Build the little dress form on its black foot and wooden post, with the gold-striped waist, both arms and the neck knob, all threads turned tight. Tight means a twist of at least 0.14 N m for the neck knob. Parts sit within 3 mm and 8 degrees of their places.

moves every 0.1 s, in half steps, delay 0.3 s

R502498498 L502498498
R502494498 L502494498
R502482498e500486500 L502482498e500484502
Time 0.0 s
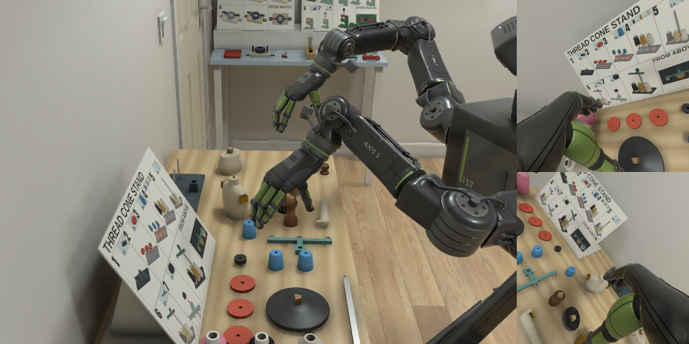C527 R529641594501600500407500463096t515488623i521606624m504606625r487607622l472604602e610597650 L512648495500600500593500537096t515512623i521394624m504394625r487393622l472396602e582624448

R502466498e500468500 L502466498e500468502
R502454498e500458500 L502454498e500456502
R502446498e500458500 L502448498e499452504
R502450500e500460500 L502450498e499456504
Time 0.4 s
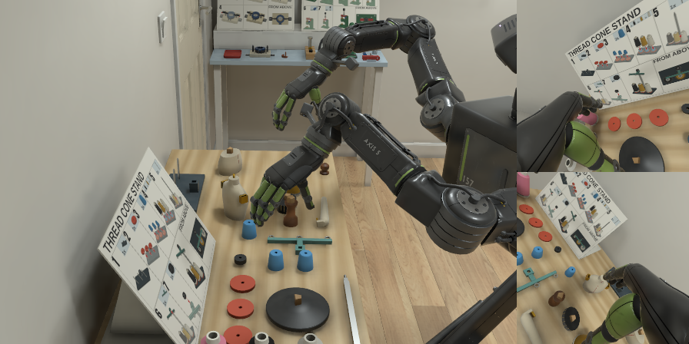C527 R529638594501600500407501463096t515488623i521606624m504606625r487607622l472604602e610596650 L512645495500600500593500537096t515512623i521394624m504394625r487393622l472396602e582623448

R502454500e500460500 L502454500e499458504
R502456498e500460500 L502458500e500460502
R502458498e500462500 L502460498e500460502
R502462498e500464502 L502462498e500464500
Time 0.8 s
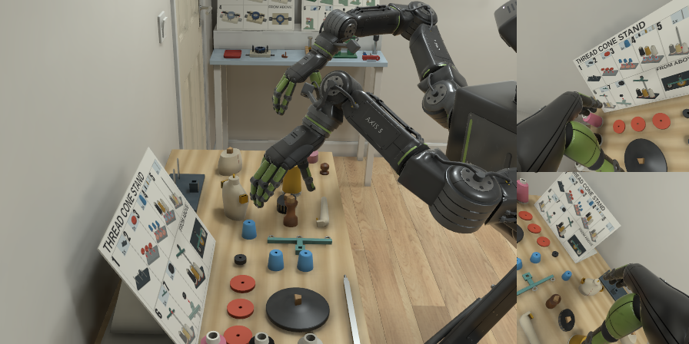C527 R529628594501600500407501463096t515488623i521606624m504606625r487607622l472604602e610586649 L512635495500600500593500537096t515512623i521394624m504394625r487393622l472396602e582613448

R502460498e500462502 L502460498e500462502
R502456498e500460500 L504456499e500458502
R502460498e500462500 L504460499e500460502
R504472499e500464502 L504472499e500468500
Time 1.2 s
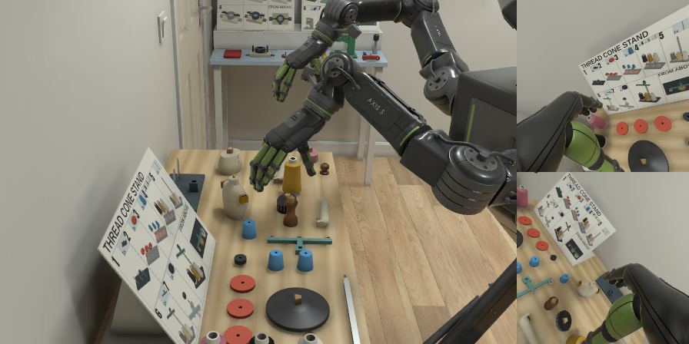C527 R529619594501600500407501463096t515488623i521606624m504606625r487607622l472604602e610578650 L512626495500600500593500537096t515512623i521394624m504394625r487393622l472396602e582605448

hold
hold
L502500498
hold
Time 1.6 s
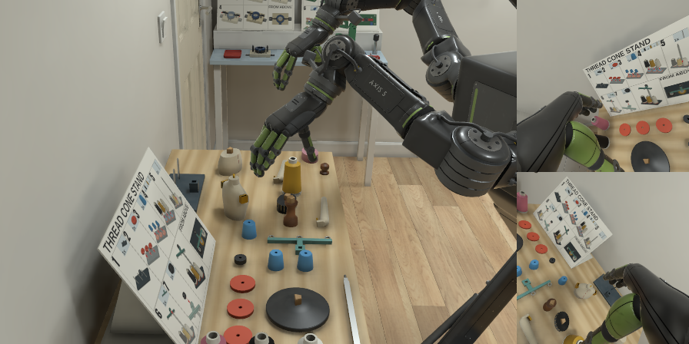C527 R529612594501600500407501463096t515488623i521606624m504606625r487607622l472604602e610569650 L512619495500600500593500537096t515512623i521394624m504394625r487393622l472396602e582597448

hold
hold
Rr500498500
Ri501500500m501500500r500475500l501490505
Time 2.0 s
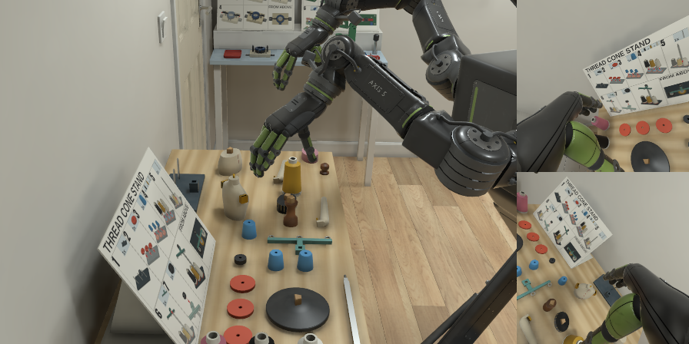C527 R529613594501600500407500463096t515488623i521606624m504606625r487607622l472604602e610569650 L512620495500600500593500537096t515512623i521394624m504394625r487393622l472396602e582596448

Ri502500500m502500500r501445484l504460505
Rr502440459l507438484
Ri502500500r503460446l506447457
Rr502486464l503474455
Rl500497472
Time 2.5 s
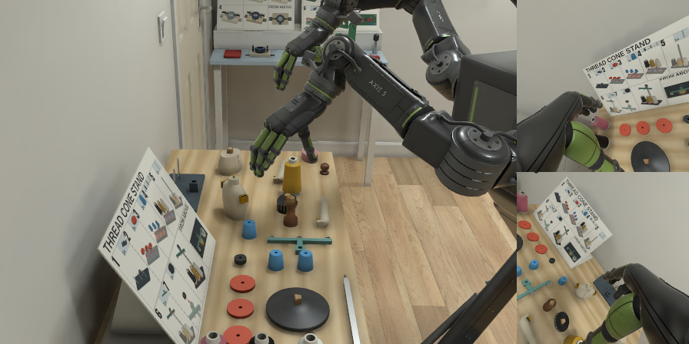C527 R529613594501600500407501463096t515488623i522605624m505606625r488566615l474579610e610568650 L512620495500600500593500537096t515512623i521394624m504394625r487393622l472396602e582596448

Rr500500498l500500493
R499498492t500504501i500492501m500495500r500501496l500501496
R488502474500496500500
R477510452500492500500t500504501i500493501m500495500
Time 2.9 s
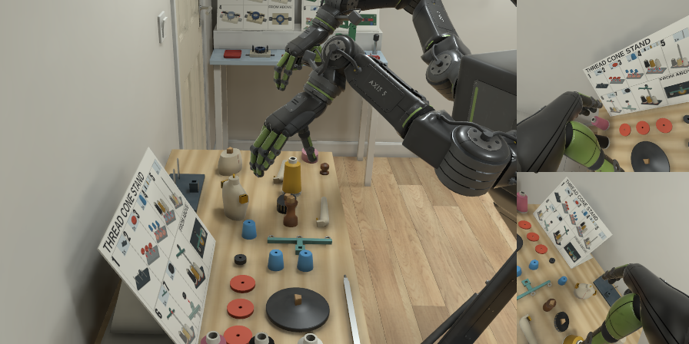C527 R529613594501600500407501463096t515488623i524605624m506606625r490540570l478539562e610568650 L512620495500600500593500537096t515512623i521394624m504394625r487393622l472396602e582596448

R465522434500486500500t500506501i500498500m500495500r500500499
R459536423500480500500i500498500m500498500
R465560424500474500500t500519502i499491501m500492500r500500498l501500498
R476584432500468502500t500506501i500497500m500496500r500500499l501500500
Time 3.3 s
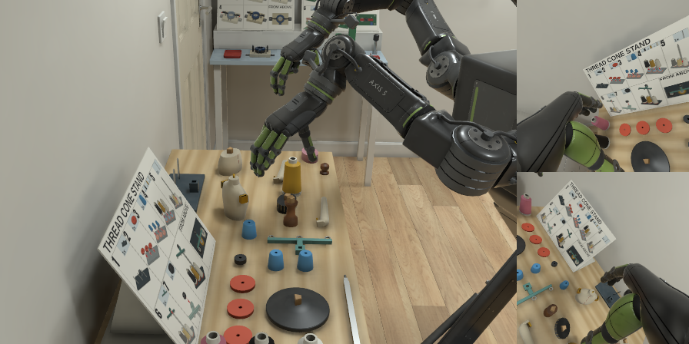C527 R525614587501600500409501459092t515492624i524597626m506601625r490541566l478539560e604568649 L512619495500600500593500537096t515512623i521394624m504394625r487393622l472396602e582596448

R495602451500466502500t500518501i500492501m500489500r500500497l501500498
R510612471500466502500t500492498i500506499m501502500r500500501l500500501
R522616489498468502500e474556508
R527618498498472502500i500507499e482562511
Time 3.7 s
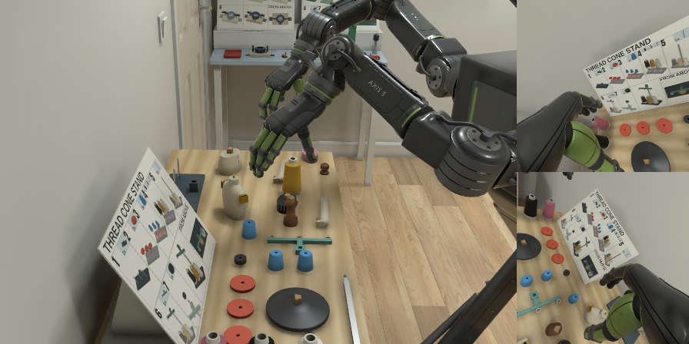C527 R517629572501600501419502441073t515505626i523591626m506594625r490540565l479539559e586570644 L512620495500600500593500537096t515512623i521394624m504394625r487393622l472396602e582596448

R527616506500474502500m500502500e490564515
R526614514500476500500t500498500e490564511
R519602523500478500500
R510584528500480502500
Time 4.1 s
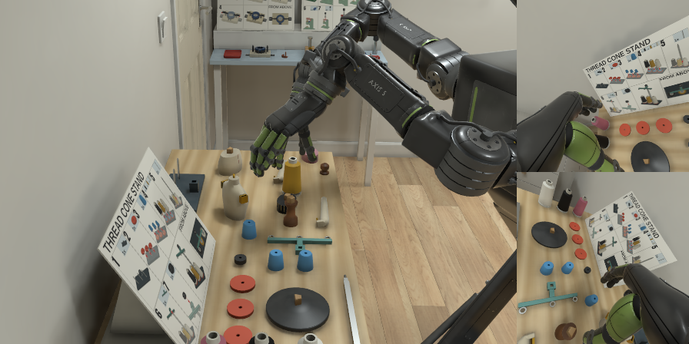C527 R521655570501600501434501425083t515498624i523597625m507596625r490540566l479539559e579581645 L512620495500600500593500537096t515512623i521394624m504394625r487393622l472396602e582596448

R500562530500486502500
R492538527500490500500
R494516515
R499502504
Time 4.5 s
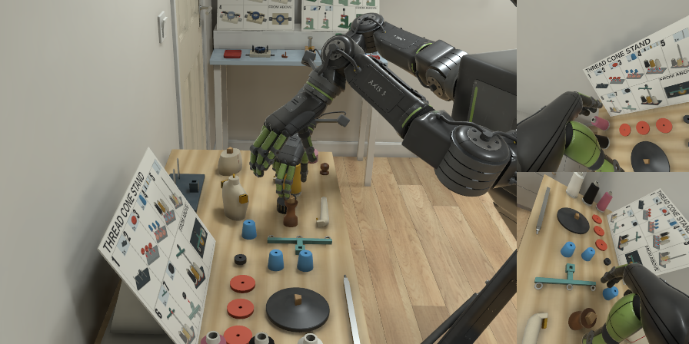C527 R524676575501600501447501415085t515497624i523597625m506597625r490540566l479539559e578593648 L512620495500600500593500537096t515512623i521394624m504394625r487393622l472396602e582596448

hold
R502496498
hold
hold
hold
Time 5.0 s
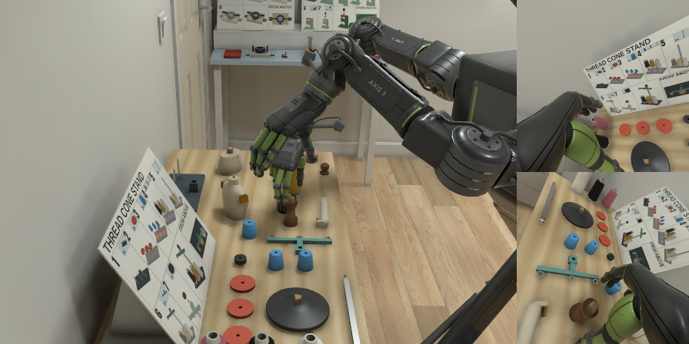C527 R523680578501600501450501413085t515497624i523597625m506597625r490540566l479539559e578596648 L512620495500600500593500537096t515512623i521394624m504394625r487393622l472396602e582596448

hold
R504496499
R507494497
hold
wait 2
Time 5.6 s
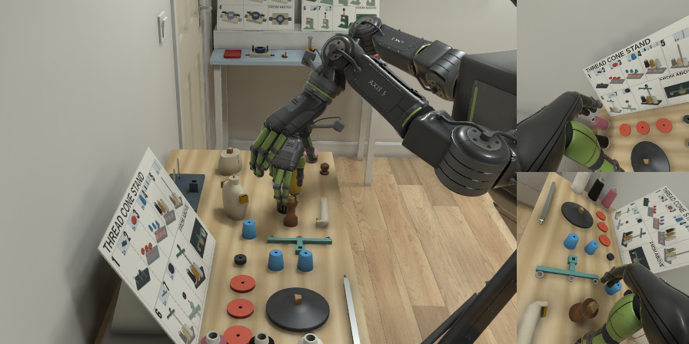C527 R522680578501600501450501414085t515497624i523597625m506597625r490540566l479539559e578596648 L512620495500600500593500537096t515512623i521394624m504394625r487393622l472396602e582596448

R504520501500498500500t500510500i500490500m500491500
R504540501t500512500i500488500m500488500
R502550500t500512500i500488500m500488500
R500546498498500502500t500511500i500488500m500488500
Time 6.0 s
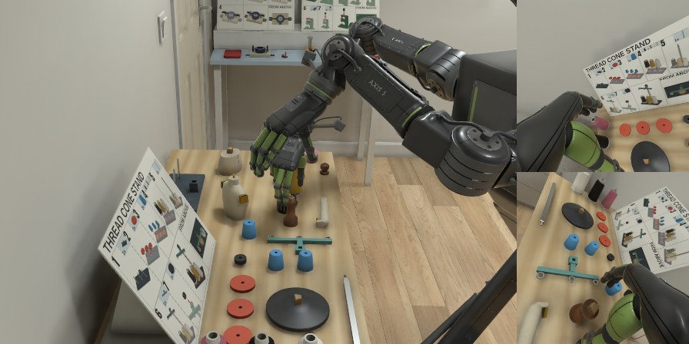C527 R523680577501600500450501413084t515497624i523597625m506596625r490540566l479539559e578596648 L512620495500600500593500537096t515512623i521394624m504394625r487393622l472396602e582596448

R504538499t500511500i500488500m500488500
R504528499t500510500i500488500m500488500
R504514499t500509500i500488500m500487500
Rt500509500i500488500m500487500
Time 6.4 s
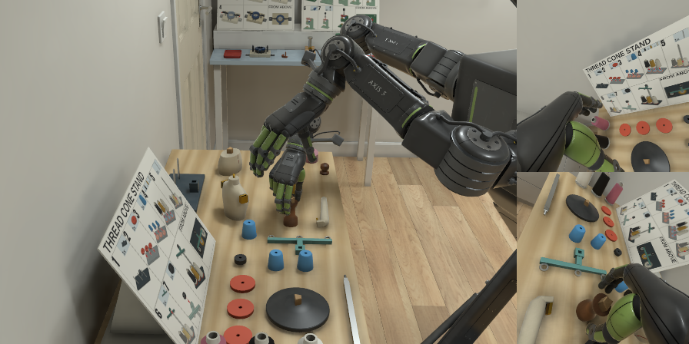C527 R523691578501600500450500413054t515512624i523580625m506581626r490540566l479539559e571594643 L512620495500600500593500537096t515512623i521394624m504394625r487393622l472396602e582596448

Rt500510500i500489500m500492500
Rt500510500i500494500m500494500
Rt500502499i500498499m500497499
Rt500506498i500496499m500494498r500500498l500500499
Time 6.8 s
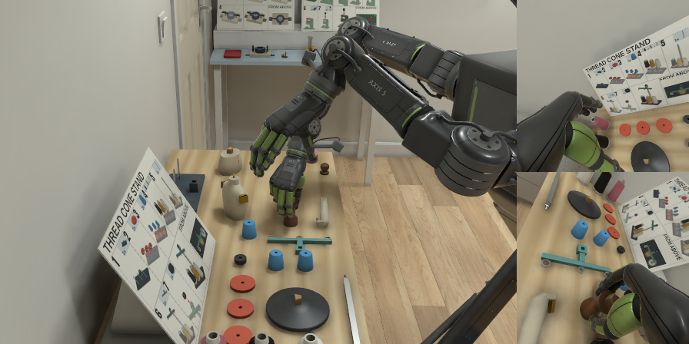C527 R523694578501600500450500413027t515523625i524565626m506565626r490540566l479539559e569595642 L512620495500600500593500537096t515512623i521394624m504394625r487393622l472396602e582596448

Rt501511497i499493498m499492497r500500497l500500497
Rt501513496i499493498l501500497
Rt501513496i499494498m500493497r500500497
Rt501513496i499494498r500500497l501501498
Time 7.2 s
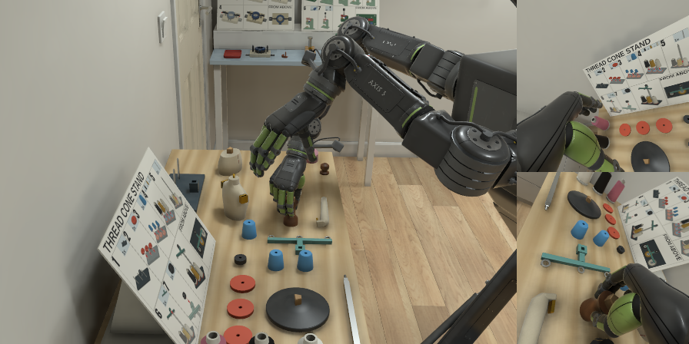C527 R523694578501600500450500413017t515528624i524560625m507561625r490540565l479539559e569595642 L512620495500600500593500537096t515512623i521394624m504394625r487393622l472396602e582596448

R502494498m500493498l500500498
R504476499t501513497r500500497l500500498
R506458501r500500497l500500498
R517454509e559530539
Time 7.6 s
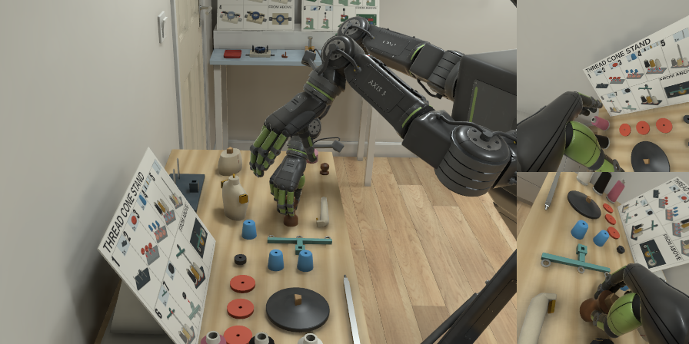C527 R523694578501600500450500413015t515529624i524559625m507560625r490540562l479540555e569595642 L512620495500600500593500537096t515512623i521394624m504394625r487393622l472396602e582596448

R528460516r500501497l500501498e593590554
R532464517e606628546
R537462512
R554456488502494498500i499493498r499501499l500501499
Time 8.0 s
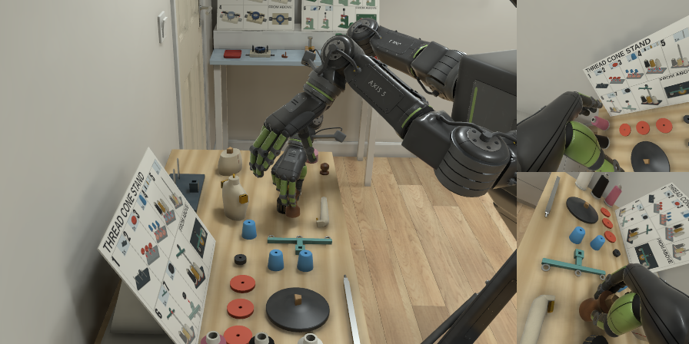C527 R525687579500600500451500413015t515529624i524559625m506560626r491540559l479540553e576597647 L512620495500600500593500537096t515512623i521394624m504394625r487393622l472396602e582596448

R561448457502486498500e519510505
R543462432500478500500e460452496
R520482420498472500500r500502499e408396480
R508490418498472498500e382364454
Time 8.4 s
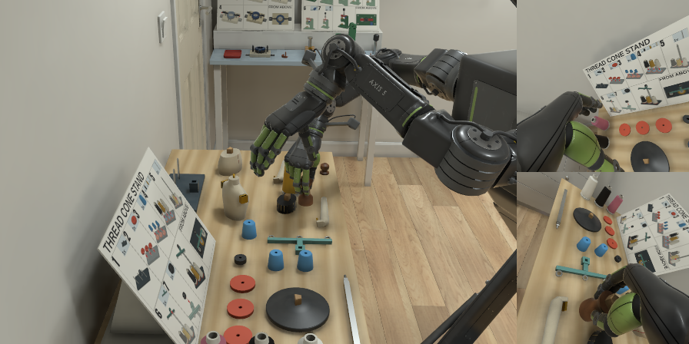C527 R534678578500600499453500412015t515529624i524559625m506560626r490541557l478541552e595619653 L512619495500600500593500537096t515512623i521394624m504394625r487393622l472396602e582596448

R501494413498472498500e374370423
R498496407498472500500
R493496398496472499500
R487496387496468499500e404464387
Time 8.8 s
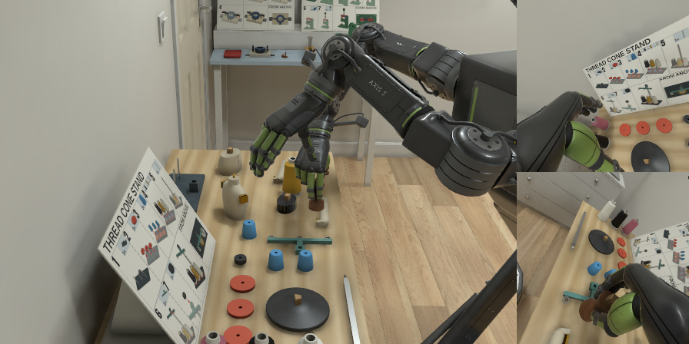C527 R538674562501600500471500404015t515529624i524559625m506560626r490543556l478542551e579600649 L512620495500600500593500537096t515512623i521394624m504394625r487393622l472396602e582596448

R484500380496468499500e413482382
R480500380496470501500e428500386
R479500386496470501500
R480500392498472500500
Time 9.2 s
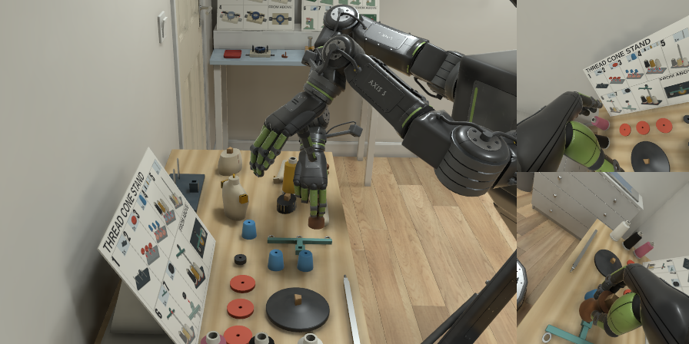C527 R535674541502600500494500400015t515529624i524559625m506560626r490543556l478542551e556584627 L512619495500600500593500537096t515512623i521394624m504394625r487393622l472396602e582596448

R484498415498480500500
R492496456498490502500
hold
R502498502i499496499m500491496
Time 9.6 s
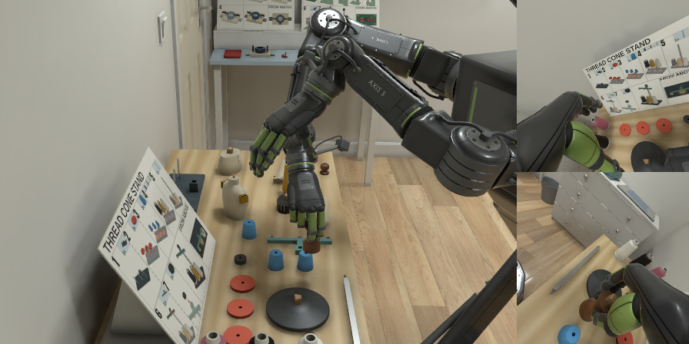C527 R530674518503600499515499401015t515529624i524559625m506560626r490543556l478542551e542581600 L512620495500600500593500537096t515512623i521394624m504394625r487393622l472396602e582596448

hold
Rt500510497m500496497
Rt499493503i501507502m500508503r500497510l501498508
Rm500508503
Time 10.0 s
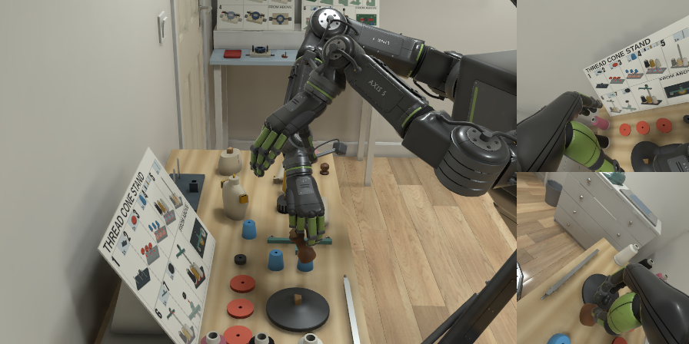C527 R529674515502600498518498402001t516538622i523554624m506555624r490543556l478542551e541580593 L512619495500600500593500537096t515512623i521394624m504394625r487393622l472396602e582596448

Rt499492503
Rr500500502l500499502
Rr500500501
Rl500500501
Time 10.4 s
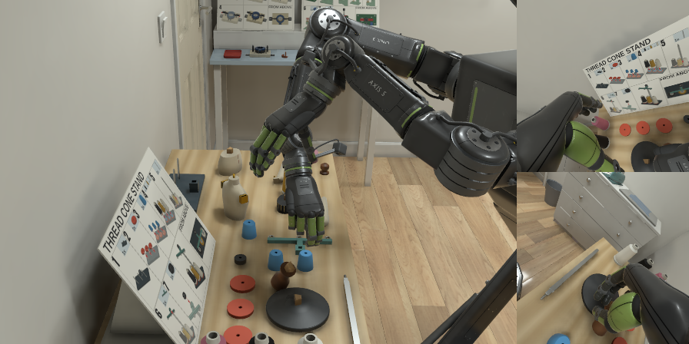C527 R529674515502600498518498402010t515535624i524559625m506560625r490540564l479540558e541580593 L512620495500600500593500537096t515512623i521394624m504394625r487393622l472396602e582596448

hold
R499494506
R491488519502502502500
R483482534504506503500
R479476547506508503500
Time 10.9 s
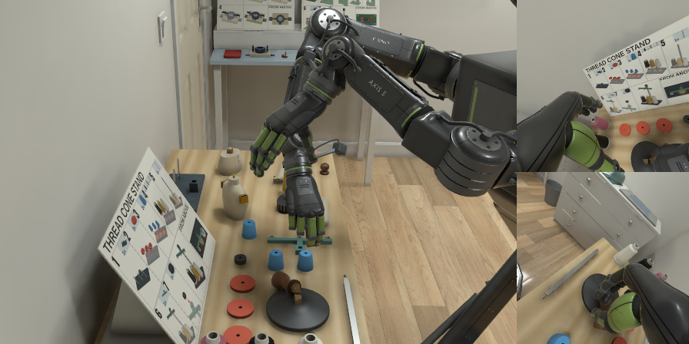C527 R529674515502600498517498402012t515533624i524560626m506560625r490540566l479539560e541580593 L512620495500600500593500537096t515512623i521394624m504394625r487393622l472396602e582596448

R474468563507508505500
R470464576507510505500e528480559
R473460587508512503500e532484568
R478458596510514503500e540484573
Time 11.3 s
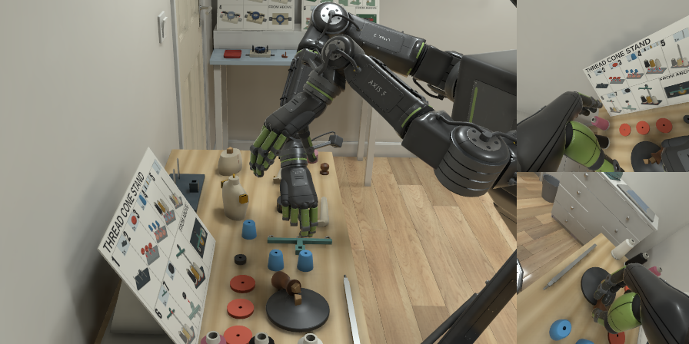C527 R525671522501600500514500401012t515533624i524560626m506560625r490540566l479539560e543577598 L512620495500600500593500537096t515512623i521394624m504394625r487393622l472396602e582596448

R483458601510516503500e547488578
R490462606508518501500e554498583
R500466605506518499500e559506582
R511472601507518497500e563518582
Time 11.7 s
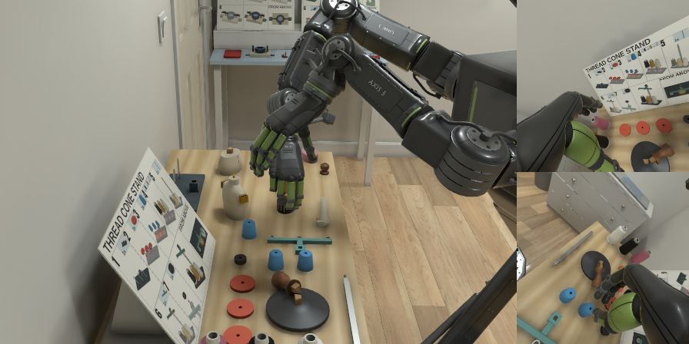C527 R519663541498600506505506400012t515533624i524560626m506560625r490540566l479539560e551572613 L512619495500600500593500537096t515512623i521394624m504394625r487393622l472396602e582596448

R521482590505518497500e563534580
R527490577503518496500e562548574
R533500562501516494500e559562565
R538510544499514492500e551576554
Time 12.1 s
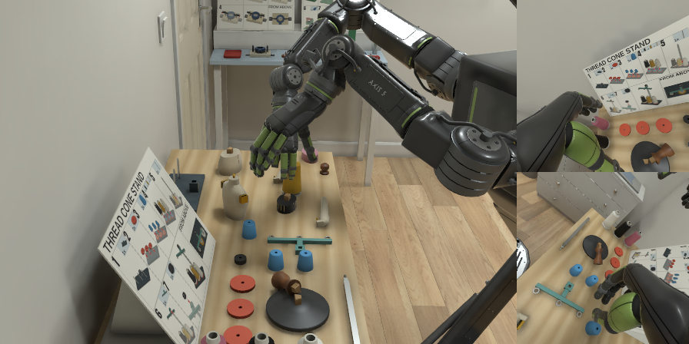C527 R519656563499600510491509401012t515533624i524560626m506560625r490540566l479539560e565574632 L512620495500600500593500537096t515512623i521394624m504394625r487393622l472396602e582596448

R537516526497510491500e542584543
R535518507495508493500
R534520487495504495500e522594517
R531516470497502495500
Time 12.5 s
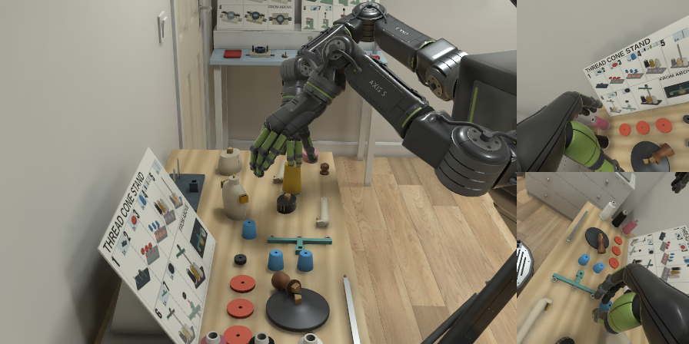C527 R526657576504600508480509402012t515533624i524560626m506560625r490540566l479539560e578588646 L512620495500600500593500537096t515512623i521394624m504394625r487393622l472396602e582596448

R526514461496500497500e499592492 Le497500504
R522508451496496499500e493632481
R516502436493494503500e481610467
R513504437497494504500e475580464
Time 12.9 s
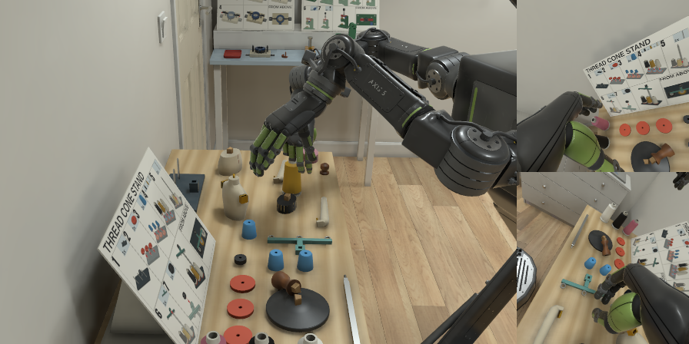C527 R532661574508600504477506403012t515533624i524560626m506560625r490540566l479539560e582603650 L512619495500600500593500537096t515512623i521394624m504394625r487393622l472396602e582597448

R509492441497496506500e471562461
R511488443497496506500e473552462
R510488449497494506500e475542464
R507486456499494506500e474530468
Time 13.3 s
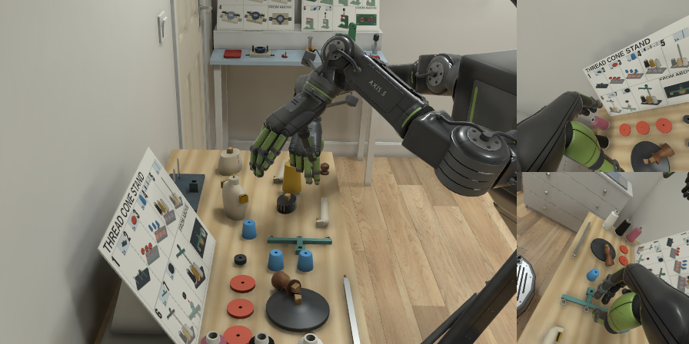C527 R535663562507600502480503402012t515533624i524560626m506560625r490540566l479539560e579626645 L512620495500600500593500537096t515512623i521394624m504394625r487393622l472396602e582596448

R505488464499498506500e480524473
R506490475499498504500
R505492482499498504500
hold
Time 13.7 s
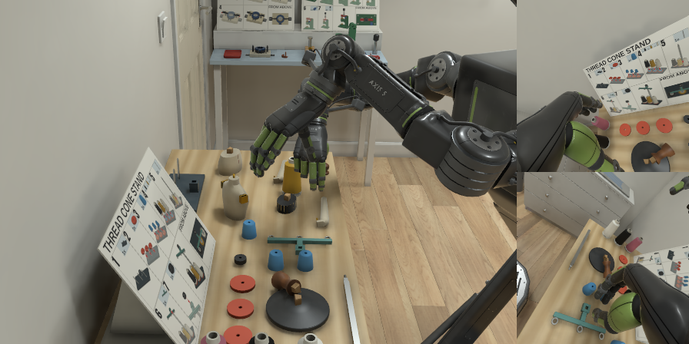C527 R536660551503600501484501401012t515533624i524560626m506560625r490540566l479539560e573635637 L512620495500600500593500537096t515512623i521394624m504394625r487393622l472396602e582596448

hold
hold
hold
hold
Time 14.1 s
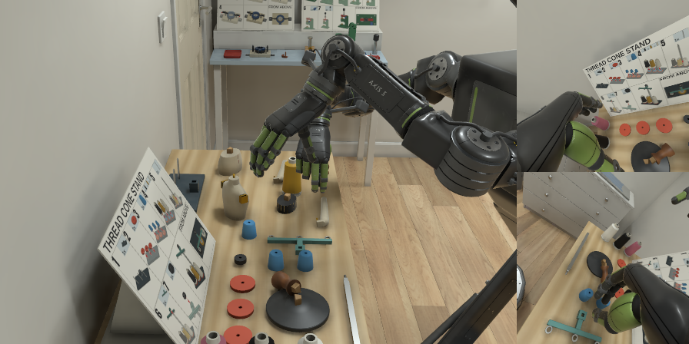C527 R537659547500600500485500401012t515533624i524560626m506560625r490540566l479539560e571637634 L512620495500600500593500537096t515512623i521394624m504394625r487393622l472396602e582596448

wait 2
B501500500
B509500500
B523500500
B535500500
R489502494500500498500 B540500500
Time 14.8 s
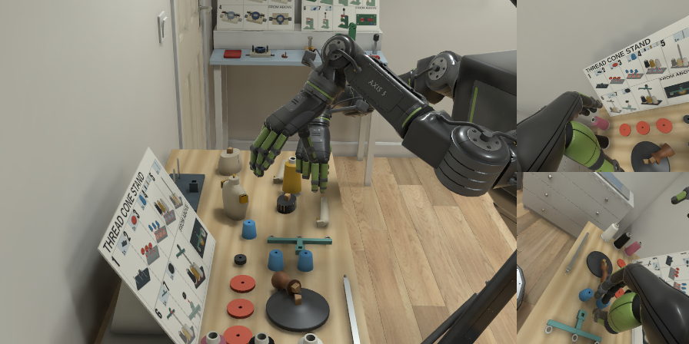C527 R537659548500600500485500401012t515533624i524560626m506560625r490540566l479539560e571637634 L512619495500600500593500537096t515512623i521394624m504394625r487393622l472396602e582596448

R493502495 B539500500
B531500500
B517500500
hold
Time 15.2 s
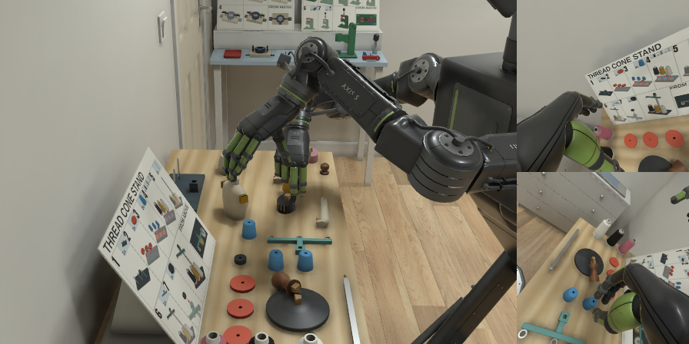C527 R522659542500600500485500401012t515533624i524560626m506560625r490540566l479539560e559638629 L497620489500600500593500537096t515512623i521394624m504394625r487393622l472396602e569596443

hold
hold
hold
hold
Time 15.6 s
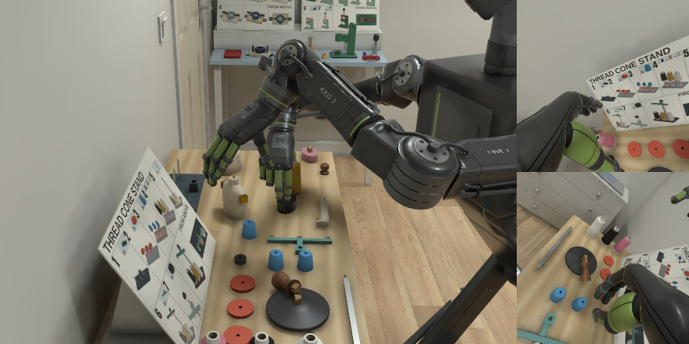C527 R517659540500600500485500401012t515533624i524560626m506560625r490540566l479539560e551637627 L492619487500600500593500537096t515512623i521394624m504394625r487393622l472396602e561596440

hold
hold
hold
hold
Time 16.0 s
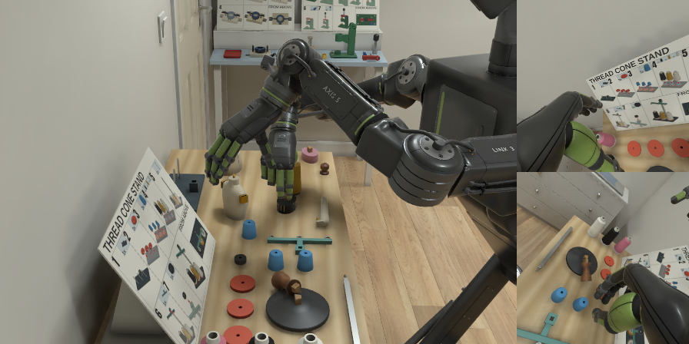C527 R516659540500600500485500401012t515533624i524560626m506560625r490540566l479539560e551638626 L491620487500600500593500537096t515512623i521394624m504394625r487393622l472396602e562596440

hold
Lm500502500
Li498500500m500519499r500511501l500502501
Li496500500m500544485r500542494l502524507
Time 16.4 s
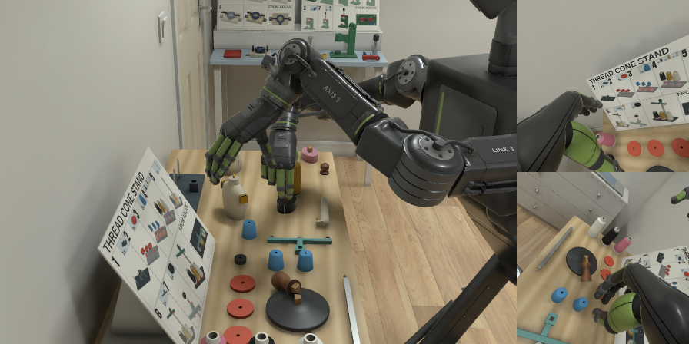C527 R517659540500600500485500401012t515533624i524560626m506560625r490540566l479539560e551637626 L492619487500600500593500537096t515512623i521394624m504394625r487393622l472396602e562596440

Li495500500m501556462r502564467l506554496
Lm502542456r503552448l507562468
Li498500500m502519468r502525453l504539454
hold
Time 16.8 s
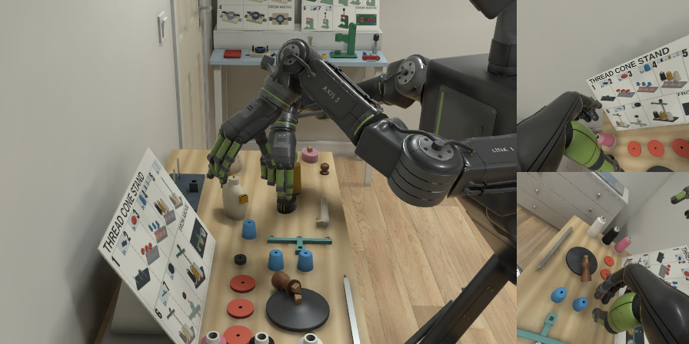C527 R517659540500600500485500401012t515533624i524560626m506560625r490540566l479539560e551637626 L492620487500600500593500537086t515512623i518395624m504426618r487421620l473410608e562596440

Lm501502493l500499483
Lt500499500i500501500m500500495r500499497l501500495
L507502497498508500500t500488501i500511501l501500497
L511506492496522499500t500488501
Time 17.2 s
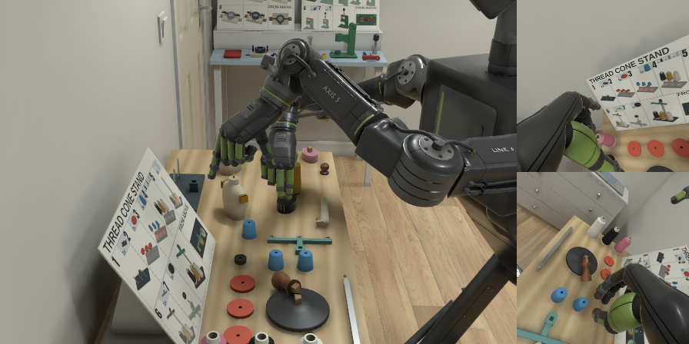C527 R517659540500600500485500401012t515533624i524560626m506560625r490540566l479539560e551637626 L492620487500600500593500537071t515512623i516395624m506456579r490460568l478461564e562596440

L517514484496538499500t500485501i500515501
L523522479494552499500t500487500i500514500
L530532474492562499500t500487500i500513500
L536538473490568499500t500492500i500507500r500500499l500500499
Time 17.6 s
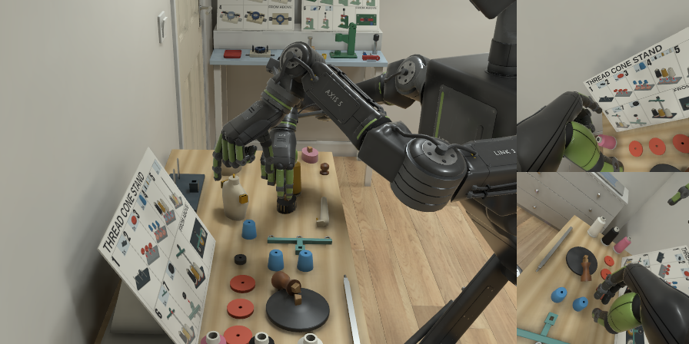C527 R517659540500600500485500401012t515533624i524560626m506560625r490540566l479539560e551637626 L493621486500600498597500526055t515501624i516405625m506456574r490460566l479461560e562597438

L538544475490570500500t501477498i501521498m500500497r500500497l500500498
L537546479490570502500t500493500i500508500m500500499r500500499l500500499e543538446
L537548481491570505500t501478496i501521496m500500498r500500498l500500498e544536450
L539552486491570505500t499509501i499490501m500500502r500500502l500500501
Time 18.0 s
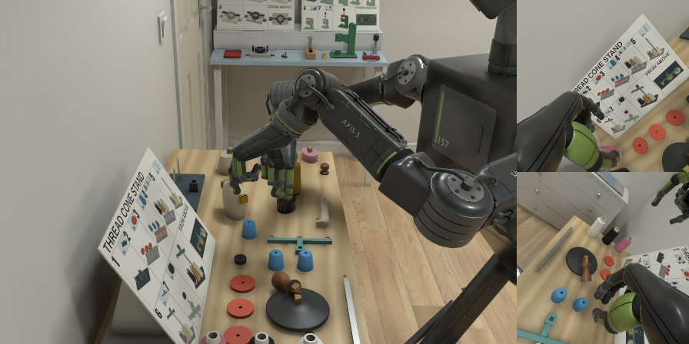C527 R517659540500600500485500401012t515533624i524560626m506560625r490540566l479539560e551637626 L499628481499600491598500479035t515488624i516419625m506456574r490460566l479460560e569604425

L538554490493570507500i499489501
L535554493495572507500
L533556497495572509500
L530556502495570509500t500502500
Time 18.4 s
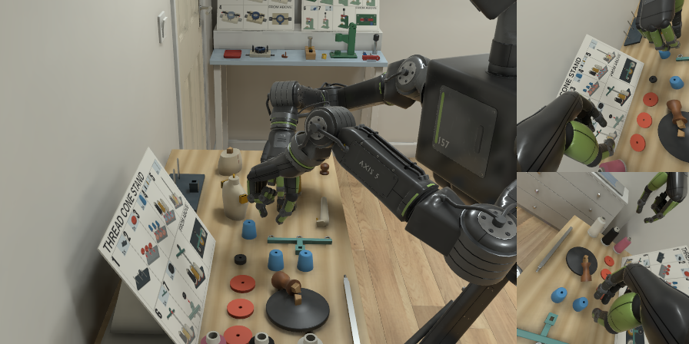C527 R517659540500600500485500401012t515533624i524560626m506560625r490540566l479539560e551638626 L506640477489599487574499433017t515476624i516431625m506456573r490460565l478460559e578613415

L529556506497570510500
L527558510499572510500
L524560516500572512500
L521560521500570512500
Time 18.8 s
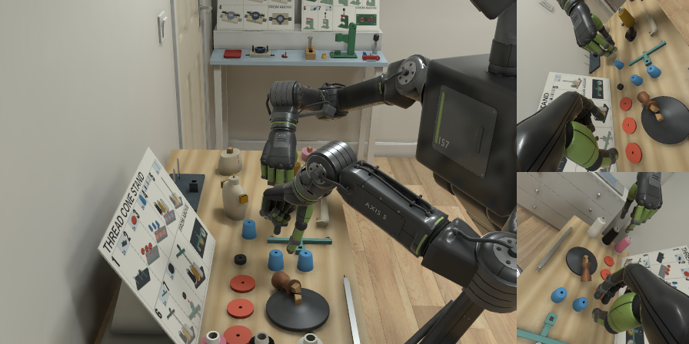C527 R517659540500600500485500401012t515533624i524560626m506560625r490540566l479539560e551637626 L512652477477597492530500405032t515486625i515421625m506456574r490460566l478460560e584621411

L519558525502570510500
L516558529504572511500e479524535
L513558532504572511500
L509558536504570511500
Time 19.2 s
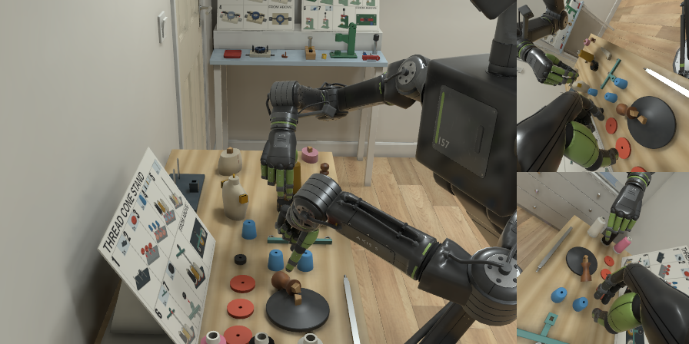C527 R517659540500600500485500401012t515533624i524560626m506560625r490540566l479539560e551637626 L517665482468595507477500403032t515486625i515421625m506456574r490460566l478460560e584630414

L505554537507566509500
L503546533507558507500
L500536528505546505500
L498530524503530505500
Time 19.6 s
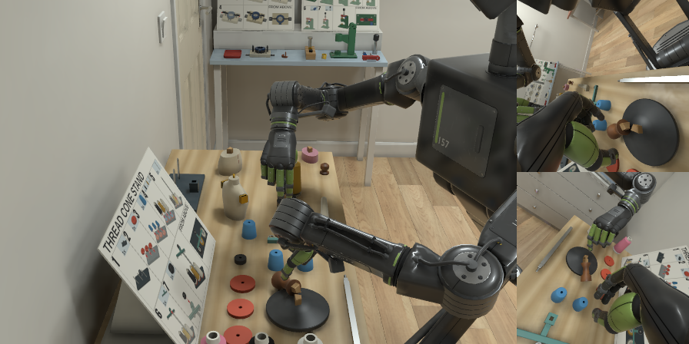C527 R517659540500600500485500401012t515533624i524560626m506560625r490540566l479539560e551637626 L519679490471592528431500428032t515486625i515421625m506456574r490460566l478460560e579635424

L498520514502516502500
L501508504
hold
hold
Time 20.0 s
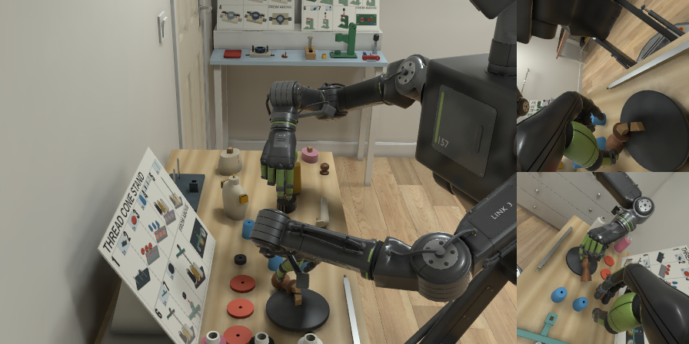C527 R517659540500600500485500401012t515533624i524560626m506560625r490540566l479539560e551637626 L519687497478589539413500451032t515486625i515421625m506456574r490460566l478460560e572637436

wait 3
L502496498
L502494498
hold
hold
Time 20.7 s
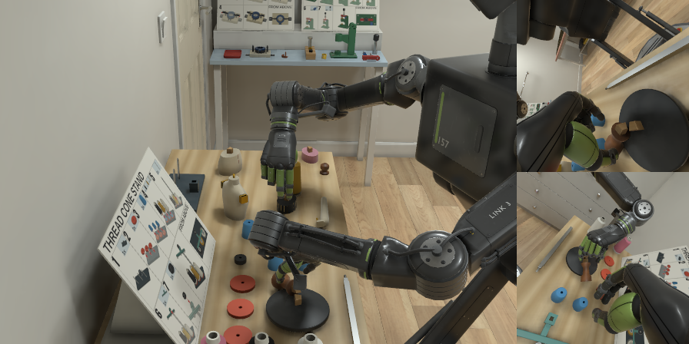C527 R517659540500600500485500401012t515533624i524560626m506560625r490540566l479539560e551637626 L519687497479589539412500452032t515486625i515421625m506456574r490460566l478460560e571638437

L502502500
L495522509
L489544519
L489546521
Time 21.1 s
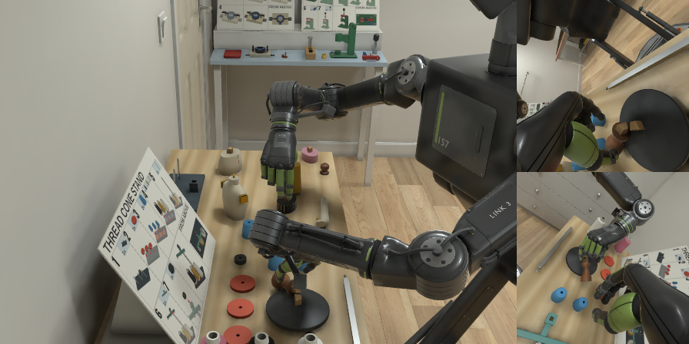C527 R517659540500600500485500401012t515533624i524560626m506560625r490540566l479539560e551637626 L519687497479589539412500452032t515486625i515421625m506456574r490460566l478460560e571637437

L494534515
L499516508
hold
hold
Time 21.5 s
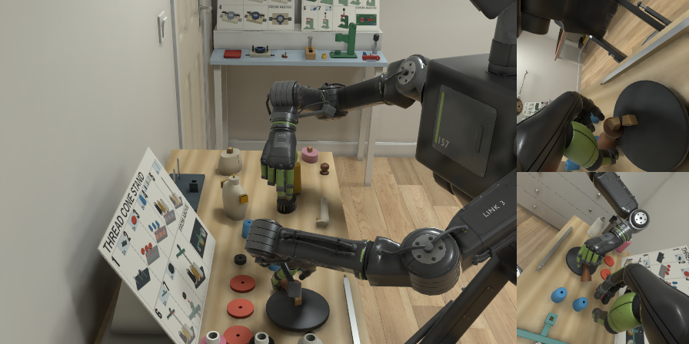C527 R517659540500600500485500401012t515533624i524560626m506560625r490540566l479539560e551637626 L517694500479589539412501452032t515486625i515421625m506456574r490460566l478460560e570640443

hold
L502498498t500493500i500506500
Lt500487500i500512500
Lt500487500i500512500
Li500509500
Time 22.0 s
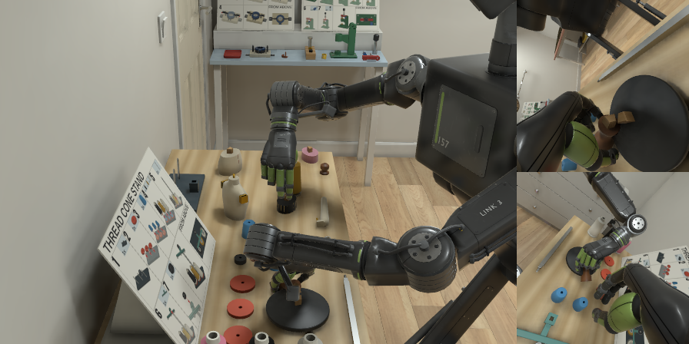C527 R517659540500600500485500401012t515533624i524560626m506560625r490540566l479539560e551637626 L516697501479589539412500452032t515486625i515421625m506456574r490460566l478460560e570640445

Lt501496499i501505499m500500499r500500499
Lt500496500i500505500m500501500r500501500
Lt500496499i500505499m500500499r500500499
Lt501491498i501509498m500500497r500500498l501500498
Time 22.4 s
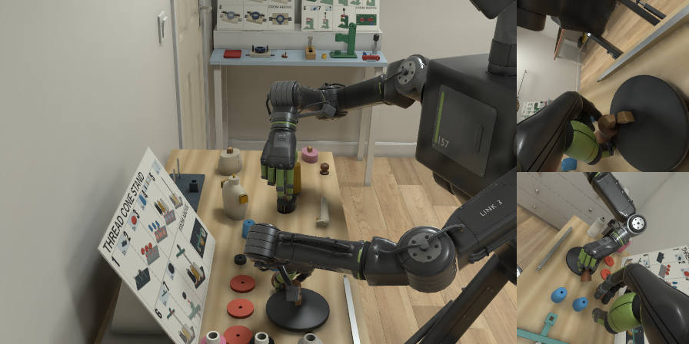C527 R517659540500600500485500401012t515533624i524560626m506560625r490540566l479539560e551637626 L516697501479589539412500452013t515473625i515433626m506456574r490460566l478460560e570640445

Lt501487496i502513496m500500497r500500497
Lm500500497r500500497l501500497
Lt501487496i502514496m500500497r500500497
Lm500500497r500500497l501500498
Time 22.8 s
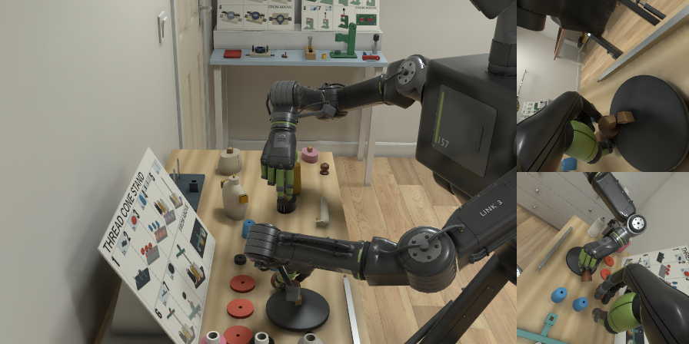C527 R517659540500600500485500401012t515533624i524560626m506560625r490540566l479539560e551637626 L516697501479589539412500452009t515470624i515436625m506457573r490460565l478460559e570640445

Lm500500497r500500497l501500498
L502494500m500500497l500500498
L502476498m500500497r500499497l500500498
L502456498500498500500e494480483
L504450499493482495500m500500497r500499498l500499498
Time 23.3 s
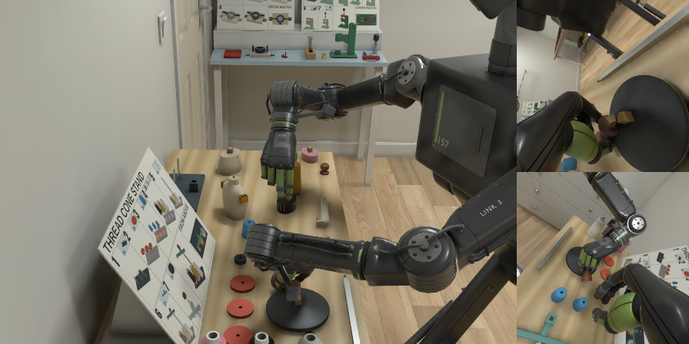C527 R517659540500600500485500401012t515533624i524560626m506560625r490540566l479539560e551637626 L516697501479589539412500452007t515469624i516437625m506456568r490460561l479460555e570640445

L506452499486464488500
L507456497482448483500
L505462495481440479500m500499499r500499499l500499498
L505470495481436475500
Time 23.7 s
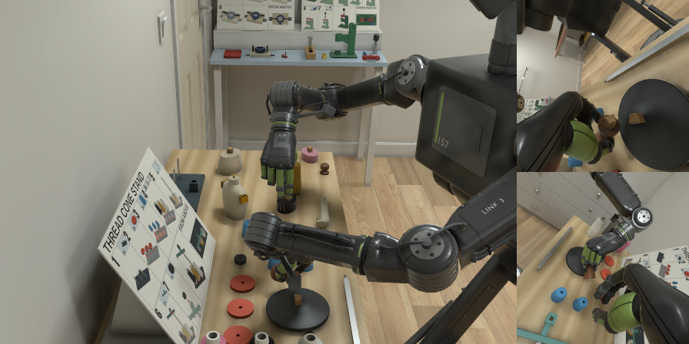C527 R517659540500600500485500401012t515533624i524560626m506560625r490540566l479539560e551638626 L516690501478591536415500447007t515469624i516437625m507456565r490459558l479460553e569637441

L503474494484436473500
L503478492486436472500r499499499e503484480
L504480488490436470500e505484479
L504484486495436469500e509490479
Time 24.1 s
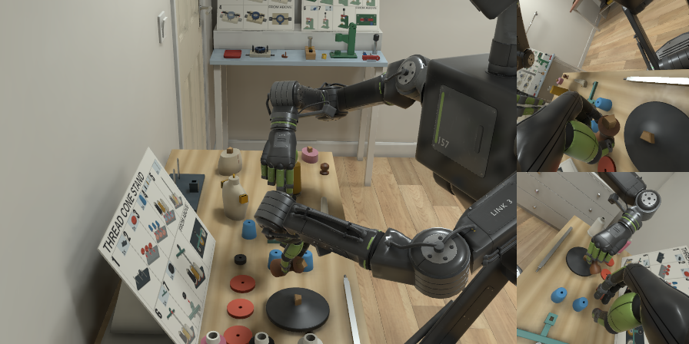C527 R517659540500600500485500401012t515533624i524560626m506560625r490540566l479539560e551638626 L517682499482597514445501417008t515469624i516437625m507456563r490459557l478459551e571635435

L504486486499436469500e511496479
L502490484503436468500e516502476
L502490484507436469500e520504473
L504492484511436469500
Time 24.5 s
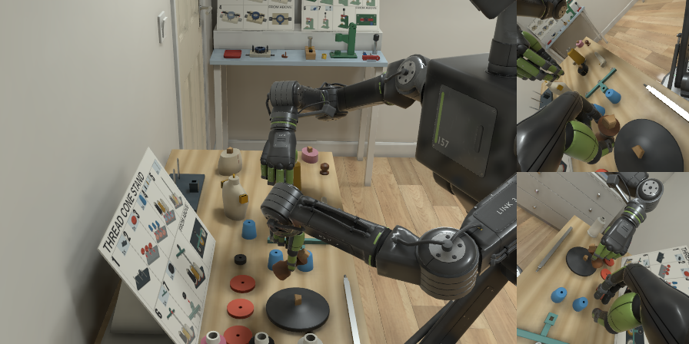C527 R517659540500600500485500401012t515533624i524560626m506560625r490540566l479539560e551637626 L518678497501600501490501401008t515469624i516437625m507455563r490458556l478458551e572632430

L505494482512436472500
L505498481516436474500
L505498481520436475500
L507500481522436477500
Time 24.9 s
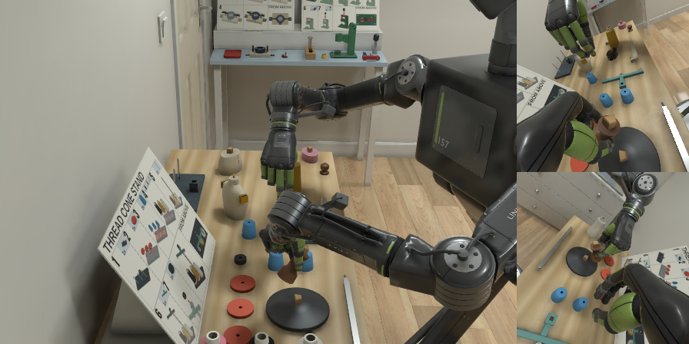C527 R517659540500600500485500401012t515533624i524560626m506560625r490540566l479539560e551637626 L519676494522597511537502407008t515469624i516437625m507455563r490458556l478458551e577633424

L509502481523436479500
L511502481527436484500e562516461
L511504483528436488500e564516463
L510506487528442490500
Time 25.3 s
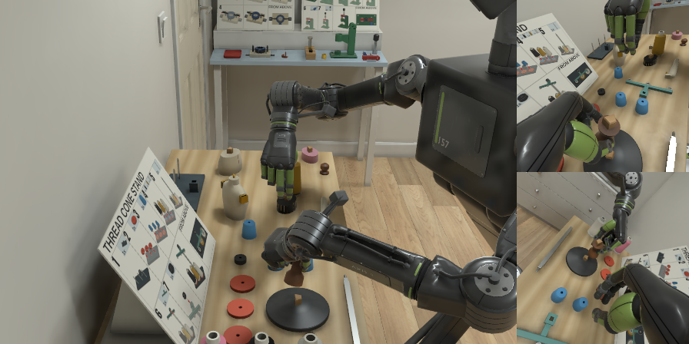C527 R517659540500600500485500401012t515533624i524560626m506560625r490540566l479539560e551637626 L520676491529589536576502436008t515469624i516437625m507455563r490458556l478458551e587637416

L508510489525452494500
L505520493516470498500
L505530497508486499500
L502522500
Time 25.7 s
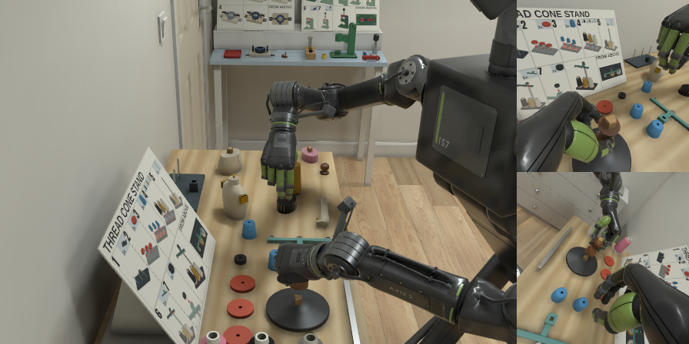C527 R517659540500600500485500401012t515533624i524560626m506560625r490540566l479539560e551638626 L521677489514576563597502477008t515469624i516437625m507455563r490458556l478458551e600641408

L502506500
hold
hold
L500504500498500500500
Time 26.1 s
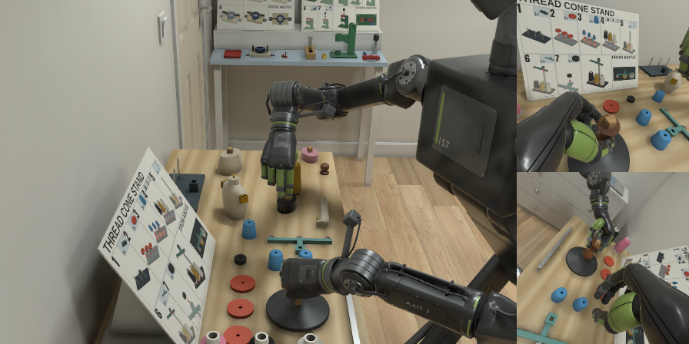C527 R517659540500600500485500401012t515533624i524560626m506560625r490540566l479539560e551638626 L521682488505570571600502492008t515469624i516437625m507455563r490458556l478458551e605645408

L500512500
L500514500498500498500
L500512498
L502510498
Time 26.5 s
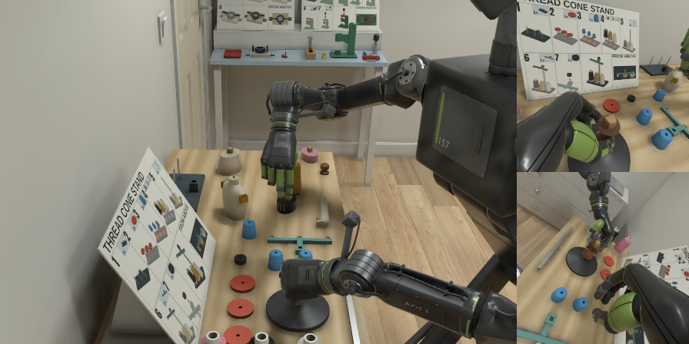C527 R517659540500600500485500401012t515533624i524560626m506560625r490540566l479539560e551638626 L521683488505571570600501492008t515469624i516437625m507455563r490458556l478458551e605645408

L502510498
L502510500
L502512500
L502510498
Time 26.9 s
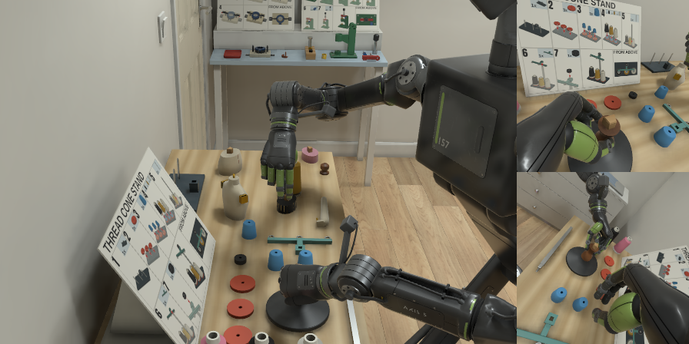C527 R517659540500600500485500401012t515533624i524560626m506560625r490540566l479539560e551638626 L521686488506571570600500491008t515469624i516437625m507455563r490458556l478458551e605646409

L502508498
hold
hold
hold
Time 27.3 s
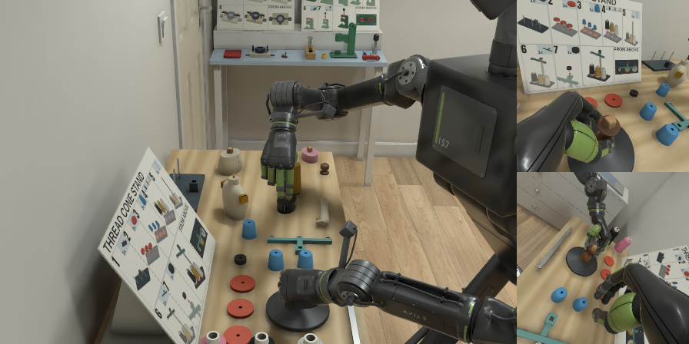C527 R517659540500600500485500401012t515533624i524560626m506560625r490540566l479539560e551638626 L521688488506571570600500492008t515469624i516437625m507455563r490458556l478458551e605647410

Rt500499500i500502500m500501500
Rt500489502i500513503m500508502r500500503l500499501
Rt500476502i500529502m500517503r499502526l501497513
Rt500462500i499531501m499530503r497527551l499509537
Rt500468498i497527497m498532500r496559550l494542547
Ri497517497m498529497r498559530l492562530
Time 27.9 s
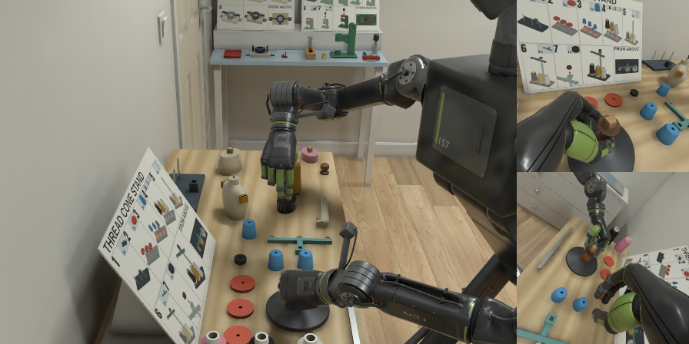C527 R517659540500600500485500401017t515531625i524564626m506562626r490540567l479539560e551638626 L521689488506571570600500492008t515469624i516437625m507455563r490458556l478458551e605647410

Rt500489497i498512497r500542506l494552507
Rr501517498l499526495
Rr500508498l500510496
Rl500505498
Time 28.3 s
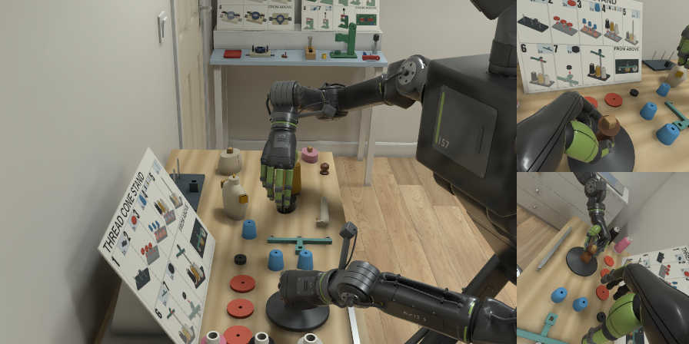C527 R517659540500600500485500401090t515494625i522599626m505598627r487589623l474574610e551638626 L521689488506571570600500492008t515469624i516437625m507455563r490458556l478458551e605647410

Rl500504498
hold
hold
hold
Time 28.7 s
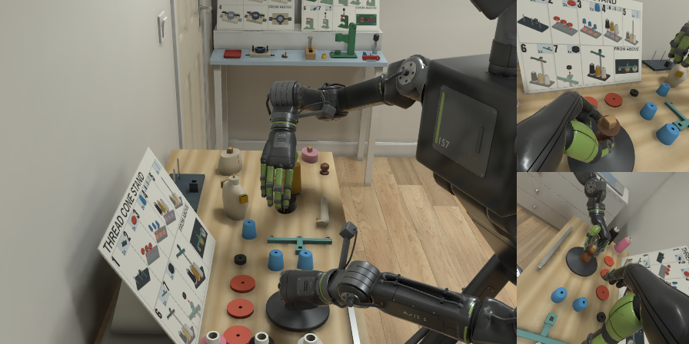C527 R517659540500600500485500401096t515488623i521605624m504606625r487607621l472603603e551638626 L521689488506571570600500492008t515469624i516437625m507455563r490458556l478458551e605647410

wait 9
R490476502 Lt501490497i501511496r500499500
R472454510 Lt500496499i500504499
R448444525500502500500 Lt500501500i500499500r500501500
R429444542500508500500 L502498498t500503500i500497500r500501500
R416446558500524500500 L501490490t500505500i500495500
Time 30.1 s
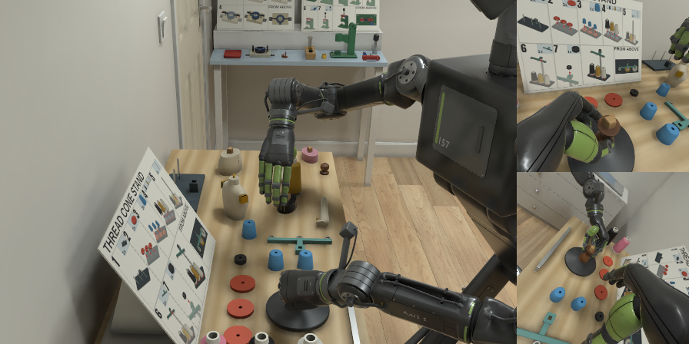C527 R515656540500600500485500401096t515488623i521605624m504606625r487607621l472604602e550637626 L521689488506571570600500492008t515470624i515437625m507455563r490457556l478458551e605647410

R413450570500542502500 L501478482t500516500i500484500m500500502r500501502l500501501
R415456580502552502500 L501462468t500520500i500479500m500501506r500501506l501502505
R420460589502556500500 L498448459m500499507r500500505l500501504
R427462596502560500500 L489432454491508503500i500492500m500500506r500501504l501501506e491454476
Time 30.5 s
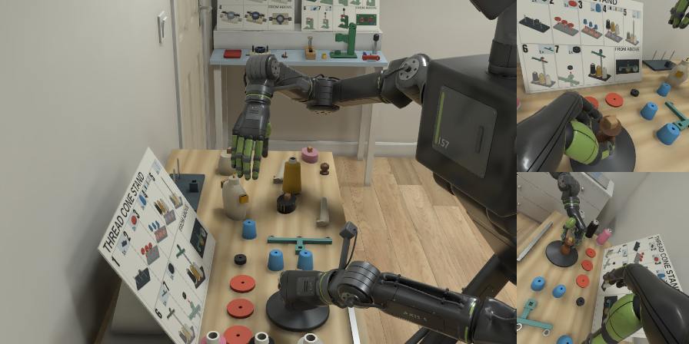C527 R498645551501600500472500404096t515488623i521605624m504606625r487607621l472604602e546632625 L520688486506571570600500492014t515474624i515433625m507455563r490458556l478459551e605647409

R434466601502562502500 L481420451483516504500t500503500m500500506r500500502e475444480
R443472609502564502500 L468420443475520504500r500500502l501501504
R453478614502564502500 L459432439473522506500r500500502l500500502
R462480620502566502500 L456446441473524508500r500500502
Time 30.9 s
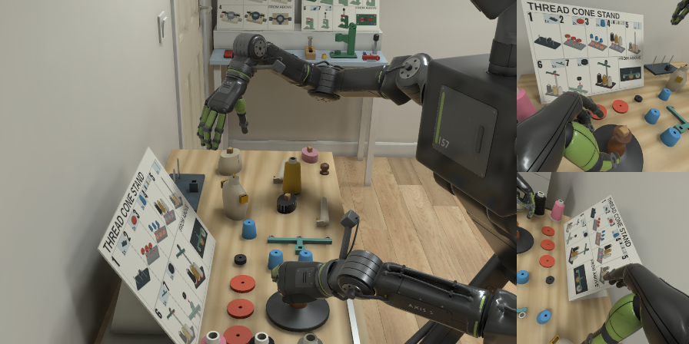C527 R481637571501600500434501424096t515488623i521605624m504606625r487607621l472604602e548624630 L519676477507575566599501488042t515492624i515414625m507455570r490459562l478460556e606640405

R472486619502564502500 L461460448474522508500r500500502l500500501
R485494615502560500500 L472472459480518509500r500500502
R492498608502556500500e544428531 L482484473485514508500
R498502595502548502500e550380528 L490492482489508504500
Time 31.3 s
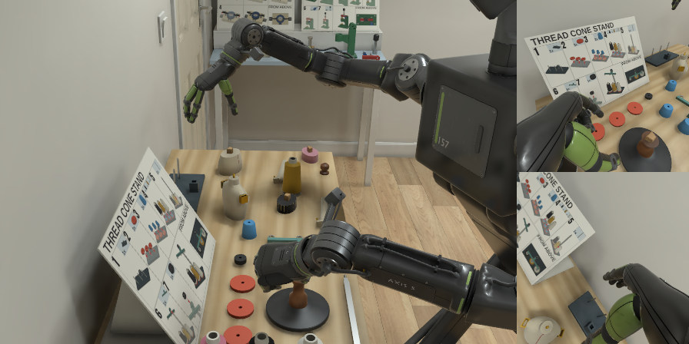C527 R471633596500600500406500465096t515488623i521605624m504606625r487607621l472604602e554617636 L510663464513586549596502471043t515493624i515414625m507456574r490459564l478461559e597630404

R504508581502540502500e546378515
R511512576500538500500e530416502
R514524579500540500500
R518536596502544500500
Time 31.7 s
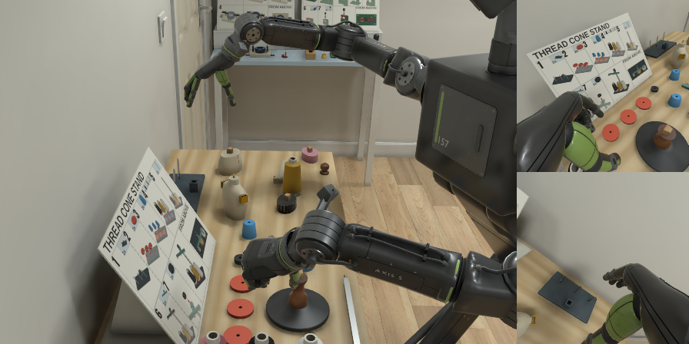C527 R469634619501600500400501504096t515488623i521605624m504606625r487607621l472604602e563599643 L506660459513591539593503463043t515493624i515414625m507456574r490459566l478461560e593626406

R523554603502546500500 L502496500
R528574595500540500500
R530588581500528500500
R527600563502514500500
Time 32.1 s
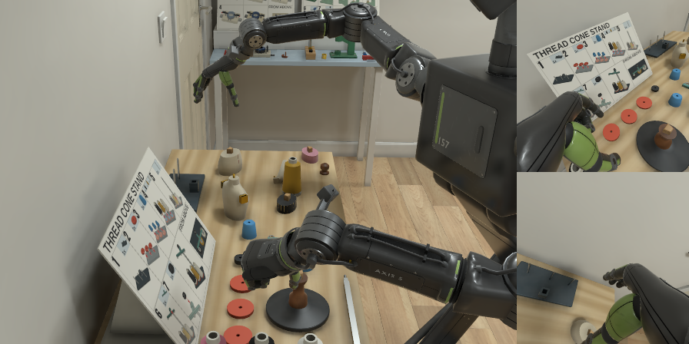C527 R472641638501600500406501535096t515488623i521605624m504606625r487607621l472604602e569585643 L506660459513591539593503463043t515493624i515414625m507456574r490459566l478461560e592626406

R521606546
R516602529
R510588514
R505568505
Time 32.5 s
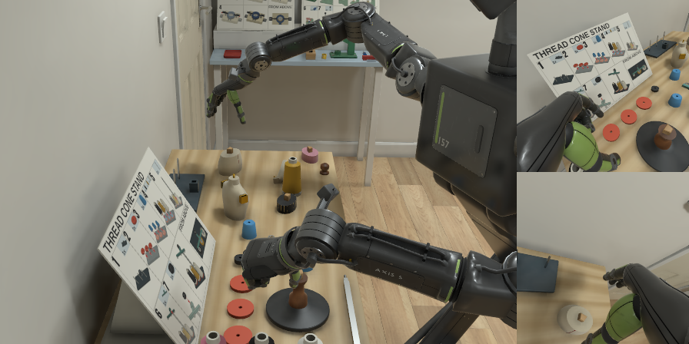C527 R477662654501600499414501551096t515488623i521605624m504606625r487607621l472604602e570585644 L506660459513591539593503463043t515493624i515414625m507456574r490459566l478461560e592626406

R504544501
R504520499
hold
hold
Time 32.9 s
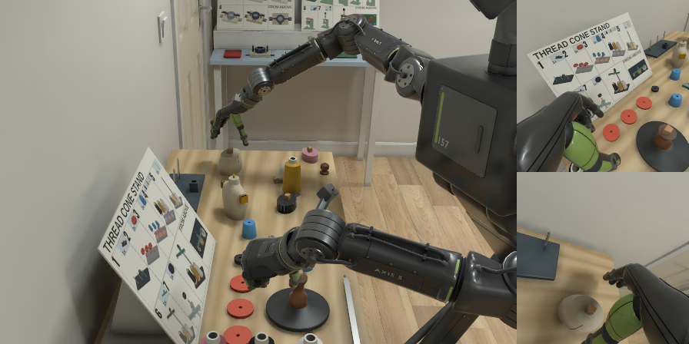C527 R478680657501600499414501551096t515488623i521605624m504606625r487607621l472604602e567594644 L506660459513591539593503463043t515493624i515414625m507456574r490459566l478461560e592626406

hold
hold
hold
R500494498
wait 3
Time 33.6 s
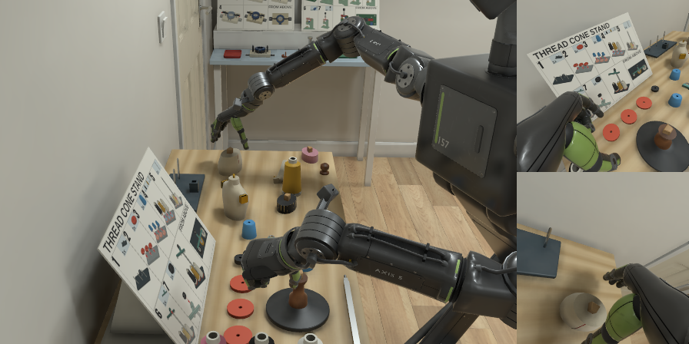C527 R479682657501600500414501551096t515488623i521605624m504606625r487607621l472604602e566595644 L506660459513591539593503463043t515493624i515414625m507456574r490459566l478461560e592626406

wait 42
R502516500
R500536500500498502500
R502548498
R502548500
R502546498
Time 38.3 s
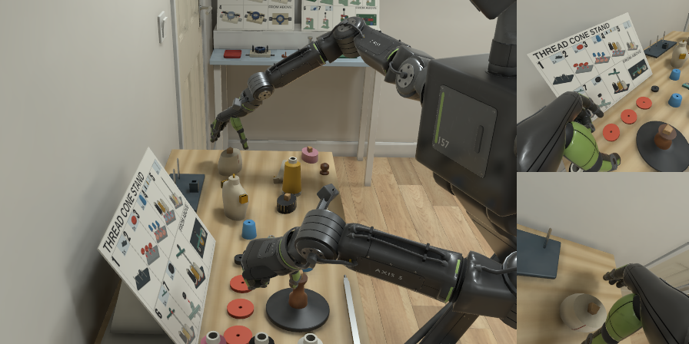C527 R478683657501600500414501551096t515488623i521605624m504606625r487607621l472604602e566596644 L506660459513591539593503463043t515493624i515414625m507456574r490459566l478461560e592626406

R502542498
R502534498
R504524499
R504510499
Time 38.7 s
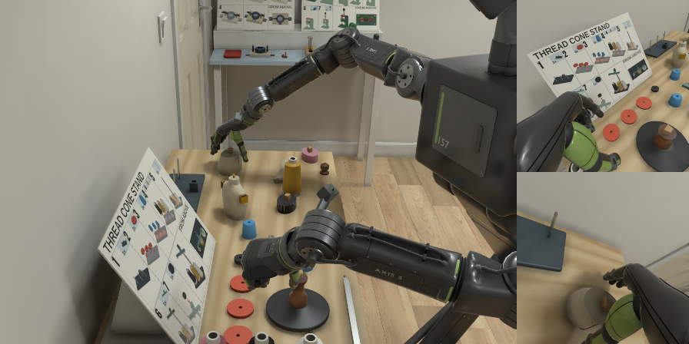C527 R478694657500600499413501550096t515488623i521605624m504606625r487607621l472604602e564604643 L506660459513591539593503463043t515493624i515414625m507456574r490459566l478461560e592626406

R502500500
hold
hold
hold
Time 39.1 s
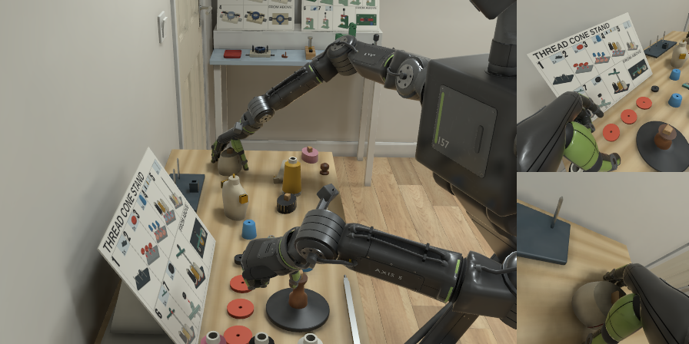C527 R478700657500600499413501550096t515488623i521605624m504606625r487607621l472604602e563608643 L506660459513591539593503463043t515493624i515414625m507456574r490459566l478461560e592626406

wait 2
Rt500502501i500499501m500499500r500498500l500499500
Rt500517502i500488501m500488500r500487500l500491505
Ri500488501l500492504
Rt500513501i500487500m500488500r500488500
Rt500494500i500490500m500488500r500489500l501490503
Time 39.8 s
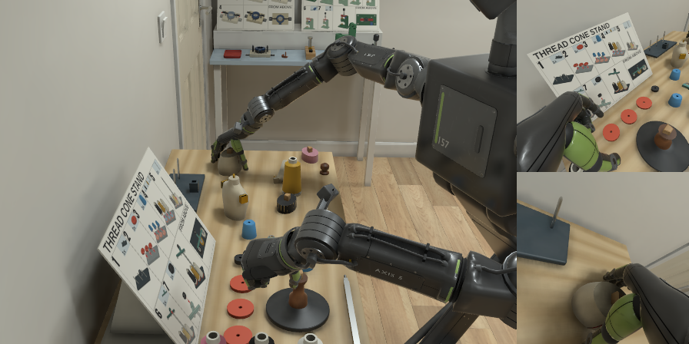C527 R478700657500600499413500550096t515488623i521604625m504605625r487606621l472603603e563608643 L506660459513591539593503463043t515493624i515414625m507456574r490459566l478461560e592626406

Rt500503500i500484500m500482500r500483500l500489503
Rt500505498i500494500m500494500r500494500l499498501
Rt500510499i500499500l499502499
Rt500495499i500498499m500498499r500499500l499502498
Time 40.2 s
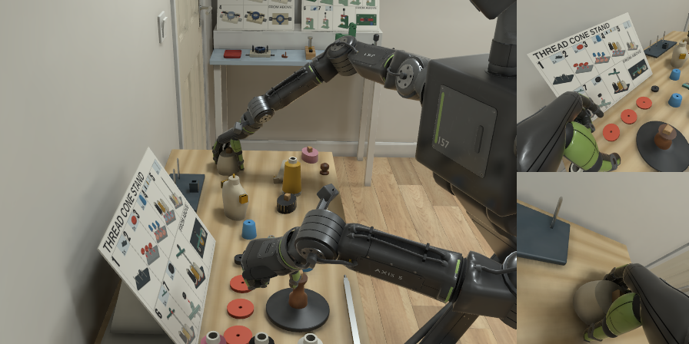C527 R478700657500600499413500550073t515499626i521588625m504588626r487589621l473589609e563608643 L506660459513591539593503463043t515493624i515414625m507456574r490459566l478461560e592626406

Rt500500501i500490499m500492499r500492500l500491499
Rt501509502i500486499m500489499
Rt501519501m500494499
Rt501521500i500491499m500495499r500497500l500497500
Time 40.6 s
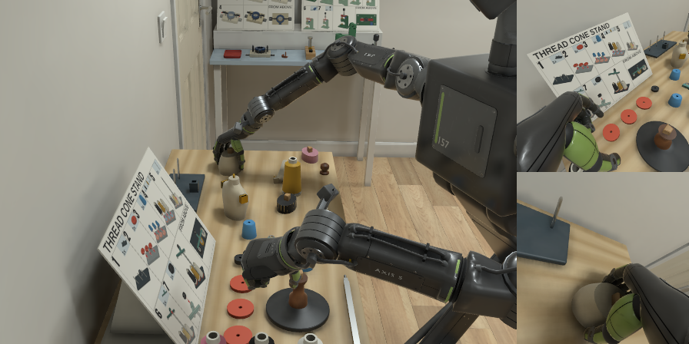C527 R478700657500600499413500550066t515502625i521582625m504583625r487582621l472586609e563608643 L506660459513591539593503463043t515493624i515414625m507456574r490459566l478461560e592626406

hold
Ri499489499m500494499r501497500l500498500
Rt500518500
hold
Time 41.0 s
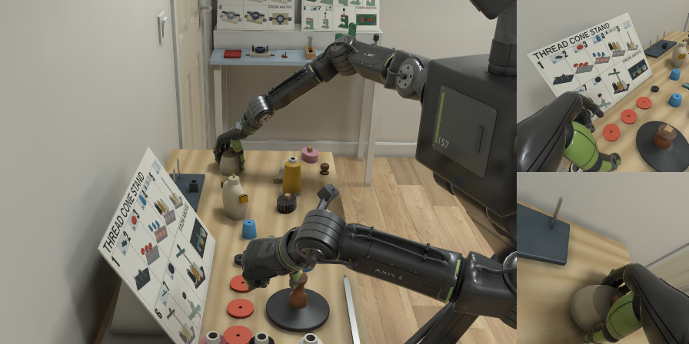C527 R478700657500600499413500550062t515502626i521579625m504579625r487576622l472577609e563608643 L506660459513591539593503463043t515493624i515414625m507456574r490459566l478461560e592626406

hold
R502484498
R502464498
R504442486
R511426467500496500500
R519422442500492500500t499519500r500497499
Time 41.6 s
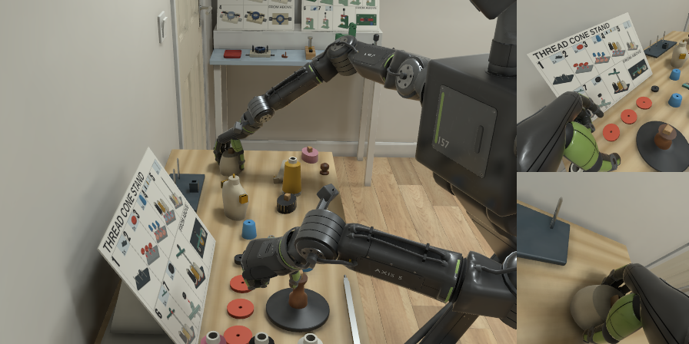C527 R478699657500600499413501550062t516502625i521578626m504579625r488575622l472576609e563608643 L506660459513591539593502463043t515493624i515414625m507456574r490459566l478461560e592626406

R525426417500492500500
R529436399500490500500
R532446394500490500500
R537456390498490498500
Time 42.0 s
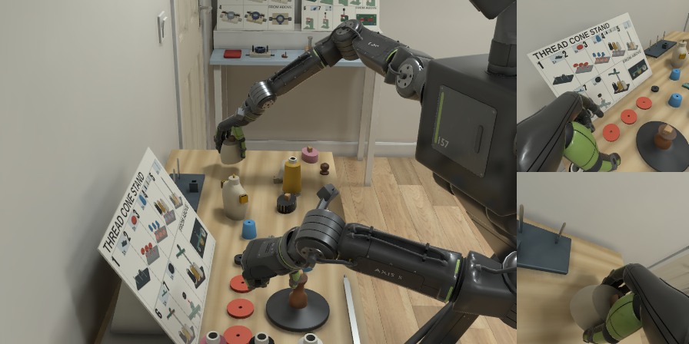C527 R480685651500600500412500548062t516502625i521578626m504579625r488575622l472576609e566595644 L506660459513591539593503463043t515493624i515414625m507456574r490459566l478461560e592626406

R537460388498490498500
R539464387500490500500
R540466385500490500500
R540470385498490500500
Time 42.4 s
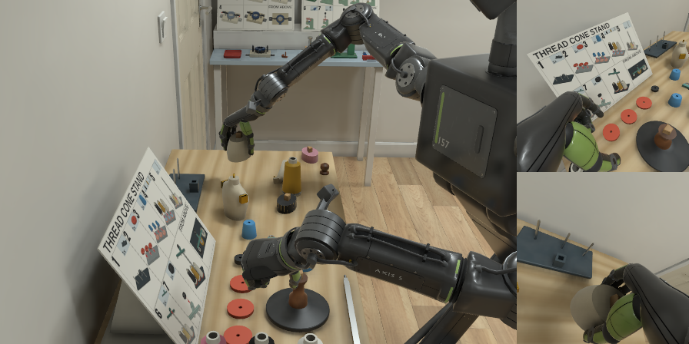C527 R486674629500600500409500541062t515502625i521578626m504579625r487575621l472576609e570586644 L506660459513591539593502463043t515493624i515414625m507456574r490459566l478461560e592626406

R541474387498490498500
R541478387500492498500
R541480387500492500500
R543482385500490500500
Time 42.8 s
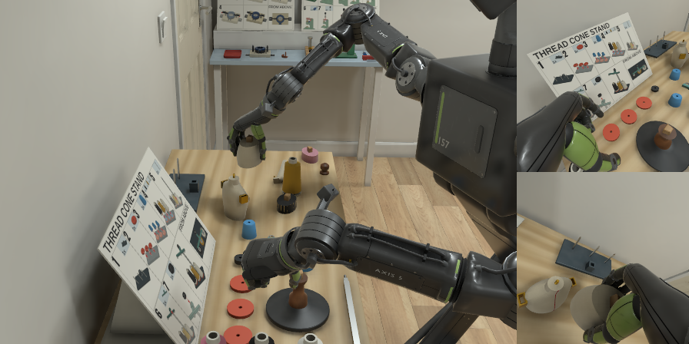C527 R494666604499600500406499535062t515502625i521578626m504579625r487575621l472576609e570587644 L506660459513591539593503463043t515493624i515414625m507456574r490459566l478461560e592626406

R545484385500490500500
R545486385500490498500
R543488387500490498500t498519500i500490498r500498500e423620408
R542490397500492500500e427580406
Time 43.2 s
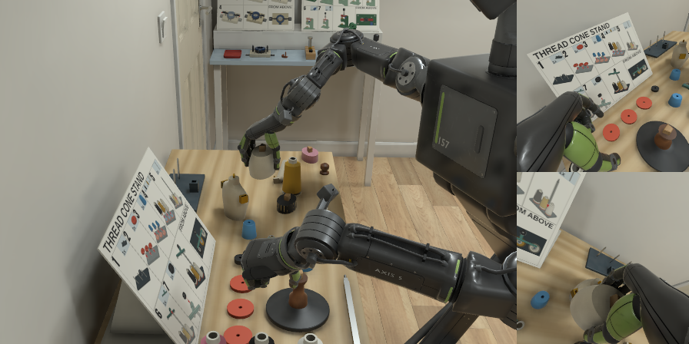C527 R503662580499600501404499528062t515502625i521578626m504579625r487575621l472576609e561607642 L506660459513591539593503463043t515493624i515414625m507456574r490459566l478461560e592626406

R536492410500492500500e434536417
R532494420500492498500e432488429
R532496420500494498500e423448432
R535496416500494500500e421432419
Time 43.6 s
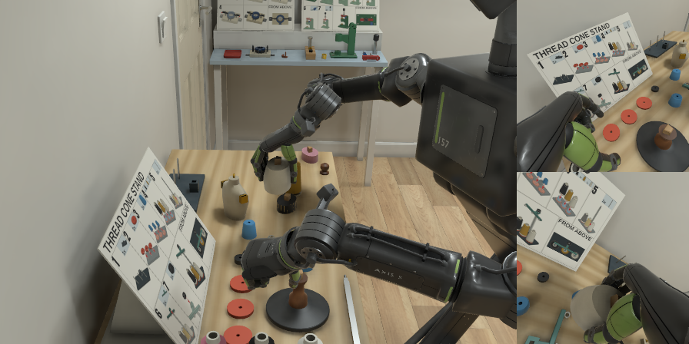C527 R511659556499600501402498521062t514502625i521578625m504579625r487575622l472576609e546632624 L506660459513591539593503463043t515493624i515414625m507456574r490459566l478461560e592625406

R536496410500492500500e427434404
R537498398500490498500t501519501r500497499e439448384
R539500389500490498500e448454373
R538502382498488500500e464448365
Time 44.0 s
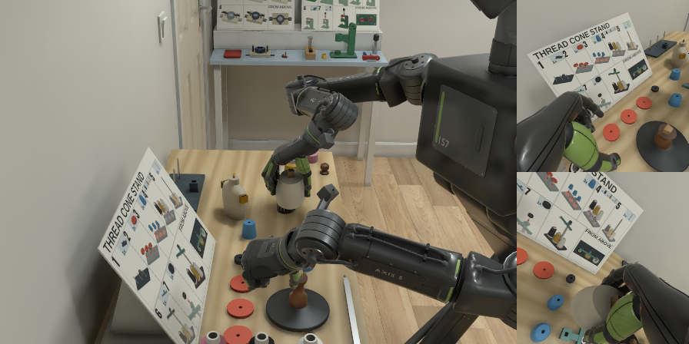C527 R518659538498600501401498516061t514502625i521578625m504579625r487575622l472576609e529625608 L506660459513591539593503463043t515493624i515414625m507456574r490459566l478461560e592625406

R532506381498486500500e477434371
R521512384498486500500e492426377
R504520391500486500500e504434393 Le498500502
R475524413500486500500e506466436
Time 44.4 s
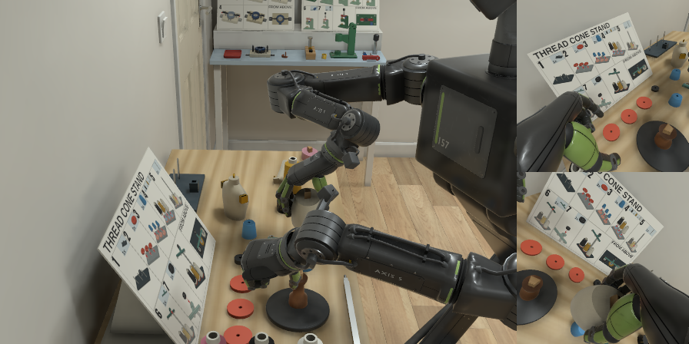C527 R525660515498600502400498508062t514502626i521578625m504579625r487575621l472576609e518613581 L506661459513591539593502463043t515493624i515414625m507456574r490459566l478461560e592626406

R454526441498488500500e504498474
R461530474e499516496
R479532495e499520506
R491518503498498500500
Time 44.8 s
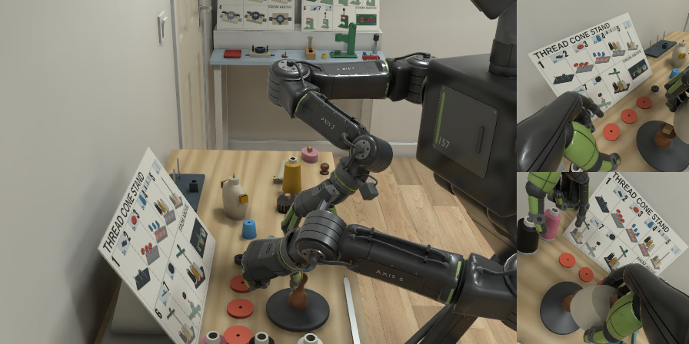C527 R525664492497600503400497498062t514502626i521578625m504579625r487575621l472576609e517601558 L506660458513591539593503463043t515493624i515414625m507456574r490459566l478461560e592625406

hold
hold
hold
hold
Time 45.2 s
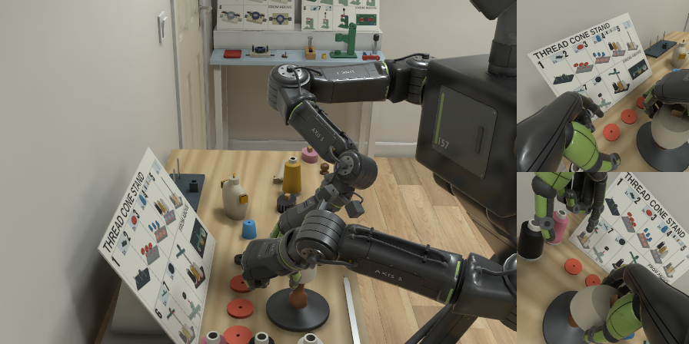C527 R519670488498600502400498495062t514502626i521578625m504579625r487575621l472576609e518603557 L506660459513591539593503463043t515493624i515414625m507456574r490459566l478461560e592625406

hold
R501498504
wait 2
R502498502
R499500504495502503500
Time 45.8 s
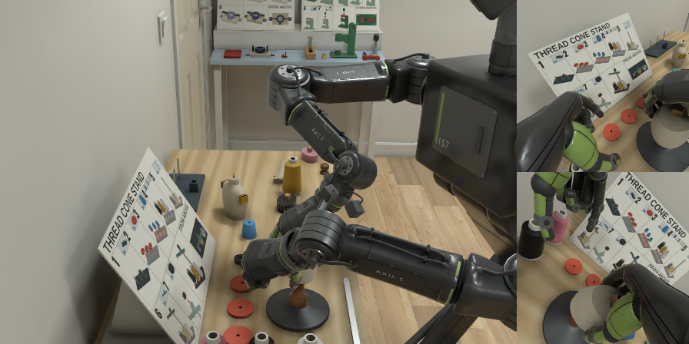C527 R519670488498600501400498495062t514502626i521578625m504579625r487575621l472576609e517604558 L506660458513591539593503463043t515493624i515414625m507456574r490459566l478461560e592625406

R497502506493504505500
R499506504
R500508502
R502510502
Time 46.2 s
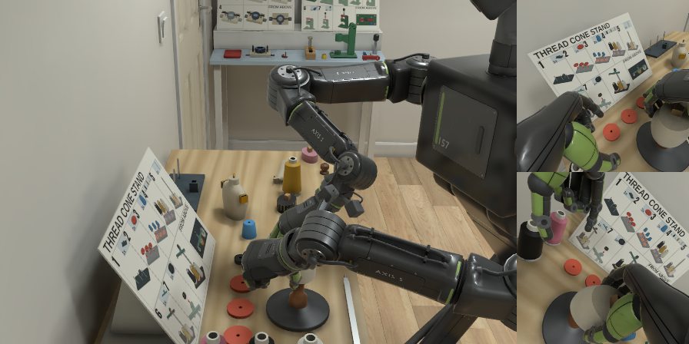C527 R519671489496600499400496496062t514502626i521578625m504579625r487575621l472576609e517604558 L506660458513591539593503463043t515493624i515414625m507456574r490459566l478461560e592625406

R502510502
R502510502
R502510502
R502510502
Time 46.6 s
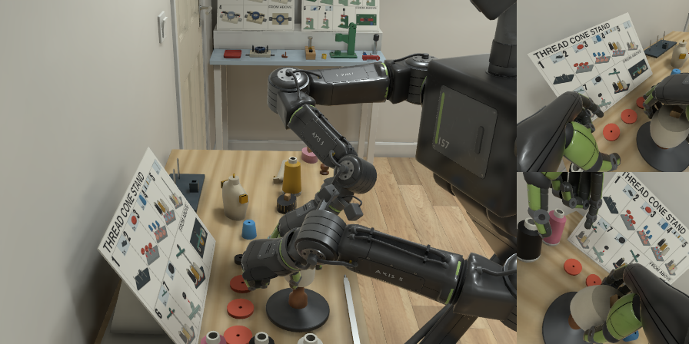C527 R519673489496600499400496497062t514502626i521578625m504579625r487575621l472576609e517606559 L506660458513591539593503463043t515493624i515414625m507456574r490459566l478461560e592625406

R502508500
hold
hold
Rt501514500i500492499m500495499r500499500
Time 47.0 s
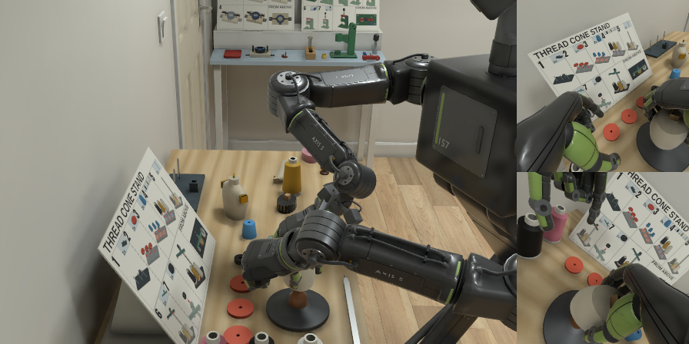C527 R519676489496600498400496496062t514502626i521578625m504579625r487575621l472576609e517607559 L506660458513591539593503463043t515493624i515414625m507456574r490459566l478461560e592625406

Rt500505501i500497500m500498500
Rt500499500i500501500m500501500r500501500l500501500
Rt500497500i500503500m500504500r500503500l500504500
Rt500496500i500505500m500506500r500506500l500506500
R502500502t500491498i500526499m500527499r500528500l500524495
Rt501491498i500523499m500524500r501524501l500525493
Rt501493498i500519498r501518499
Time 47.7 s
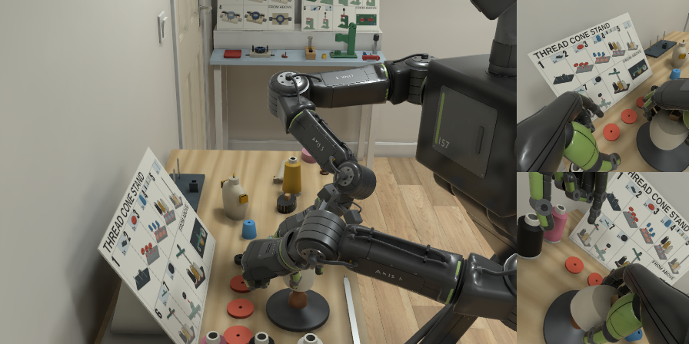C527 R519676489496600499400496496067t514499625i521580625m504582625r487577621l472578609e517608558 L506660459513591539593503463043t515493624i515414625m507456574r490459566l478461560e592626406

Rr501509499
Ri500502500
Rt500499500
Rt500499500
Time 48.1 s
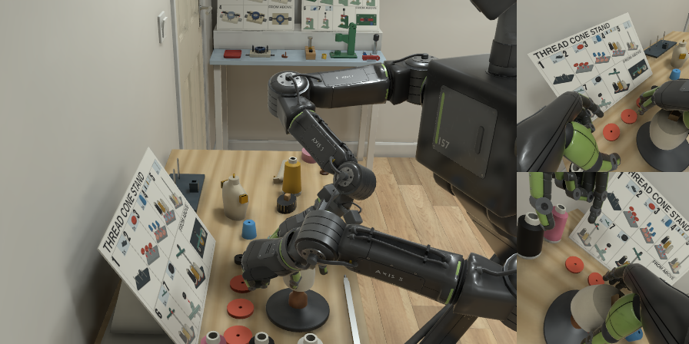C527 R519676489496600499400496496096t515490624i521605624m504606625r487602622l472603603e517608558 L506660459513591539593503463043t515493624i515414625m507456574r490459566l478461560e592626406

hold
hold
R502496502
R502482502
R502464502
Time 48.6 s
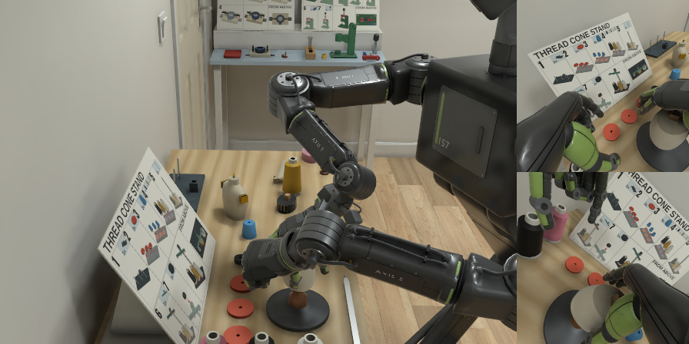C527 R519676489496600499400496496096t515488623i521604625m504606625r488607622l472604602e517608558 L506660458513591539593503463043t515493624i515414625m507456574r490459566l478461560e592625406

R504444503e497464504
R501428506500498500500
R496426516500484500500
R487440530500468500500
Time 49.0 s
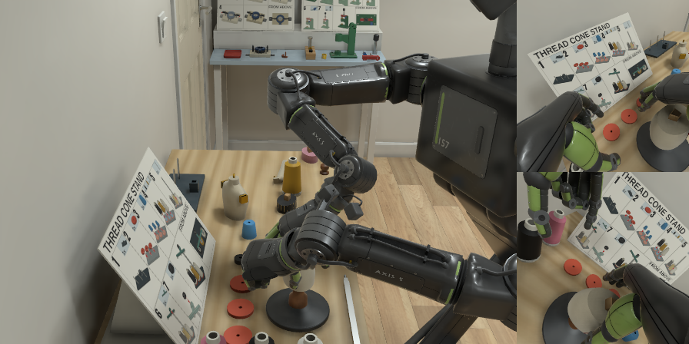C527 R519671489496600498400496497096t515488623i521604625m504606625r488607622l472604602e517606559 L506660458513591539593503463043t515493624i515414625m507456574r490459566l478461560e592625406

R474466553500450500500
R465492574500438498500e510488647
R464508590500432498500e529496660
R467512596500432500500
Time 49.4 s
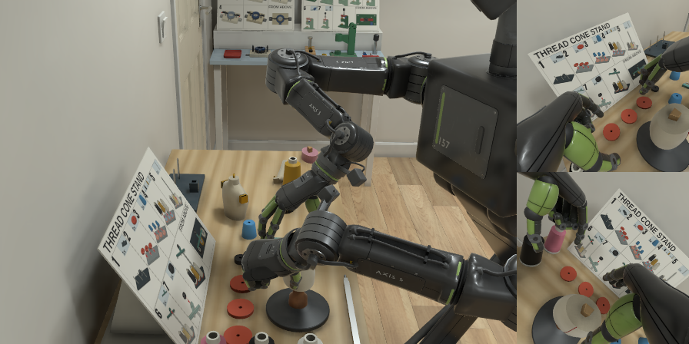C527 R517658493496600498402496480096t515488623i521604625m504606625r488607622l472604602e517597567 L506660458513591539593503463043t515493624i515414625m507456574r490459566l478461560e592625406

R473518599502432500500
R477518600502434500500e567500623
R481516588500442500500e561494592
R486514577498452500500
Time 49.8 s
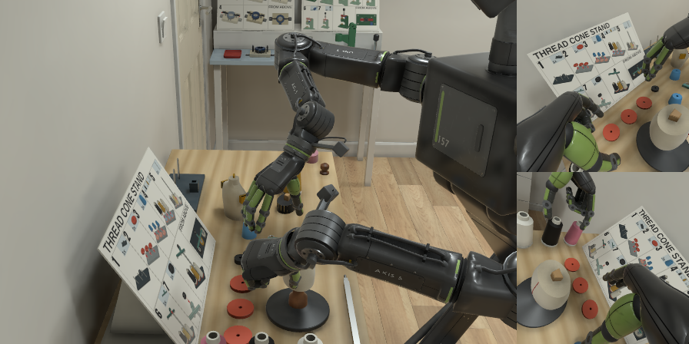C527 R510660512499600499424498435096t515488623i521604625m504606625r488607622l472604602e523596600 L506661459513591539593503463043t515493624i515414625m507456574r490459566l478461560e593625406

R491514572500456500500
R493516572502454500500
R495518572502454500500
R499518573502454500500e531530533
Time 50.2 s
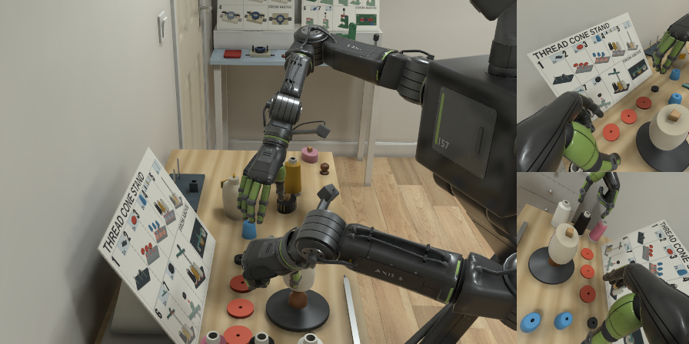C527 R507664530501600499456499410096t515488623i521604625m504606625r488607622l472604602e536596622 L506660459513591539593503463043t515493624i515414625m507456574r490459566l478461560e592626406

R504520583500446500500e532534529 Le500500502
R510526598500438500500e529524523
R515528605500434500500e522514515
R519530606500430500500
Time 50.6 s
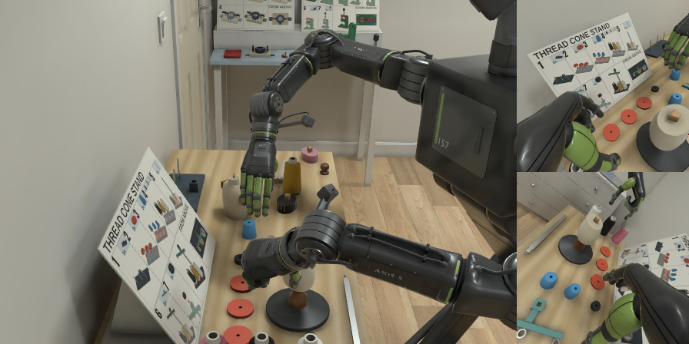C527 R506668546501600500490500401096t515488623i521604625m504606625r488607622l472604602e544600631 L506660459513591539593503463043t515493624i515414625m507456574r490459566l478461560e592626406

R525530605502430502500
R529532603502430502500
R534534600502430500500
R538536595502430500500
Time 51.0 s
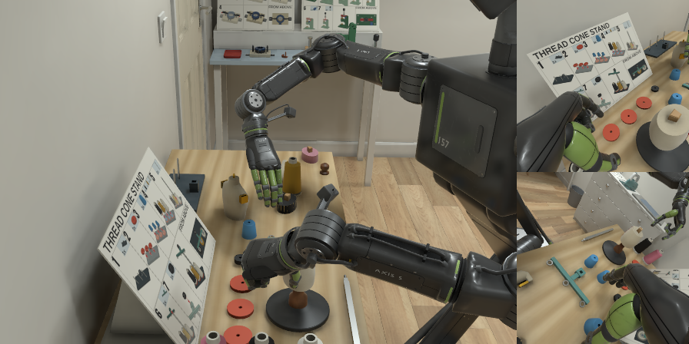C527 R509674569501600499538498408096t515488623i521604625m504606625r488607622l472604602e550604635 L506660459513591539593503463043t515493624i515414625m507456574r490459566l478461560e592626406

R538536583502436500500
R534532568504442501500
R529530549504456501500
R522526530502470500500
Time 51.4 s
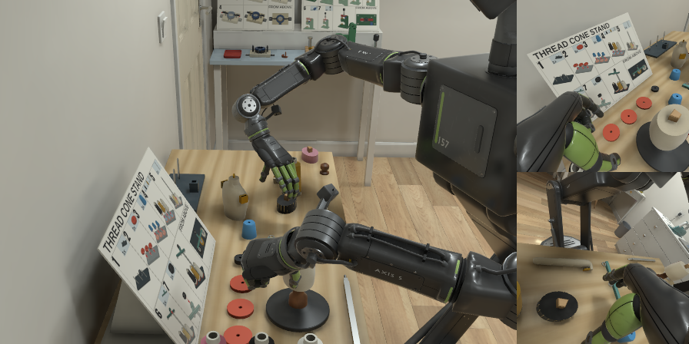C527 R516682590501600498578498438096t515488623i521604625m504606625r488607622l472604602e553606637 L506660459513591539593503463043t515493624i515414625m507456574r490459566l478461560e592626406

R514518516502484500500
R505506505502494500500
hold
hold
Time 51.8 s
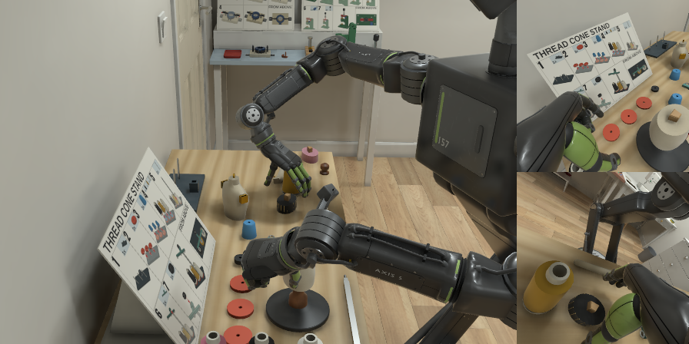C527 R521689599501600499593499462096t515488623i521604625m504606625r488607622l472604602e553607637 L506660459513591539593503463043t515493624i515414625m507456574r490459566l478461560e592626406

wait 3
R503496496
hold
hold
R502526498t500502501i500498501m500498500r500498500l500499501
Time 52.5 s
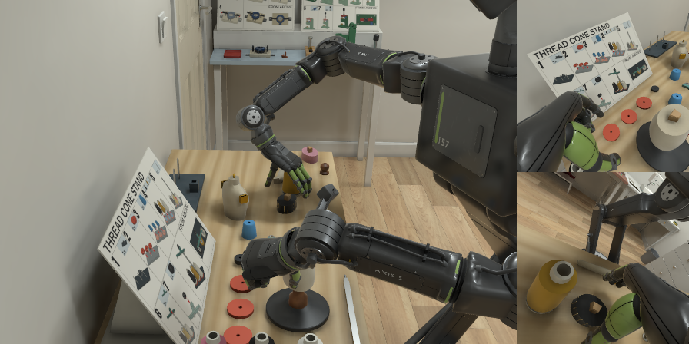C527 R521689600501600500593499463096t515488623i521604625m504606625r488607622l472604602e553607637 L506660459513591539593503463043t515493624i515414625m507456574r490459566l478461560e592626406

R503552496500498502500t500512501i500488500m500488500r500488500l500492505
R502554498
R502538498t500513501i500489500m500488500r500488500l500493504
R504518499t500511500i500489500m500488500r500488500l500494503e489500492
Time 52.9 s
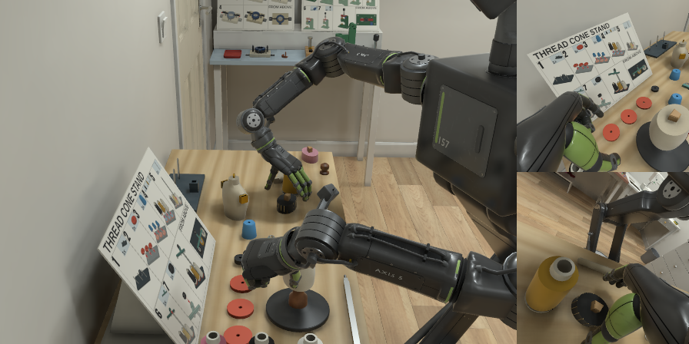C527 R521693599501600500593499464096t515489623i521603625m504605625r488606622l472604602e552608637 L506660459513591539593503463043t515493624i515414625m507456574r490459566l478461560e592626406

Rt500512500i500487500m500488500r500488500l500492503
Rt500511500i500489500m500488500r500488500l500489502
R502498500t500502500i500500499m500499500r500494500l500490501
Rt500508500i500498500m500498500r500495500l500492500
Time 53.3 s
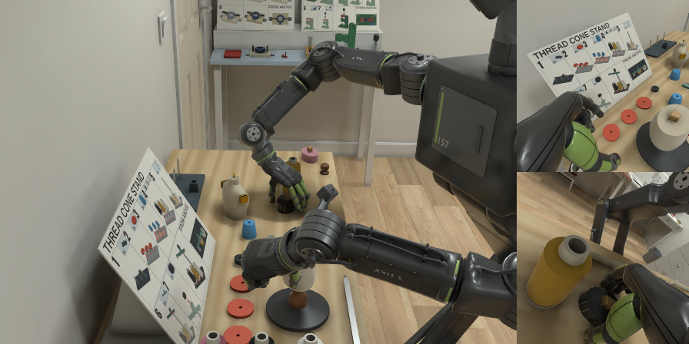C527 R521700599500600500593499464067t515505625i521586626m504589625r488589622l472594608e549610634 L506660459513591539593502463043t515493624i515414625m507456574r490459566l478461560e592626406

Rt500502500m500496500
Rt500503500m500495500
Rt500502500i500498500m500499500r500496500l500496500
R502494498t500510498i500495499m500500499
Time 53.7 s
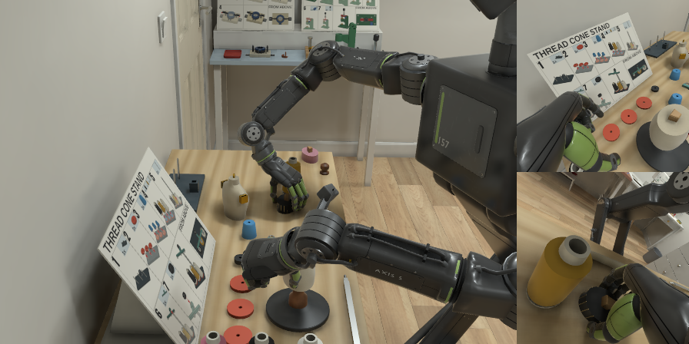C527 R521700599500600499593500464052t515514625i521580625m504583625r488580622l472581609e549609634 L506660459513591539593503463043t515493624i515414625m507456574r490459566l478461560e592626406

R500476498t501517497i500492499m500498499
R497456493500504500500
R488446470500516500500t501513498i500490499m500495499r500497500l500497500
R478442442500532500500t500509499i499491500
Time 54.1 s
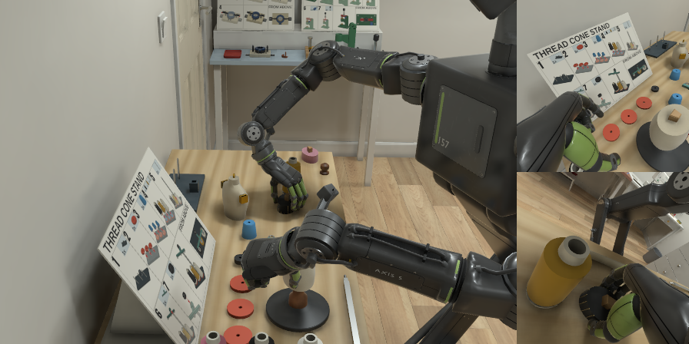C527 R521700599500600500593500464047t515517624i521579625m504580625r488576622l472577609e549609634 L506660459513591539593503463043t515493624i515414625m507456574r490459566l478461560e592626406

R475442413500550500500t500506500i499493500m500497500r500498500
R477444395500560500500t500505499i500495499
R483444386500564500500t500504499i500496499m500499500
R487446385500566500500t500503499i500497499
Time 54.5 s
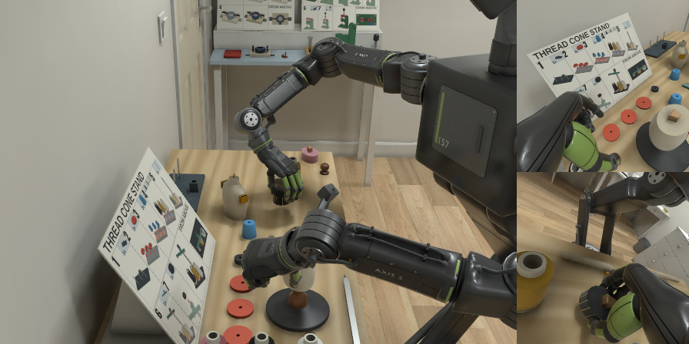C527 R517688591500600500586500449046t515517624i521578626m504579625r488574622l472575609e550607635 L506660459513591539593503463043t515493624i515414625m507456574r490459566l478461560e592626406

R493446384500568500500t500503500e489486494
R499448385500568502500i500498500m501500500
R503450387500564502500t501505500
R508452392498562502500t501506500i500497500r500499500
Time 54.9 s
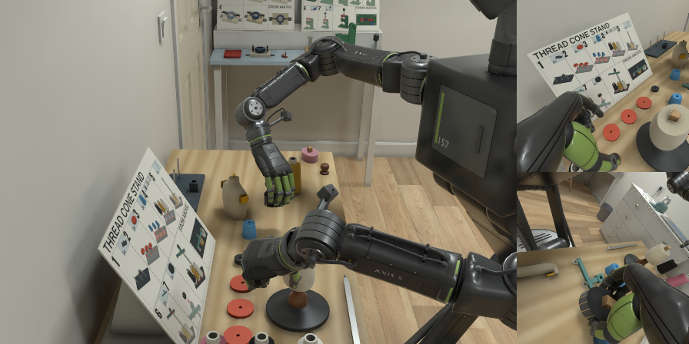C527 R513677566500600501552501415048t515515624i521577625m504579625r488574622l472574609e549606634 L506660459513591539593502463043t515493624i515414625m507456574r490459566l478461560e592626406

R511456401498560502500t501505500
R514462409498554502500t500504500m499499500
R515464415498550500500t500503500i500497500e461478462
R518464420500550500500t500502500i500498500e456478455
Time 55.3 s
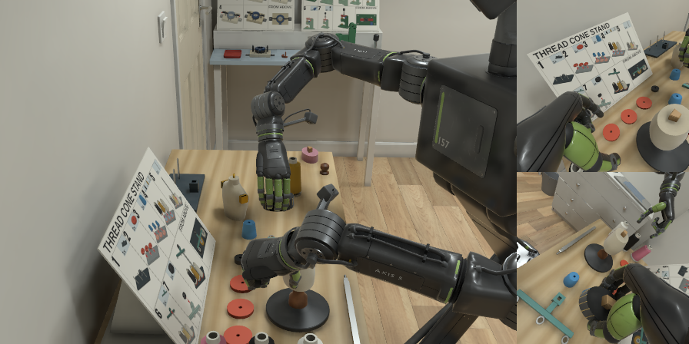C527 R514667543500600502507502400048t515516624i521578625m505579625r488574622l472574609e545603632 L506660459513591539593503463043t515493624i515414625m507456574r490459566l478461560e592626406

R520464422500552500500e452486442
R520466422498554500500t500502500m501500500e449488434
R522464418498558502500
R525462415500564502500
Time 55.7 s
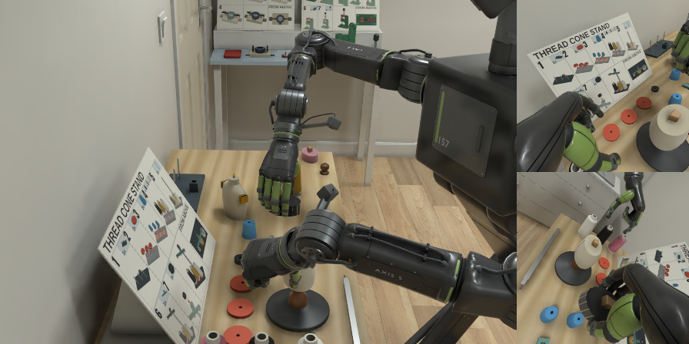C527 R516660526500600502469502405048t515515625i521578626m504579625r488573622l472574609e537599624 L506660459513591539593503463043t515493624i515414625m507456574r490459566l478461560e592625406

R527464411500568502500
R527470415498570500500t500502500e454476348
R524478423498572500500e470478346
R516490434500570500500e488486353
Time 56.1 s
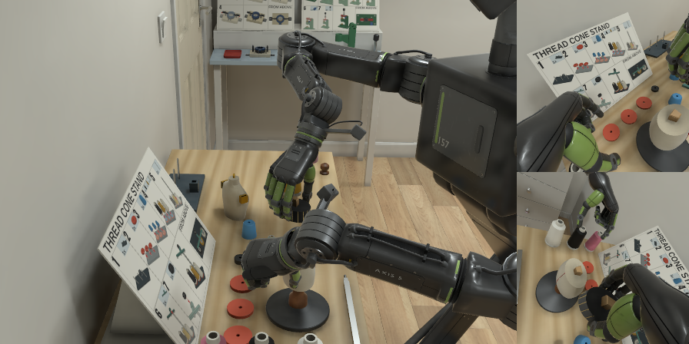C527 R521652508499600502431501428049t515515625i521578626m505579625r488573622l472574609e524596604 L506660459513591539593502463043t515493624i515414625m507456574r490459566l478461560e592626406

R503508450500564500500e497504382
R491524468500554502500e503516415
R486536486500534500500
R488538496500514500500
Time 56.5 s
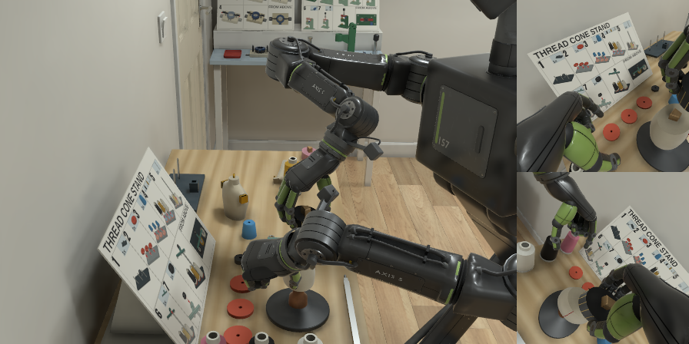C527 R524649492499600501404499472049t515514625i521578626m505579625r488573622l472574609e517592572 L506661458513591539593503463043t515493624i515414625m507456574r490459566l478461560e592626406

R495524503500504500500
R499508504
R502500502
hold
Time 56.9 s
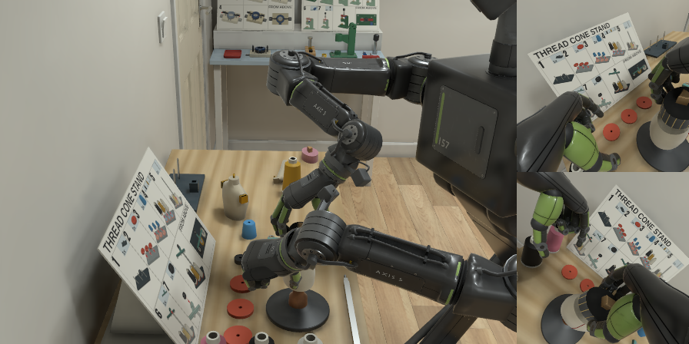C527 R521656489499600501400499493049t515514625i521578626m505579625r488573622l472574609e517596560 L506660458513591539593503463043t515493624i515414625m507456574r490459566l478461560e592626406

hold
hold
hold
R501498504
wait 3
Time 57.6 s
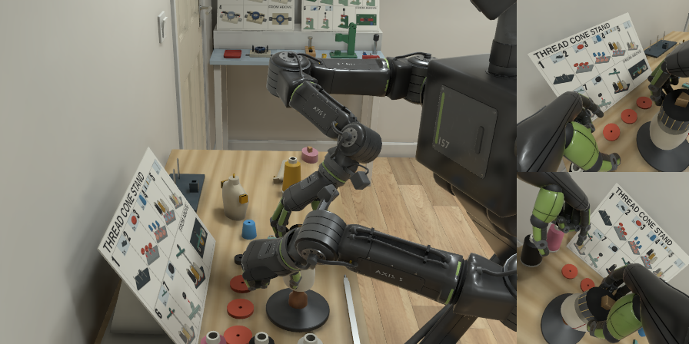C527 R521657489499600501400499493049t515514625i521578626m505579625r488573622l472574609e517597560 L506660458513591539593503463043t515493624i515414625m507456574r490459566l478461560e592626406

R500500502502502500500
R500502502504504501500
R502506502
R502508502
R502510502
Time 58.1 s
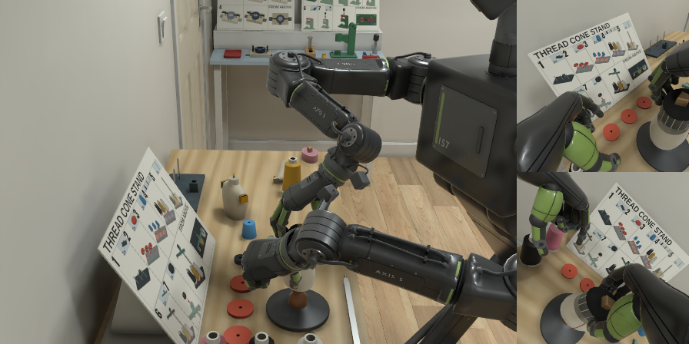C527 R521657489499600501400499494049t515514625i521578626m505579625r488573622l472574609e517597560 L506660459513591539593503463043t515493624i515414625m507456574r490459566l478461560e592626406

R502512502
R502512502
R502512500
R502510500
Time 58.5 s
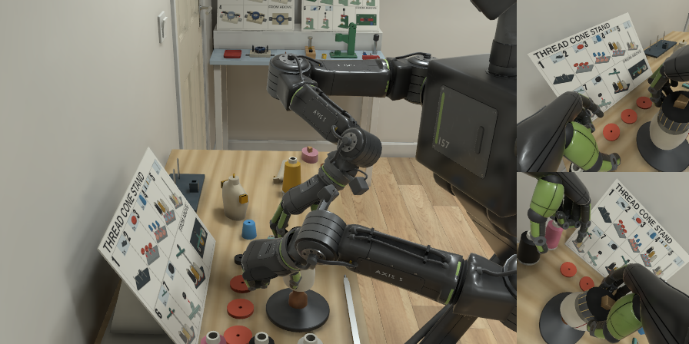C527 R521659489498600503400499495049t515514625i521578626m505579625r488573622l472574609e517598559 L506660458513591539593503463043t515493624i515414625m507456574r490459566l478461560e592626406

R502506502
hold
R502500502
hold
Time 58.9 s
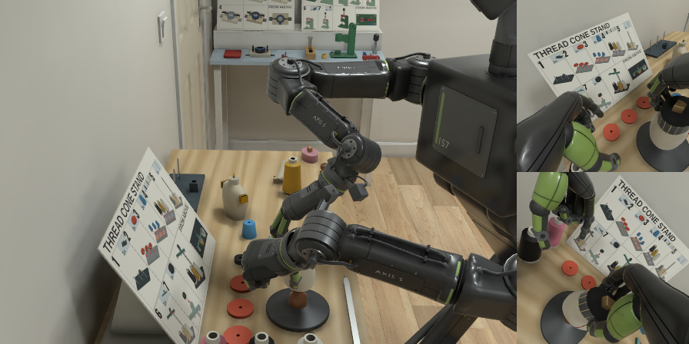C527 R521662489499600503400499495049t515514625i521578626m505579625r488573622l472574609e517600559 L506660458513591539593503463043t515493624i515414625m507456574r490459566l478461560e592626406

hold
Rt500501500i500499500
hold
Rt500499500i500501500m500501500r500501500l500501500
Rt500497500i500503500m500504500r500504500l500504500
Rt500494500i500506500m500506500r500506500l500506500
Rt500484500i500517500m500516500r500518501l500521497
Ri500516500r500518500l500520497
Rr500516499
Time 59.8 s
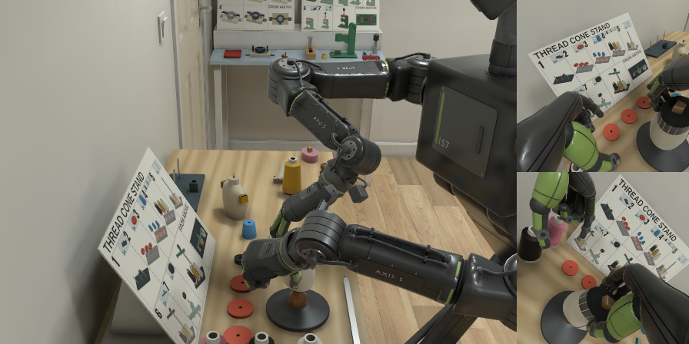C527 R521663489498600503400499495051t515513625i521579626m505580625r488574622l472575609e517600559 L506660458513591539593503463043t515493624i515414625m507456574r490459566l478461560e592626406

hold
hold
R500496502
R500486502
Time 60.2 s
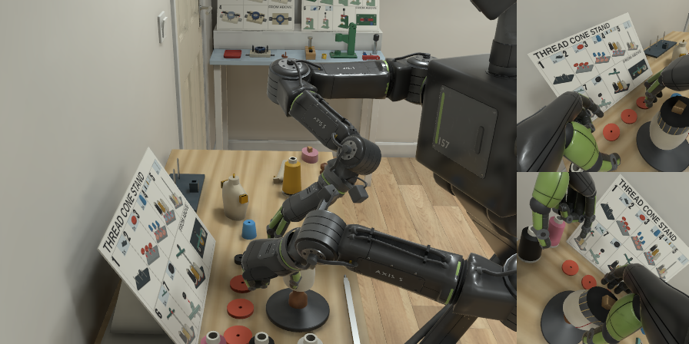C527 R521663489499600503400499495082t515498625i521596626m504595625r488594622l472597606e517600559 L506660458513591539593503463043t515493624i515414625m507456574r490459566l478461560e592626406

R502472502
R502456500e502470500
R502446500
R502444500
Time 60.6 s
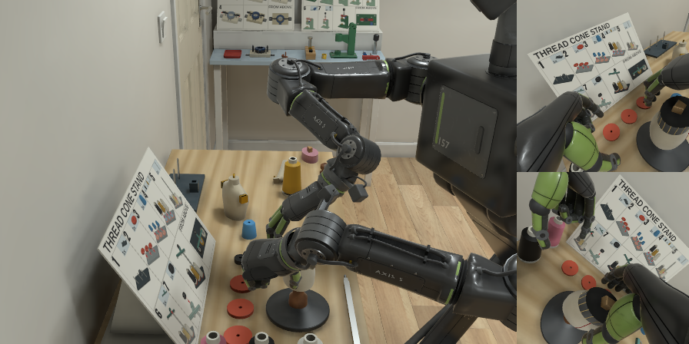C527 R521662489498600502400499495084t515497625i521596626m504596625r488597621l472596607e517600559 L506660458513591539593503463043t515493624i515414625m507456574r490459566l478461560e592626406

R502450502
R500468502
hold
hold
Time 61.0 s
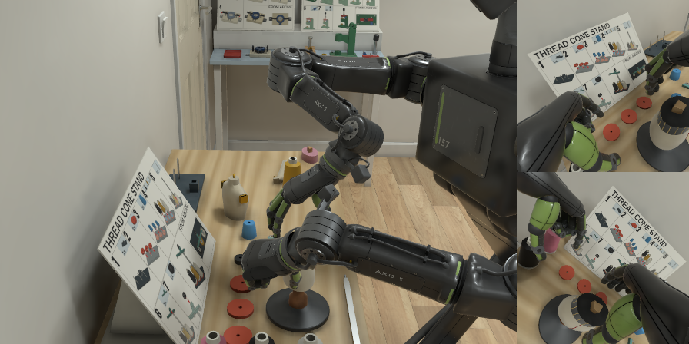C527 R521652489498600502400498495084t515497625i521596626m504596625r488597621l472596607e518593559 L506660458513591539593503463043t515493624i515414625m507456574r490459566l478461560e592626406

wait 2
Rt500498500i500503500m500502500r500492500l500499500
Rt500494499i501506499m501506500r500466492l502481504
Rt500492498i502507499m501509500r502447469l506453492
Rt500493498i502506499m502508500r502455451l507446466
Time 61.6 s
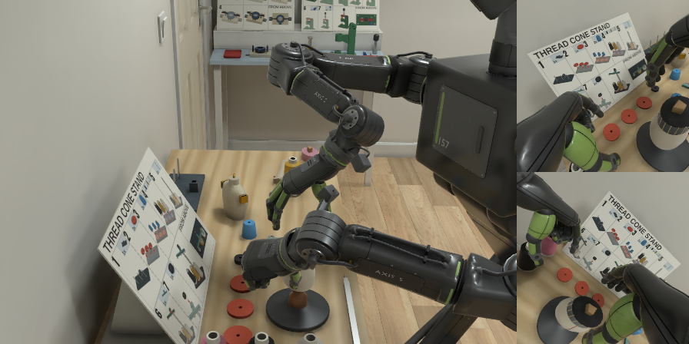C527 R521648489498600503400499495084t515497625i521596626m504596625r488597621l472596607e518591560 L506660458513591539593503463043t515493624i515414625m507456574r490459566l478461560e592626406

Rm501505500r502477458l504465448
Rr501495477l501492460
Rt500499500l500502485
Rl501500498
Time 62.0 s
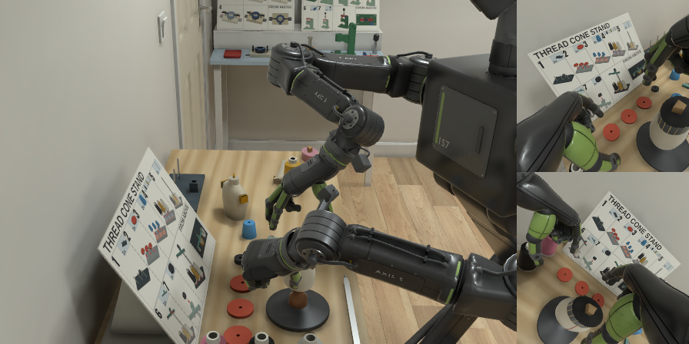C527 R521648489498600503400499495096t515490623i523604625m506604625r489545593l478547600e518591560 L506660459513591539593503463043t515493624i515414625m507456574r490459566l478461560e592626406

Rr500500498l500500498
Rr500500498
Rr500500498
R499498504500498500500t500511502i500493501m500494500r500500497
R483500518500488500500t500516502i500486501m500488500
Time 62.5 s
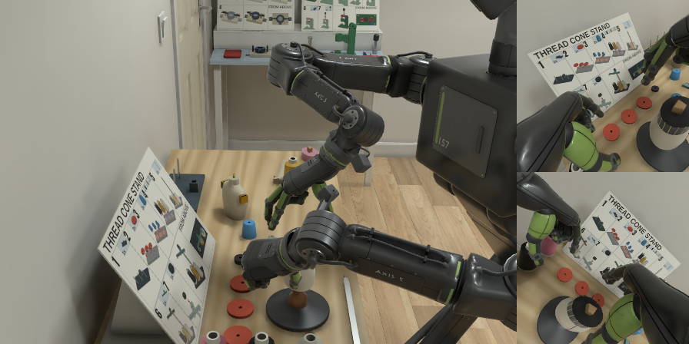C527 R521648489498600503400499495096t515488623i524605624m506606625r490540569l479538561e518591560 L506660458513591539593503463043t515493624i515414625m507456574r490459566l478461560e592626406

R462502535500474500500t500514501i500487501m500488500
R443504556500466500500t500503500i500496500m500490500
R431508573498460500500t500502500i500497500m500495500e507504628
R426510588498458500500t500503500m500499500 Le498496500
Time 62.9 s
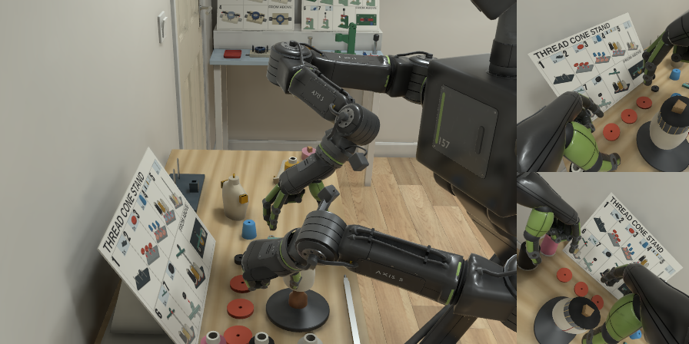C527 R518648491498600503401499489082t515500625i523595626m506598625r490540566l479539560e518592563 L506660458513591539593503463043t515493624i515414625m507456574r490459566l478461560e592626406

R427510598498458500500t500510500i500495500m500498500r500501498l500501498
R431512607500458500500t500501500i501500500m500498500r500501500l501500500
R437514610500458500500t500498500i500501500m500499500l500500501
R445514613498458502500r500500501
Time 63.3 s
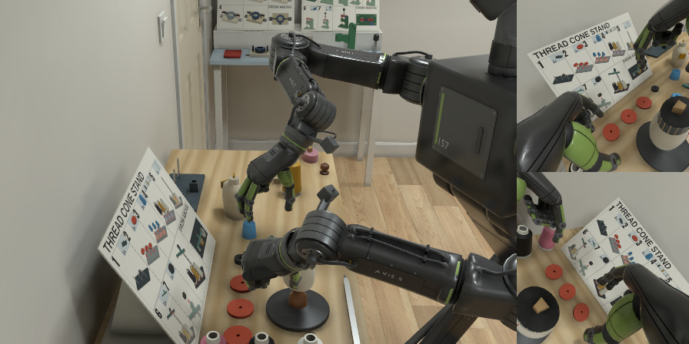C527 R503650507499600503408500460072t515504625i523590626m506591625r490540566l479539559e519593589 L506660459513591539593503463043t515493624i515414625m507456574r490459566l478461560e592626405

R450514616498458502500
R458516619500460500500
R466516620500460500500
R474518621500458500500
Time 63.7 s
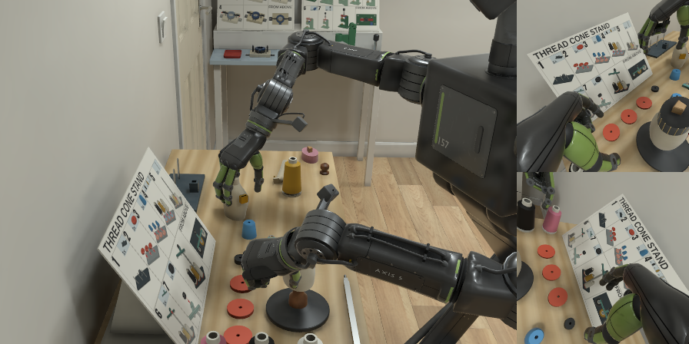C527 R490654531499600501425501434071t515504625i524590626m506590625r490541566l478539560e531598617 L506660459513591539593503463043t515493624i515414625m507456574r490459566l478461560e592625405

R482518623500458500500
R490520622500456502500
R498522619502456502500
R506524606502460500500
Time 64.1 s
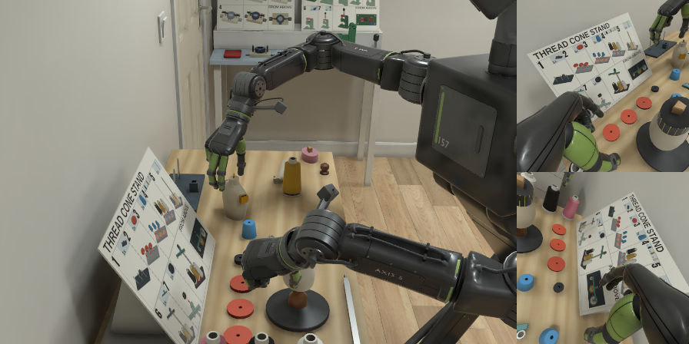C527 R483658557500600501449501414071t515504625i523590626m506590625r490540566l478539560e545602631 L506660459513591539593503463043t515493624i515414625m507456574r490459566l478461560e592625405

R511524591500464500500
R512526567500470500500
R510524544500480500500
R507514521502490500500e494498499
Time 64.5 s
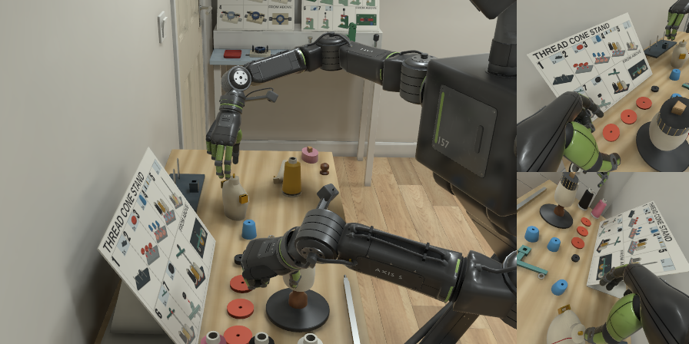C527 R483664581500600500477500403071t515504625i523590626m506590625r490540566l478539560e552604637 L506660459513591539593503463043t515493624i515414625m507456574r490459566l478461560e592625405

Re494494499
hold
hold
R503520494500500500500t500504500i500495500m500494500
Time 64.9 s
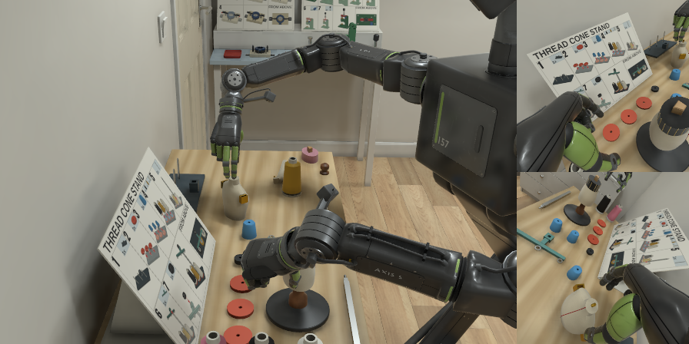C527 R484668590500600500489500401072t515504625i523590626m506590625r490540566l478539560e553605637 L506660459513591539593503463043t515493624i515414625m507456574r490459566l478461560e592625405

R503540492t500510500i500489500m500488500
R503540494m500488500
R502528498500500500500t500509500i500489500m500488500
R504514501t500509500i500488500m500488500
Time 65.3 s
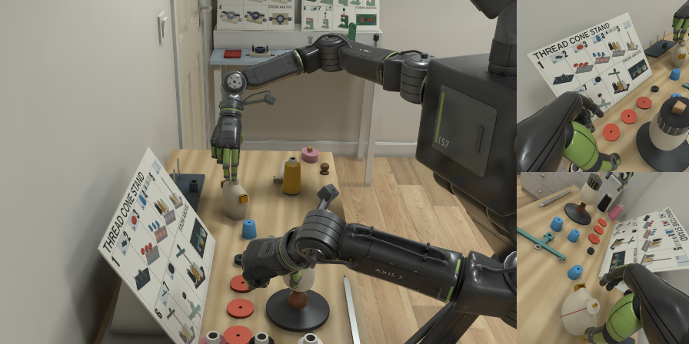C527 R484671589500600500489500401067t515505625i523588626m506587625r490540566l478539560e553604637 L506660459513591539593503463043t515493624i515414625m507456574r490459566l478461560e592625405

Rt500509500i500488500m500488500
R502498498t500510500i500488500m500489500
R502498498t500511500i500493500m500494500
Rt500501499i500498499m500499499
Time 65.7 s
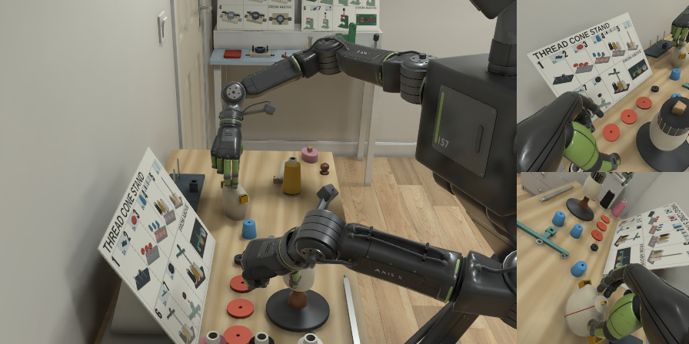C527 R484677589500600499489500401040t515517625i523573626m506571626r490540566l478539560e551606636 L506660459513591539593503463043t515493624i515414625m507456574r490459566l478461560e592625405

Rt500505498i500497498m500497498r500500499l501500499
Rt501512496i499493497m500493496r500500497l501500497
Rt502518495i499491498m500491497
Rr500500497l501500497
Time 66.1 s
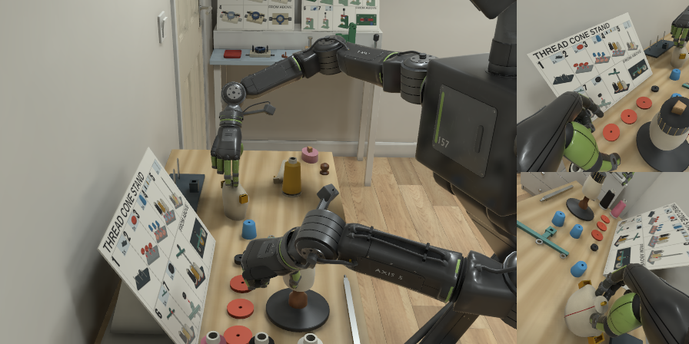C527 R484677588500600499489500401026t515524625i524566626m506565625r490540566l478539560e551606636 L506660459513591539593503463043t515493624i515414625m507456574r490459566l478461560e592625405

Rt501518495i499491498m500490497r500500497l501501497
R503496496i499490497
R505496497r500500497l500500498
Rm499490496r500500497l500500498
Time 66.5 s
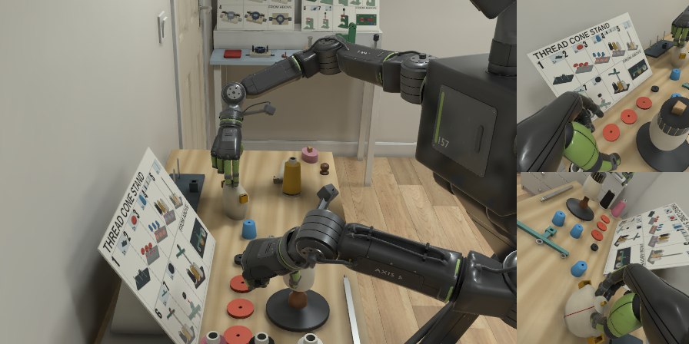C527 R484677588500600499489499401023t516526624i524564625m506564625r490540563l479539557e551606636 L506660459513591539593503463043t515493624i515414625m507456574r490459566l478461560e592625405

R502496498
R502496498r500501497l500501498
hold
R502486500
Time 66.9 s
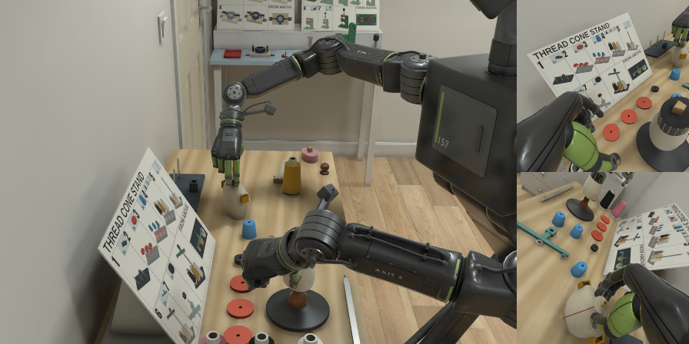C527 R485677588500600499489499401022t515526624i524563625m506563625r490540559l479540554e551606636 L506660459513591539593503463043t515493624i515414625m507456574r490459566l478461560e592625405

R502466500t502519495r499501499l500501499
R501442490500502500500
R498422475500504500500
R495412455500508500500t502518495m500492497r500502499
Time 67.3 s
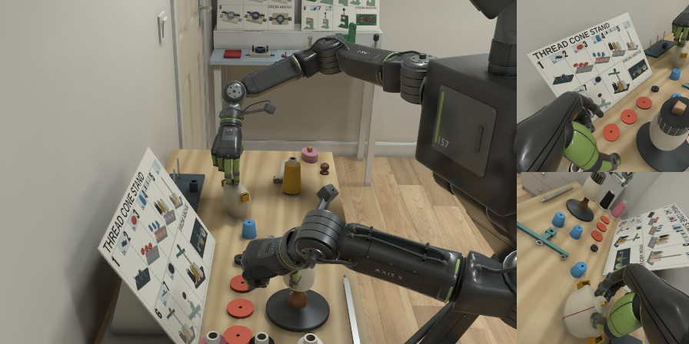C527 R485675588500600500489500401022t515526624i525563625m506562625r490541557l479541552e551606636 L506660459513591539593502463043t515493624i515414625m507456574r490459566l478461560e592625405

R492412430500512500500
R495418410500514500500
R499426399500514500500e471480475
R506432394498514500500e464476470
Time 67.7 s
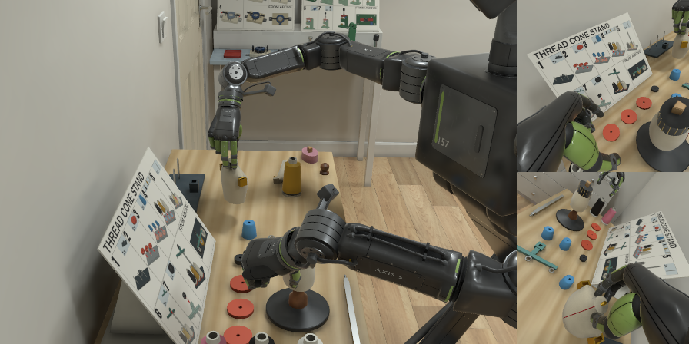C527 R484659582500600500485500401022t515526624i525563625m506562625r490543556l478541551e552604637 L506660459513591539593503463043t515493624i515414625m507456574r490459566l478461560e592625405

R510438392498516502500e466476471
R518444392500516502500e465476466
R525446388500514500500
R533452388498514500500
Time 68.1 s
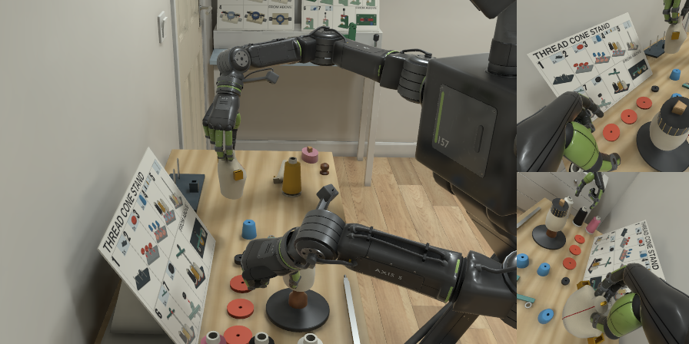C527 R483644560500600500474500403022t515526624i525563625m506562625r490543556l478541551e546600632 L506661459513591539593502463043t515493624i515414625m507456574r490459566l478461560e592625405

R539454389498516502500
R547458392500516500500
R550458392498516500500e463458438
R558464395498516500500e466454432
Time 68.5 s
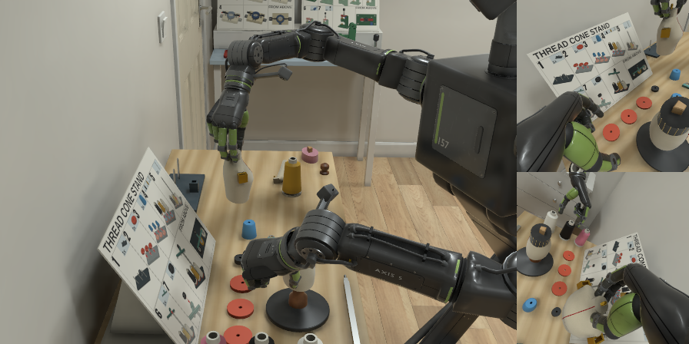C527 R488634537499600500463500407022t515526624i525563625m506562625r490543556l478541551e538594624 L506660459513591539593502463043t515493624i515414625m507456574r490459566l478461560e592625405

R566468399498516500500e470452429
R573470402498516502500e473456423
R579474407500516502500e476456416
R579482415500516500500e482456414
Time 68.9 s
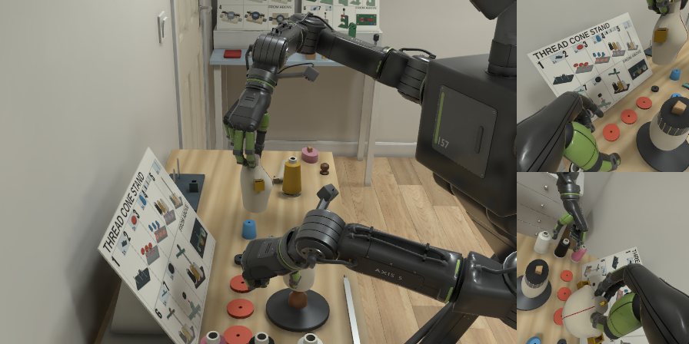C527 R499627514499600500452500412022t515526624i525563625m506562625r490543556l478541551e530586611 L506660459513591539593503463043t515493624i515414625m507456574r490459566l478461560e592625405

R575490428498516500500
R560508452498514500500
R534524477
R513528494t503518495i497490497
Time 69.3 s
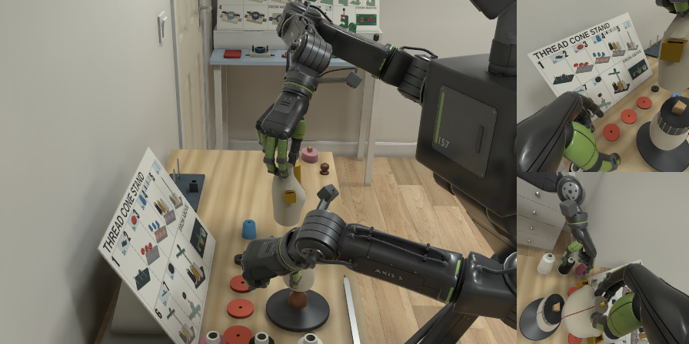C527 R515623495497600501442499419022t515526624i525563625m506562625r490543556l478541551e525576594 L506660459513591539593503463043t515493624i515414625m507456574r490459566l478461560e592625405

R504514501
hold
hold
hold
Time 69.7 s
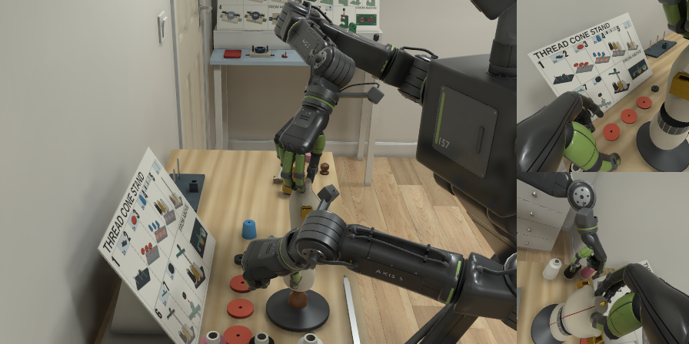C527 R521627489497600500438498421022t516526624i524563625m506562625r490543556l478541551e523574585 L506660459513591539593503463043t515493624i515414625m507456574r490459566l478461560e592625405

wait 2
R499498504
hold
R501498504
R502498502
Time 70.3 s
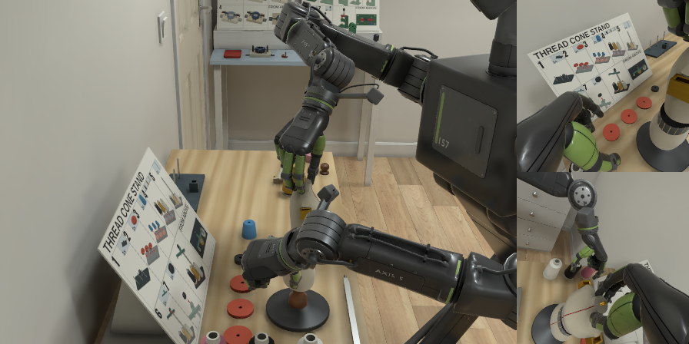C527 R521627489497600500438498421022t516526624i523564625m506562625r490543556l478541551e523574585 L506660459513591539593503463043t515493624i515414625m507456574r490459566l478461560e592625405

Rt500518495
hold
R504498501501496504500
R504498501501492506500
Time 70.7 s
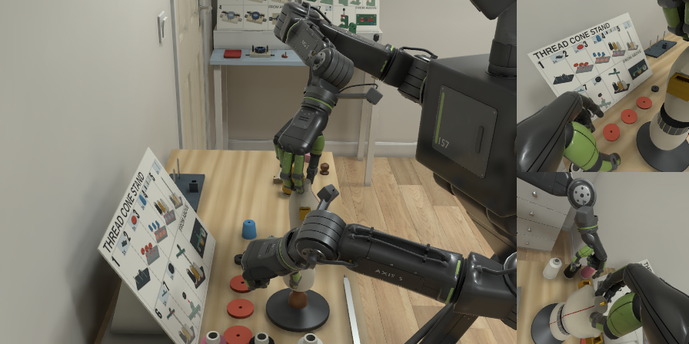C527 R521628490497600500438498421022t516526624i523564625m506562625r490543556l478541551e523575586 L506660459513591539593503463043t515493624i515414625m507456574r490459566l478461560e592625405

R504500501499492504500
R502506502
R502508502
R502508502
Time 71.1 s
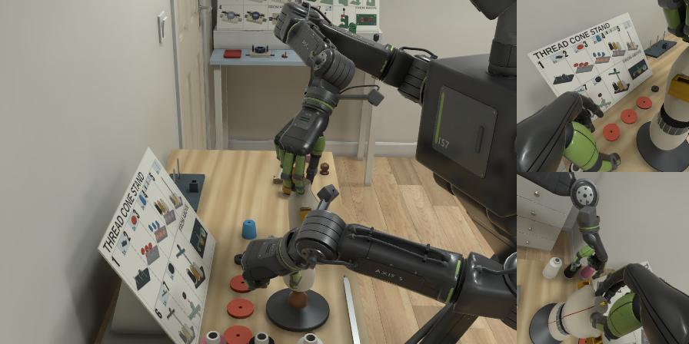C527 R521628490495600500441497419022t516526624i523564625m506562625r490543556l478541551e523575585 L506660459513591539593503463043t515493624i515414625m507456574r490459566l478461560e592625405

R502510500
R502510500
R502510500
R502510502
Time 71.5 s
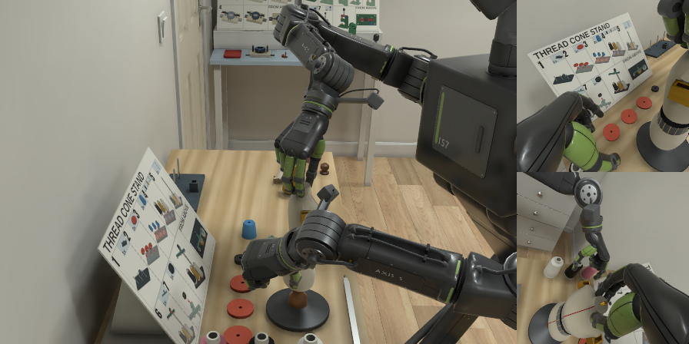C527 R521630490494600500442497418022t516526624i523564625m506562625r490543556l478541551e523576586 L506660459513591539593503463043t515493624i515414625m507456574r490459566l478461560e592625405

R502508502
R502506502
hold
hold
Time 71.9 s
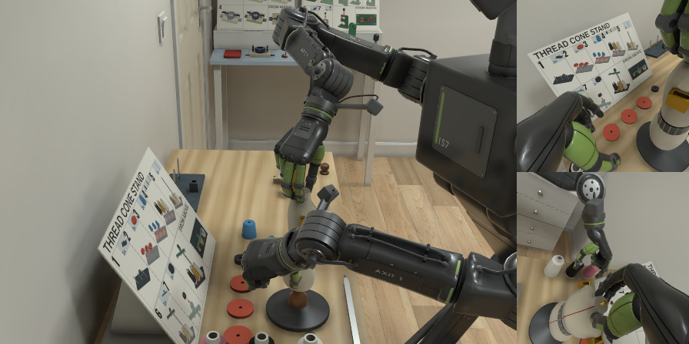C527 R521633490494600500442497418022t516526624i523564625m506562625r490543556l478541551e522577586 L506660459513591539593503463043t515493624i515414625m507456574r490459566l478461560e592625405

R502502500t500514497i499492498m500494498 L506494501511494496500t500506500i500494500
Rt500505499i500497499m500498499 L512490502524488491500t500518499i500484499
Rt500499500i500501500m500501500 L522486503534484489500t500519499i500482499
R502498502t500497500i500504500m500503500e502492498 L530480504544480486500i500487498
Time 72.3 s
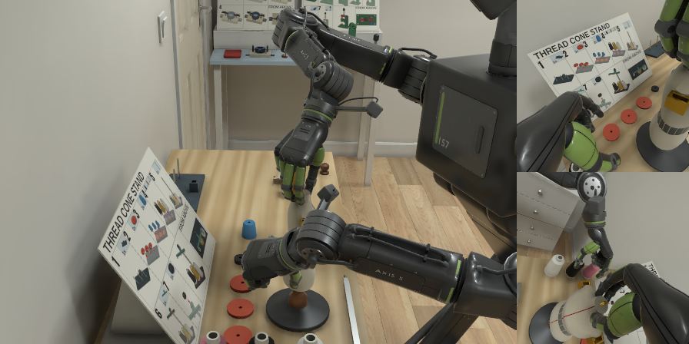C527 R521634490494600500442496418022t516526624i523564625m506562625r490543556l478541551e522578586 L506660459513591539593503463043t515493624i515414625m507456574r490459566l478461560e592625405

R504484503t500495500i499505500m500505500 L537476508553478486500
R506466503t500483500i500519500m500521500r500498504l500499502 L543474512556476488500
R517450507t500480500i500523500m500525500r500499503l501498505 L546474517556474490500
R528442518t500485500i500518500r500498507l500499504 L546474519558476492500
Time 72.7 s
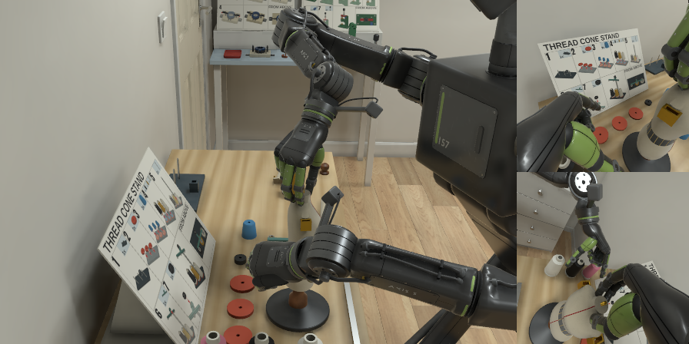C527 R521634490494600500442497418026t515524624i524565625m506563625r490543556l478541551e522577585 L510657460514578561597502475071t515511623i515395624m507456574r490459566l478461560e598629403

R522450556r500499504 L541478520553478496500
R508468596t500499500m501502500r500500504l500500502 L533484521547480497500
R486490619500494500500r500500502e538530623 L521490521535486499500e540528506
R469506623500486498500r500500502e549550631 L513494522524490502500
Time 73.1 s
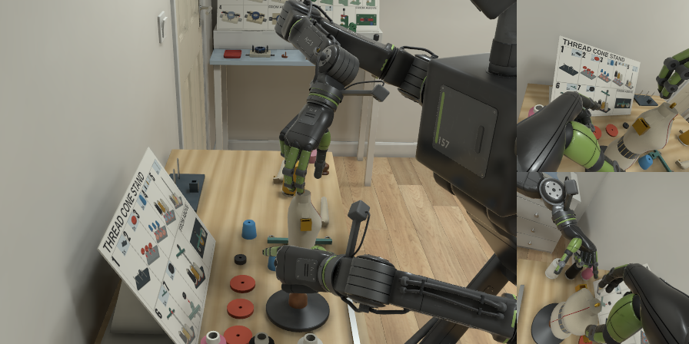C527 R524625491494600500442496419067t515505624i524587626m506587625r490542560l478540555e524573587 L519651464505545589600501494072t515512623i515395624m507456574r490459566l478461560e614637400

R466518622500480498500r500500502l500500502e560562624 L506496513512494500500
R470524621502478498500r500500502e568570613
R476526620502476500500e576570598
R480530618502474500500r500499501l501500501
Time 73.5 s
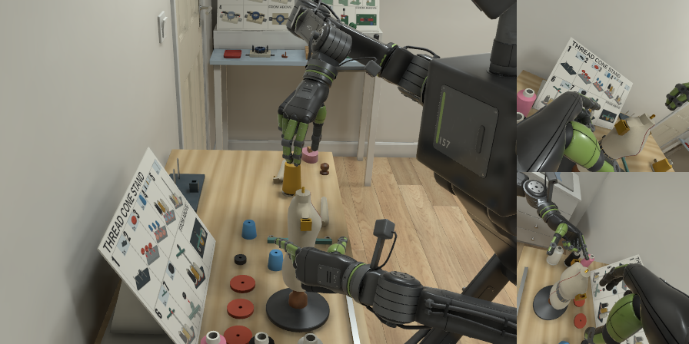C527 R522621514495600499446496416070t515504624i523589626m507589625r490541564l478540557e533578612 L523647468494520598600501506072t515512623i515395624m507456574r490459566l478461560e623643401

R486532619502474500500
R492534620502474498500
R500536619502474498500l500499501
R505538616502474500500
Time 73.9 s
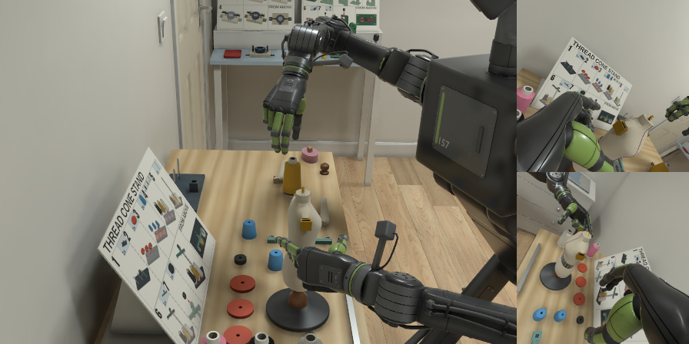C527 R517628540496600499462497407070t515504624i523589626m507589625r490541566l478540559e549594634 L524647469493518598600500507072t515512623i515395624m507456574r490459566l478461560e623644401

R513538617502474500500
R519540616502474498500
R524542613502474500500e565532514
R528544611502474500500e557532509
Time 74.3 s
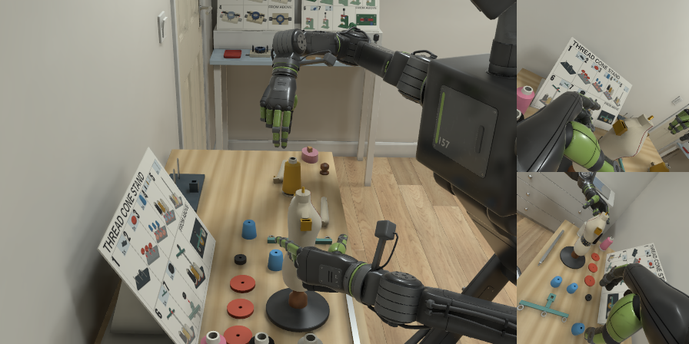C527 R516636565498600498481497402070t515504624i523589626m507589625r490540566l479539560e568604645 L524647469493518598600500507072t515512623i515395624m507456574r490459566l478461560e623644401

R534546610504474501500
R538548609504474499500
R543548606504474499500
R545550602504476499500
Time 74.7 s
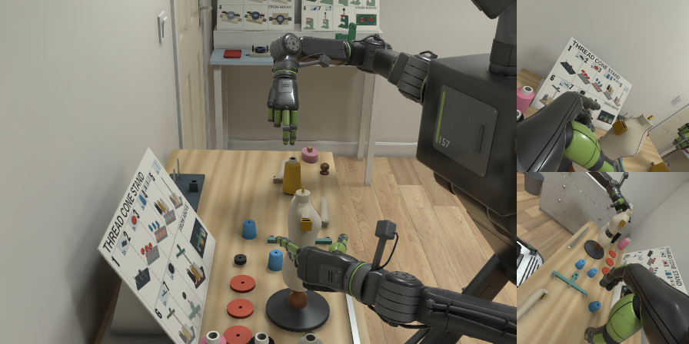C527 R521645590498600497500497400070t515504624i523589626m507589625r490540566l478539560e584611649 L524647469493518598600500507072t515512623i515395624m507456574r490459566l478461560e623644401

R548552600504476499500e536512499
R552556599504476499500e535516497
R555558595504476501500e529506498
R553562591504474501500e522484501
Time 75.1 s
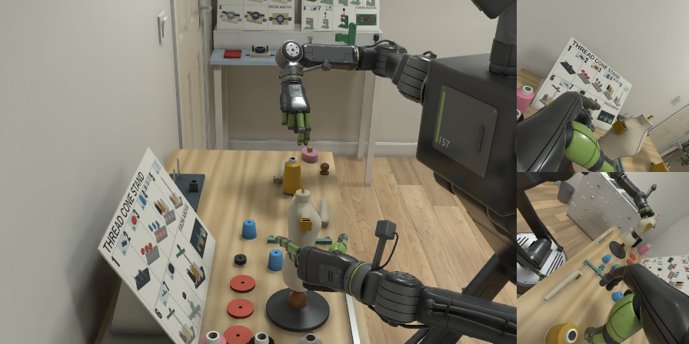C527 R530656613499600497518497402070t515504624i523589626m507589625r490540566l478539560e595614649 L524647469493518598600500507072t515512623i515395624m507456574r490459566l478461560e623644401

R554568587504474499500e512482502
R551572580504476499500
R543572567502480500500 L500500498
R532570553502482500500
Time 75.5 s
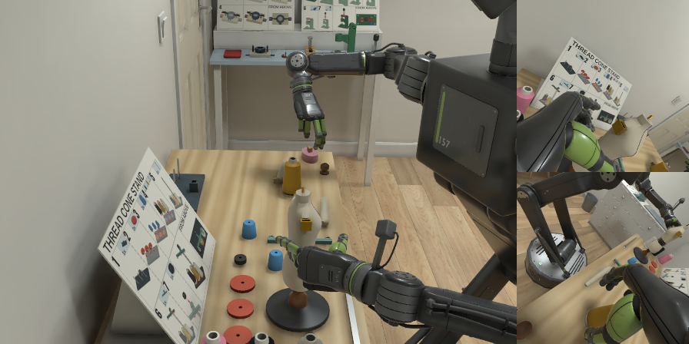C527 R541669634499600497535498407070t515504624i523589626m507589625r490540566l478539560e602615649 L524647469493518598600500507072t515512623i515395624m507456574r490459566l478461560e623644401

R521558537502486500500
R511544524502490500500
R502522510
R500504502502498500500
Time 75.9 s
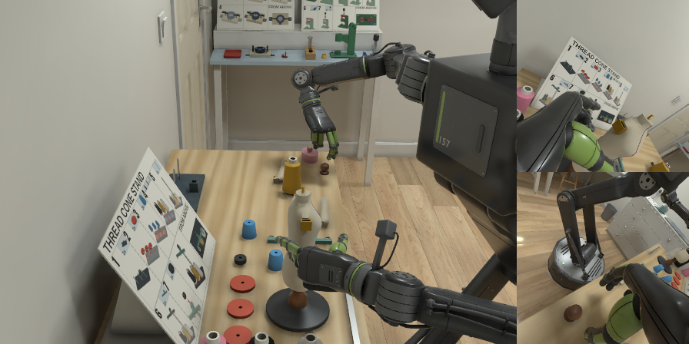C527 R551686649500600497549498413070t515504624i523589626m507589625r490540566l478539560e602614649 L524647469493518598600500507072t515512623i515395624m507456574r490459566l478461560e623644402

hold
R502498498
hold
Li501499500m499501505r500501501
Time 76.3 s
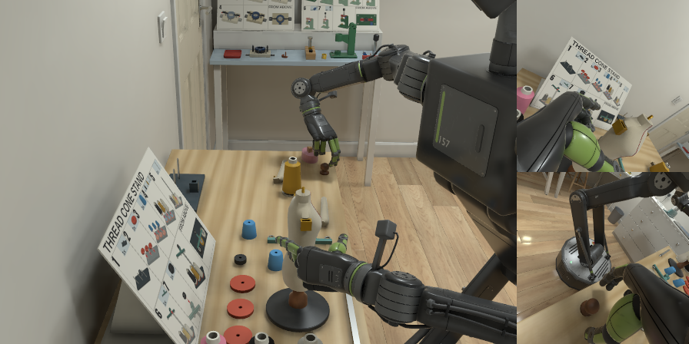C527 R552692652500600498553498415070t515504624i523589626m507589625r490540566l478539560e599615649 L524647469493518598600500507072t515512623i515395624m507456574r490459566l478461560e623644402

Li503499500m499499521r500502512l501501504
Li505499500m498478542r498491538l501500525
Li505500500m498445545r496456554l497477546
Lm499446529r497439543l492442540
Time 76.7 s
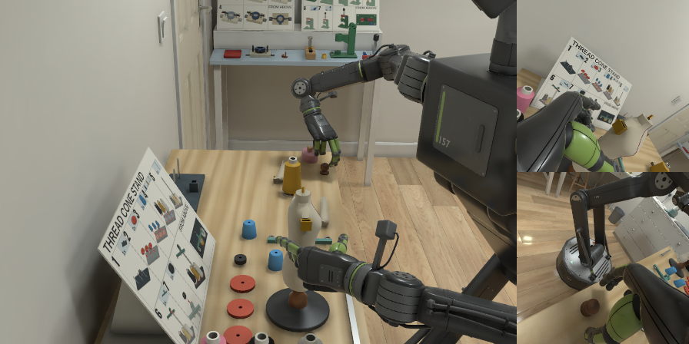C527 R552692652500600498553499415070t515504624i523589626m507589625r490540566l478539560e599615649 L524647469493518598600500507071t515512623i516395624m506457577r490460567l478461560e623644402

Lm500462509r498448518l492437518
Lm500481500r501469500l496460499
Lr501486498l500483493
hold
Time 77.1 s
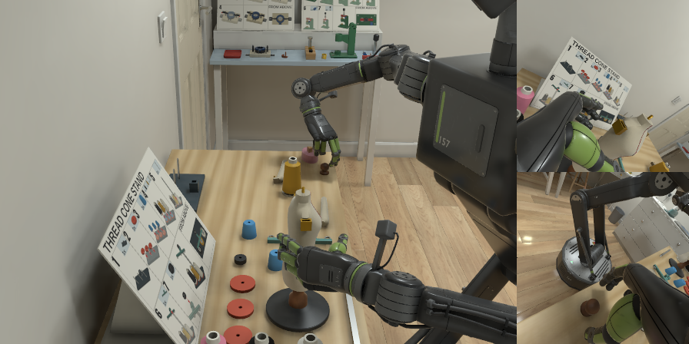C527 R552692652500600498553499415070t515504624i523589626m507589625r490540566l478539560e599615649 L524647469493518598600500507095t515512623i521398625m504406626r486414624l474425610e623644402

hold
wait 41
R499514496t500506500i500495500m500494500 L499500518502500500500t500492502i500502500m500505500r500505500l499502501
R499528494t500512500i500489500m500488500 L498500540i500502500
R499530496t500512500i500489500m500488500 L494500552m500505500
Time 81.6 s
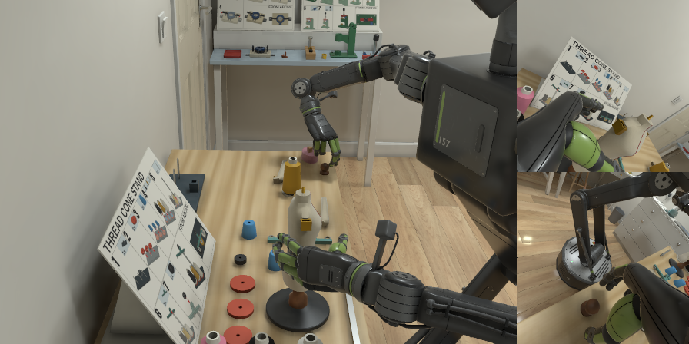C527 R552692652500600498553499415070t515504624i523589626m507589625r490540566l478539560e599615649 L524647469493518598600500507096t515512623i521399626m504394625r487393622l473399604e623644402

R500522498t500511500i500489500m500488500 L494502554t500498500m500504500r500503499
Rt500510500i500488500m500488500 L497502550500500502500i500496498r500503499
Rt500509500i500488500m500488500 L497500544i500496498
Rt500509500i500488500m500489500 L499500534t500498500i500493498r500501500
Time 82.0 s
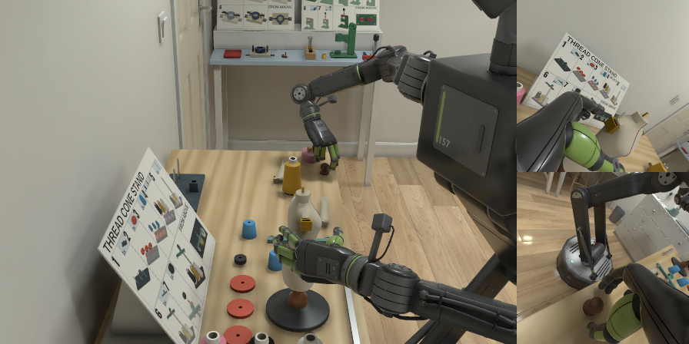C527 R552697652500600498553499415051t515514624i523580626m507579625r490540566l478539560e597616649 L523647476493517598600500507089t515505625i521404627m504398625r488398622l473403606e621645403

R500498498t500510500i500494500m500495500 L500500526t500492501i500496499m500502500
Rt499500500i500498500m500499500 L500500514t500501500i500497498m500501500
Rt500504499i500497499m500498499r500500499l501501499 Lt500502500i500498499
Rt501509497i499494498m499495498r500500497l501500497
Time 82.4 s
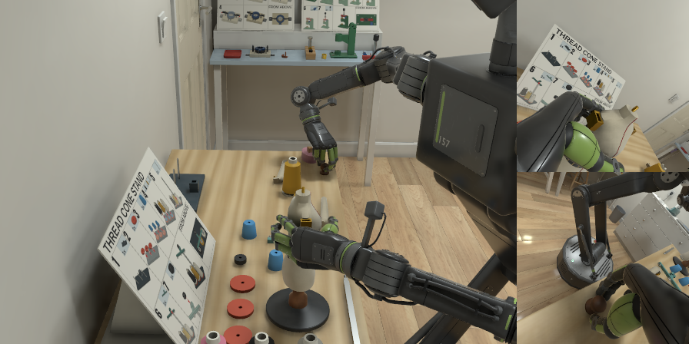C527 R552698652500600498553499415026t515525624i523566626m507565625r490540566l478539560e597616649 L522648486493518598600501507087t515505624i521404627m504401625r488401621l473403606e616645404

Rt501513496i499493497m499494497
Ri499493498r500500497l501500497
Rt501514497i499491498m500493498r500500497l501500497 Li501494498
R501498496t501513497r500500497 L500500498t500495501m500501500
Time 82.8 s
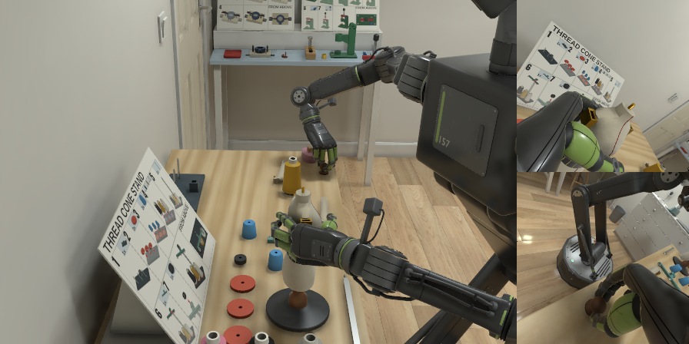C527 R552698652500600498553499415022t515527624i524564626m507563625r490540565l479539559e597616649 L522648489493518598600501507086t515504625i520405627m504402625r488401621l473403606e614644404

Rr500500497l500500498 L499500496t500489501i500497499m500503500
R501498496t501514496m500495498r500500497l500500498 Lt500485501i500501500m500504500
L500500498t500488501
Rr500501497l500501498 Lt500510499i500495498m500497500
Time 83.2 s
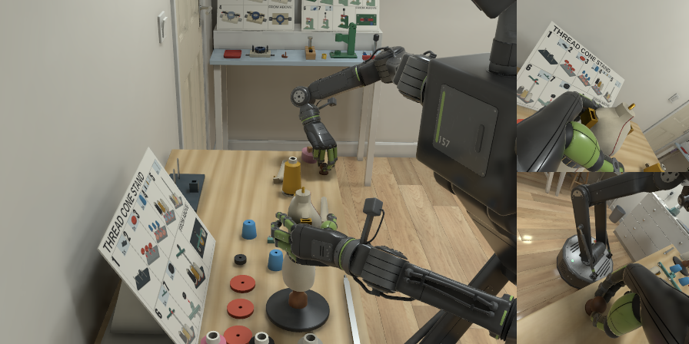C527 R551698651500600498553499415020t515527624i524563625m506562625r490540561l479539555e597616649 L522648488493518598600501507086t515504625i521404627m504402625r488401621l473403606e614644404

Lt500511499i500491498m500501500r500501500l500499500
Lt500514498i500492498m500496500r500501500l500498499
Lt500505499m500498500r500500501
Rt502514496r499501499l500501499 Li501497498r500499500
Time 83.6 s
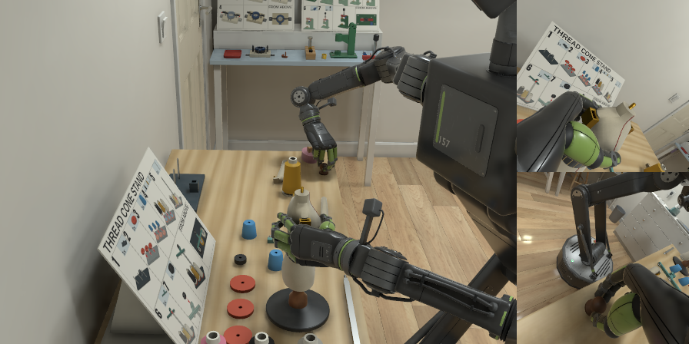C527 R551698651500600498553499415020t515527624i524563626m506562625r491540558l479539553e597616649 L522648488493518598600501507071t515493626i521408628m504405625r488401621l472403606e614644404

R500486498 Lt500489500i500508499m500512500r500512500l500507503
R500466498 L502498498500502498500i500511500m500512500r500511500l500507503
R499450482500496498500r500502499l500501499 L502496498t500490500i500512500m500512500r500511500l500507503
R493444452500488498500e518492501 Lt500492500i500511500r500505500l500509502
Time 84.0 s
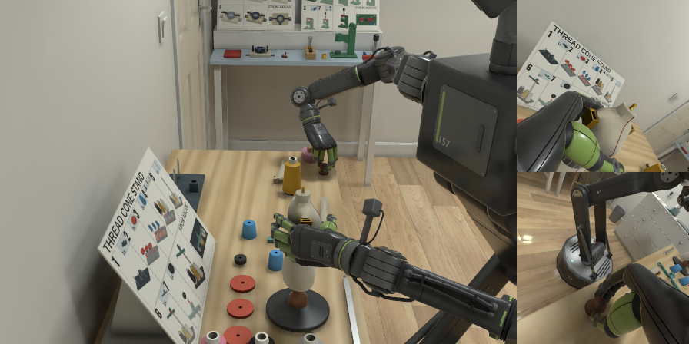C527 R551698651500600498553499415020t515527624i524563626m506562625r490541557l479540552e597616649 L522648488493518598600501507089t515505625i521400626m504402625r488401622l472401605e614644404

R487442423500482500500 Lt500497500i500504500m500504500r500505500
R484440405500482500500 L500500498t500497500i500504500m500501500
R481440394500482500500 Li500501500m500502500r500505500l500504500
R480440392500482500500 Lt500492500i500504500m500503500
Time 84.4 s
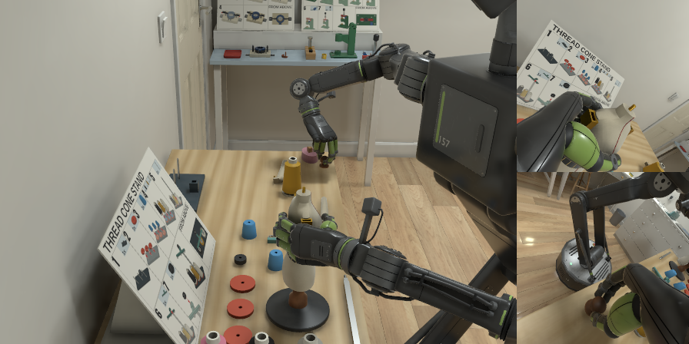C527 R551689647500600498557499418020t515527624i524563626m506562625r490543556l478542551e600614649 L522648488494518598600500506064t515493625i521414625m504415625r488414622l472410609e614644404

R480440390498484498500e467498501 Lt500486499i500506500m500504499r500502500
R480442390498484498500
R480444390498484500500 Lt500486499i500508500m500506499l500502500
R480444390498486500500 Lt500486499
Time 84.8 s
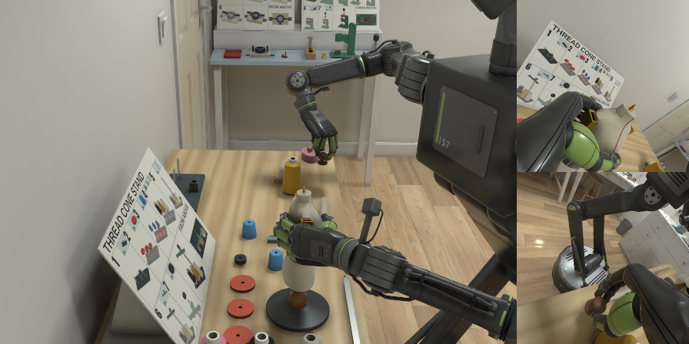C527 R547676625500600500568500427020t515527624i524563626m506562625r490543556l478542550e599612649 L522648488494518598600500506061t515492625i521416625m504416626r488417622l472418610e614644404

R480444388498486500500
R480444388498486500500
R480446388498486500500
R478446388498486500500
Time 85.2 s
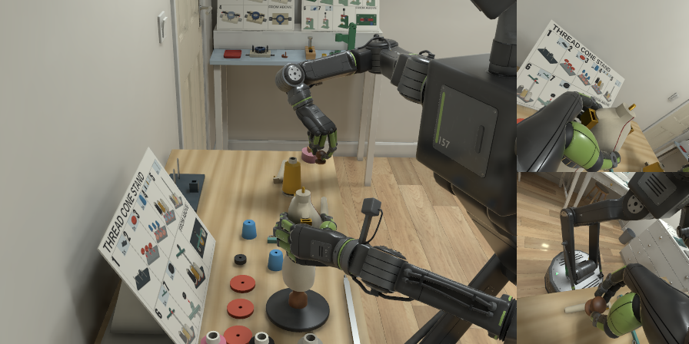C527 R543664602500600500576500435020t515527624i524563626m506562625r490543556l478542550e587610649 L522648488494518598600500506059t516491625i521416626m504416625r488417622l472420610e614644404

R481446386500484500500
R481446386500486502500e396452440
R481446386498486502500
R478446388498486500500
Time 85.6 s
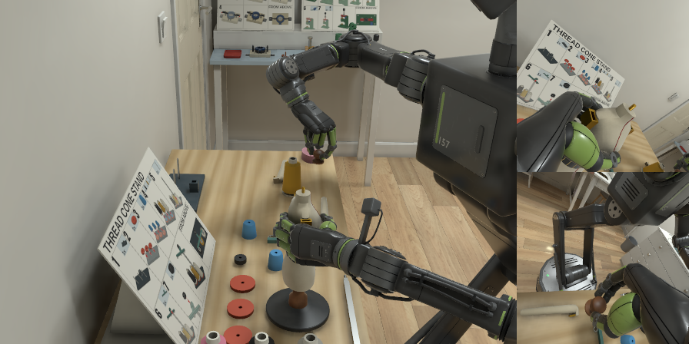C527 R539653579501600501583500444020t515527624i524563626m506562625r490543556l478542550e565604644 L522648488494518598600500506059t516491625i521416626m504416625r488417622l472420610e614644404

R481448386498486500500
R481448386498486500500
R483448386498484500500e431456391
R482448388500484500500e444456388 Lt498486498
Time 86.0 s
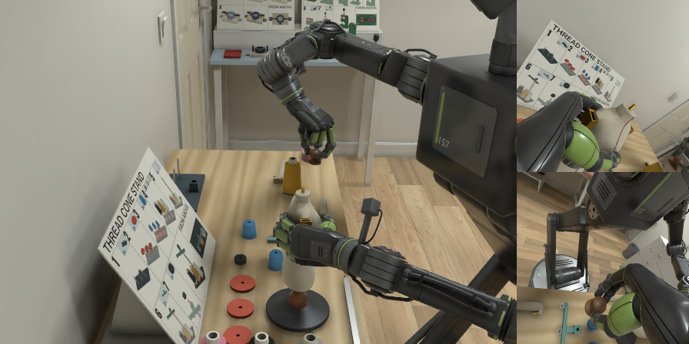C527 R534641555500600502589501454020t515527624i524563626m506562625r490543556l478542550e542593628 L522648488494518598600500506059t516491625i521416626m504416625r488417622l472420610e614644404

R480450388500486502500e455462384
R481452386498484502500e464468377
R483452386498482502500e475474373
R482454388500482500500e485480368
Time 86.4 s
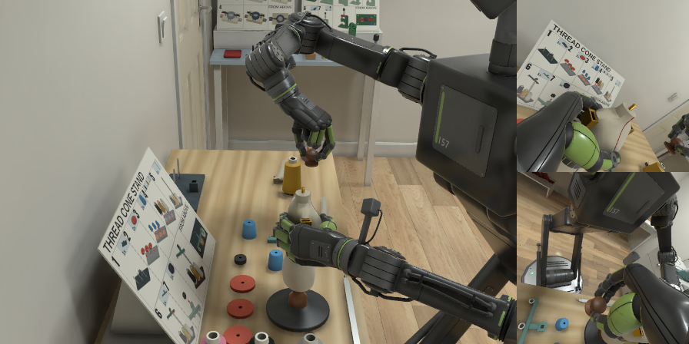C527 R529630531500600502593500464020t515527624i524563626m506562625r490543556l478542550e527583605 L522648488494517598600500506059t516491625i521417626m504416625r488417622l472420610e614644404

R482460392500482500500e496486368
R484468403500482502500e506490376
R488488429500486502500e509500402 Lt499487499i499507499
R495514463
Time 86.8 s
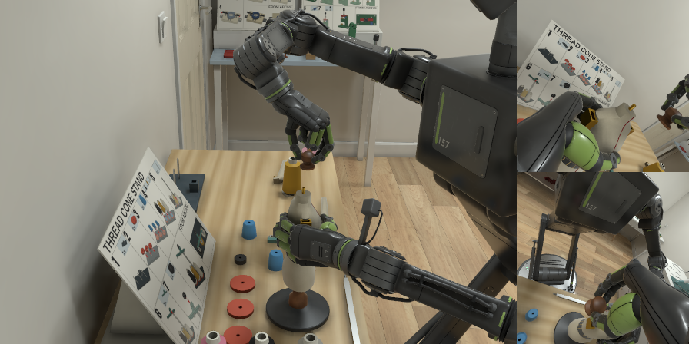C527 R525620506500600503597501476020t515527624i524563626m506562625r490543556l478542550e521578577 L522648488494517598600500506059t516491624i521417626m504416625r488417622l472420610e614644404

R498524490498498502500
R498514502 Lt498488500i500506500
Lm500505500
R502498502 Lt498489500
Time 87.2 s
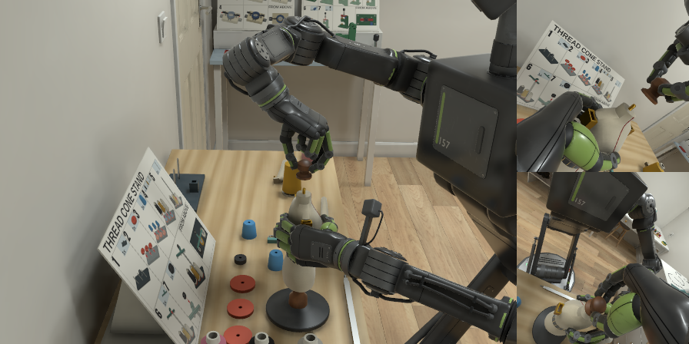C527 R522618489500600503599501486020t515527624i524563626m506562625r490543556l478542550e522577557 L522648488494517598600500506059t516491624i521417625m504416625r488417622l472420610e614644404

Lt499486499
Ri498491497m500495499 Li499507499m500505499
Lt499485499r500502499
R501498506
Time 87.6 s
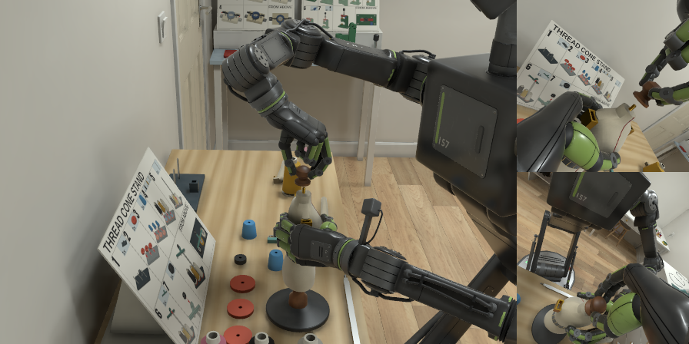C527 R522620489499600502599501486020t515527624i524563626m506562625r490543556l478542550e521579557 L522648488494517598600500506060t515492625i521417626m504416626r488417622l472420610e614644404

hold
hold
hold
R506498499498500500500
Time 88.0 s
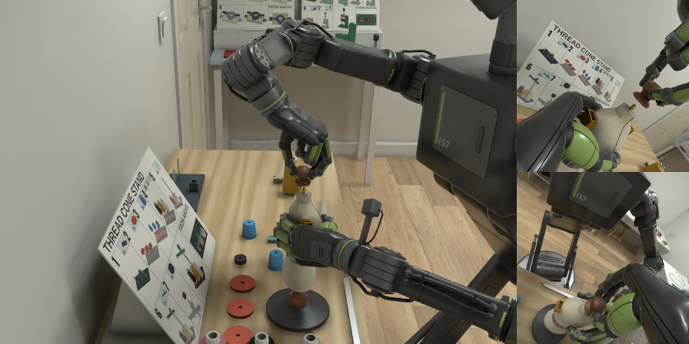C527 R522620489499600502599501486020t515527624i523563626m506562625r490543556l478542550e521578557 L522648488494517598600500506059t515491624i521417625m504417625r488417621l472420610e614644404

R507498497496500499500
R506502499496500499500
R504506501
R502508502
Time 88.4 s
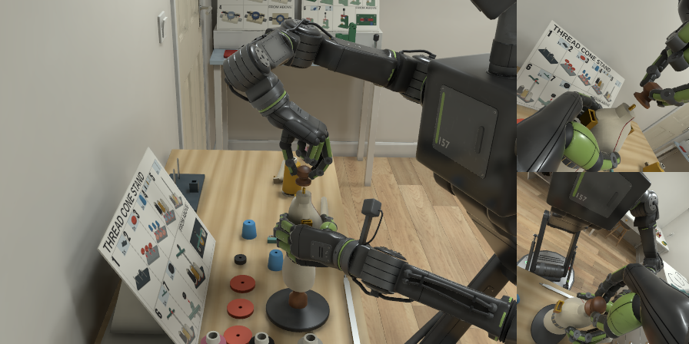C527 R522620489499600501599501486020t515527624i523563626m506562625r490543556l478542550e521579558 L522648488494517598600500506059t515491624i521417625m504417625r488417621l472420610e614644404

R500510502
R500510502
R502508502
R502508502
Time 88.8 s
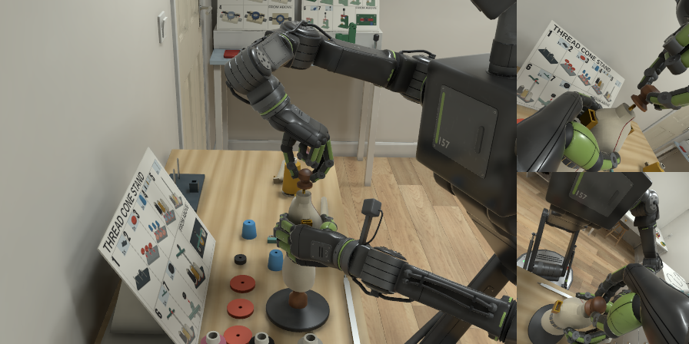C527 R522621489499600500599501486020t515527624i523563626m506562625r490543556l478542550e521579558 L522648488494517598600500506059t515491625i521417625m504417625r488417621l472420610e614644404

R502508502
hold
hold
Lt498485499i500507500
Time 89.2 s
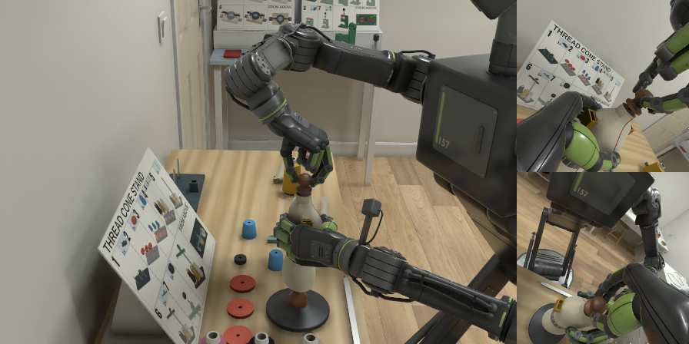C527 R522624489499600500599500486020t515527624i523563626m506562625r490543556l478542550e520581558 L522648488494517598600500506059t515491625i521417625m504417625r488417621l472420610e614644404

Re496512497
Re492528497
Re492536497
R502500502500500498500e493538493
Re495532493
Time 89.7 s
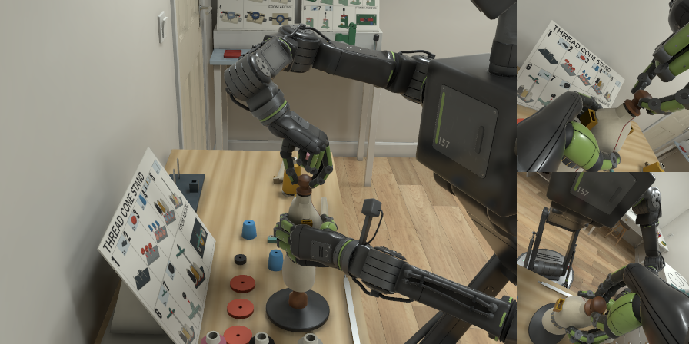C527 R522624489500600500599500486020t515527624i523563625m506561625r490543556l478542550e520582558 L522648488494517598600500506059t515491624i521417625m504417625r488417621l472420610e614644404

R502500502
hold
hold
R502500502500526500500
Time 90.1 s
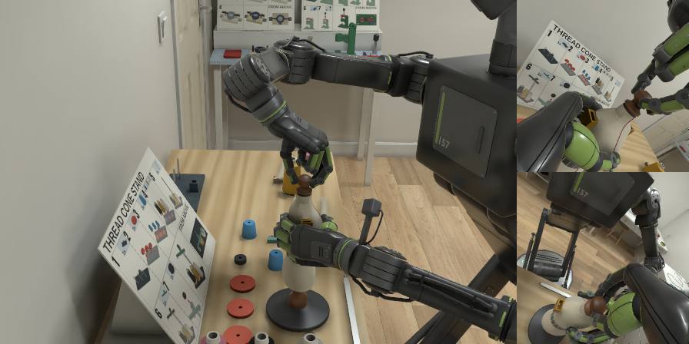C527 R522624489500600500599500487020t515527624i523563625m506561625r490543556l478542550e519589558 L522648488494517598600500506059t515491624i521417625m504417625r488417621l472420610e614644404

R502500502500556500500
R499500504500582500500e494494580
R499500504500598502500
R499500504498606502500e510472598
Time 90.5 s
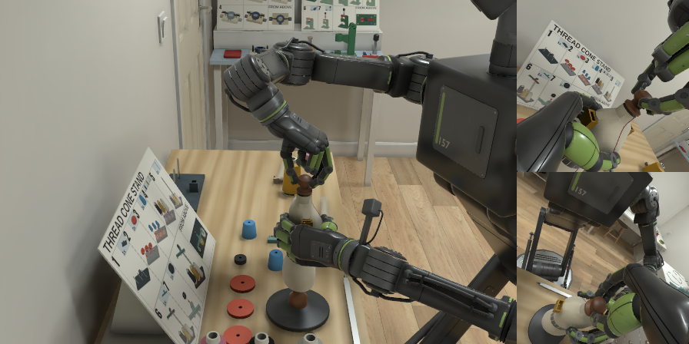C527 R522624488500600500598500479020t515527624i523563625m506561625r490543556l478542550e518590560 L522648488494517598600500506059t515491624i521417625m504417625r488417621l472420610e614644404

R502500502498606500500
R502498502498600500500e524446566
R502498500498592500500
R502498500498584500500e533426525
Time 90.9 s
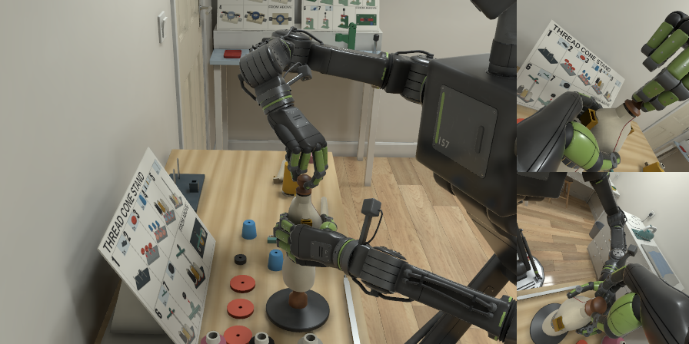C527 R522625489498600500563501422020t515527624i523563625m506561625r490543556l478542550e519586579 L522648488494517598600500506059t515491625i521417625m504417625r488417621l472420610e614644404

R502498500498580500500
R502498502500578500500m500495497
R502498502500578500500
R502500502500580502500
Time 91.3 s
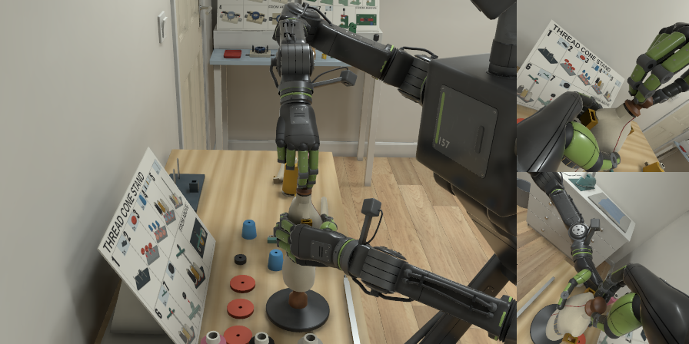C527 R522625489498600500497500400020t515527624i523562625m506561625r490543556l478542550e524573589 L522648488494517598600500506059t515491624i521417625m504417625r488417621l472420610e614644404

R502498502500584502500
R502498500502594500500
R502498500502604500500
R502498500502608502500
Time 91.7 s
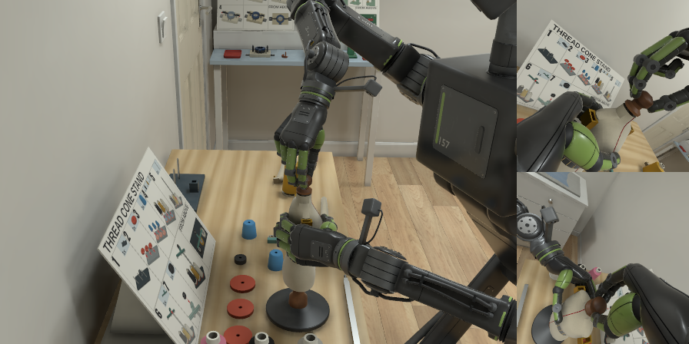C527 R521625490497600500442499419020t514527624i523563625m507562625r490543556l478542550e531559584 L522648488494517598600500506059t515491625i521417625m504417625r488417621l472420610e614644404

R502498502502604502500e536472394
R504498503502588502500
R504498503502568500500
R501498504500536500500
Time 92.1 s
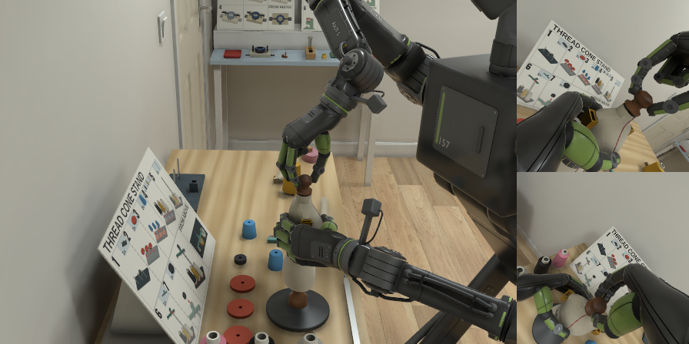C527 R521625490496600502402497479020t514527624i523563625m507562625r490543556l478542550e537550566 L522648488494517598600500506059t515491625i521417625m504417625r488417621l472420610e614644404

R501498504500512500500t504514497
hold
hold
hold
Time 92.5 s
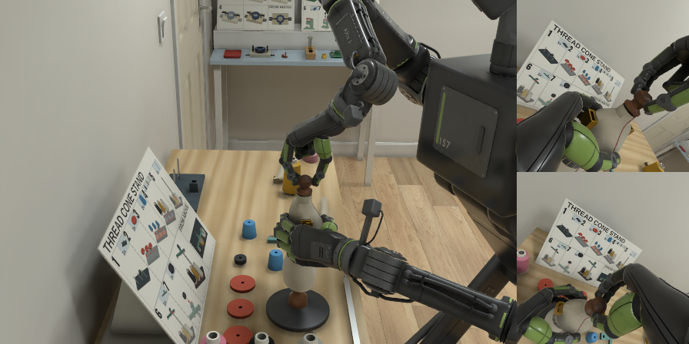C527 R521624490496600503404495529020t514527624i523563625m507562625r490543556l478542550e541548552 L522648488494517598600500506059t515491625i521417625m504417625r488417621l472420610e614644404

R502498502500474498500t502510498i499494498m500496499
R502498502499446496500t500503500i500498500m500499500e484500552
R501498504499424496500t499499500i500501500m500502500
R501498506498408498500t498496500i500503500m500504500
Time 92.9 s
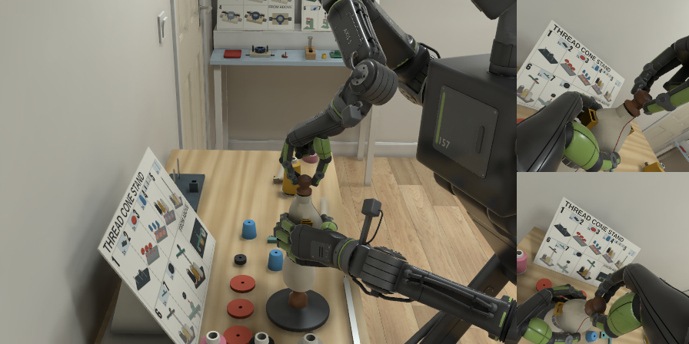C527 R521624490496600503405495530020t516527624i523563625m507562625r490543556l478542550e541548552 L522648488494517598600500506059t515491625i521417625m504417625r488417621l472420610e614644404

R501498504498400500500t498495500i500506500m500507500e465536598
R502498502498400500500t499494499i500507499m500509500r500499502l500499501
R500498502500406500500t499498499m500506500r500498506l501498505
R500498502500412500500t499500500i500502500r500498505l501497505e474552565
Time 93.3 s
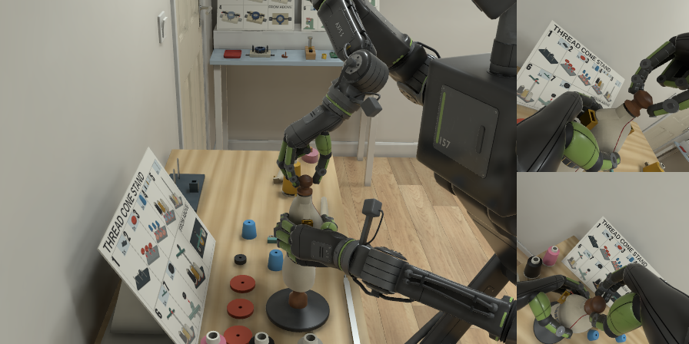C527 R521625490499600502403499477024t516526625i523566626m507564625r490543556l478542550e536550567 L522648488494517598600500506059t515491625i521417625m504417625r488417621l472420610e614644404

R500498500498414500500t500501500r500498504l501498506
R500498500498418500500i500499500r500499505e466574535
R500498502500418500500l500500503e457602520
R498500502500414500500r500501503e454624497
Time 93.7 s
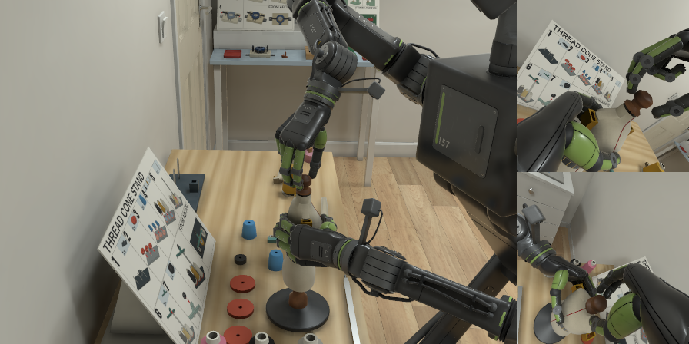C527 R522625490499600503442501419035t515521624i523572625m507571625r490541560l479540554e530561584 L522648488494517598600500506059t515491625i521417625m504417625r488417621l472420610e614644404

R498500502500410498500r500500502l500500502e463612476
R500500502500404498500
R504498499500400500500
R504498499500398502500
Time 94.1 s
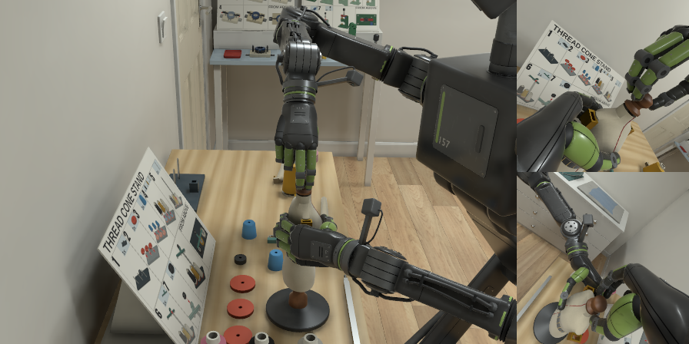C527 R522625490498600502501502400034t515522624i523571625m507572625r490540565l479539558e521581588 L522648488494517598600500506059t515491625i521417625m504417625r488417621l472420610e614644404

R502498498500402500500
R502500498500416500500e500502419
R502500498500434500500
R502498500500462502500e504490460
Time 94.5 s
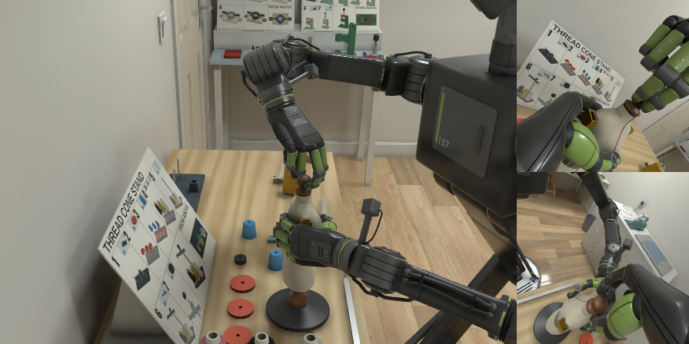C527 R522624490498600502568502427034t515522624i523571625m507572625r490540566l478539560e517594576 L522648488494517598600500506059t515491625i521417625m504417625r488417621l472420610e614644404

hold
hold
R501498504
hold
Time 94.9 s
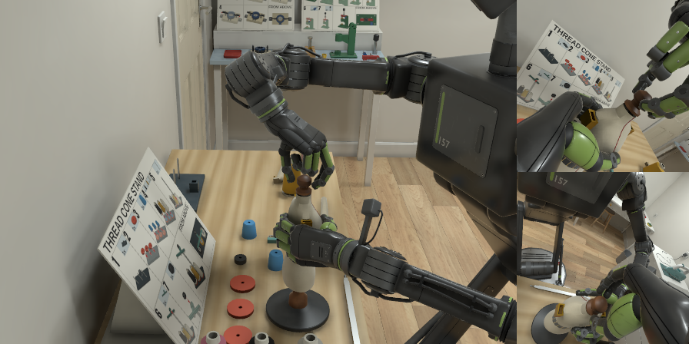C527 R522624489499600501595501468034t515522624i523571625m507572625r490540566l478539560e517594563 L522648488494517598600500506059t515491625i521417625m504417625r488417621l472420610e614644404

Rt500505500i500495500m500495500
R502498500t500501500i501500500m499500500
R500496500t500505500i500498500m500498500r500500499l500500499
R500496500i500496500m500496500r500501500l501500500
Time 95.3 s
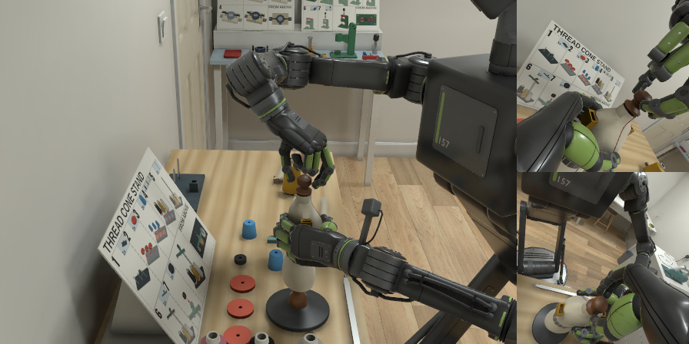C527 R522624489498600501595502468034t515522624i523571625m507572625r490540566l478539560e517593563 L522648488494517598600500506059t515491625i521417625m504417625r488417621l472420610e614644404

R502498500i500496500m500496500
Rt500503500i500496500m500496500
Rt500503500i500495500m500496500
Rt500499500i499500500m500501500
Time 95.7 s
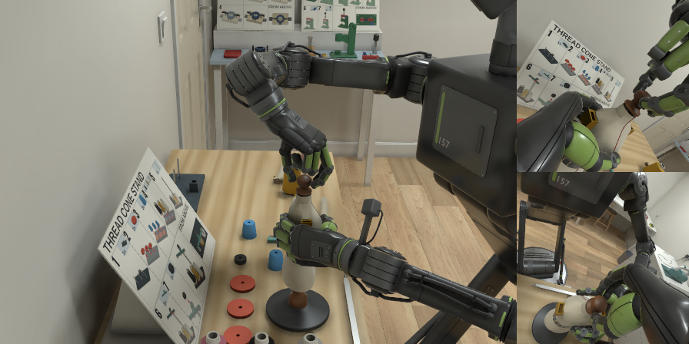C527 R522624489498600501595502468027t515526624i524569625m506569625r490540566l479539559e517593562 L522648488494517598600500506059t515491625i521417625m504417625r488417621l472420610e614644404

R502498502500504500500t500504499i499498499m500498499r500500499l500500499
R502498502500526500500t501510497i499496498m500496498r500500497l500500497
R499498504500554500500t501514496i500494498m500494498
R499498504500580500500r500500497l501500497e499492575
R501498504500596500500t502512497i499494499m499494498r500500497l501501497
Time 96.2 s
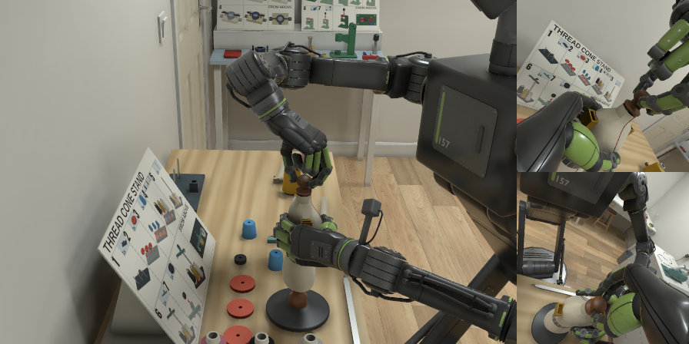C527 R522624489498600501594502467023t515527624i523566625m506565625r490541566l479539560e517593562 L522648488494517598600500506059t515491625i521417625m504417625r488417621l472420610e614644404

R503498505500604502500e512468585
R504498503498602502500r500500497l500500498
R502498502498596500500i499493498r500500497l500500498e522440554
R502498502498590500500 Lm500506499r501501501
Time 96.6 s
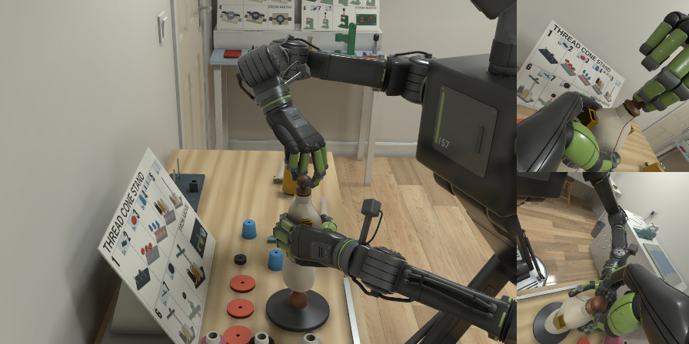C527 R522624489498600502563503423020t514530623i524565625m506565625r490541562l479539556e517592577 L522648488494517598600500506059t515491625i521417625m504417625r488417621l472420610e614644404

R502498500498586500500r499501497l500501498
R504498501500586500500
R504498501500586500500e520438473
R504498501500590500500
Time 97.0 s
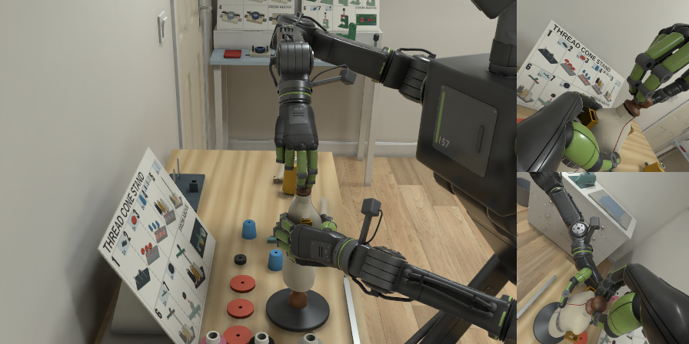C527 R522625490498600502496502400020t514529624i524565625m506564624r491540559l479540553e522580589 L522648488494517598600500506059t515491625i521417625m504416625r488417621l472420610e614644404

R504498501500596500500t503512497r500501499l500501499
R502498500500602500500e521448416
R502498500500606500500
R504498499502606500500e528462395
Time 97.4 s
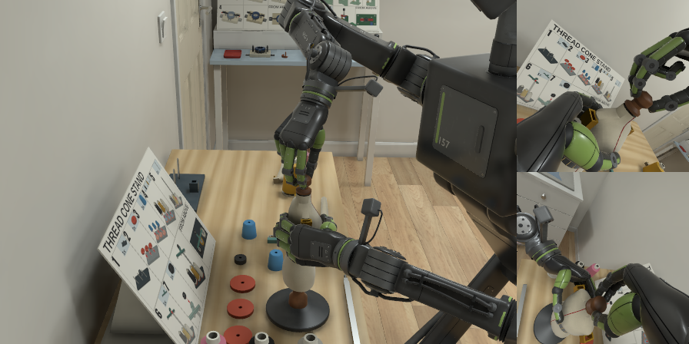C527 R522625490499600502436501423020t514529624i524564625m506564624r490541557l479540552e526567584 L522648488494517598600500506059t515491625i521417625m504417625r488417622l472420610e614644404

R504498499502606500500
R504498501500596500500
R504498501500578500500e525490431
R502498502500548498500e523486455
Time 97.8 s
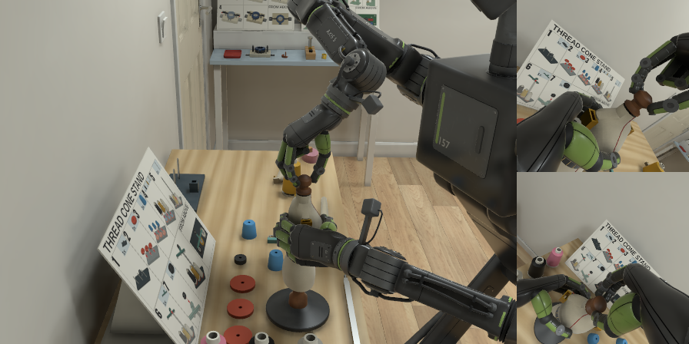C527 R521624490498600501401498490020t515529624i524564625m506564624r490542556l478541551e531558565 L522648488494517598600500506059t515491625i521417625m504417625r488417622l472420610e614644404

hold
R502496502500504500500
hold
R502498502
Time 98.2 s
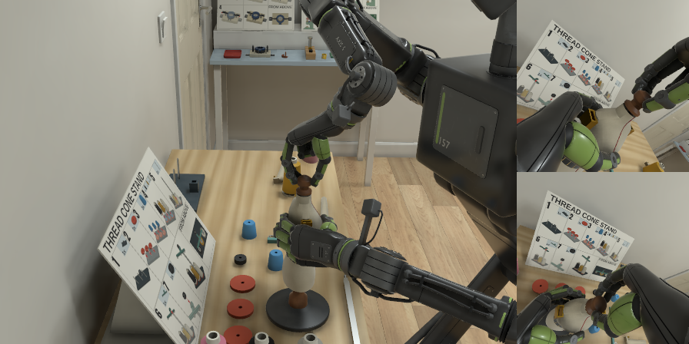C527 R522624490498600502411497545020t515529624i524564625m506564624r490542556l478541551e536555550 L522648488494517598600500506059t515491625i521417625m504417625r488417622l472420610e614644404

R502498502500498500500t502511497i499494498m500496498r500501499
R501498504500480500500t501505499i499497499m500498499
R501498504500454498500t500499500i500501500m500501500r500499500
R501498506500428498500t499497500i500502500m500503500r500499500
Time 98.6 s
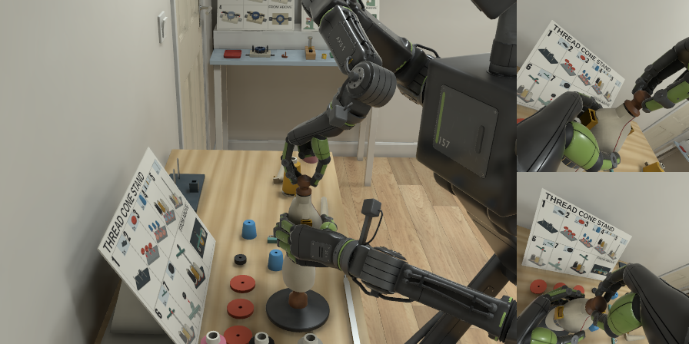C527 R521624490498600502412497547020t515529624i524564625m506564624r490542556l478541551e536555550 L522648488494517598600500506059t515491625i521417625m504417625r488417622l472420610e614644404

R499500506500408500500t499496500i500504500m500505500e475512585
R499500504498396500500t499496500i500504500m500505500
R501498504498394500500r500500502l500499501e473536601
R501498504500396500500t500498500i500502500m500503501r500499504l501498503
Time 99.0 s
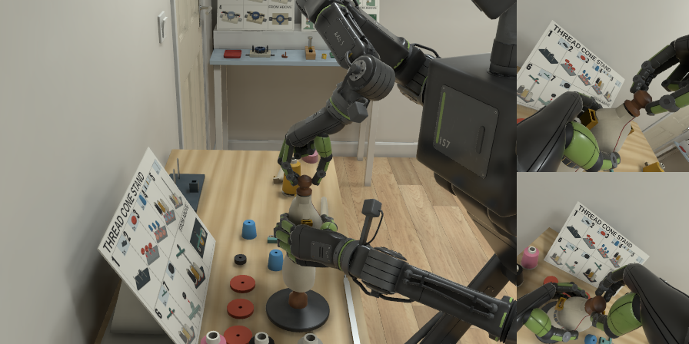C527 R522624490499600502400498508024t515527624i524567625m506565624r490542556l478541551e533555557 L522648488494517598600500506059t515491625i521417625m504417625r488417622l472420610e614644404

R500498502498400500500r500501505l500498505
R500500502498406500500t500499500i500501500r500499506e482554566
R500498502498414500500m501501500l500500502
R500498500498416500500r500498503l501500502
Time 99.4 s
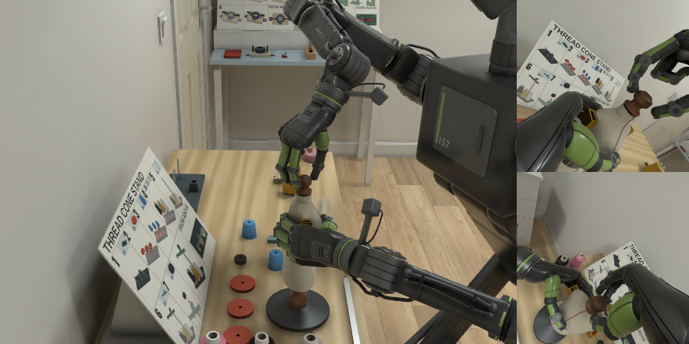C527 R522625490498600503424500435032t515524624i524570625m506570625r490541559l479540553e528562578 L522648488494517598600500506059t515491625i521417625m504417625r488417622l472420610e614644404

R500498500500416498500r500500502e471584508
R500498500500414500500r500500502e466604487
R500500502500408500500l500500502e470598469
R500500502500402500500r500500501
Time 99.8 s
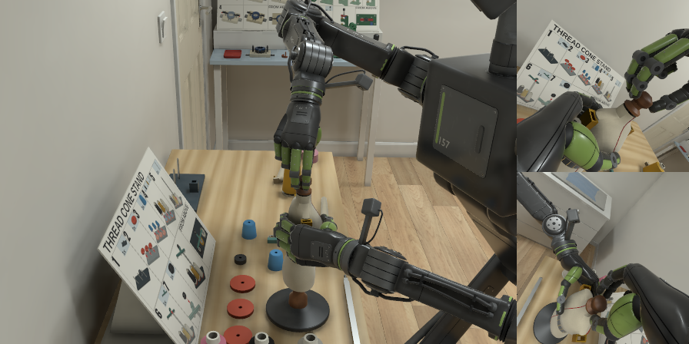C527 R522625490498600502480502402033t515523624i524571625m506571625r490540564l479539557e524574589 L522648488494517598600500506059t515491625i521417625m504417625r488417622l472420610e614644404

R502500498500398500500l500500502
R503500496500394500500
R502498498500400500500e497508411
R502498500500416500500e503488424
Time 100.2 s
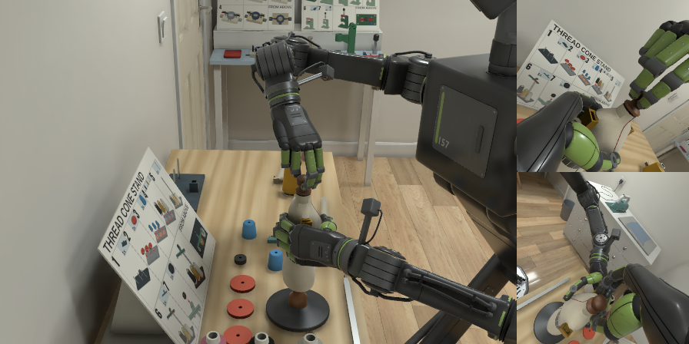C527 R522625490498600502548502412033t515523624i524571625m507571625r490540566l479539559e518592583 L522648488494517598600500506059t515491625i521417625m504417625r488417622l472420610e614644404

R504498501500442500500
Lt499485499m501506499r499502500
R502498502502494502500
hold
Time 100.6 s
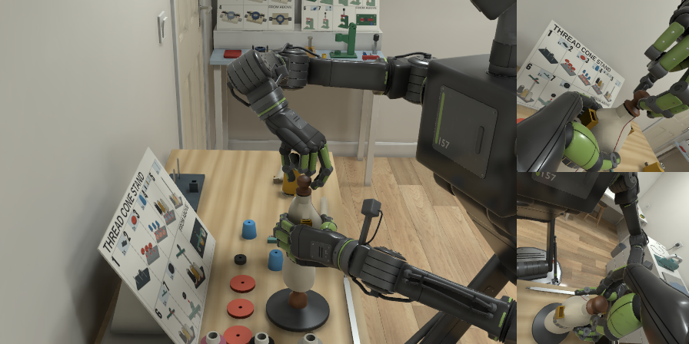C527 R522624489499600501592501462033t515523624i524571625m507571625r490540566l479539559e517595566 L522648488494517598600500506059t515491625i521417625m504417625r488417622l472420610e614644404

R500498502500500500500
hold
hold
R502500500t500509500i500490500m500490500
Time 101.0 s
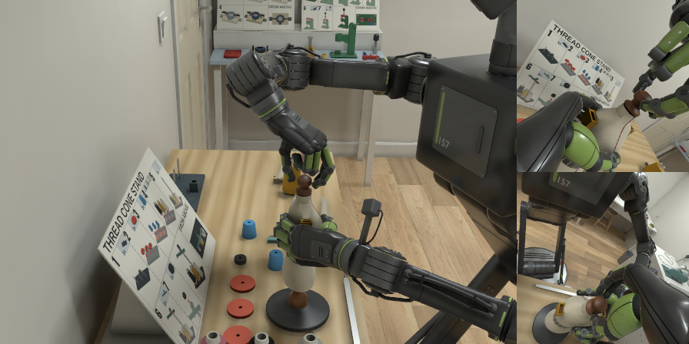C527 R522624489498600501595502468033t515523624i524571625m507571625r490540566l479539559e517594562 L522648488494517598600500506059t515491625i521417625m505417625r488417622l472420610e614644404

R502500500500500502500t500503500i500499500m500499500
R502498500t500503500i500497500m500497500
Ri500499500m500499500
Rt501505499i499495499m500495499r500500499l500500499
Rt501511497i499493498m499493498r500500497l500500497
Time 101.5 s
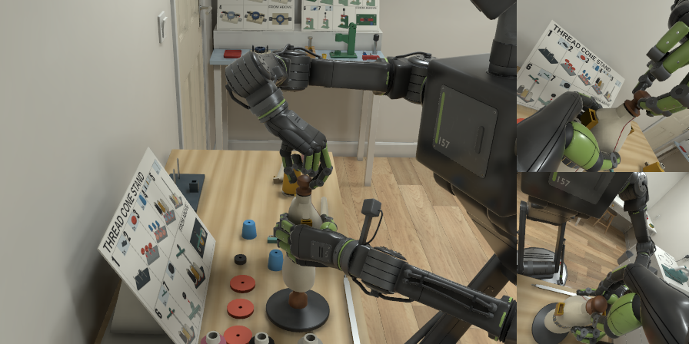C527 R522624489498600501595502468024t515527624i524566625m507566625r490540566l479539559e517595562 L522648488494517598600500506059t515491625i521417625m505417625r488417622l472420610e614644404

Rt501513497i499492498m499493498l501500497
R502498502500504500500r500500497
R502498502500526500500t501512497r500500497l501501498
R502498502500554500500l501500498
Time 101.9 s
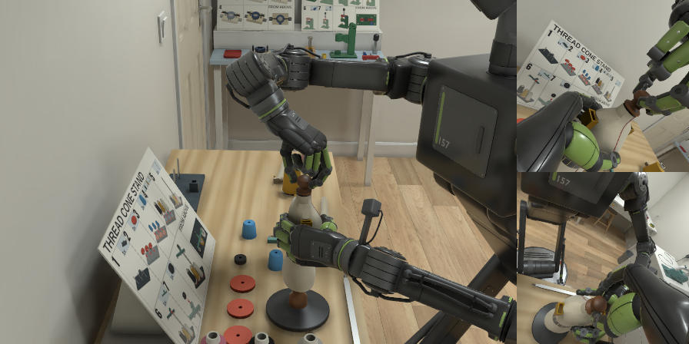C527 R522624489498600501595502468021t515528624i524565625m507565625r490540565l479539558e517594562 L522648488494517598600500506059t516491625i521417625m505417625r487417622l472420610e614644404

R501500504498580500500r500500497l500500498e498494579
R501500504498598500500r500500497l500500498
R501498504500604500500
R502498502500602500500t503512497r500501497l500501498e516460571
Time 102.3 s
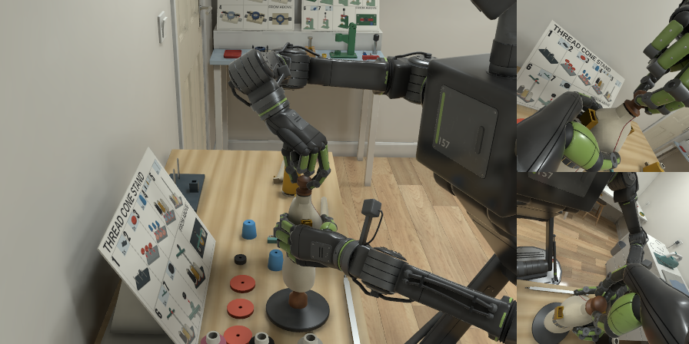C527 R522624489498600502586503450020t514529624i524564625m506564625r490540561l479540555e517595567 L522648488494517598600500506059t515491625i521417625m505417625r487417622l472420610e614644404

R502498502498596500500e520442554
R504498503498590500500
R504498501500586500500r499501499l500501499
R502498500500586500500
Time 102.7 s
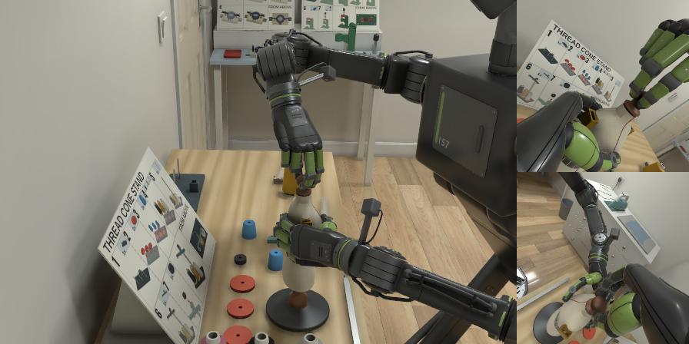C527 R522625489498600502529503404020t514529624i524564625m506564625r491540558l479540553e519589585 L522648488494518598600500506059t515491625i521417625m505417625r487417622l472420610e614644404

R502498500500586500500
R504498501500592500500r500502499l500501499e515444456
R504498501500600500500
R504498501500604500500
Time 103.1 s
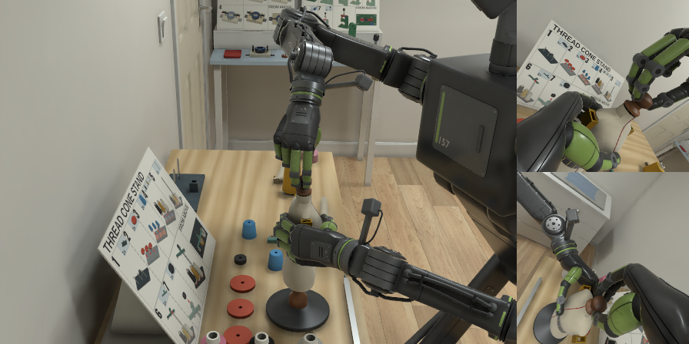C527 R522625490498600502464501407020t514529624i524564625m506564625r490541557l478541552e523577588 L522648488494517598600500506059t515491625i521417625m505417625r487417622l472420610e614644404

R504498499500606500500e521452402
R502498498500608500500
R504498501502608500500e532468396
R504498501502594500500e531476412
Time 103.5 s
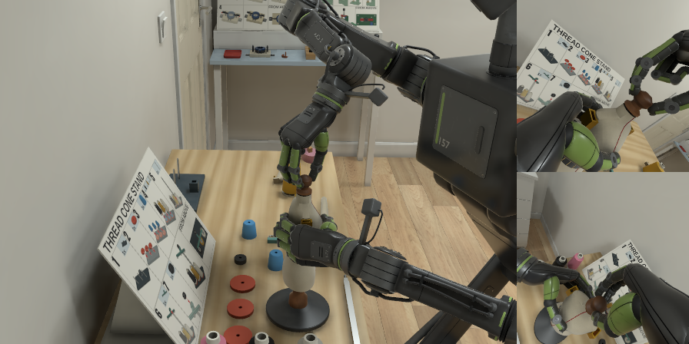C527 R522625490498600501411499454020t514529624i524564625m506564625r490543556l478542551e526566575 L522648488494517598600500506059t515491625i521417625m505417625r487417622l472420610e614644404

R504498501500574500500
R502498502500546500500
R501498504
hold
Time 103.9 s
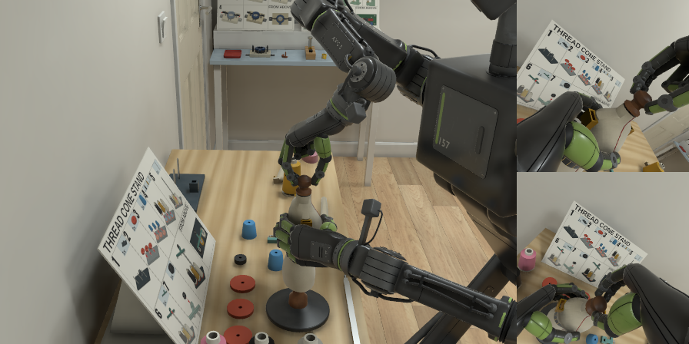C527 R521624490497600501404497528020t514529624i524564625m506564625r490543556l478542551e532559555 L522648488494517598600500506059t515491625i521417625m505417625r487417622l472420610e614644404

hold
R502498502500474498500t502511497m500496498
R502498502500444498500t501504499i499497499m500498499e489498547
R501498506500418498500t499499500i500501500m500501500
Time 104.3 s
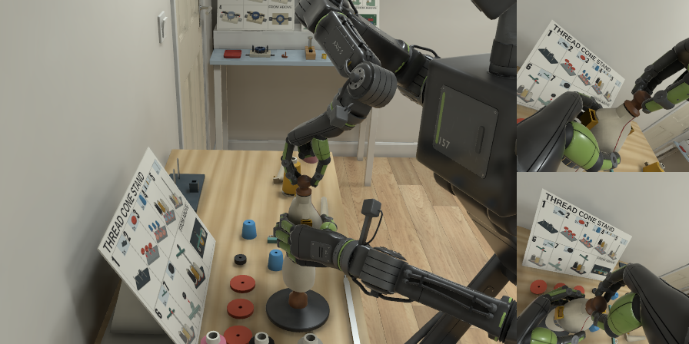C527 R522624490497600502411497546020t514529624i524564625m506564625r490543556l478542551e533559550 L522648488494517598600500506059t515491625i521417625m505417625r487417622l472420610e614644404

R501498506500402498500t499497500i500503500m500503500 Lm499505499r501502499
R499498504498396500500t499496500i500504500m500505500e473528599
R499500504498394500500t499495500i500505500m500507500r500498504l500498503
R500498502498396500500t500496500
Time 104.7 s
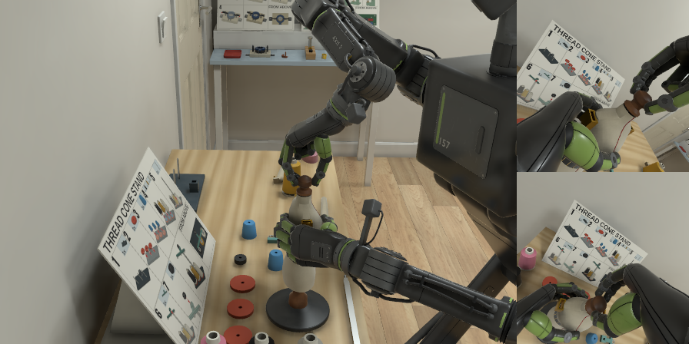C527 R522624490498600502401498511021t516528624i524565625m506564625r490543556l478542551e531559559 L522648488494517598600500506059t515491625i521417625m505417625r487417622l472420610e614644404

R500498502498398500500i500502500r500498507l501498506e484554581
R502498502498404500500l500500504
R500498502498410500500l501500502
R498498500498414500500r500500502l500500502
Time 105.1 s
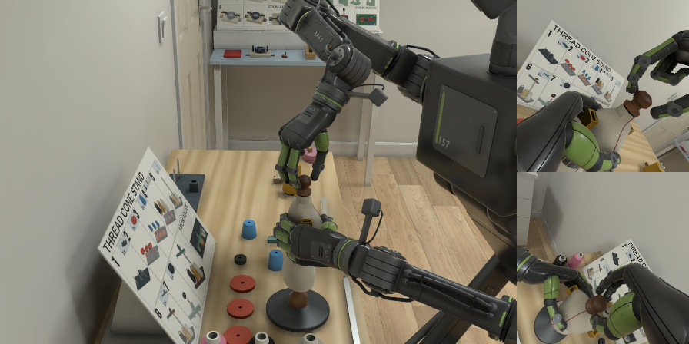C527 R522625490499600502422501438032t514523624i524571625m506570625r490541559l478540553e525567580 L522648488494517598600500506059t515491625i521417625m504417625r488417621l472420610e614644404

R500498500500416500500r500500502
R500498500500414500500r500500502
R502500500500408500500r500500502l500500501
R502500500500402500500
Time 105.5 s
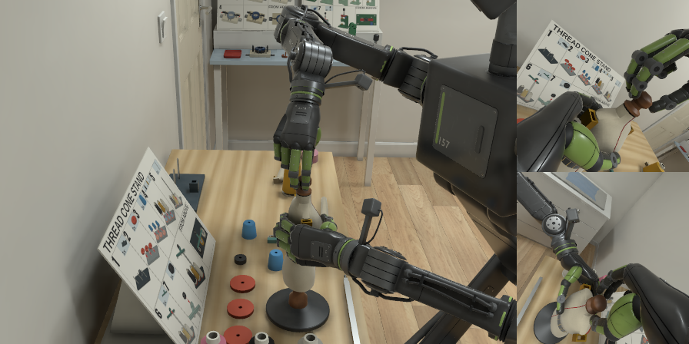C527 R522625490499600502480502402034t515522624i524571625m506571625r490541563l478540557e522579589 L522648488494517598600500506059t515491625i521417625m504417625r488417621l472420610e614644404

R502500498500396500500l501500501
R502498498500394500500e491524412
R502498498500406500500
R502498500500426500500l500499501
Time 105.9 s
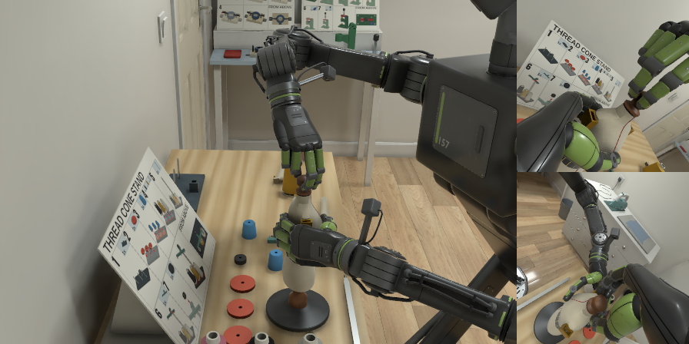C527 R522625490498600502546503411034t515522624i524571625m506572625r490541566l478540558e518590582 L522648488494517598600500506059t515491625i521417625m504417625r488417621l472420610e614644404

R502498502500456500500
R502498502502482500500
hold
hold
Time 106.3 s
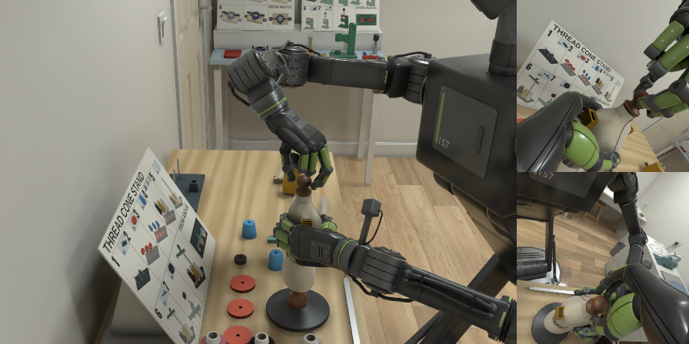C527 R522624489499600501592501461034t515522624i524571625m506572625r490541566l479539559e517594565 L522648488494517598600500506059t515491625i521417625m504417625r488417621l472420610e614644404

R502500500500502502500t500502500i500497500m501498500
R502500498t500510500i500495500m501490500
R500500500498500502500
Rt500503500i500495500m500496500
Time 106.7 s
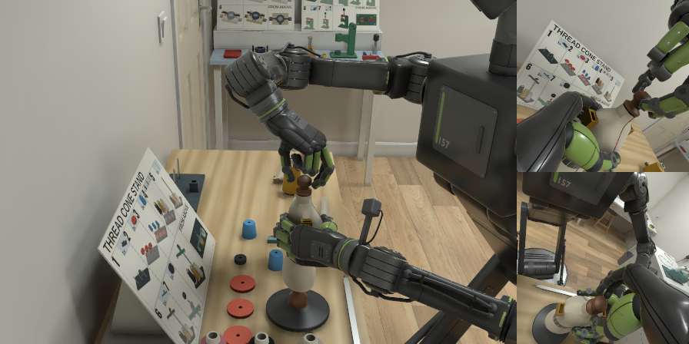C527 R522624489499600502595502468034t515522624i524571625m506572625r490541566l479539560e517594562 L522648488494517598600500506059t515491625i521417625m504417625r488417621l472420610e614644404

R502498502t500498500i500495500m500501500
Rt500502500i500499500m499498500
Rt501508498i499499499m499496499r500500498l500501498
R500498502500504500500t501510498i499499499m500495499r500500497l501500497
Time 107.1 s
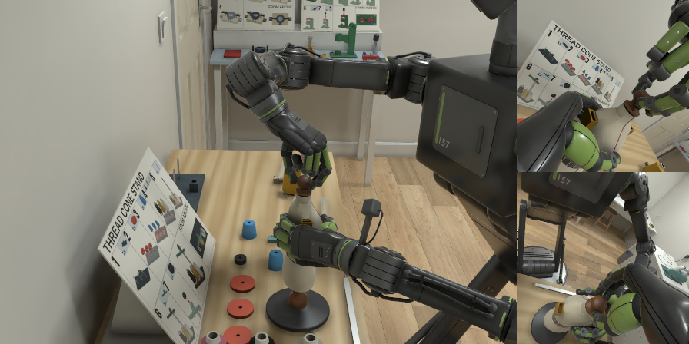C527 R522624489498600501595502468023t515528624i524566626m507565625r490541566l479539560e517594562 L522648488494517598600500506059t515491625i521417625m504417625r488417621l472420610e614644404

R502498502500526500500t501508498i499498499e498492524
R502498502500554500500t500508498i499496499r500500497l501501497
R501498504500580500500t501509498i499495499m500495498r500500497l501500497
R501498504500598500500t502510498e505482588
R501498504498604500500t502511497m499494498r500500497l500500498
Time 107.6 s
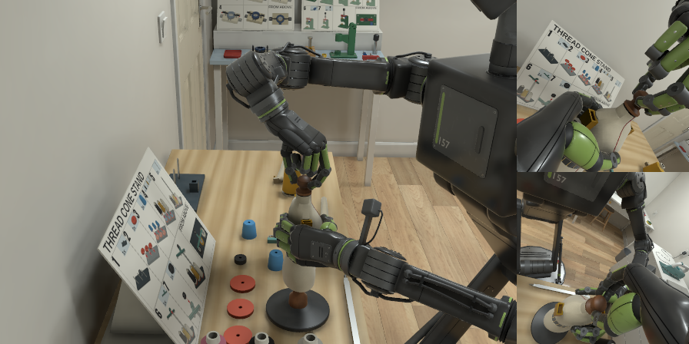C527 R522624489498600501592502461021t515529624i524566625m506564625r490541564l479539557e517593565 L522648488494517598600500506059t515491625i521417625m504417625r488417621l472420610e614644404

R504498503498602500500t502514496i499494498m499493497l500500498
R504498503498596500500r500501497e523442552
R504498501498590500500i499493498m500493497l500501498
R504498501498586500500r500501498
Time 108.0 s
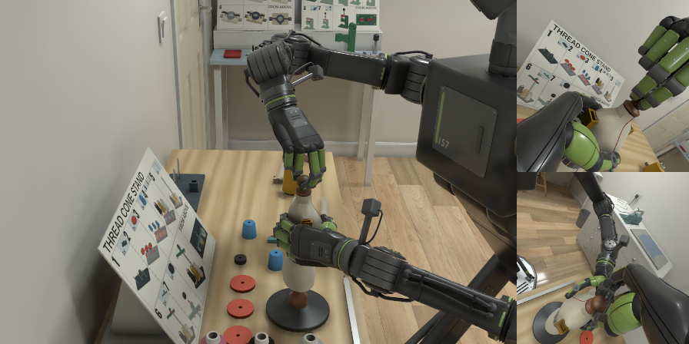C527 R522625489498600502546503411020t514529624i523566625m507564625r490540561l479539554e518589582 L522648488494517598600500506059t515491625i521417625m504417625r488417621l472420610e614644404

R502498500500584500500
R502498500500586500500r499501498l500501499
R504498501500592500500e517440454
R504498501498596500500
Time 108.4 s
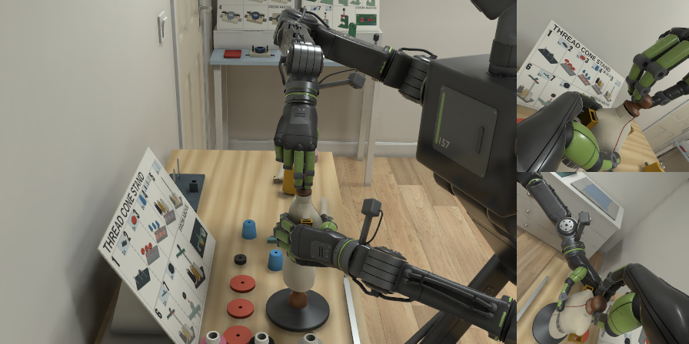C527 R522625490498600501480501402020t514530624i524565625m506564625r490541558l479540552e523577589 L522648488494517598600500506059t515491625i521417625m504417625r488417621l472420610e614644404

R504498499500600500500
R502498498500606500500e523452400
R502498500500608500500t504514497r500501500l500501500
R502498500500608500500e530474397
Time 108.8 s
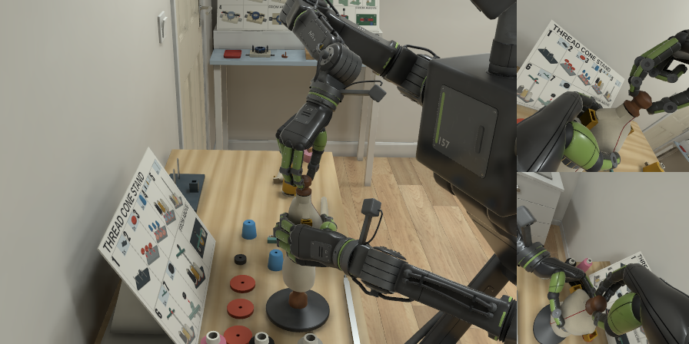C527 R522625490498600501423499436020t514530624i524565625m506564625r490542556l478541551e526565580 L522648488494517598600500506059t515491625i521417625m504417625r488417621l472420610e614644404

R504498501502596500500 Lt498485499m501506500r499502500
R504498501502578500500e527488427
R502498502500548498500
R502498502500520498500
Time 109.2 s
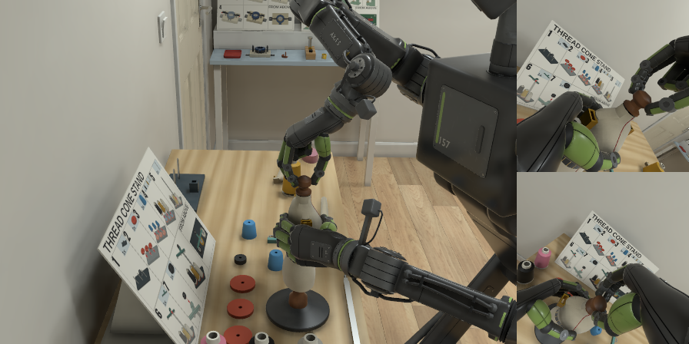C527 R521625490497600500401497510020t514529624i524565625m506564625r490543556l478542551e532557560 L522648488494517598600500506059t516491625i521417625m504416625r488417621l472420610e614644404

hold
Rt503511497i499495499m500494499
Rt503509498i500496500m500496499
R502498502502482500500t501504499i500498500m500498499
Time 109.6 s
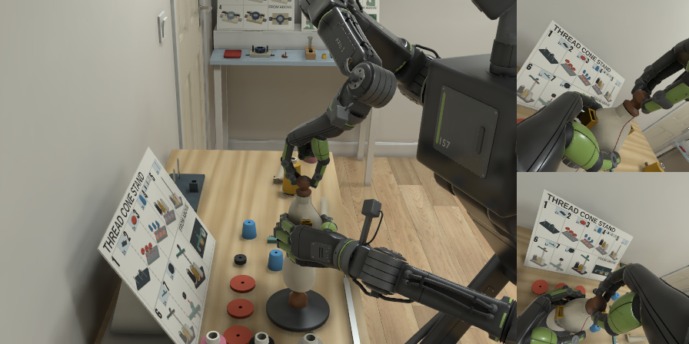C527 R521625490497600501411497546020t514530625i524565625m506564625r490543556l478542551e535556550 L522648488494517598600500506059t515491625i521417625m505416626r487417621l472420610e614644404

R501498504502454500500t500499500i500500499m500500499e493496535
R501498506500426498500t499498500i500502500m500503500
R499500506500406498500t499496500i500505500m500505500
R499500506500398500500t499493499i500507500m500507500r500498502l500499501e471524597
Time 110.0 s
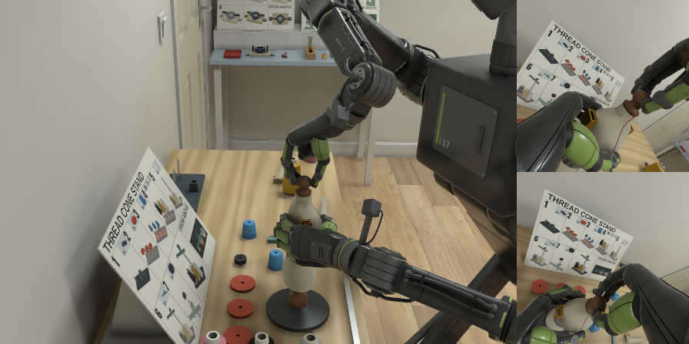C527 R522624490497600502409497542021t515529625i524566626m506564625r490543556l478542551e535556551 L522648488494517598600500506059t515491625i521417625m505416626r487417621l472420610e614644404

R499498504498396500500i500504500r500499504l501498505
R502498502498396498500t500497500i500501500r500497505l500498503e475544597
R502498502500400500500t501500500r500499506l501498505
R502498502498406500500l500500503
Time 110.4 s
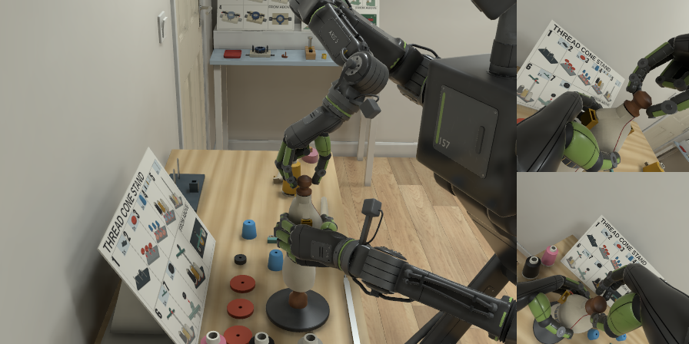C527 R521625490498600503402499478030t514525625i524570625m506568625r490542556l478542551e530558568 L522648488494517598600500506059t515491625i521417625m505416626r487417621l472420610e614644404

R500498502498412498500r500501503l500500503
R498498500498416498500r500500502l500500502
R500498500498416500500r500500502e474580510
R500500500498414500500l501500501e469600491
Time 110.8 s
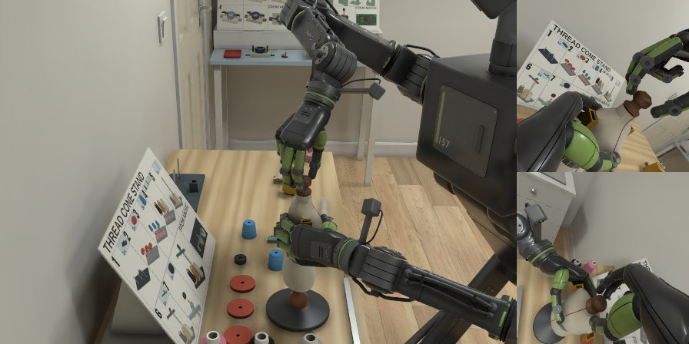C527 R522625490498600503443501418035t515522624i524571625m506572625r490540563l478539557e526569585 L522648488494518598600500506059t515491625i521417625m505416626r487417621l472420610e614644404

R500500502500408500500l501500501e472594470
R500500500500402500500
R502500498500398500500
R502498498500394500500
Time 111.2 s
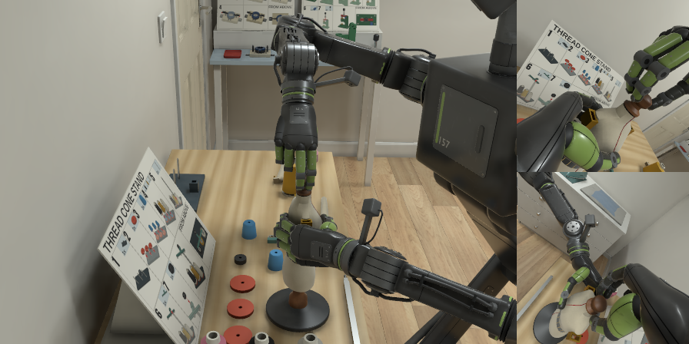C527 R522625490499600502504502400034t515522624i524571625m506572625r490540565l478539559e520585588 L522648488494517598600500506059t515491625i521417625m505416626r487417621l472420610e614644404

R504498499500400500500e497510411
R504498501500418500500e502492419
R502498500500444502500
R502498502500472502500
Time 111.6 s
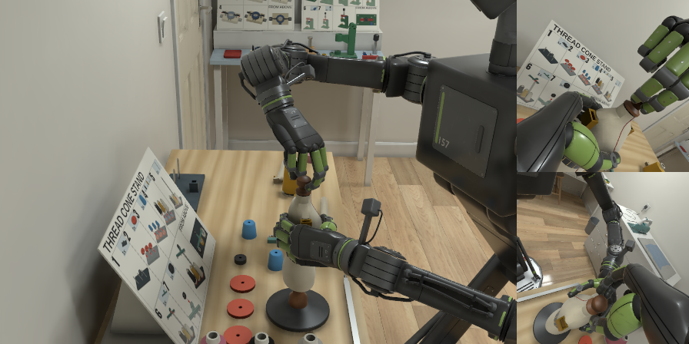C527 R522625490499600501572502430034t515522624i524571625m506572625r490540566l479539559e517596574 L522648488494517598600500506059t515491625i521417625m505417626r487417621l472420610e614644404

R502498502
hold
hold
Rt500510500i500495500m500490500
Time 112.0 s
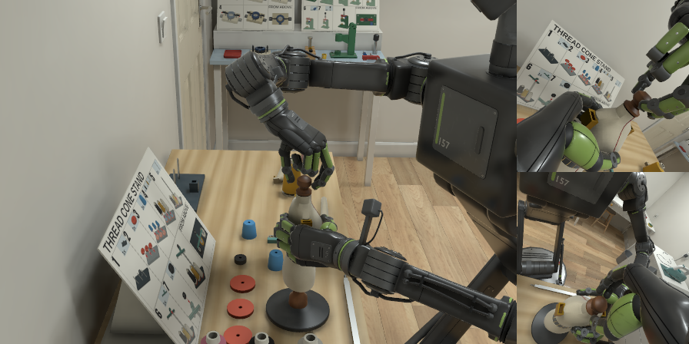C527 R522624489499600501595501468034t515522624i524571625m506572625r490540566l479539559e517596562 L522648488494517598600500506059t515491625i521417625m505416626r487417621l472420610e614644404

R500498500
Rt500504500i500495500m500495500
Rt500499500i500495500m500501500
Ri500495500
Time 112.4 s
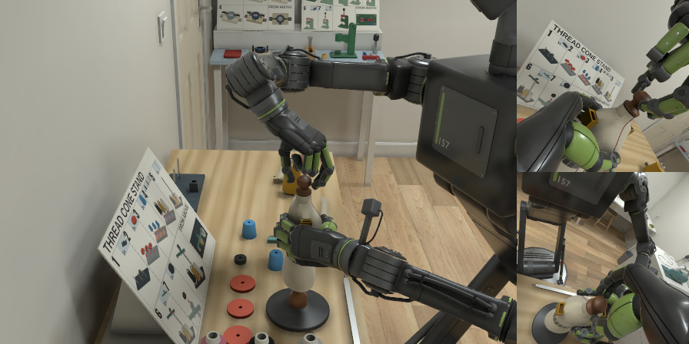C527 R522624489499600501595502468032t515524624i524571625m506570625r490540566l479539559e517595562 L522648488494517598600500506059t515491625i521417625m505416626r487417621l472420610e614644404

Rt500505499i499498499m500496499
Rt501510497i499497498m500494498r500500497l500500498 Lt497486499m499506499r501502500
R502498502500504500500t501507499i499498499m500495499
R502498502500526500500t501507498i499496499r500500497l501500497
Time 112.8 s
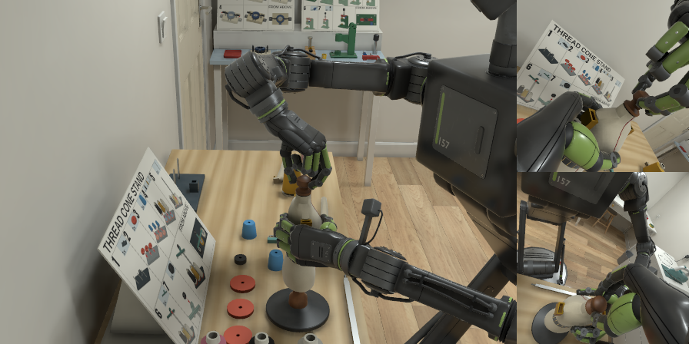C527 R522624489498600501595502468024t515527624i524565626m506566626r490540566l479539559e517595562 L522648488494517598600500506059t515491625i521417625m505416626r487417621l472420610e614644404

R502498502500554502500t500508498m499495498r500500497e496494552
R501498504500580502500t501509498l501501498
R501498504500598500500t501510498i500495499m500494498r500500497l500500498
R499498504500604500500t502512497i499494499m500494498r500500497l500500498e510476584
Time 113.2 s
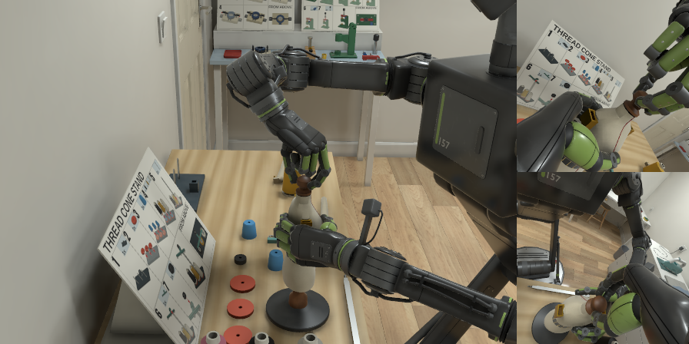C527 R522625489498600501590502456021t515529624i524565625m507565625r490540563l479539557e517596564 L522648488494517598600500506059t515491625i521417625m504417626r488417621l472420610e614644404

R502498502498602500500t502513496i499494498m500493497l500500498e516456571
R502498500498596502500r500501497l500501498e520442554
R502498500498590502500l500501498
R504496503498586500500m500494498
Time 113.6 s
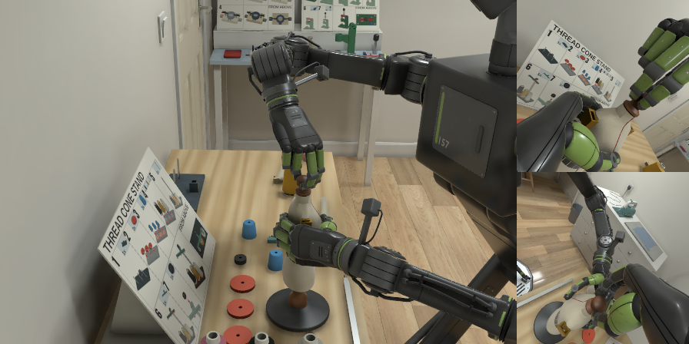C527 R522625489498600503538503408020t515529624i524565625m506564625r490540560l479540554e518592581 L522648488494518598600500506059t515491625i521417625m504417626r488417621l472420610e614644404

R504496503498586500500
R502498500500588500500r500501499l500501499e514444474
R502498500500592500500
R504496501500598500500
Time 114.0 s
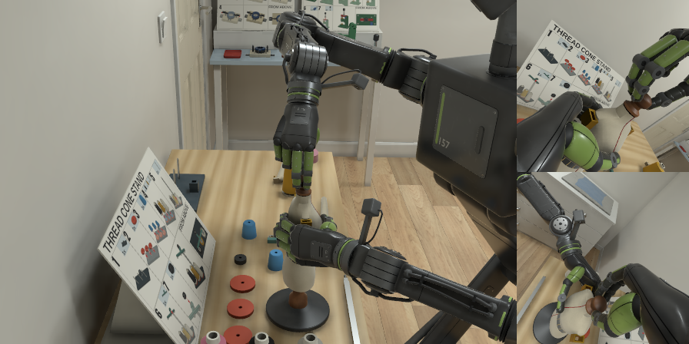C527 R522625490498600502472501404020t515530624i524565625m506564625r490541557l478541552e522580589 L522648488494517598600500506059t515491625i521417625m504417626r488417621l472420610e614644404

R504496499500604500500t501511497r499501499e517446416
R502498498500606500500t501513497m500493498
R502496498500606500500e530454397
R504496501500606500500t502513497r500501500e535462398
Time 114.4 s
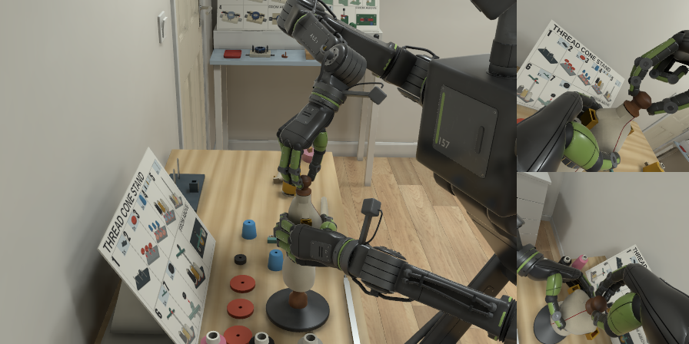C527 R522625490499600502416500445020t515530624i524565625m506564625r490542556l478542551e525569580 L522648488494517598600500506059t515491625i521417625m504417626r488417621l472420610e614644404

R504498501502594500500m499493497
R502498500502576500500
R502498502500546500500t502511497i500495499m499494497
Rt502509497i500497499m500495498
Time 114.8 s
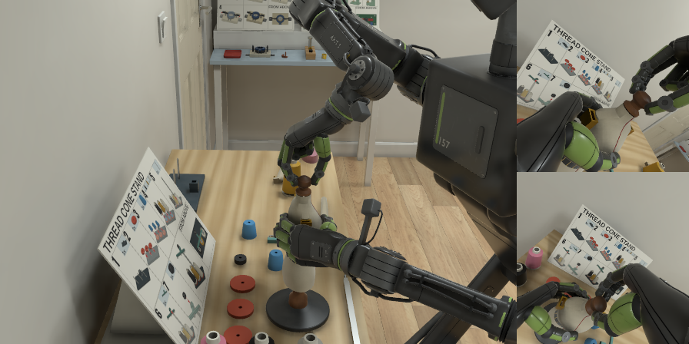C527 R521625490498600502402497520020t514529624i524565625m507564625r490543556l478542551e530559559 L522648488494517598600500506059t515491625i521417625m504417626r488417621l472420610e614644404

Rt502509498
hold
Rt502508499i499497500m500496499
R502498502500478500500t501503499i500499500m500498499
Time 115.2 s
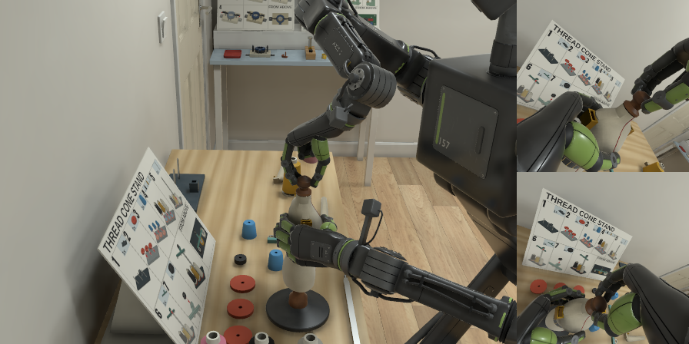C527 R521625490498600502411497546020t514529624i524565625m506564625r490543556l478542551e533559550 L522648488494517598600500506059t515491625i521417625m504417626r488417621l472420610e614644404

R501498504500452500500t500499500i500501500m500501500e490496539 Lm501506498
R499498506498426498500t499497500i500503500m500503500
R499498504498406498500t499496500i500505500m500505500
R499500504500396500500t499495500i500505500m500507500r500498503l501498502e475524597
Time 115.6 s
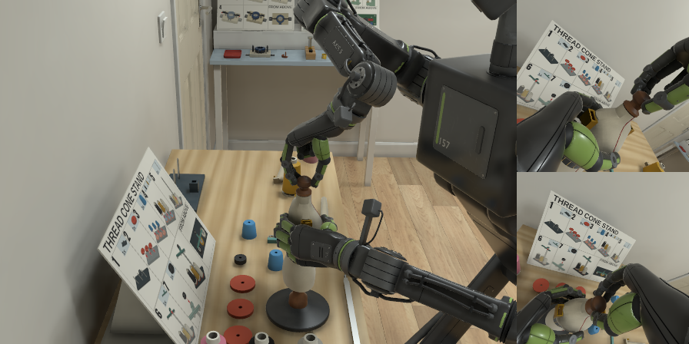C527 R522625490498600502407497536021t516528624i524566625m506564625r490543556l478542551e532559552 L522648488494517598600500506059t515491625i521417625m504417626r488417621l472420610e614644404

R501500504500392500500t500496500i500503500m500505500r500497504l501498503
R502498502498394500500r500498507l500498505
R500498502498398500500l500499503e483552584
R500498502498402500500r500500504
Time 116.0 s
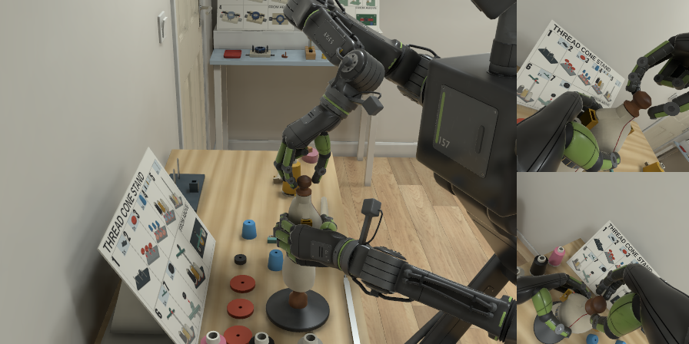C527 R521625490499600503406499467031t514524624i524571625m506570625r490542558l478541552e528562568 L522648488494517598600500506059t515491625i521417625m504417625r488417621l472420610e614644404

R500498500498408500500r500500502l501500502
R500498500498414500500r500500502
R500498500498416500500r500500502
R500498500498414500500l500500502
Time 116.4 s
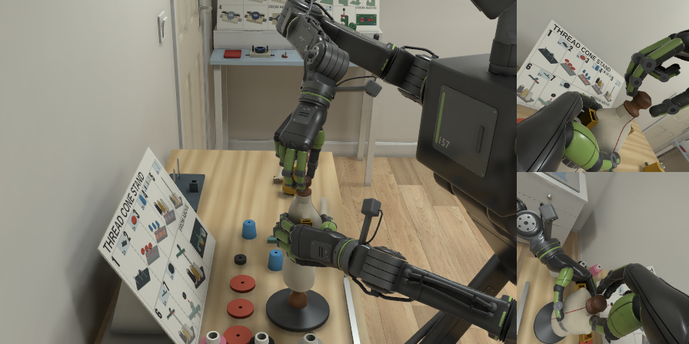C527 R522625490498600503454502411034t515522624i524571625m506571625r490540564l478539556e524572586 L522648488494517598600500506059t515491625i521417625m504417625r488417621l472420610e614644404

R500500500500410500500
R500500500500402500500l500500502
R502498500500398500500
R502498498500394500500
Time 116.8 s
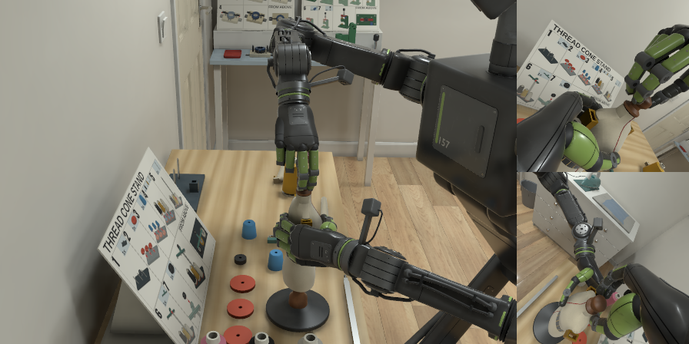C527 R522625490498600502517502401034t515522624i524571625m506571625r490540566l479539558e521584588 L522648488494517598600500506059t515491625i521417625m504417625r488417621l472420610e614644404

R502498498500404500500e496514408
R502500498500422500500
R504498501500448500500
hold
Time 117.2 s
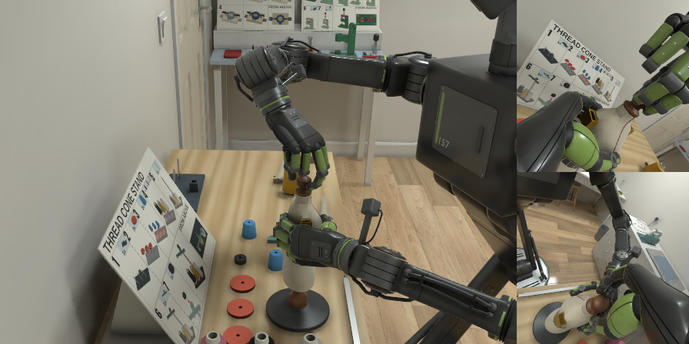C527 R522625489499600501580502440034t515522624i524571625m506571625r490540566l479539560e517593574 L522648488494517598600500506059t515491625i521417625m504417625r488417621l472420610e614644404

R501498504502496502500
hold
Rt500502500m500499500 Lt499485499m500506499r500501501
R500498500t500506500i500490500m500490500
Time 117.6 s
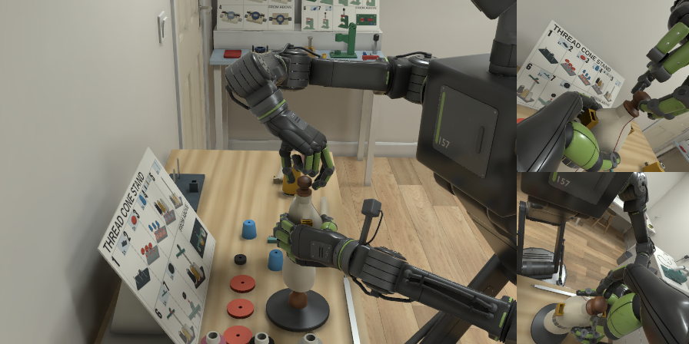C527 R522625489499600501595501468034t515522624i524571625m506571625r490540566l479539560e517594563 L522648488494517598600500506059t515491625i521417625m504417625r488417621l472420610e614644404

R500500498
Rt500505500i500495500m500495500
Rt500505500i499501500m500502500
Rt501504499i499498499m500498499
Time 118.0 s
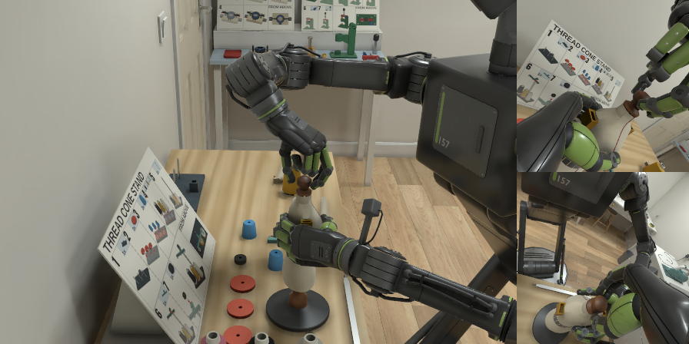C527 R522624489498600501595502468026t515525625i524567625m506567625r490540566l479539560e517594562 L522648488494517598600500506059t515491625i521417625m504417625r488417622l472420610e614644404

Rt501508498i499493499m500494498r500500498l500500498
Rt501512496i499490498m500490497r500500497l501500497
hold
R502498502500516500500t501514496i498491497r500500497l501501497e500492516
R502498502500542500500r500500497
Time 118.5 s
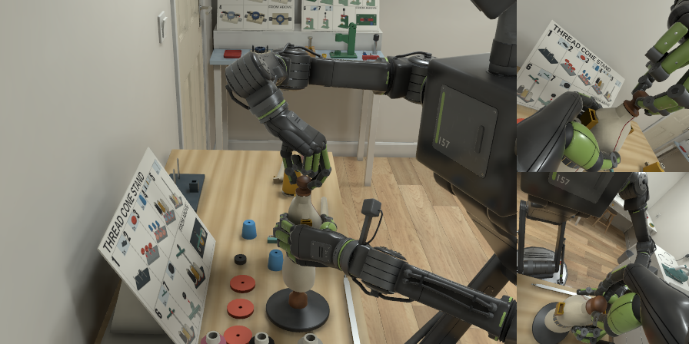C527 R522625489498600501595502468021t515529624i524565626m506564625r490540565l478539559e517594562 L522648488494517598600500506059t516491625i521417625m504416625r488417622l472420610e614644404

R499498504500570502500l500500498
R499498504500592502500i499492498r500500497l500500498
R501498504498602502500e509476590
R501498504498604500500r500501497l500501498
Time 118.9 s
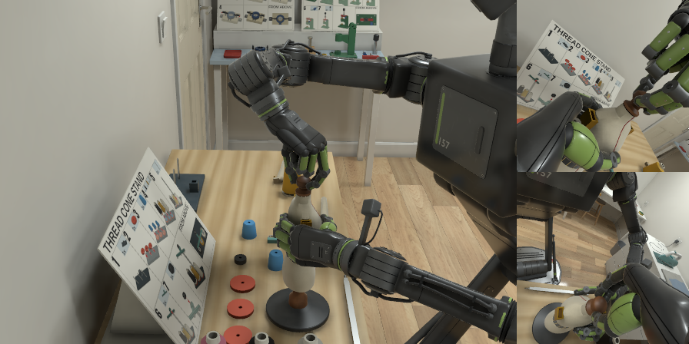C527 R522625489498600502586502449020t514528624i524563625m506563625r490540561l479540555e517593566 L522648488494517598600500506059t516491625i521417625m504416625r488417622l472420610e614644404

R502498502498600500500e521446562
R502498500498592500500
R504498503498588502500t503514496r500501498l500501498
R504498503500586502500e522434501
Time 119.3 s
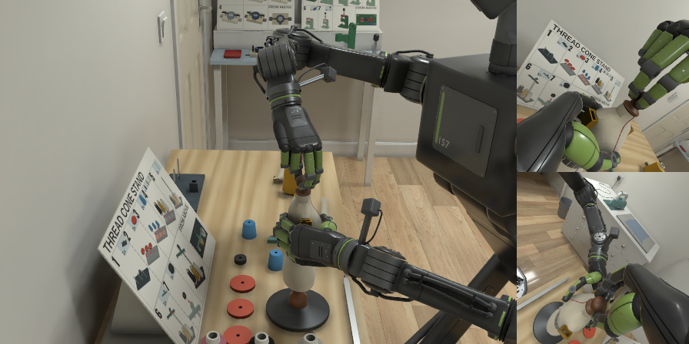C527 R522625489499600502528503404020t514528624i524563625m506563625r490541558l479540553e519588584 L522648488494518598600500506059t516491625i521416625m504416625r488417622l472420610e614644404

R502498502500586500500
R504498501500588500500r499501499
R504498501500594500500
R504498501500598500500e519446426
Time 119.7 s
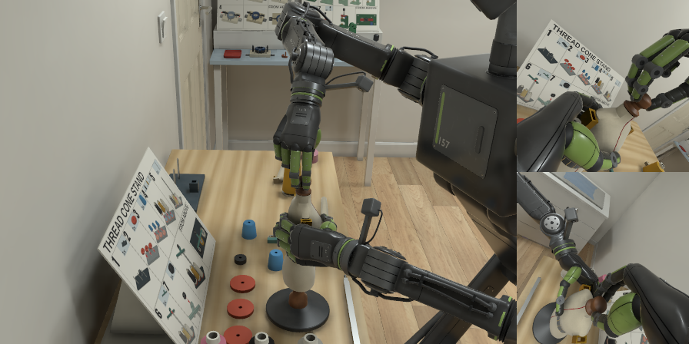C527 R521625490498600502463501407020t515528624i524563626m506563625r490542556l478542551e524575589 L522648488495518598600500506059t516491625i521416625m504416625r488417622l472420610e614644404

R504498499500602500500
R504498499500606500500
R504498501500608500500e528468395 Lt497486499r500502499
R504498501500602500500
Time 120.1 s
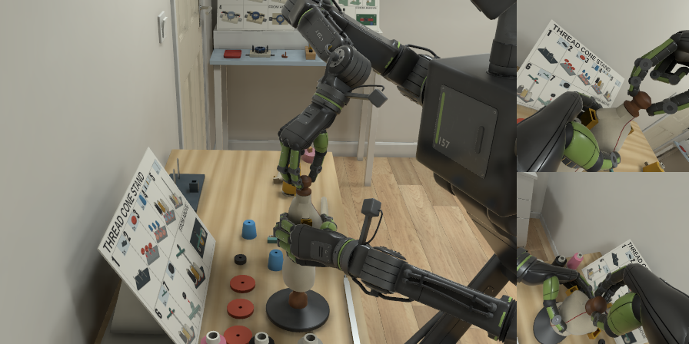C527 R521625490498600502411499454020t515528624i524563626m506563625r490542556l478542551e527564577 L522648488494517598600500506059t516491625i521417625m504416625r488417622l472420610e614644404

R504498501500586500500
R504498501500560500500e524490445
R502498502500530500500
hold
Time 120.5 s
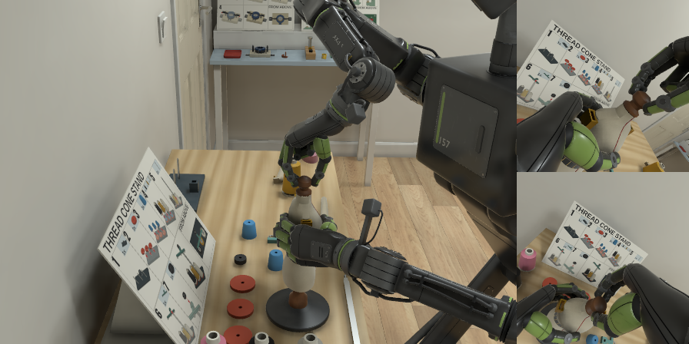C527 R521625490497600501404497528020t515528624i524563626m506563625r490542556l478542551e532557557 L522648488494517598600500506059t515491625i521417625m504416625r488417622l472420610e614644404

hold
hold
R502498502500472498500t502509498i499495499m500496499
R501498504501444496500t500501500i500499500m500499500
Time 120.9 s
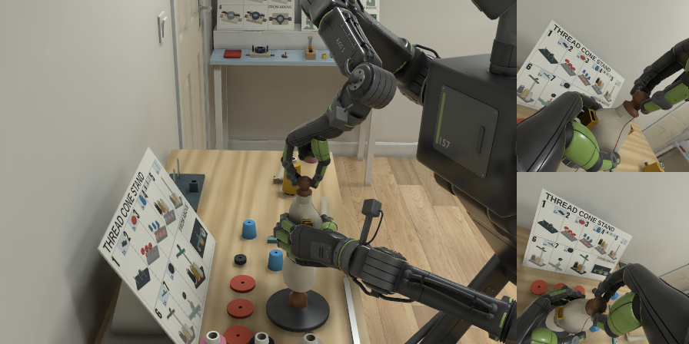C527 R521625490497600502412497546020t515528624i524563626m506563625r490542556l478542551e535555550 L522648488494517598600500506059t515491625i521417625m504417625r488417622l472420610e614644404

R501498506500420498500t499498500i500502500m500502500e479504572
R501498506500402500500t498496500i500503500m500504500
R501498504498394500500t499494500i500508500m500509500r500499501l500499501e473526601
R501500504498394500500t500496500i499508499r501497503
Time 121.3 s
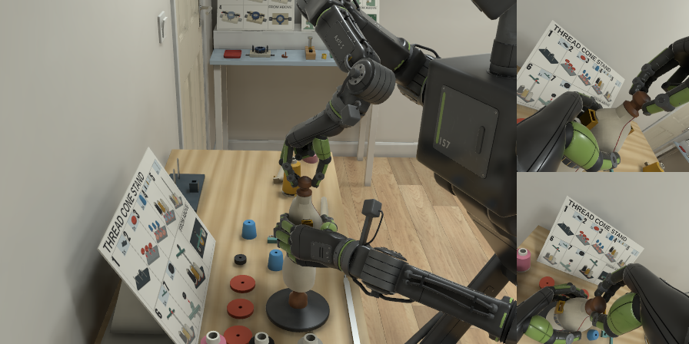C527 R521625490499600502402498520021t516527625i525564626m506563625r490542556l478542551e534556555 L522648488494517598600500506059t515491625i521417625m504417625r488417622l472420610e614644404

R500498502498398500500i499505499m500505500r500499506l501498505
R500498502498402500500i499501500m500501500r500499504l501499504e480554578
R500498502498408500500i500499500r500500503
R500498502498414500500r500501504l501499503
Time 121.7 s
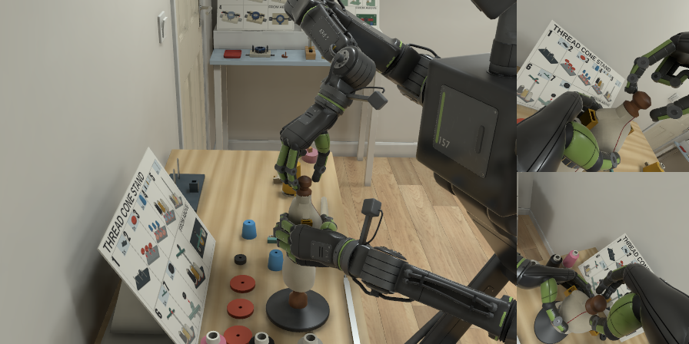C527 R522625490499600502416500445035t515522624i524572625m506571625r490540558l478541552e528561575 L522648488494517598600500506059t515491625i521417625m504417625r488417622l472420610e614644404

R500498500498418500500r500501504
R500498500500416500500l500499503e471586504
R500500500500412500500r500500502e466608483
R498502502500406498500
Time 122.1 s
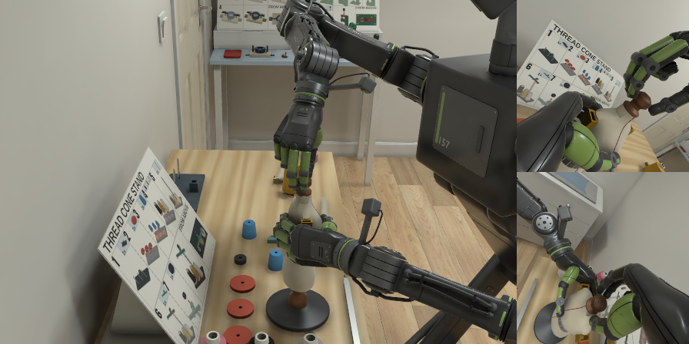C527 R522625490499600502469502405035t515522624i524572625m506572625r490541563l479539557e525572588 L522648488494517598600500506059t515491625i521417625m504417625r488417622l472420610e614644404

R500500502500400500500r500499501l500501501
R502498498498396500500
R504498499500396500500 Lt499485499m500505500
R504498499500406500500e499506415
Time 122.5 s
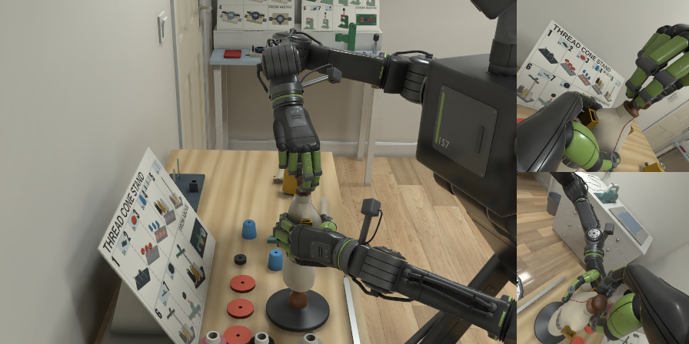C527 R521625490499600502536502407035t515522624i524571625m506571625r490541566l478539559e519591585 L522648488494517598600500506059t515491625i521417625m504417625r488417622l472420610e614644404

R502498498500422500500
R502498500500452502500
R502498502500482502500
hold
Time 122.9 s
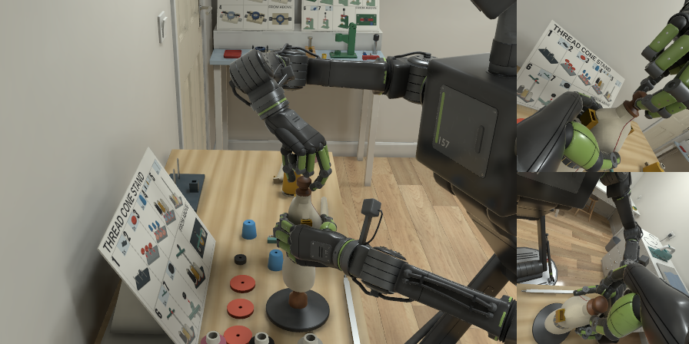C527 R522625489499600501589501454035t515522624i524571625m506571625r490540566l478539560e517596569 L522648488494517598600500506059t515491625i521417625m504416625r488417622l472420610e614644404

hold
R500500500502500500500t500503500i500498500m500497500
R501500496t500510500i500490500m500495500
Rt500505500m500495500
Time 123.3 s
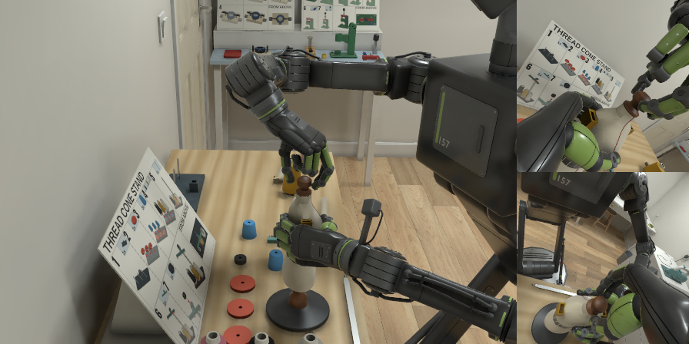C527 R522625489499600501595502468035t515522624i524571625m506571625r490540566l478539560e517596562 L522648488494517598600500506059t515491625i521417625m504416625r488417622l472420610e614644404

R502498500500500502500t500505500i500495500m500495500
Rt500499500i500501500m500495500
Rt501504499i499497499m500499499
Rt501509497i499494498m500498498r500500498l501500498
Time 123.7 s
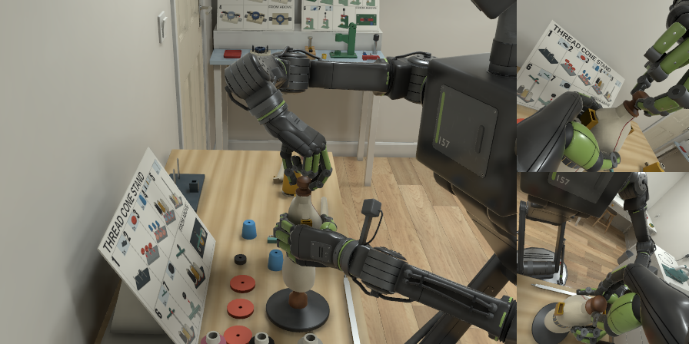C527 R522625489499600502595502468024t515527625i524565626m506567625r490540566l478539560e517596561 L522648488494517598600500506059t516491625i521417625m504416625r488417622l472420610e614644404

R502498502500504500500t501511497i499492498m500497498r500500497e500494502
R502498502500526500500l501500497e498494526
R501498504500554500500t501509498r500500497
R501498504500580500500r500500497l501500498
R501498504500598502500t503510498m499496499r500500497l500500498e503482585
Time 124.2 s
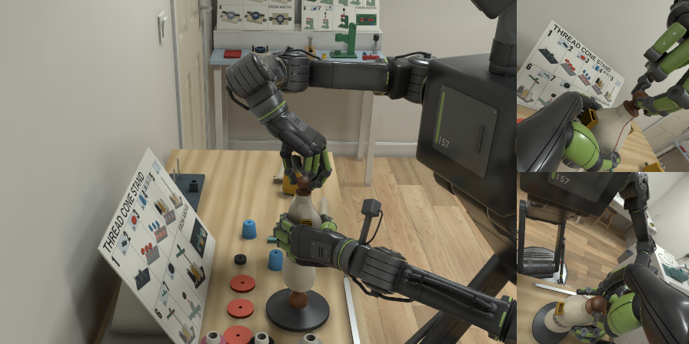C527 R522625489498600502594502467021t515529624i524565625m507565624r490540565l479539558e517595562 L522648488494517598600500506059t515491625i521417625m504416625r488417622l472420610e614644404

R501498504498604502500t503512497i498492498r500500497l500500498
R502498502498602502500t503514497m500495499l500500498e515460573
R502498502498596500500r500501497l500501498e519446549
R504498501498588500500t503511497m500497499l500501498
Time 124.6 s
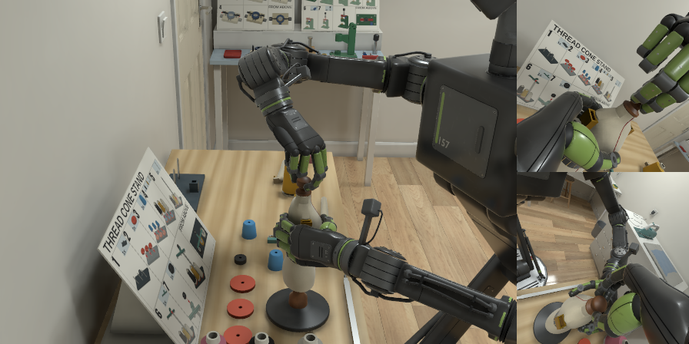C527 R522625489498600503563504422021t514529624i524565625m506564624r490540561l479540555e517593576 L522648488494517598600500506059t515491625i521417625m504416625r488417622l472420610e614644404

R504498501498586500500t503512496r500501498l500501498
R504498501500586500500t503513496m500496498r500501498
R504498501500586500500l500501499e514444474
R502498500500592500500i499491498r499501499l500501499
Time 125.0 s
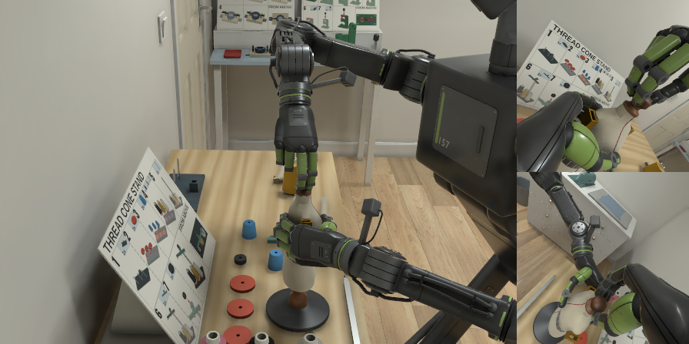C527 R522626489498600502496502400020t514529624i524565626m506564625r490540558l479540553e521583588 L522648488494517598600500506059t515491625i521417625m504416625r488417622l472420610e614644404

R504498501500600500500
R504498501500604502500e517446414
R504498499502606502500t504513497r500502499
R504498499502608500500e530456393
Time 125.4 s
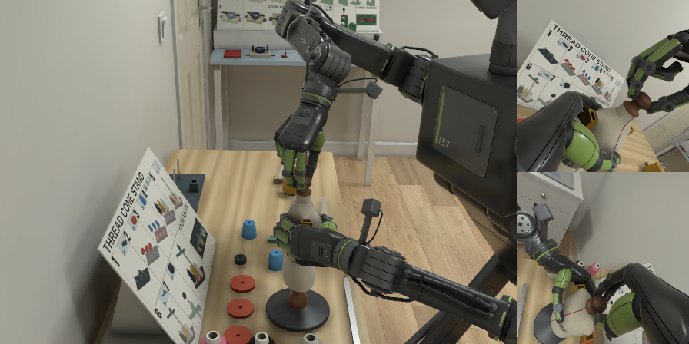C527 R521626490499600502435501424020t514529624i524565626m506564624r490541556l478541551e524572584 L522648488494517598600500506059t515491625i521417625m504416625r488417622l472420610e614644404

R502498498502606500500e536462396
R504498501502594500500
R504498501500576500500
R504498503500546498500
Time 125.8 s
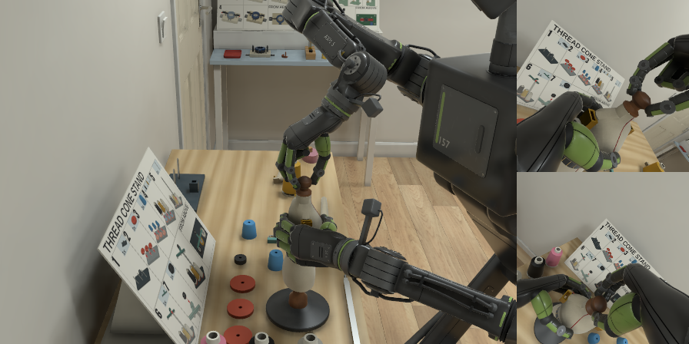C527 R521625490498600501400498492020t514529624i525564626m506564624r490543556l478542551e528561564 L522648488494517598600500506059t515491625i521417625m504416625r488417622l472420610e614644404

R501498504502518498500
Rt504510498i498493498m500498500
Rt504509498
R504498501500498500500t504508498i498494498
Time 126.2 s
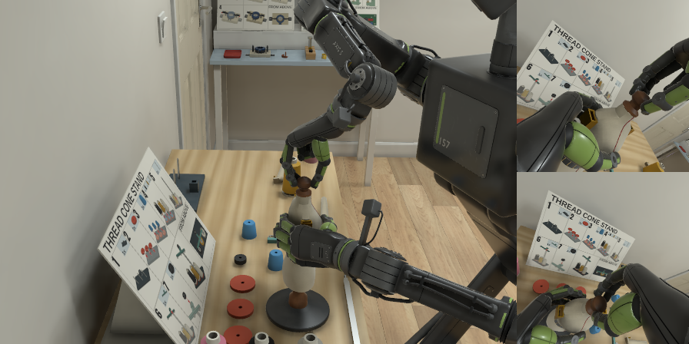C527 R521625489497600501411497545020t514529624i525564626m506564624r490543555l478542551e532559551 L522648488494517598600500506059t515491625i521417625m504416625r488417622l472420610e614644404

R502498502498478500500t501504499i500498499m500499499
R501498504498452498500t500499500i501500500m500500499e490496543
R501498506498426498500t499497500i501502500m500503500
R501498506500406500500t499496500i500505500m500505500
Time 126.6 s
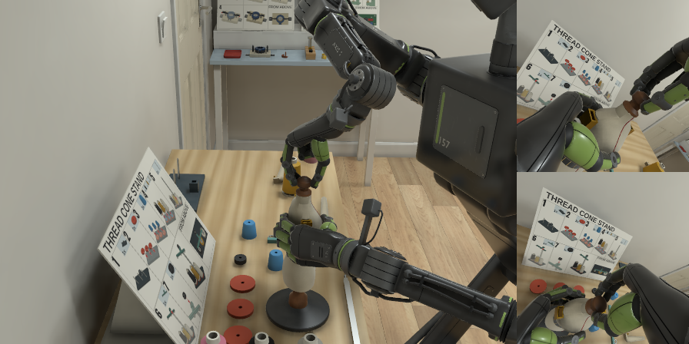C527 R521625490497600502411497546021t514529624i524565626m506564625r490543555l478542551e533559550 L522648488494517598600500506059t515491625i521417625m504416625r488417622l472420610e614644404

R501498506500396500500t499494500i499508500m500508501r500498504l500499503e475526599
R499498504498394500500t500496500i499505500m500505501
R500498502498394500500t501498500r500498507l501498506e480546596
R500498502498398500500r500500504l500499503
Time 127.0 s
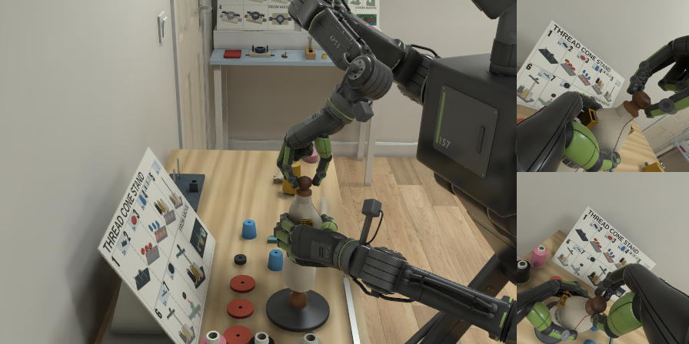C527 R522625490498600502400498496026t514526624i525567626m506567625r490543555l478542551e529560563 L522648488494517598600500506059t515491625i521417625m504416625r488417622l472420610e614644404

R500498502498404500500i500499500r500500503l500500503
R500498502498410500500r500500502l500500502
R500498500500414500500r500500502
R500498500500416500500r500500502
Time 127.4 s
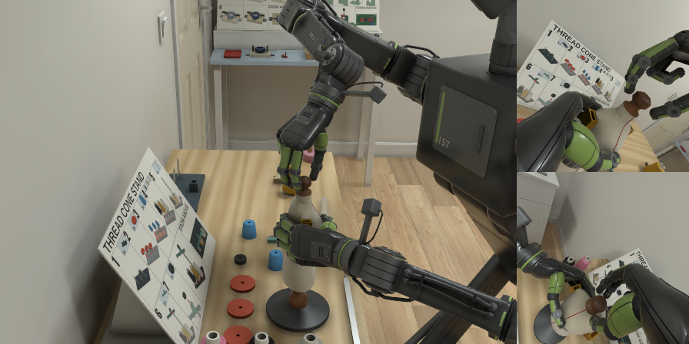C527 R522625490499600502432501426035t515522624i524572626m506572626r490541562l478540556e525569583 L522648488494518598600500506059t515491625i521417625m504416625r488417622l472420610e614644404

R500500500500414500500r500500502l501500501
R500500500500408500500
R500500500500402500500r500499501
R500498500498398500500l500499501
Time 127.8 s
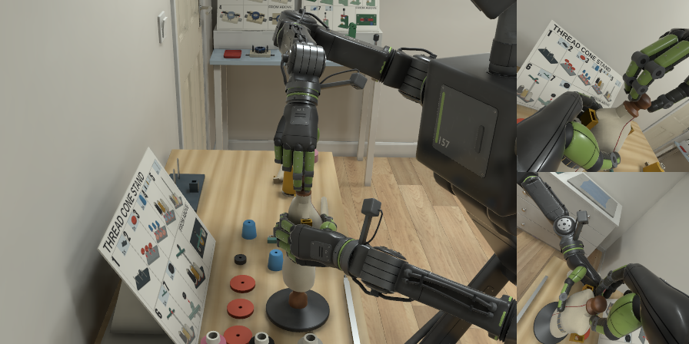C527 R522625490498600502492502400034t515522624i524571626m506572626r490541564l478540558e522581589 L522648488494517598600500506059t515491625i521417625m504416625r488417622l472420610e614644404

R502498498500396500500 Lt497485499m500506499r499502500
R504498499500404500500e496512408
R504500499500420500500
R502498500500448500500
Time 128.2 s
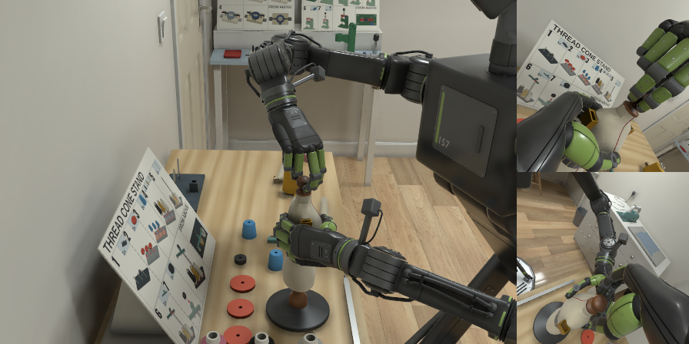C527 R521625490498600501560502420034t515522624i524571626m506572626r490540566l479540559e518592579 L522648488494517598600500506059t515491625i521417625m504416625r488417622l472420610e614644404

hold
R501498504502496502500
hold
Rt500501500i500497500m500498500
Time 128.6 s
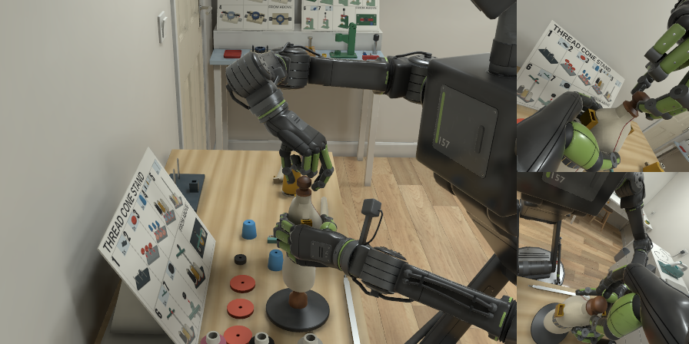C527 R522625489499600501594501466034t515522624i524571626m506572626r490540566l478539560e517594563 L522648488494517598600500506059t515491625i521417625m504417625r487417622l472420610e614644404

R500500500t500505500i500493500m500494500
hold
R502500500t500505500i500493500m500494500
Rt500504500i500498499m500495499
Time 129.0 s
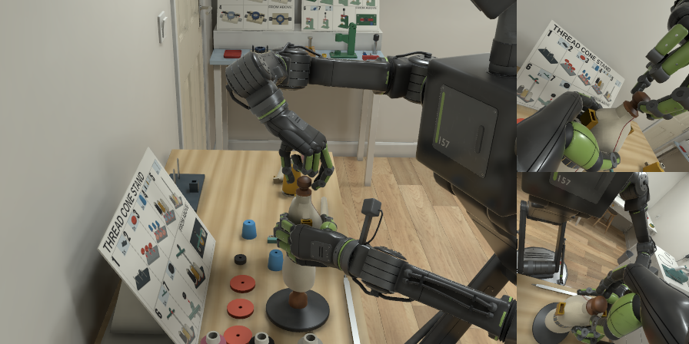C527 R522625489498600501595502468034t515522624i524571626m506571626r490540566l478539560e517594563 L522648488494517598600500506059t515491625i521417625m504417625r487417622l472420610e614644404

Rt500504500
Rt500504499i499495499m500498499
Rt501508497i499492498m500496498r500500498l501501498
Rt501510497m500495498r500500497
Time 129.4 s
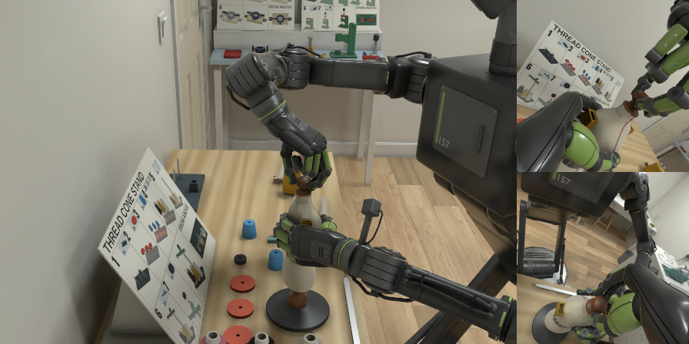C527 R522625489498600501595502468023t515527625i524565626m506565626r490540566l478539560e517594562 L522648488494517598600500506059t515491625i521417625m504417625r487417622l472420610e614644404

R500498502500516500500i499492498m500494498l501501497
R500498502500542500500t501510498r500500497e498496542
R501498504500570502500t501511497r500500497l500500498
R501498504500594502500t502513497m499494498l500500498e503484587
R499498504498604500500t503514497i498492498m499493498r500500497l500500498
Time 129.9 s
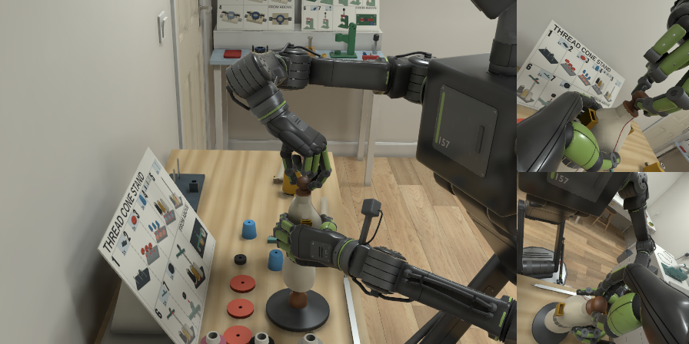C527 R522625489498600502593502464021t515528624i525563625m507564625r490540563l479540557e517594563 L522648488494517598600500506059t515491625i521417625m504416625r487417622l472420610e614644404

R499498504498604500500t503514496l500501498
R502498502498598500500i498491497r500501497l500501498e521444562
R502498500498592502500m500493497l500501498
R504498501500588502500
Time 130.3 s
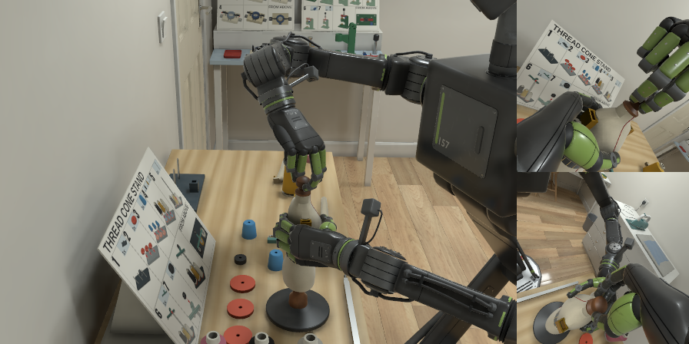C527 R522625489498600502553503416020t514528624i525563626m506564625r490540560l479540555e518591580 L522648488494517598600500506059t515491625i521417625m504416625r487417622l472420610e614644404

R504498503500586500500r500501498l500501498
R502498502498586500500e519442483
R502498502500588500500
R504498501500594500500r499502499
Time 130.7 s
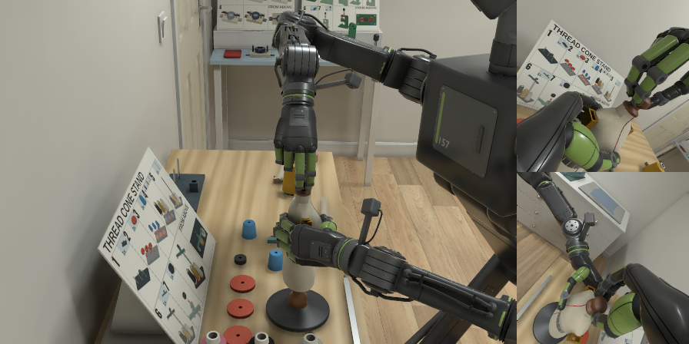C527 R522626490498600502486502401020t515528624i524563625m506563625r490541558l478541552e522579589 L522648488494517598600500506059t515491625i521417625m504416625r487417622l472420610e614644404

R504498501500598500500e519444424
R504498499500602500500
R502498498500606500500
R502498500500608502500e530470395 Lr501502500
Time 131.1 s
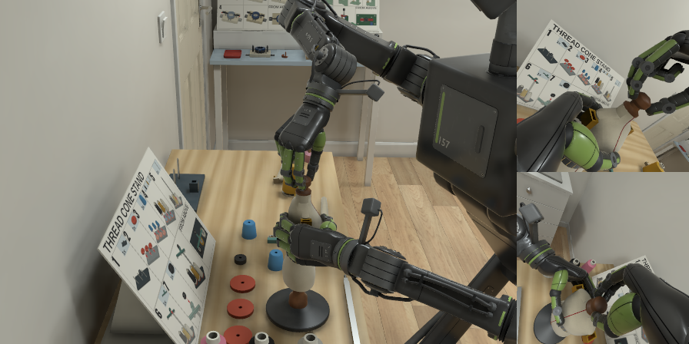C527 R521626490499600502428500431020t515528624i524563625m507563625r490542556l478542551e526567582 L522648488495517598600500506059t515491625i521417625m504416625r487417622l472420610e614644404

R504498501500602500500
R504496501500584500500
R504498501500560500500e522488445
R502498502500530500500
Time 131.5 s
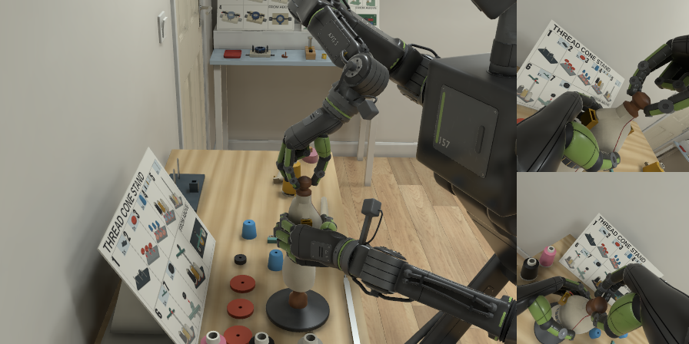C527 R521625490498600501400498502020t515528624i524563625m507563625r490543556l478542551e531558561 L522648488494517598600500506059t515491625i521417625m504416625r487417622l472420610e614644404

hold
hold
R501496504500472498500t502509498i499495499m500496499
R501498506500442498500t500502500i500499500m500499500
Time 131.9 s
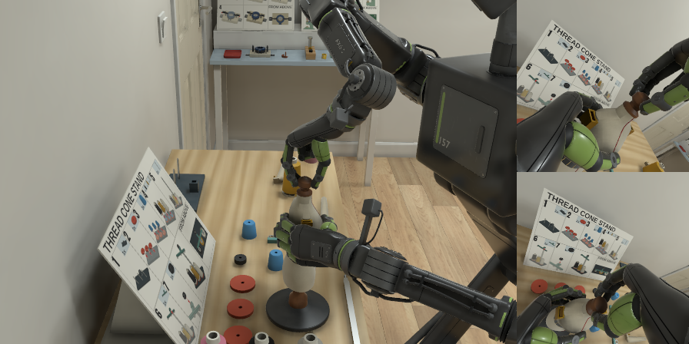C527 R521625490497600502411497546020t514528624i524563625m507563625r490543556l478542551e535556550 L522648488494517598600500506059t515491625i521417625m504417625r488417622l472420610e614644404

R501500508500416500500t499498500i500502500m500502500e481504574
R501502506500400500500t498496500i500503500m500504500e476514591
R501502504500392500500t499493500i500508500m500509500r500499501l500499501
R500504502498392500500i499508499r500499502l500500503e470544603
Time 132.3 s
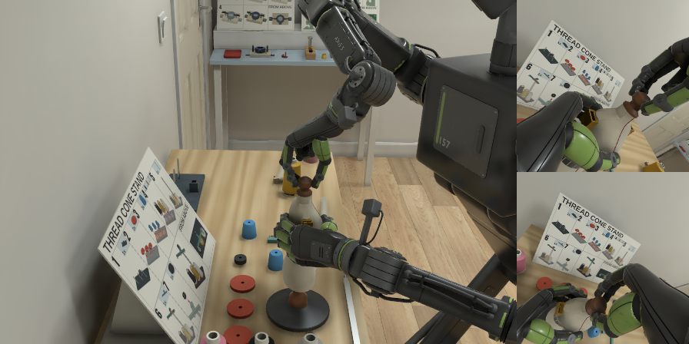C527 R521625490498600502404498527021t516527624i524564626m507563625r490543556l478542551e534556555 L522648488494517598600500506059t515491625i521417625m504417625r488417622l472420610e614644404

R500504502498398500500t500497500r500498506l500499504
R500502502498402500500i499502500r500499504l501497504
R500500502498408500500t501501500r501497504l501498505
R500500502498414500500i500499500r500499505l500500503
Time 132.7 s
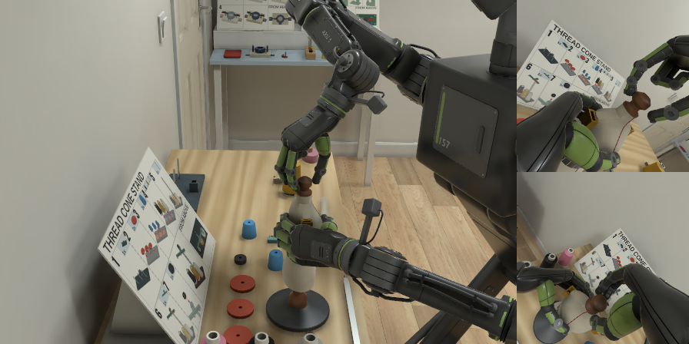C527 R521626490498600502412500453034t514521624i524571626m507571625r490542557l478541552e528561575 L522648488494517598600500506059t515491625i521417625m504417625r488417622l472420610e614644404

R500502500498418500500l500501503
R500502500500418500500l501500502e475578504
R500502500500416500500l501500501e470600485
R500504502500418498500r500500501l501499501e474594472
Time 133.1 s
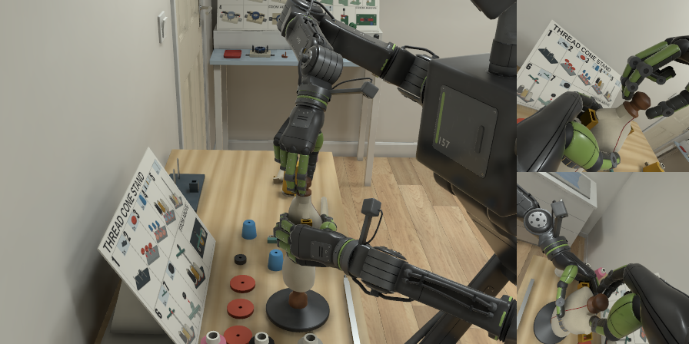C527 R522627490498600502463501407036t515521624i523573626m507572625r490539563l478539557e524573588 L522648488494517598600500506059t515491625i521417625m504417625r488417622l472420610e614644404

R500504500500424498500
R502502500498446500500
R504500501498474502500
hold
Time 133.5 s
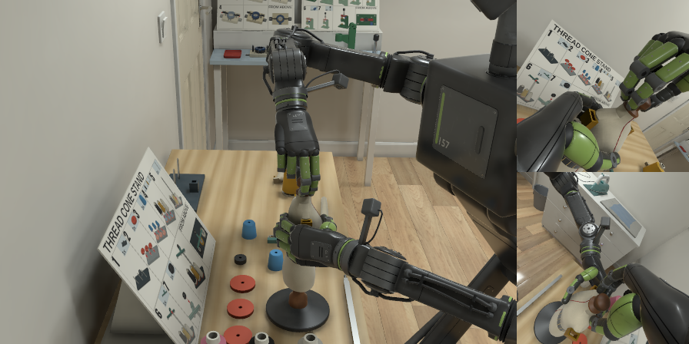C527 R522628490499600502524502403036t515521624i524572625m507572625r490540565l479540559e519591586 L522648488494517598600500506059t515491625i521417625m504417625r488417622l472420610e614644404

hold
hold
R500500498t500505500i500496500m500495500 Lt499477497i499512499m500508499r501503500
R501500496 Lt500468494i499516498m500510498r501504500
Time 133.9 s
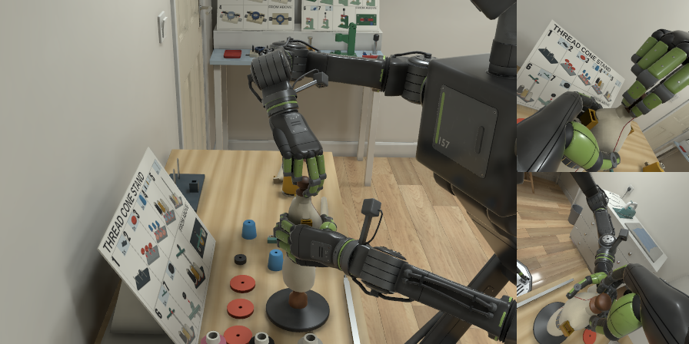C527 R522628490499600501547502412036t515521624i524572625m507572625r490540566l479539560e518595582 L522648488494517598600500506059t515491625i521417625m504417625r488417622l472420610e614644404

Rt500505500i500496500m500495500
R500498500t500504500i500496500m500495500 Lm500511498r500504500l500502500
Rt500504500i500496500m500495500 Lt499474496i500515498m500510498
Rt500504500i500496500m500495500 Lt499478497i500513499m500509499r500503500l500499500
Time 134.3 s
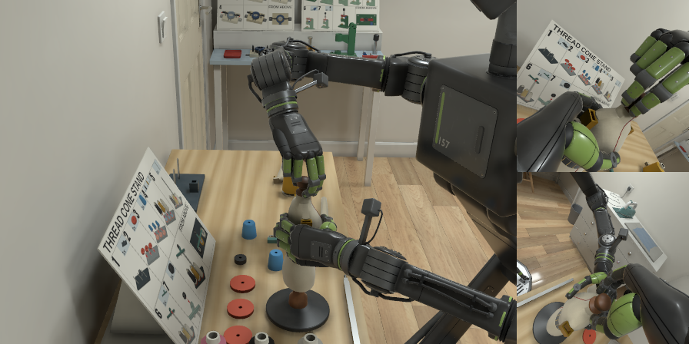C527 R522628489499600501547502412029t515525624i524570625m507569625r490540566l479539560e518595582 L522648488494517598600500506059t515491625i521417625m504417625r488417622l472420610e614644404

Rt500504500i500496500m500495500 Lt499481498i500510499m500508499l500499500
Rt500504500i500496500m500500499 Lt498484498i499508499m500507499r500502500
Rt500499500i500496500m500500499 Lt498486499m500506499l500499500
Rt500501500i500501500m500497499 Li500507499
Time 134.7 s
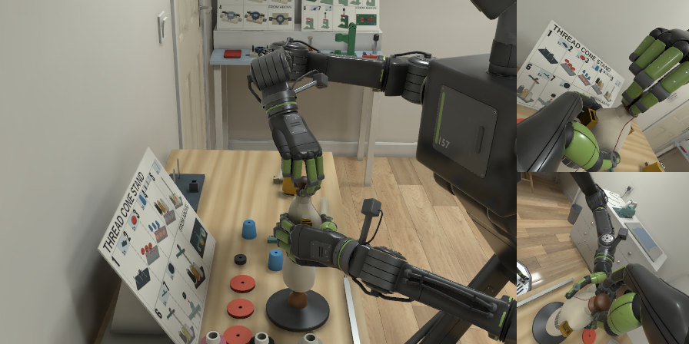C527 R522628489499600501547502412020t515529624i524565625m507564626r490540566l479539560e518595582 L522648488494517598600500506058t515491625i521417625m504417625r488418622l472421610e614644404

Rt501514496i499494498m499491497r500501499l500500499 Lt498485499i500508500
R502498502502502500500t502525491i498489496m499487495r500500497l500500497 Lt499483498l500499500
R502498502502514500500t502525490i498488496m499486494l501500497 Lt499481498i499509499m501507499
R504498503500530500500m500485494r500500497 Lt499480498i499510499
R504498503500544500500t503524490i498487496m499484493r500500497l501501497 Ll500499500
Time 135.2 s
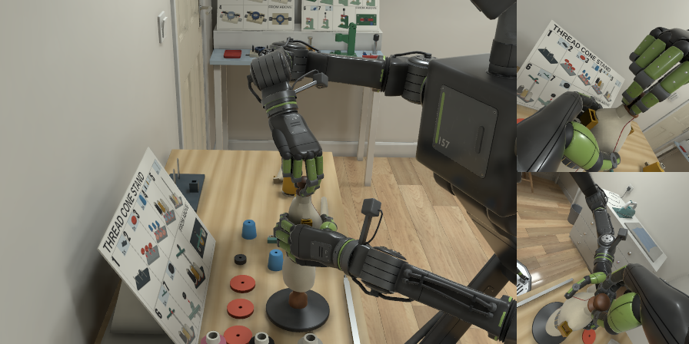C527 R522628489499600501547502412016t516532624i524562625m506563626r490540566l479539559e518595582 L522648488494517598600500506059t515492624i521417625m504417625r488418622l472419610e614644404

R501498504502554500500t503527489i498486495m499482492e508470526 Lm500507499
R501498504502558500500t504530487i497484494m499480491r500500497 Lt499481498
R502498502502556502500t505531486m500480490r500500497l500500498
R502498502502550502500l500500498
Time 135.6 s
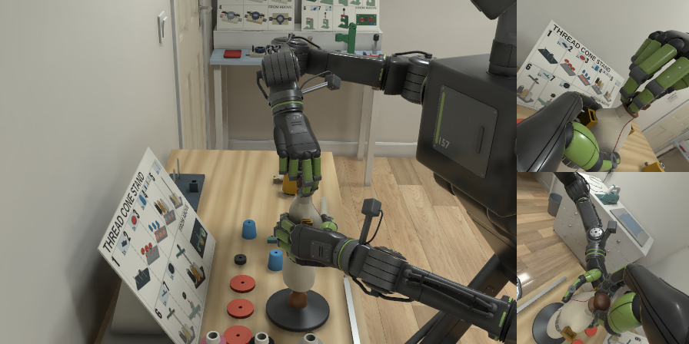C527 R522628489499600501523501403014t514534624i524562625m506563626r490540562l479540556e518594585 L522648488494517598600500506059t515491624i521417625m505417625r488417622l472418610e614644404

R502498502502538500500t508530486r500501497l500500498
R502498502502522500500 Lt499482499i500509500l500499500
Rt510530487m497478489l500501499 L502500500500498500500
hold
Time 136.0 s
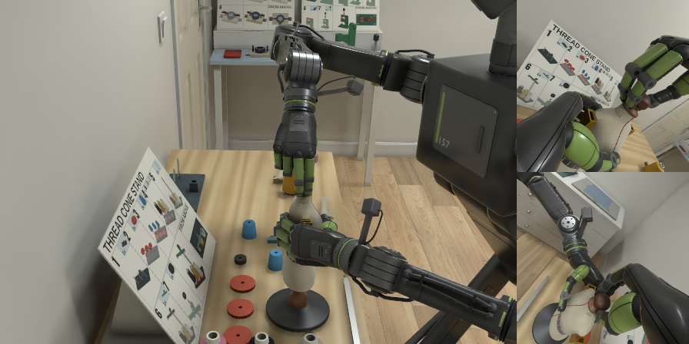C527 R522629489499600500485500401013t511534623i524561625m508564626r490540559l479540553e520587589 L522648488495517598600500505059t515491624i521417625m505417625r488417622l472417610e614644404

Rt511530487r500501499l500501499 Lt499479498i499510499
Lt500474497i499512499m500508499r500503500
Rt506524491i498488496m494481491
Rt502508498i499496499m497494498 Lt500477498i499510499
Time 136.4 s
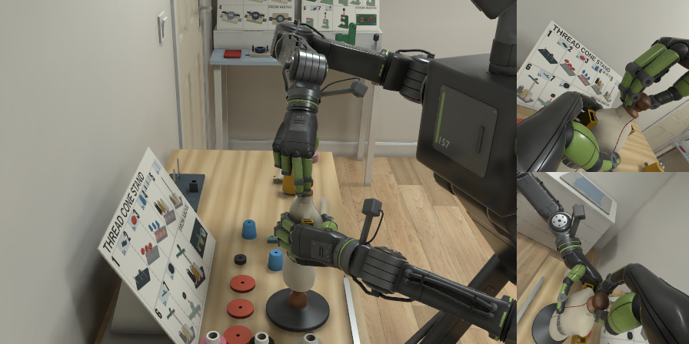C527 R521629489498600500479500402013t514534623i524561625m512564626r490541557l478541552e520586589 L522648488494517598600500506059t515492625i521418626m505417625r488418622l472416610e614644404

Rt500499500i500501500m501501500r500499501l500500501 Lt500479498i499509499m500507499
Rt500497500i500503500m502504500 Lt500480498l500499500
Rt501495500i500505500m502506500 Lt500481498i500508499m500506499
Rt502489500i500512500m500510499r500500503l501498502 Lt500482498r500502500
Rt503488500i500509500m498507499r500499503l500499503
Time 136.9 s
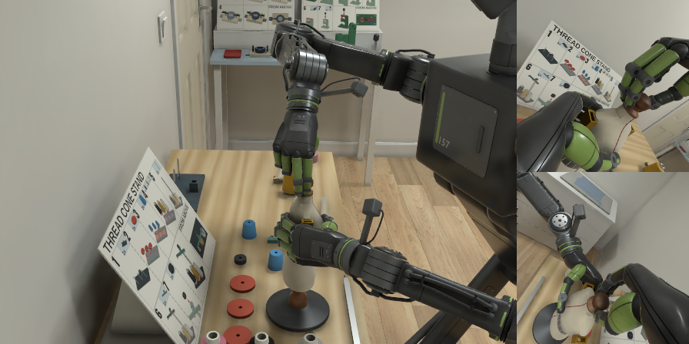C527 R521629489498600501479501402015t513533624i524562625m510564626r490541556l478541551e520586589 L522648488494517598600500506059t515492625i521418626m505417626r488418622l472416610e614644404

Rt502493500i500505500m498503499r499501505 Lt499483499
Rm496499500r500500505l500499505 Lt499484499i499508499l500499500
Rt500501500r500500504 Lt499485499i499507499
R502498502500496500500r500499503l501499504
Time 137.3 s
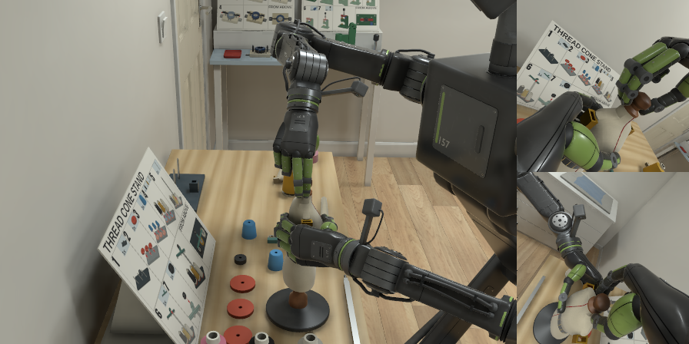C527 R522629489498600501479501402034t514523624i524572625m511573626r491540559l479540554e520586589 L522648488494517598600500506059t515491624i521417625m504417626r488418622l472415610e614644404

R503496505502480500500r500500502 Lt499484499
R503496505502458498500 Lt499483499
R502496502500436498500
R500498500498424500500e490532474
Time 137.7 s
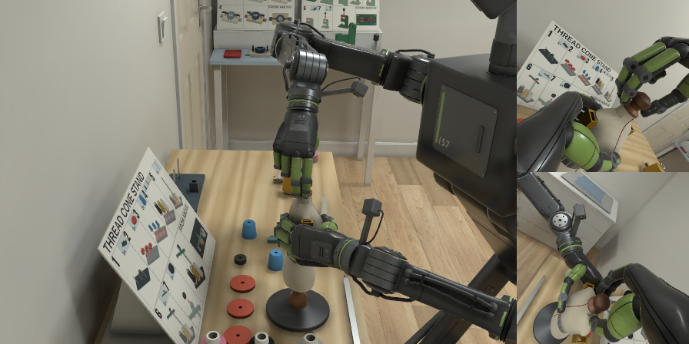C527 R522629489498600502480501402036t515521624i524572625m507572625r490540565l478539559e520586589 L522648488494517598600500506059t515492625i521417625m504417626r488418622l472414610e614644404

R500498500498430500500
R502498500498446500500
R502498500498470502500
hold
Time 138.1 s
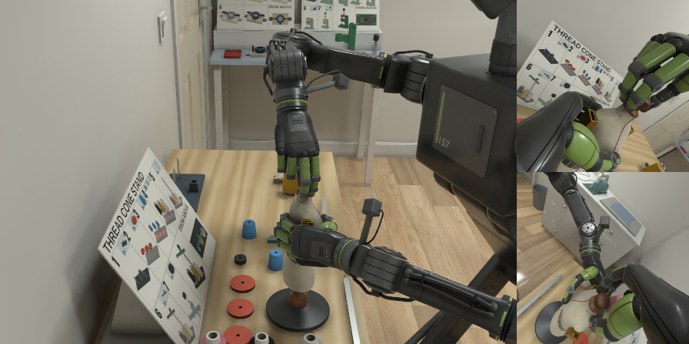C527 R522628490499600502523503403036t515521624i524572625m507572625r490540566l479539560e519591586 L522648488494517598600500506059t515492625i521417625m504417626r488418622l472414610e614644404

R502498502500498500500
hold
hold
R502498498t500504501i500496500m500495500 Lt499480498i500509499
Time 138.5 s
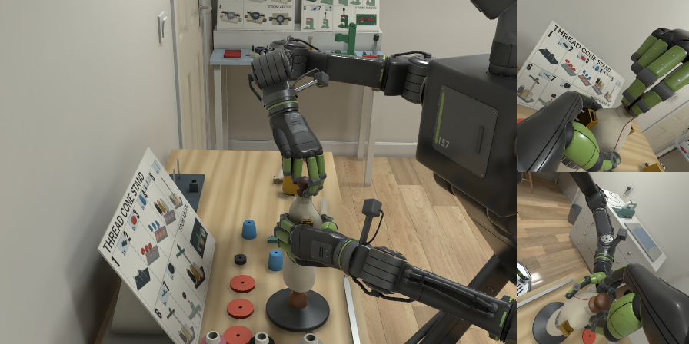C527 R522628489498600501547502412036t515521624i524572625m507572625r490540566l479539560e518595582 L522648488494517598600500506059t515492625i521417625m504417626r488418622l472414610e614644404

Lt500475497i500512499m500508498r501503499
R502498498i500496500m500494500 Lt500474496i500513499
Rt500505500i500496500m500494500
Rt500506500i500496500m500494500 Lt499476497i499512499
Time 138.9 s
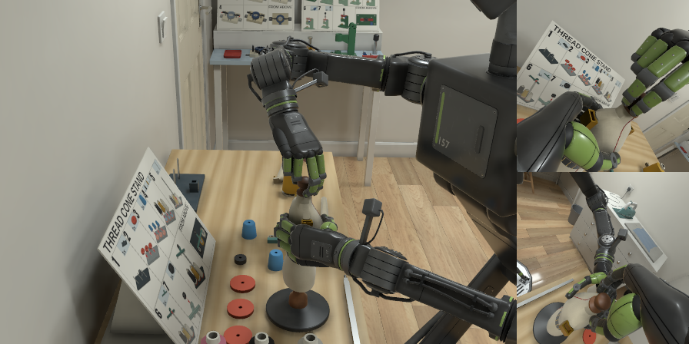C527 R522628489499600501547501412035t515522624i524572625m507571626r490540566l479539560e518595582 L522648488494517598600500506059t515491625i521417625m504417626r488418622l472414610e614644404

Ri500496500m500494500 Lt499478498i499511499
Rt500505500i500495500m500499500 Lt499481498i499510499m500508499r500502500
Rt500500499i500495500 Lt499482498m500507499
R502500502502500502500i500495500 Li500509499
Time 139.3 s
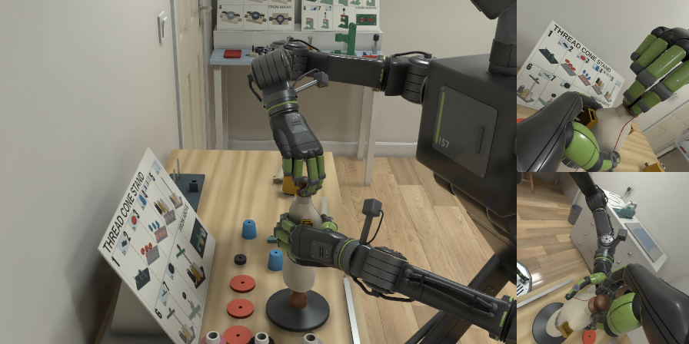C527 R522628489499600501547502412022t515528625i524566625m507564626r490540566l479539560e518595581 L522648488494517598600500506058t516491624i521417625m504417625r488418622l472414610e614644404

Rt500509498i499497499m499494498 Lt499482498
Rt502523493i498492497m499488495r500500498l500501498
R502498502500502500500t503534486i497487494m499483492r500500497l501500497
R502498502500514500500t504535484i498485494m499481491
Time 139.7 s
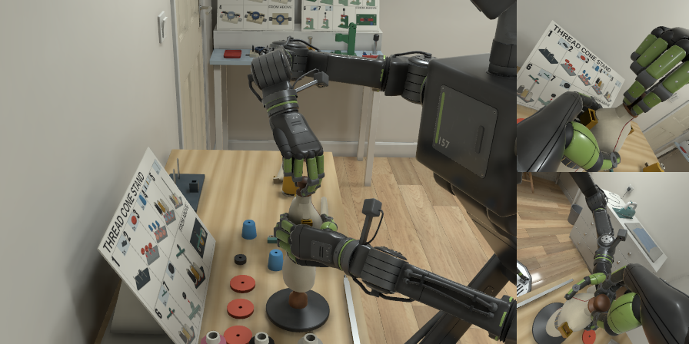C527 R522628489498600501547502412019t515529624i524562626m507563626r490540566l479539560e518594581 L522648488494517598600500506059t515491625i521417625m504417625r488417622l472414610e614644404

R502498502500530500500t504533485r500500497l501500497
R502498502500544500500r500500497e507478523
R501498504502554500500l500500498
R501498504502560500500t508532485r500500497l500500498
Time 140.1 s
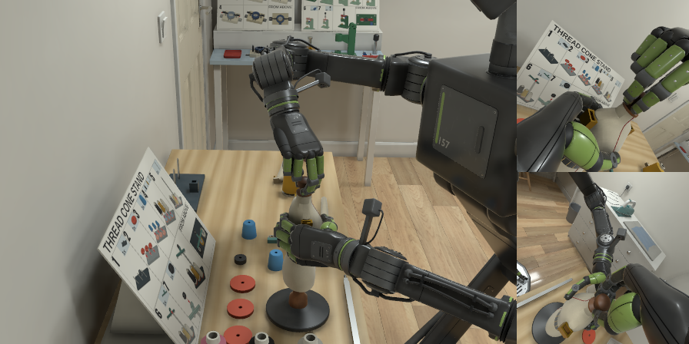C527 R522628489498600501544502410014t515533624i523561625m506562624r490540563l479539557e518594582 L522648488494517598600500506059t515491624i521417625m504417625r488417622l472414610e614644404

R502500502502558500500
R502498502502550500500t511532485r500501497l500501498
R502498502502540500500t512532485m499482493l500501498e506472501
R502498502502524500500
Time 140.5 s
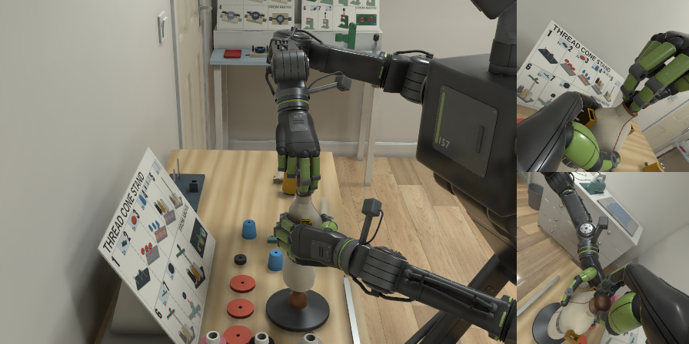C527 R522628489498600501508501400013t510533623i525560625m506563624r491540560l479539555e519589588 L522648488494517598600500506059t516491624i521417625m504417625r488417622l472414610e614644404

Rt514532485i496486494r499501499l500501499
hold
Rt515532485r499501499l500501499
Rt512525490i497489496m498486495r500501499 Lt498484499i499509500
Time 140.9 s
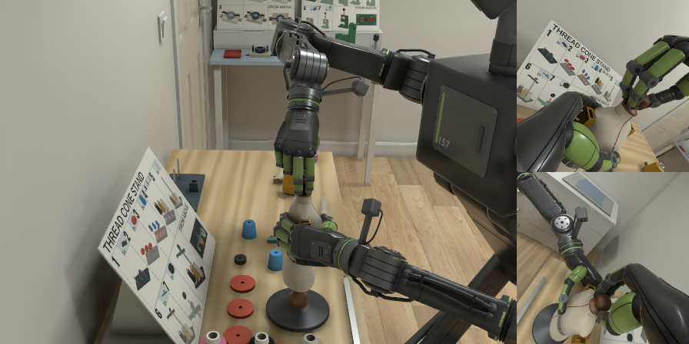C527 R522628489498600500480500402012t509534623i525559625m508563625r491541557l479540552e521585589 L522648488495517598600500505059t516491624i521417625m504417625r488417622l472414610e614644404

Rt504509498i499496499m499495499r501500500 Lt499486499i499508500m500507499
Rt500499500i500501500m500501500r500499501l500499501 Lt499487499r500502500l500499500
Rt500497500i500503500m501503500
R500498502t501496500i500505500m501505500
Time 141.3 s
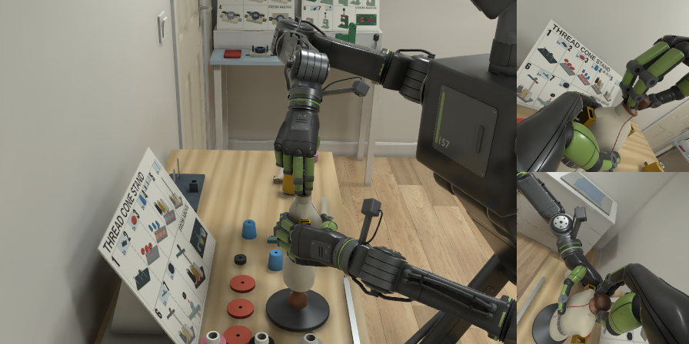C527 R522628489498600500479500402013t509534623i524560625m508563625r490542556l478541551e521584589 L522648488495517598600500505059t515491624i521417625m504417625r488417622l472414610e614644404

Rt504488500i500511500m500511500r500500503l500500502
Rt505490501i500512500m499509501r500499504l501498503
Ri499508500m498504501l501499505
Rt503498500i499502500r500500505
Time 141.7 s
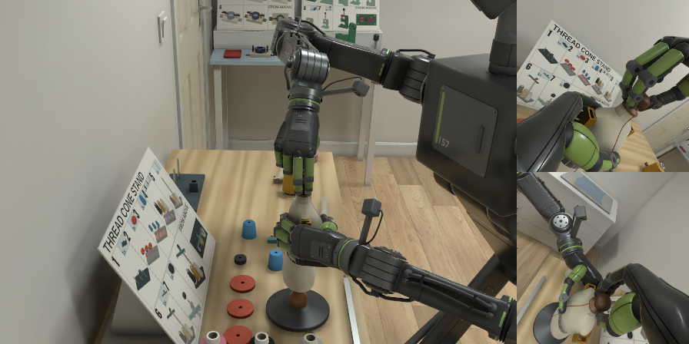C527 R522628489498600501479501402019t509530623i525564625m508566625r490541557l478540552e521584589 L522648488494517598600500506059t515491624i521417625m504417625r488417622l472413610e614644404

Rt502500500i499498500m499498500r500500504l500500503
R502498500500496500500r500501503
R504498503500478498500r500500502l500500502
R503500505502458498500
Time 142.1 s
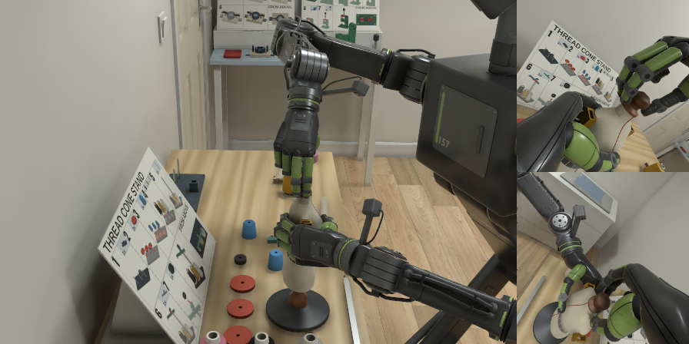C527 R522628489498600502479501402038t514521624i524574625m507573626r490540562l479539557e521584589 L522648488494517598600500506059t515491624i521417625m504417625r488417622l472413610e614644404

R499500504500438500500
R500498502500424500500
R502498500498430500500
R502498498498446500500e493516469
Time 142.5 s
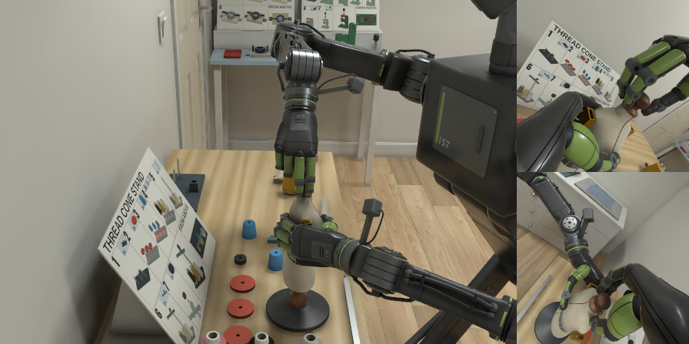C527 R522628490499600503495502400036t515521624i524572625m506572626r490540565l478539559e520587588 L522648488494517598600500506059t515491624i521417625m504417625r488417622l472413610e614644404

R502498500498468500500
Li500507500m500506499
hold
hold
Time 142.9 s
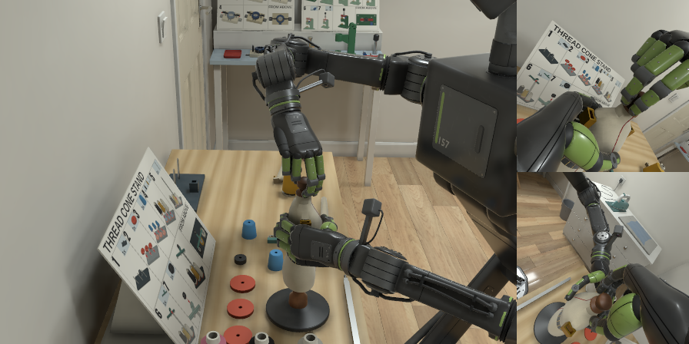C527 R522628490499600501543502410036t515521624i524572625m506572626r490540566l478539559e518593583 L522648488494517598600500506059t515491624i521417625m504417625r488417622l472413610e614644404

hold
hold
L501498504
hold
hold
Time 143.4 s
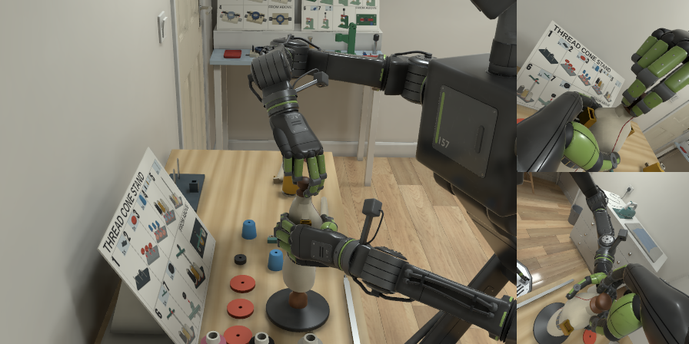C527 R522628490499600501547501412036t515521624i524572625m506572626r490540566l478539559e518594582 L522648488494517598600500506059t515491624i521417626m504417625r488417622l472413610e614644404

Lt500485499
hold
Rt500504500i500496500m500495500 Lt500483499i500509499m500507499
R502498500 Lt501479498i499510499m500508498r500503500
R500496498502500502500t500504500i500496500m500495500 Li499511499
Rt500504500i500496500m500494500 Li499510499
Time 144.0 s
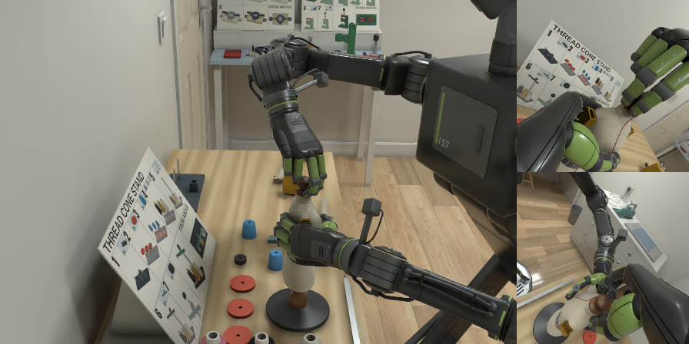C527 R522628490499600501547501412036t515521624i524572625m506572626r490540566l478539559e518594582 L522648488494517598600500506059t515491624i521417626m504417625r488417622l472413610e614644404

Rt500504500i500496500m500495500 Lt501480498m500507499
Ri500496500m500494500
Rt500504500i500496500m500494500
Rt500504500i500496500m500494500 Lt500481499i500509499
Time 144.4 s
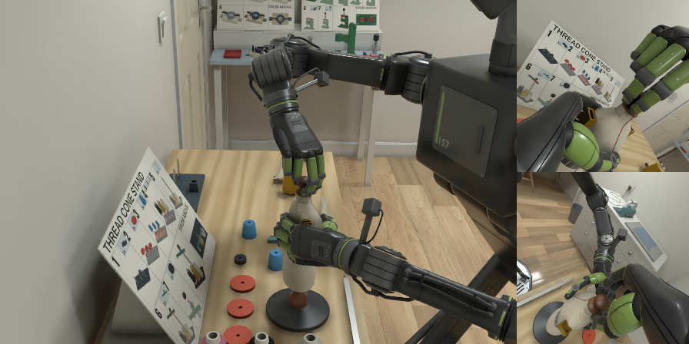C527 R522628489498600502547503412025t515526624i524567625m506565626r490540566l478539559e518593582 L522648488494517598600500506058t515491624i521418625m504417625r488418622l472413610e614644404

Rt500499500i500495500m500500499
Rt500507498i499497499m500496497
Rt502520494i498492497m499490495r500500498l501500498
Rt503531488i498487495m499485493r500500497 Lt501474496i500513498m500509498r500503500
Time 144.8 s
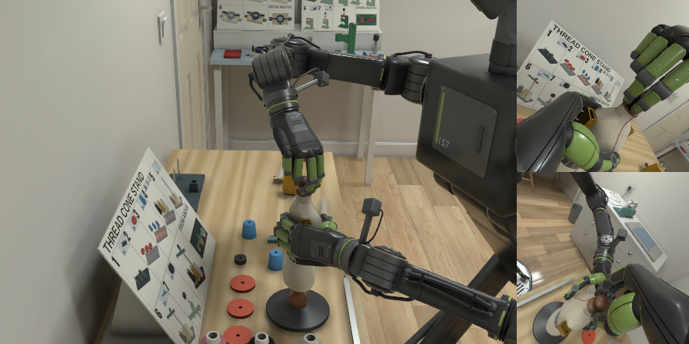C527 R522628489498600502547502412019t515528625i524563626m506561626r490540566l478539559e518593582 L522648489494517598600500506059t515491625i521417625m504417625r488418622l472413610e614644404

R502498502500502500500t503524492i499490496m499487495l501500497 Lt501472495i500514498m500510498
R502498502500512500500t503524491i499489496m500486494r500500497 Lr500504500
R502498502500522500500t503525490i498489496m500485494r500500497l501500498 Lt501474496i499513499
R502498502500534500500t504529488i497487495m499484493l500500498 Lt501478497i499511499m500508498r500503500
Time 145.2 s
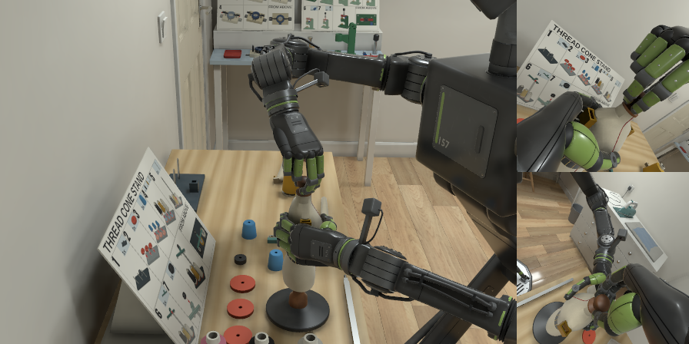C527 R522628489498600502547502412015t515531624i524561625m506561625r490540564l479539558e518593582 L522648488494517598600500506058t515491625i521418625m504417625r488418622l472413610e614644404

R502498502502542500500t505532486i497486495m498482492r500500497l500500498 L502498500t500482499i499509500m500507499
R501498504502546500500l500500498 Lt500485499i500508500
R501500504502546500500t510531486r500501497l500501498 Lt500487499i500508499m500507499r501502499
R502498502502538500500t512531486i497487494l500501498 Lt500485499i500509499
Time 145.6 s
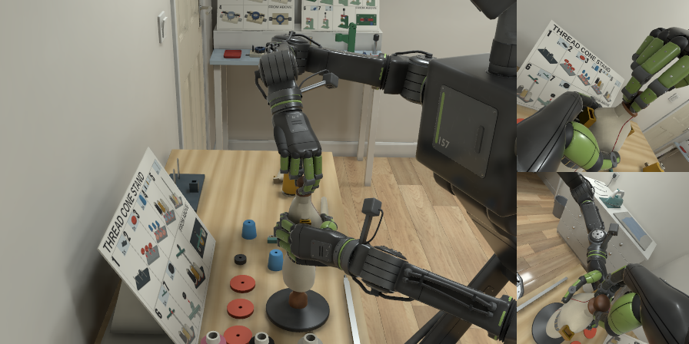C527 R522628489499600501529501404014t511531624i524560625m506561625r490540561l479539555e518592585 L522648488494517598600500506058t515490624i521417625m504417625r488418622l472413610e614644404

R500498502502530500500e505478505 Lt500481498i500511499m500508498r500503499
R502498502502518500500t514530487i497486494r500501499l500501499
Rm502486494l500501499 Li499510499
Ri497482493m502490496r499501499 Lt500481498i499509499
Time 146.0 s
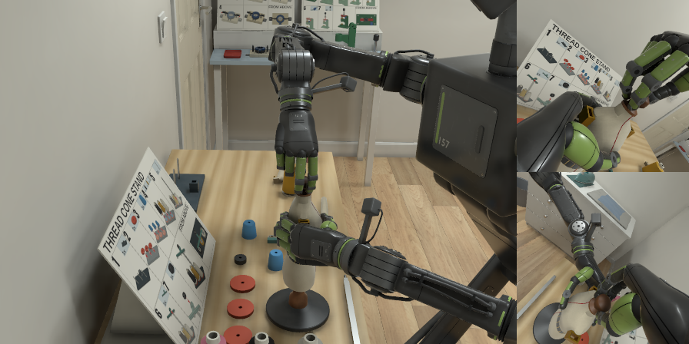C527 R522628489499600501500501400011t509533623i524560625m503558624r490541558l479540552e520588588 L522648489495517598600500505059t516491625i521417625m504417625r488417621l472413610e614644404

hold
Rt508521492i496485495m500495498 Lt501483499i499507500m500506499r500502500
Rt502506498i498494498m499500500r501500500 Lt502485499i499506500
Rt499498500i499500500m500504501 Lt502486500i500505500m500505500
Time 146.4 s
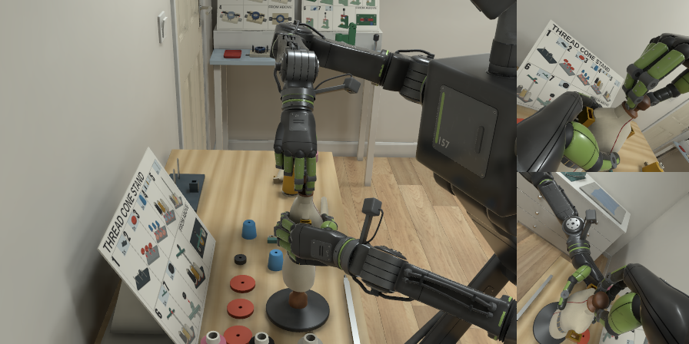C527 R522628489499600501495501400007t513535622i526563625m505552622r490542557l478541551e520586589 L522648489494517598600500506058t514491624i521419625m504418625r488418621l472413610e614644404

Rt499496500i500502500m499506501 Lt502485499
Rt499494500i500504500m499508501 Lt502484499
Rt501488501i500510500m500518502r499499504l500499504 Lt502482499i499506500m500505499
Rt503488501i499510499m501518501l500499503
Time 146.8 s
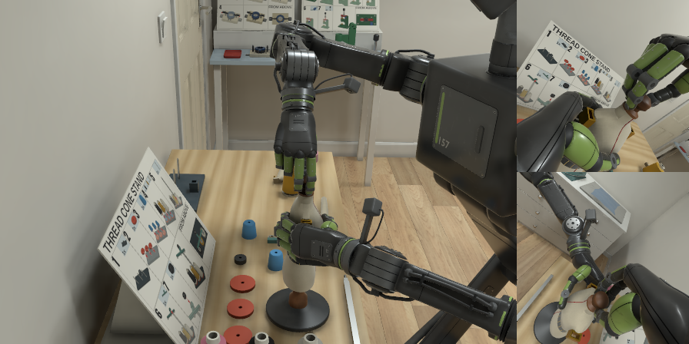C527 R522628490499600502495502400010t512534623i525564625m505554622r491542557l478541551e520586589 L522648488494517598600501506059t514492625i521419625m504418625r488418621l472413610e614644404

Rt503493501i499505500m502515501r499499507l500498506 Lt501483499i499507499
Rt502498501i499500500m502504501 Lt500484499m500506499
Rm501498501r500500504l501499504
R502498502500498502500
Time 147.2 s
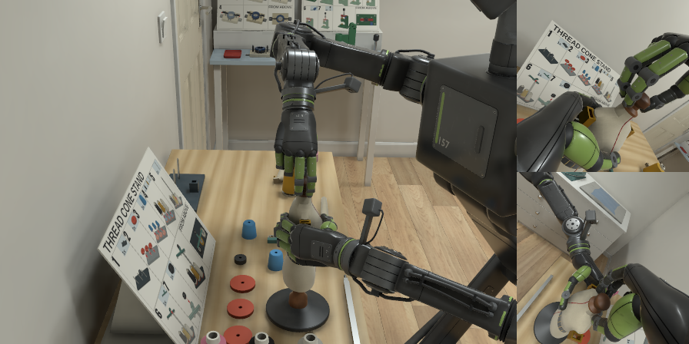C527 R522628489499600502495502400036t513522624i525574625m505572624r490541560l478540554e520586588 L522648488494517598600500506059t516491625i521417626m504417625r488417621l472413610e614644404

R502498502500484500500r500500502
R502500502500468500500l500500501
R502500502500452500500
R500498502500442500500
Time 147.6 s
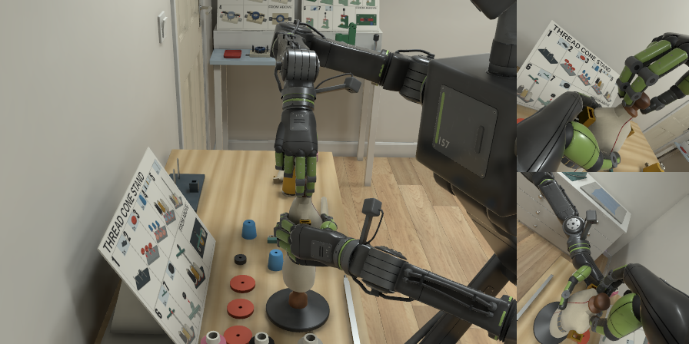C527 R522628490498600502497502400036t515521624i524573625m506573625r490540565l479539559e520586589 L522648488494517598600500506058t515491625i521418625m504417625r488417621l472413610e614644404

R500498502498446500500
R502498500498458500500e494514475
R502498502500476500500
hold
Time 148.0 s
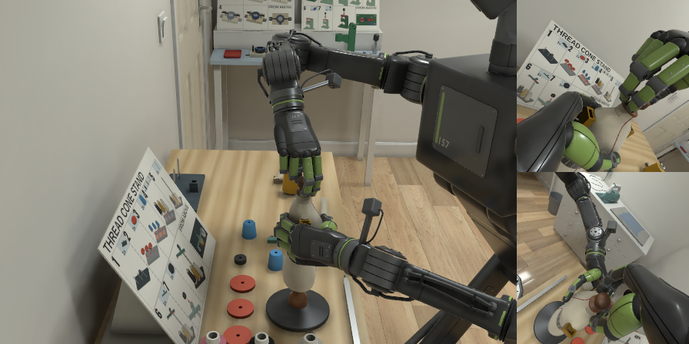C527 R522628490498600502533502406036t515521624i524573625m506572625r490540566l478539560e519591586 L522648488494517598600500506058t515491625i521418625m504417625r488417621l472413610e614644404

hold
hold
R502498498
hold
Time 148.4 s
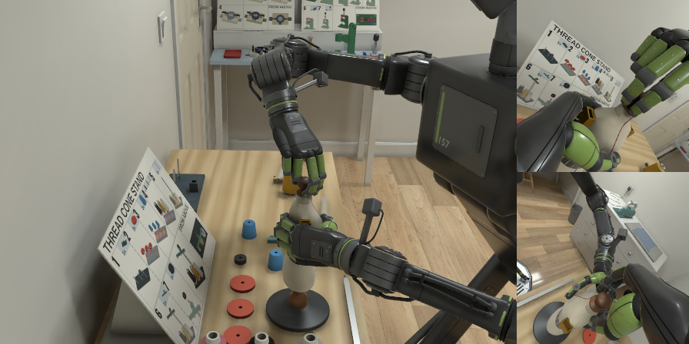C527 R522628490499600501547502412036t515521624i524573625m506572625r490540566l478539560e518593582 L522648488494517598600500506058t515491625i521418625m504417625r487417621l472413610e614644404

R504498499
hold
hold
hold
R500498500t500505500i500495500m500495500 Lt500477497i500511499m501508498r501503500
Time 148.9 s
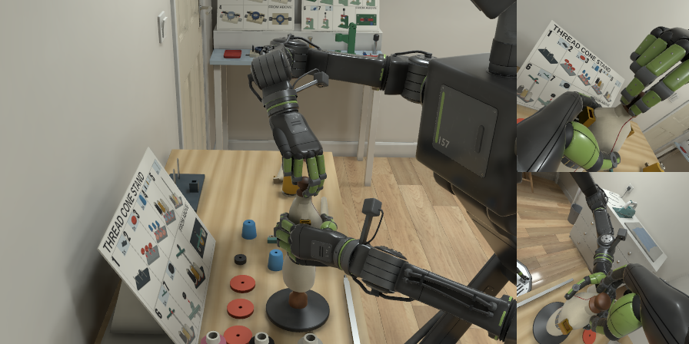C527 R522628489499600501547502412036t515521624i524573625m506572625r490540566l478539560e518593582 L522648488494517598600500506058t515491625i521418625m504417625r487417621l472413610e614644404

Lt500475496i500512499m501509498
Rt500505500i500495500m500495500
Rt500504500i500495500m500495500 Lt500477497r500503500
Rt500504500i500495500m500495500 Lt499480498i499510499m500508499
Rt500504500i500495500m500495500 Lt499482499i499509500m500507499
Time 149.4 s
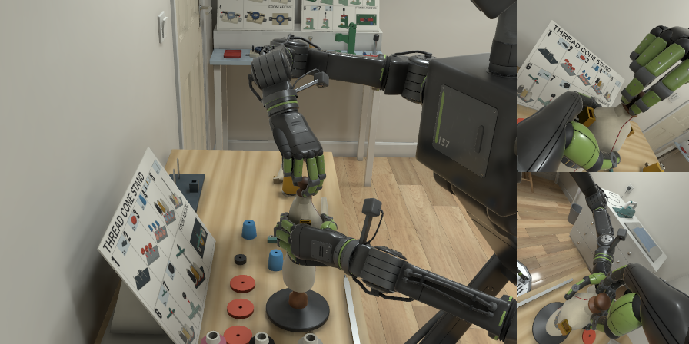C527 R522628489498600501547502412028t515525624i524568625m506568625r490540566l478539560e518593582 L522648488494517598600500506058t515490625i521418625m504417625r488417621l472413610e614644404

Rt500504500i499495500m500497500 Lt499484499i500508500r500502500
Rt500504500i499500500m500500499 Lt499485499
Rt501506498i499497499m500496498 Lt500481498i500509499
Rt502519494i499490497m499490496r500500497l501501498 Lt500475496i499513498m501509498r500503500
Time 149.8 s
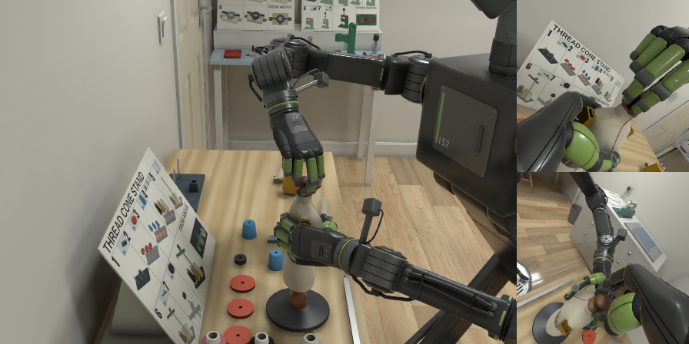C527 R522628489498600501547502412019t515530625i524563626m506564626r490540566l478539560e518593582 L522648488494517598600500506058t515491625i521418625m504417625r488417621l472413610e614644404

Rt503530487i498483494m499484494 Lt500473496
R502498502500502500500t504532485i497483493m499483492r500500497l501500497 Lt500476497
R502498502500510500500t504532485i497483493m499483492r500500497l501500498 Lt500478497i500511499
R502498502502522500500i497484494l501500498 Lt499480498i500510500m500508499
R501498504502534500500t505531486r500500497l500500498 Lt499482498i500509499
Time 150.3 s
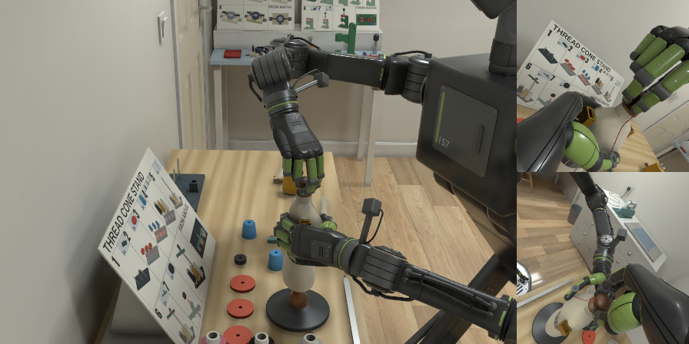C527 R522628489499600501547501412014t515533624i524561625m506562625r490540564l479540558e518593582 L522648489494517598600500506058t515490625i521418625m504417625r488417622l472413610e614644404

R501498504502540500500m501483493r500500497l500500498 Lt499483498
R499498504502544500500e509472522 Lr500503500
R499498504502544500500t510531486r500501497l500501498
R501498504502538500500 Lm500508498
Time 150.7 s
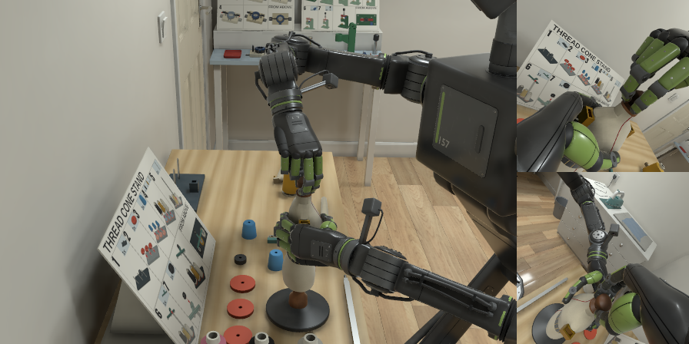C527 R522628489499600500530501405012t511534623i524560625m504562624r490540561l479540555e518592585 L522648488494517598600500506058t515490625i521417625m504417625r488417622l472413610e614644404

R500498502504530501500t513531486m498483493l500501498 Lt499484499
R500498502504520501500
Rt516531486m498482493r500501499l500501498
Rt517531486m499481493
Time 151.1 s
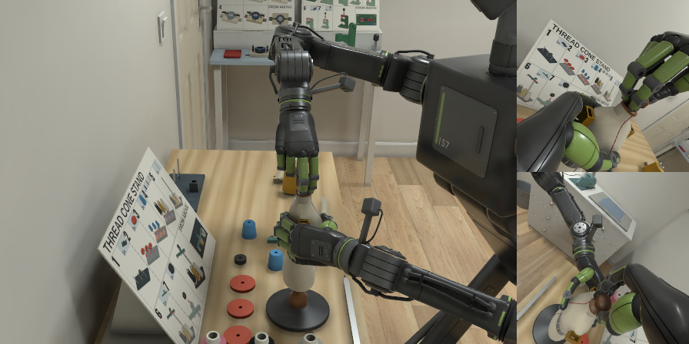C527 R522628489499600500502500400012t507534623i525559625m507563624r490541558l478541553e520588589 L522648489495517598600500505058t515490624i521417625m504417625r487417622l472413610e614644404

hold
Rt514524491i497489496m499486495r500501499
Rt505509498i499496499m500495499r499500500 Lt499485499i499508500m500507499r501502500
Rt500499500i500501500m500501500r500499500l500500501 Lt499486499
Rt500497500i500503500m500503500r500499501 Lt499487499i499507500
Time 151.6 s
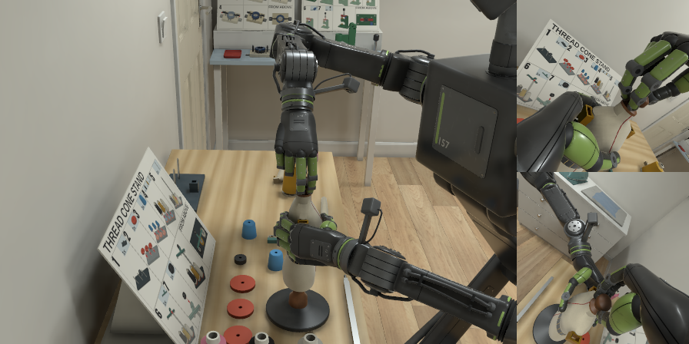C527 R522628489499600500497500400012t508534623i525559625m506563624r490542557l478542551e520586589 L522648489495517598600500505058t515491624i521417625m504417625r487417622l472413610e614644404

Rt500496500i500505500m500506500
Rt504482500i500517499m500519500r500500502l500500502
Rt506481501i500522499m500517501r500500504l501498505
Rt506486501i498518500m500510501r500499504l501499503
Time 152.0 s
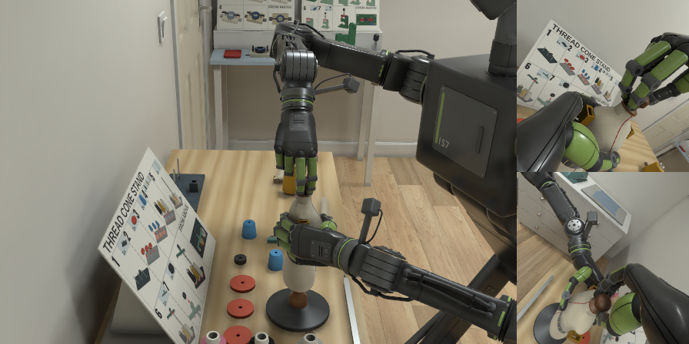C527 R522628489499600501496501400017t507531623i525562625m506565624r490541557l478542552e520586589 L522648489494517598600500506058t515491624i521417625m504417625r488417622l472413610e614644404

Ri498506500l501497504
Rt502499500i499498501r500500502l501498503
R502496502r500500502
R502480502t501500500r500500502
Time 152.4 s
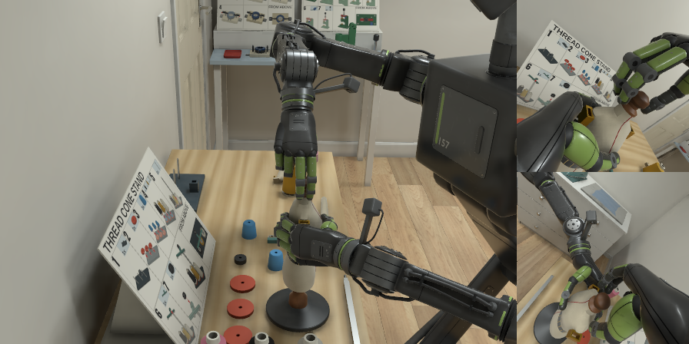C527 R522628489499600502496502400054t513514624i525583625m506581625r490541561l478540555e520586588 L522648488494517598600500506058t515491624i521418625m504417625r488417622l472413610e614644404

R502460500t501500500r500500502l500501501
R502446500r500500502
R502444500r500500502l500501501
R502462500r500500502
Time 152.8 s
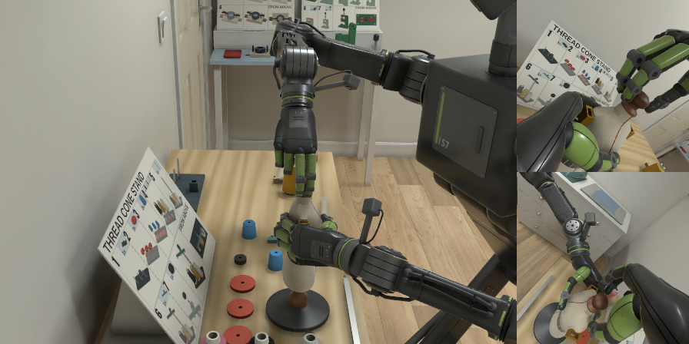C527 R522625489499600502496502400052t514513624i524580626m506580625r490540563l479538558e521585588 L522648488494517598600500506058t515491624i521418625m504417625r488417622l472413610e614644404

hold
R502498502
hold
L502498502
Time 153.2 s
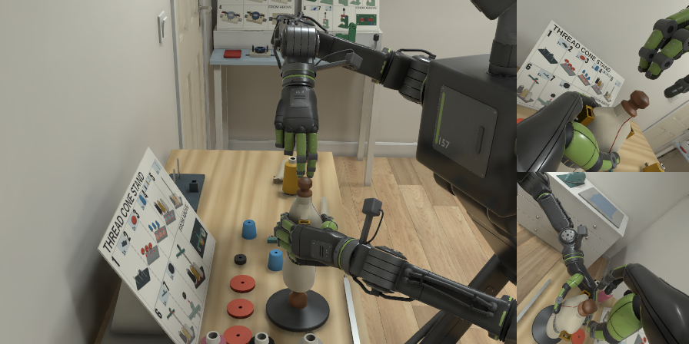C527 R522616489499600502496502400052t515513624i524580626m506580625r490540566l479539559e521581587 L522648488494517598600500506058t515491624i521418625m504417625r488417622l472413610e614644404

L501498504498496500500
L501498504498492500500
L501498504498490498500t501487500m501506499r499502500e487456480
L501498508498492498500e477440478
L500496510498494500500e463420478
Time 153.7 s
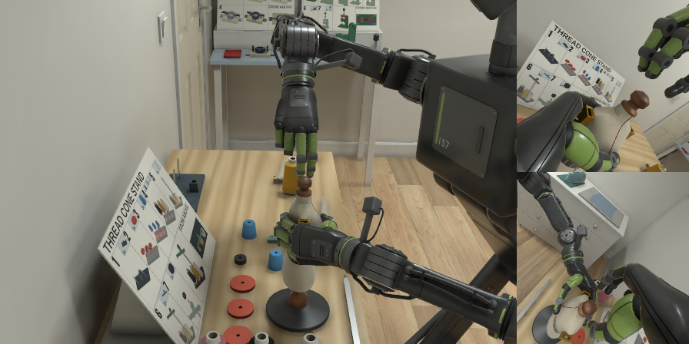C527 R522617489499600502496502400052t515513624i524580626m506580625r490540566l479539559e521581587 L522648489492518598600500508058t515491624i521418625m504417625r488417622l472413610e614643403

L501498506500494500500t501484499e463412480
L502498498i500507499e475442490
Le492478497
L504498501498500500500
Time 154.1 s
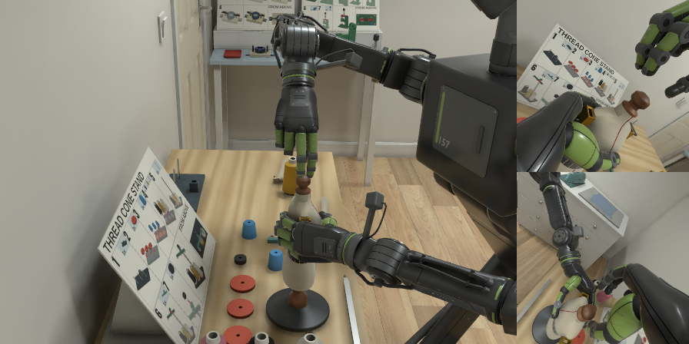C527 R522617489499600502496502400052t515513624i524580626m506580625r490540566l479539559e521581587 L522648490487519597599500514059t515491625i521418625m504417625r487417622l472413610e609630399

Lm500506499r500502500
hold
R497498504t500494500i500506500m500505500 Lt501488499i500505500m500505499
R482492515 Lt500496500i500502500m500502500r500501500
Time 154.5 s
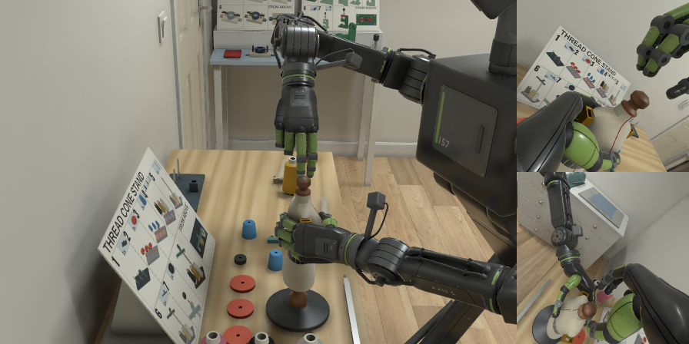C527 R522617489499600502496502400052t515513624i524580626m506580625r490540566l479539559e521581588 L522648490485519597599500515058t515491625i521418625m505417625r487417622l472413610e606622397

R459488530t500495500 Lt500501500i500499500m500499500r500499500l500499500
R438500547m500502500e505514533 Lt500503500i500497500m500496500r500496500
R428516562e508522544 L502498500t500505500i500495500m500494500r500494500l500497499
R436534579e511536558 L501496492495500493500t500517499i500481500m500482500r500484499l500487495
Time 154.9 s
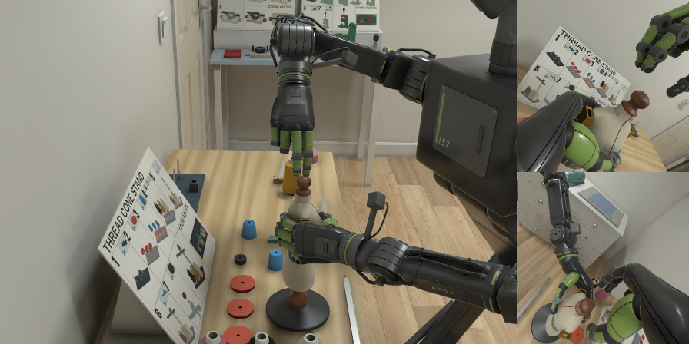C527 R519616491499600502496502400061t515509624i524585626m506585625r490540566l479539559e521582588 L522648490485519597599500515060t515492625i521418625m504417625r487417622l472413610e606621397

R451550596e519542574 L503494480490502488500t500518498i500482500m500479500r500482500
R470552609500510502500e533538588 L503492468484502485500l500488494
R483548615502520502500e550532600 L503494456483502481500i500494499r500492500l500494497
R494542618501530504500 L498492443481502481500m500499500r500496500l500496498
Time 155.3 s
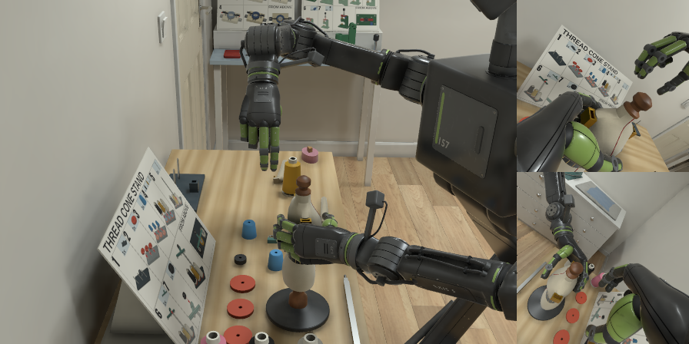C527 R505621506499600502496501400063t515508624i524586626m506586625r490540566l479539559e523587598 L521648488486522597599497515084t515504625i521404626m504405626r487406622l472405607e606619397

R501538617501540504500 L494494434479502479500e520480491
R505534618501544504500 L488492429479502479500e511474494
R506532620503544505500 L486490431483502481500e505476497
R508530621503542505500 L487490441486502486500e502484498
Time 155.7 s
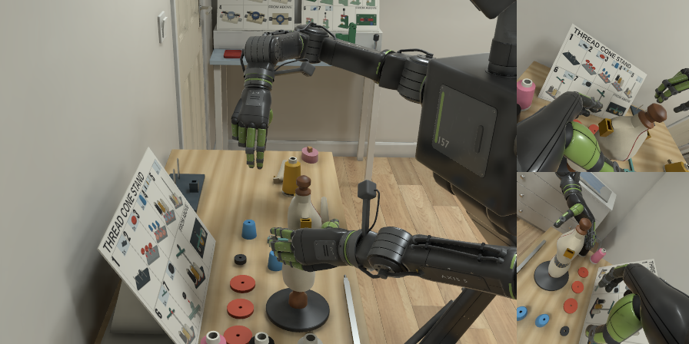C527 R501631531497600501479501402063t515508624i524586626m506586625r490540566l479539559e534594619 L521648477491536593598485515096t515512623i521396625m504393625r487394622l472397603e609611394

R510530621504542503500 L487492452488502488500
R513530619504542503500 L489494466491502491500
R514530619504542503500 L493496477495500495500
R516530620504540503500e604526532 L498498488496500497500
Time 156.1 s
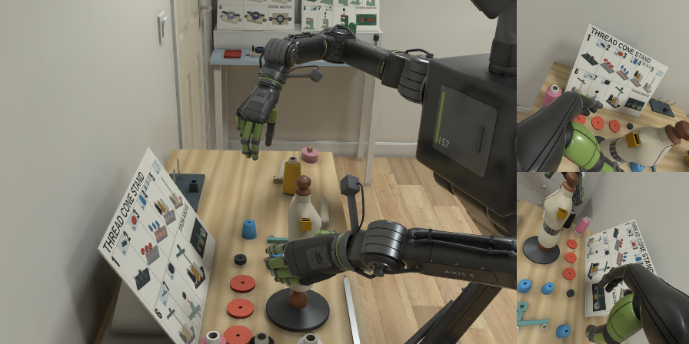C527 R502639557495600503448500415063t515508624i524586626m506586625r490540566l479539559e554600638 L518646463498548588595474516096t515512623i521396625m504394626r487393622l472396602e611607393

R517530618504540503500e601520525
R517532616504540503500e593516514
R517534618506540503500e588510507
R517538616506538503500e581508502
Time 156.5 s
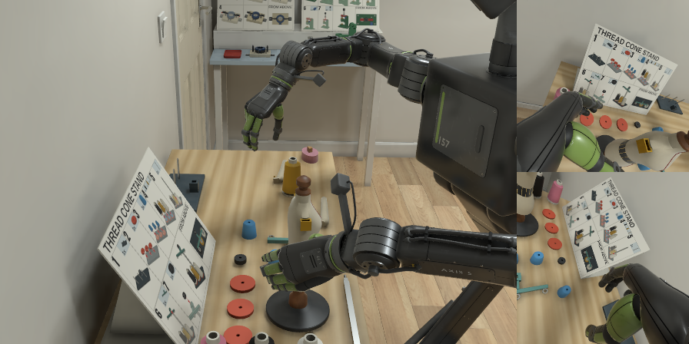C527 R505646583495600506424500435063t515508624i524586626m506586625r490540566l479539559e577605648 L517646459501551586594471517096t515512623i521396625m504394626r487393622l472396602e610605393

R519542614506538503500e577504499 L502498498
R522548612504536501500e567506496
R522550610504536501500e557506494
R521556606506536501500e544508492
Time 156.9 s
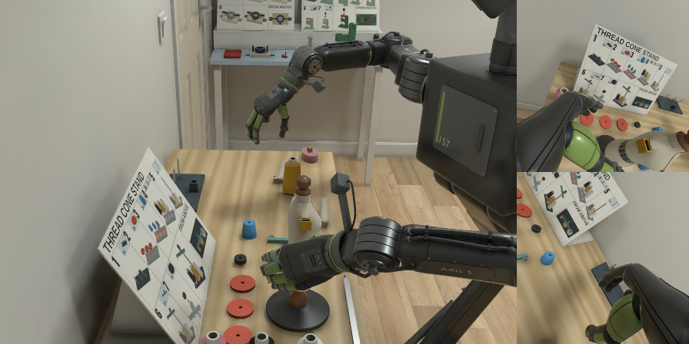C527 R508655608495599510408500460063t515508624i524586626m506586625r490540566l479539559e597607650 L517646459501552586594471517096t515512623i521396625m504394626r487393622l472396602e610605393

R523566601506536501500e533510493
R523574592504532501500e527514494
R526584585504530501500
R524578568504526501500
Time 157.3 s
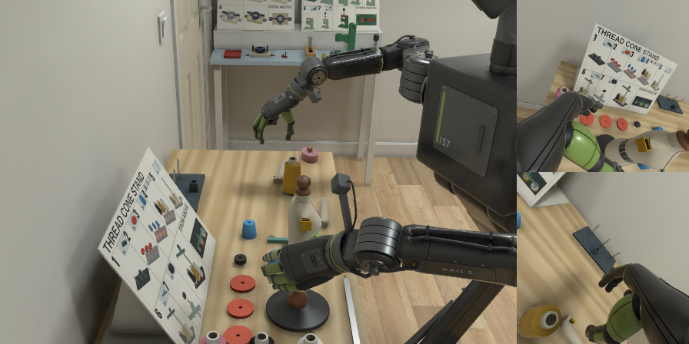C527 R513667632498599513401500486063t515508624i524586626m506586625r490540566l479539559e610609648 L517646459500552586594471517096t515512623i521396625m504394626r487393622l472396602e610605393

R521576550504522501500
R515562533504516501500e503534494
R511546520502510500500
R507524509
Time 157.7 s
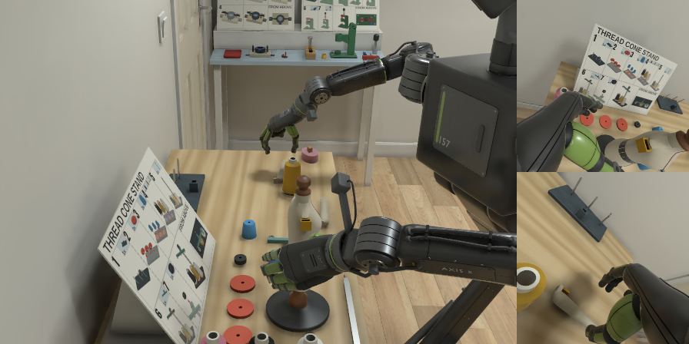C527 R518685649502599515400500508063t515508624i524586626m506586625r490540566l479539559e614613647 L517646459501552586594471517096t515512623i521396625m504394626r487393622l472396602e610605393

hold
hold
hold
hold
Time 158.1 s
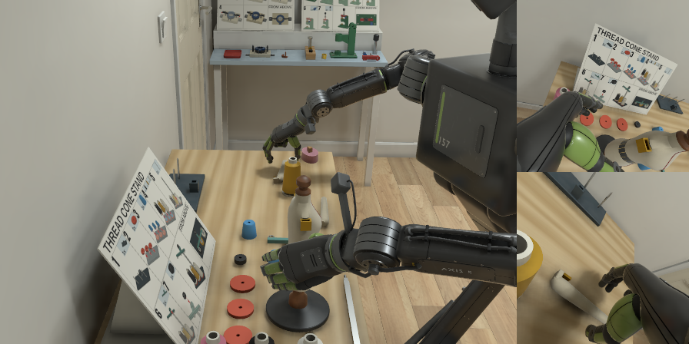C527 R519694653502599516401500514063t515508624i524586626m506586625r490540566l479539559e614618646 L517646459501552586594471517096t515512623i521396625m504394626r487393622l472396602e610605393

hold
R501496496 L501500496
hold
hold
L500500498
R500498498
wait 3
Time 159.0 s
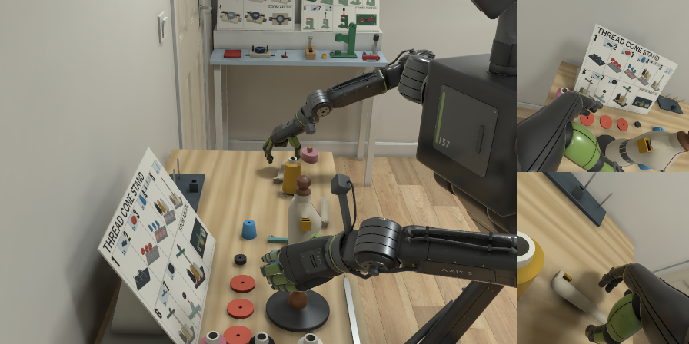C527 R519694652502599516401500514063t515508624i524586626m506586625r490540566l479539559e614618646 L517646459501552586594471517096t515512623i521396625m504394626r487393622l472396602e610606393

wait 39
R502516500t500505500i500497500m500496500
R501536504t500513500i500489500m500488500
R499536506t500513500i500488500m500488500
R499526504t500511500i500488500m500488500
R502512500t500510500i500487500m500487500
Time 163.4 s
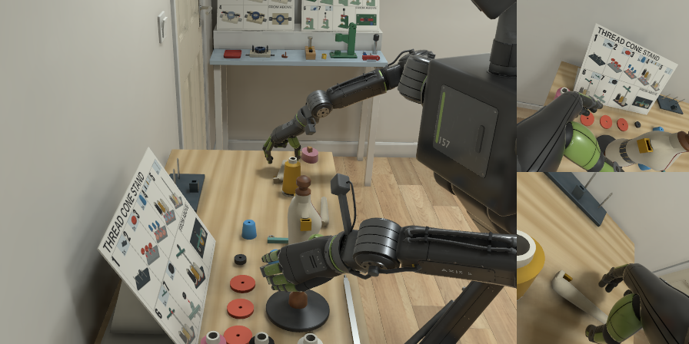C527 R519695652502599516401500514062t515508624i524586626m506585626r490540566l479539559e613618646 L517646459501552586594471517096t515512623i521396625m504394626r487393622l472396602e610606393

Rt500509500i500487500m500487500
Rt500509500i499488500m500492500
Rt500509500m500494499
Rt500502499i499497499
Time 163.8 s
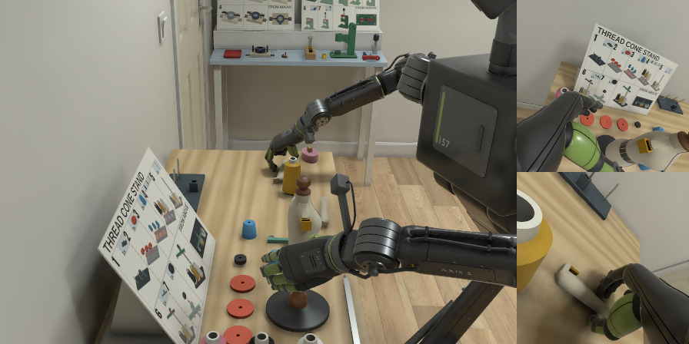C527 R519701654502599516401500514033t515523624i524571626m506570626r490540566l479539559e612621646 L517646459501552586594471517096t515512623i521396625m504394626r487393622l472396602e610606393

Rt501507498i499495498m500495498r500500498l500500498
Rt502513495i499492497m499493497r500500497
Rt502516495i499492497m499493497l501500497
Rt502517495i499491497m499492497r500500497
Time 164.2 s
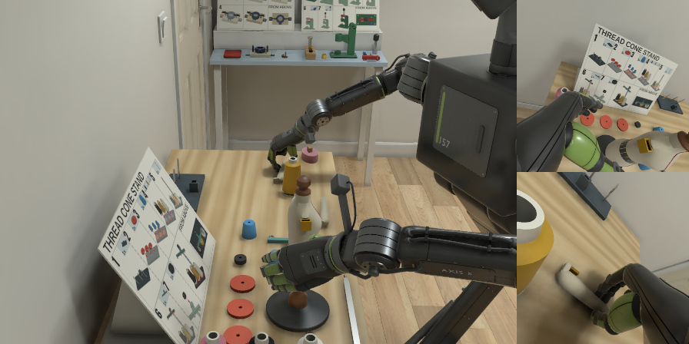C527 R519701653502599516401500514017t515529625i524562626m507561626r490540566l479539559e612621646 L517646459501552586594471517096t515512623i521396625m504394626r487393622l472396602e610606393

Rt502516495m500491497r500500497l501501498
Rl500500498
Rr500500497l500500498
hold
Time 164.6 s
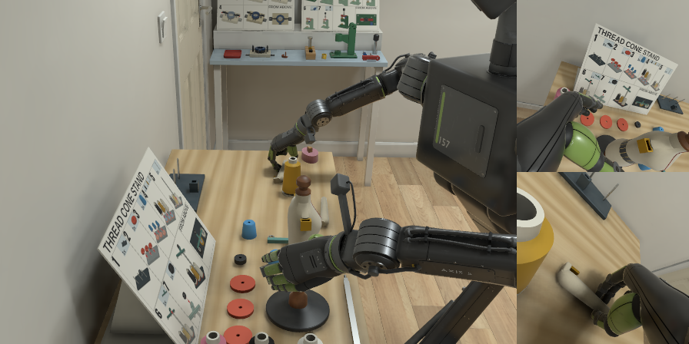C527 R519701654502599516401500514015t515530624i524561625m506560625r490540563l479539556e612621646 L517646459501552586594471517096t515512623i521396625m504394626r487393622l472396602e610606393

R500498498t501516495r500500497l500501498
hold
hold
Rr499501499l500501498
hold
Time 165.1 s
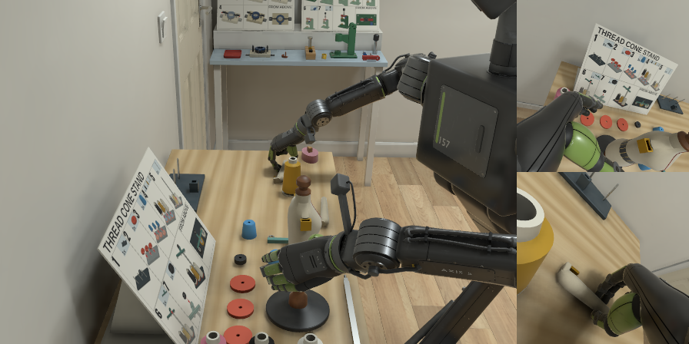C527 R519701654502599516401500514015t515530624i524560625m507559625r491540559l479540553e612621646 L517646459501552586594471517096t515512623i521396625m504394626r487393622l472396602e610606393

hold
Rr500501499l500501499
hold
hold
Rr500502499
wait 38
Lr500505500
Li502498499r500527498l501515506
Lm502500499r502559478l504546502
Ri499492498m499491496 Li502498499r503559453l507563478
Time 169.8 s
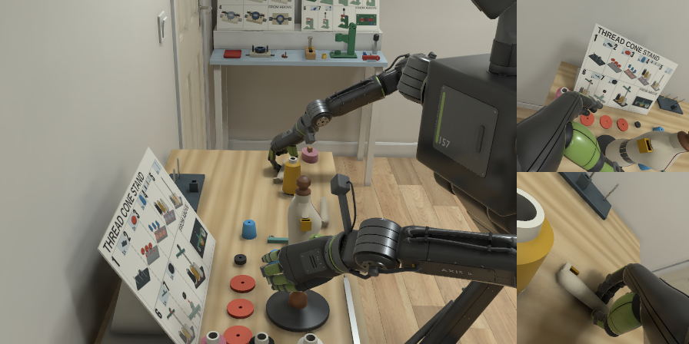C527 R519701654502599516401500514015t515530624i524560625m507559625r490543556l478542551e612621646 L517646459501552586594471517096t515512623i521396625m504394626r487393622l472396602e610606393

Lm502500500r502536448l505548454
Ll502520457
Lr501501491l500502477
Li501496499r500500498l501500496
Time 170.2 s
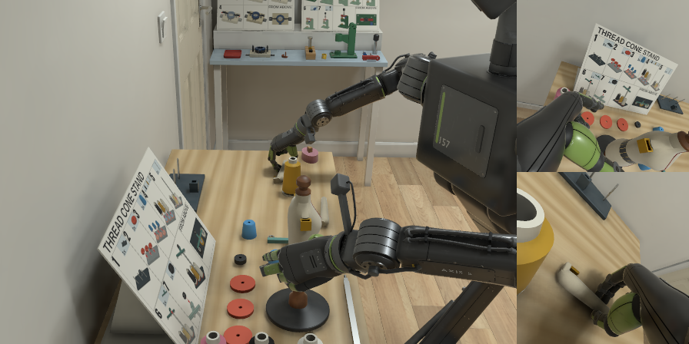C527 R519701654502599516401500514015t515530624i524560626m507559625r490543556l478542551e612621646 L517646459501552586594471517096t515512623i523398625m506394625r489457589l478453595e610606393

Lr500500498l501499497
Lr500500498l501500498
Lr500500498
Ll500500499
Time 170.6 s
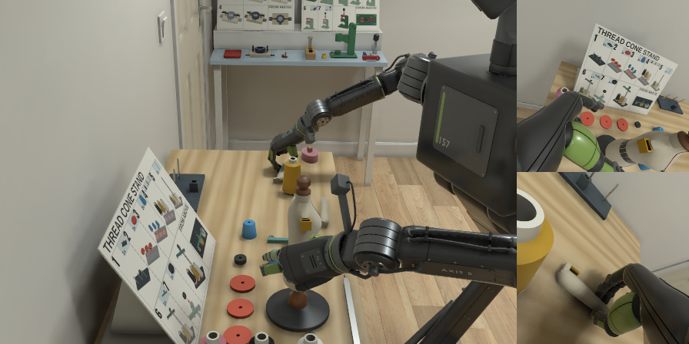C527 R519701654502599516401500514015t515530624i524560626m506559625r490543556l478542551e612621646 L517646459501552586594471517096t515512623i523397625m507394625r490460569l479462562e610606393

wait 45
R500478498 L502474502500498502500t500494502i500504501m500503500
R500452500 L505446509499494506500t500483502i500512501m500512500
R499428508e512468504 L509422520499490510500i500512500
R494414513e510466503 L513412534500486512500m500512500
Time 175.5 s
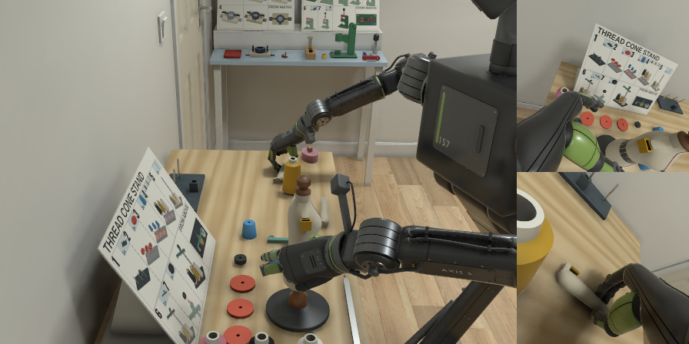C527 R519701654502599516401500514015t515530624i524560626m506559625r490543556l478542551e612621646 L517646459500552586594471517096t515512623i524395625m507394625r490460566l479461559e610606393

R477408505e497468506 L513412548500484514500t500501499i500503499m499500500
R463408490e481474507 L513418559500484516500t500497500i500501500m500505500r500500499
R450414472e464482509 L513424565500482516500t500498500i500504500m500505500r500499500e493456509
R442426457e450488509 L514428569500482516500m500505500e478484511
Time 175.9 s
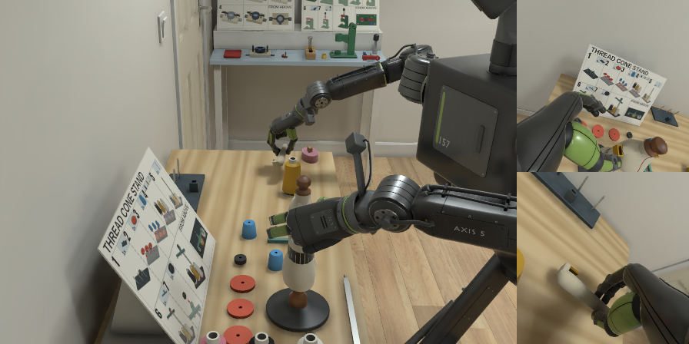C527 R518685656502599516401500514015t515530624i524560626m506559625r490543556l478542551e614614647 L518629465489552585594479525073t515496625i524408625m506407625r490460566l479461559e613597392

R436436444e436490509 L513432575499480518500i500501500m500501500
R430440429e424490507 L512430583499478520500t500493500i500504501m500502500r500500499l500500499
R425446418e415490503 L509432590499476522500t500501500i500501500m500501500r500501500l500500501
R427452408e404490496 L507440588499476522500t500496500i500504500m500504500r500500499l500500499
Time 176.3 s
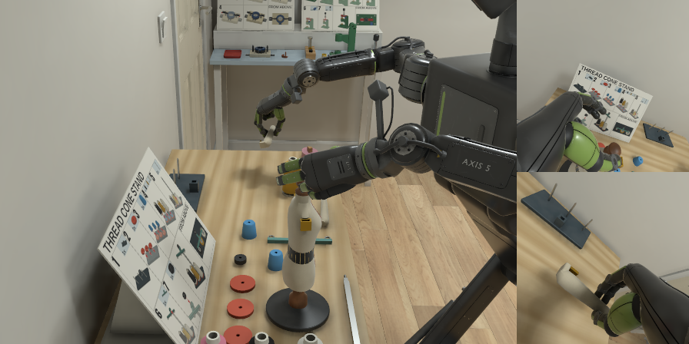C527 R507668649502599516401500514015t515530624i524560626m506559625r490543556l478542551e607610649 L521613480472550582592491537067t515494625i524412625m506411625r490459566l479461559e611588394

R432456403 L505456578499480520500t500503500i500499500m500501500r500500501l500500501
R438458398 L499476561500484516500
R445460395 L496490542500490510500i500498500m500499500e440504548
R452460390497500504500 L497496520
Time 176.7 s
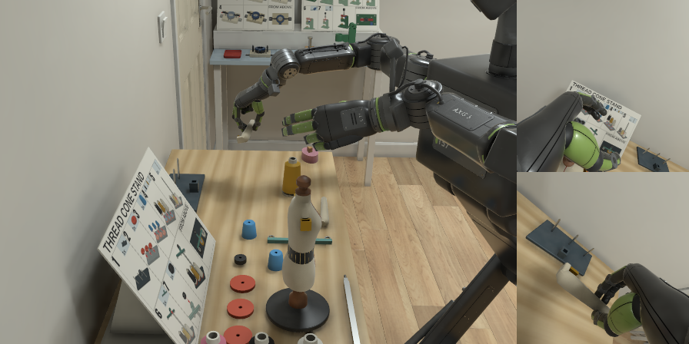C527 R492657632503599517401500514015t515530624i524560626m506559625r490543556l478542551e589608649 L522599499451546574585506552062t515492625i524415625m506414625r490460566l479461559e595583403

R460460387493502509500 L502498502500498502500
R472462389478508525500
R483462394464514539500
R495464400458516548500
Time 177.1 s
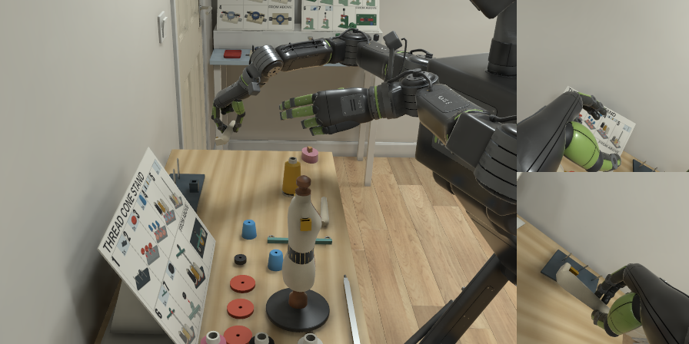C527 R479649609501599516401498515015t515530624i524560626m506559625r490543556l478542551e568604645 L520597506444543571581511558065t515494625i524413626m506413625r490460567l478461560e583581413

R504466408458516552500
R513470413457516554500
R516470418459516555500
R522472420463516557500
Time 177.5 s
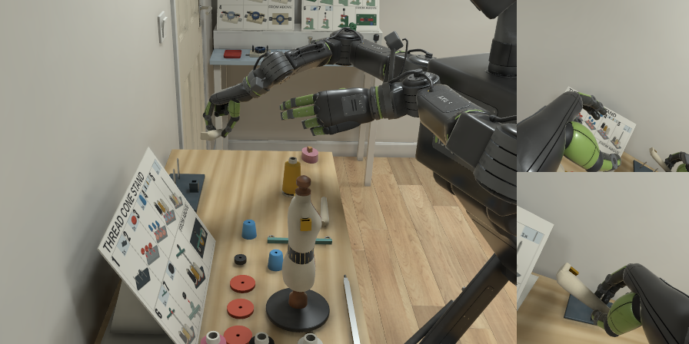C527 R475641586472596493407475528015t515530624i524560626m506559625r490543556l478542551e561602642 L521597506443543571581512558066t515494625i524413626m506413625r490460567l478461560e583581413

R528472423465516559500
R531472426466516562500e417512445
R533472426468516562500e401520420
R537470427472516565500e401548402
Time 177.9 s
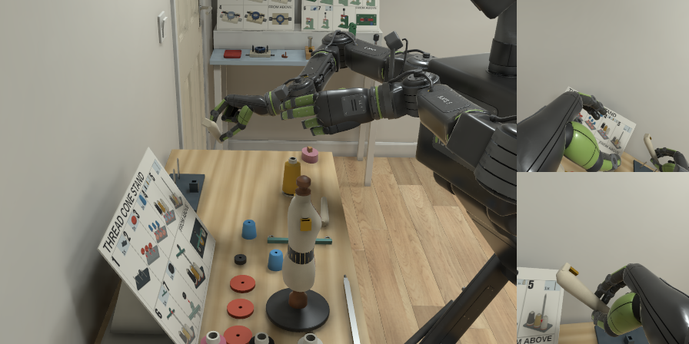C527 R477634568434570474428450548015t515530624i524560626m506559625r490543556l478542551e557603640 L521597506443543571581512558066t515494625i524413626m506413625r490460567l478461560e583581413

R541474431475514559500e426582402
R534480448481512544500t502515496i498491497e471608435
R525486469489510531500e503606464
R519488483494508525500e514586474
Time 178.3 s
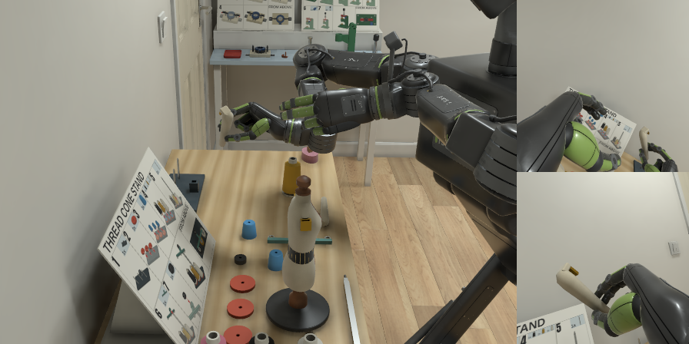C527 R483627552408526471461438568015t515530624i524560626m506559625r490543556l478542551e537609624 L520597506443543571581512558066t515494625i524413626m506413625r490460567l478461560e583581413

R519488481494508523500e511570469
R518488476494508523500e507560465
R530482462493508531500e508568447
R551472441489512545500e512586419
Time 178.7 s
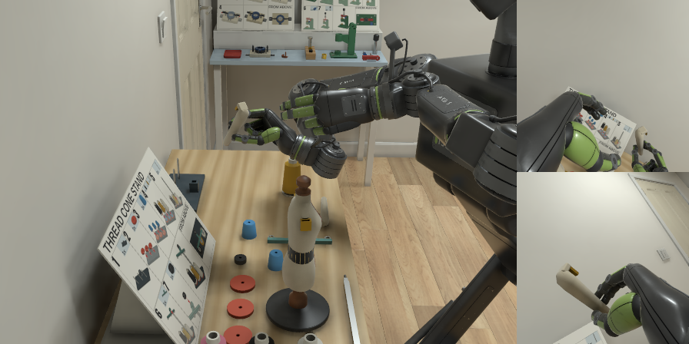C527 R488623545403502476480437575015t515530624i524560626m506559625r490543556l478542551e535630613 L521597506443543571581512558066t515494625i524413626m506413625r490460567l478461560e583581413

R567464431490512541500e518588408
R571462434496506524500e527576417
R559464444e528560433
R543472456e527544443
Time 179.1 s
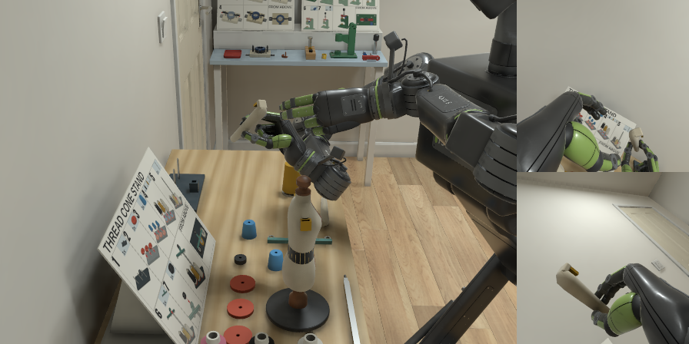C527 R497617536404476484502441580015t515530624i524560626m506559625r490543556l478542551e537646601 L520597506443543571581512558066t515494625i524413626m506413625r490460567l478461560e583581413

R527484470e520528461
hold
R502498498500500500500
hold
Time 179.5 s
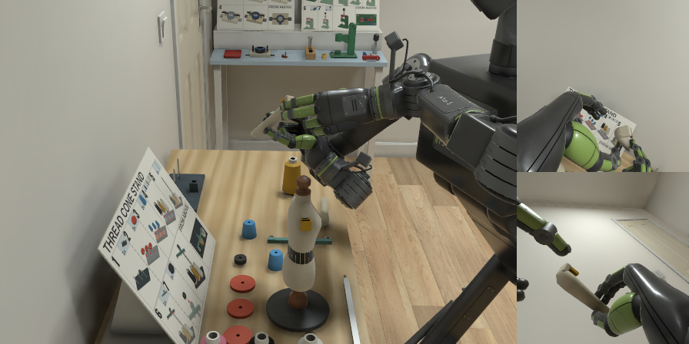C527 R508611525406470486507442581015t515530624i524560626m506559625r490543556l478542551e542659586 L521597506443542571581512558066t515494625i524413626m506413625r490460567l478461560e583581413

hold
hold
hold
R504498501 L504496503
hold
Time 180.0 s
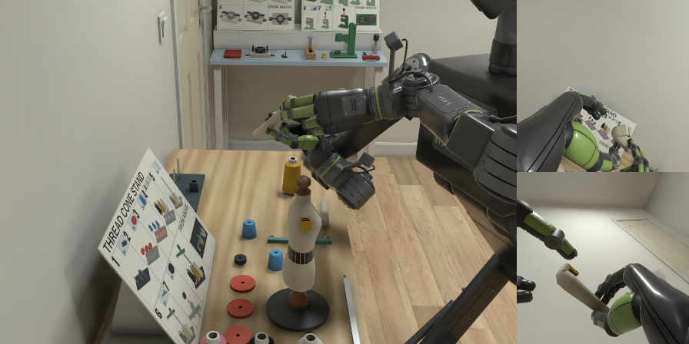C527 R508610524406470486507441581015t515530624i524560626m506559625r490543556l478542551e543661583 L521597506443543571581512558066t515494625i524413626m506413625r490460567l478461560e583581413

hold
hold
L483516522504500501500t500490500i500511500m500512500e469538520
L465532543506500501500e441574540
L463532547i500511500m500512500e445572542
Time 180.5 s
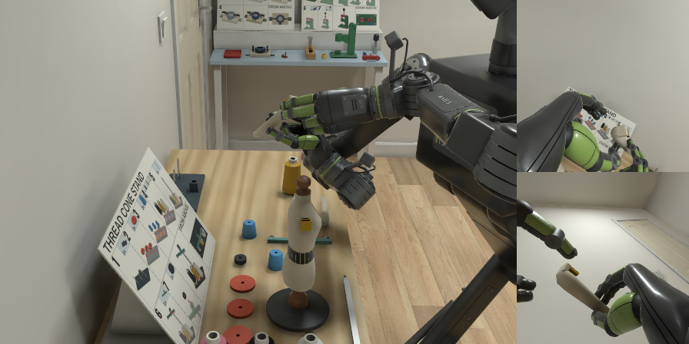C527 R508611524406470486507441581015t515530624i524560626m506559625r490543556l478542551e543661583 L521597506443543571581512558066t515494625i524413626m506413625r490460567l478461560e582581413

L472520536t500491500i500512500m500513500e464542535
L487510520t500491500i500513500m500512500
Lt500490500i500513500m500513500
Lt500488499i500506499m500506499
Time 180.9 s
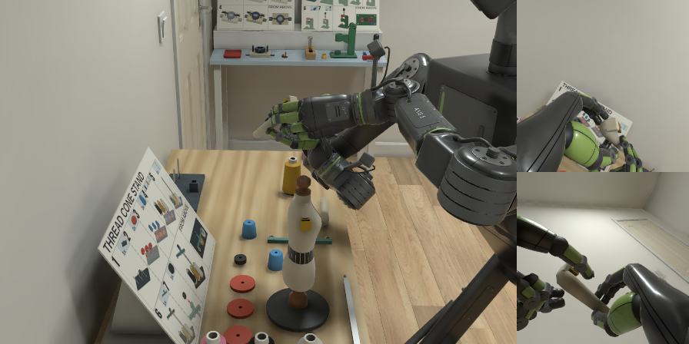C527 R508611524406470486507441581015t515530624i524560626m506559625r490543556l478542551e544661583 L514603514443541572581510558044t515484625i524424626m506426626r490460567l478461560e574592420

Lt500488500i500506500m500505500
Lt500497499i500502499m500501499r500500499l500500499
Lt500495498i499505499m500505498r500500497l501500498
R502498500 Lt501491496i499507497m500507496l501500497
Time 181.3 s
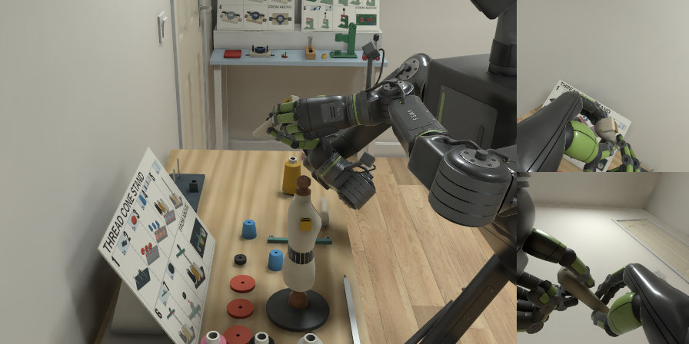C527 R508610524406470486507442581015t515530624i524560626m506559625r490543556l478542551e543661583 L513604516443541572581510558019t515472625i524438625m506438626r490460567l478461560e571594422

Lt501489496i499506498r500500497
Rt501512497i499494498m499493497 Lt501487496i499508498m500508497r500500497l501500497
Rt500504499i500498499m500498499 Lr500500497
Rt500499500i500501500m500501500 Lr500500497l501499498
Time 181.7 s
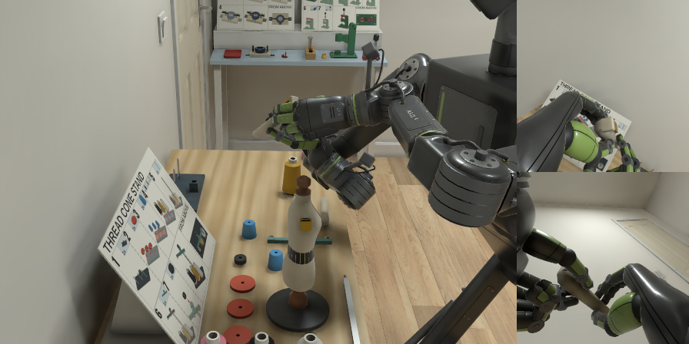C527 R508611524406470486507441581015t515530624i524560626m506559625r490543556l478542551e543661583 L513604516443541572581510558016t515471624i524439625m506440625r490460564l479461558e572594422

Rt500497500i500503500m500503500 Lr500500497l500500498
Rt500495500i500505500m500505500
Rt500484500i500518500m500519500r500498504l500498504 Lt502487497r500499497l500500498
Rt500488500i500515500m500516500l500499503
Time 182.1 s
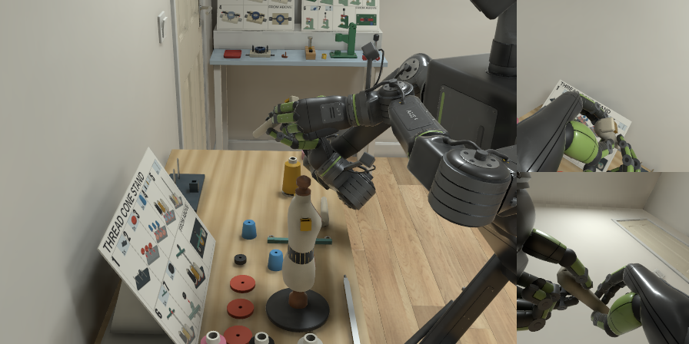C527 R508611524406470486507441581017t515528624i524561626m506560626r490543556l478542551e543661583 L513604516443541572581510558016t515471624i524440625m507440625r490460561l480461555e571594422

Rt500493500r500498507l501498506
Rr500500504l500499503 Lr499499498l500499499
Rr500500504l500500503
R504498501r500500502l500500502
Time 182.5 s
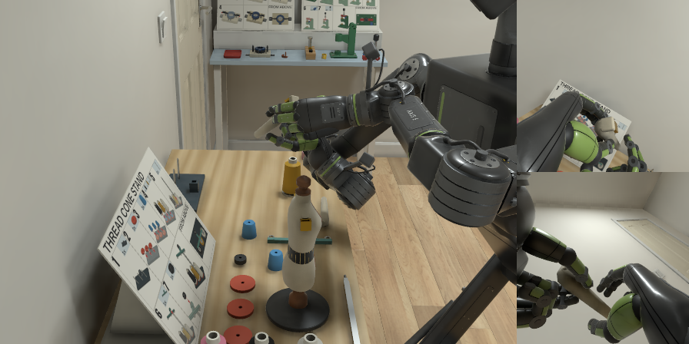C527 R508611524406470486507441581046t515515624i524577626m506577626r490541559l478541553e543661584 L513604516443541572581510558016t515471624i524440625m507440625r491459558l479461553e572594422

R514502502m500499500r500500502
R528506504r500500502e522520501 Lr500498499l500499499
R544510505l501500501e546536501
R547514507r500499501e560544503 L502494500500500498500
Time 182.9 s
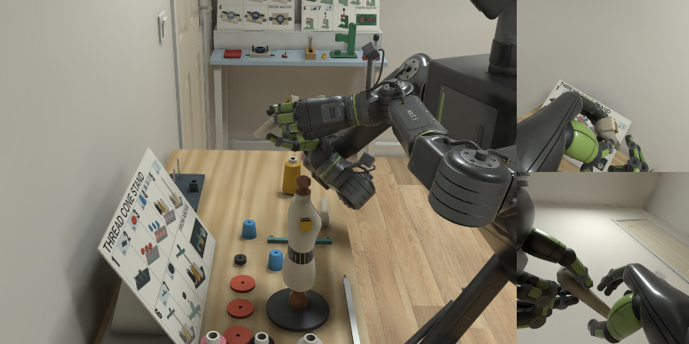C527 R508611524406470486507441581047t515516624i524578626m506578625r490541564l478540557e544661584 L513604516443541572581510558016t515471624i524440625m507440625r490458556l479460552e572594422

R512514514r500499501l500500501e554534514 L490484499495500495500
R471514520l500499501e539522522 L477474492489502492500
R457512518e525510520 L462484472486506488500
R466508513e510502514 L454504445482508483500
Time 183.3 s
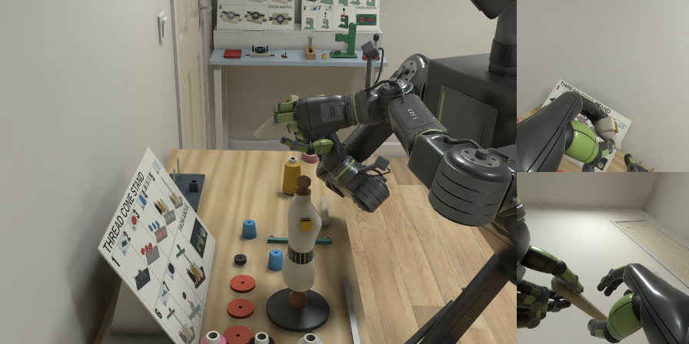C527 R516614526406470486506442581046t515516624i524578626m506577625r490541566l479540559e552668584 L512603516444542571581509558016t515471624i524440625m507440625r490457556l478459551e572594422

R481502505502500500500e501498508 L458520417478508483500t502485496
L468526400476510482500i498508497
L486526393475510480500
L504520391471510479500m499508497
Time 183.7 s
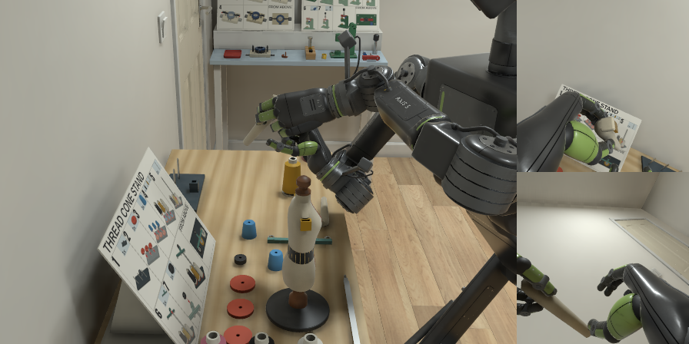C527 R508616529406470486507442581046t515516624i524578626m506577625r490540566l479539559e558670587 L504603507452555568584508553016t515471624i524440625m507440625r490457556l478459551e575588419

L528508397469510479500e561470461
L549496404467510477500t502486496i499507498m499507498
L573486420465510477500t502485495m499507497
L588486440465512477500t501485496i499508498
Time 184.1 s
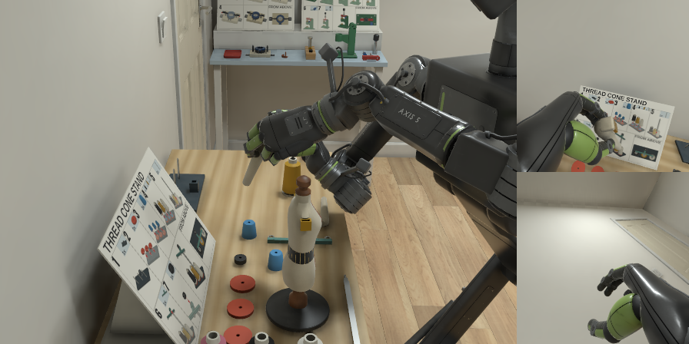C527 R508616529406470486507441580046t515516624i524578626m506577625r490540566l479539559e558670588 L502609484466574558589505546016t516471624i523440625m506441625r490457556l478459551e586585409

L592508469465512479500m500507497
L582540494467512479500i499509497
L545574511472510482500e489498506
L505598521481506489500e463512515
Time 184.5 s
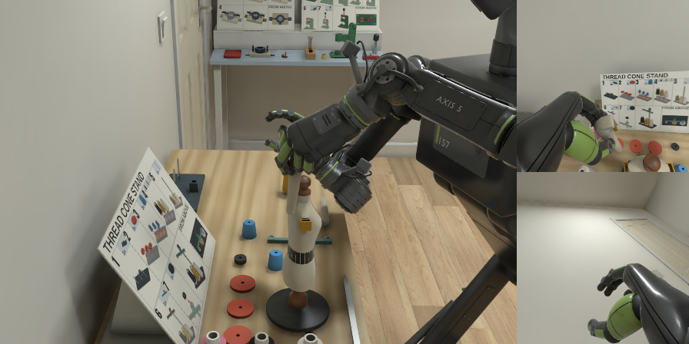C527 R508616529406470486507441580046t515516624i524578626m506577625r490540566l479539559e558670588 L518608467483590539593501538015t516471624i524440626m506441625r490457556l478459551e599579402

L482598524491502495500
L479586519
L486566510
L495546505
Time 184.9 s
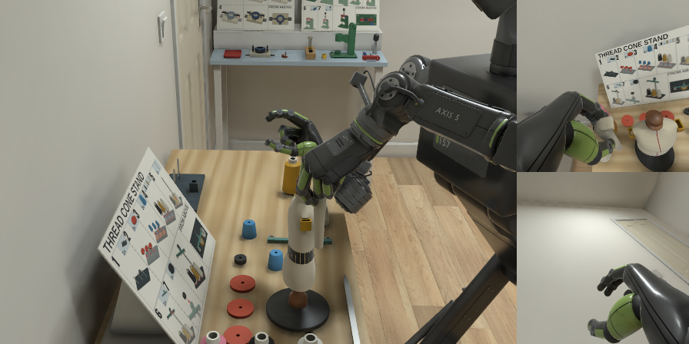C527 R508616529406470486507441580046t515516624i524578626m506577625r490540566l479539559e558670588 L525625469495597524595497533015t516471624i524441625m506441625r490457556l478459551e598578403

L502524502
hold
hold
hold
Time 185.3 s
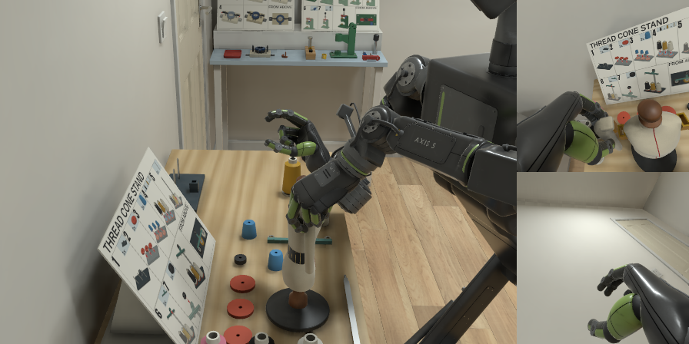C527 R508616529406470486507441580046t515516624i524578626m506577625r490540566l479539559e558670588 L522639470496597523594496533015t516471624i524441625m506441625r490457556l478459551e592585404

hold
hold
L500498500
hold
L500498502
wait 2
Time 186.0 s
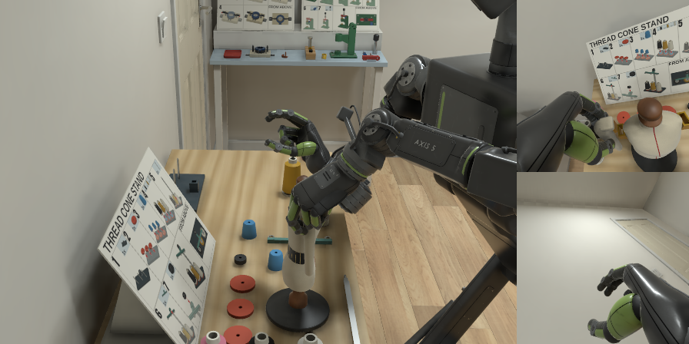C527 R508616529406470486507441580046t515516624i524578626m506577625r490540566l479539559e558670588 L522639470495597523594497533015t516471624i524441625m506441625r490457556l478459551e592586404

L501496504495502503500
L499498508493504505500
L499506506495502505500
L502514502
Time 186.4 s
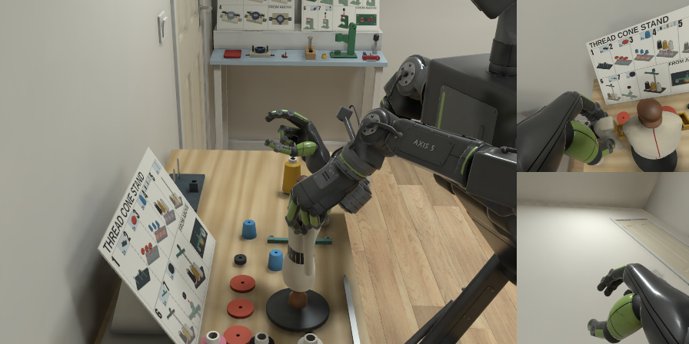C527 R508616529406470486507441580046t515516624i524578626m506577625r490540566l479539559e558670588 L522639471495597523594497533015t516471624i524441625m506441625r490457556l478459551e592586404

L504514501500500500500
L502508500
L502502500
hold
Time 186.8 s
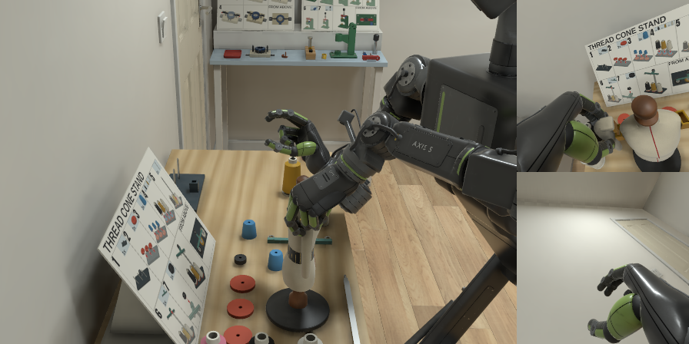C527 R508616529406470486507441580046t515516624i524578626m506577625r490540566l479539559e558670588 L522641471493598520595501531015t516471624i524441625m506441625r490457556l478459551e590587405

hold
L502502502
L502506502e497496504
L502506502
L502504500
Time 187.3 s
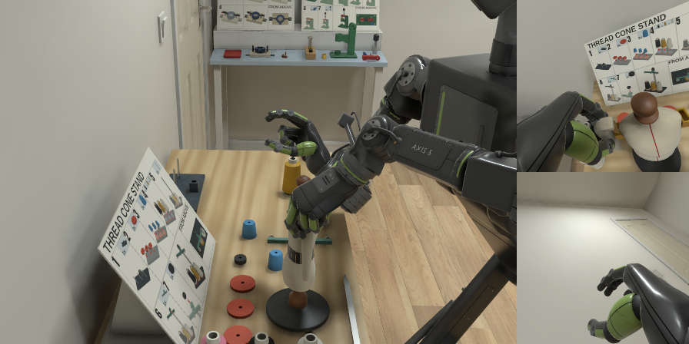C527 R508616529406470486507441580046t515516624i524578626m506577625r490540566l479539559e558670588 L522642471493598520595500531015t516471624i524441625m506441625r490457556l478459551e590587405

L502508500
L502510500
L502512500
L502512500
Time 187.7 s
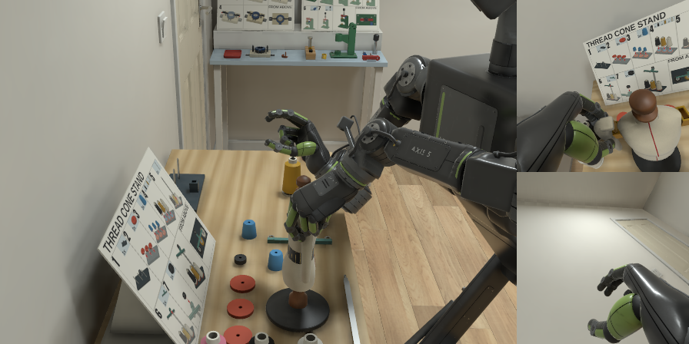C527 R508616529406470486507441580046t515516624i524578626m506577625r490540566l479539559e558670588 L522644472493598520595500531015t516471624i524441625m506441625r490457556l478459551e590587405

L502510500
L502506500
L502502502
hold
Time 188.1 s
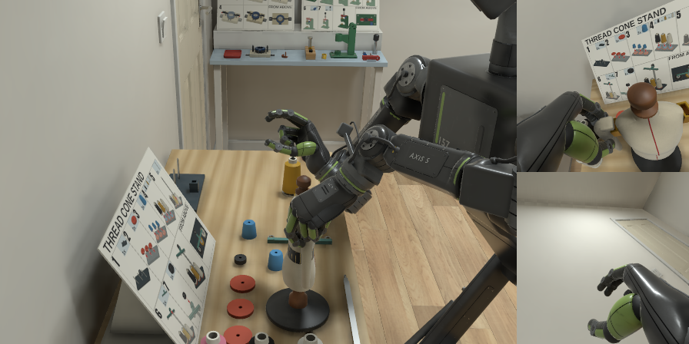C527 R508616529406470486507441580046t515516624i524578626m506577625r490540566l479539559e558670588 L522647471493598520595500531015t516471624i524441625m506441625r490457556l478459551e590589405

hold
L502498500
Lt501489498i498506498m500505498
Lt500496499i499502499m500502499
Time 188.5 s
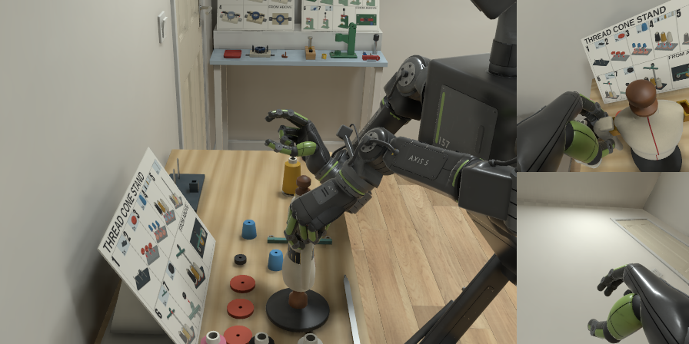C527 R508616529406470486507441580046t515516624i524578626m506577625r490540566l479539559e558670588 L522648472493598520595500531015t516471624i524441625m506441625r490457556l478459551e589590405

Lt500501500i500499500m500499500
Lt500503500i501497500m500497500
Lt500505500i500495500m500495500
Lt500515499i501482499m500481499r500502504l500500503
Lt500511500i499485500m500484500l500501503
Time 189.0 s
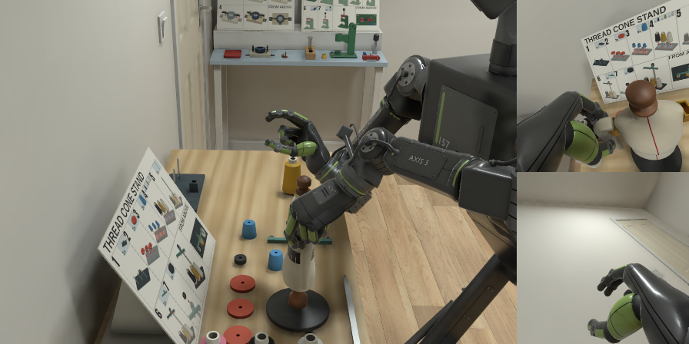C527 R508616529406470486507441580046t515516624i524578626m506577625r490540566l479539559e558670588 L522648472493598520595500531018t515473624i524439626m506440626r490457556l478459551e589590405

Lt500506500m500489500r500502507l501502506
Ll500501503
Lr500500502
L502496500r500500502l500500502
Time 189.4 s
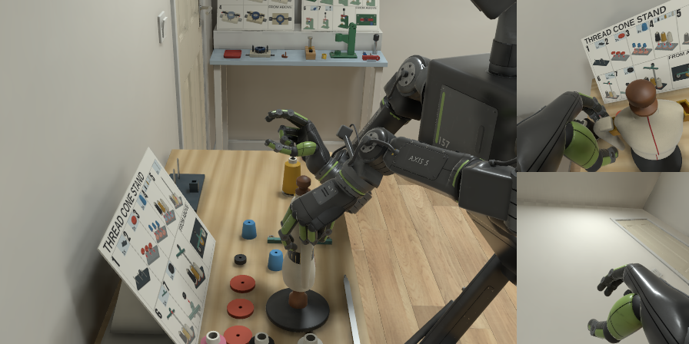C527 R508616529406470486507441580046t515516624i524578626m506577625r490540566l479539559e558670588 L522648471493598520595500531046t515485624i524424625m506423625r490459559l478459553e589590405

L502482500r500500502
L502466500
L502444500r500500502l501500502
L506428503
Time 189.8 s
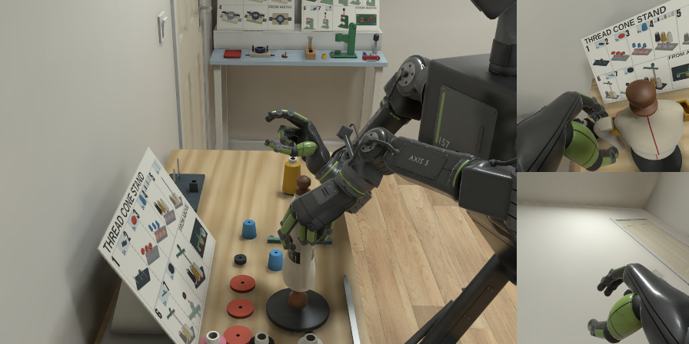C527 R508616529406470486507441580046t515516624i524578626m506577625r490540566l479539559e558670588 L522647471493598520595500531046t515484624i524423625m506422625r490459563l478460557e589590405

L519408509r500501501e518448503
L534400513e521442505
L550410520e523448506
L555430522
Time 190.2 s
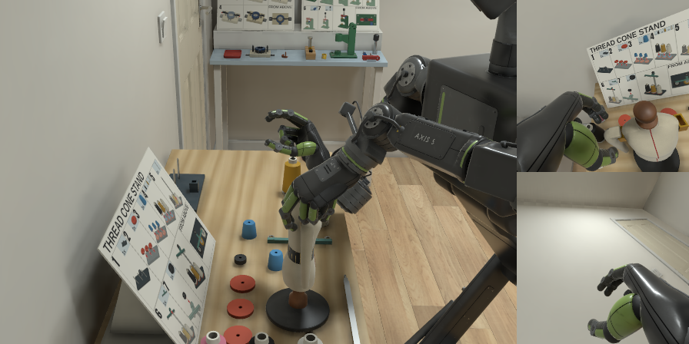C527 R508616529406470486507441580046t515516624i524578626m506577625r490540566l479539559e558670588 L522635472493598520595500531046t515484624i524423625m506422625r490459566l479460559e591585405

L548448519
L536462514
L521480509
hold
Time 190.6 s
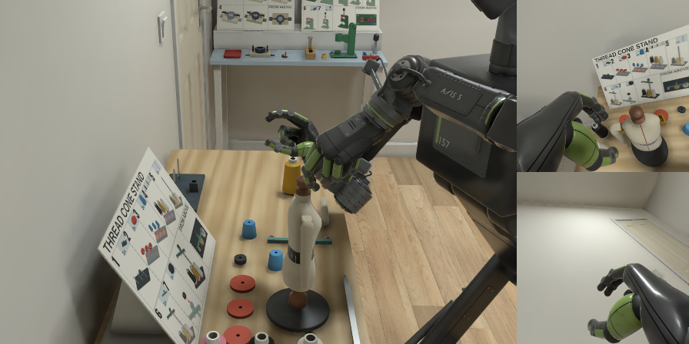C527 R508616529406470486507441580046t515516624i524578626m506577625r490540566l479539559e558670588 L532617476492598520595501531046t515484624i524423625m506422625r490460566l479460559e596574406

hold
hold
L502498500
B500497494
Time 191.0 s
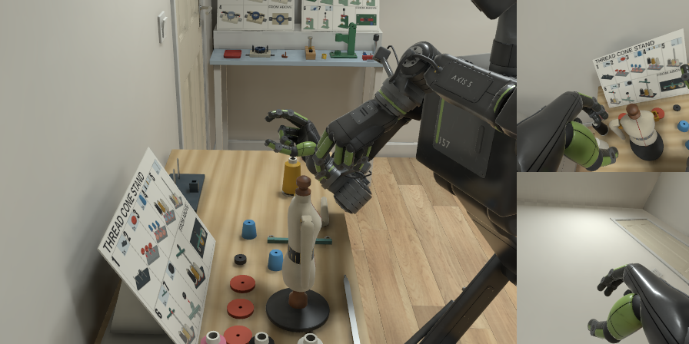C527 R508616529406470486507441580046t515516624i524578626m506577625r490540566l479539559e558670588 L536613477493598520595500531046t515484624i524423625m506422625r490460566l479460559e598571406

B500491483
B500485470
B500480458
B500475448
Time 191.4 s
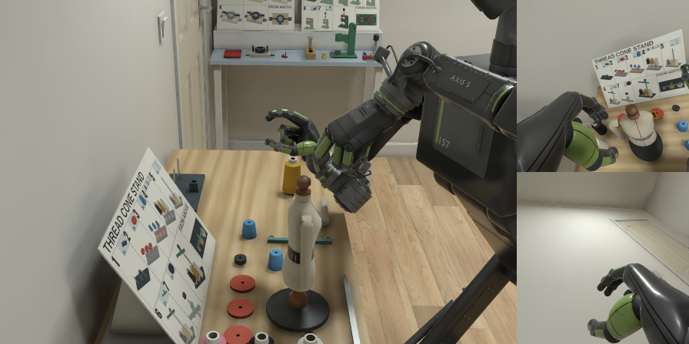C527 R508616531406470487508441580046t515516624i524578626m506577625r490540566l479539559e558670589 L535613478493598521595500530046t515484624i524423625m506422625r490460566l479460559e597571407

B500470439
B499466432
B499464427
B498463424
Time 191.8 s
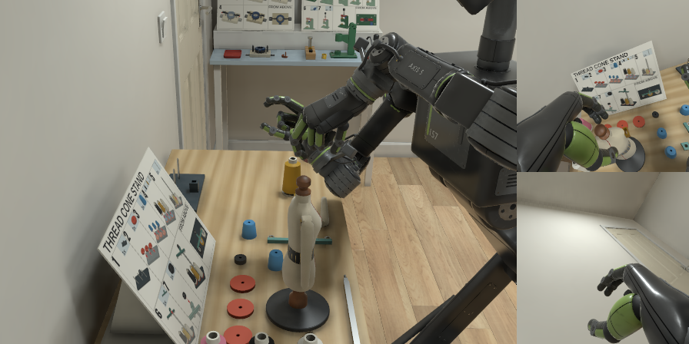C527 R506616556405470500519441579046t515516624i524578626m506577625r490540566l479539559e564670604 L527614500496598521599500517046t515484624i524423625m506422625r490460566l479460559e580571419

B498463424
B498463425
B499465428
B499467433
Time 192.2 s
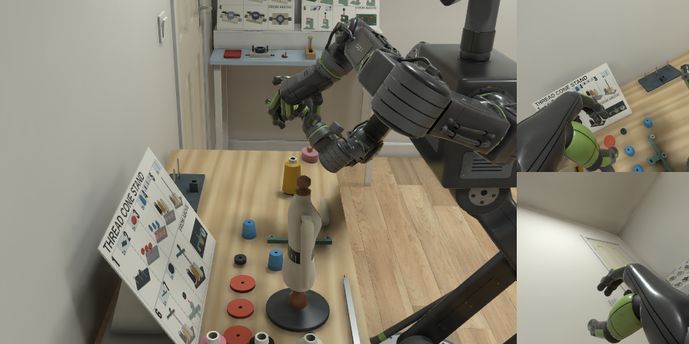C527 R512616596407470521536441573046t515516624i524578626m506577625r490540566l479539559e578670630 L519614538501598522600500495046t515484624i524423625m506422625r490460566l479460559e555571445

B500471441
B500475450
B500481460
B500487472
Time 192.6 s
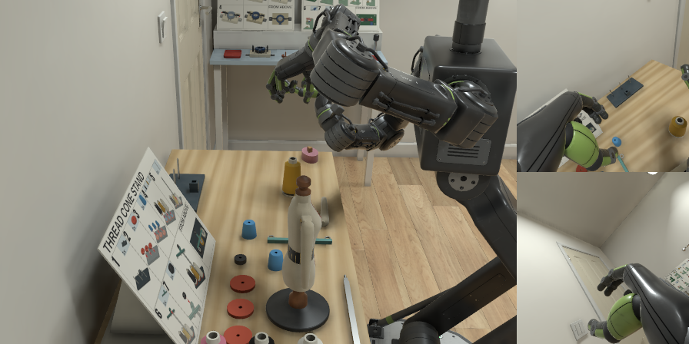C527 R526616633413470540550441564046t515516624i524578626m506577625r490540566l479539559e598670652 L521614574505598521596500474046t515484624i524423625m506422625r490460566l479460559e535571477

B500493485
hold
hold
hold
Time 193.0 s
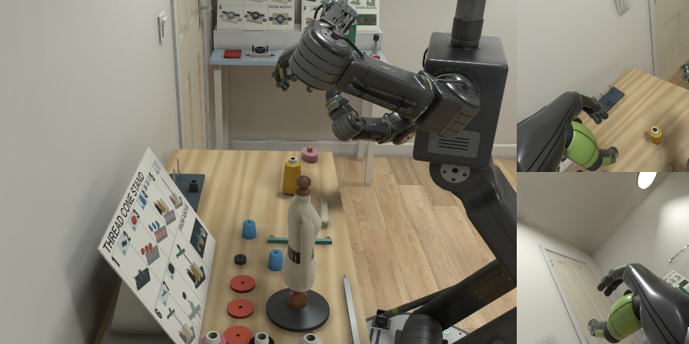C527 R536616650418470549557441558046t515516624i524578626m506577625r490540566l479539559e611670663 L524613592507598520593500463046t515484624i524423625m506422625r490460566l479460559e527571497

hold
hold
R509486509t500498500i500502500m500502500 L503504507500514500500t500505500i500495500m500495500
R513472518 L504510513498528502500t500508500i500492500m500492500
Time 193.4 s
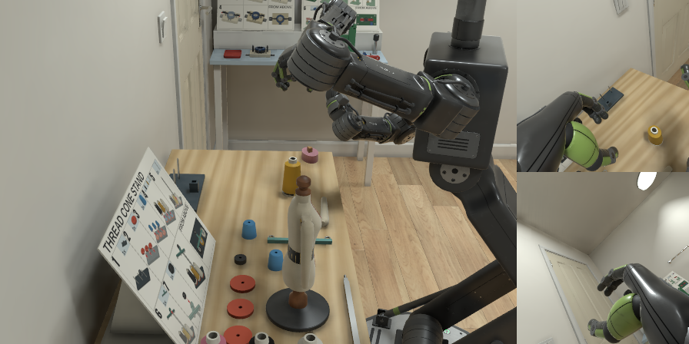C527 R536616650418470549557441557046t515516624i524578626m506577625r490540566l479539559e612670663 L524614592508598520593500463046t515484624i524423625m506422625r490460566l479460559e527571498

R520470529m500502500 L505520521498542502500
R525472538 L510530530498554502500
R525478538 L511542534497560504500
R520486529 L513548536497564504500i500499500e482542513
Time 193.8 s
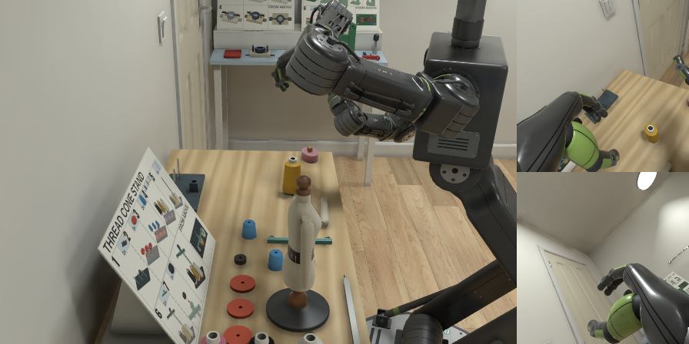C527 R538612653418470549557441558049t515514624i524579626m506579625r490540566l479539559e613670665 L525615594510598518587500451057t515489624i524417625m506417625r490460566l479460559e526573498

R512492514 L515554535497566504500e483540520
L516558531497568506500
L519560525499568506500
L519562521501566504500
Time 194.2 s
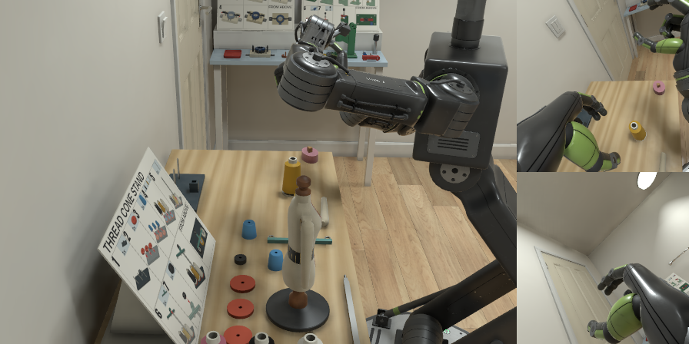C527 R542609660418470549556441558050t515514624i524579626m506579625r490540566l479539559e618666672 L527625601514599510556500417062t515492624i524415625m506415625r490460566l479460559e522582500

L520564517501566504500
L520564513501568506500
L523566508501568506500
L524568504501566506500
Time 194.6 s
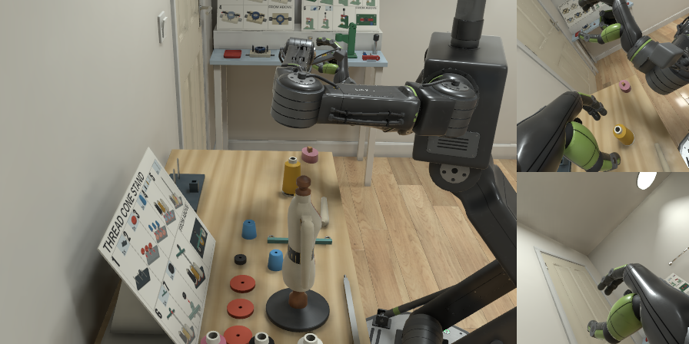C527 R542609660418470549557441558050t515514624i524579626m506579625r490540566l479539559e618666672 L530639607513599501509500400062t515492624i524414625m506415625r490460566l479460559e518593506

L523568497503568507500e498552538
L523568493503568505500e501550535
R502498498502500500500 L524568487503566505500e503550533
L525570481503566505500e505548533
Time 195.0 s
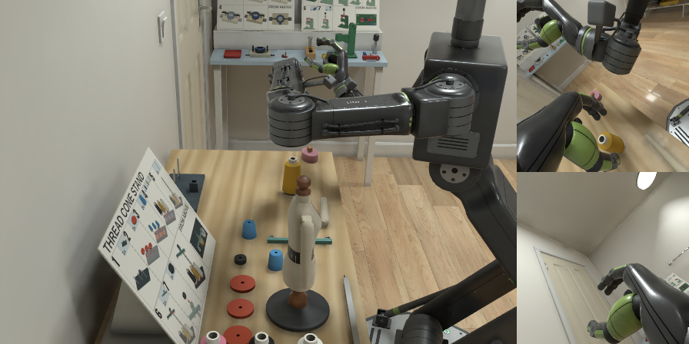C527 R542609660418470549557441558050t515514624i524579626m506579625r490540566l479539559e618666672 L535654608509600496460500409062t515492624i524414625m506415625r490460566l479460559e516606513

L524568477503568505500e506538527
R500498498 L524570473506568503500
L523568469506568503500
L523566465504566503500
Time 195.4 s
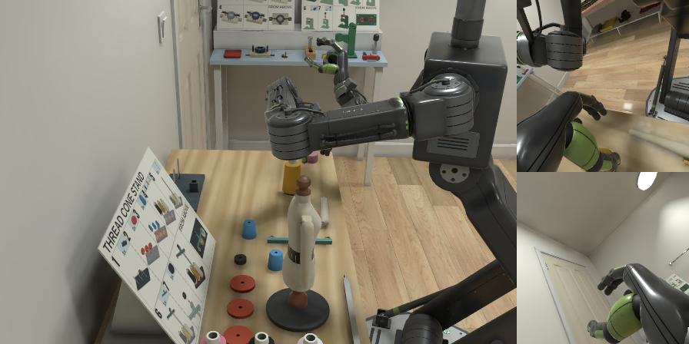C527 R542609660418470549557441557050t515514624i524579626m506579625r490540566l479539559e618666672 L540670605503600496420500439062t515492624i524414625m506415625r490460566l479460559e517616520

L519558466504560501500
L515550470504550501500e507520519
L511542477502536500500e504510511
L508532485502524500500
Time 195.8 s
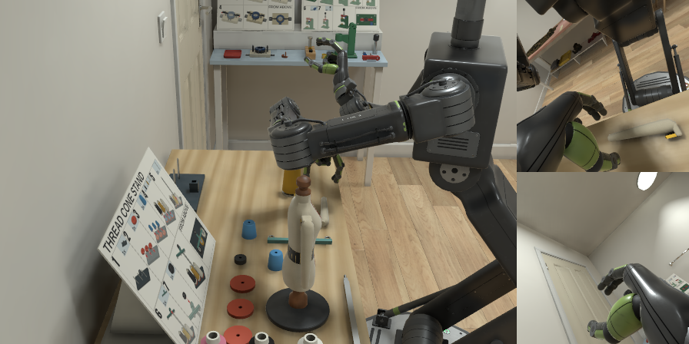C527 R542609660418470549557441557050t515514624i524579626m506579625r490540566l479539559e618666672 L544685599500600498401500485062t515492624i524414625m506415625r490460566l479460559e519625526

L505516493
L503504496
hold
hold
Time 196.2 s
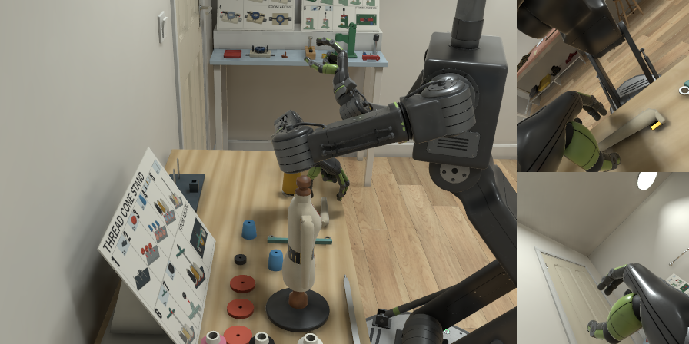C527 R542609660418470549557441557050t515514624i524579626m506579625r490540566l479539559e618666672 L546693595500600500400500510062t515492624i524414625m506415625r490460566l479460559e521629529

hold
L500498498
hold
L501498496
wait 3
L500520498t500488500i500512500m500512500
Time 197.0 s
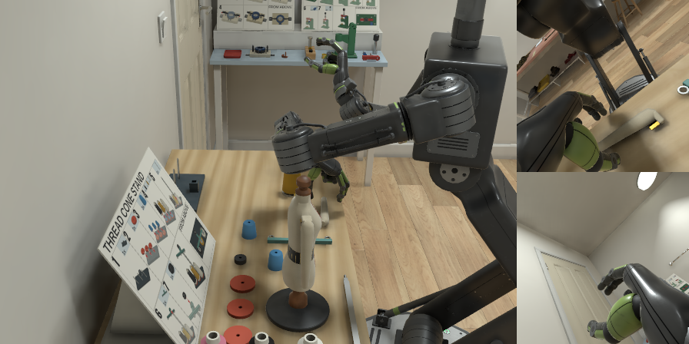C527 R542609660418470549557441557050t515514624i524579626m506579625r490540566l479539559e618666672 L546693594500600500400500509062t515492624i524414625m506415625r490460566l479460559e521629529

L498540500500502500500
L500540500t500488500i500512500m500512500
L500528498t500490500i500512500m500513500
L502514498t500491500i500512500m500512500
Lt500490500i500513500m500512500
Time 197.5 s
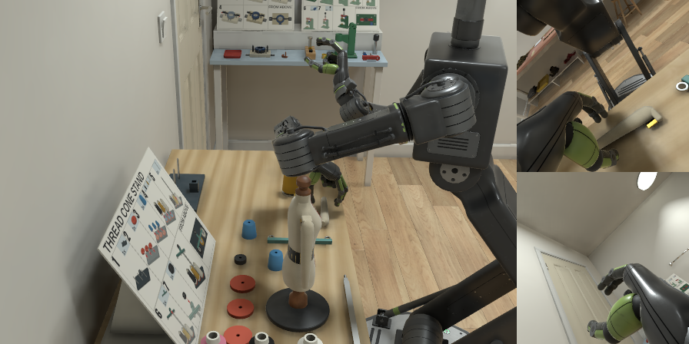C527 R542609660418470549557441557050t515514624i524579626m506579625r490540566l479539559e618666672 L546698594500600500401500510046t515484625i524423626m506423626r490460566l479460559e522631530

Lt500490500i500506500m500506500
L500498498t500499499i500502499m500502499
Lt500494498i499504498m500504498r500500499l500500499
Lt501488495i499508497m499507496r500500497l500500497
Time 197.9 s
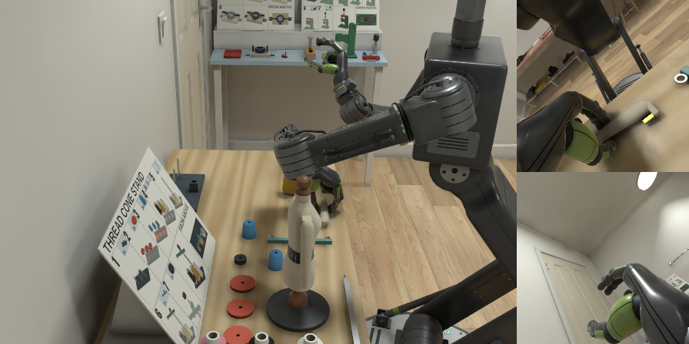C527 R542609660418470549557441557050t515514624i524579626m506579625r490540566l479539559e618666672 L546702594500600500401500510021t515473625i524437626m506437626r490460566l479460559e523633530

Lt501484495i499508498m499508497
Lr500500497
R500496500500498498500t500495500i500505500m500506500 L502494498t501485496i498508498r500500497l501499498
R487484508499492494500t500492500i500508500m500508500 L502476498l501499498
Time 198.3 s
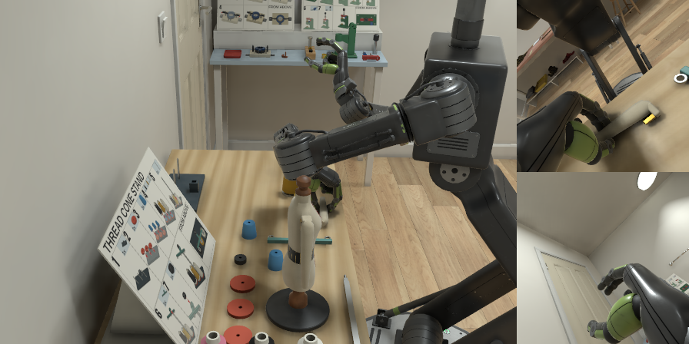C527 R542609660418470549557441557050t515514624i524579626m506579625r490540566l479539559e618666672 L546702594500600500401500510016t515470624i524439625m506440625r490460565l479460558e523633530

R469470516496482487500 L498456498500496502500r500500497l501499498
R446466526495472479500e493458547 L484440496494482501500r500500497l500500498
R424466535498464471500e496440564 L467432491488464498500
R410466537501458466500e503426571 L445418490484448498500r500499498l500500498e482452469
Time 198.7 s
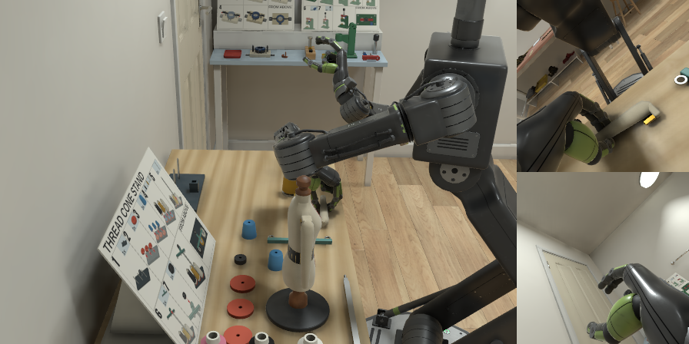C527 R540608661417471547554440559058t514510624i524584626m506584625r490540566l479539559e618665673 L546700594500600500401500510015t515470624i523440625m506441625r490460561l479460555e522633530

R406468532506452460500e509414572 L428406491481440495500e484444469
R416470520510448459500e516404571 L423396499479436493500e487444478
R431474504514448462500e519402562 L424396505481436491500r499499499l500499499e490448488
R451476487519450464500e521402552 L427394513483438489500e492448499
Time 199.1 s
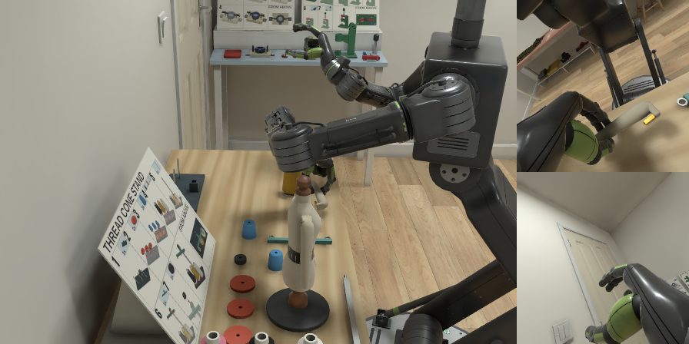C527 R524601667404490524525432569066t514506624i524587626m506587625r490540566l479539559e617654685 L539686593501600492401500486015t515470624i523440625m506441625r490460558l479459553e519625525

R470480471523448465500 L430394520484438485500e495452507
R493482452529448468500 L435394529484436483500r500499499e495452518
R514482435532448474500 L440394538486436484500e496450524
R534488418535450479500e516452513 L447396545490438482500e500454528
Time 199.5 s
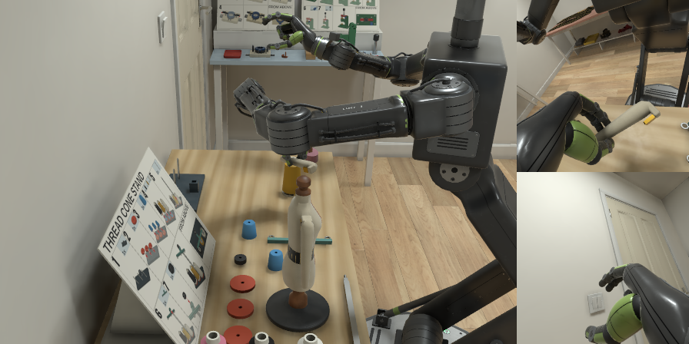C527 R508597667402518488479424561066t514506624i524587626m506587625r490540566l479539559e620633698 L523663594515597482419501442015t515470624i523440625m506441625r490459557l478459552e517613521

R550490408535452485500e521428511 L452396551493436481500e501454531
R554496411532458491500 L459402561495436481500e503456533
R552496425529464494500 L464406563497436481500e503458531
R539502439521474497500 L475418561499440482500e505468519
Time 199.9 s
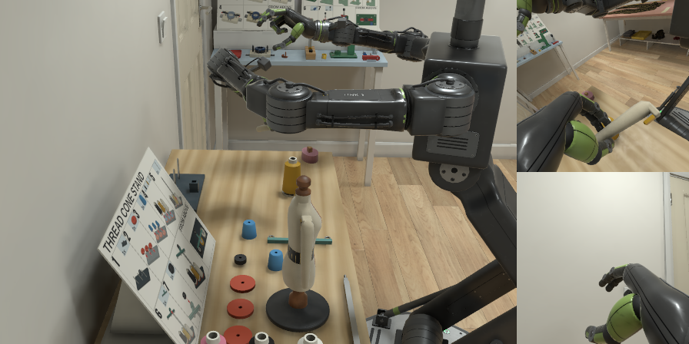C527 R510596654418543462445421528066t514506624i524587626m506587625r490540566l479539559e625617704 L510640603536592484455502411015t515470624i523440625m506441625r490458556l478458551e516602526

R525506453514482498500 L486434554501448482500e504472511
R512504472 L494454542502460486500
L498470528503472492500
L500486512503484496500
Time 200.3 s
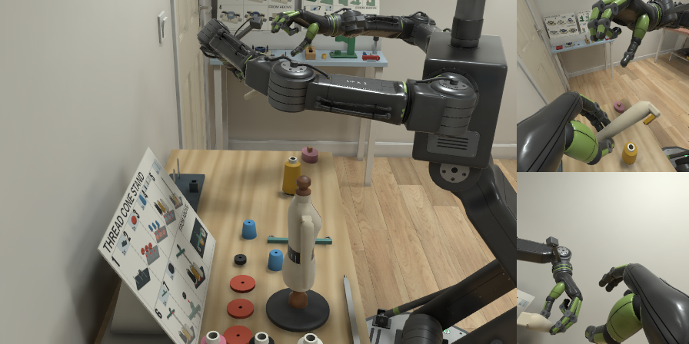C527 R520597637432556453438422496066t514506624i524587626m506587625r490540566l479539559e628604705 L502620617553585503501502400015t515470624i523440625m506441625r490458556l478458551e517593531

hold
hold
L501498496
B500500501
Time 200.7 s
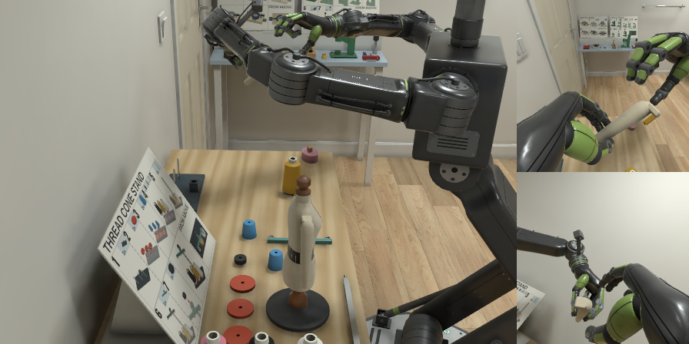C527 R522598634434558452438422491066t514506624i524587626m506587625r490540566l479539559e628603705 L501613625557580516523503403015t515470624i523440625m506441625r490458556l478458551e517590531

B499503507
B498508519
B497514533
B496519546
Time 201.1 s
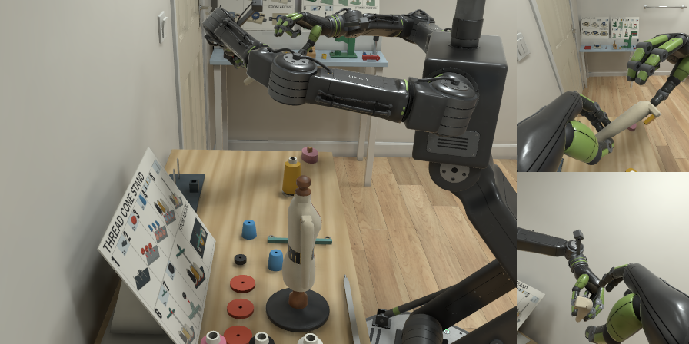C527 R522598634435558452438422491066t514506624i524587626m506587625r490540566l479539559e628603705 L501613625557580517524503403015t515470624i523440625m506441625r490458556l478458551e517590531

B495524557
B494527565
B493529570
B492531574
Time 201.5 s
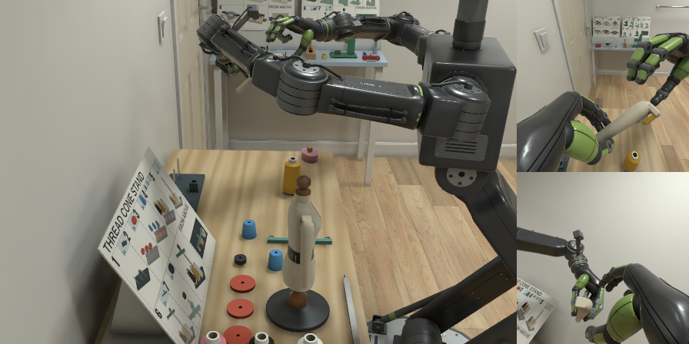C527 R515598615440558445439422484066t514506624i524587626m506587625r490540566l479539559e614603700 L495613604555581523535503406015t515470624i523440625m506441625r490458556l478458551e521590515

B492531574
B493529571
B494527566
B495524558
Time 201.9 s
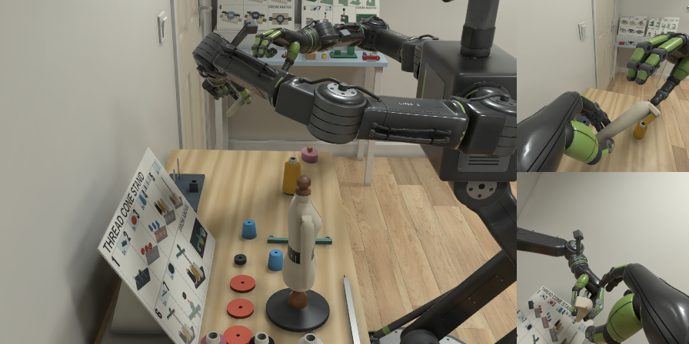C527 R507598578454558433444422472066t514506624i524587626m506587625r490540566l479539559e588603682 L491613563549580534554503416015t515470624i523440625m506441625r490458556l478458551e534590483

B495520547
B497514535
B498509522
hold
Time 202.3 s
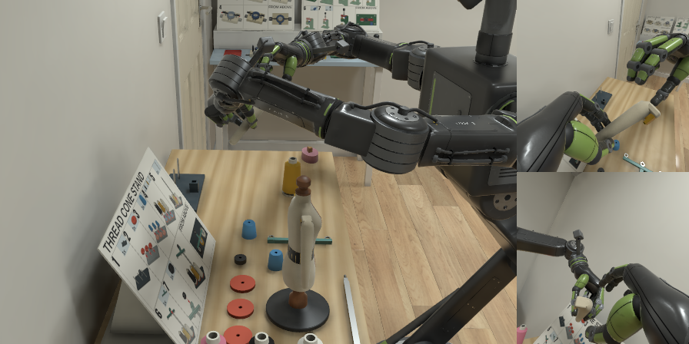C527 R507598544467558426450422461066t514506624i524587626m506587625r490540566l479539559e566603661 L494613526541580543569503428015t515470624i523440625m506441625r490458556l478458551e553590455

hold
R500502500t501502500i500499500m500499500 B500500500
R494518475498500502500t501513500i500488500m500488500 Lt500485496i499509497m500506498r500499499l500500499
R490532448495498503500
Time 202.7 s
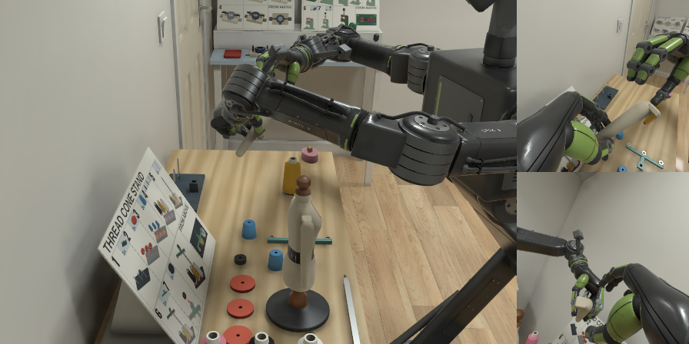C527 R509598534471558424452422459066t514506624i524587626m506587625r490540566l479539559e559603652 L496613516539580545573503431015t515470624i523440625m506441625r490458556l478458551e561590446

R488534444t500512500i500489500m500488500
R488526458t500510500i500487500m500487500
R495512479t500509500i500487500m500488500
Rt500509500i500487500m500487500
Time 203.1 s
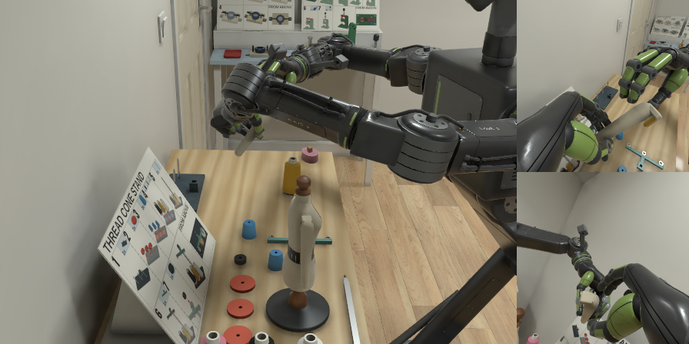C527 R506603528471556422454421460045t515517624i524577626m506577626r490540566l479539559e554608648 L496613516539581545573503431015t514470624i523440625m506440625r490457556l478458551e561590446

Rt500510500i500493500m500494500 Lt503484495i499508497m500507497
Rt500504500i500498500m500499500
Rt500504498i499496498m500498498r500500499l500500499
Rt501509496i498492497m500495497r500500497l501500497
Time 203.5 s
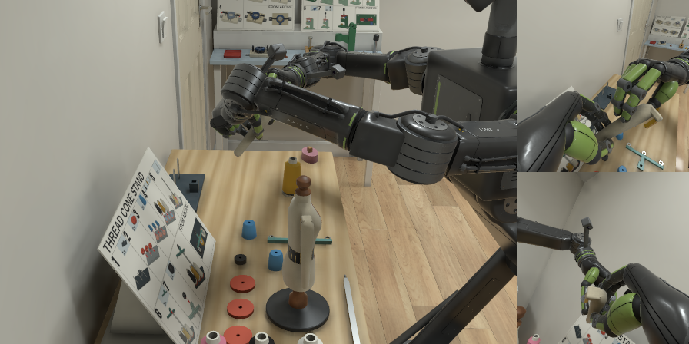C527 R505605524471556422454421460020t515527625i524563626m506562626r490540566l479539559e549612644 L496613516539581545573503431015t513470624i523440625m506440625r490457555l478458551e561590446

Rt501513496i498490497m500493497
Rm500496498r500500497l501501497
Rt501511497r500500497l501501497
Rt501508498i499492498m500498500r500500497
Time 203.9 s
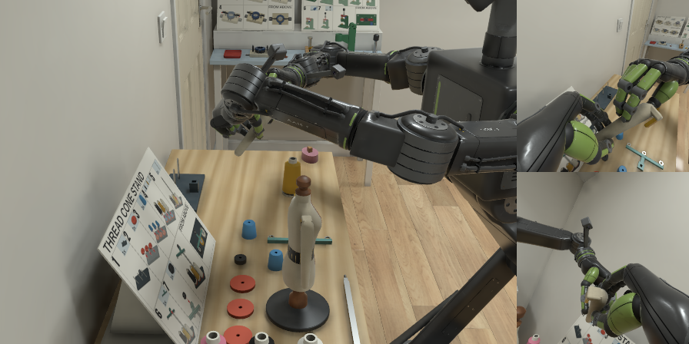C527 R505605524471556422454421460016t515530624i524563625m506559624r490540564l479539558e549612644 L496613516539580545573503431014t514470624i524440625m507440625r490457555l478458551e561590446

Rt502508498r500500497l500500498
R505498497r500500497l500500498
Rl500500498
hold
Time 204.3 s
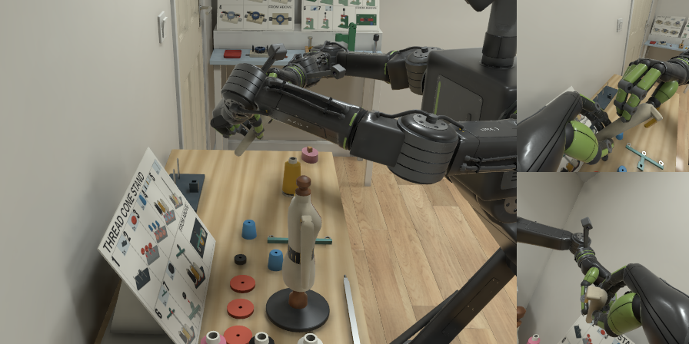C527 R505605524471556422454421460015t514530624i524562626m506558624r490540561l479540554e549612644 L496613516539581545573503431014t514470624i524441625m507440625r490457555l478458551e561590446

Rm499498499r499501498l500501499
hold
Lt502492498i499504499m500504499
Rt503508498m500498499r500501499l500501499 Lt501500500i500501500m500501500
Lt500502500i500498500m500498500
Lt500504500i500496500m500496500
Rr500502499 Lt500509500i500487500m500487500r500501502l500501501
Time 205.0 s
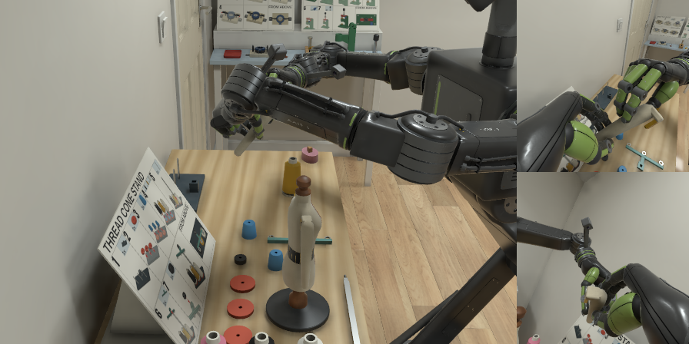C527 R505605524471556422454421460015t514530624i524562626m506557624r490541557l479541552e549613644 L496613516539580545573503431015t514471624i524440625m507440625r490457555l478458551e561590446

Lt501514500i500484500m500483500r500502506l501502505
Rt502509498i498490497m500498500 Lt501510500m500487500r500501504l500501504
Rt502508498i498491497m500499500 Lt501504500r500503504l501502504
Rt502509498i498490497m500498500 Lr500501505l501501504
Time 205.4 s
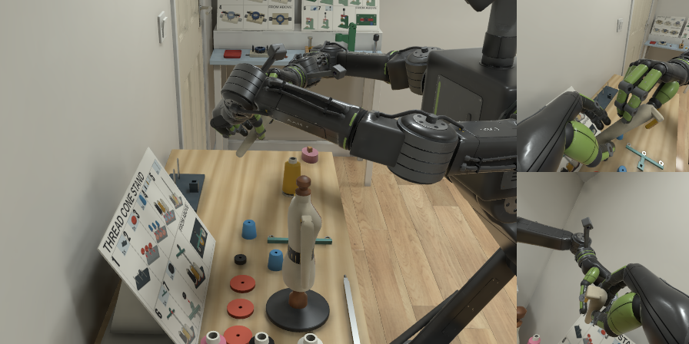C527 R505605524471556422454421460014t515530624i524562626m506556623r490542556l478542551e549613644 L496613516539580545573503431030t514477624i524432625m507432626r490458556l478459551e561590446

Rt502510498 Lt500499500l501501504
L501492496m499500500l500499503
L497484491r500500502l500500502
L492470487l500500501
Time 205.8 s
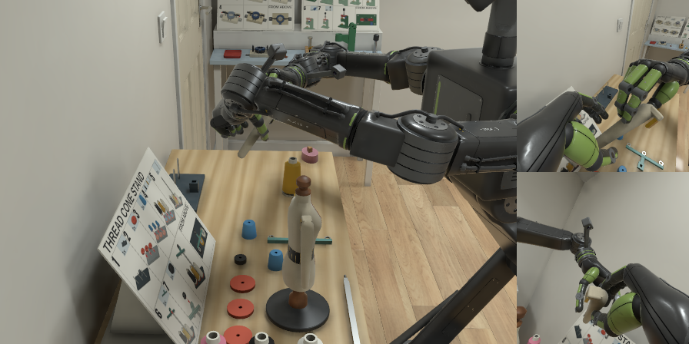C527 R505605524471556422454421460014t515530624i524562626m506555624r490543556l478542551e549613644 L496613516539580545573503431046t515484624i524423625m507422626r490460563l479461557e561590446

L487458482r500500501
R497498506502506498500 L492464474495504505500
R487498516509514493500 L505486466488510514500
R477492533516522486500 L517504466483514518500
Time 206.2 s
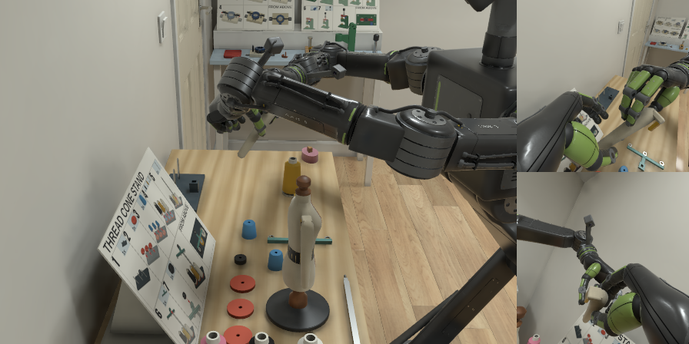C527 R505605524471556422454421460014t515529624i524562626m506555624r490543556l478542551e549613644 L494608514539580545573503432046t515484624i524423625m506422626r490460566l479461560e560589447

R468484554521532479500 L521512471485514516500
R468480564525540471500t503511497m500499499 L517510482490510511500
R476482565526546463500
R491490545524550459500t503513497m500498499e477452478
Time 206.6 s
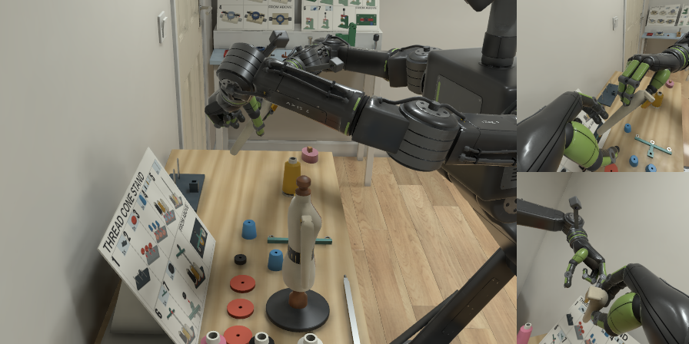C527 R500605530466564431443428461014t515529624i524562626m506555624r490543556l478542551e550608645 L495607507534587535567504426046t515484624i524423625m506422626r490460566l479461560e561586447

R510502516521550457500t502514496i499489497m500497499e455452451
R529520480515550454500t502515496e437454422
R546538446509548455500t502515496i498487496m500496499e427458394
R558554424506544460500e427470378
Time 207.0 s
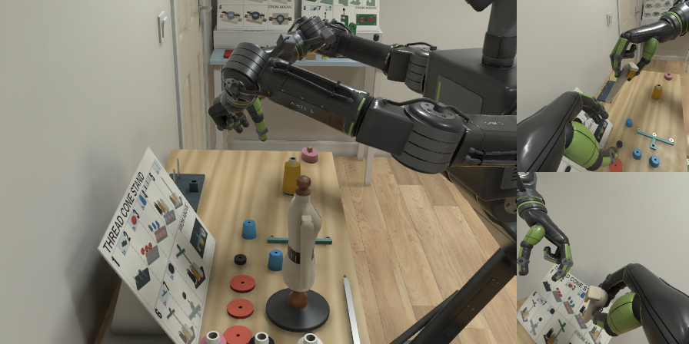C527 R496603543467584456415454475013t516530624i524562626m506555623r490543556l478542551e549597645 L496608506532590531565503424046t515484624i524423625m506422626r490460566l479461560e562586445

R561562414503538466500e436484373
R560568412500530474500e449498379
R557572414497524477500
R552572421498516484500
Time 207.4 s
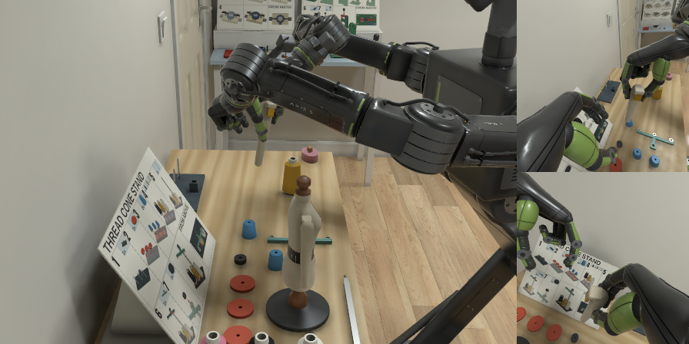C527 R506613533483594470402484505011t515531624i525562626m506553623r490543556l478542551e535589625 L496608506532589531565503424046t515484624i524423625m506422626r490460566l479461560e562586445

R544568434499508492500t503513496m500499499
R531562452t503512497
R518554474t503508498i498489497m500501500
R507536491
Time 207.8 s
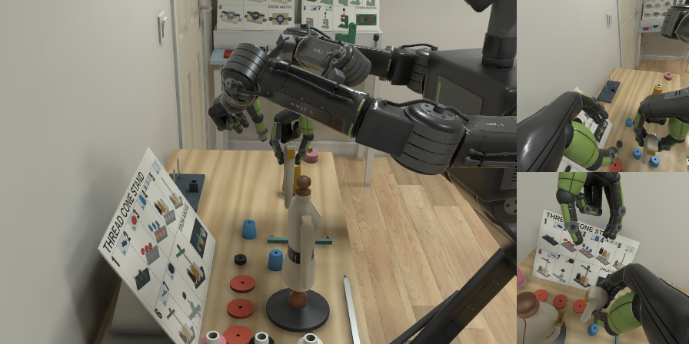C527 R517629515491595471402498521011t515531624i525562626m506553623r490543556l478542551e526591600 L496608506532589531565503424046t515484624i524423625m506422626r490460566l479461560e562586445

Rt503509498
R502502502t503507499i498491497m500501501
Rt502505499m500502501r500500501l500500501
Ri498492498
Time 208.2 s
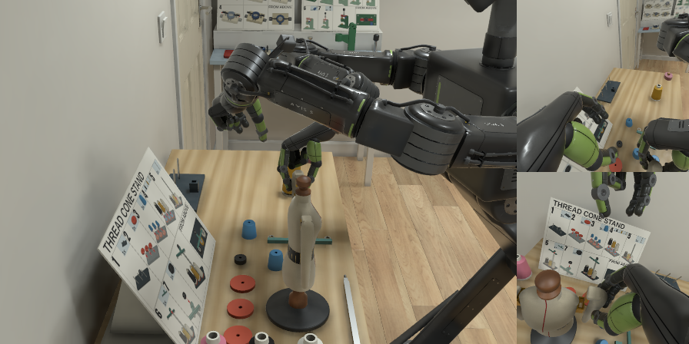C527 R520639510492595471402498522012t515530624i525561626m506554623r490543556l478542551e525597591 L496608506532589531565503424046t515484624i524423625m506422626r490460566l479461560e562586445

Ri498493498r500499502l500499502
Ri498494498r500499502l501499502
L504498503
R500498502r500500501
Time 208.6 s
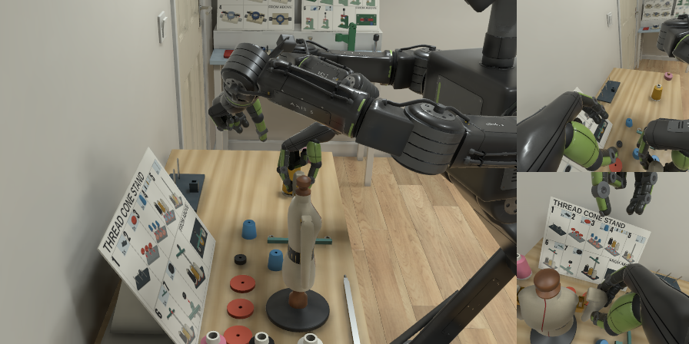C527 R520639510492595471402498521014t515529625i525561626m506555624r490543557l478542552e525598591 L496608506532589531565503424046t515484624i524423625m506422626r490460566l479461560e562586445

Rt503508498i499493498
R502498500
Rt503509498m500499500r500500499
Rt502508498i498492498l500500499
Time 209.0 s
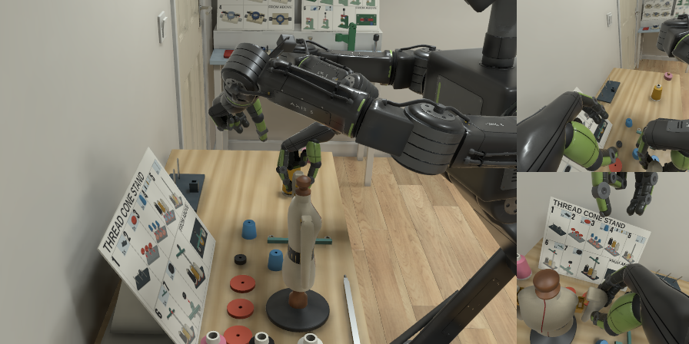C527 R520639510492595471402498521014t515529625i524561626m506556624r490542559l479541553e525598592 L496608506532589531565503424046t515484624i524423625m506422626r490460566l479461560e562586445

R502496498504500501500
R503496494508498499500
R503496492512496498500
R503496494512496498500
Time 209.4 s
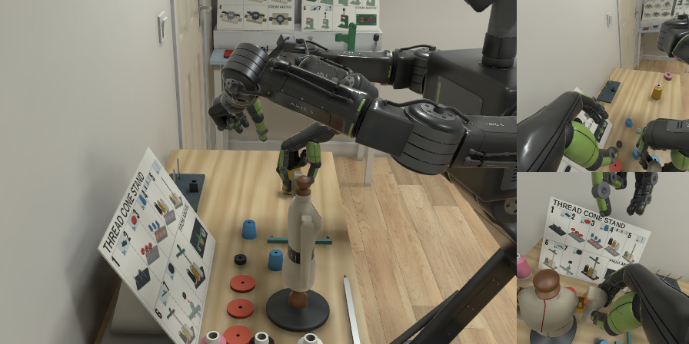C527 R520639510492595471402498521014t515529625i524561627m506555624r490542558l479541553e525598592 L496608506532589531565503424046t515484624i524423625m506422626r490460566l479461560e562586445

R503502496t502507499m500501500
R502508500t502506499
R504510503l500500501
R504508503i499493497r500500501
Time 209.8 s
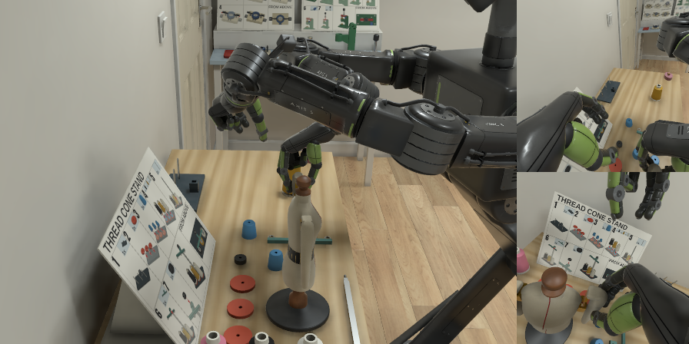C527 R520639509493597479402498519014t515529625i524561627m506555624r490542558l479541553e525596588 L496608506532589531565503424046t515484624i524423625m506422626r490460566l479461560e562586445

R502504500i499493498e500498502
Ri499494498
Rt502508498i499493498
hold
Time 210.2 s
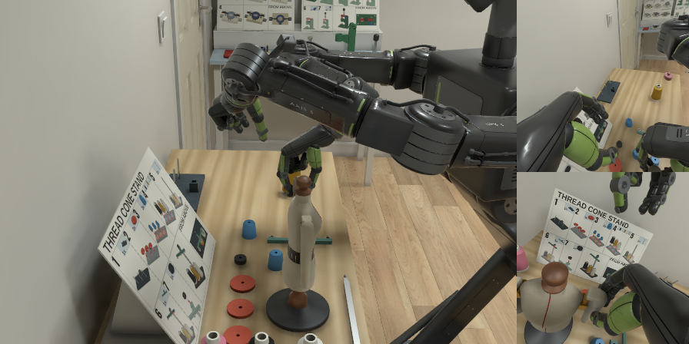C527 R520641509494597479402498519015t515529625i524561626m506556624r490542559l478541553e525597587 L496608506532589531565503424046t515484624i524423625m506422626r490460566l479461560e562586445

hold
R502500502500498500500
R500502502500496500500
R500504502r500500499
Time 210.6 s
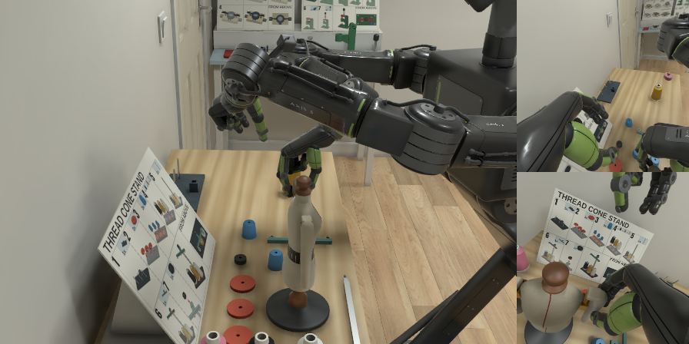C527 R520641509494597479402498519014t515529625i524561626m506556624r490542559l478541553e525597587 L496608506532589531565503424046t515484624i524423625m506422626r490460566l479461560e562586445

R502506502l500500499
R502508500
R502510500
R502512500502500502500
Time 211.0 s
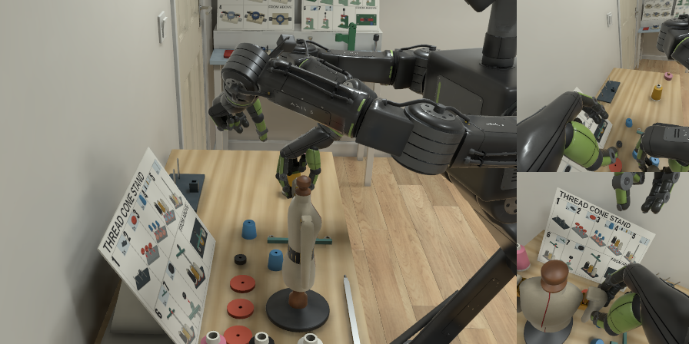C527 R520642509494597479402498517014t515529625i524561626m506556624r490542559l478541553e525597588 L496608506532589531565503424046t515484624i524423625m506422626r490460566l479461560e562586445

R502510500
R502508500
R502508500
hold
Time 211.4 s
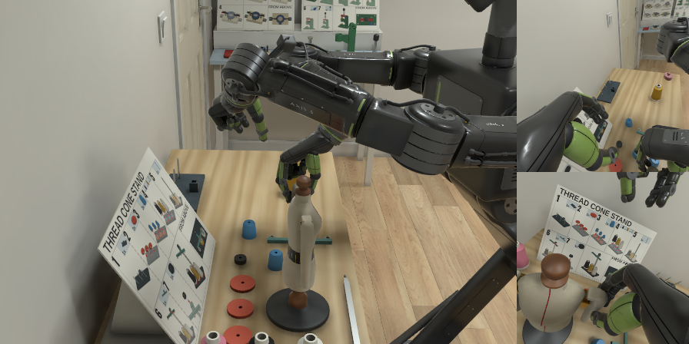C527 R520645509493598479402497517014t515529625i524561626m506556624r490542558l478541553e524599588 L496608506532589531565503424046t515484624i524423625m506422626r490460566l479461560e562586445

hold
R502498502
hold
hold
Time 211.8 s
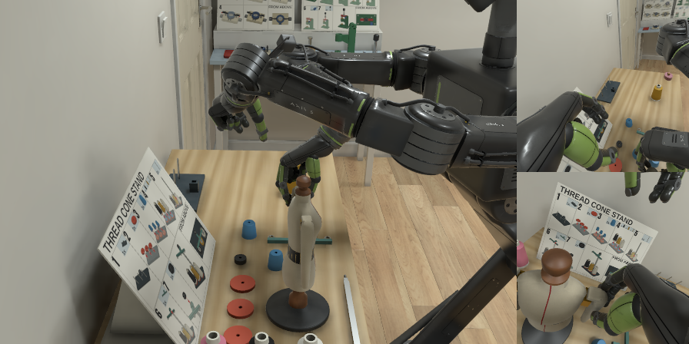C527 R520647509493598479402497517014t515529625i524561626m506556624r490542558l478541553e524600588 L496608506532589531565503424046t515484624i524423625m506422626r490460566l479461560e562586445

hold
Rt501504499i499496499 Lt500512500i500488500m500488500
Rt500499500i500499500 Lt500524500i500476500m500476500
Rt500498500i500502500m500502500 Lt500527499i500476500m500473500
Rt500496500i500504500m500505500
Rt500491500i500512499m500513501r500500502l500500502 Li500493498
Rt500480500i499522499m500524501r500498503l501499504
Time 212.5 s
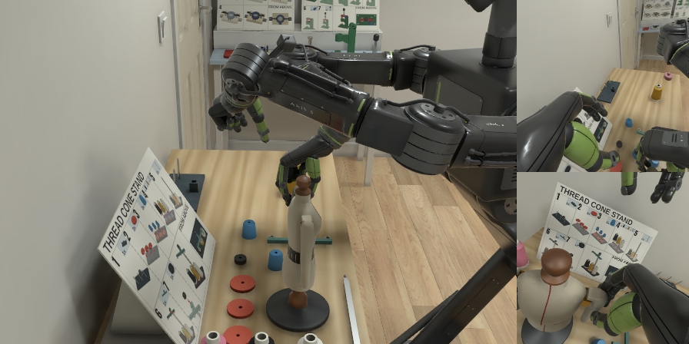C527 R520647509493598479402497517015t515528625i524561627m506556624r490542558l478541553e524600588 L496608506532589531565503424068t515494625i524411626m506411626r490460566l479461560e562586445

Rt500472500i499530499m500533501r500497504l500499503
Rt500471498i499532498m500534501r500498503l500500503
Rt500478498m500527500l500500502
Ri500511499r500500502
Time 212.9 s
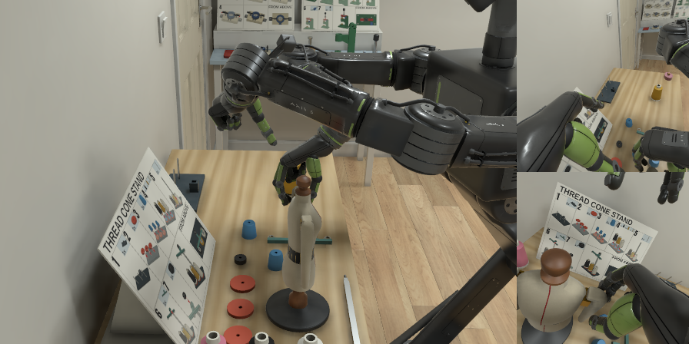C527 R520647509493598479402497517037t515519625i524573626m506569625r490541560l478540554e524600588 L496608506532589531565503424096t515512623i524397625m506394626r490460566l479461560e562586445

Ri500504500r500500502l501500502
hold
Rr500501501
Rr500501501l500499501
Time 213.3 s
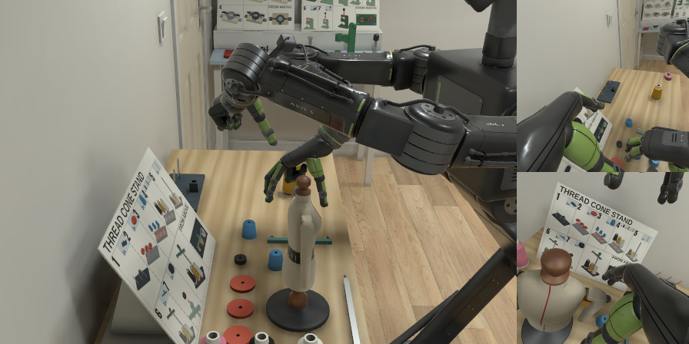C527 R520647509493598479402497517096t515489623i523605624m506605626r490539563l478540557e524600588 L496608506532589531565503424096t515512623i524398626m506394626r490460566l479461560e562586445

hold
Rr500501501
hold
hold
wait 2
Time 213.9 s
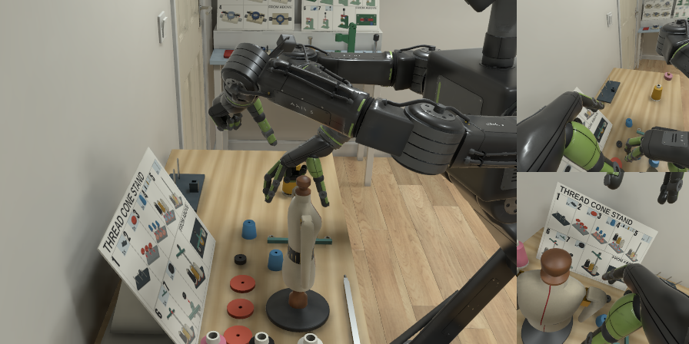C527 R520647509493598479402497517096t515487623i523604625m506606626r491540566l479539560e524600588 L496608506532589531565503424096t515512623i524398626m506394626r490460566l479461560e562586445

R502490500
R502476500
R502458502
R502440502e504458503
R502422512502494502500e510428518
R502408529501486504500e514426543
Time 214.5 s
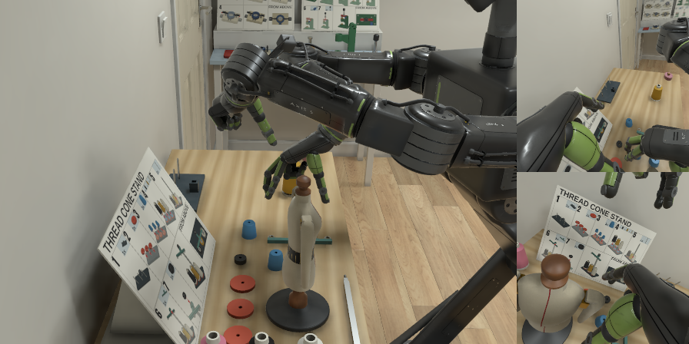C527 R520644509493598479402497517096t515487623i523604625m506606626r491541566l479539560e524599588 L496608506532589531565503424096t515512623i524398626m506394626r490460566l479461560e562586445

R503412547503480507500e515450565
R505430561503478507500e518468580
R505450561503478507500
R502464551503480507500
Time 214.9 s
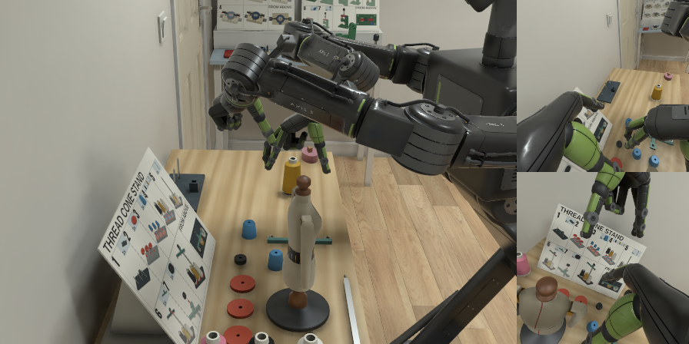C527 R520627514492598480401494511096t515487623i523604625m506606626r491541566l479539560e526586593 L496608506532589531565504424096t515512623i524398626m506394626r490460566l479461560e562586445

R501478533501486506500
R502490512
R502496500502498500500
hold
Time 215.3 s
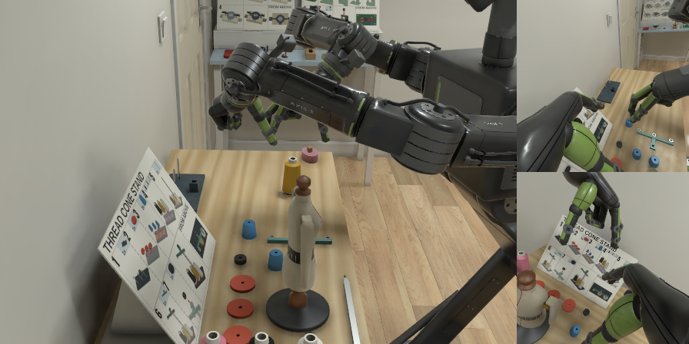C527 R520617526490598481401489495096t515487623i523604625m506606626r491541566l479539560e530581609 L496608506532589531565503424096t515512623i524398626m506394626r490460566l479461560e562586445

R502498498500500500500
hold
hold
hold
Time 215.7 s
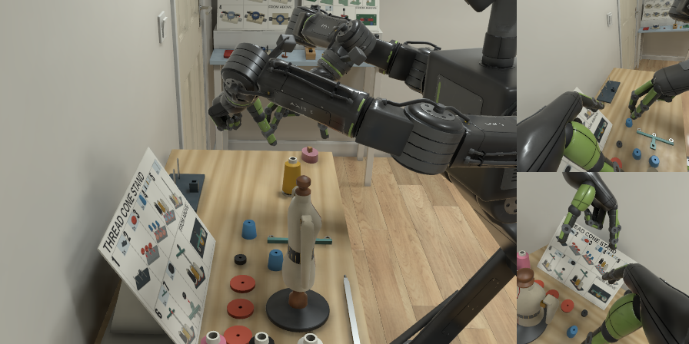C527 R520617526490598482401489493096t515487623i523604625m506606626r491541566l479539560e531581611 L496608506532589531565503424096t515512623i524398626m506394626r490460566l479461560e562586445

hold
hold
hold
hold
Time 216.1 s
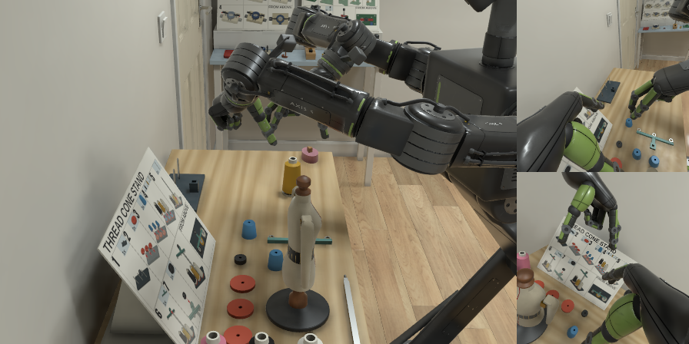C527 R520617526490598481401489493096t515487623i523604625m506606626r491541566l479539560e531582611 L496608506532589531565503424096t515512623i524398626m506394626r490460566l479461560e562586445

hold
hold
hold
hold
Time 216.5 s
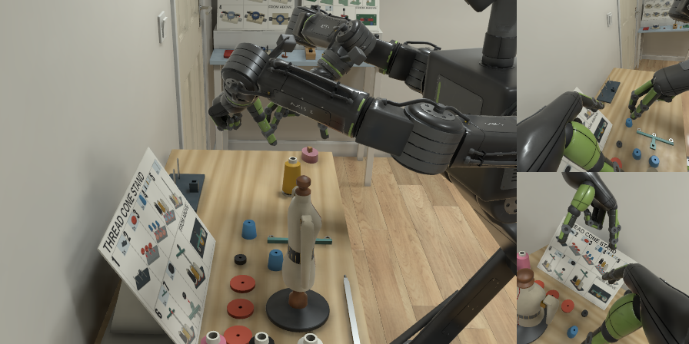C527 R520617526490598481401489494096t515487623i523604625m506606626r491541566l479539560e531582611 L496608506532589531565503424096t515512623i524398626m506394626r490460566l479461560e562586445

hold
hold
hold
hold
hold
hold
hold
hold
hold
hold
hold
hold
hold
hold
hold
hold
hold
hold
hold
hold
hold
hold
hold
hold
hold
hold
hold
hold
hold
hold
hold
hold
hold
hold
hold
Li500497499
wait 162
done
